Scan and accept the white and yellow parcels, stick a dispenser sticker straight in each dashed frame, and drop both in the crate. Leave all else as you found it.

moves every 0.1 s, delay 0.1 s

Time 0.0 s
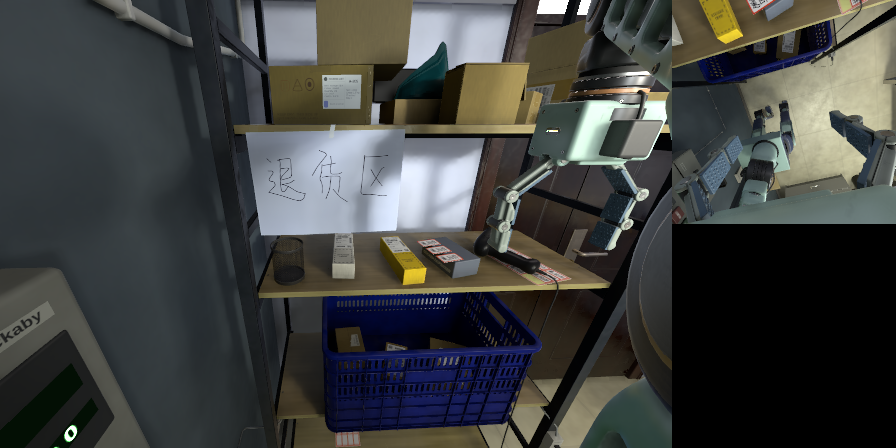C522 R573538328500600500600500504138e533507260 E497523

hold
B499499502
B497496508
B495492516
B493487523
B490483530
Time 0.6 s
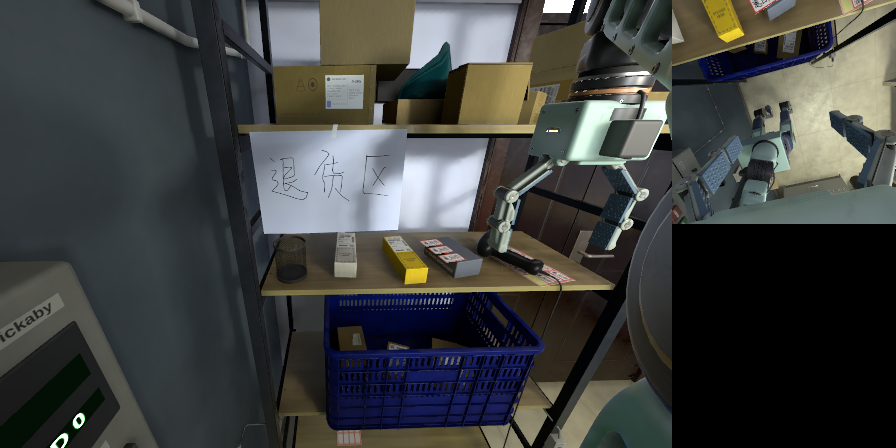C522 R573538328500600500600500504138e534507260 E497523

B488479538
B486476545
B485473550
B483470555
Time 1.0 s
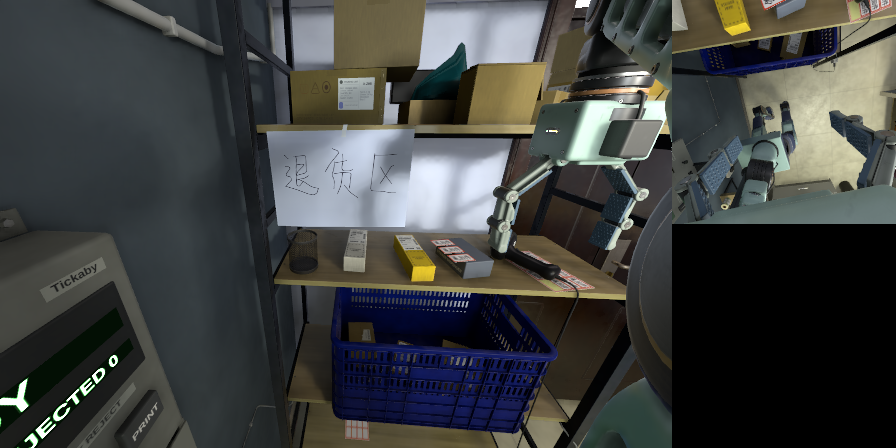C522 R573538328500600500600500504138e533507260 E497523

B482468559
B480465565
B480463567
B479461570
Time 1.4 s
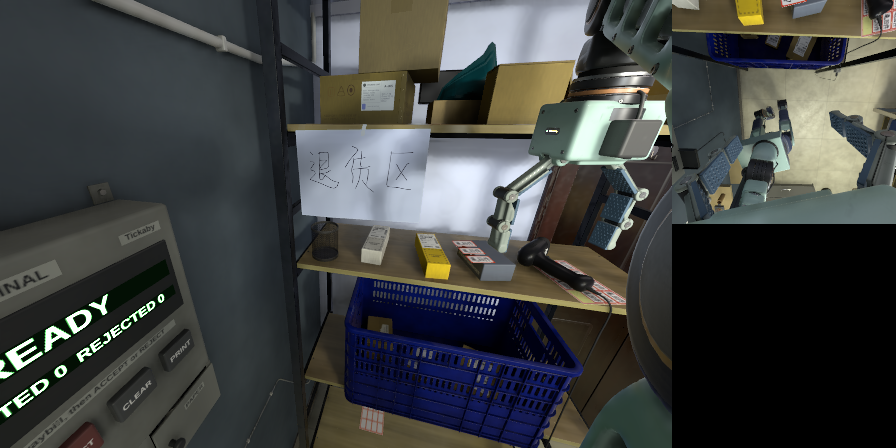C522 R573538328500600500600500504138e533507260 E497523

B479461571
B479461570
B479461571
B479461571
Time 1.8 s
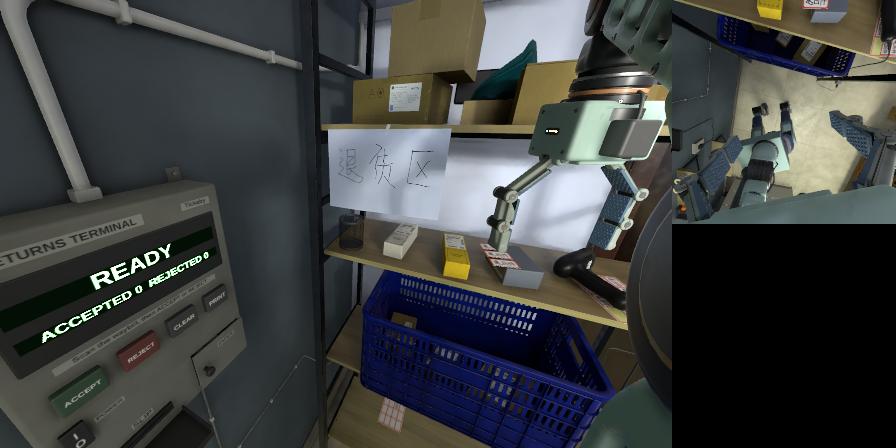C522 R573538328500600500600500504138e533507260 E497523

B480463568
B481465564
B482468559
B483470556
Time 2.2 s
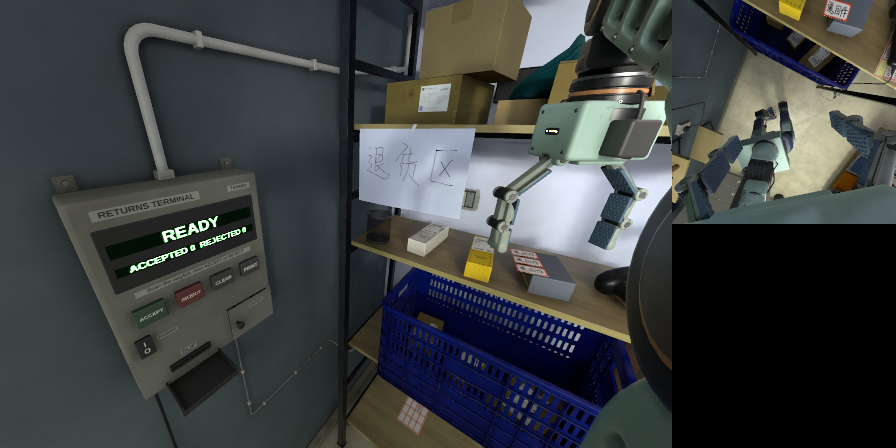C522 R573538328500600500600500504138e534507259 E497523

B484472552
B486476544
B488479538
B490483532
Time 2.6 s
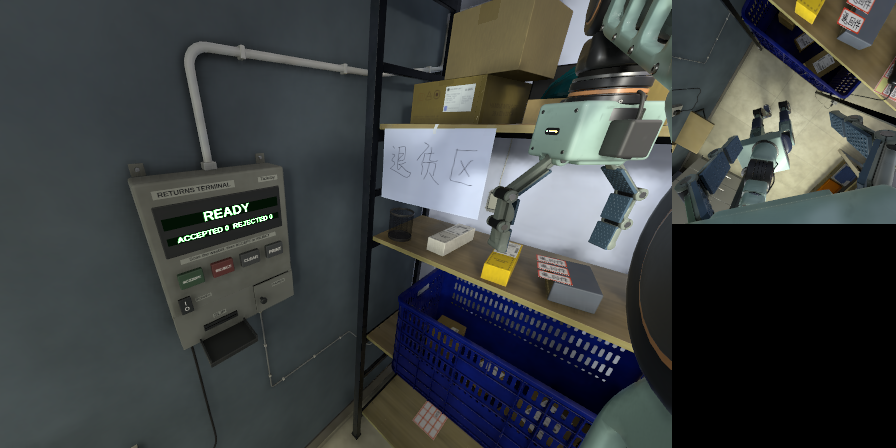C522 R573538328500600500600500504138e534507260 E497523

B492487525
B494491517
B497495509
hold
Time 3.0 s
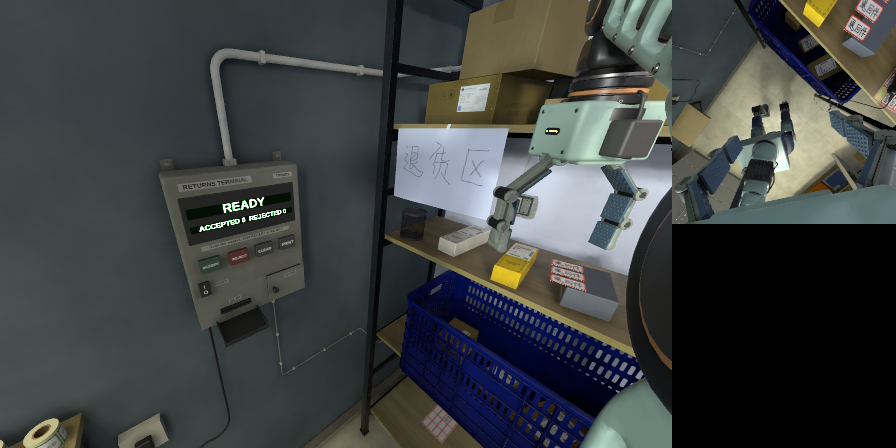C522 R573538328500600500600500504138e533507260 E497523

hold
hold
hold
hold
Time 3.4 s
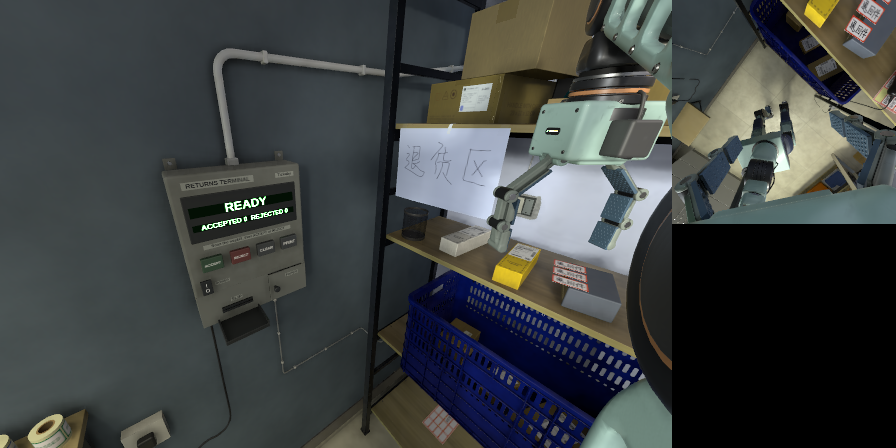C522 R573538328500600500600500504138e533507260 E497523

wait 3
R502502498
R504505495499500500500
R505507492499499500500
R507509489499499500500
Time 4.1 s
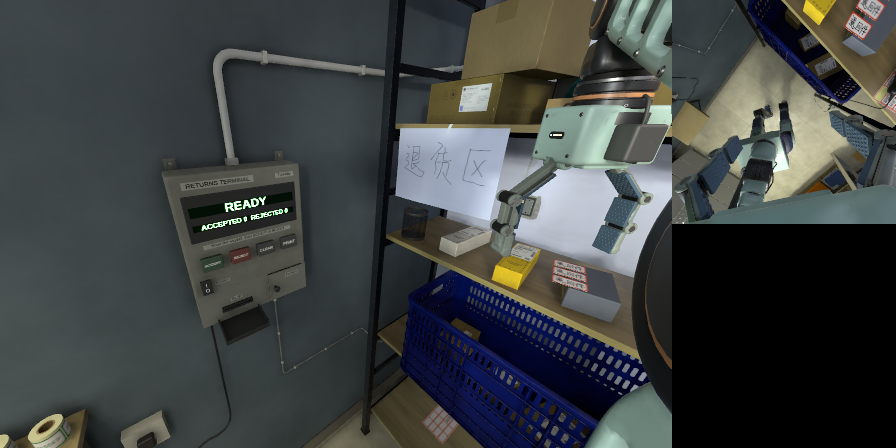C522 R574540327500600499600500505138e532507259 E497523

R509511486498499501500e502500490
R511514484498499501500e504500489
R512518482498498502500e503501487
R513521478497498502500e504501486
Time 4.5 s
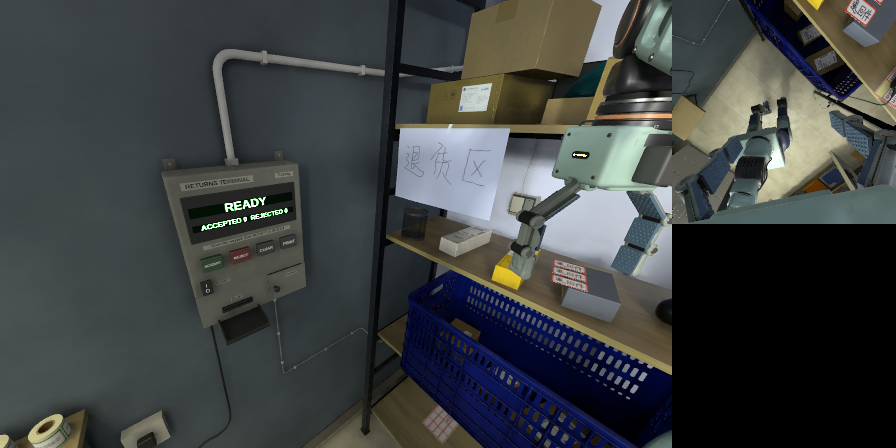C522 R579548318498600496600503507138e533507254 E497523

R513524477497497503500e506501485
R517518478500498501500e508502479
R526495480507503493500e511505465
R535477481514507487500e516509454
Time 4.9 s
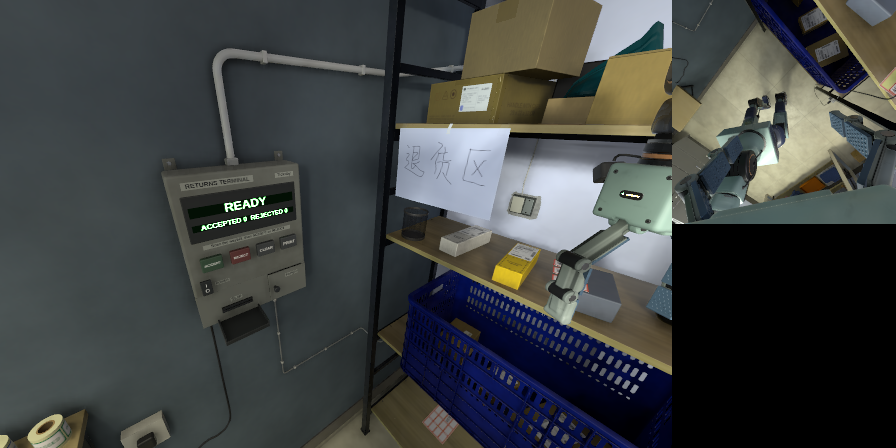C522 R589550309503600502600497506138e537508243 E497523

R542473482517508487500e522514452
R547478485517509489500e529518455
R552484487517509492500e536522458
R554491488517509495500e540525463
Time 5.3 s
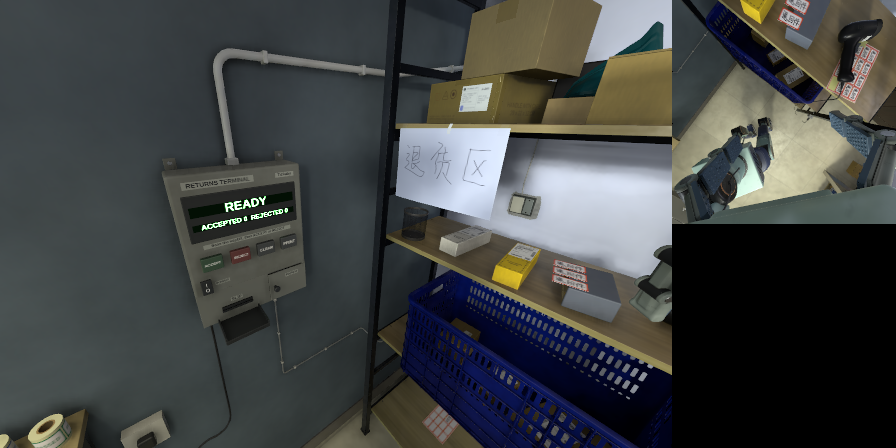C522 R607541303518596523598484492138e549516223 E497523

R555499493516509497500e542527470
R555507498515509499500e543529477
R555514502513509500500e544531483
R550519506511508501500e542531489
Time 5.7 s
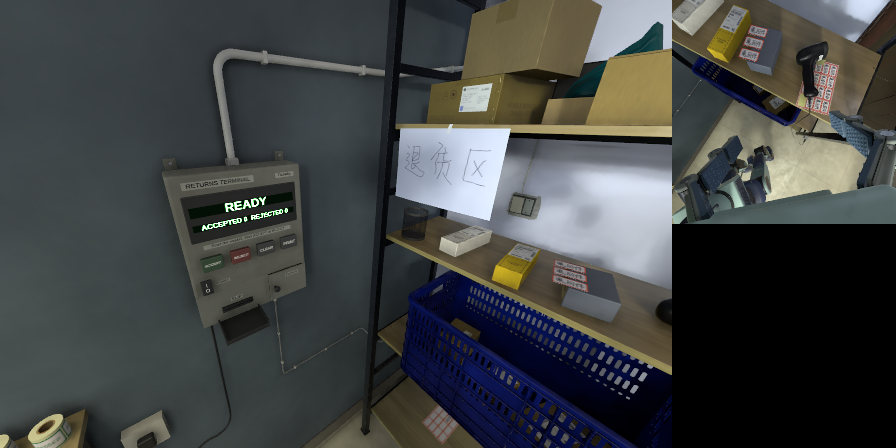C522 R634545301523587543596487473138e569529213 E497523

R545524510510507502500e539531493
R541527512508506503500e535529498
R534526513506505503500e530525502
R527524514505504503500e525522503
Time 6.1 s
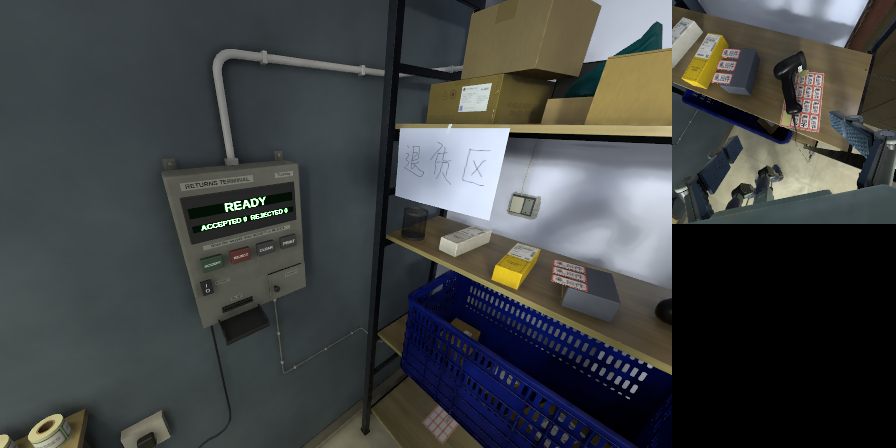C522 R650555306523584550594495465138e585541213 E497523

R521521512504503502500e519518503
R515516510503502501500e514514502
R509510507502502501500e509509502
R504505503e504504501
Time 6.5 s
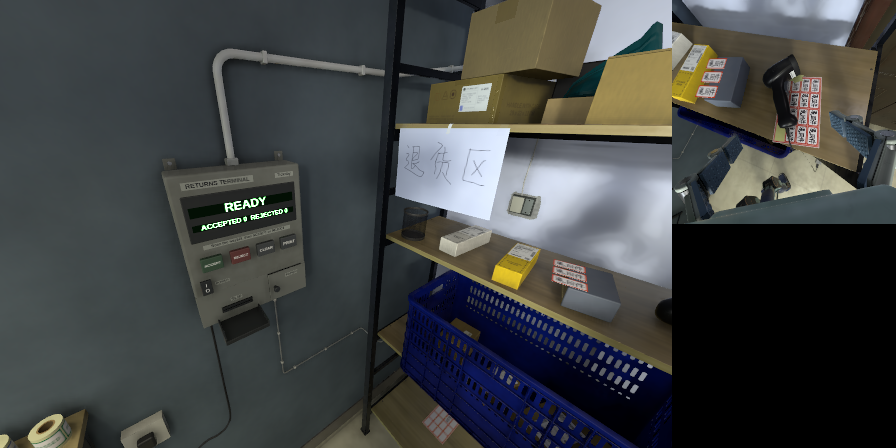C522 R657563310522582553592500462138e592548214 E497523

hold
hold
hold
R500500500
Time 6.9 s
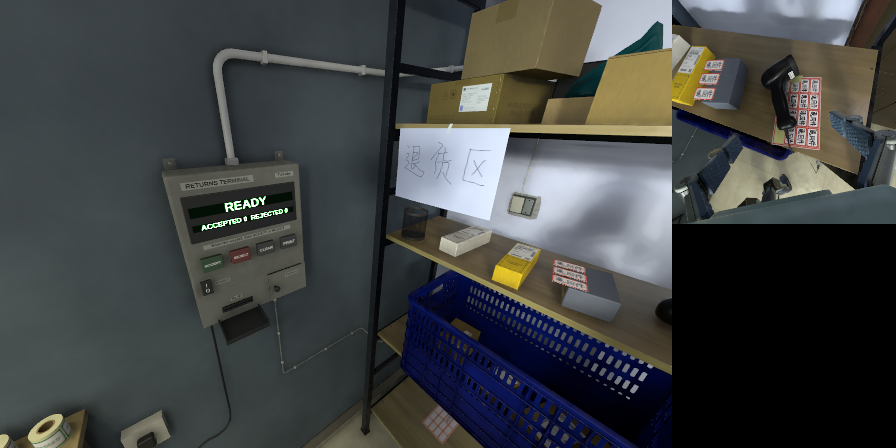C522 R658563310522582553592500461138e593548214 E497523

E495505
E481521
E466537
E463540
hold
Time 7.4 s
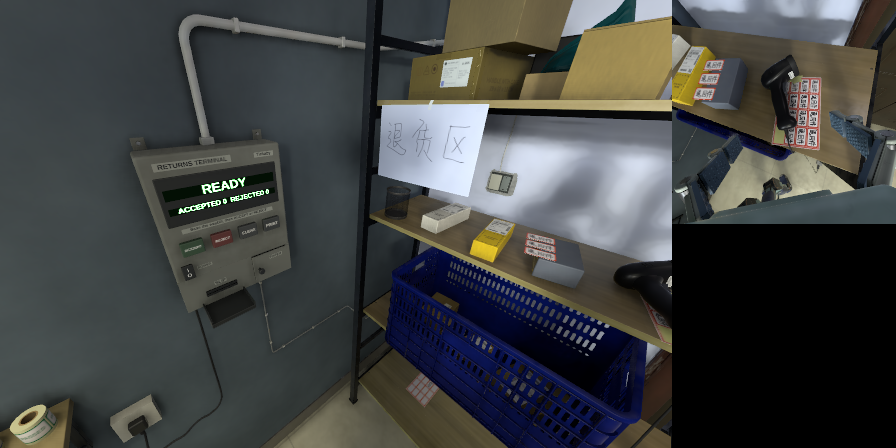C529 R648561328516582555596500472138e594546225 E491529

hold
hold
hold
hold
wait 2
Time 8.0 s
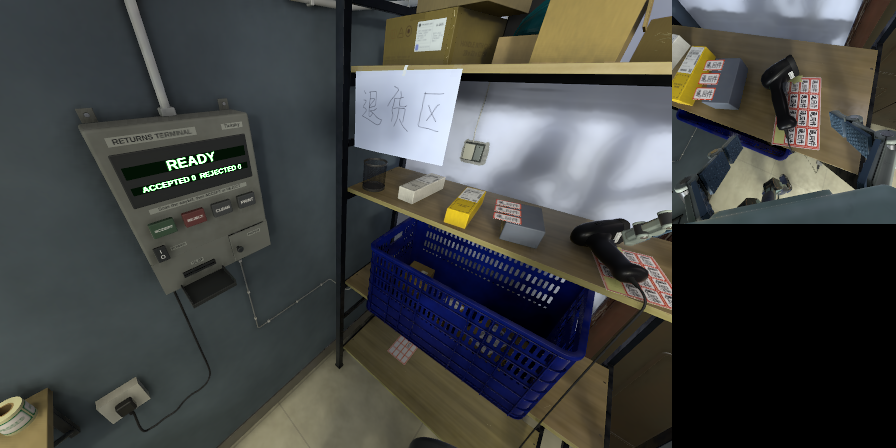C531 R643560335514582556597500476138e594545230 E488532

R502506510500500500460
R504513522500501500460
R506519532500501500460
R507523537500501499460
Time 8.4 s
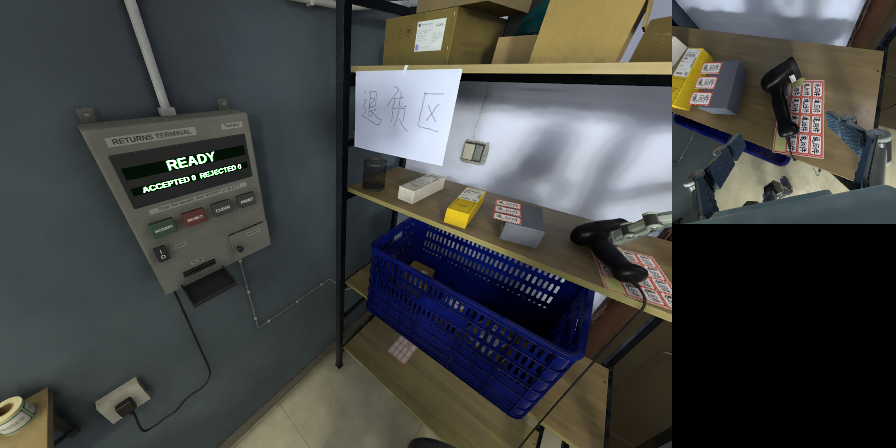C531 R645565343514582556597500475117e596545235 E488532

R507525537500501499460
R507525535500501499471e512508523
R506523527
R504520518500501500500
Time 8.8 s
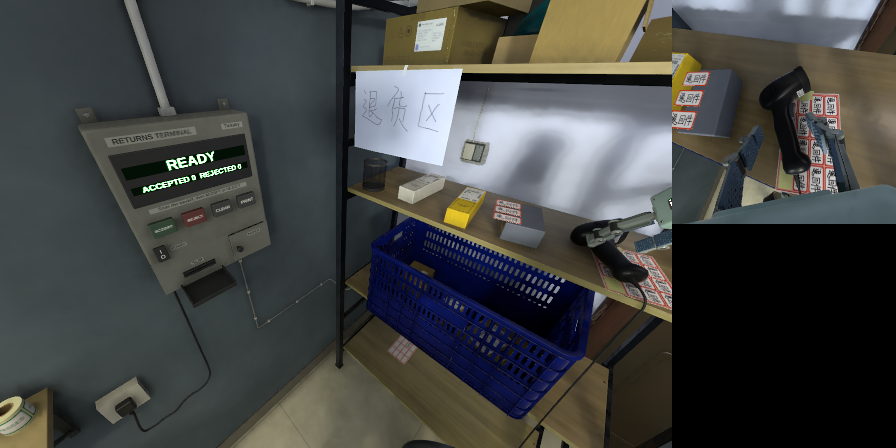C531 R648576359515582555597500474074e601548245 E488532

R503516512
R502513509
R501508505
R500502501
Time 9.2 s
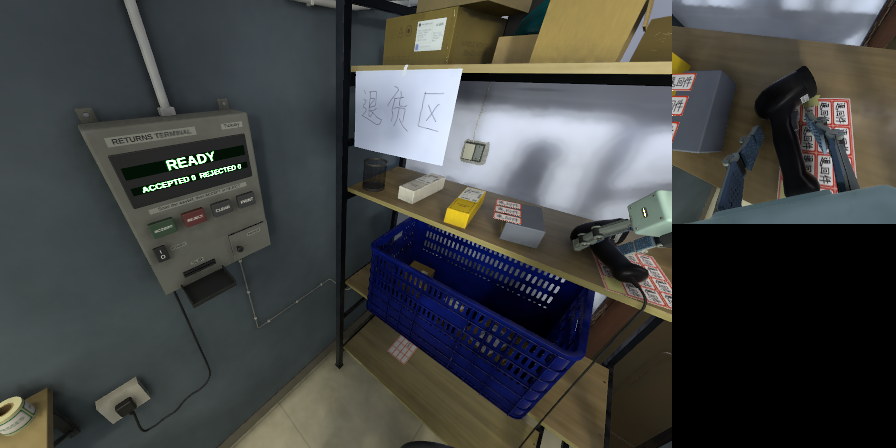C531 R649581362515582555596500473074e603550248 E488532

hold
R500500500500500500460
R500500500500500500460
R500500500500500500460
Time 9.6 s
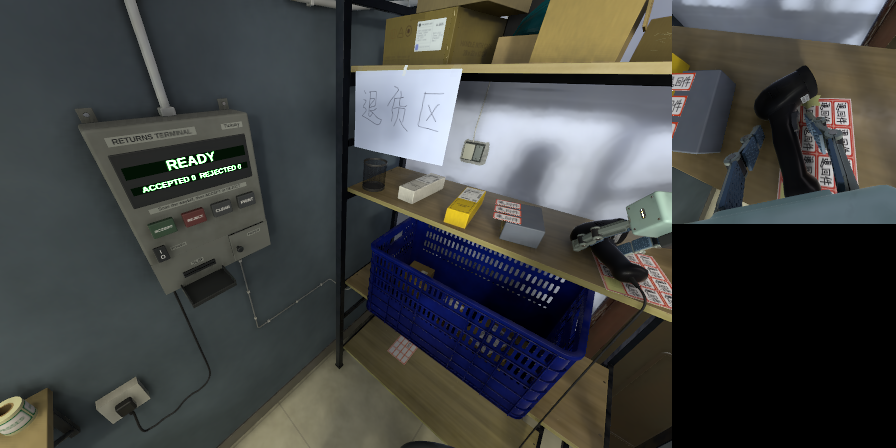C531 R649581362515582555596500473062e603550248 E488532

R500500500500500500463
hold
hold
hold
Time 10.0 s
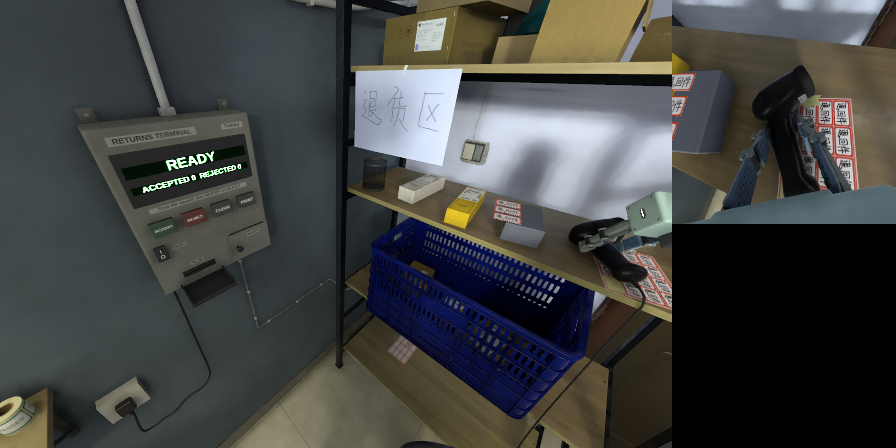C531 R649581362515582555596500473042e603550248 E488532

hold
hold
R500493503502500502500
R499485507504500505500
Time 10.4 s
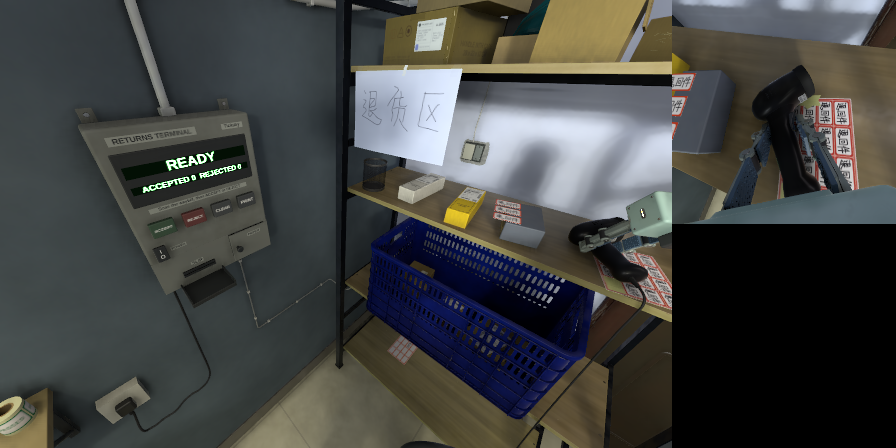C531 R649580363514582556596501473042e603550248 E488532

R497481513506500509500
R495481519508501513500
R493483523509502515500
R490484526509502515500
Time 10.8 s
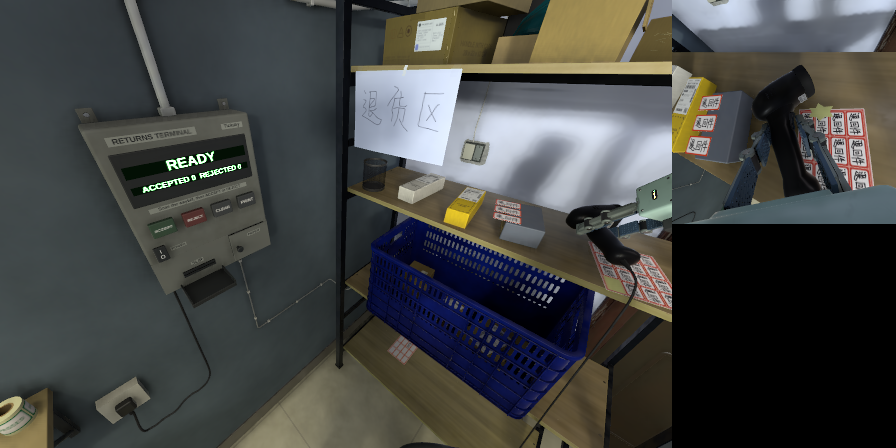C531 R646571372498575566593525474042e606553255 E488532

R487484527508502516500
R483483529508502516500
R481483531507503516500
R479482532507503517500
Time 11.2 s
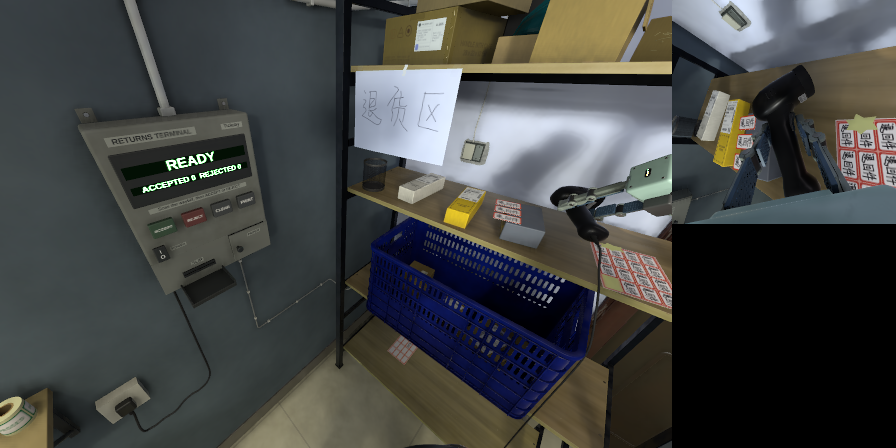C531 R639564385483565574583550475042e607555265 E488532

R477482533506502517500e503509526
R476482534505502518500
R475483535505502518500
R475483533504502517500
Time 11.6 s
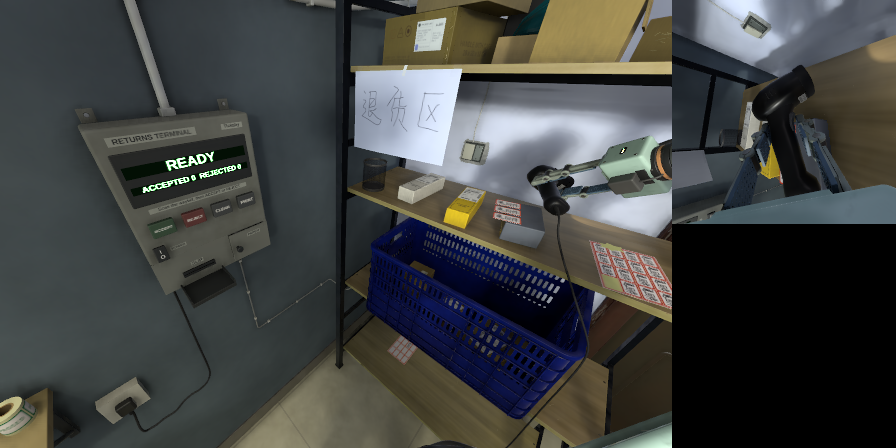C531 R628556400469553579565573477042e608558277 E488532

R474482534504502518500
R474483534503501517500
R474483533503501517500
R472482533503502518500
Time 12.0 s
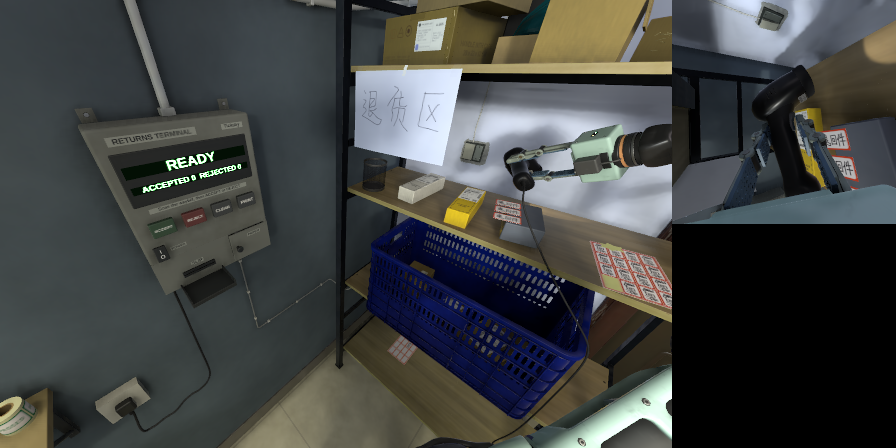C531 R618549413458541581546587480042e605560289 E488532

R471482532503502518500
R469481531503501518500
R469482531503501518500
R469482530503501519500
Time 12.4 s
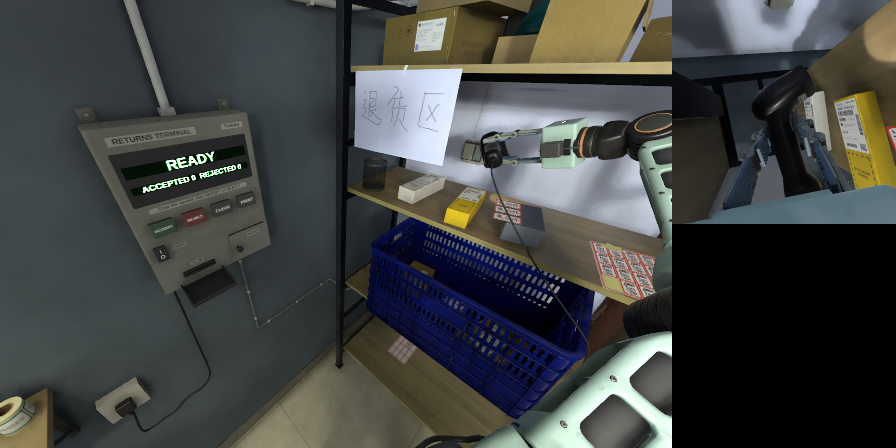C531 R605541427451525583520596483042e603562298 E488532

R470482528503501518500
R468481529503501518500
R467481529503501518500
R469482527503501517500
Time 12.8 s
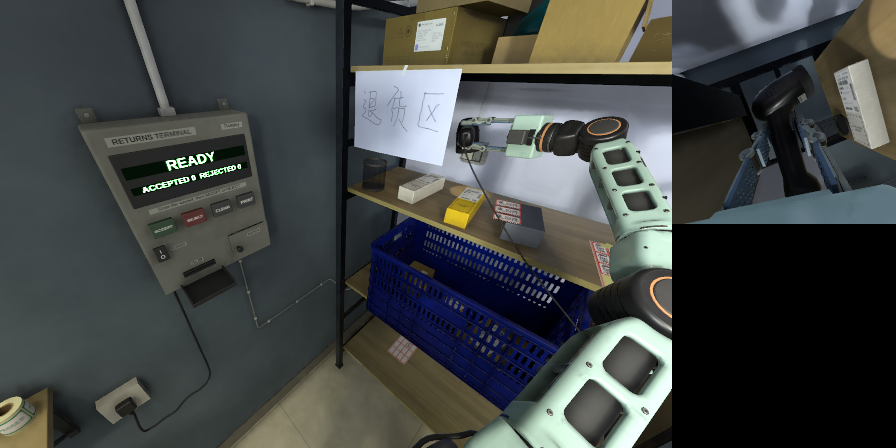C531 R591533440447507584493599486042e600566306 E488532

R476485520502501514500
R484491513502500509500
R493495506
R498498502500500501500
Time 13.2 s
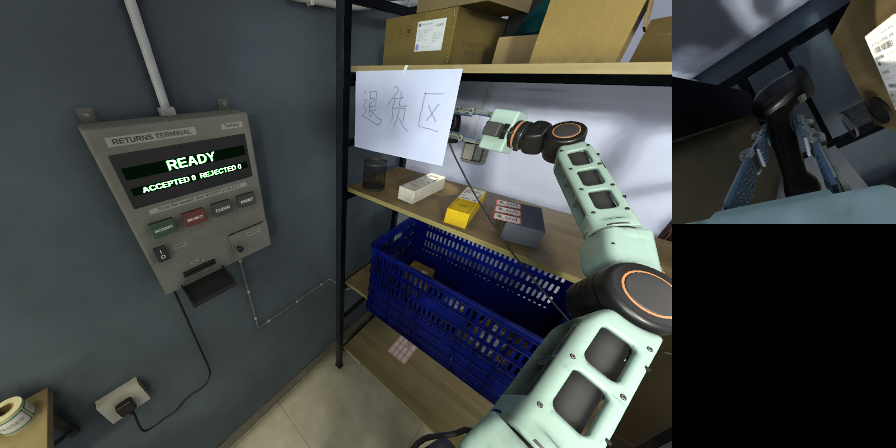C531 R583529446446497584478597489042e598568310 E488532

hold
hold
hold
R508504494500501496500
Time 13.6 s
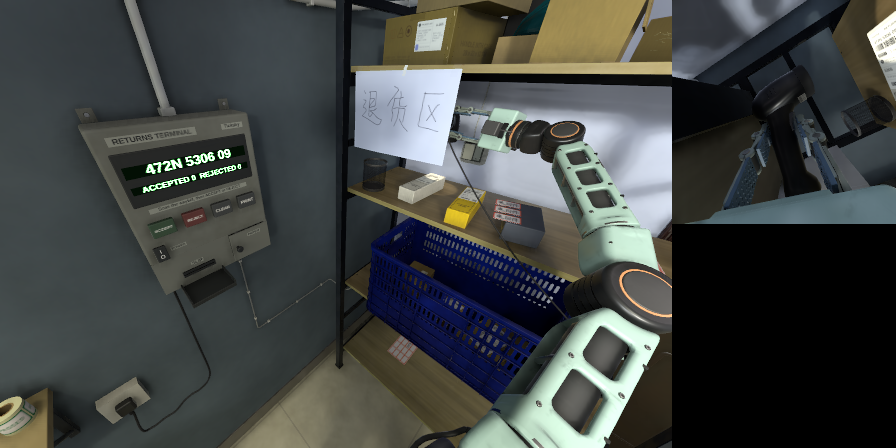C531 R584529446447498584479597489042e598567310 E488532

R517509487499501492500
R526513478498500487500
R531517473498499483500
R534519470497499482500
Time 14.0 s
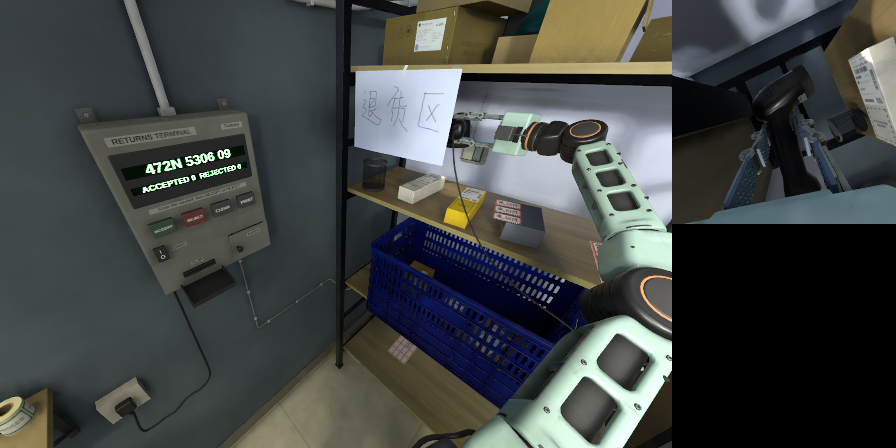C531 R596535436448511585500599487042e601565304 E489532

R533519470497499482500
R531519470497499481500
R531519470497499481500
R532519468497499481500
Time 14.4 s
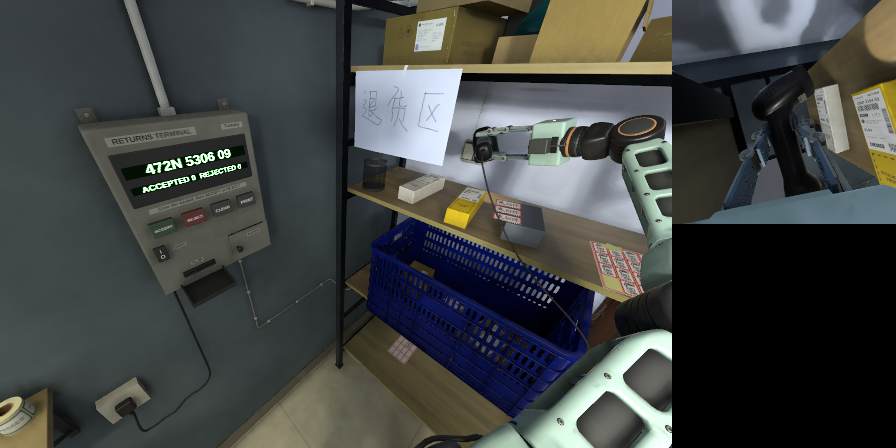C531 R608543424452527584524596483042e604562296 E489532

R530518468497499482500
R529518467497499482500
R528518466497499481500e506497475
R527518465497499481500e506497473
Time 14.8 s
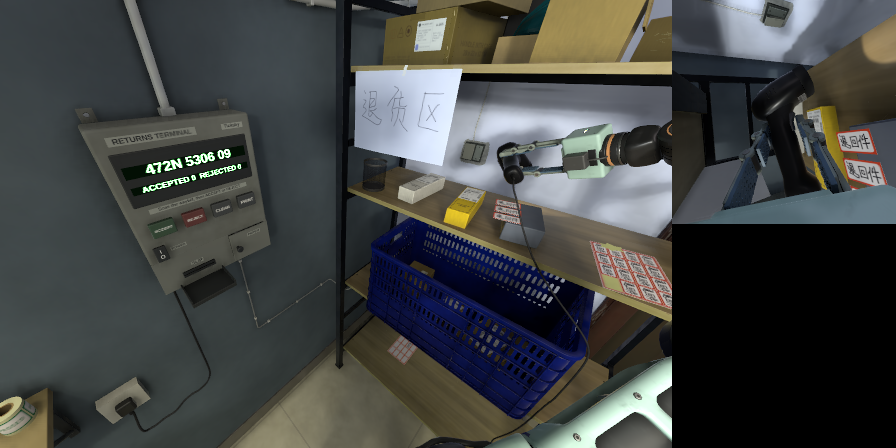C531 R621551410462543582550584480042e607560285 E488532

R526517464496499482500e505496473
R526517465496498482500e503495474
R525518465496498482500e503495474
R525518465495498482500
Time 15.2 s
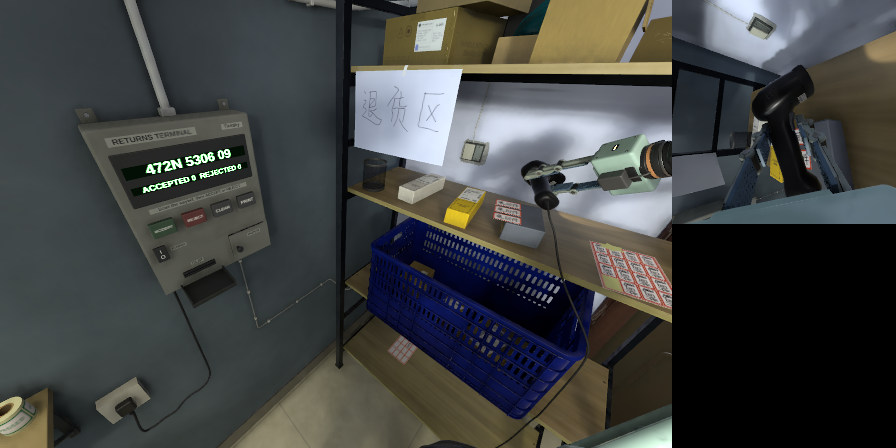C531 R633560392475558578574563476042e608559273 E488532

R524517465494498482500
R523518466494498482500
R521518468493498483500
R518517469492498483500
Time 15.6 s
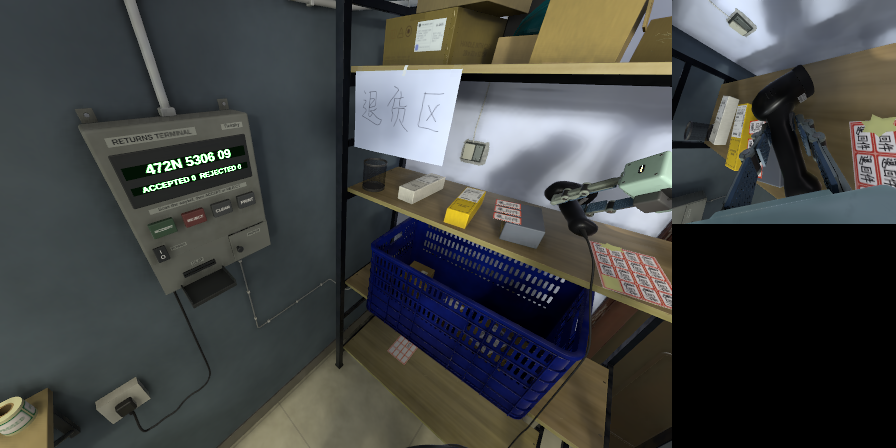C531 R643568378491570571589538474042e608556261 E488532

R515516470492498483500
R511515473491498484500
R509516476490498484500
R506518480491499486500
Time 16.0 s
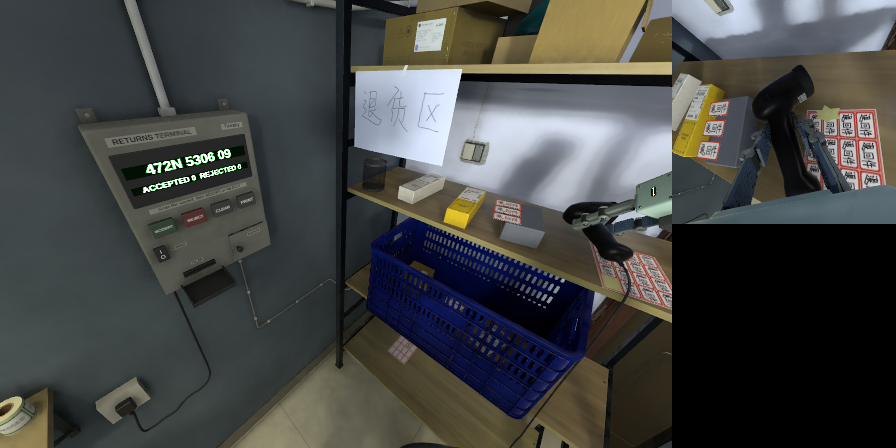C531 R648575367508579561596512473042e605551252 E488532

R503518482492499488500
R502515488495499492500e498499490
R501511495497499497530
hold
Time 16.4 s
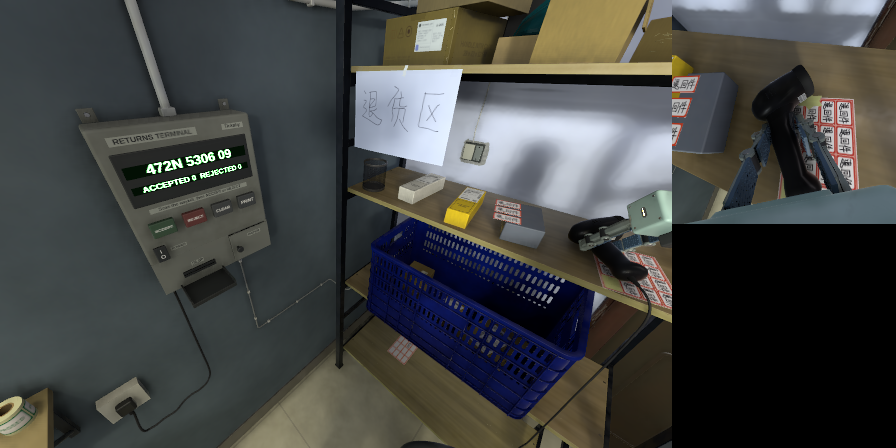C531 R649581362515582556596500473043e603550247 E489532

R500502500
hold
hold
hold
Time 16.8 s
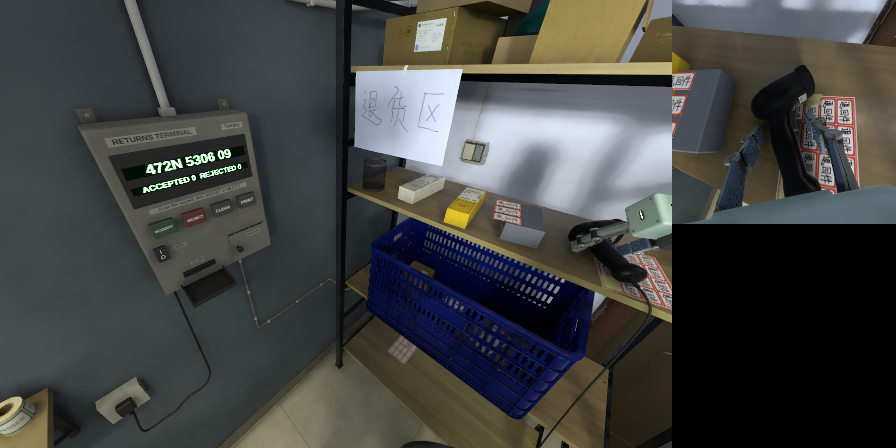C531 R649582362515582555596501473072e603550247 E488532

hold
hold
hold
R499492496500500499500
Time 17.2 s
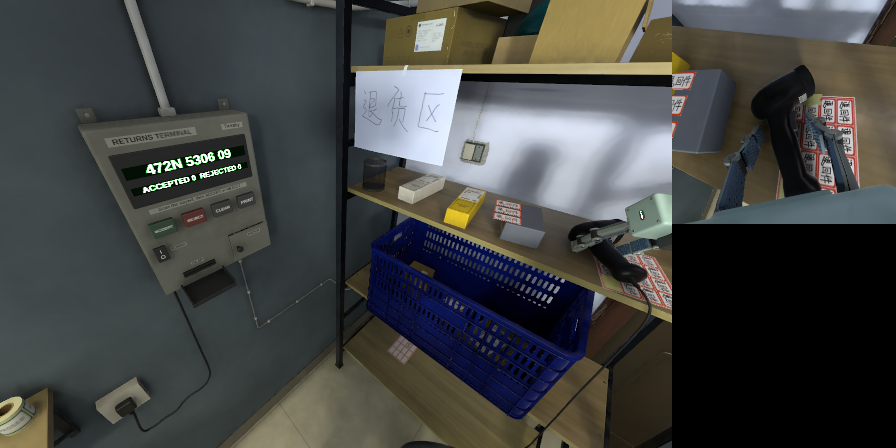C531 R649581362515582555596500473072e603550247 E489532

R498483491
R493471483502500498500
R488463478504499497500
R479461480506497494500
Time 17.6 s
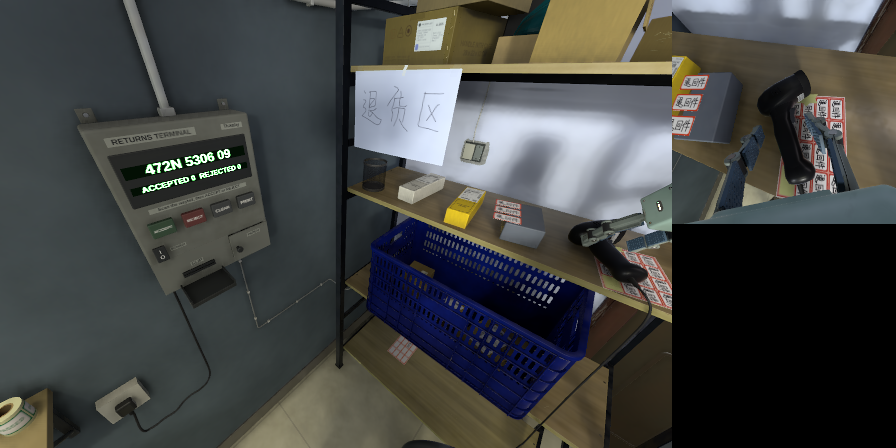C531 R646570356517580558596498474072e599546240 E488532

R473466488509495492500e486499465
R471479499512494490500e490508466
R469491508513494490500e493511470
R460498516511492491500e495509479
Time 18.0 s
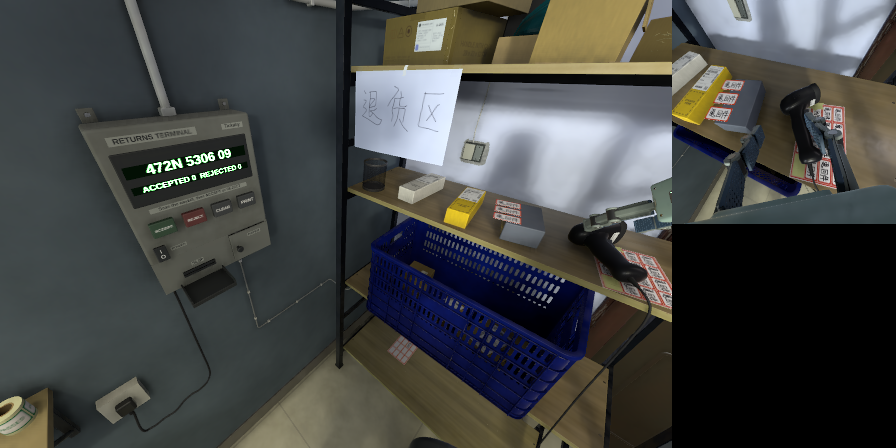C531 R630560355524564573597486481072e593547226 E488532

R452500521507490493500e498505490
R451502522504490496500e501500501
R451503522501491499460e502496508
R451504521499491500460e503494515
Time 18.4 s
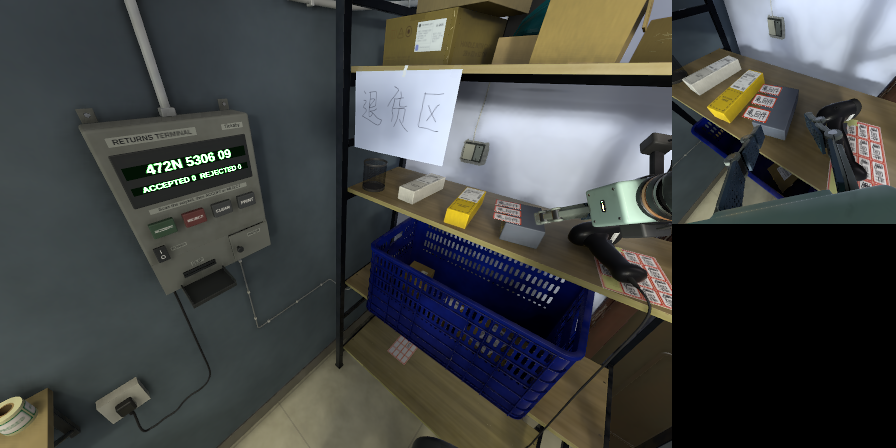C531 R611561364518559579598481492071e593547225 E488532

R451504522497490501460
R451505522496490502460
R451505522496491502460
R450505521495491503464e504489530
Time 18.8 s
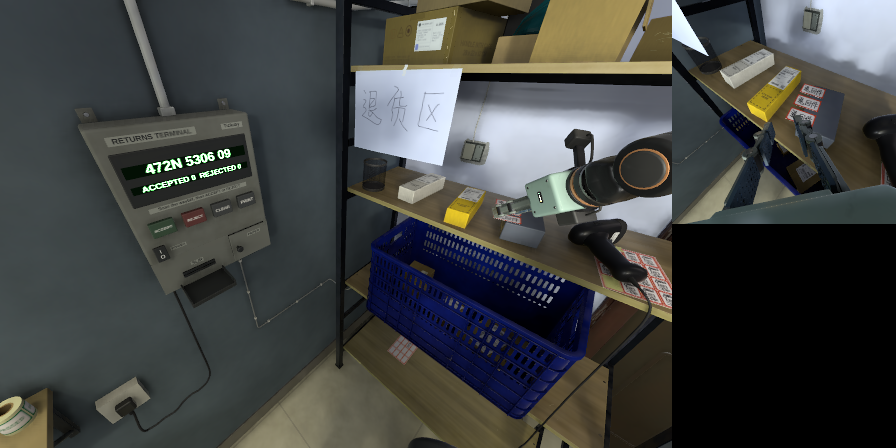C531 R589562373506563577598482507021e593541235 E488532

R450505520494490503500e505491533
R451505520495490503500e502491533
R450505518495491503500e500490533
R447504516495491502500e499490534
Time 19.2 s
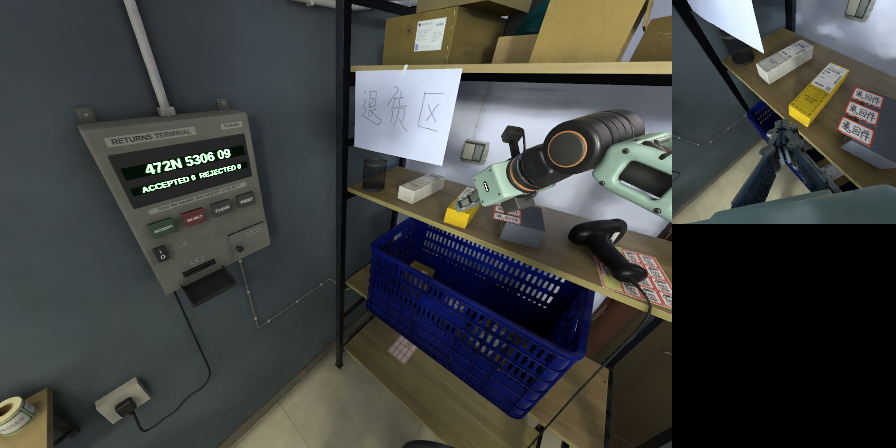C531 R567565382492570571597488523000e594536250 E488532

R448505515496491502500
R447505513496490502500
R447504511496490502500
R446504508497491502500e494494530
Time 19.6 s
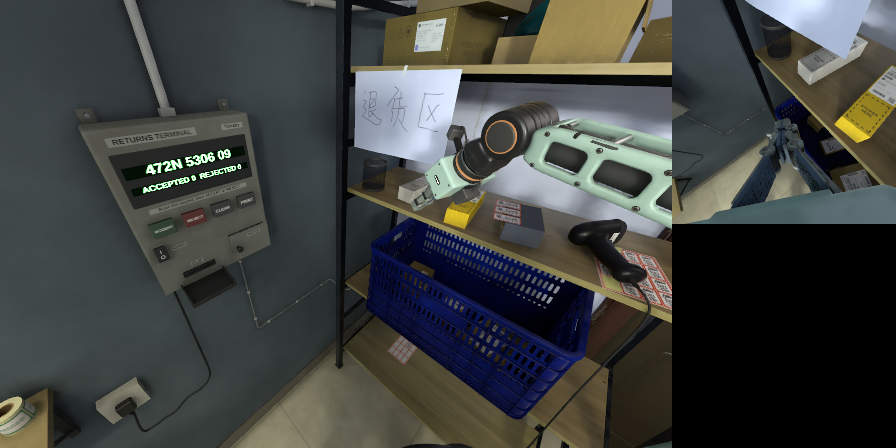C531 R540567389479575563592493538000e591532264 E488532

R451504505498492502500
R471502502499494502500
R490500501
hold
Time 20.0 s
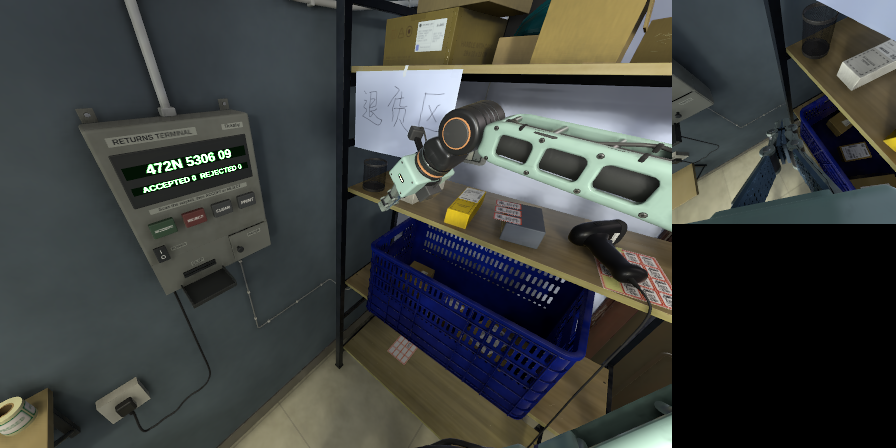C531 R529568390474575561589495545000e590531271 E488532

R501500500500500500500
R496500500
R477501500499497501500
R456503500499493501500
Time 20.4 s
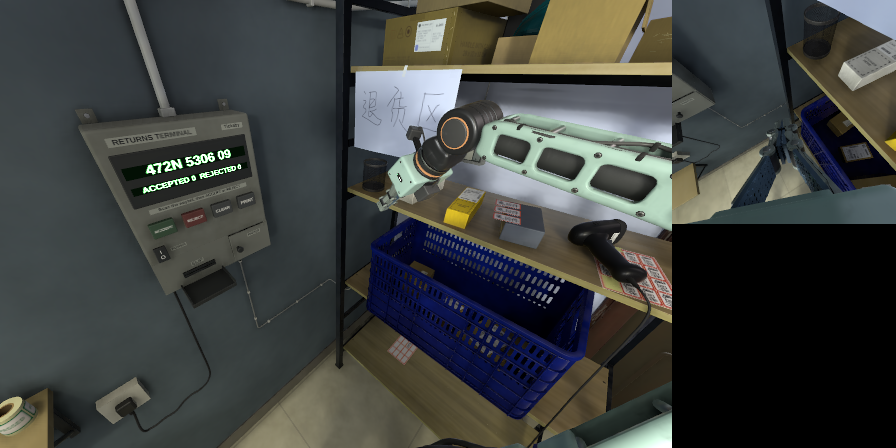C531 R525568390472575560589496546000e588530273 E488532

R447504500499491501500e488495524
R445503497499491501500e488496525
R446502494499491501500e486494523
R446503492500491501500e485493520
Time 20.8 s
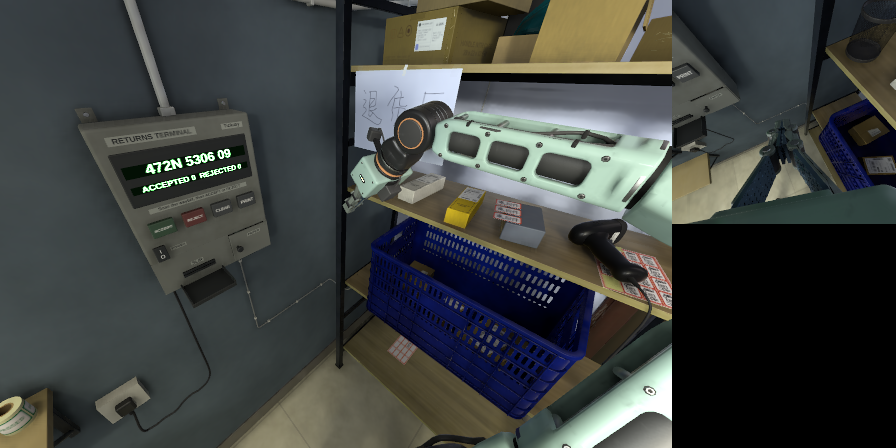C531 R502569388464576554582498558000e582527283 E488532

R446503490500491501500e484493518
R447502488500491501500e483493518
R447502487500491501500e483494517
R448503486501491502500e482495517
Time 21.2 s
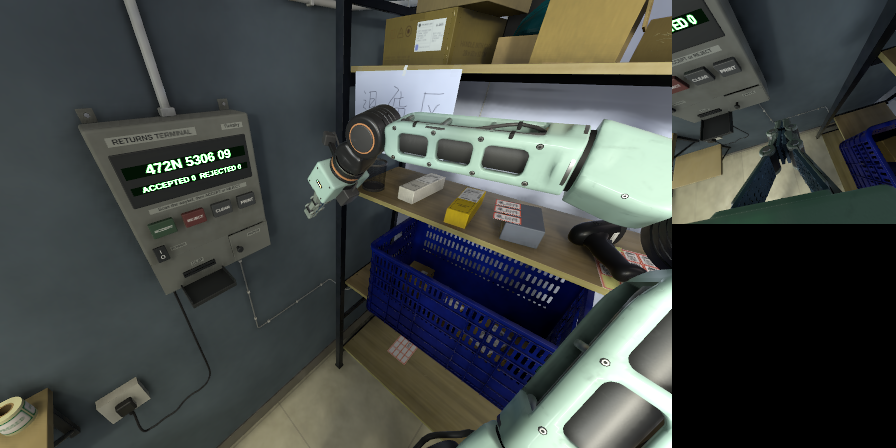C531 R478571384456576549573498568000e574523292 E488532

R449502485501491502500e481495516
R448502483500491502500e480495517
R449502482500491502500e478495516
R449502481501491502500e477496516
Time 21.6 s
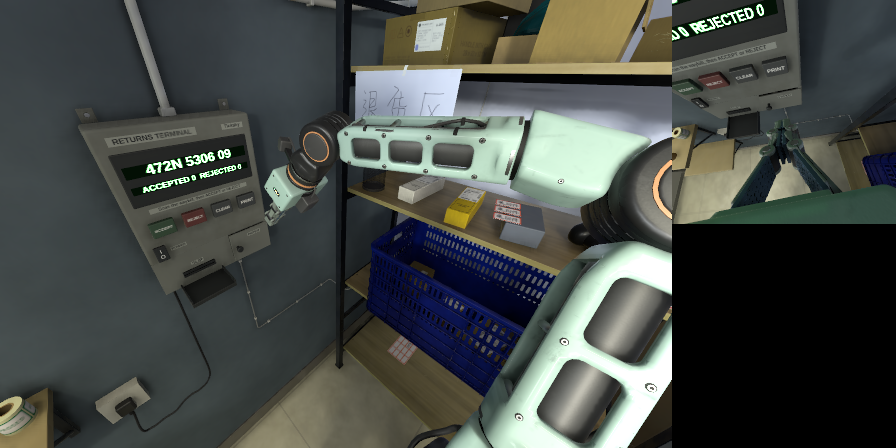C531 R455572376448574543563500578000e565520299 E488532

R450502481501491501500
R450502481501491502500
R449502479501490502500
R452502478501491502500
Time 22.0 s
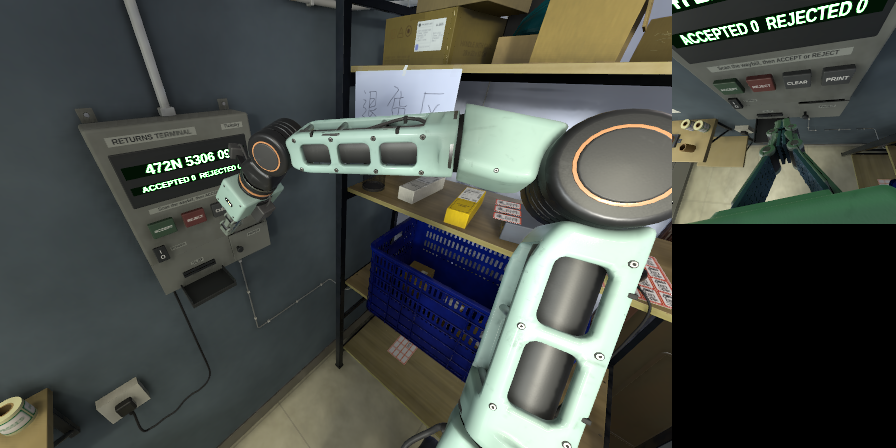C531 R430573366441573535550499587000e553518305 E488532

R456501479501492502500e476501515
R462501482501493502500e479503515
R473501488500494501500e484502510
R484501492500496501500e490501505
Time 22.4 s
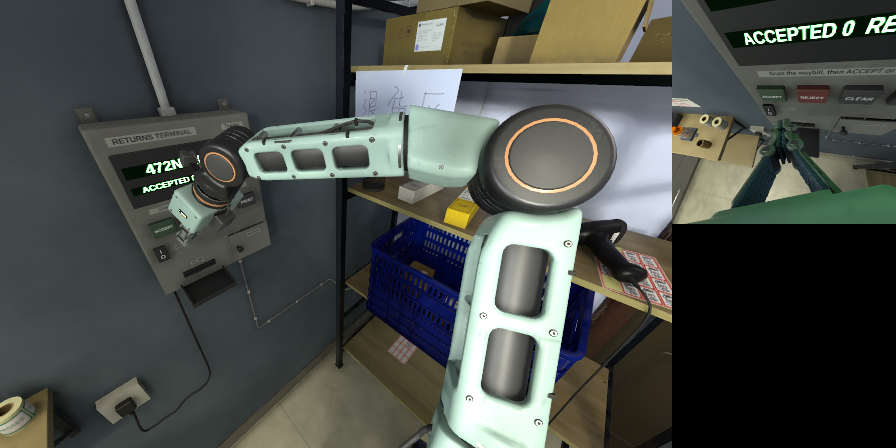C531 R416573360437571530542499591000e543519310 E488532

R492500496
hold
hold
hold
hold
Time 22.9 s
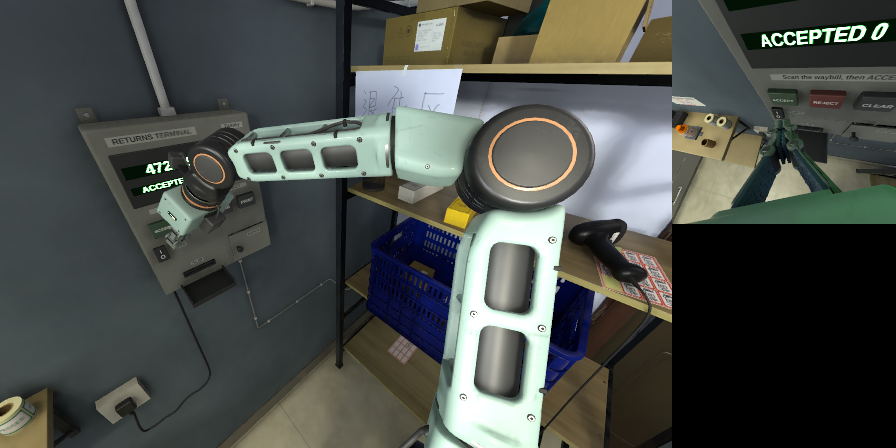C531 R413573359436571529541500591000e542519311 E488532

hold
R499499501
R497498501
R496497502
R497496503
R497497503
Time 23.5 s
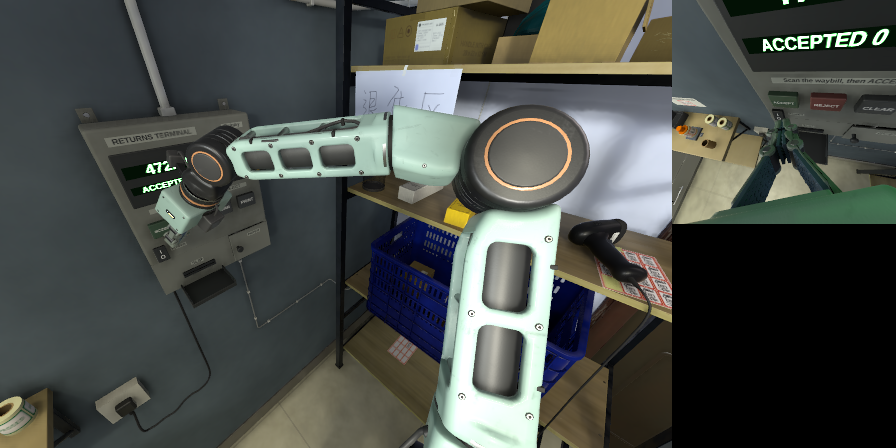C531 R412572360436571529541500591000e541519312 E488532

R497497502
R497497502
R497497502
R496497502
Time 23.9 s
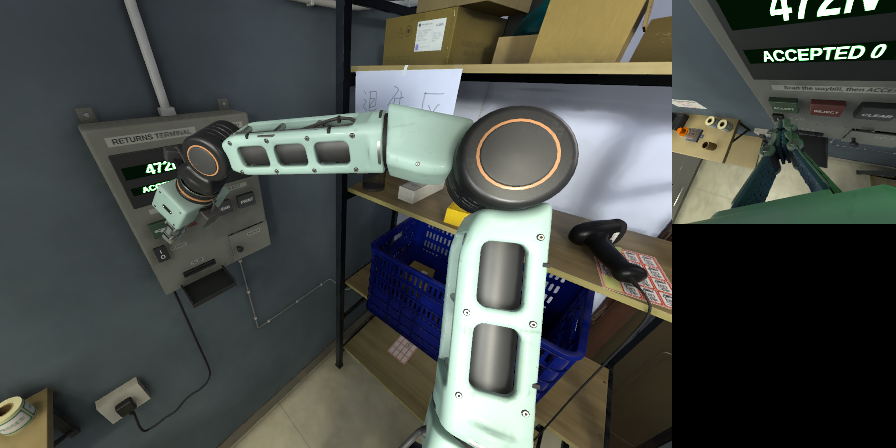C531 R411571361436571529541500591000e539519313 E488532

R496497502
R496498503
R497499504
R496500504
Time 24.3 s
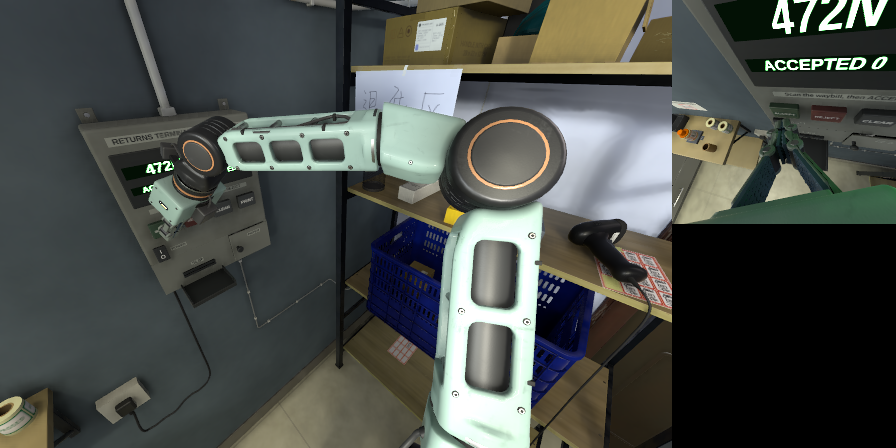C531 R409570362436571529541500591000e538520314 E488532

R496500504
R496500504
R496500504
R496500505
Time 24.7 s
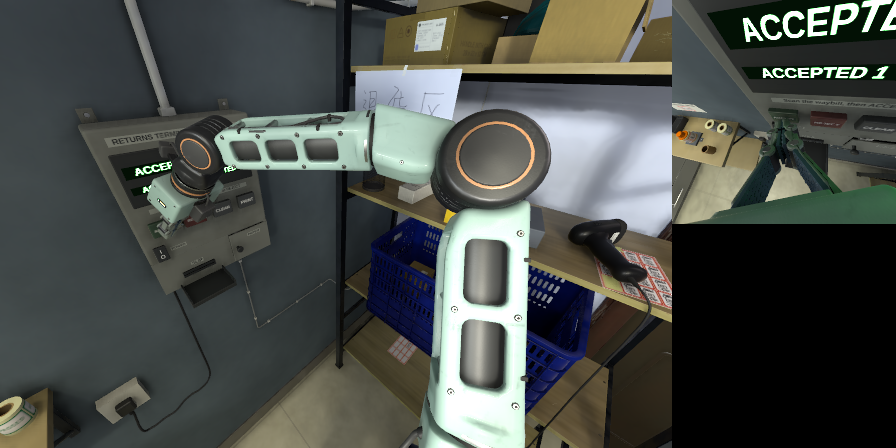C531 R408570364436571529541500591000e536521315 E488532

R495500505
R499501501500500500500
hold
hold
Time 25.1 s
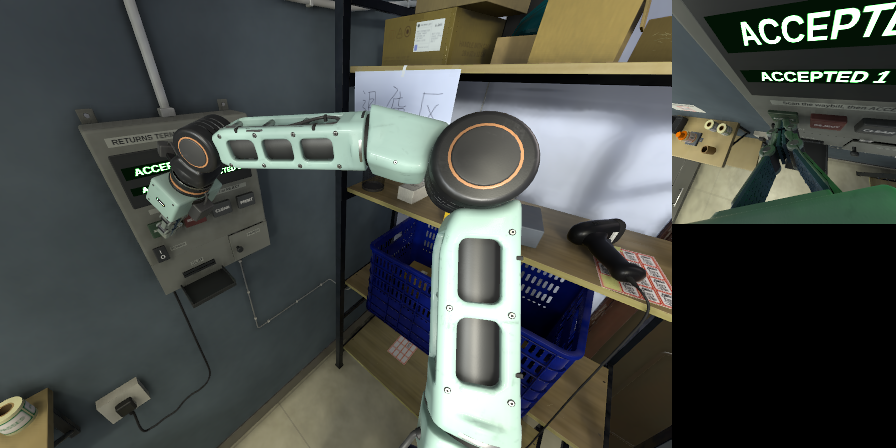C531 R407570364436571529541500591000e535521315 E488532

R499500501
hold
hold
R505500496
R509500491
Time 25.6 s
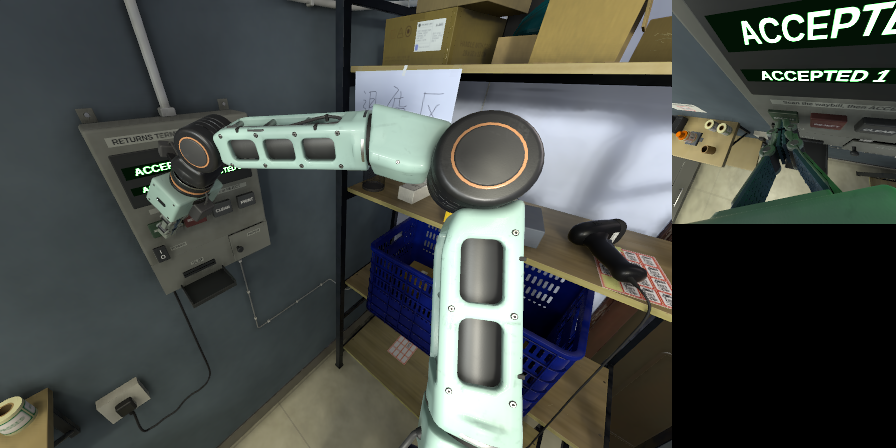C531 R408570363436571529541500591000e537520314 E488532

R508500492
hold
R499501500500500500500
hold
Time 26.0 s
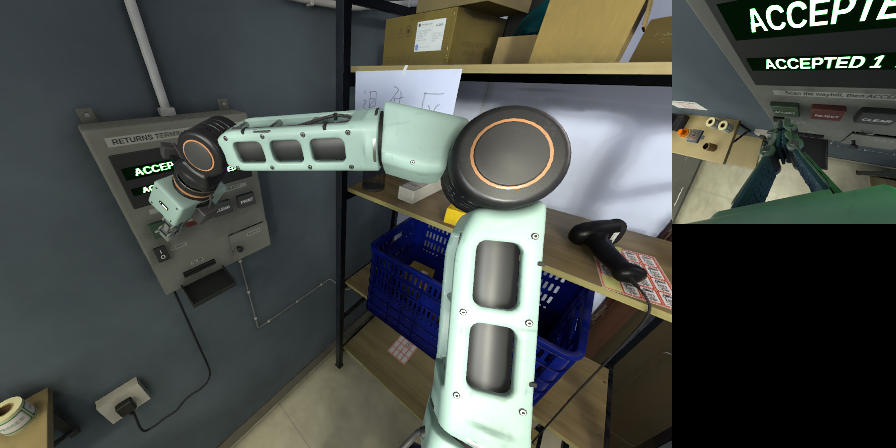C531 R410570361436571529541500591000e538519312 E488532

R503500501
R514500506500502500500
R527500511500505500500
R540498515499507499500
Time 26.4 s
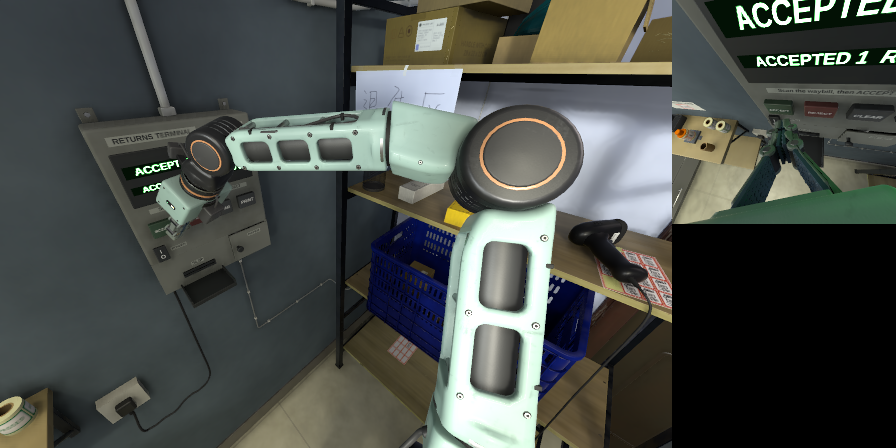C531 R416570363437571531544500590000e543519310 E489532

R548499517499508499500
R551499519499509499500e532501484
R553499519499510499500e532503484
R553499518499510499500e530503484
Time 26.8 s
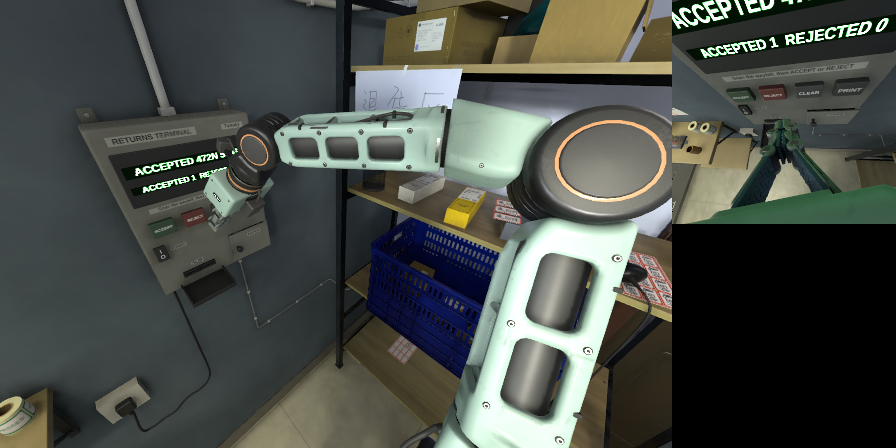C531 R438569371442572539556500583000e556519303 E488532

R552500518499509499500e528504484
R553500518499509499500e527505483
R554500516499509498500e525506482
R552499515500509498500e523506482
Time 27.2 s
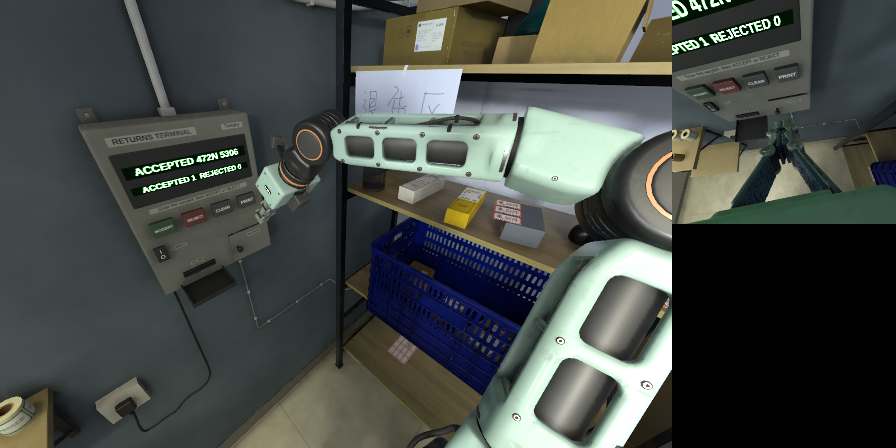C531 R462569379449573546567500574000e568521295 E488532

R552499515499509499540e522506482
R553499514499510499540e521506482
R554499513499510499540
R554498512499509499540
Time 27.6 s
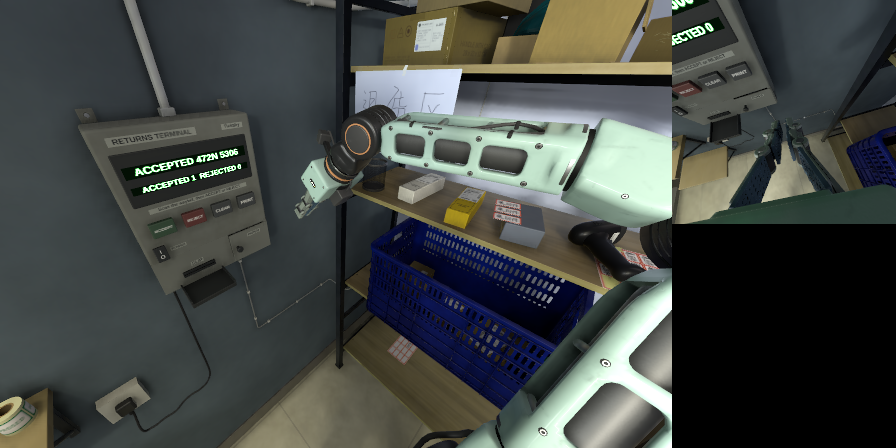C531 R485569385457574552577500564022e578524287 E488532

R554498511499509499540
R554499509500509499539e516508481
R553498507500509499500e516509482
R555497505499510500500e513508480
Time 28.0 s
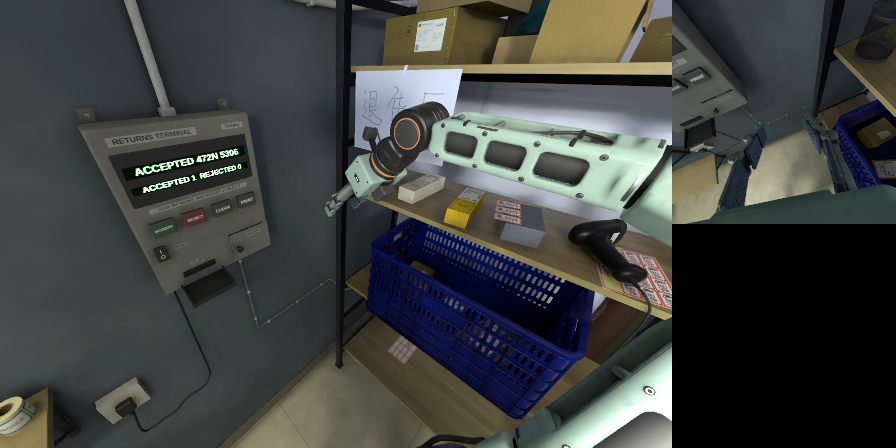C531 R513568389465575557586500552075e586528279 E488532

R555497503499510500500e511507479
R554497501500509499500e510506480
R555497499499509499500e510506480
R554496497499509500500e508506480
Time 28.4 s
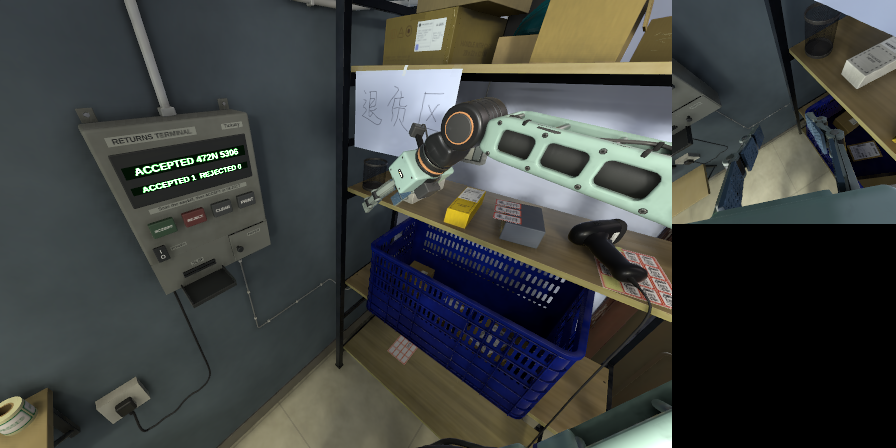C531 R537566389473575560592501539075e591532270 E488532

R555496495499510500500e507507479
R554495493500510499500e506507479
R554495492500509499500
R553495489499509500500
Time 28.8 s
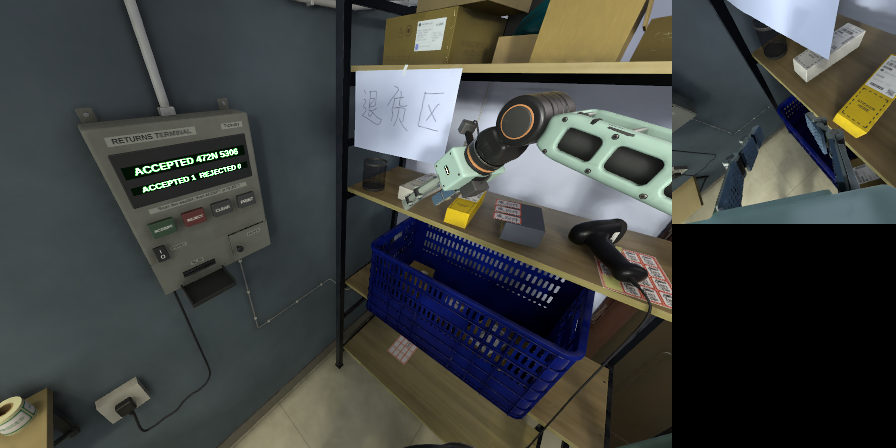C531 R558564386481575563596501527075e594535260 E488532

R553495488499509500500
R553496486500509500500e504507481
R552497485500509500500e505508482
R552498484500509499500e502506482
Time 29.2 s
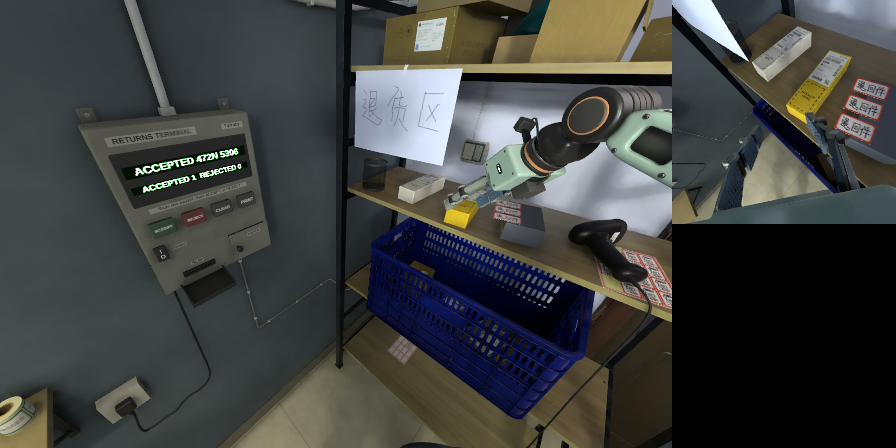C531 R582562380489575565599502514075e596538252 E488532

R552500483500510499500e501505483
R551501482499509500500e501506484
R551501481499509500500e500505485
R551503479500510499500e500506485
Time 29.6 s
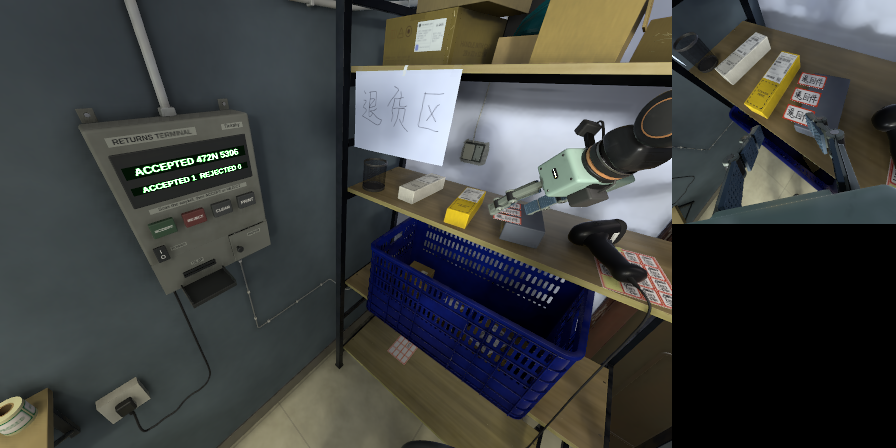C531 R607562371500576565600502499075e597541244 E488532

R550504479500510499500
R551504479500509499500
R550505479500509499500
R549506477500510499500
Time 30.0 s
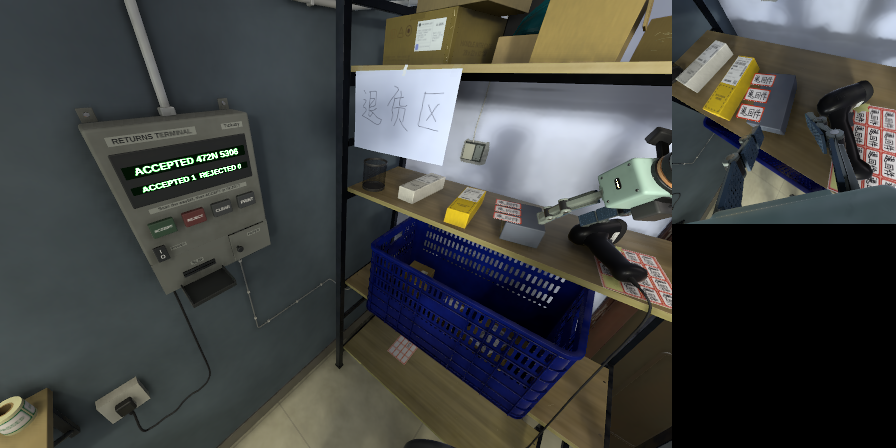C531 R627564362508576565599501486075e597544239 E488532

R547506477500509499500e502507491
R542506480500508499500e503507494
R530505486500506500500e502504496
R516502492500504499500e500501498
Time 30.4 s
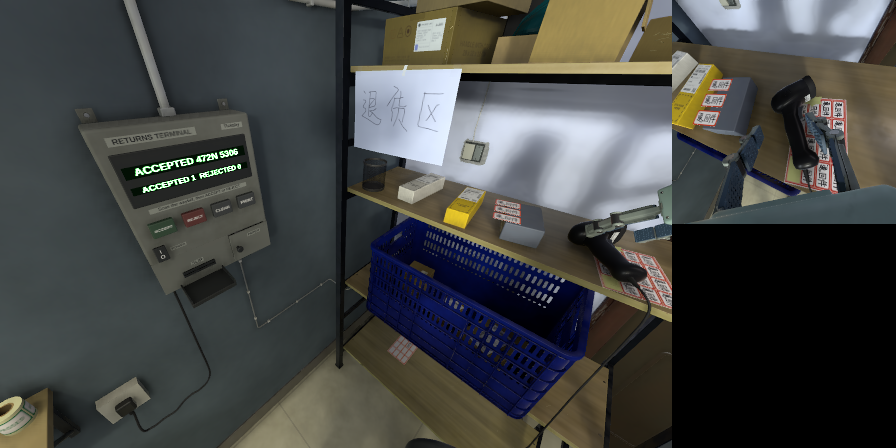C531 R645567353516575564597501475075e598547236 E488532

hold
hold
hold
hold
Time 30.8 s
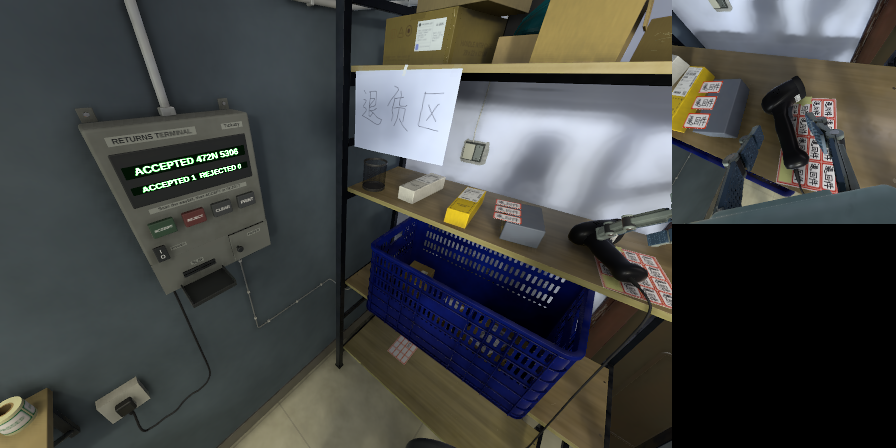C531 R646567353518575564596500473075e598547235 E488532

R501512508495498502500
R501523516490497503500
R502526521492498502500
R502522516496499500500
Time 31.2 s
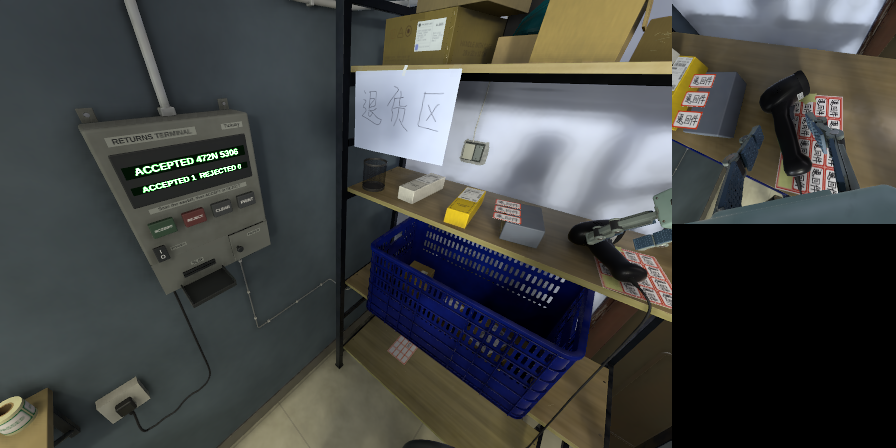C531 R647576359513582556597500477075e600547244 E488532

R502519511
R502514509500500500500
R501508506
hold
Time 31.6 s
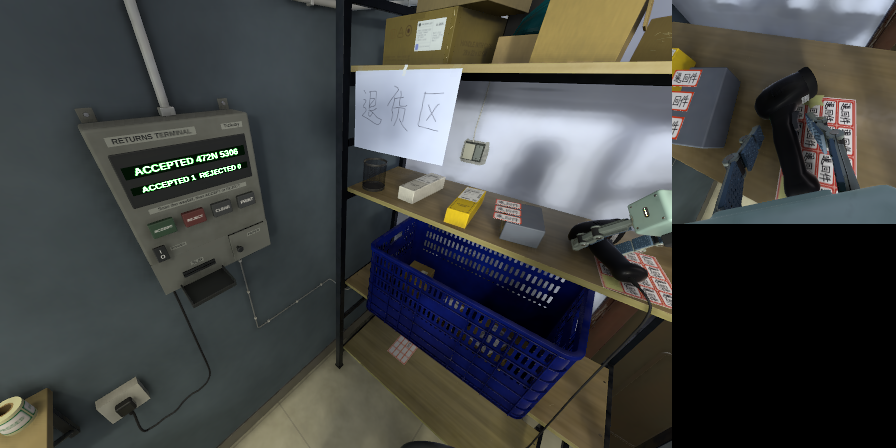C531 R648581362513582555597500477075e602548248 E488532

R500500500
R500500500500500500460
R500500500500500500460
R500500500500500500460
R500500500500500500460
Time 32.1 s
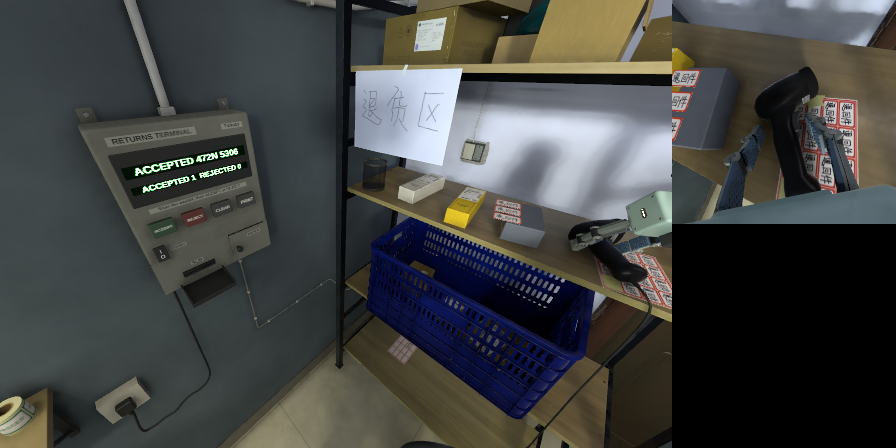C531 R648581362513582555597500477061e602548248 E488532

R500500500500500500470
hold
hold
hold
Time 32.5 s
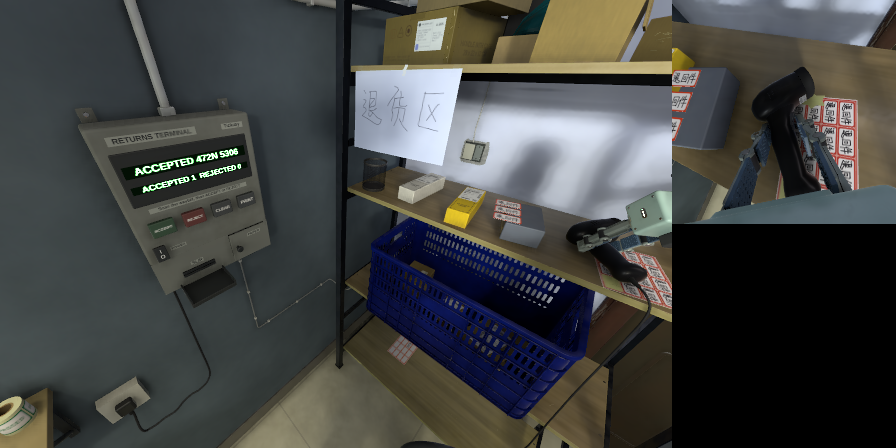C531 R648581362513582555597500477042e602548248 E488532

hold
hold
hold
R499492501502500503500
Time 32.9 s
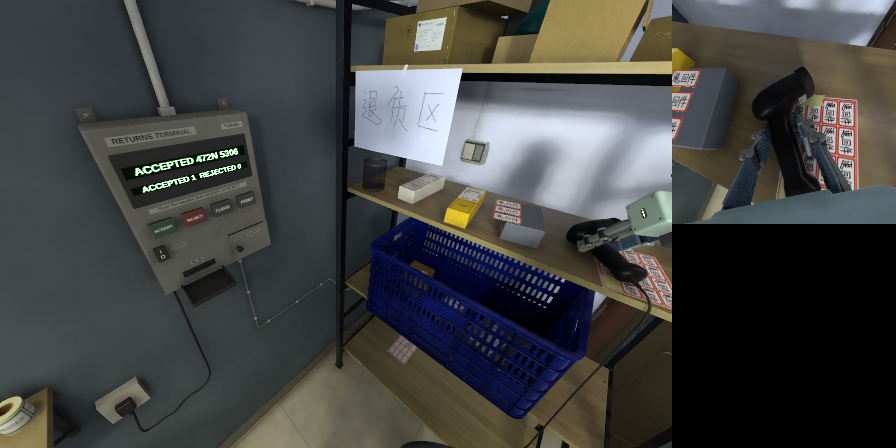C531 R648581362513582555597500477042e602548248 E488532

R498485503503500506500
R496484507505501511500
R494486510507501515500
R492487513507501517500
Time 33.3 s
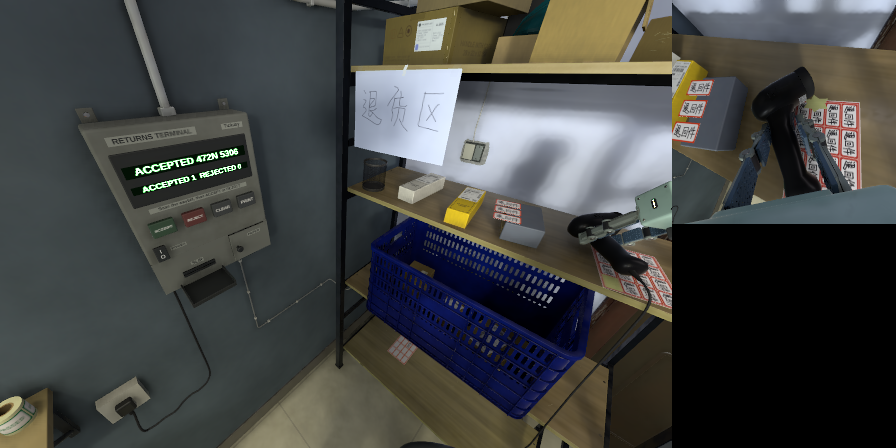C531 R647575365503580560596514476042e604551251 E488532

R490486515507501517500
R488484518506501518500
R488482519506502518500
R487481520506502518500
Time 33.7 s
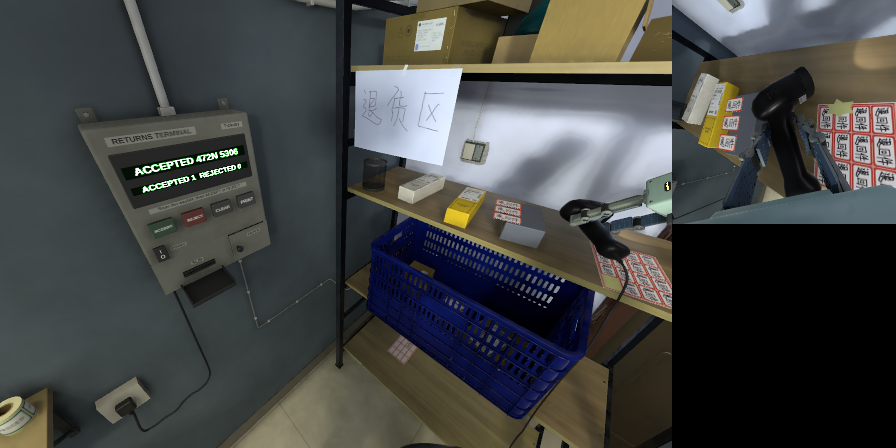C531 R642568371483571568588542478042e607555260 E488532

R486479520506501518500
R485479521505501518500
R483479522504502519500
R481479522504502519500
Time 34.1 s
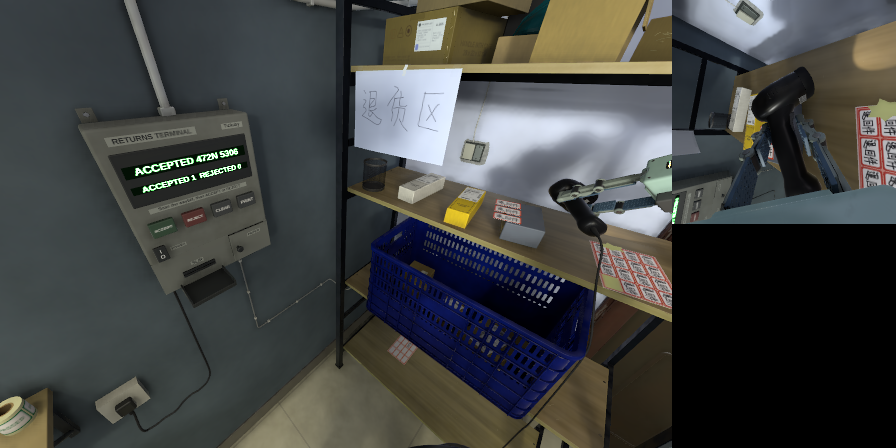C531 R636559381466558574572566481042e608558270 E488532

R480479521503501519500
R479479521503501519500
R478479522502501519500
R478479521502501519500
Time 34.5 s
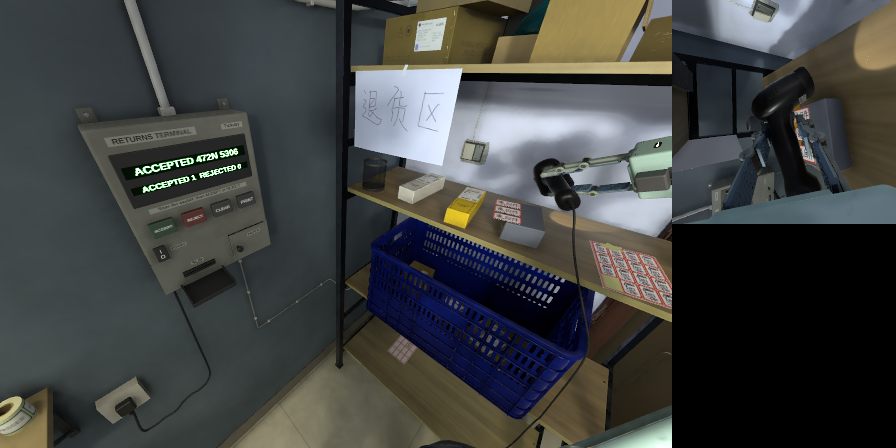C531 R627550390453543577550585483042e608560278 E488532

R478479521502501519500
R479479521502501519500
R480479521502501519500
R480480521501501519500
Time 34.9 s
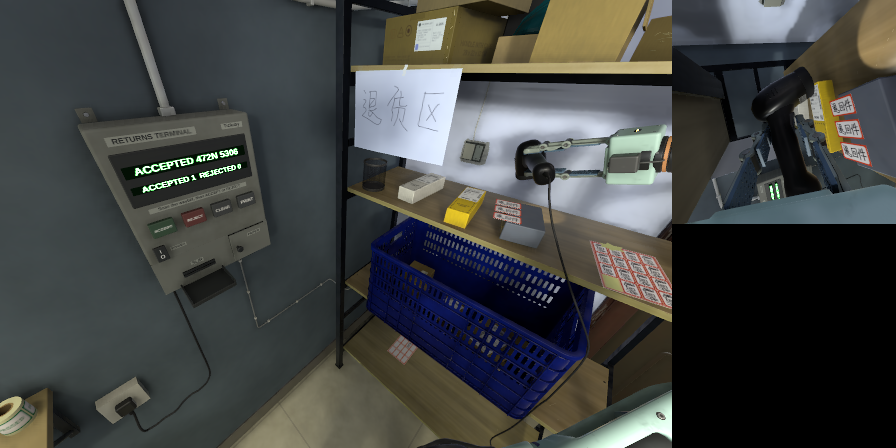C531 R617541399443526578522596485042e608562284 E488532

R481480520501501519500
R480479521501500520500
R481480521501500519500e501514511
R484484517501500516500e502513507
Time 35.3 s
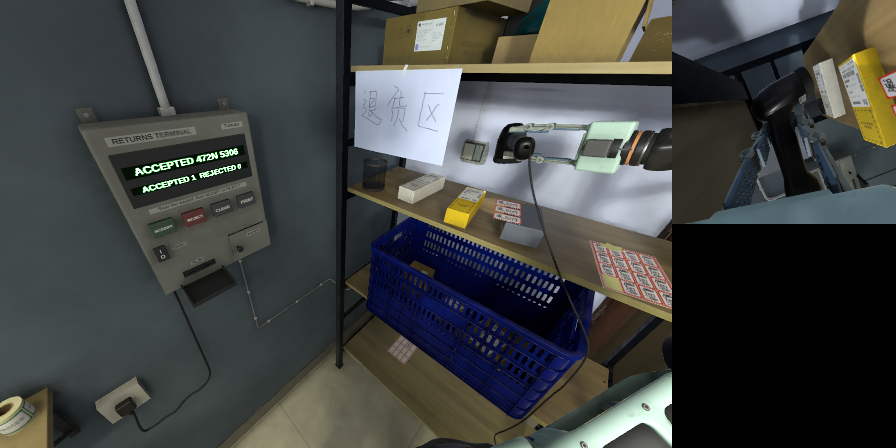C531 R608531410438505578490598486042e608566289 E488532

R488488512501501512500
R494492506501501507500
hold
hold
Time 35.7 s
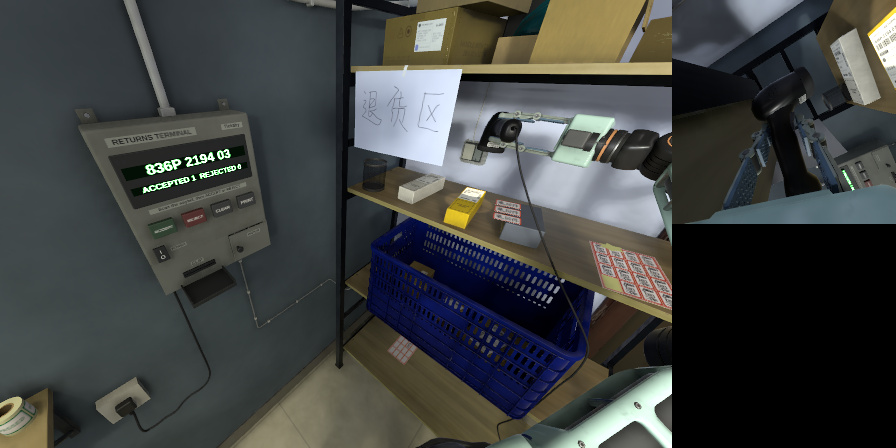C531 R604528413438497579478597487042e609569289 E488532

R500500500
hold
hold
hold
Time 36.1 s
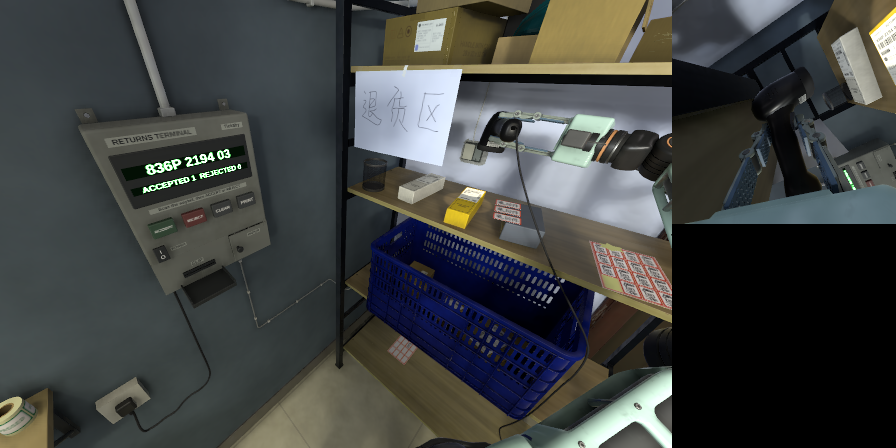C531 R604528413438497579479597487042e609569289 E488532

hold
hold
hold
R504505495500500496500
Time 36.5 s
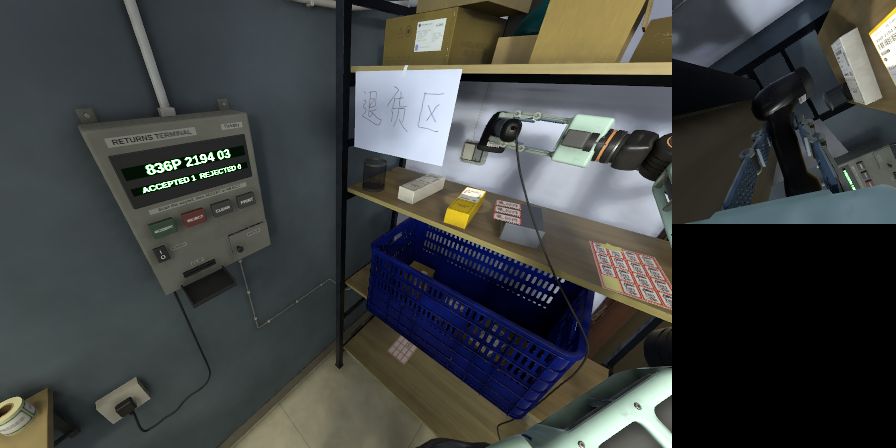C531 R604528413438497579479597487042e609569289 E488532

R509511490499500490500
R515515484499499486500
R517517482499499483500
R518519481499500482500
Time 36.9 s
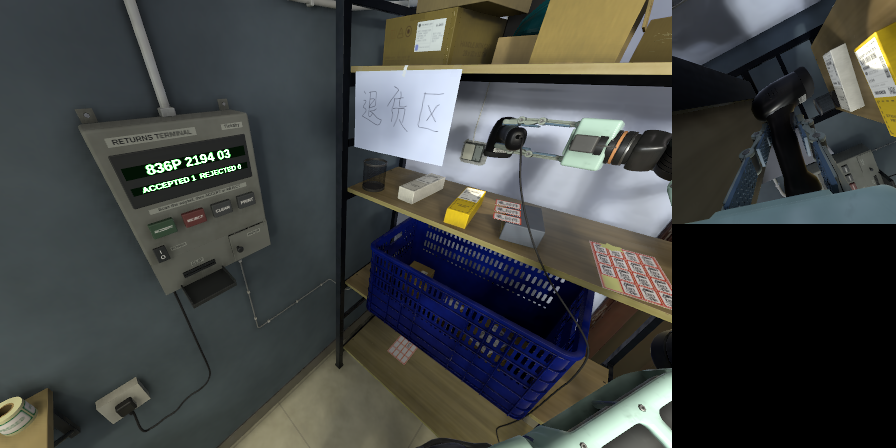C531 R609533408438507578494599486042e608566287 E488532

R518519480499500481500
R519518480499499482500
R519519480499499482500
R519519480498500482500
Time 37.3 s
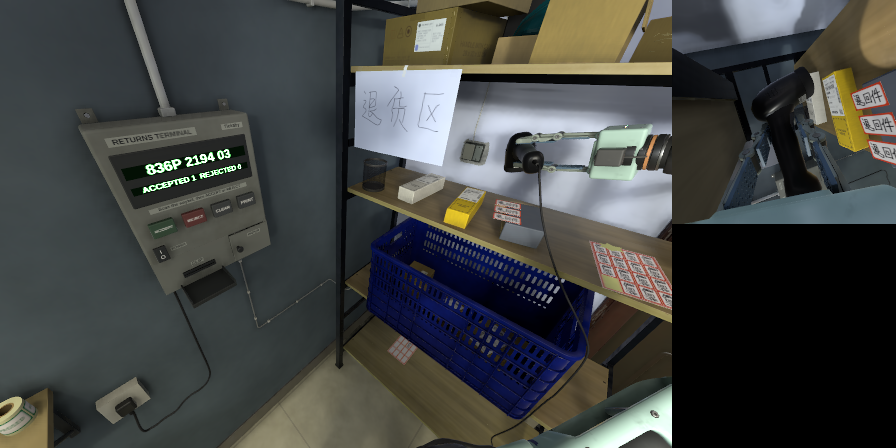C531 R617541400443525578522596485042e608563283 E488532

R520519479498500481500
R520518480498499481500
R521519480498499482500
R521520480498499482500
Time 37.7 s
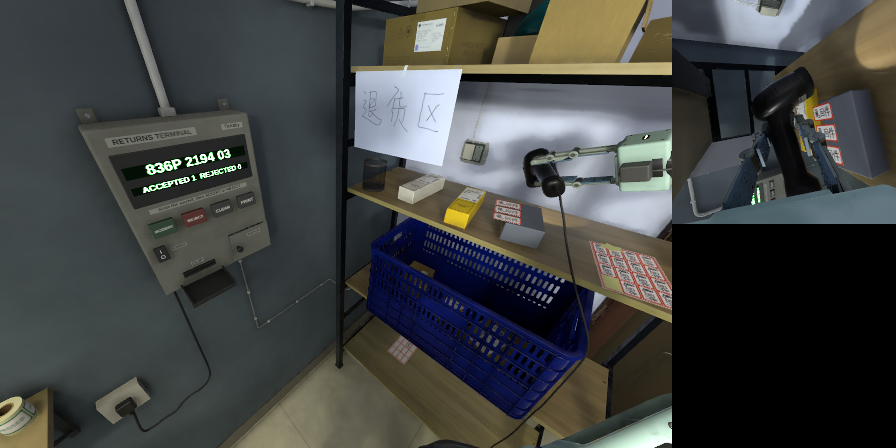C531 R626550391452542577548586483042e609560276 E488532

R520520479498498482500
R518519479497499482500
R517519480496499483500
R516519480496499482500
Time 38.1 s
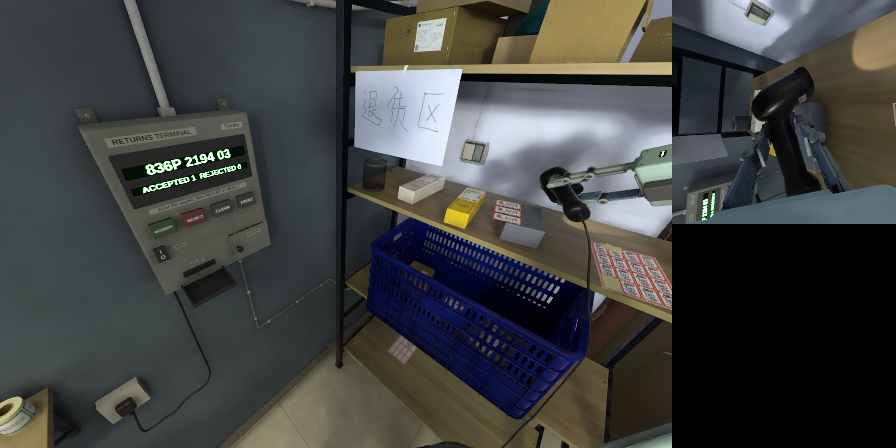C531 R635559382465557574570569481042e609558268 E488532

R515519480496498482500
R514519480495498482500
R512518481494499483500
R511517482494499484500
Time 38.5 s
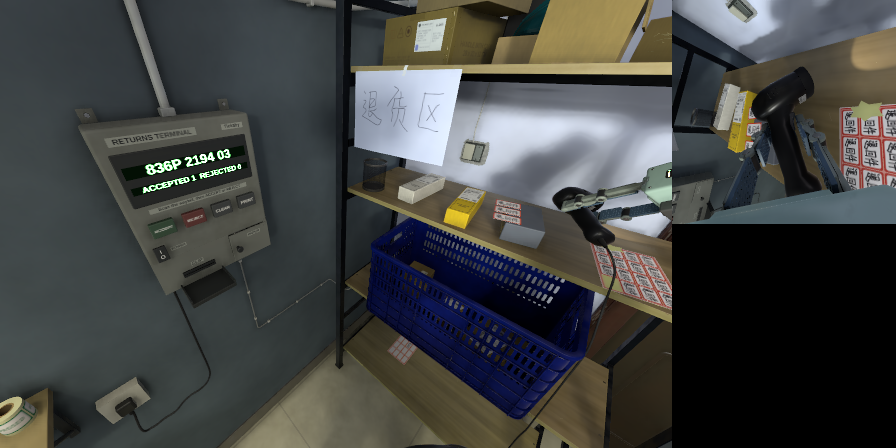C531 R642568372483571569588543478042e607555259 E488532

R511516482494499483500
R510513485494499483500
R508511487493499483500
R507512489493499484500
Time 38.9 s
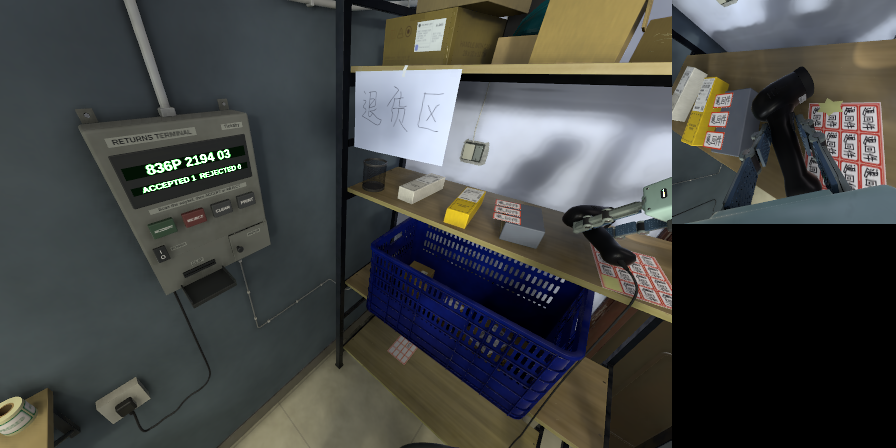C531 R646574366499578562595519477042e604551251 E488532

R506514491494499486500e494494490
R504512495496499491500e498499493
R502510498498500496530
R500505499
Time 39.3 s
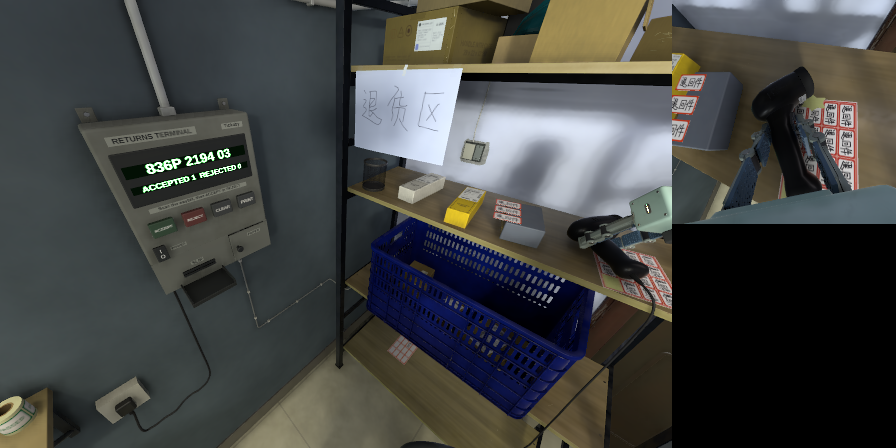C531 R648580363513582556597500477042e603549248 E488532

hold
hold
hold
hold
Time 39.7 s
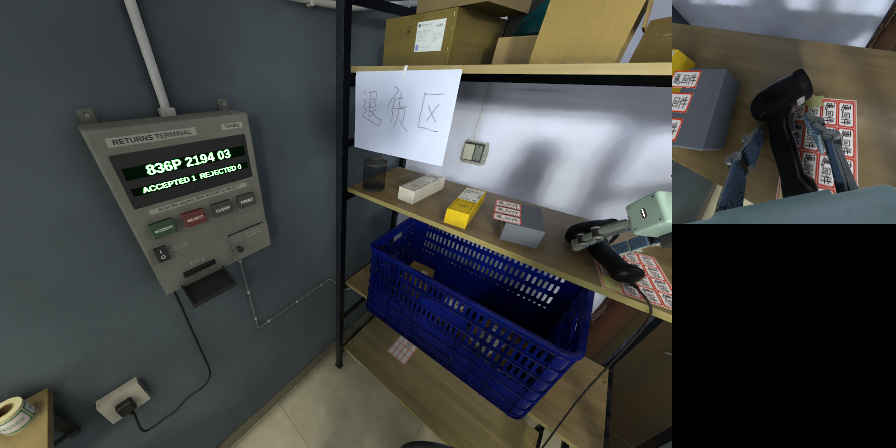C531 R648580363513582556597500477072e603549248 E488532

hold
hold
hold
R499493495
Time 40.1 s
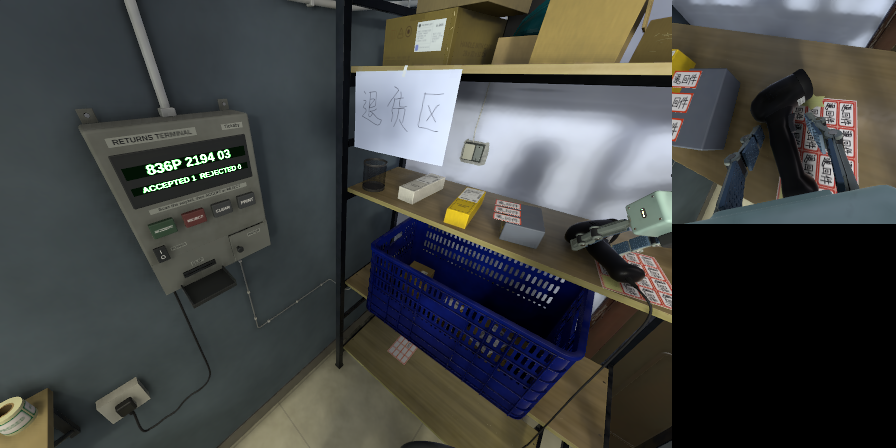C531 R648580363513582556597500477072e603549248 E488532

R497484488501499499500
R492471480502499498500
R486462476504499497500
R479462481508497494500
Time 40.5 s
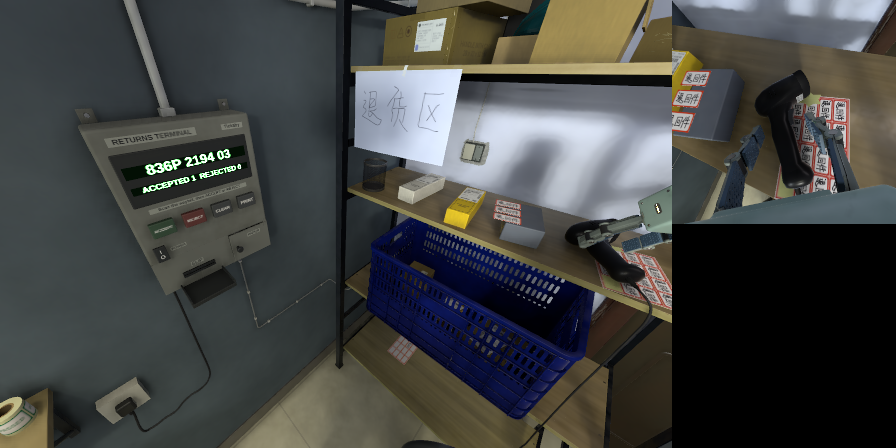C531 R644569355515580559597498478072e598545240 E488532

R474470489512495490500e486503460
R472483500513495489500e490511463
R469493508513494490500
R461499516512493492500
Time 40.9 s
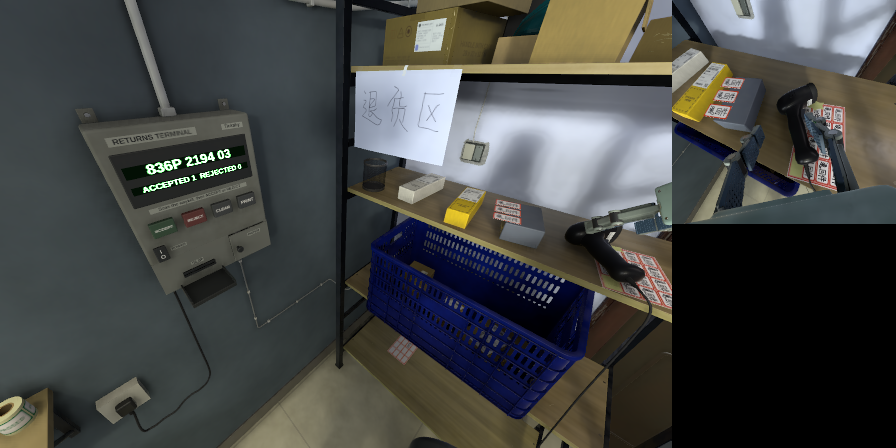C531 R634560353522566572598487483072e593547224 E488532

R455502520509491494500
R450503522504490496500
R450503523501490498460e503496509
R449503523499490500460e506495516
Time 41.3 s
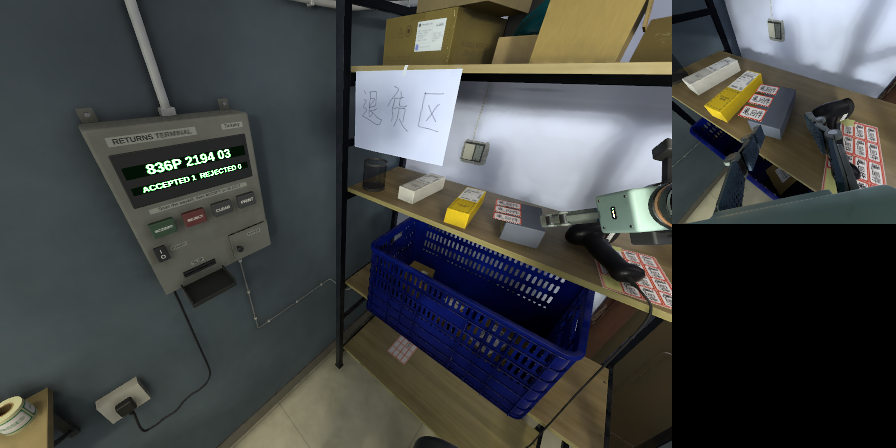C531 R613561362517556581598479493072e591547223 E488532

R449504523497490501460e506492521
R449504523495490502460e505488526
R450504522494491503460e504487529
R451504522494491503467e504488532
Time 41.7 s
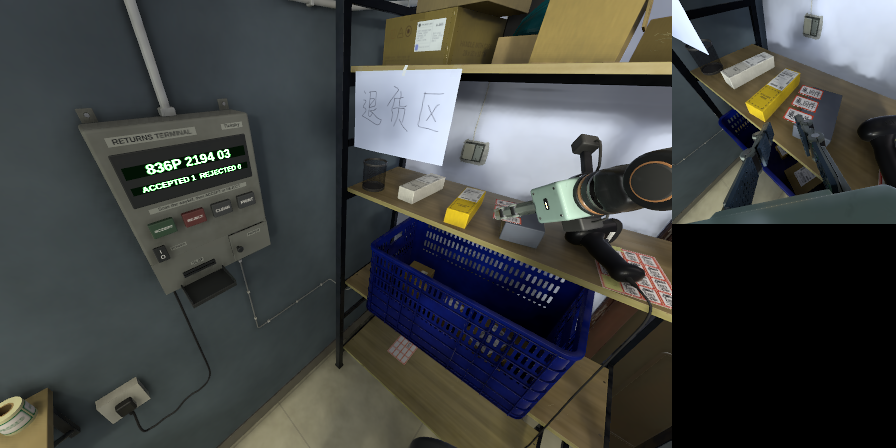C531 R588563373503562578598482510018e593542234 E488532

R450504522494490503500e503488535
R449504520494490503500e502488535
R448503518494490503500e500489536
R447503516494491502500e498490535
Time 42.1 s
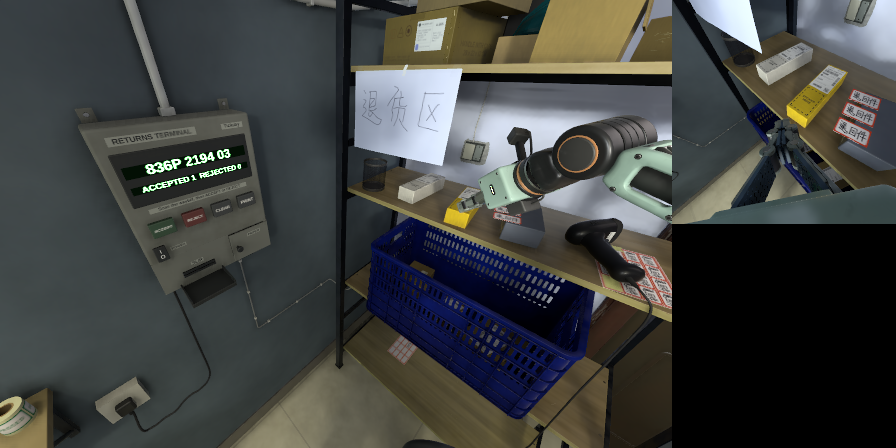C531 R566565383489569571596488526000e594536249 E488532

R448504514495491502500
R446503512496490502500
R446503510496490502500
R447503507496491502500e493493530
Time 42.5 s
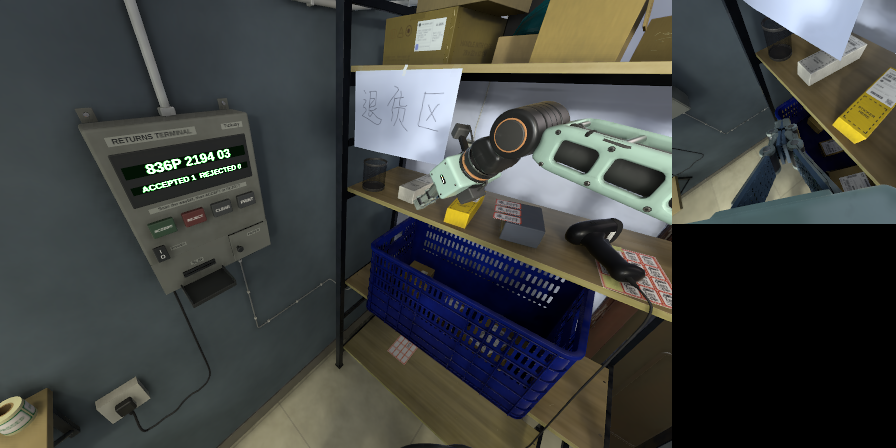C531 R542566388478574564591493540000e591531264 E488532

R446502505497491502500e493494529
R446502503498491502500e490493526
R445502500498491502500e488493525
R444502497499491501500e487493523
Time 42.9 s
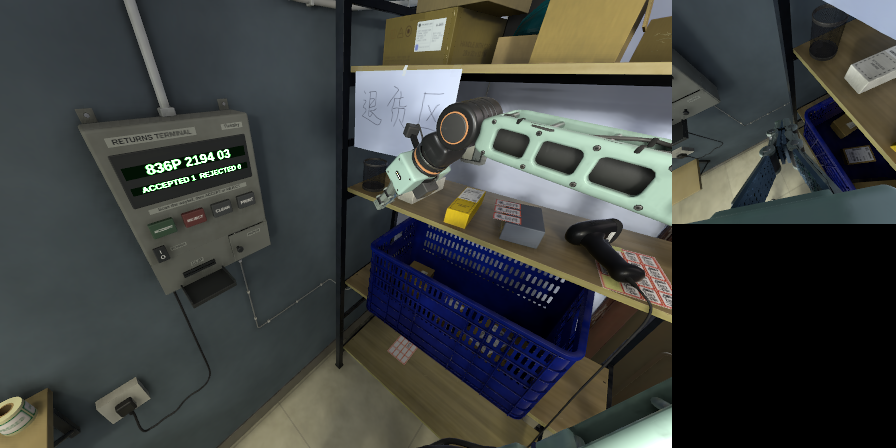C531 R521567390469576558586497551000e586528276 E488532

R446502495499492501500e487493521
R446502492500492501500e485493519
R445502491500492501500e484493518
R445502489500491501500
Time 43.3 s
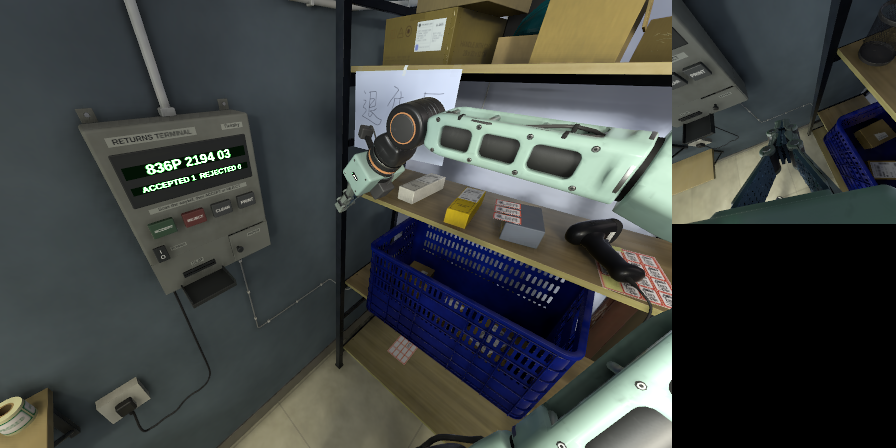C531 R496568387461576552579498561000e579524285 E488532

R447501489500491502500
R448501488500492502500
R447501486501492502500e480493517
R446501485501491501500e480495518
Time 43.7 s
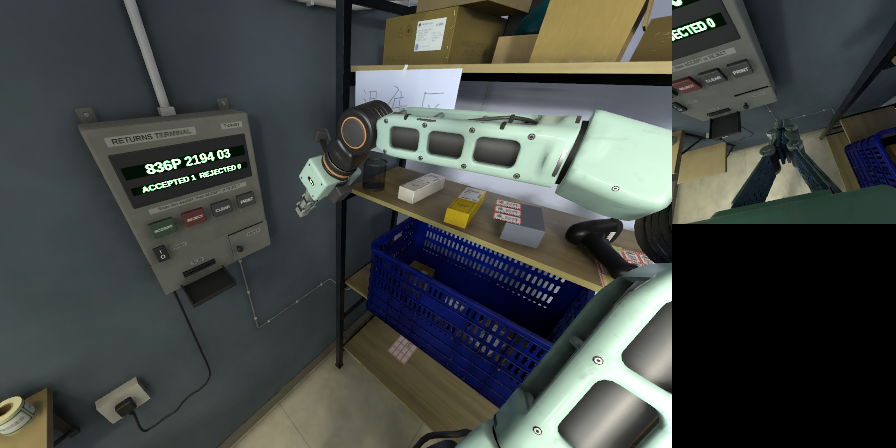C531 R473569382454575547571499571000e570521292 E488532

R447501485501491501500e477495518
R448502485500491502500
R447501484500491502500
R449501484501491502500
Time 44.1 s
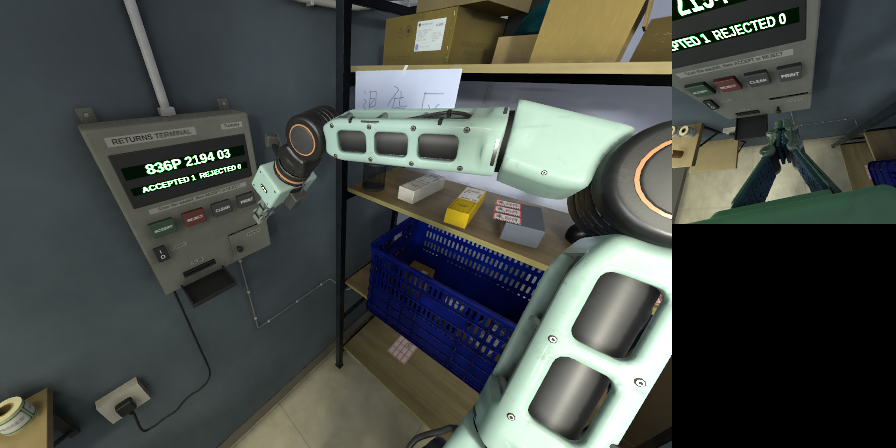C531 R446570374446574540559500581000e559518300 E488532

R449501483501491502500
R449501482501492502500e472499517
R449501482501492502500
R454501484501492502500
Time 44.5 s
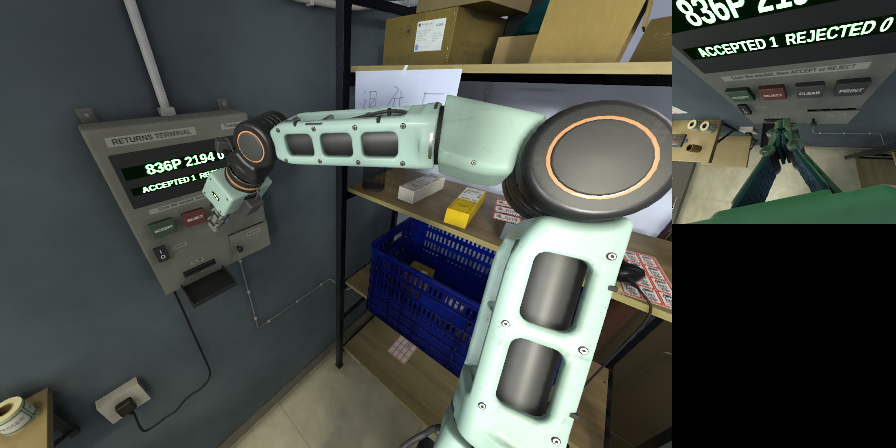C531 R426570367440573534550500587000e546517307 E488532

R460501485501493502500
R472501490501495501500
R482500493501496501500
R492500497
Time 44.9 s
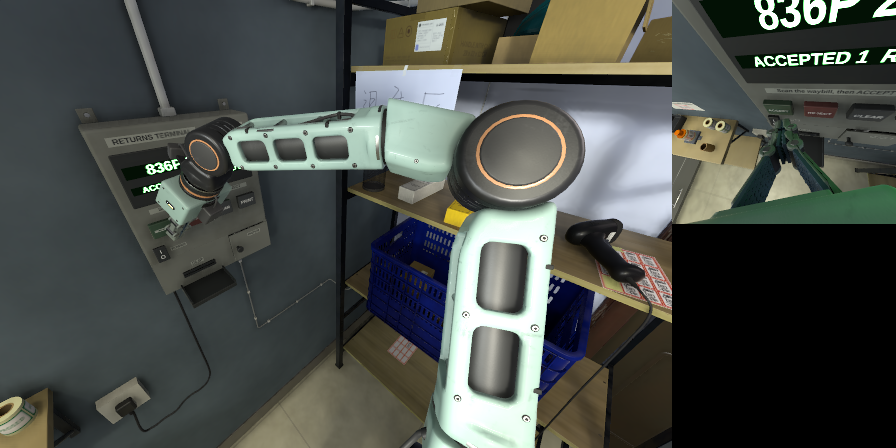C531 R410571361436571529540500591000e537518311 E488532

R499500500
hold
hold
hold
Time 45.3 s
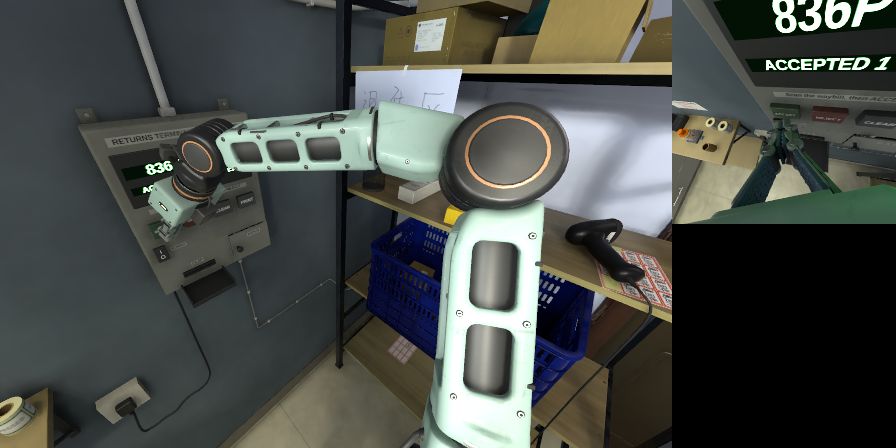C531 R409571361435571529540500592000e537518312 E488532

R499500502
R498499503
R497499504
R497498504
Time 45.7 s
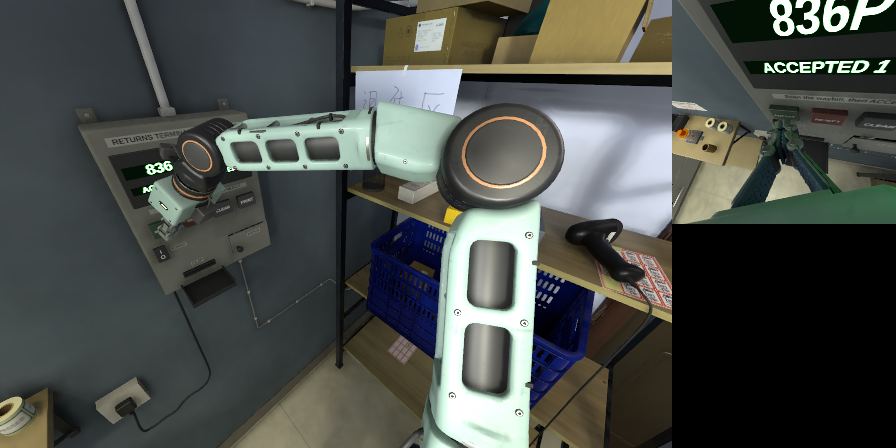C531 R408570363435571529540500592000e536519313 E488532

R497499504
R496500504
R496500505
R495500506
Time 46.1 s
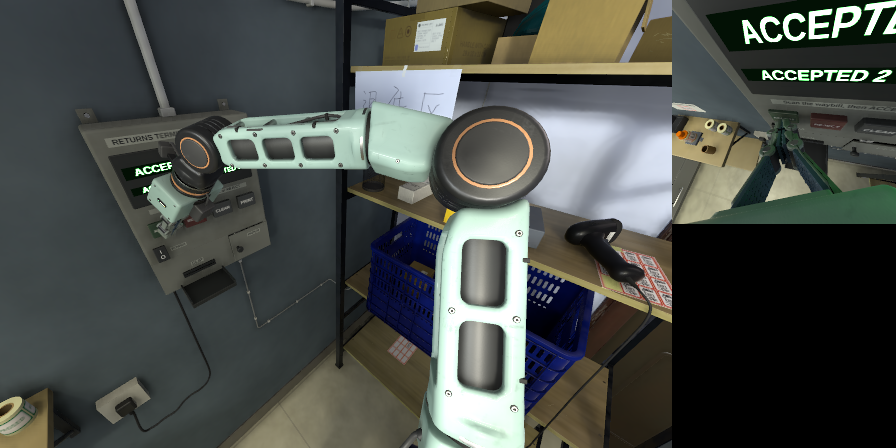C531 R407570364436571528540500592000e535520314 E488532

R499501501500500500500
R500500500
hold
hold
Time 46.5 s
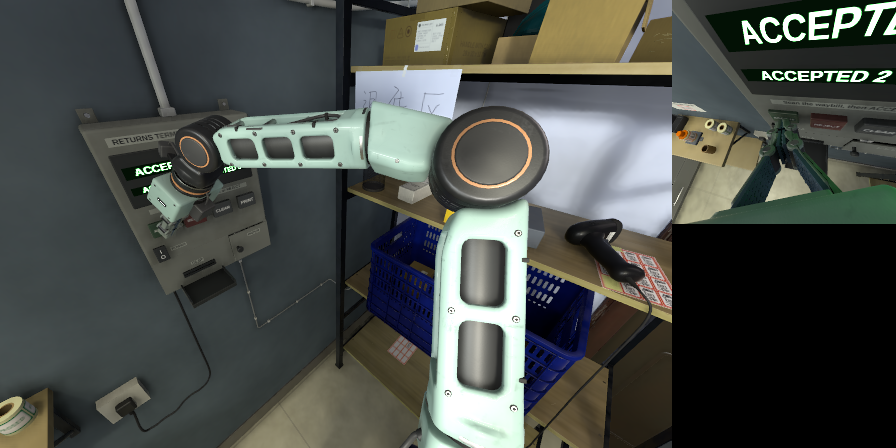C531 R407570364436571528540500592000e535520314 E488532

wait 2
R511499489
R522499479
R518499482
hold
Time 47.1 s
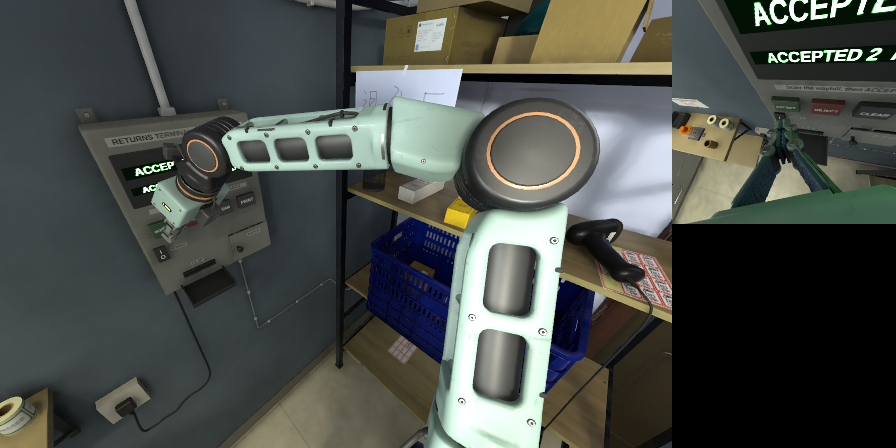C531 R413569358435571529540499592000e541517308 E488532

hold
R500501501
R503500501500500501500
R512501508502500505500
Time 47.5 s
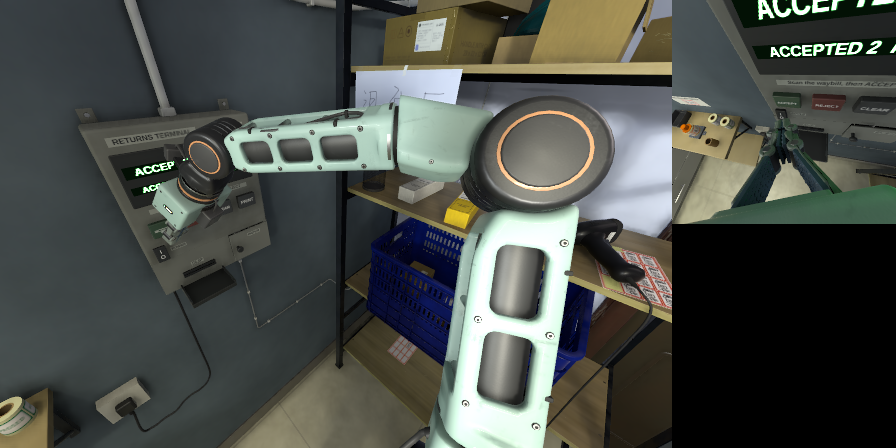C531 R414570358435571529540500592000e542517308 E488532

R523502516503500509540
R535501524505501513540
R542501529506501515540
R544502530507501516540
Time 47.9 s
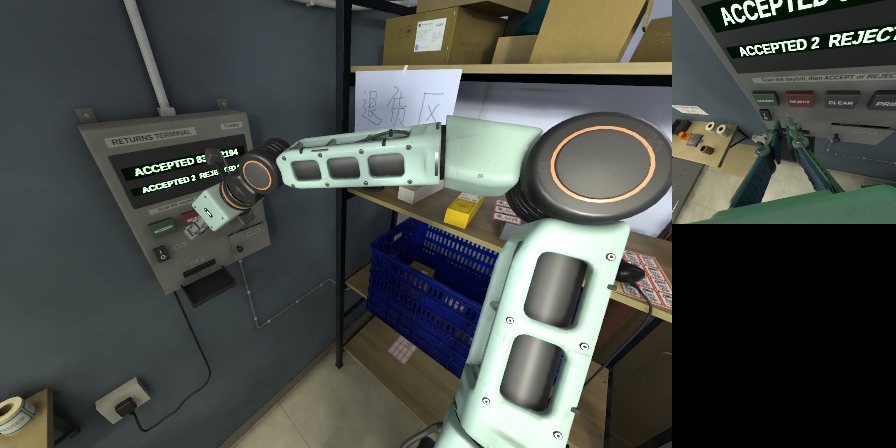C531 R428571368424556534541500591022e560523307 E488532

R544501530507501516540
R544501530507502515540
R545501530507503515530
R545502530507504515500
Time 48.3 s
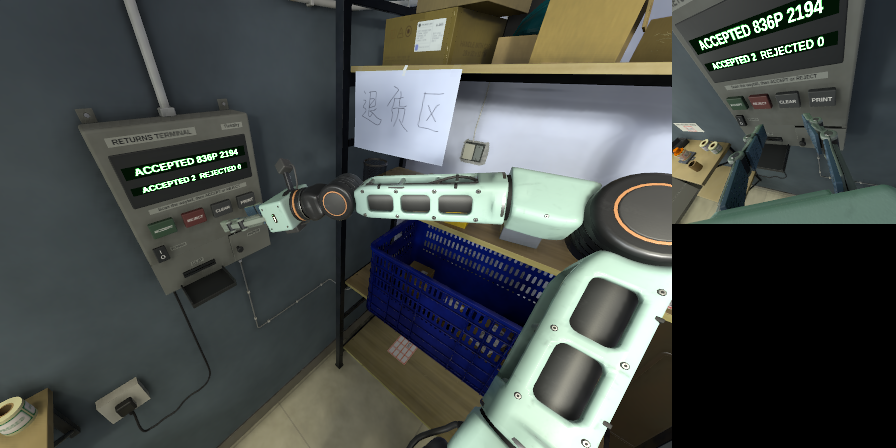C531 R448571381415532542544500590079e583539307 E488532

R546502529507505514500
R546501528508507514500
R546500528508508513500
R547500527507510512500
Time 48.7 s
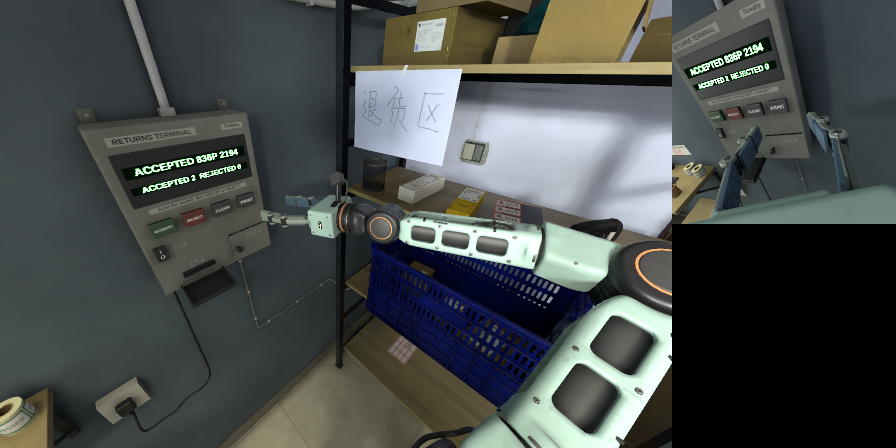C531 R472571395416505554554500584080e599561305 E489532

R548499526507512512500e514513483
R543499522507514509500e504486481
R539499520506516507500
R536499518505518505500
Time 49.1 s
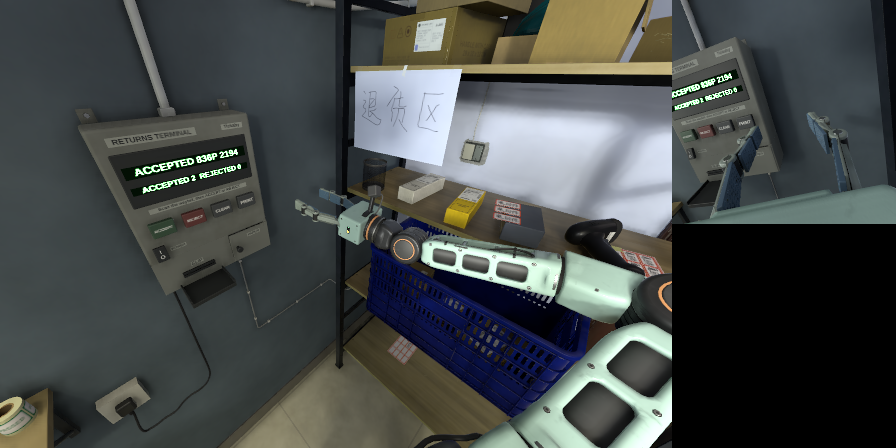C531 R491571405430488571571500570080e602560297 E489532

R534499516504519504500
R530499514503519502500
R528499514502520501500
R526499512501520501500
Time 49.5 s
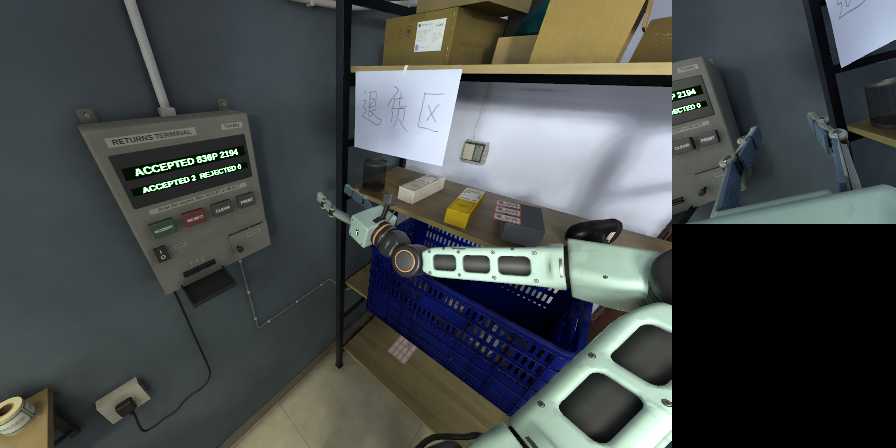C531 R502570410450483585586500551080e595545295 E488532

R523500511500520500500
R521500509499520499500
R518500508498520499500
R515500507497519499500
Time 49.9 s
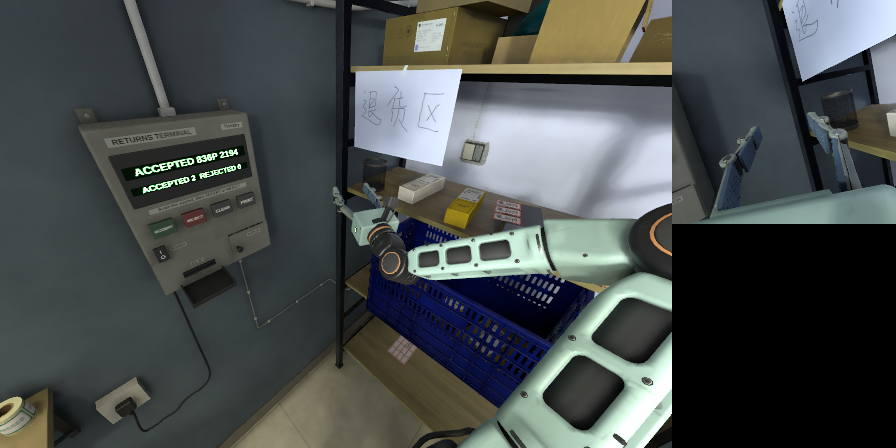C531 R512570414477484596597500523080e584534298 E488532

R513501506496519500500
R510501505494519500500
R509500505493518500500
R510500504492517500500
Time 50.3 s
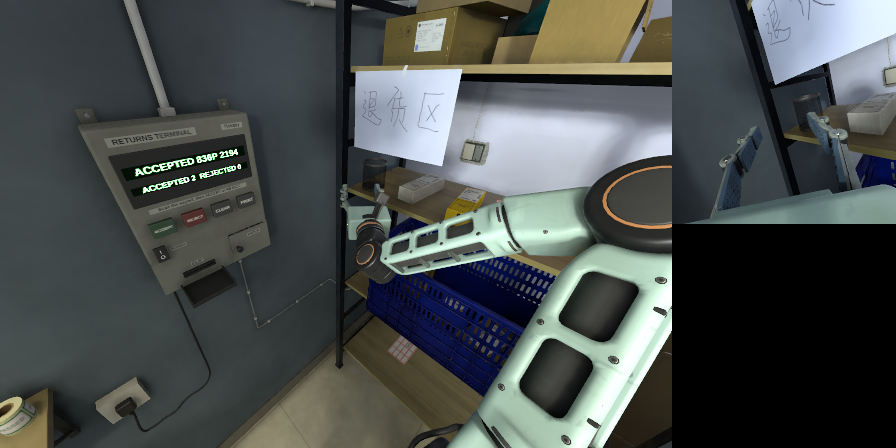C531 R518571416504491600600500496080e571526302 E488532

R512501505491517501500
R513500506491517502500
R515501506490516502500
R517502506489516503500
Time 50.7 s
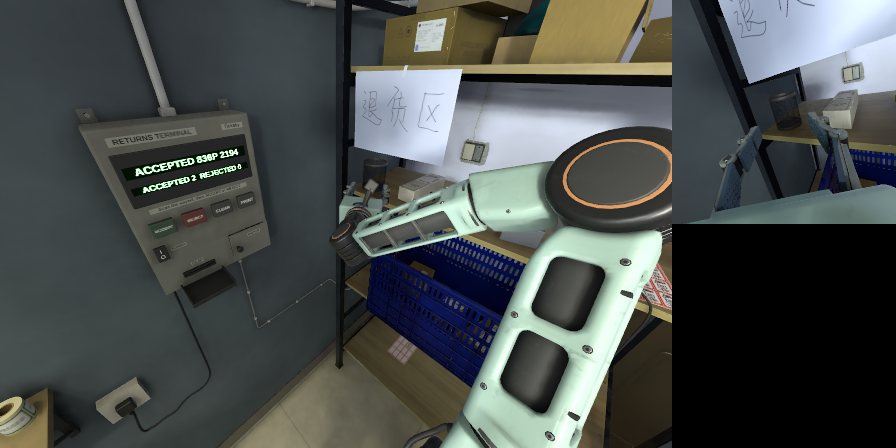C531 R524571419529505596596500471080e562522304 E488532

R519501507489515504500
R520502508488514505500
R522502508488514506500
R522502508488514507500e499507512
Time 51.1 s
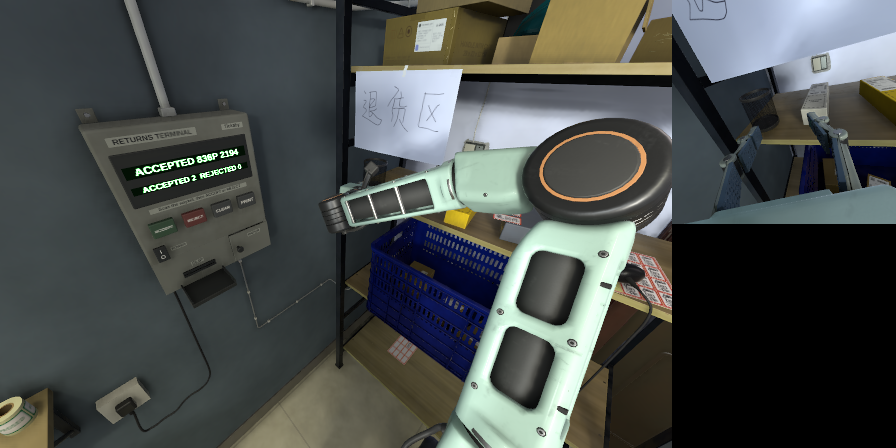C531 R533571422548524584587500450080e558521307 E488532

R523503509488513508500
R524503509489513508500
R524502509489513508500
R523502510489512510500
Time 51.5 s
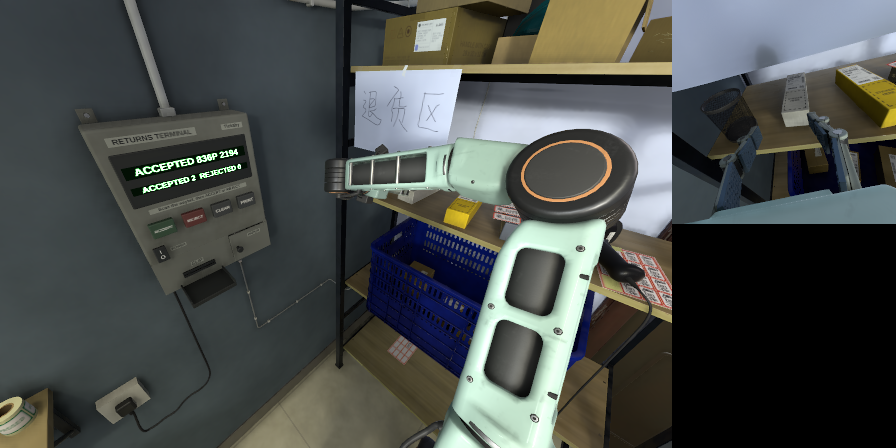C531 R543573426559545567575500434080e558526313 E488532

R523502510490511510500
R521502508492510508500
R516502506494507506500
R509501503497504504500
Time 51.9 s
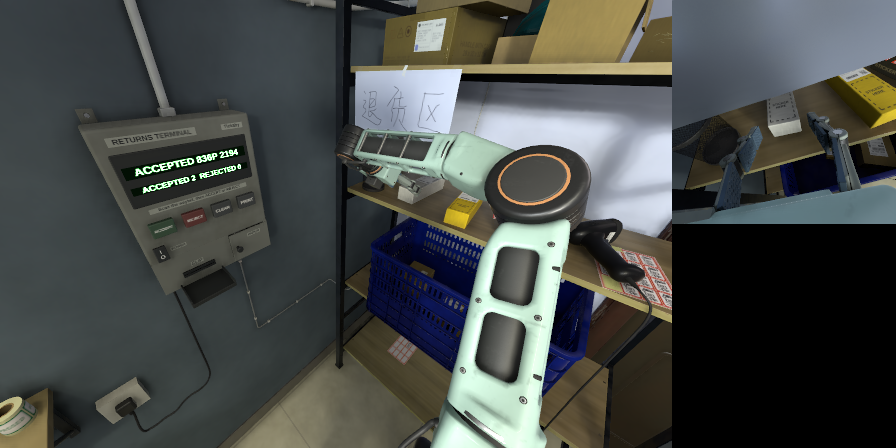C531 R553574429560562550564500423080e558531320 E489532

hold
hold
hold
hold
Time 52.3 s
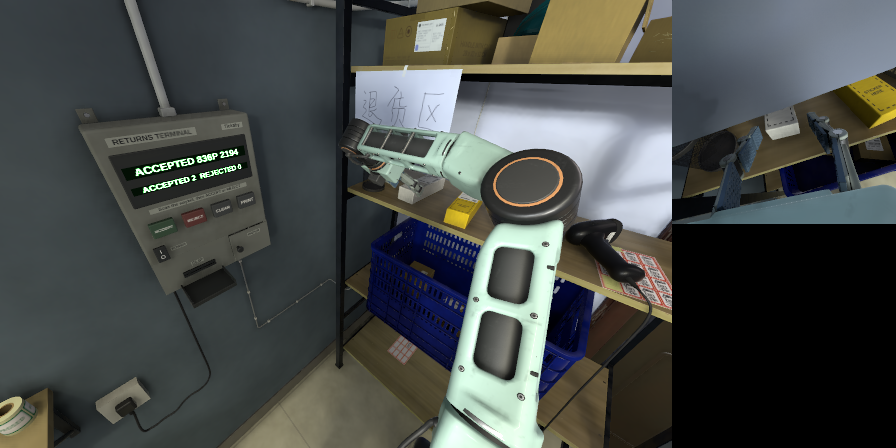C531 R553574429560562550564500423080e558532320 E488532

R505497506504499495500
R510495511508499490500
R513498515509499489500
R515502517509498489500
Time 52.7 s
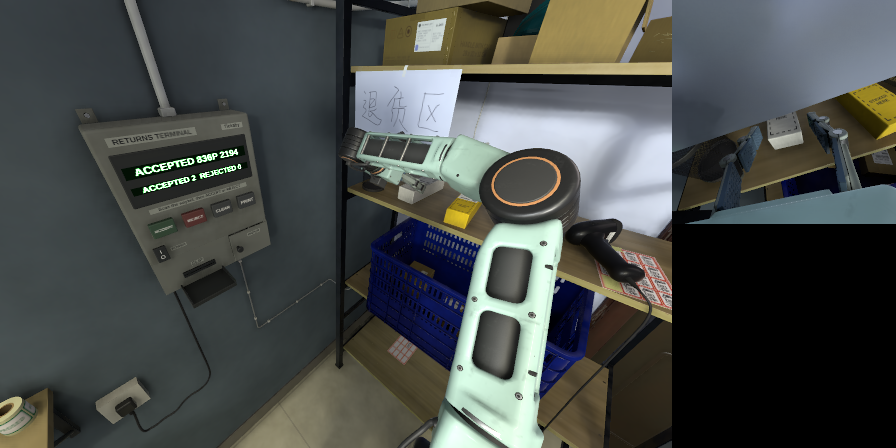C531 R557572435567548557565500424080e558532321 E488532

R514512515506498493500
R511520511503499497500
R509520508
R507517506
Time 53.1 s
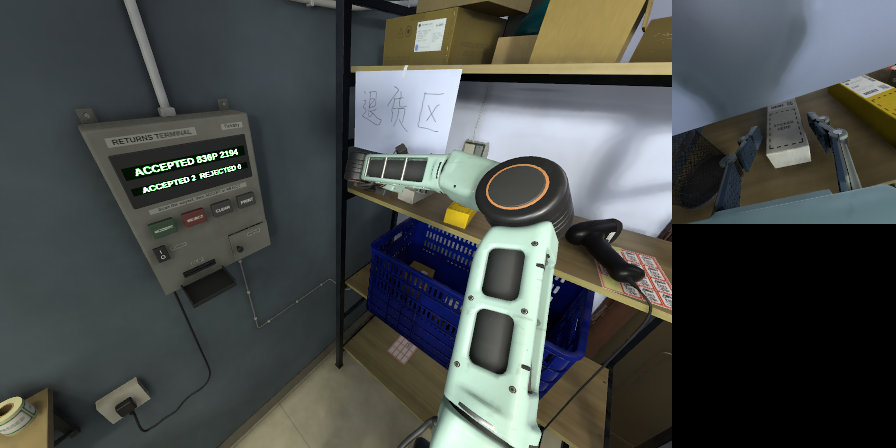C531 R562579439569542560566500425080e560536324 E488532

R504509504
hold
hold
R500500499500500500473
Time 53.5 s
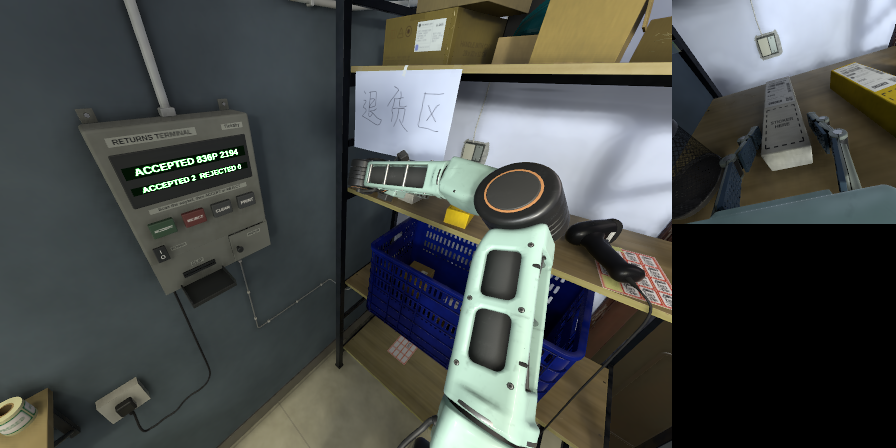C531 R563581440568542560566500425080e560537325 E488532

hold
hold
hold
hold
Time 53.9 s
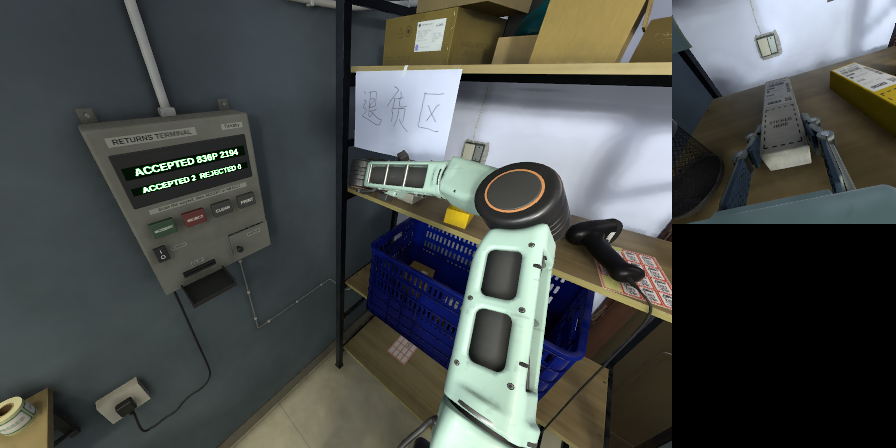C531 R563581440569542560566500425057e560537324 E488532

hold
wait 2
R488499490
R477498480
R472498477
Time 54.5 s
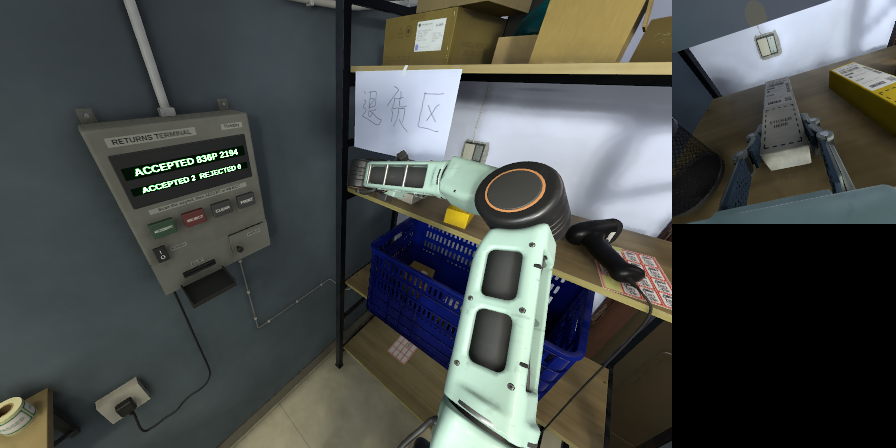C531 R558581436568542560566500425057e559535323 E488532

R476500479500500500523e491489494
R487501488
hold
hold
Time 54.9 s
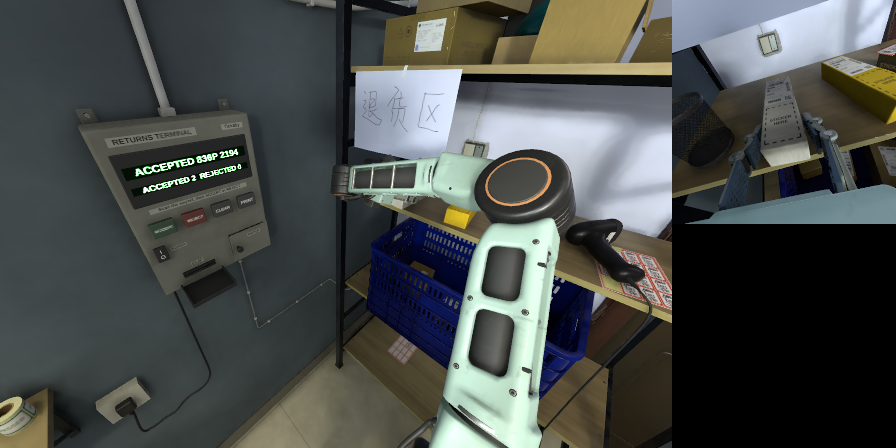C531 R551581430568541560566500425080e557532321 E489532

hold
hold
R497490497
R494479495
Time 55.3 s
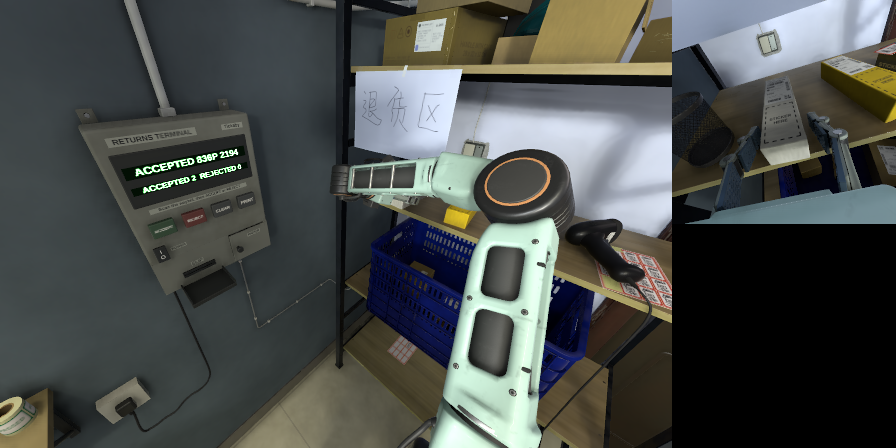C531 R551581430568542560566500425080e557531321 E488532

R492469492
R494468489501502501460
R504474483506507503460
R515484477510512505460
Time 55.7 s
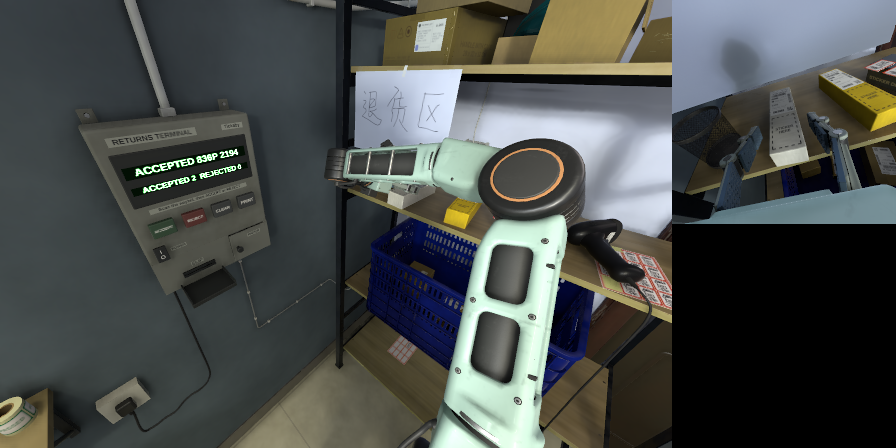C531 R549567424570541558563504422068e555526316 E488532

R521491475511513507460
R521494475511514507466
R520496474512514506500
R518498475512514506500e500492486
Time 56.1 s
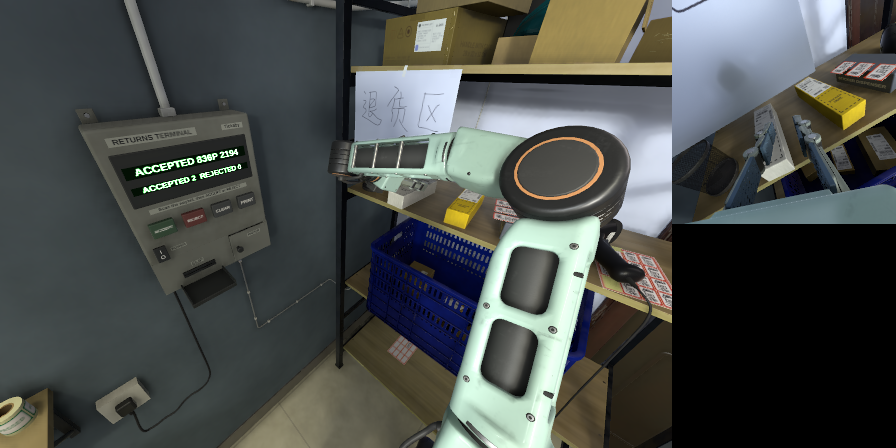C531 R557564415576539552547522414021e557522309 E488532

R519499475512514506500
R519500474511514506500
R518502475511514506500
R518502476511514506500
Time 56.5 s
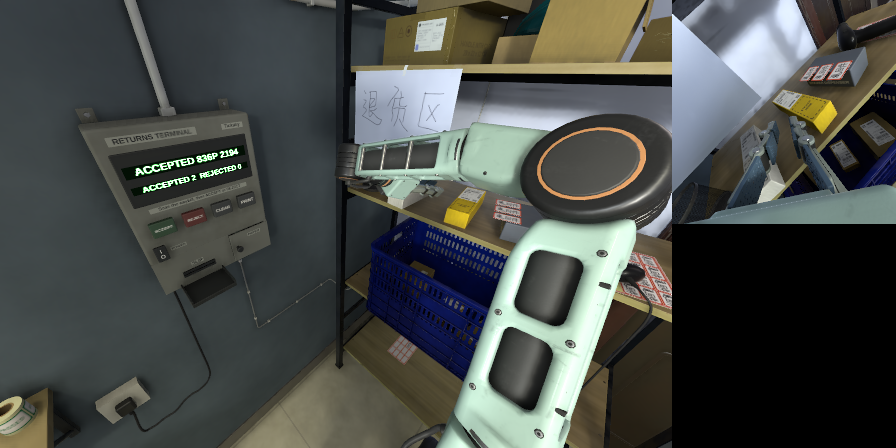C531 R566564402583538541523544413021e557519303 E488532

R519501476512514507500
R520500477512514507500
R519499478511514506500
R519499479511514506500
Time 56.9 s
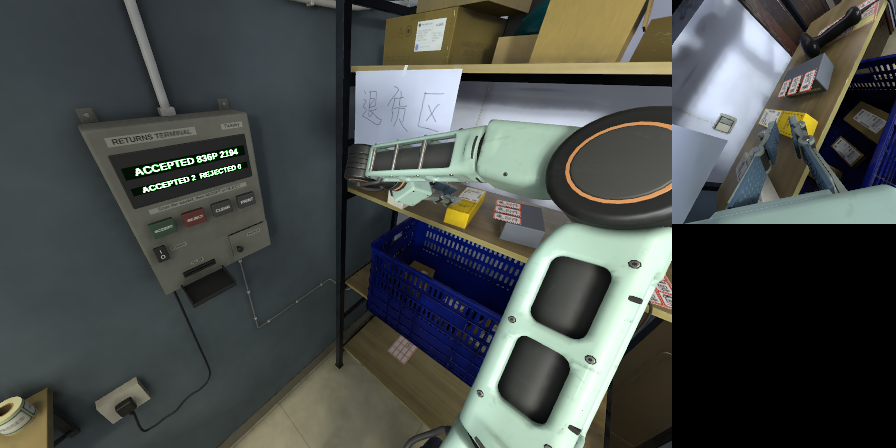C531 R574564393586540532503559419021e559517298 E488532

R519498479511514506500
R521498478512515506500
R521498479512514506500
R519498481511513506500
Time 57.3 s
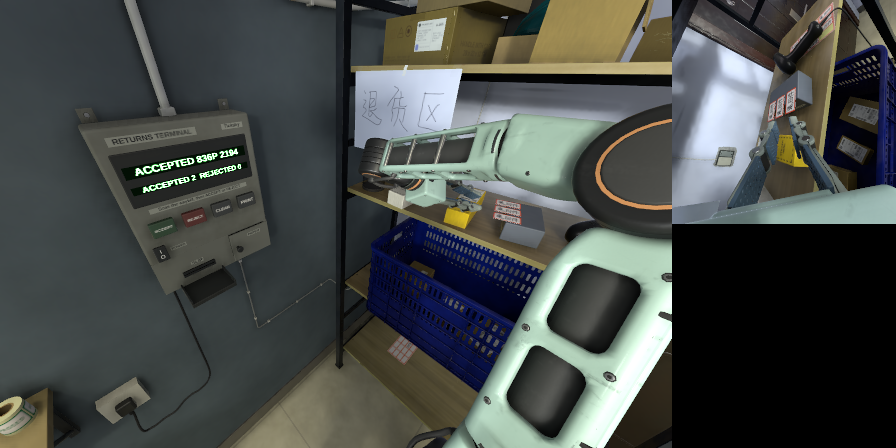C531 R582564383588543520481571433021e560516292 E488532

R516498483509512505500
R512498487507509503500
R507499493504505502500
hold
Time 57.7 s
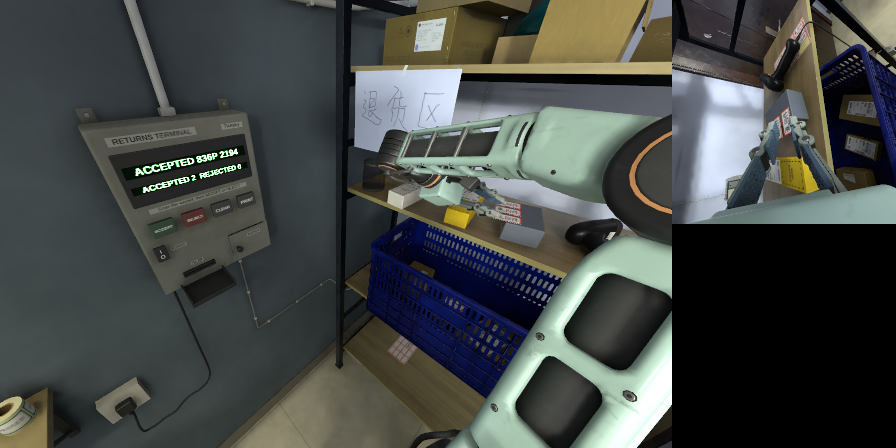C531 R589563377587547513466577446021e561515288 E488532

hold
hold
hold
R501503503498504497500
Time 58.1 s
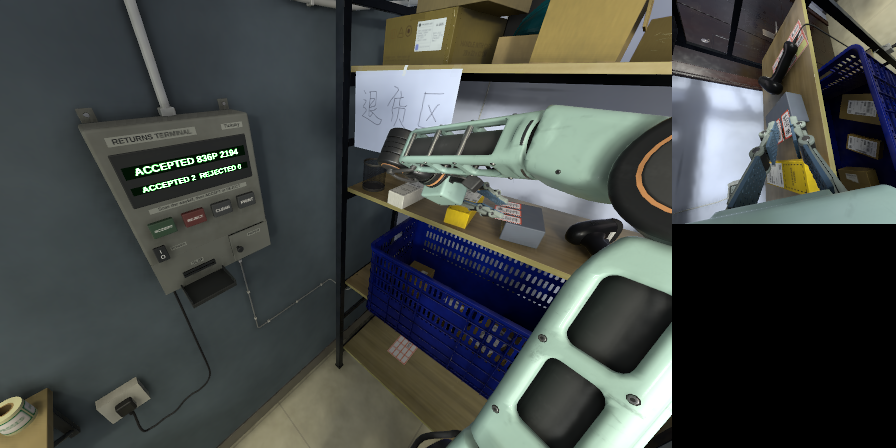C531 R589563377587547513466577447021e561515288 E488532

R502507507497507494500
R504512510497506494500e495508527
R507515507498504496500e493505520
R509514504499502498500e499505512
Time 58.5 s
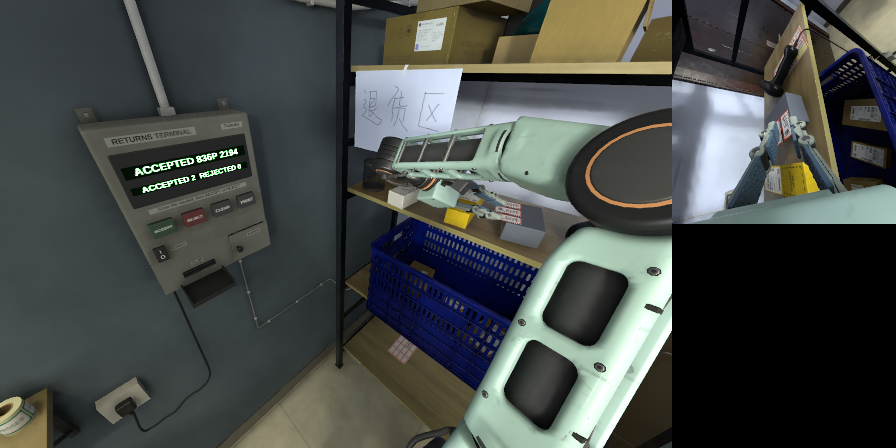C531 R591567379591541503467578446021e560518299 E488532

R510514505e504506508
R509510506500500500500
R507506507
R504504507
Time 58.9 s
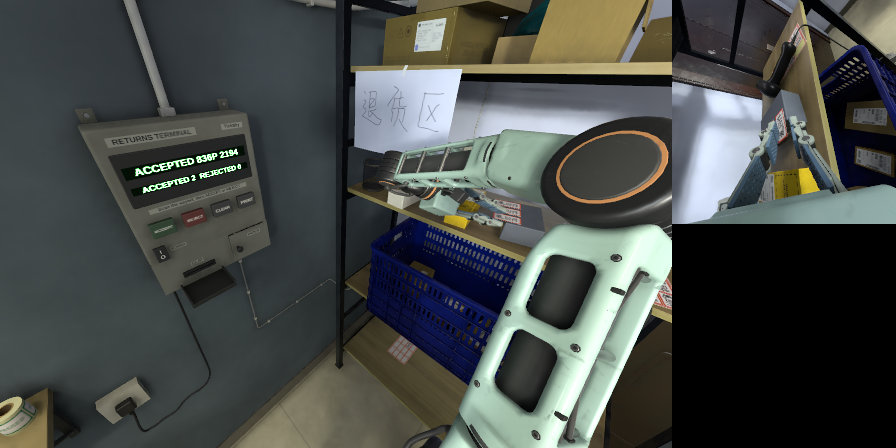C531 R595572382591540502467578446021e562521302 E488532

R503503505
hold
hold
R500500500
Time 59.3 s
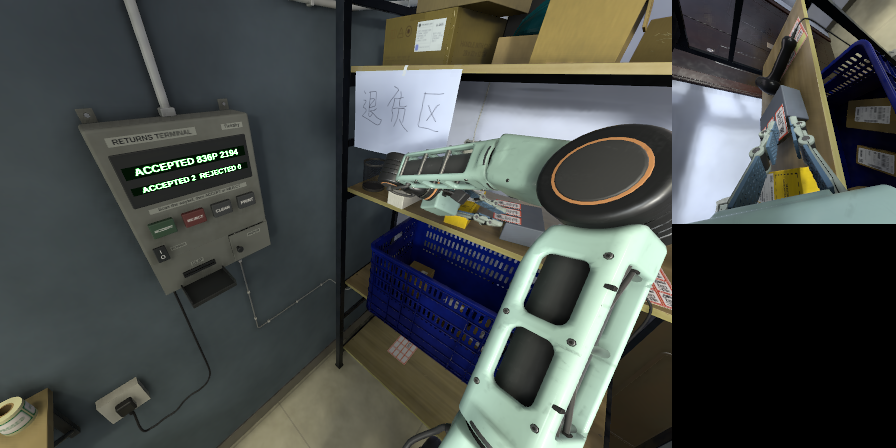C531 R596573384591540502467578446021e562522304 E488532

hold
R500500500500500500479
hold
R500499500
hold
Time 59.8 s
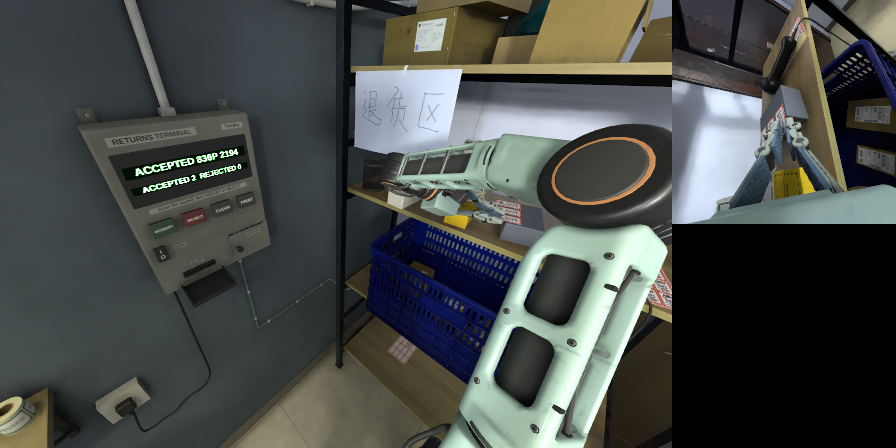C531 R596573384592540502467578446001e562522304 E488532

hold
hold
R500498500
R500494500
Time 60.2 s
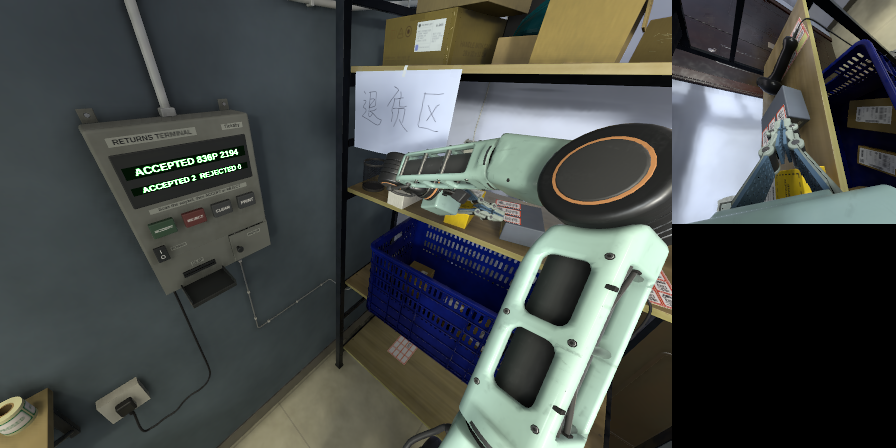C531 R596572384591540502467578446000e562521303 E488532

R499489500
R497487500500499499500
R489489499498494498500
R480494498496489497500
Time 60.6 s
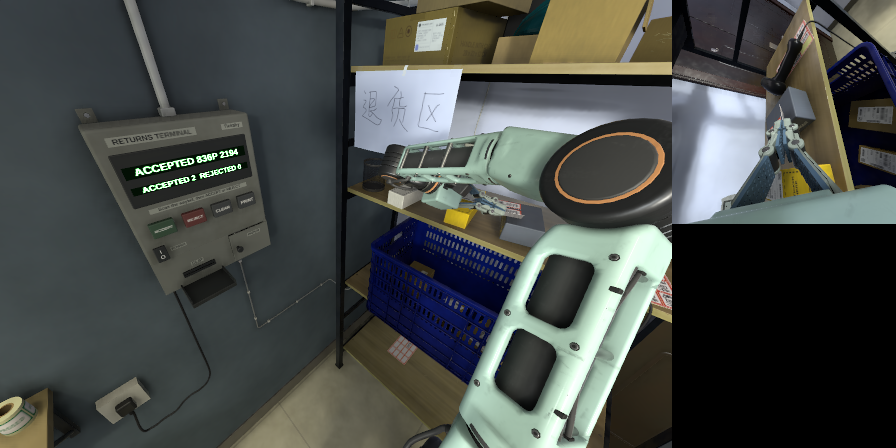C531 R592567383592539507472577443000e560519300 E488532

R473503497495485496500
R471512497494484496500
R469517498494483496500
R469518499494483497500e489491487
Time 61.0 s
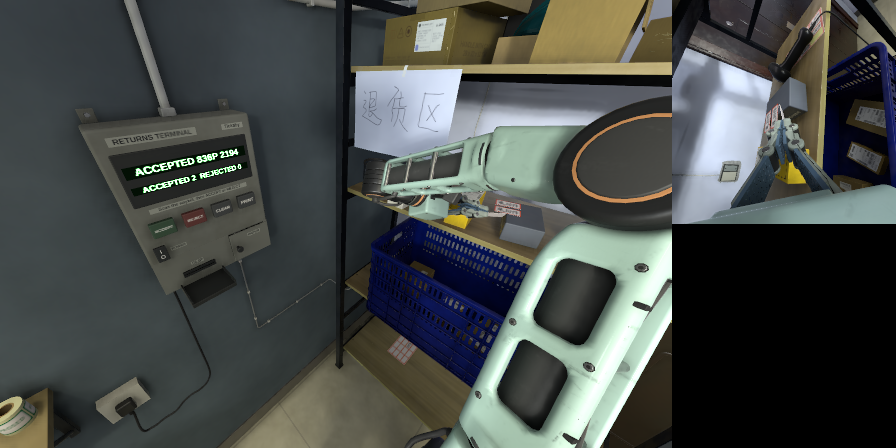C531 R581572383591534525491574433000e556515294 E488532

R470516500493483497500
R471514503493482497500
R473510509493483498500
R473505515492483499500
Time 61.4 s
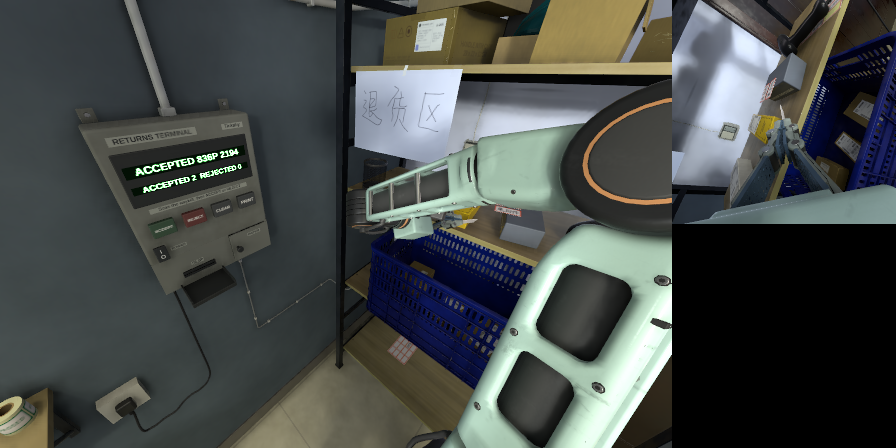C531 R567578385582533546516565426000e553512290 E488532

R476497522492483500500
R479490530491483501500
R482484537491483501500
R482481543491483502500
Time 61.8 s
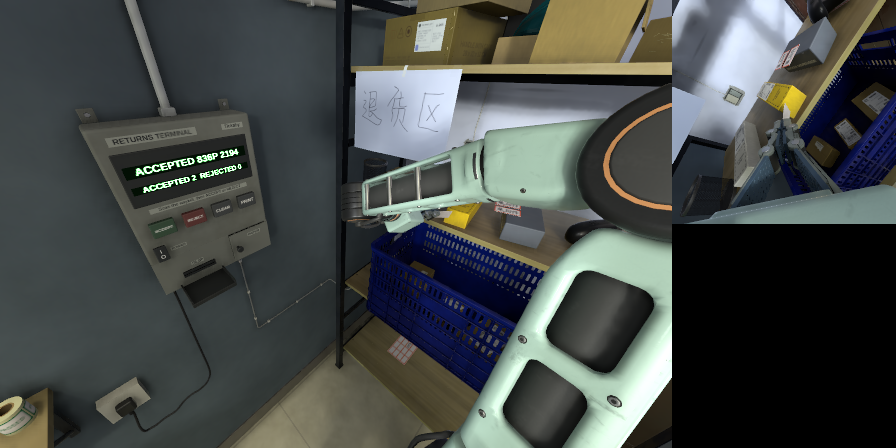C531 R558573399568542560534555423000e555512288 E488532

R482481544491483502500
R482484543491483502500
R482487541491483502500
R482489539491484502500
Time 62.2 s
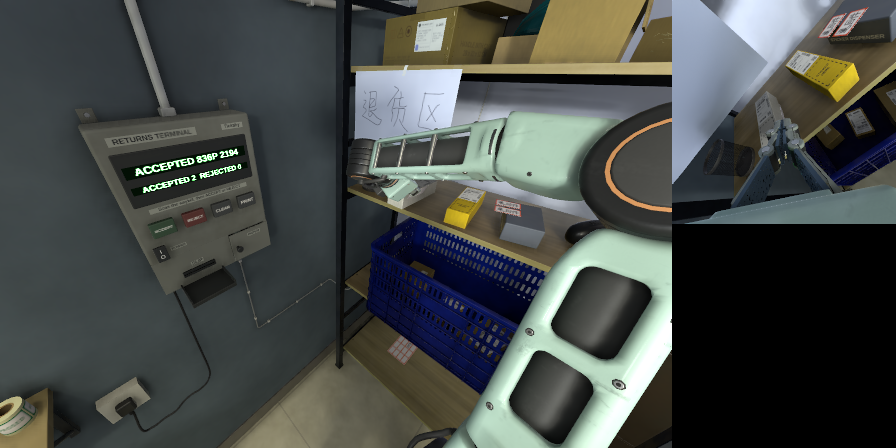C531 R550566415553552567549546426000e561517295 E488532

R484492533493486501500
R487495525495489501500
R493497513497494500500
R498499504
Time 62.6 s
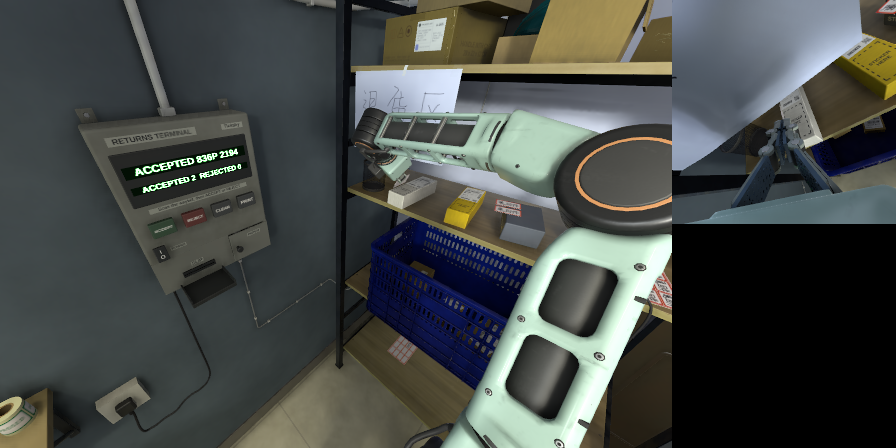C531 R545564426541559569560540431000e563522303 E488532

R500500500
hold
hold
hold
R503502503
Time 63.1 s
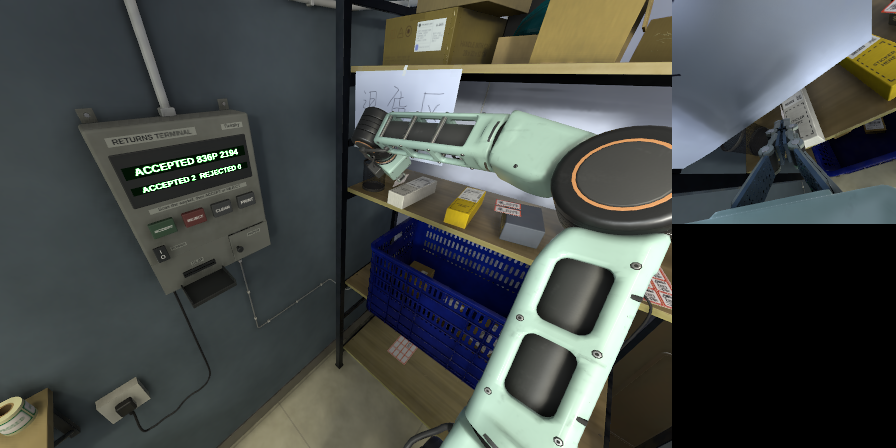C531 R545564426541559570560540431000e563522303 E488532

R505504505
R506506502498500499500
R505507497495500496500
R503506495492500493500
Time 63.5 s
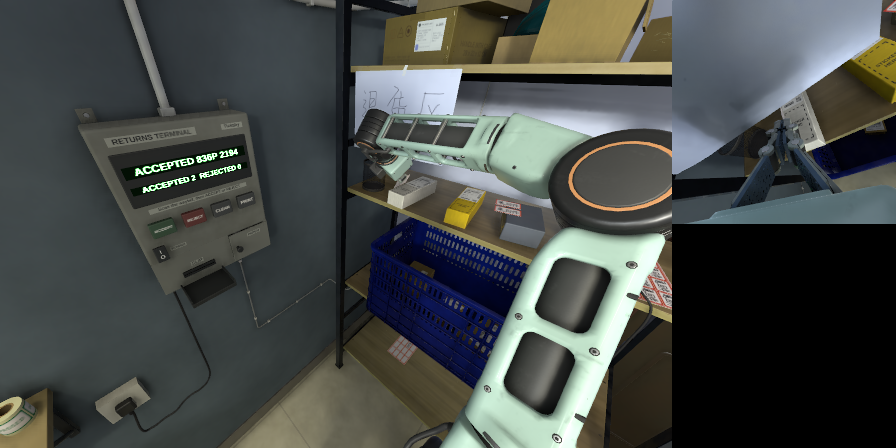C531 R547566427543560568561536429000e564523305 E488532

R501505497489500491500
R501505499488500490500
R500504500489500490500
R500503500491500491500
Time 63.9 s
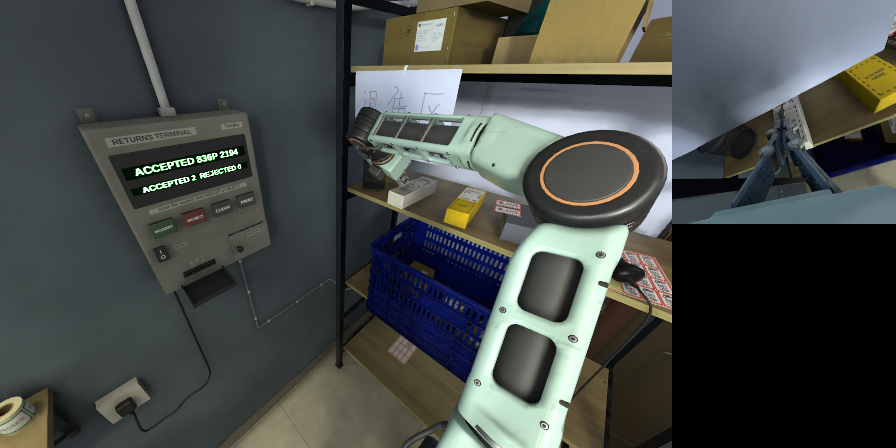C531 R548568426550564558564518426000e559525312 E488532

R499502501493500493500
hold
R500500500499500499500
hold
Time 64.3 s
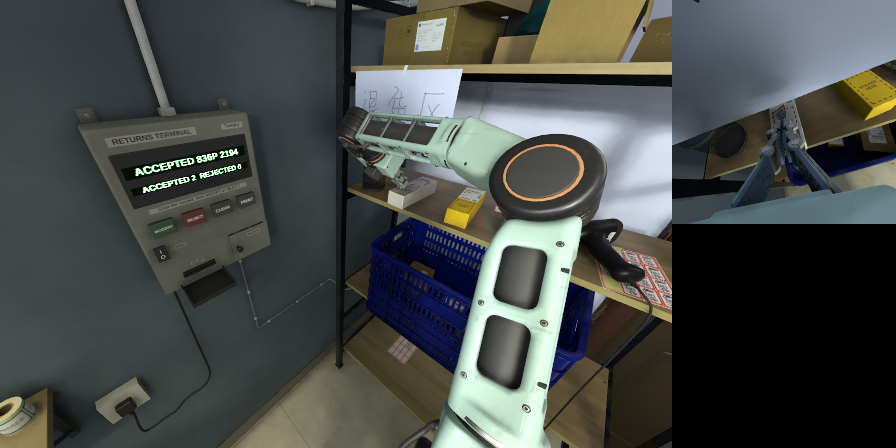C531 R548569426556564553565506425000e556526315 E488532

hold
hold
R500501499499500499500
R500503498496501497500
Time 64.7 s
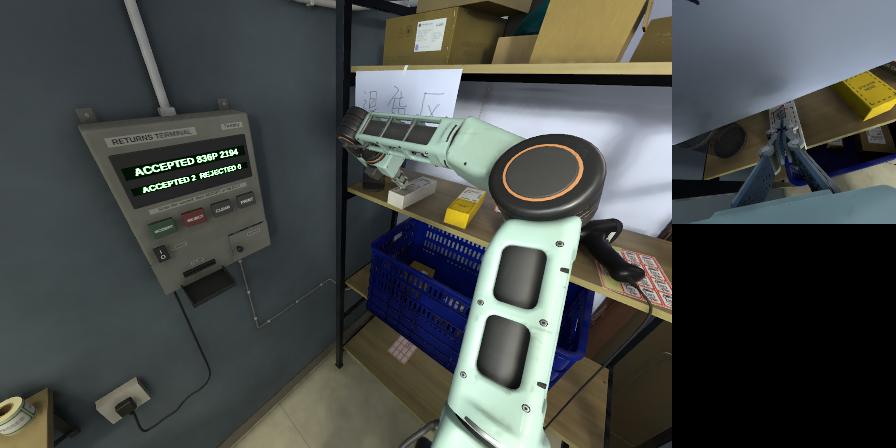C531 R548569426556564553565505424000e556526315 E488532

R500504498496501497500
R500505499
R501505499
R501505499
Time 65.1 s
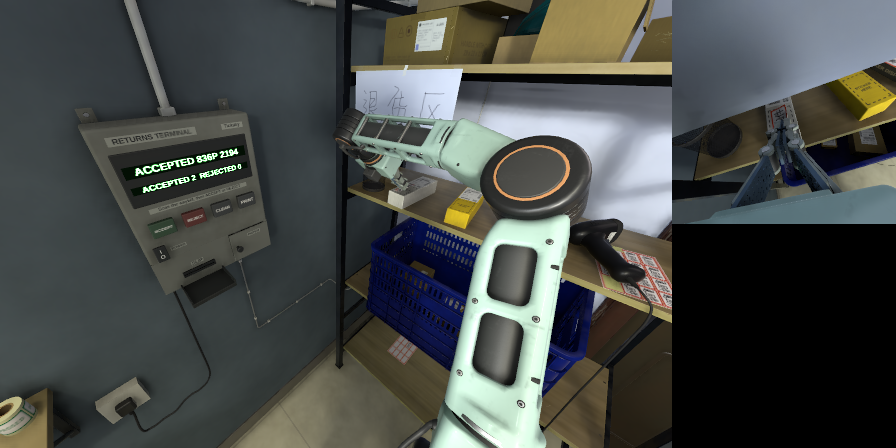C531 R548571425558564550565500424000e555527317 E488532

R500505500
R500500500
hold
hold
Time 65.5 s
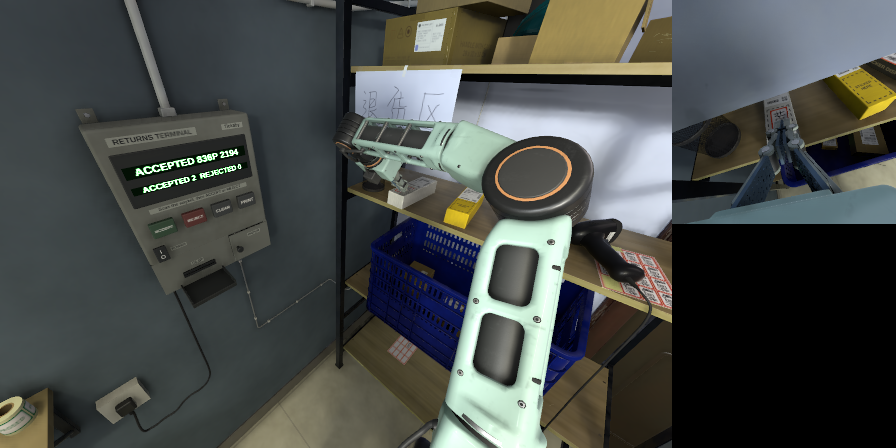C531 R548571425558564550565500424000e555527317 E488532

hold
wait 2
R499501501496499497508
R499503501493499494514
R499503501495499495500
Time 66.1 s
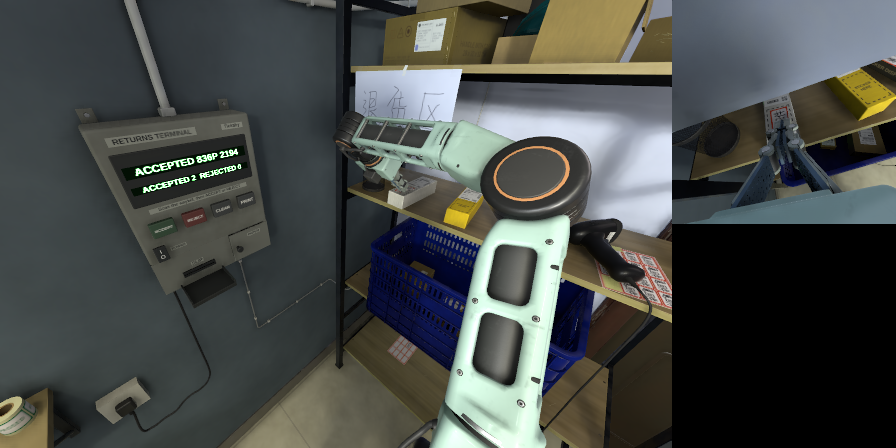C531 R548571425561564547565493424009e553528319 E488532

R501503501498500498500
hold
hold
R503502498
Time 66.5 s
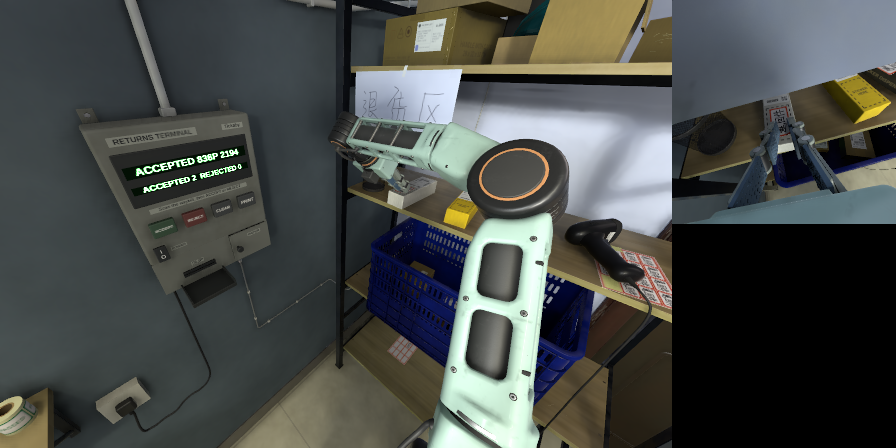C531 R548571425562564546565491425019e553529320 E488532

R505502496500500500507
R505502497
hold
hold
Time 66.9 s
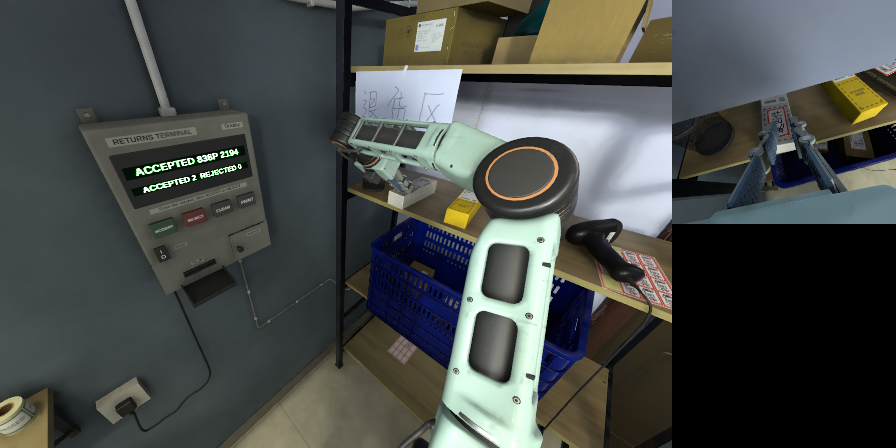C531 R549571424562564546565491425027e554528318 E488532

R501502501
R502497500
R503492503500500500486
R511494518504500499500
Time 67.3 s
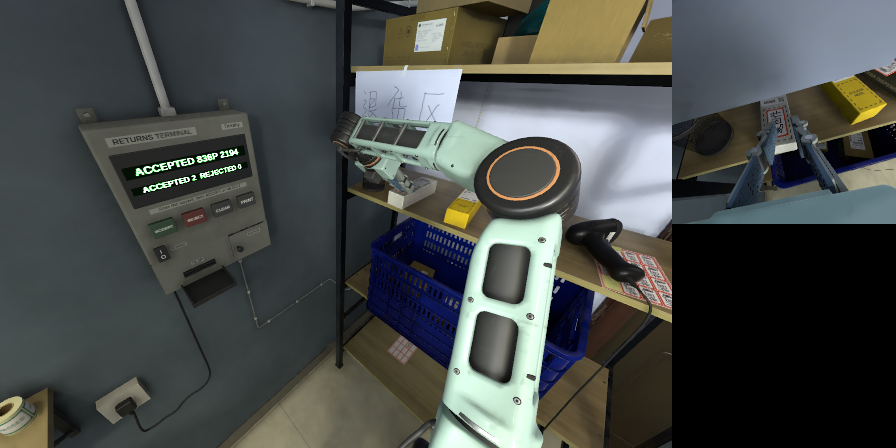C531 R550569424562564546565491425024e554528318 E488532

R518501530507500497500
R514509523
R505511509503499500500
R500506499506499503500
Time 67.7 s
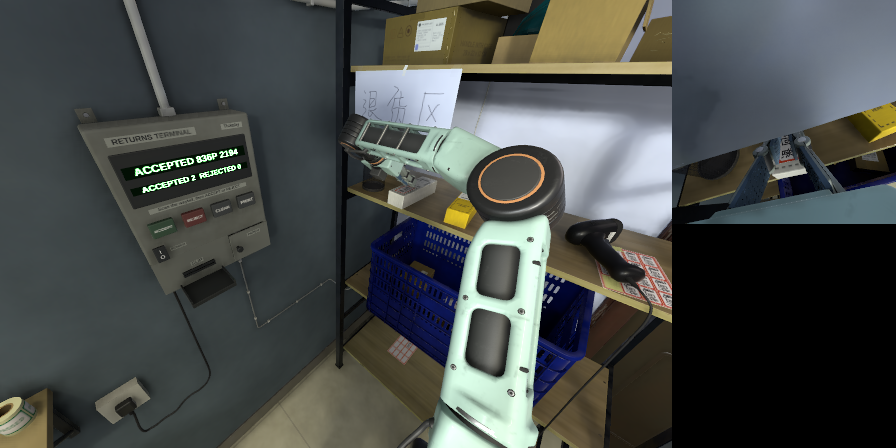C531 R555571433563559551565495424012e555531322 E488532

R501502497507500506500
R500497499
R498492498499500500500
R486492490496500496500
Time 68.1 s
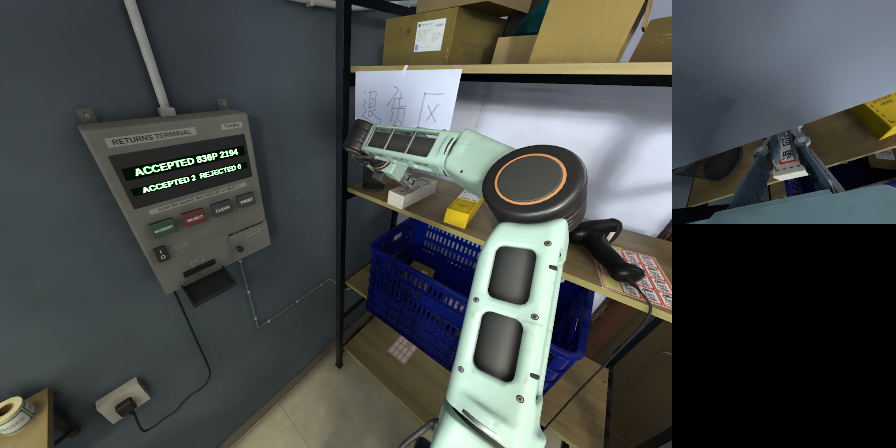C531 R555571433560559554565503424013e557530319 E488532

R476497482494500495500e484492499
R481505486496500496500
R495510495499500499500
R502509499503500504500
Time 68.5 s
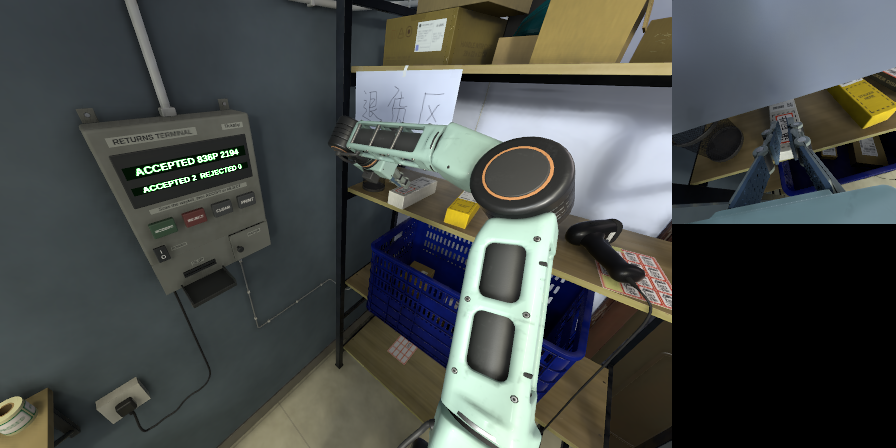C531 R548571427563558551566495425013e553528319 E489532

R502503498507500507500
R501502498505500506500
hold
hold
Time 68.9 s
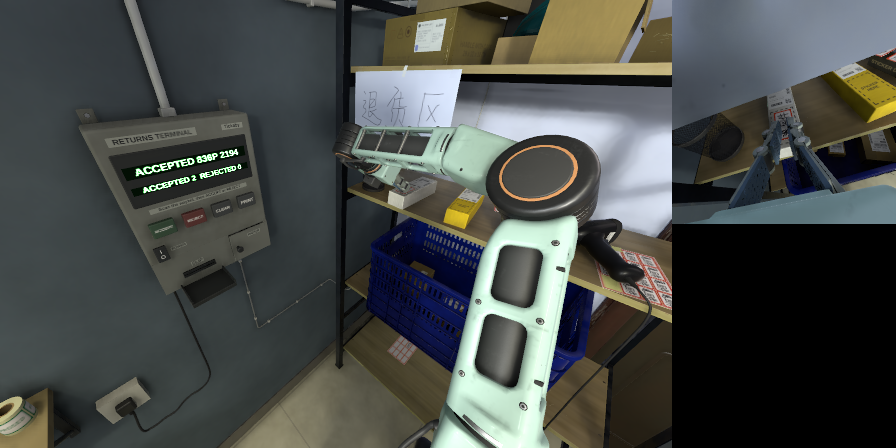C531 R548572427559559555566505425012e556527315 E488532

R502495497502502501508
R506489493504504502500
R512487486508508503500
R516491479512511503500
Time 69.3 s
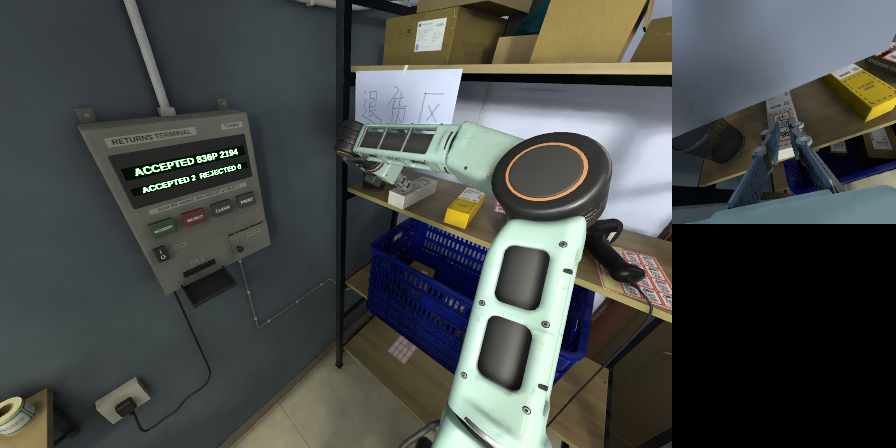C531 R550569425560557555562510422020e557524312 E488532

R518495476514513504500
R518497476514513504500
R518498477513513504500
R519497477513513505500e497489480
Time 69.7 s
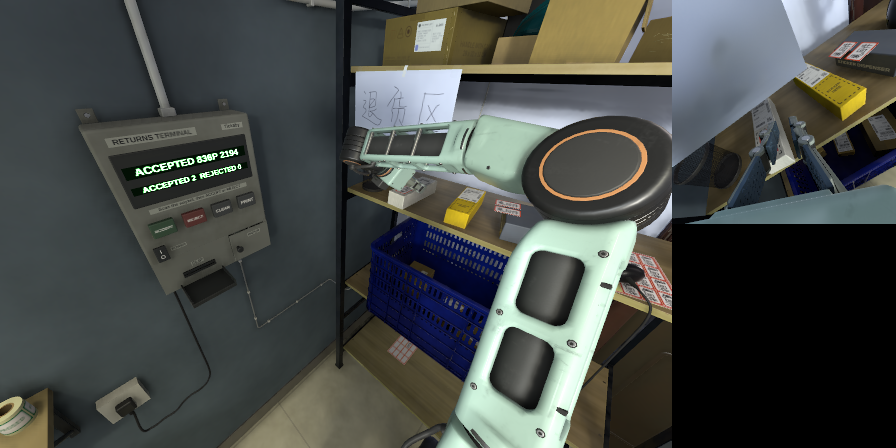C531 R558567414568549555546530416020e558519302 E488532

R520496477513513505500e496489479
R520495477513513504500
R520495479513513505500
R521495480513513505500
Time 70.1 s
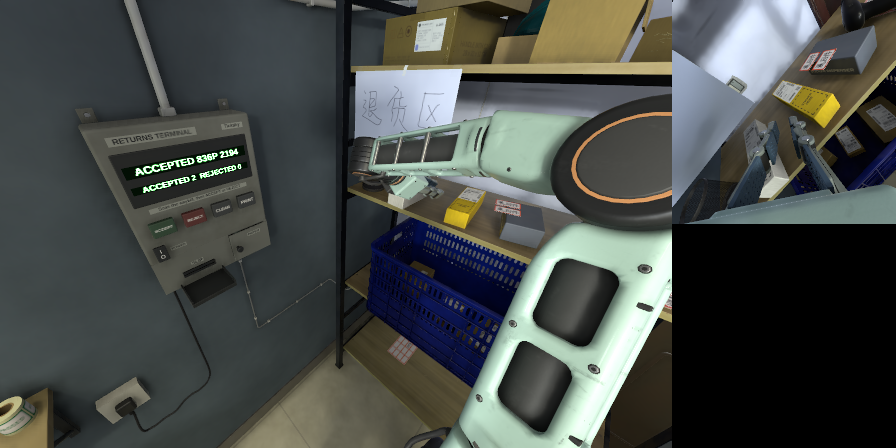C531 R568564403575543550524552418020e556514293 E488532

R522497482513513505500
R522498484513513505500
R523499486513513505500
R523499487513513506500
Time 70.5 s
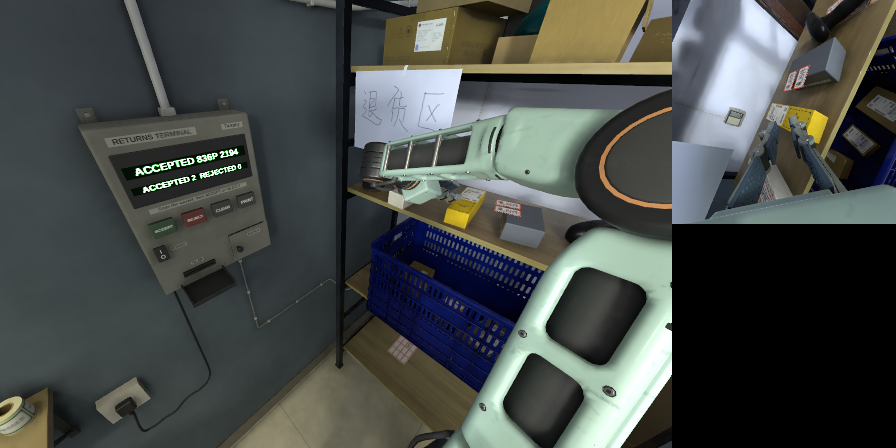C531 R576563397580540544507567426020e556513288 E488532

R524500487513513506500
R524500488512513506500
R524501489512513505500
R523502490512512505500
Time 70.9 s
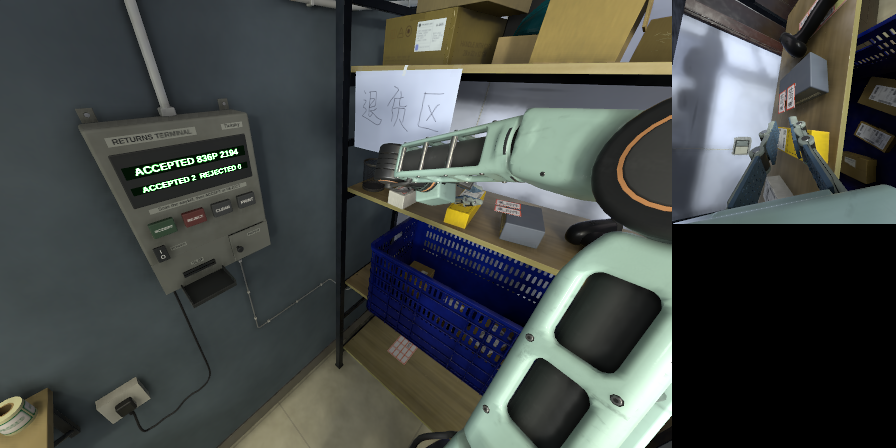C531 R587563391585540536487580442020e557513287 E488532

R519501492510510505500
R514501494508508504500
R508500497505505502500
R503500499
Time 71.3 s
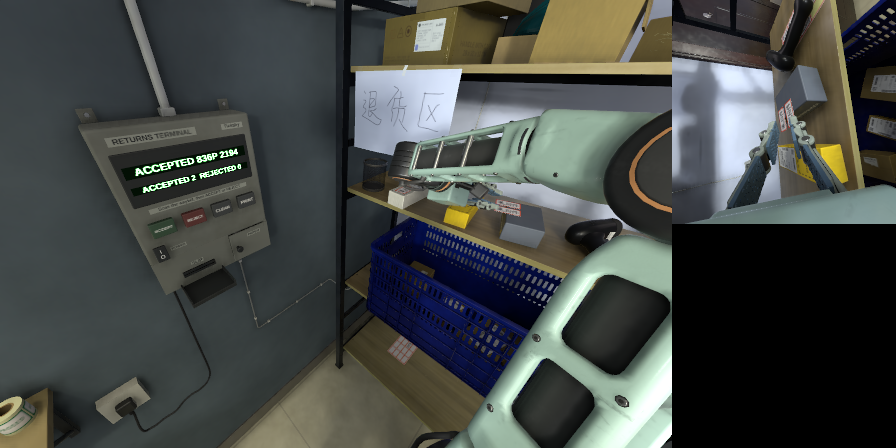C531 R594564388586541529474586457020e559513286 E488532

hold
hold
hold
R503505501
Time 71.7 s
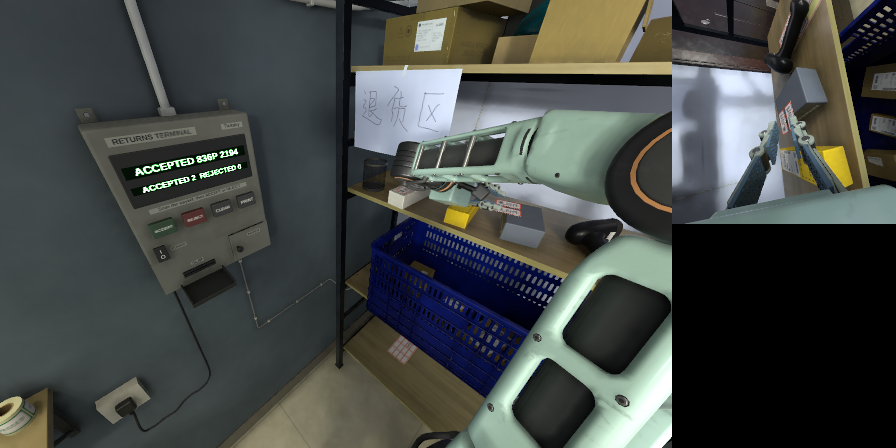C531 R595564388587541529474587457020e559513286 E488532

R508511502
R512517503
R513518504499500499500
R510514506
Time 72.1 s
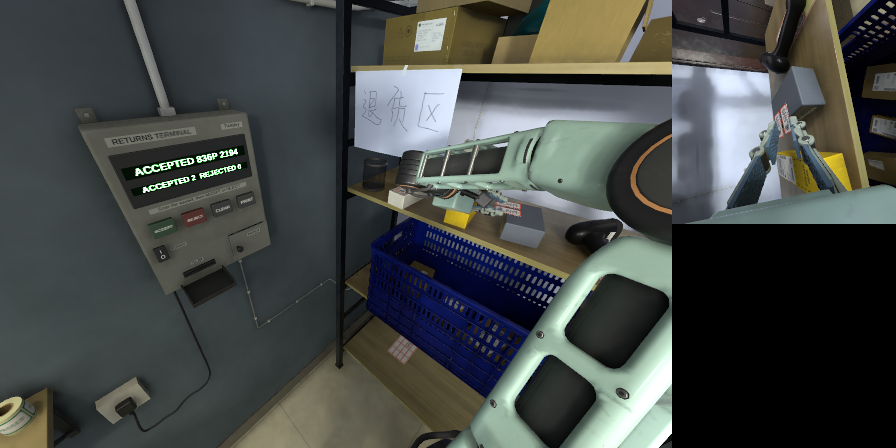C531 R599570389587540529474586457020e563516289 E488532

R507509507
R505506507
R504503506
hold
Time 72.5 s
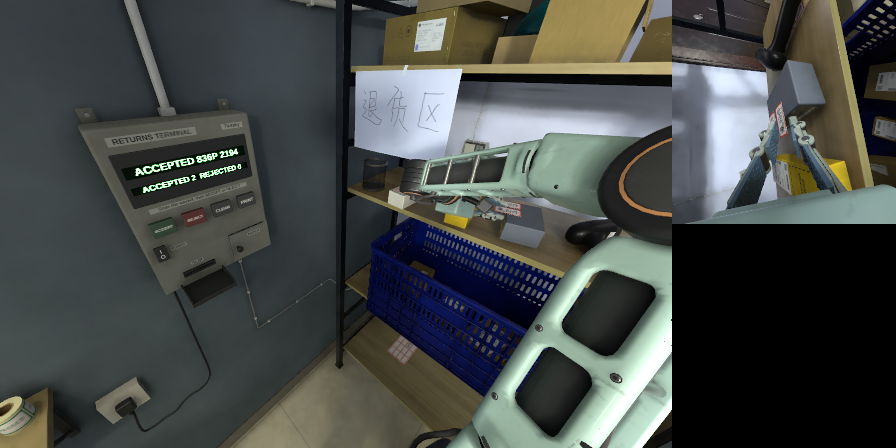C531 R602573392587540528474586457020e566518292 E488532

R500500501
R500500500
hold
R500500500500500500479
hold
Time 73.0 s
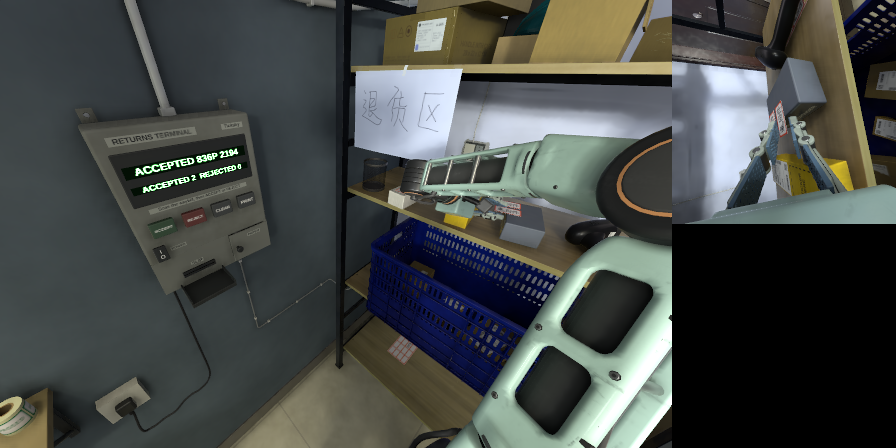C531 R602573392587540529474586457020e566518292 E488532

R500499500
R500499500
R500499500
hold
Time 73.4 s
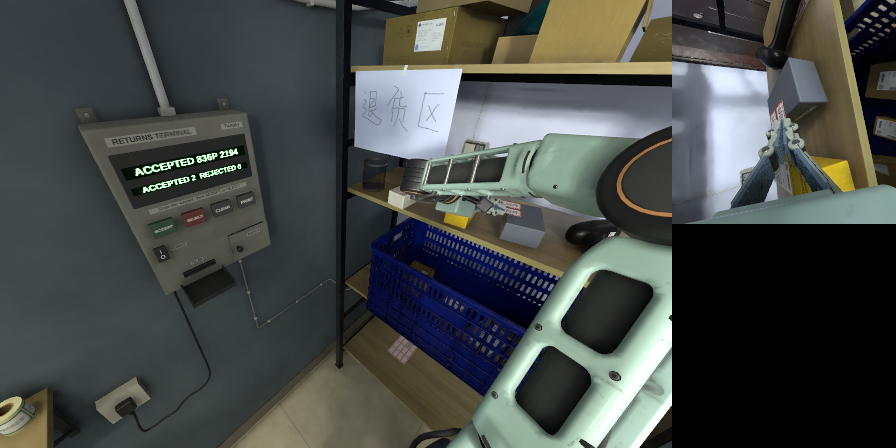C531 R602573392587540529474586457000e566518292 E488532

hold
R500497500
R500493500
R500489500
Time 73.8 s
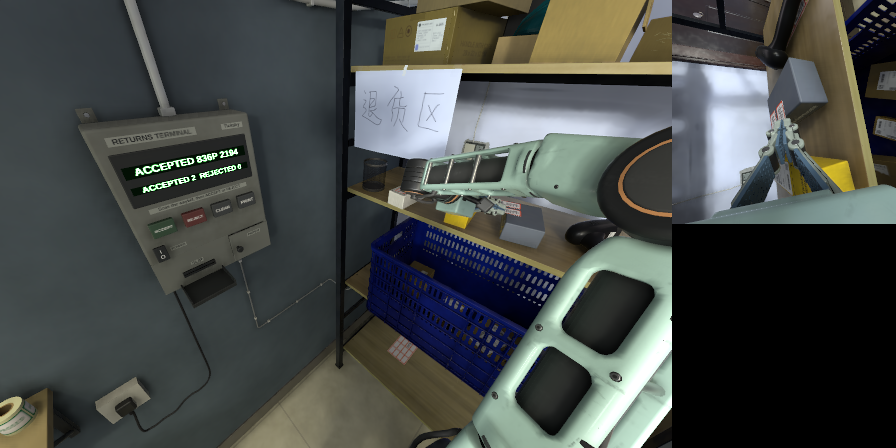C531 R602572392587540529474586457000e565518292 E488532

R499487500500499500500
R495485499499495499500e490490486
R490483498497491498500
R485488497496487498500
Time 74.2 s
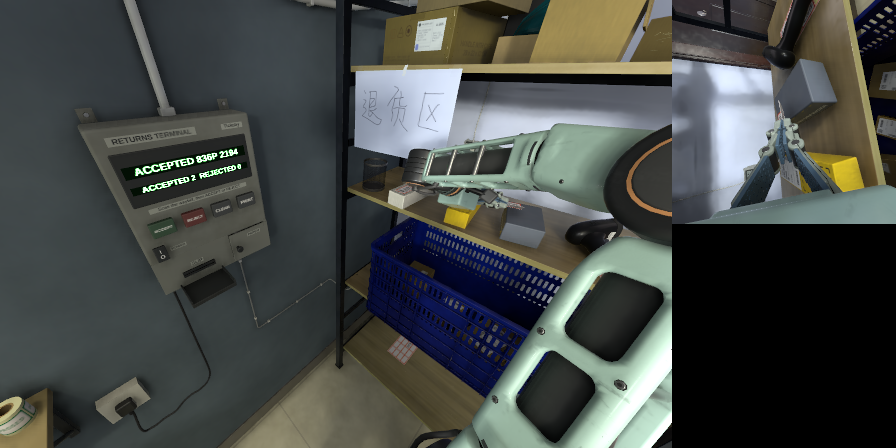C531 R600566392586540533478586454000e561514286 E488532

R483495498495484497500
R483500498494483497500
R482503498494483497500
R483504498494484497500
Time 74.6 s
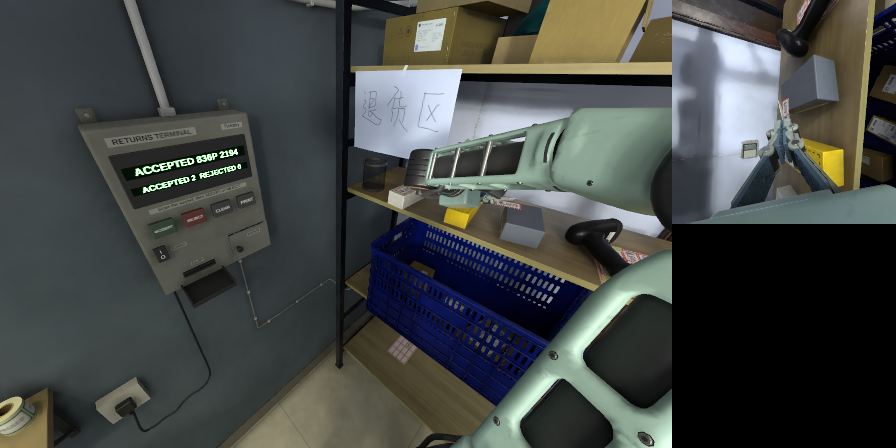C531 R593564391578539549494582444000e556509274 E488532

R483504500493484497500
R484503501493483498500
R486502502493483498500
R490500504493484498500e526511485
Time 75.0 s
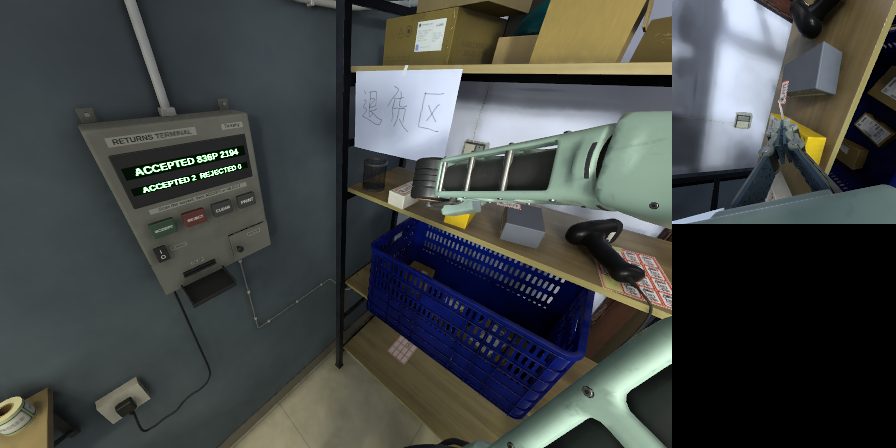C531 R585566391564542565515575436000e561511264 E488532

R491499508492484498500e526512489
R494497511492484499500
R497496512491485499500
R499496512490485499500
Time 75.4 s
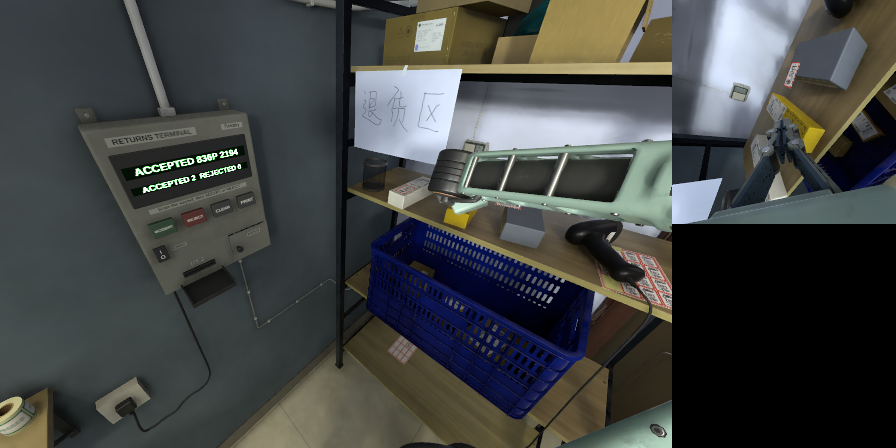C531 R582565395550549572531567433000e571516261 E488532

R500497512490485499500
R500497510490485499500
R499498507491485498500
R499499504491485498500
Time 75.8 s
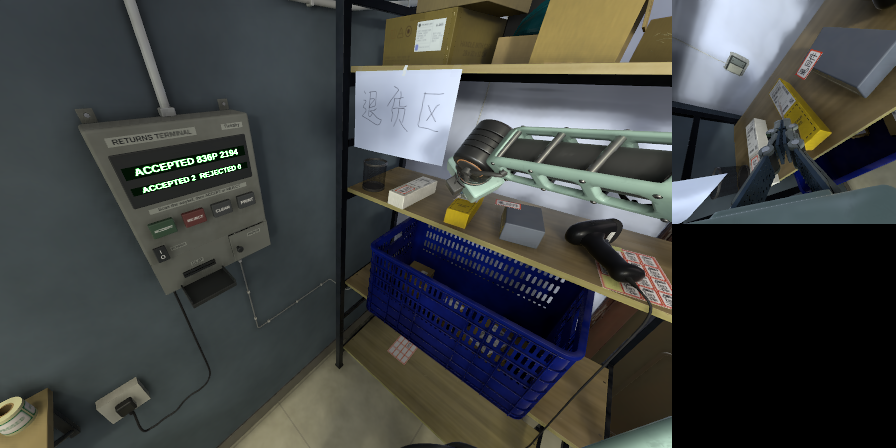C531 R582563399534559573547556432000e580522263 E488532

R499500503490485498500
R499501503490484499500
R498501502491485499500
R498501501492487499500
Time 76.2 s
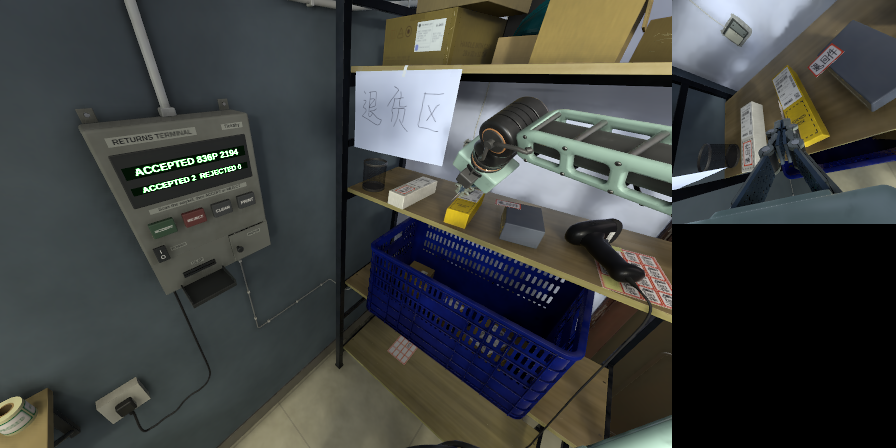C531 R581563400517570569565545439000e589530268 E488532

R498500500494490499500
R500500500497495499500
R500500500
hold
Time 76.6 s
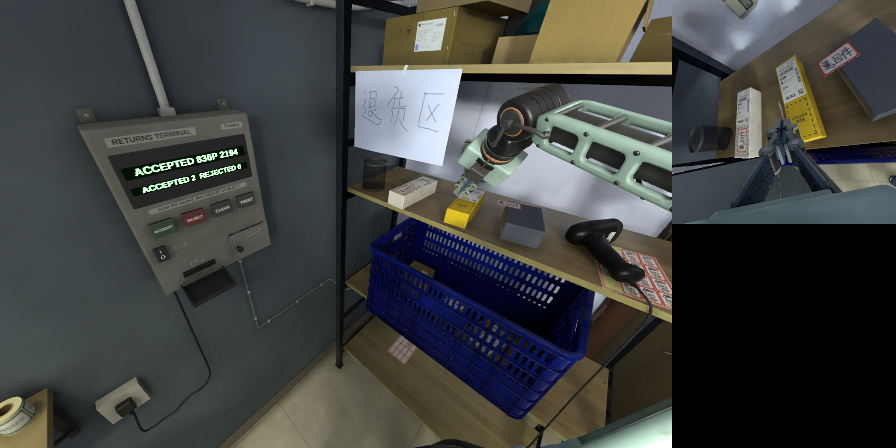C531 R581563401511574566571540443000e592533271 E488532

hold
hold
R503503497499500500500
R505506496498500498500
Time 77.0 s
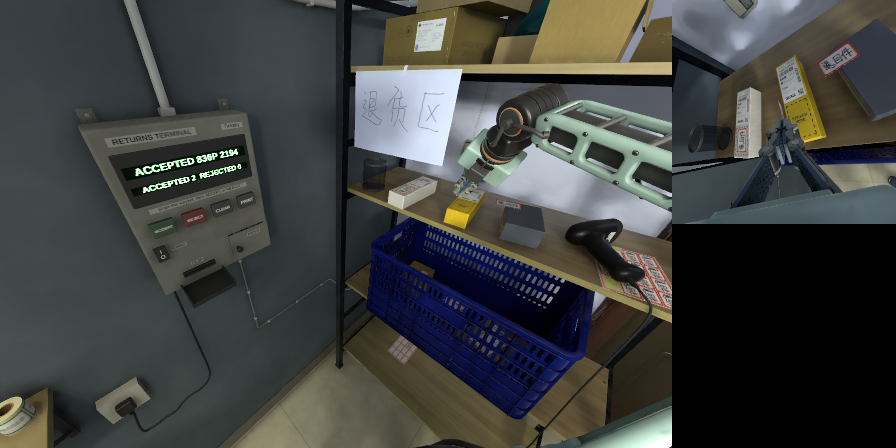C531 R582564400512574566571540442000e592533270 E488532

R506507496495500494500
R504507496492500490500
R502506498489500487500
R500505499488500486500
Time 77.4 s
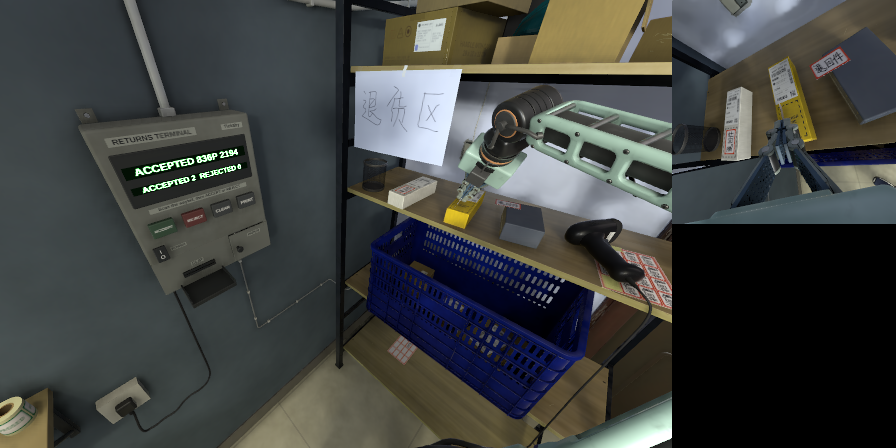C531 R583566399520578559575527440000e587529275 E488532

R500503500490501488500
R500502500493501490500
R500501500496500494500
hold
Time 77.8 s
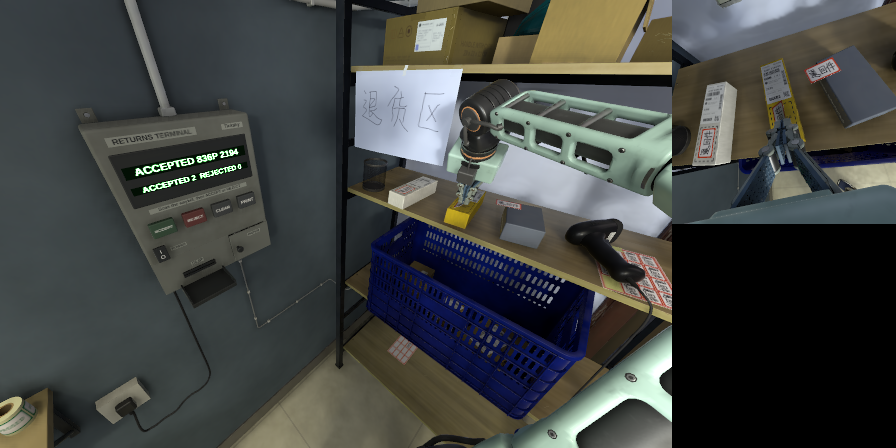C531 R583568399534581548577505437000e581525281 E488532

hold
hold
hold
hold
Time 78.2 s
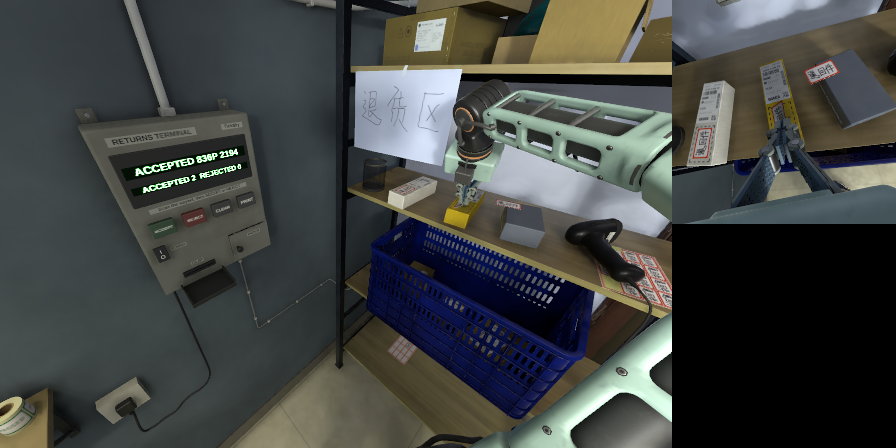C531 R583568399534581548577505437000e581525281 E488532

R500502499499500498500
R500504498498500497500
R500505499498500497500
R501505500
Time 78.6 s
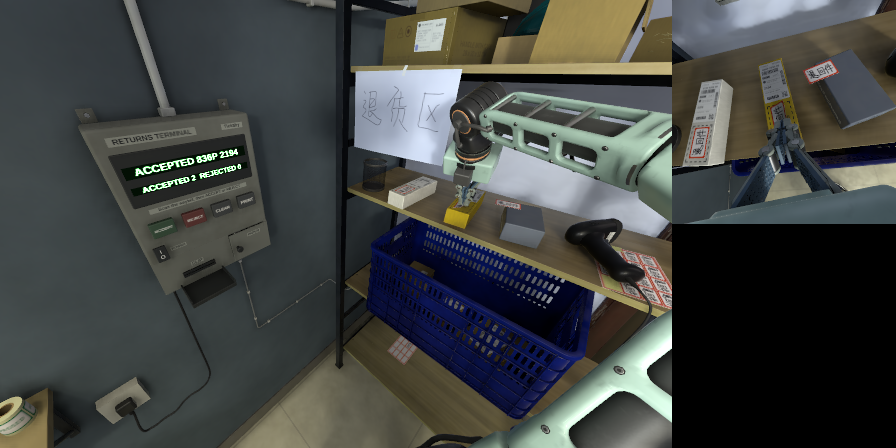C531 R583569398537581546577501437000e580524282 E488532

R500505500
R500505499
R500505499
R500506500
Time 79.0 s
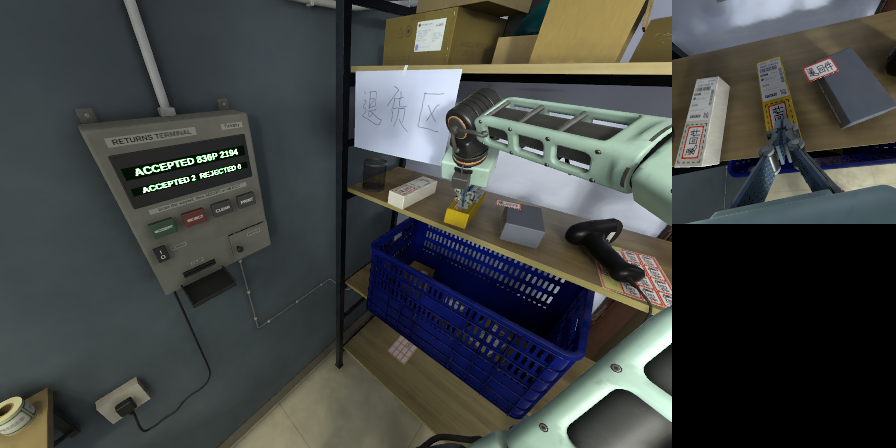C531 R583571398537580546577500437000e580524281 E488532

R500500500
hold
hold
hold
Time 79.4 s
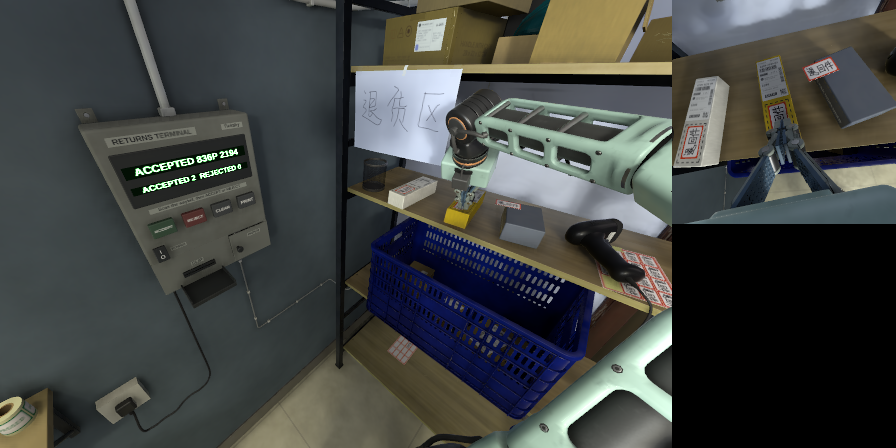C531 R583571398537581546577500437000e580524282 E488532

hold
hold
R500501500496500496508
R499502501494500493514
R499502501496500495500
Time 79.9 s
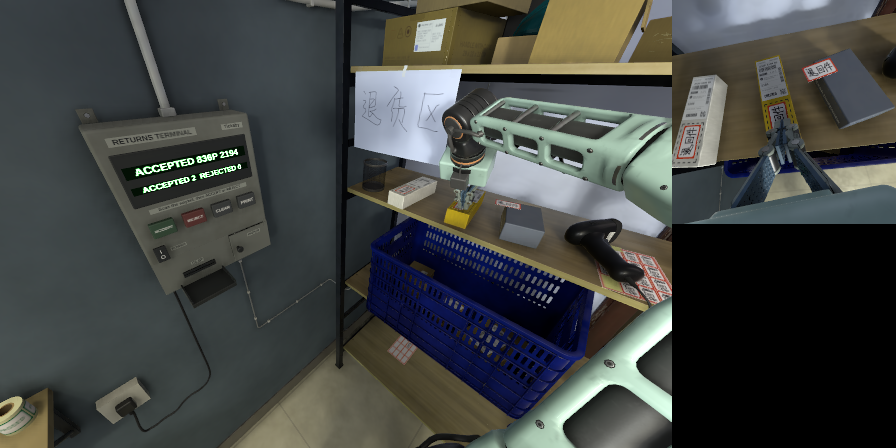C531 R583571398542581542577492437014e578523285 E488532

R501502501498500498500
hold
R501502500
R503502498
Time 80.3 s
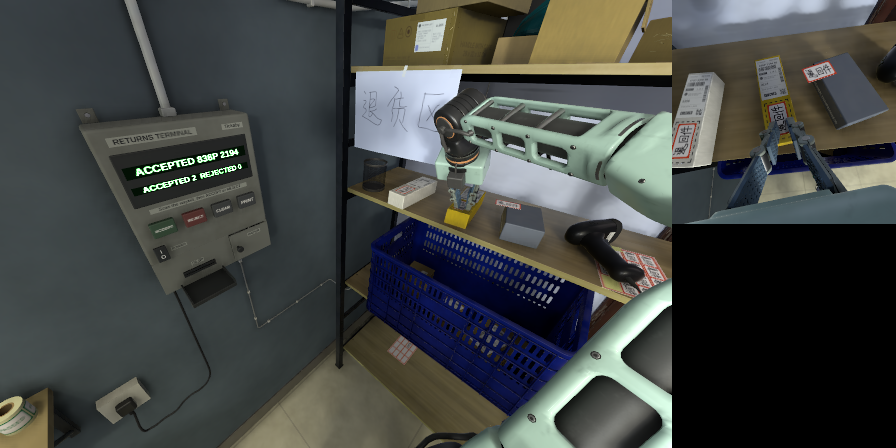C531 R583571398543581541577491437019e577523286 E488532

R506502497500500500507
R505502497
hold
hold
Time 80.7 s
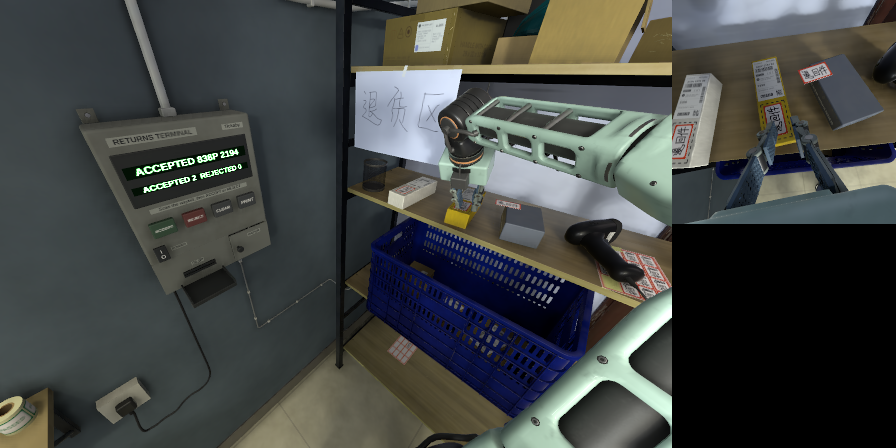C531 R585571397543581541577491437027e578523284 E488532

R501502501
R501497501
R502492505500500500486
R508494521501500501500
R514501534502500503500
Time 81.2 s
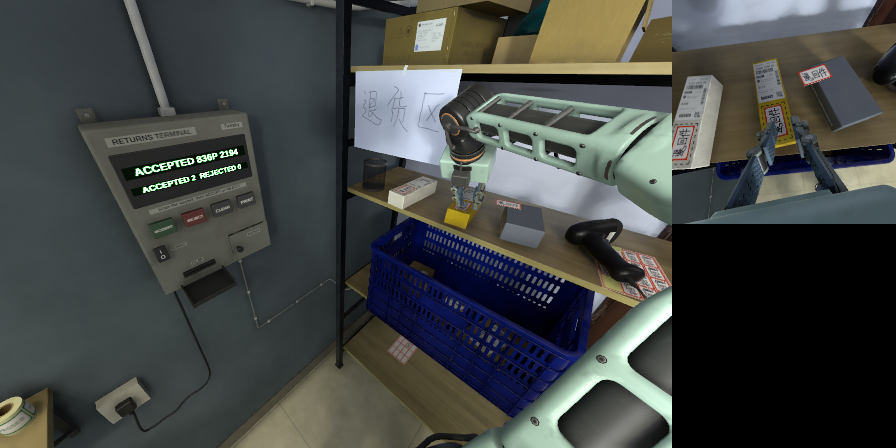C531 R586568401542581541577492437018e578524288 E488532

R512509527
R504511509502500501500
R500505499505500504500
R501502497507500507500
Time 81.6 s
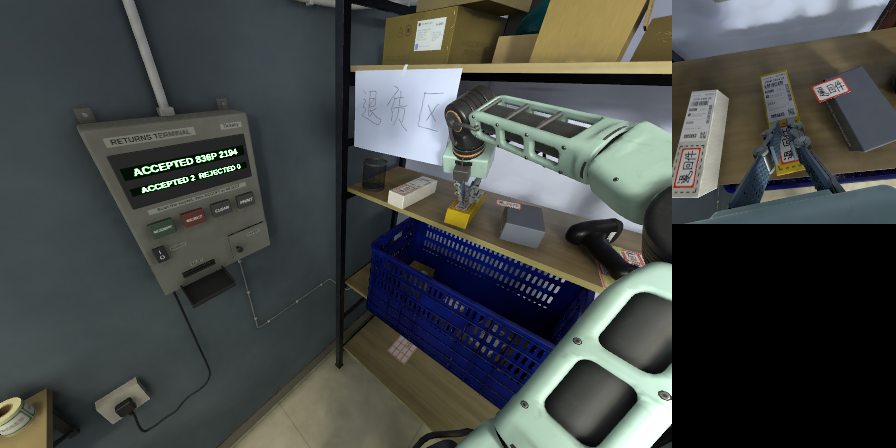C531 R589571408540581544577496437012e581528292 E488532

R502497499
R499492497499500500500
R487493488496500496500
R479498478495500494500
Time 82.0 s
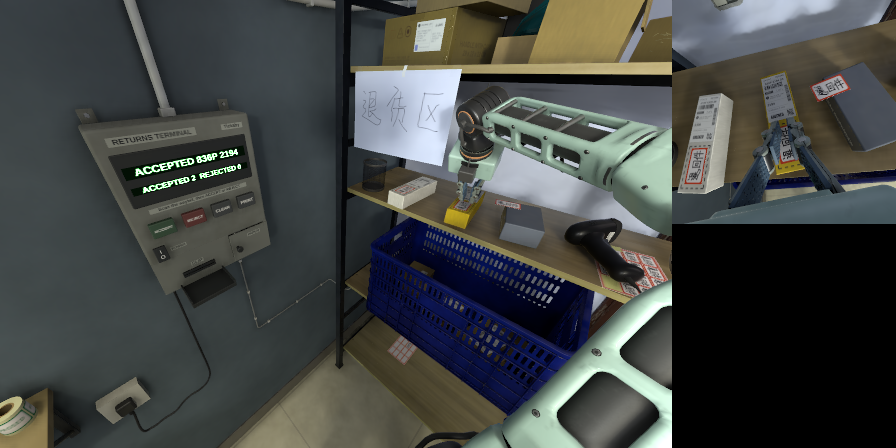C531 R589569406536581546577501437013e581527288 E488532

R485505482496500495500
R495510494499500499500
R502509500503500505500
R503503499506500509500
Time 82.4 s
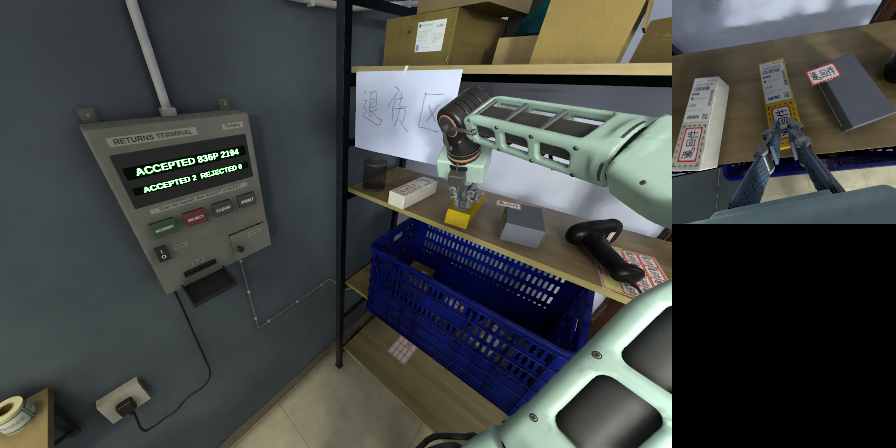C531 R583571400540581544578496437012e580525285 E488532

R503502499504500507500
hold
hold
hold
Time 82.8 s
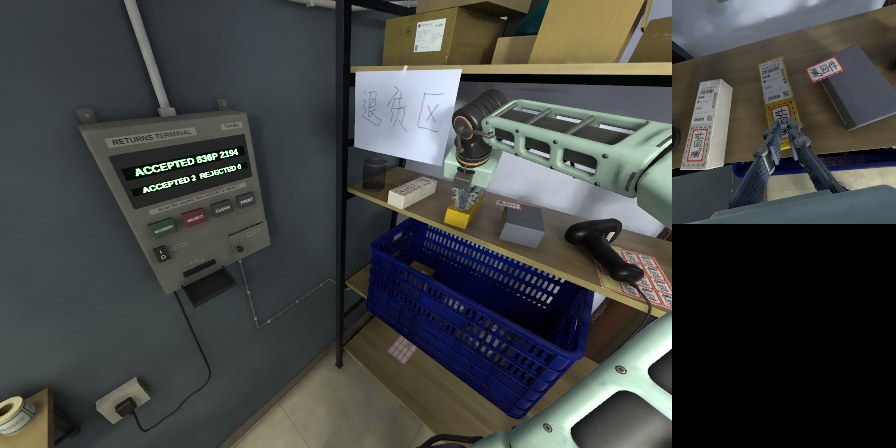C531 R584571400534581548578505437012e583526282 E488532

R501500500
R501498500500501500540
R501496501502501498540
R500495501504500495540
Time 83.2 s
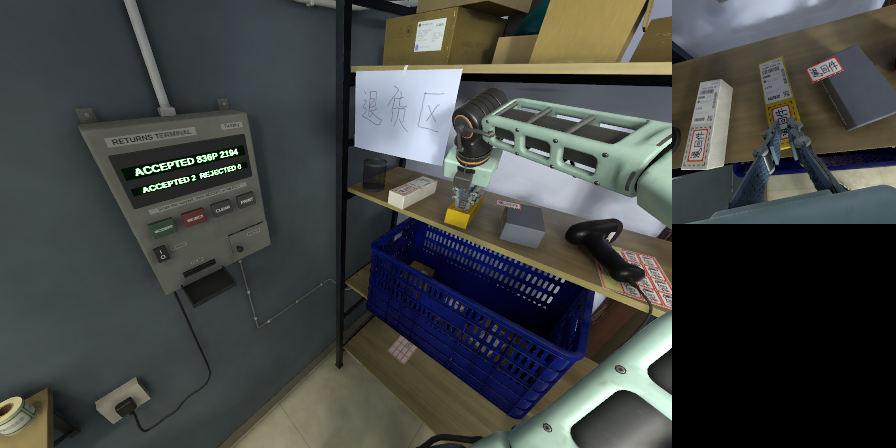C531 R584570400534581548577505436019e582526282 E488532

R500496501506500493540e491490489
R499498501507500492540
R500499500506501492529
R500500501506501492500
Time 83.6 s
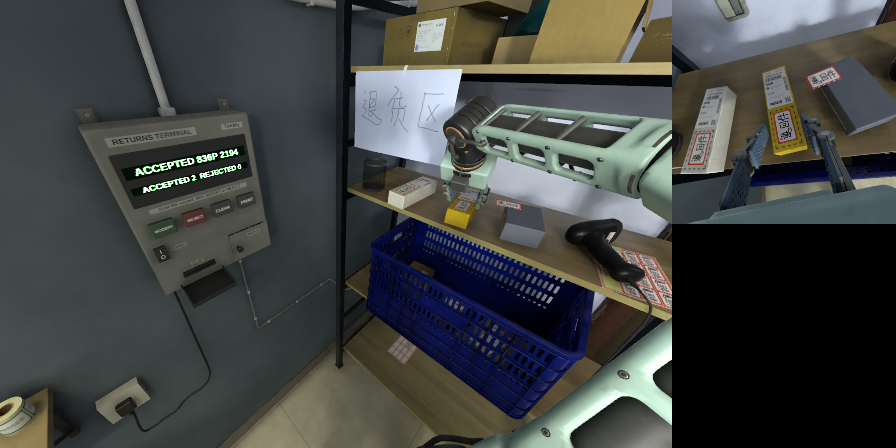C531 R584569401544571555577502436080e578521277 E488532

R502506502505500494500
R502513504503500496500
R504519505
R504523506
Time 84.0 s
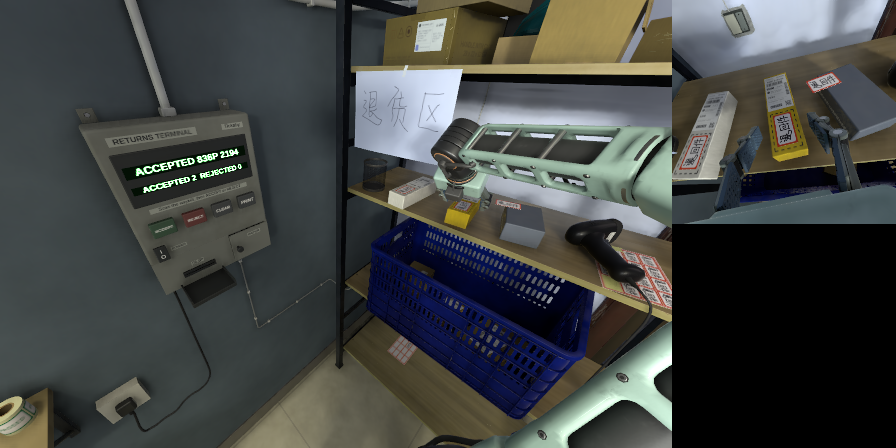C531 R585573402549565558577500436080e576520278 E488532

R504521504
R503515503501500500500
R501507502
R501503500
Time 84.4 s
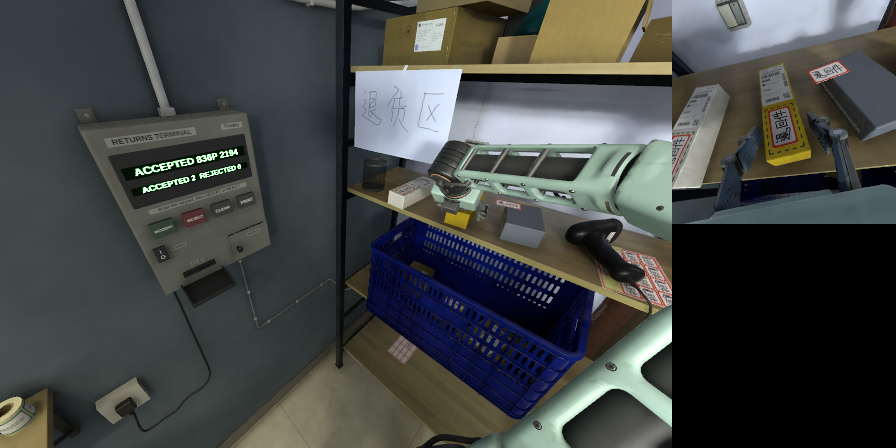C531 R586581404549564559577500436080e578522280 E488532

hold
R500500500500500500473
hold
hold
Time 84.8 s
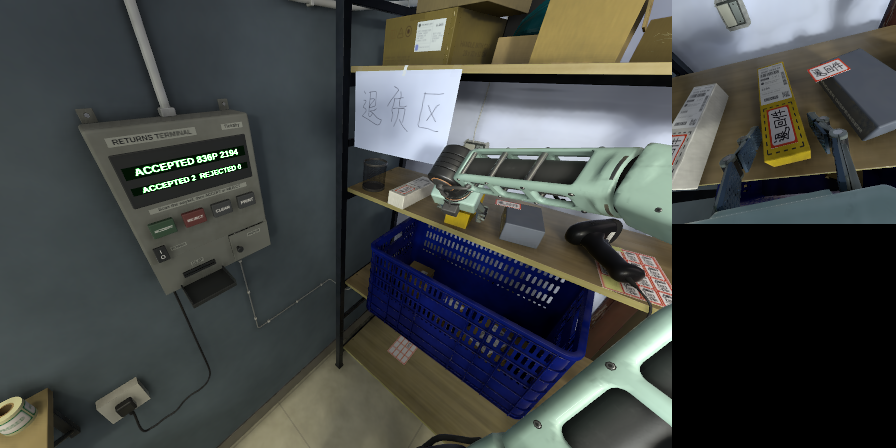C531 R586581404549564559577500436075e578522280 E488532

hold
hold
hold
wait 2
R499493497499499500500
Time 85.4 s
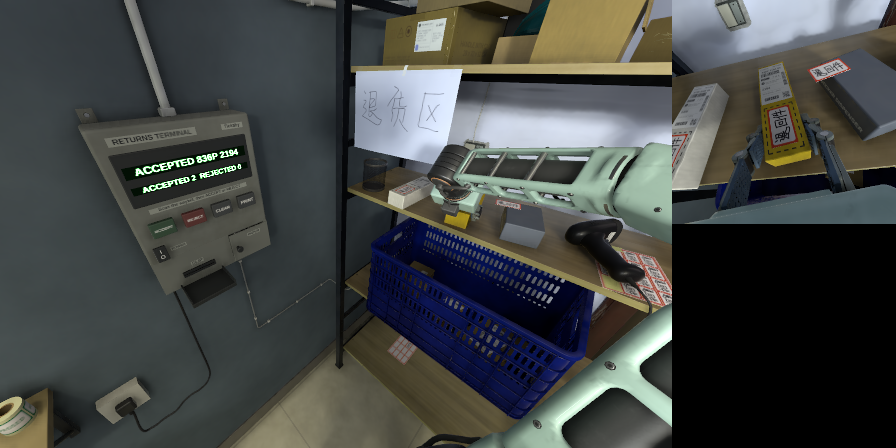C531 R586581404549564559577500436057e578522280 E488532

R496485492499499501500
R488478480498498502500
R480476468497497502500
R476479461496496502500e501497468
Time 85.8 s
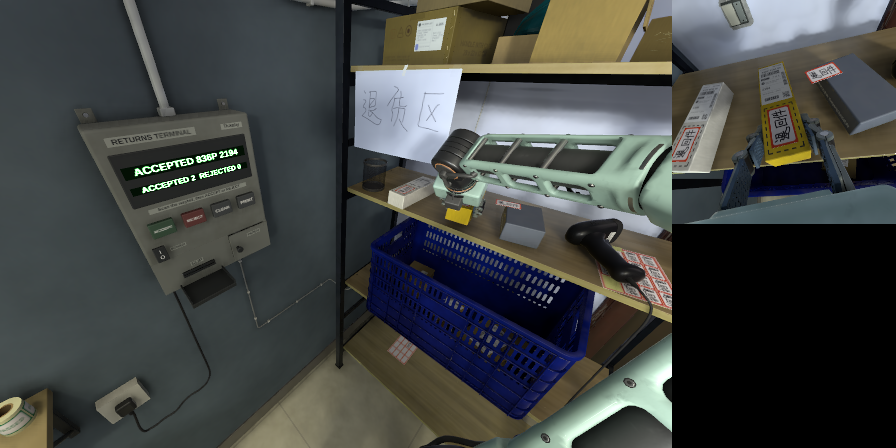C531 R580572393545568558579500439057e576519271 E488532

R474482458495496503500e506503469
R472485457494496503500e508505471
R471488457494496504500
R468490457492495504500
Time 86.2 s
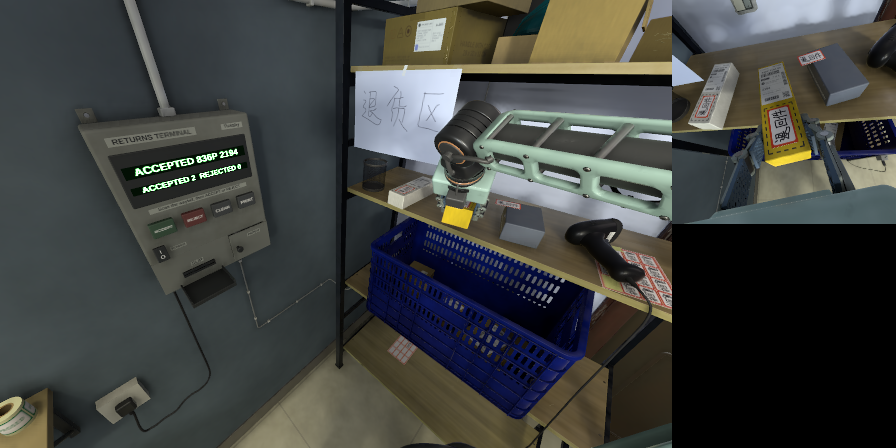C531 R568566374537575555583499445057e579521258 E489532

R468494459490495505500
R466502463487496506500
R467512468485497506500e501500507
R477529477488498505500
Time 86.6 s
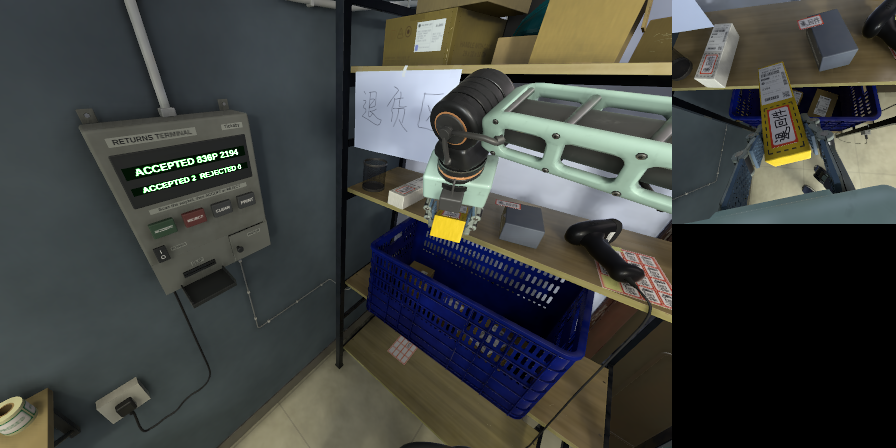C531 R555567360528586543586497450057e580522256 E488532

R492543486493499504500
R506549495499501503500
R515548504503503500500
R523543513507505497500
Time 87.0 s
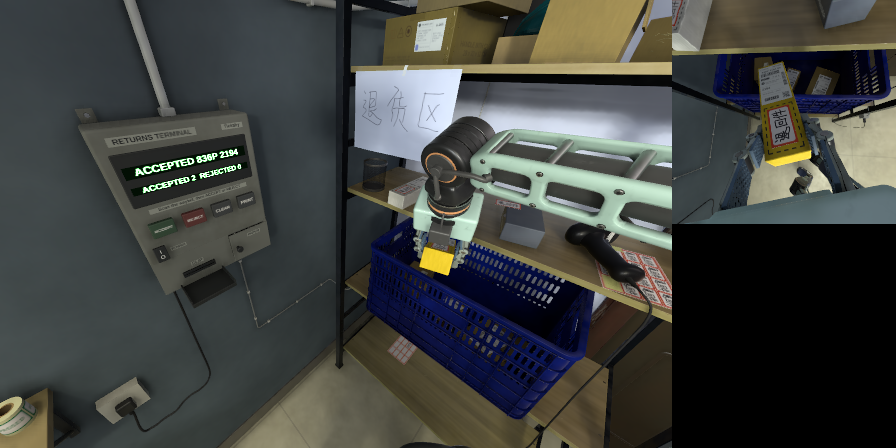C531 R557590359527588540585498448057e583525255 E488532

R529536520509506495500e498498501
R535529525511507493500e493494507
R537523529512508492500e487489513
R537519531513508491500e483486520
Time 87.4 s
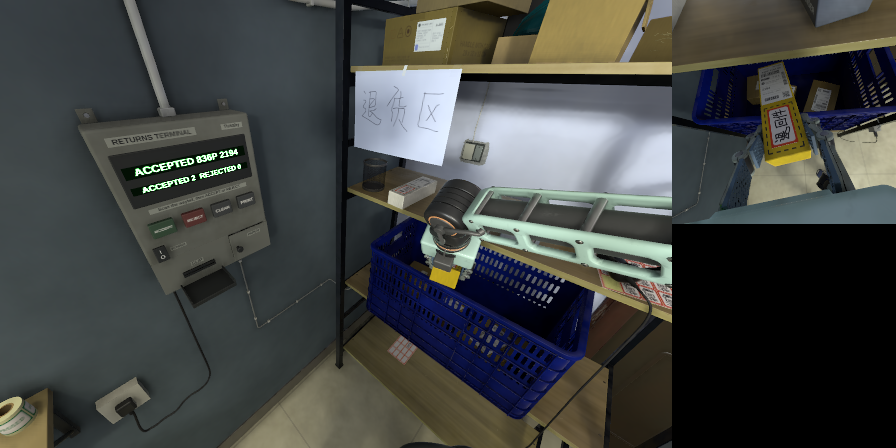C531 R571601368538579548580498440057e580522258 E488532

R538518532512508491500e485489528
R537521530510507493500e496498535
R535526528507506495500e510510537
R530534524504505498500e521521537
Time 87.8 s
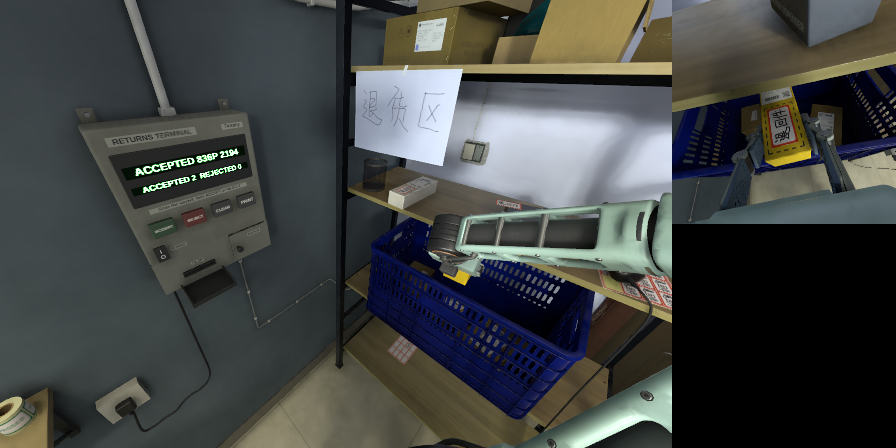C531 R589614383552567553572499430057e579521273 E488532

R525541519500504502500
R518544513496502505500
R514544508493501506500
R508533504494500505500
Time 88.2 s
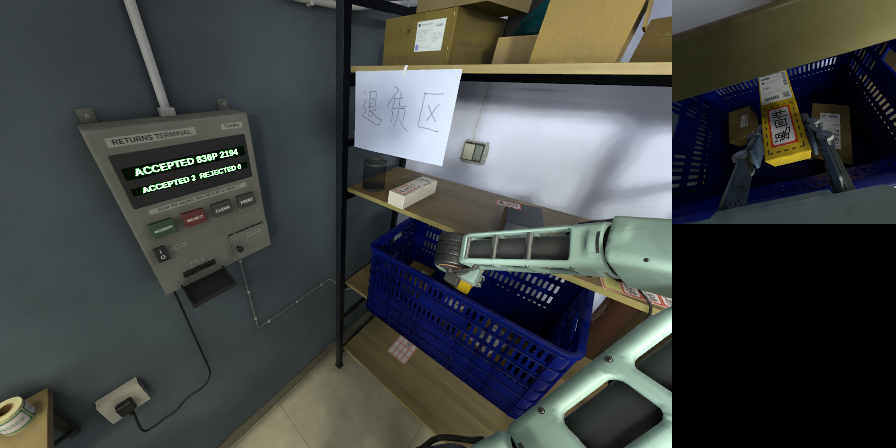C531 R596633388548575546570500428057e589533285 E488532

R503522502496499504521
R501510500
hold
hold
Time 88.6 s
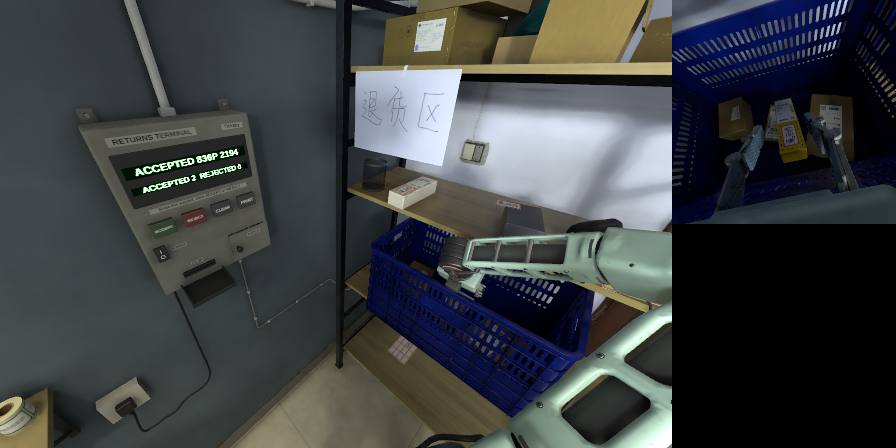C531 R597637388546577545570500429078e592537287 E488532

hold
hold
hold
R493495502
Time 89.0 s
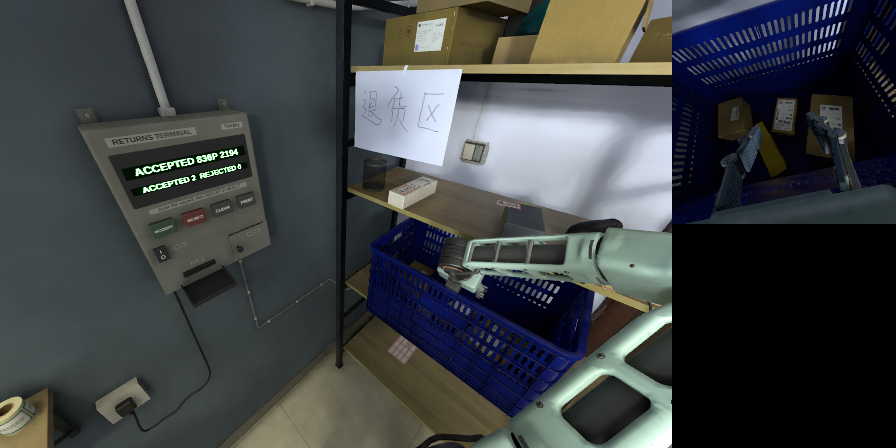C531 R597637388546577545570500429078e592537287 E488532

R485488504501501500500
R475479507
R468472508502500499500
R464467510503499499500
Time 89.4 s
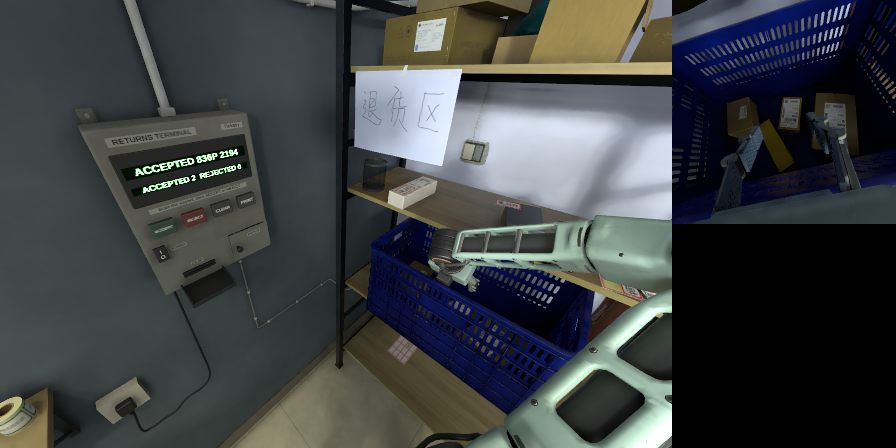C531 R587628391547575546570501428078e586532289 E488532

R463466510503500499503
R464467510502500499500
R464466512502500499500
R465464513503500500500
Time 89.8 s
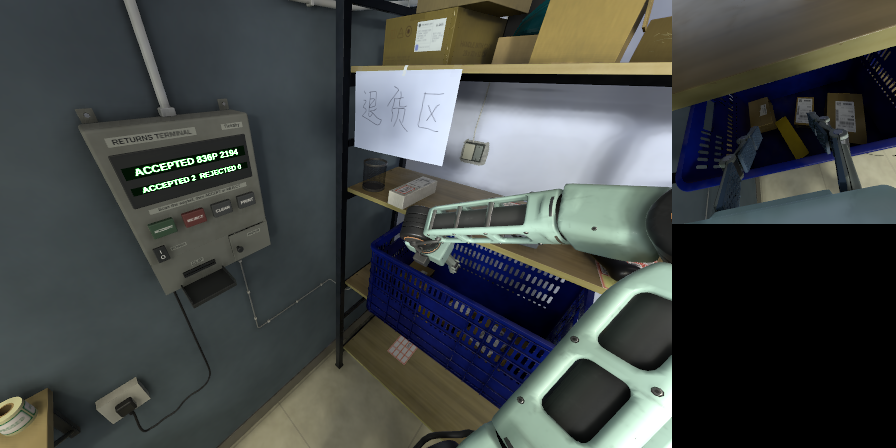C531 R570613395548573549570503429081e577525292 E488532

R466464513503500500500
R467464514503500499500e483493509
R467464515
R470464516502500499500
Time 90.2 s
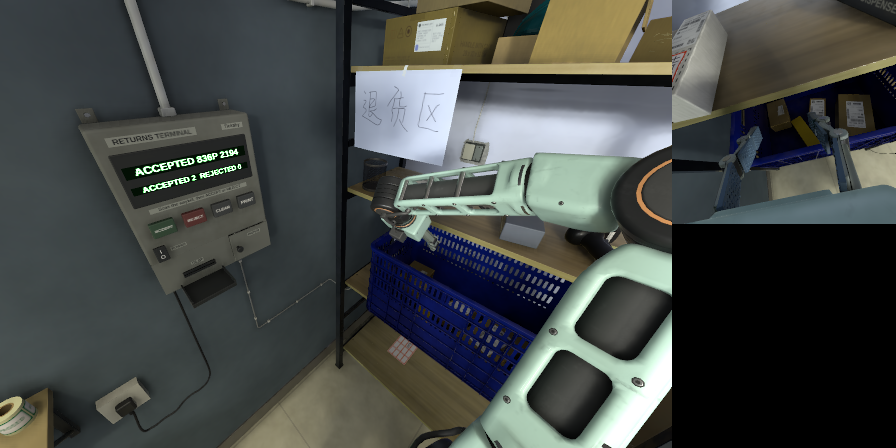C531 R555597401548571552570505429081e569522295 E489532

R470462518503500498500
R473463520
R476462523502500498500
R482463528502502497500
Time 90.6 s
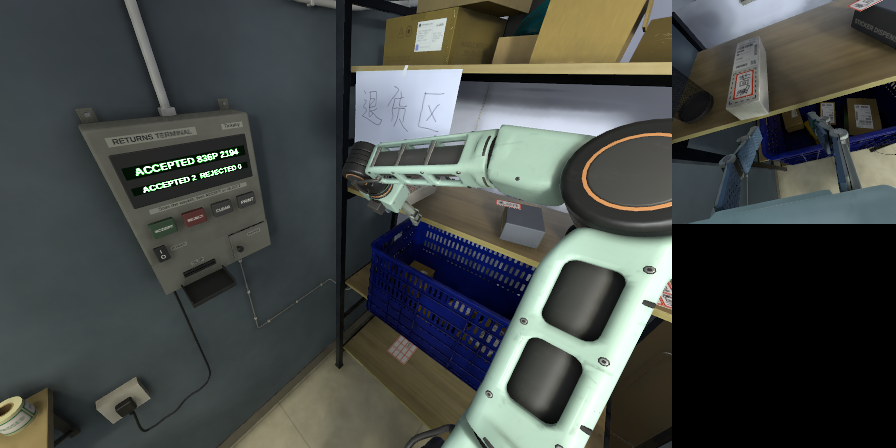C531 R543580410550568554570505429081e561520302 E488532

R490468532501503496500
R502480531500504495500
R511492525499505495500
R510499514
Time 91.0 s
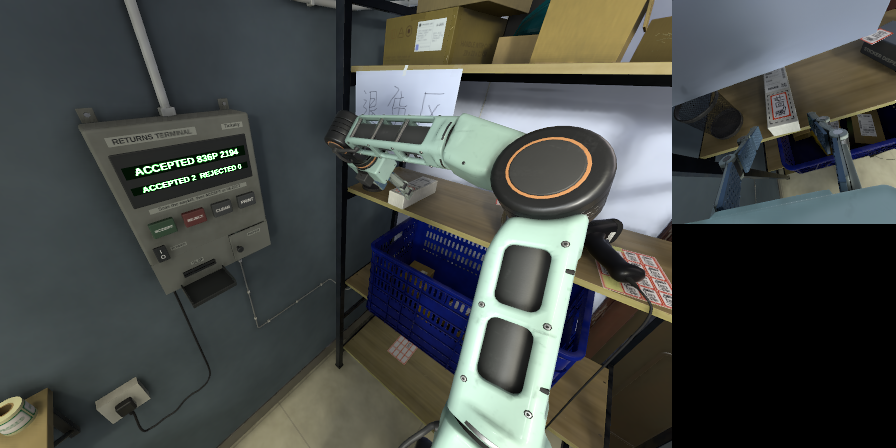C531 R543571422557566549565500424081e553525315 E488532

hold
R501499499501500499500
hold
hold
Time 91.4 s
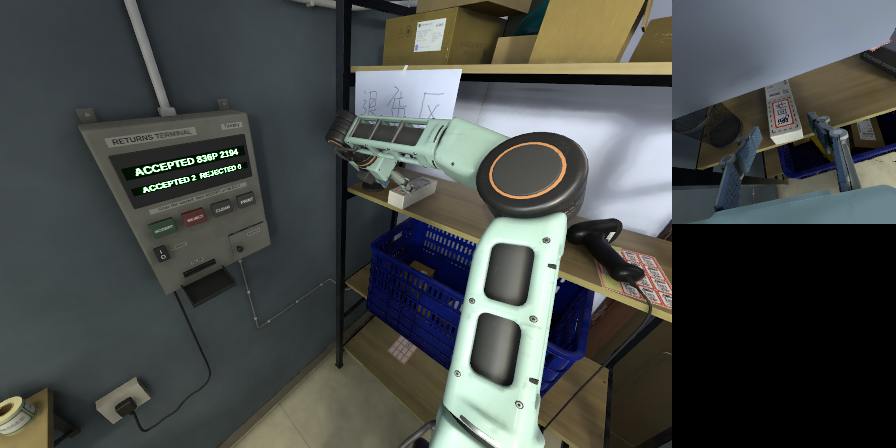C531 R544571423558565549565500424081e553526316 E488532

hold
hold
R507499507
R515500514
R517506515500499500500
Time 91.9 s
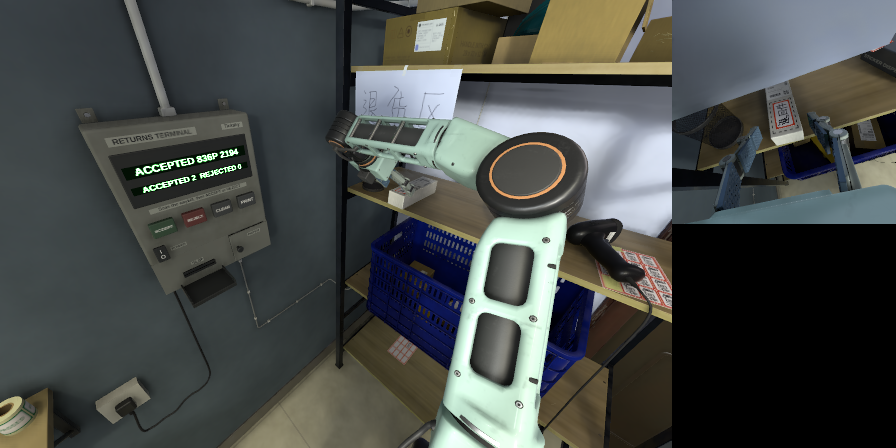C531 R546570425558565549565500424081e554528318 E489532

R514512513
R510517509
R507520506
R505519504
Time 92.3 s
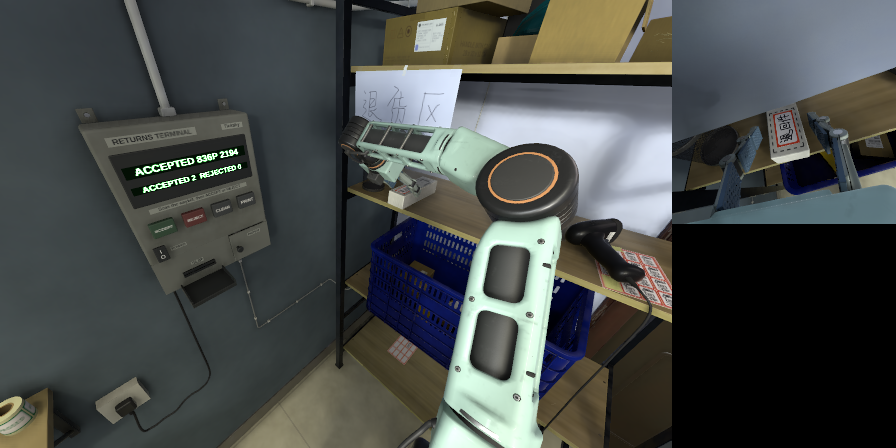C531 R552577431558565550565500424081e557531320 E488532

R504514503
R501507501
hold
hold
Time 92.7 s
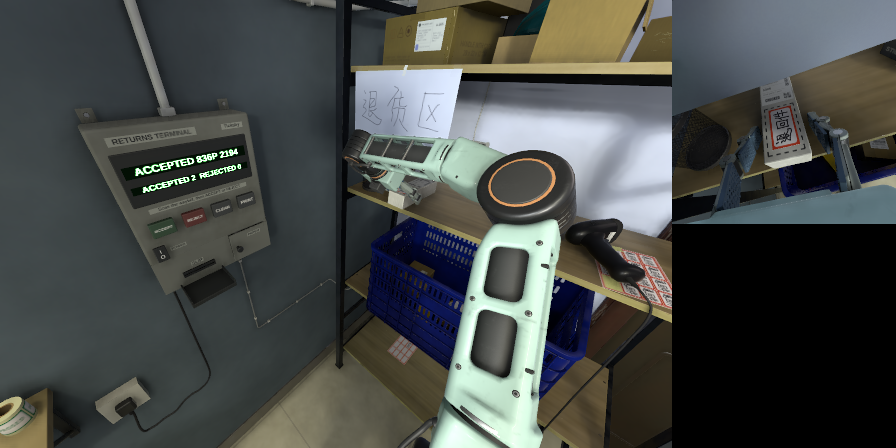C531 R553581431558564550565500424081e558532321 E488532

R500500500500500500472
hold
hold
hold
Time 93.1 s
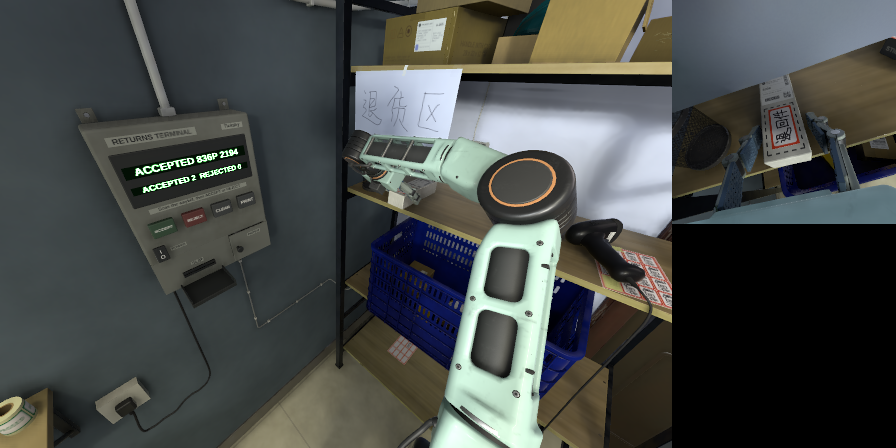C531 R553581431558564550565500424058e558532321 E488532

hold
hold
hold
hold
R498493497
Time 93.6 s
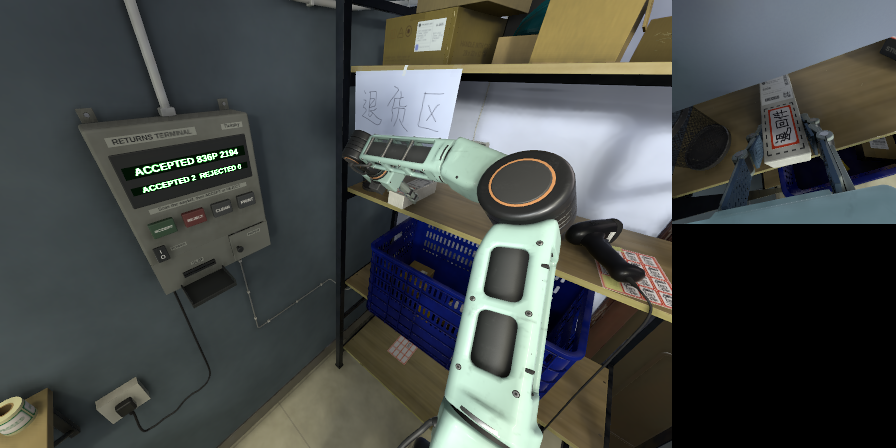C531 R553581431558564550565500424056e558532321 E488532

R494486492500499500500e496490491
R486480479499497501500e497481480
R479479466498495501500
R475482458497494500500
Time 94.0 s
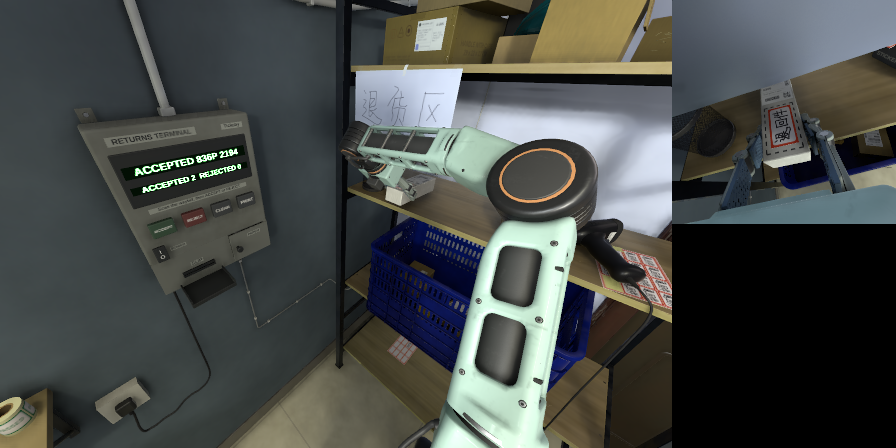C531 R546573420554566552570499429056e557525313 E488532

R473486456496494500500
R474490455496494501500
R476492452495493503500
R481495449494492504500
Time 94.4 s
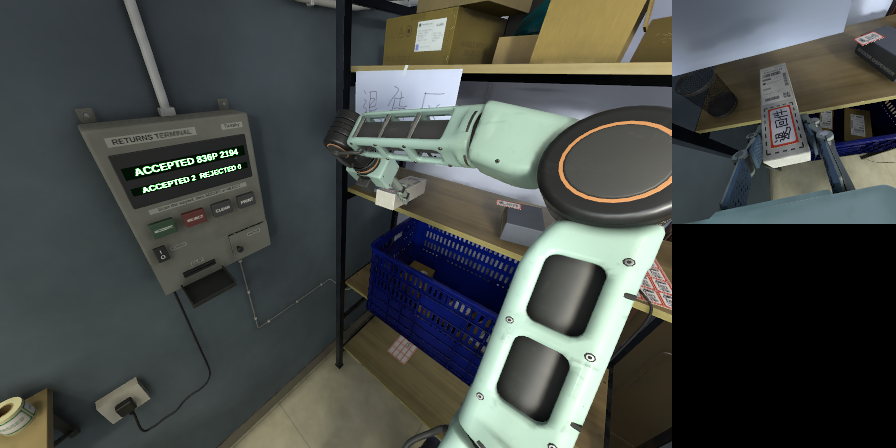C531 R536570403548569554576497436056e557516297 E488532

R486499447492492505500e518494463
R495505447491492506500e532506470
R503511448490492507500e543516475
R512521456491493507500e545521480
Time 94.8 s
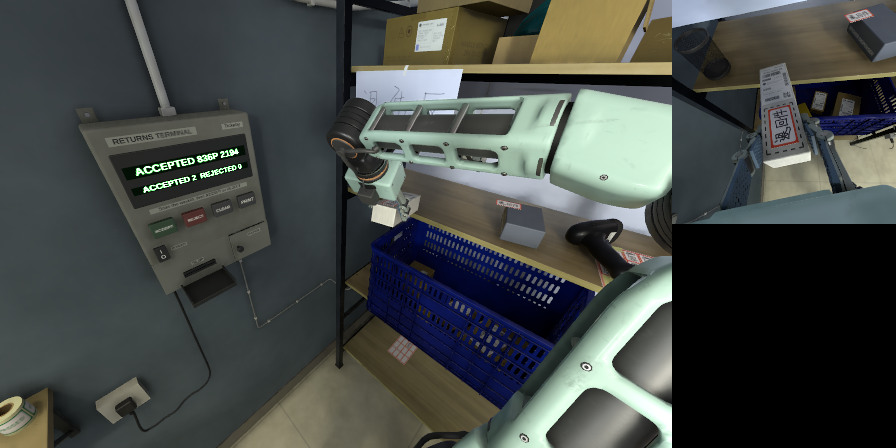C531 R532572380535579551585497447056e570518282 E488532

R517531465492495507500e542524483
R521540481494498505500e532522489
R524545496e521517495
R528542510502503499500e512510498
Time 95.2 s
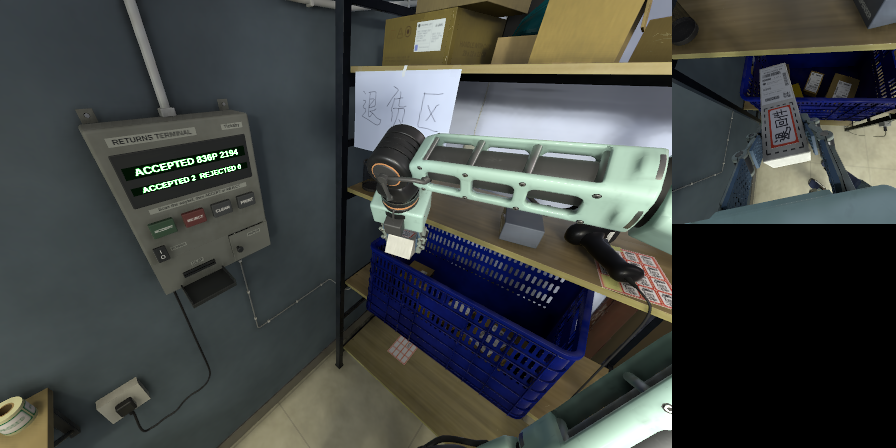C531 R543591371527585545587499450056e585527276 E488532

R532536518506506497500e505504500
R536530524509508495500e499500504
R538523528511508493500e495497509
R540518531512508492500e493497514
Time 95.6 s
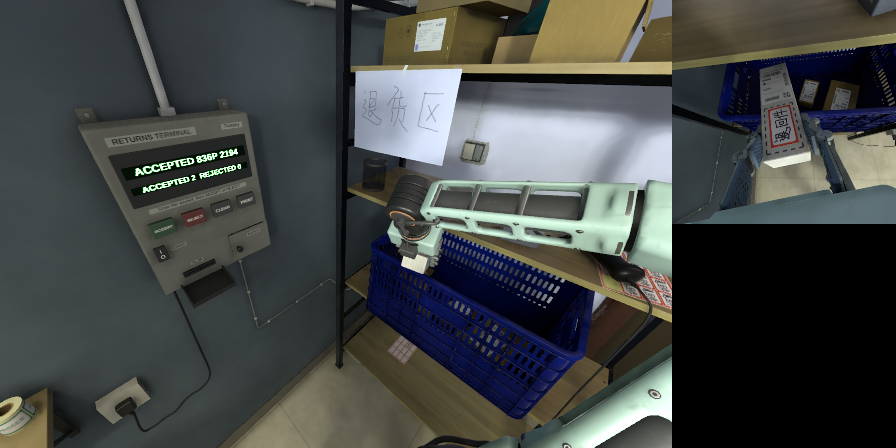C531 R557602381538577551581499442056e585527279 E488532

R540517531511509492500e494501521
R539521531510509493500e499508527
R536526529507508495500e505515529
R531533525503506499500e511523529
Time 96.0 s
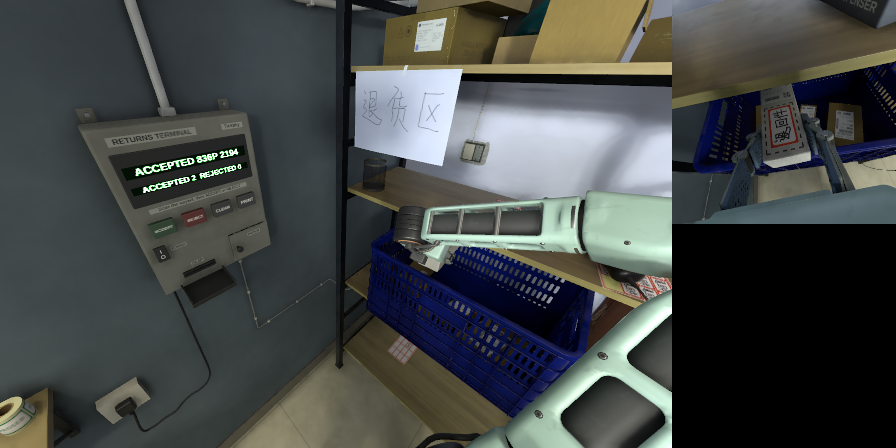C531 R574612394552566555573500431056e585531290 E489532

R526540520499504502500e515527525
R520545514496503505500e516529521
R513544509493501507500e515528515
R508535505493500507500
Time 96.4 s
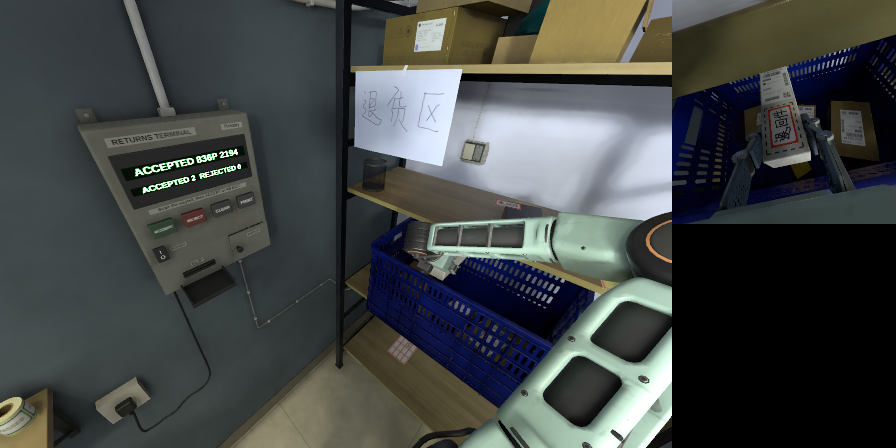C531 R584633401548574547570500428056e591543299 E489532

R504522502496500505521
R501511500
hold
hold
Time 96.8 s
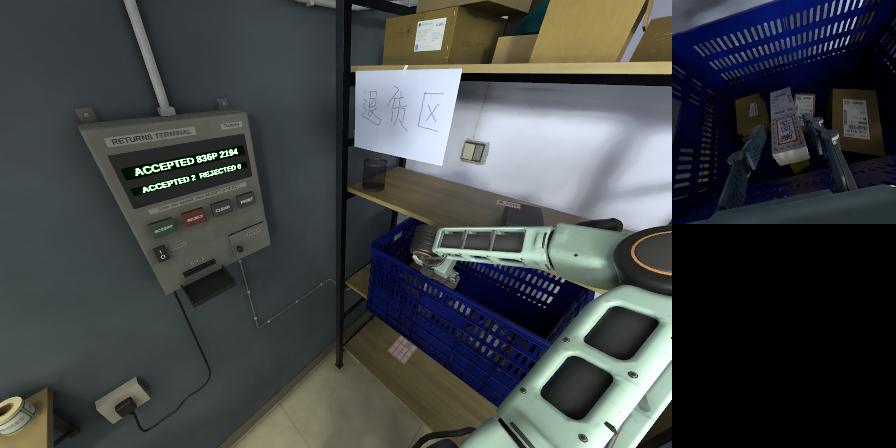C531 R584637401546576545570501428077e593547301 E488532

hold
hold
hold
hold
R496492495499499500500
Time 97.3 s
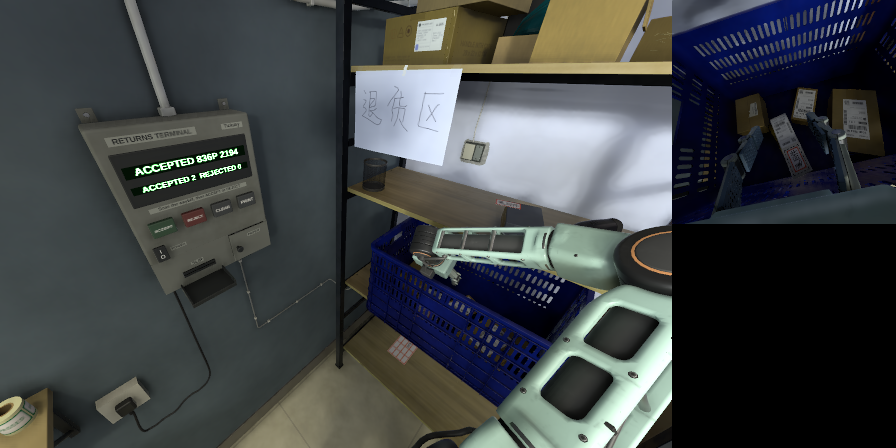C531 R584637401546576545570501428078e593547301 E488532

R491482490
R484469483499500500500
R480460479
R477456477
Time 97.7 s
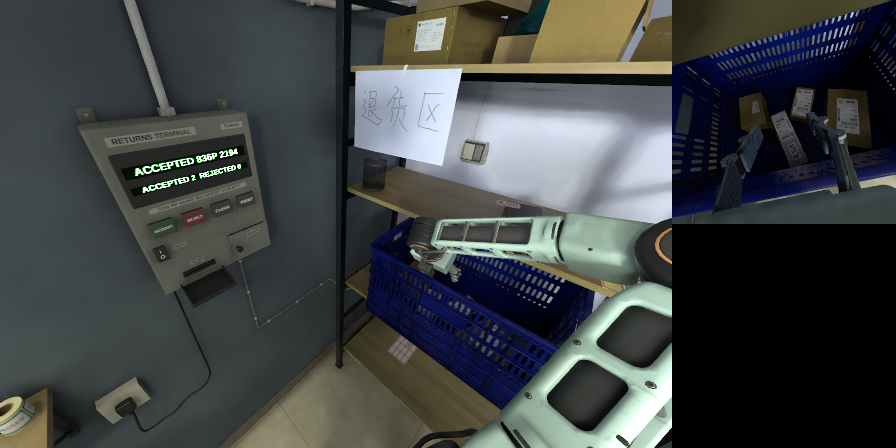C531 R578625394546577545570500429078e589537294 E488532

R477456477e486474476
R480463481e489481480
R485472486
R492486492
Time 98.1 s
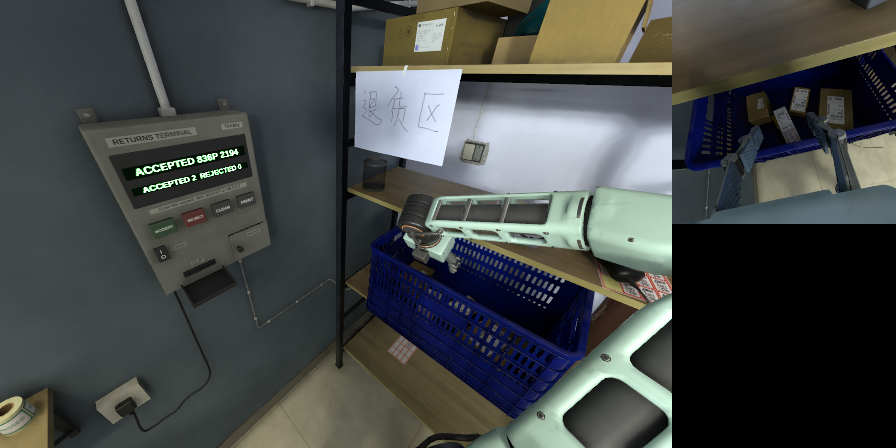C531 R569609386546577545570500429078e584528285 E488532

hold
hold
R500500501
hold
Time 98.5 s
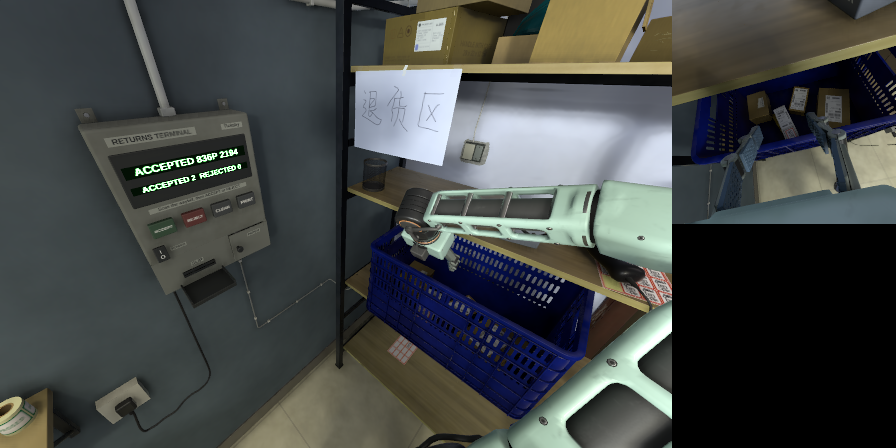C531 R568608385546577545570500429078e583527284 E488532

hold
hold
hold
hold
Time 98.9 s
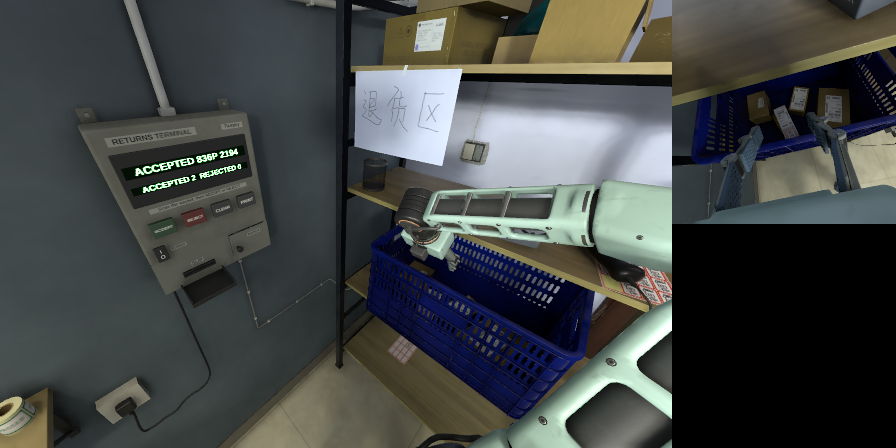C531 R568608385546577545570500429078e583527284 E488532

hold
hold
hold
hold
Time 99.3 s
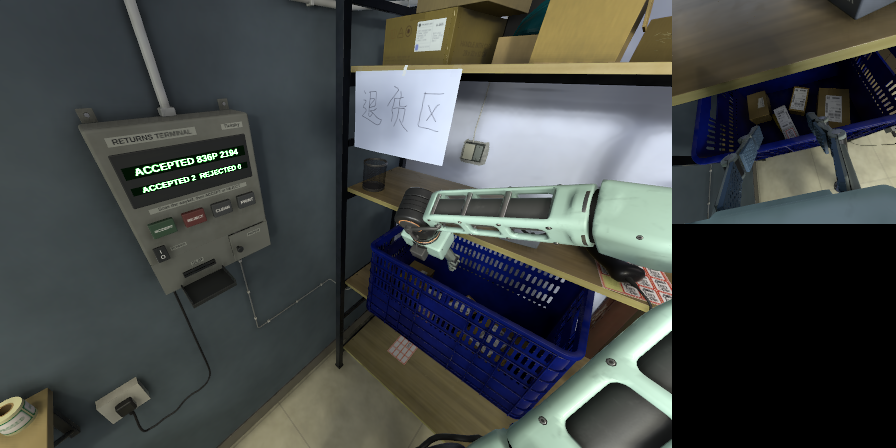C531 R568608385546577545570500429078e583527284 E488532

done
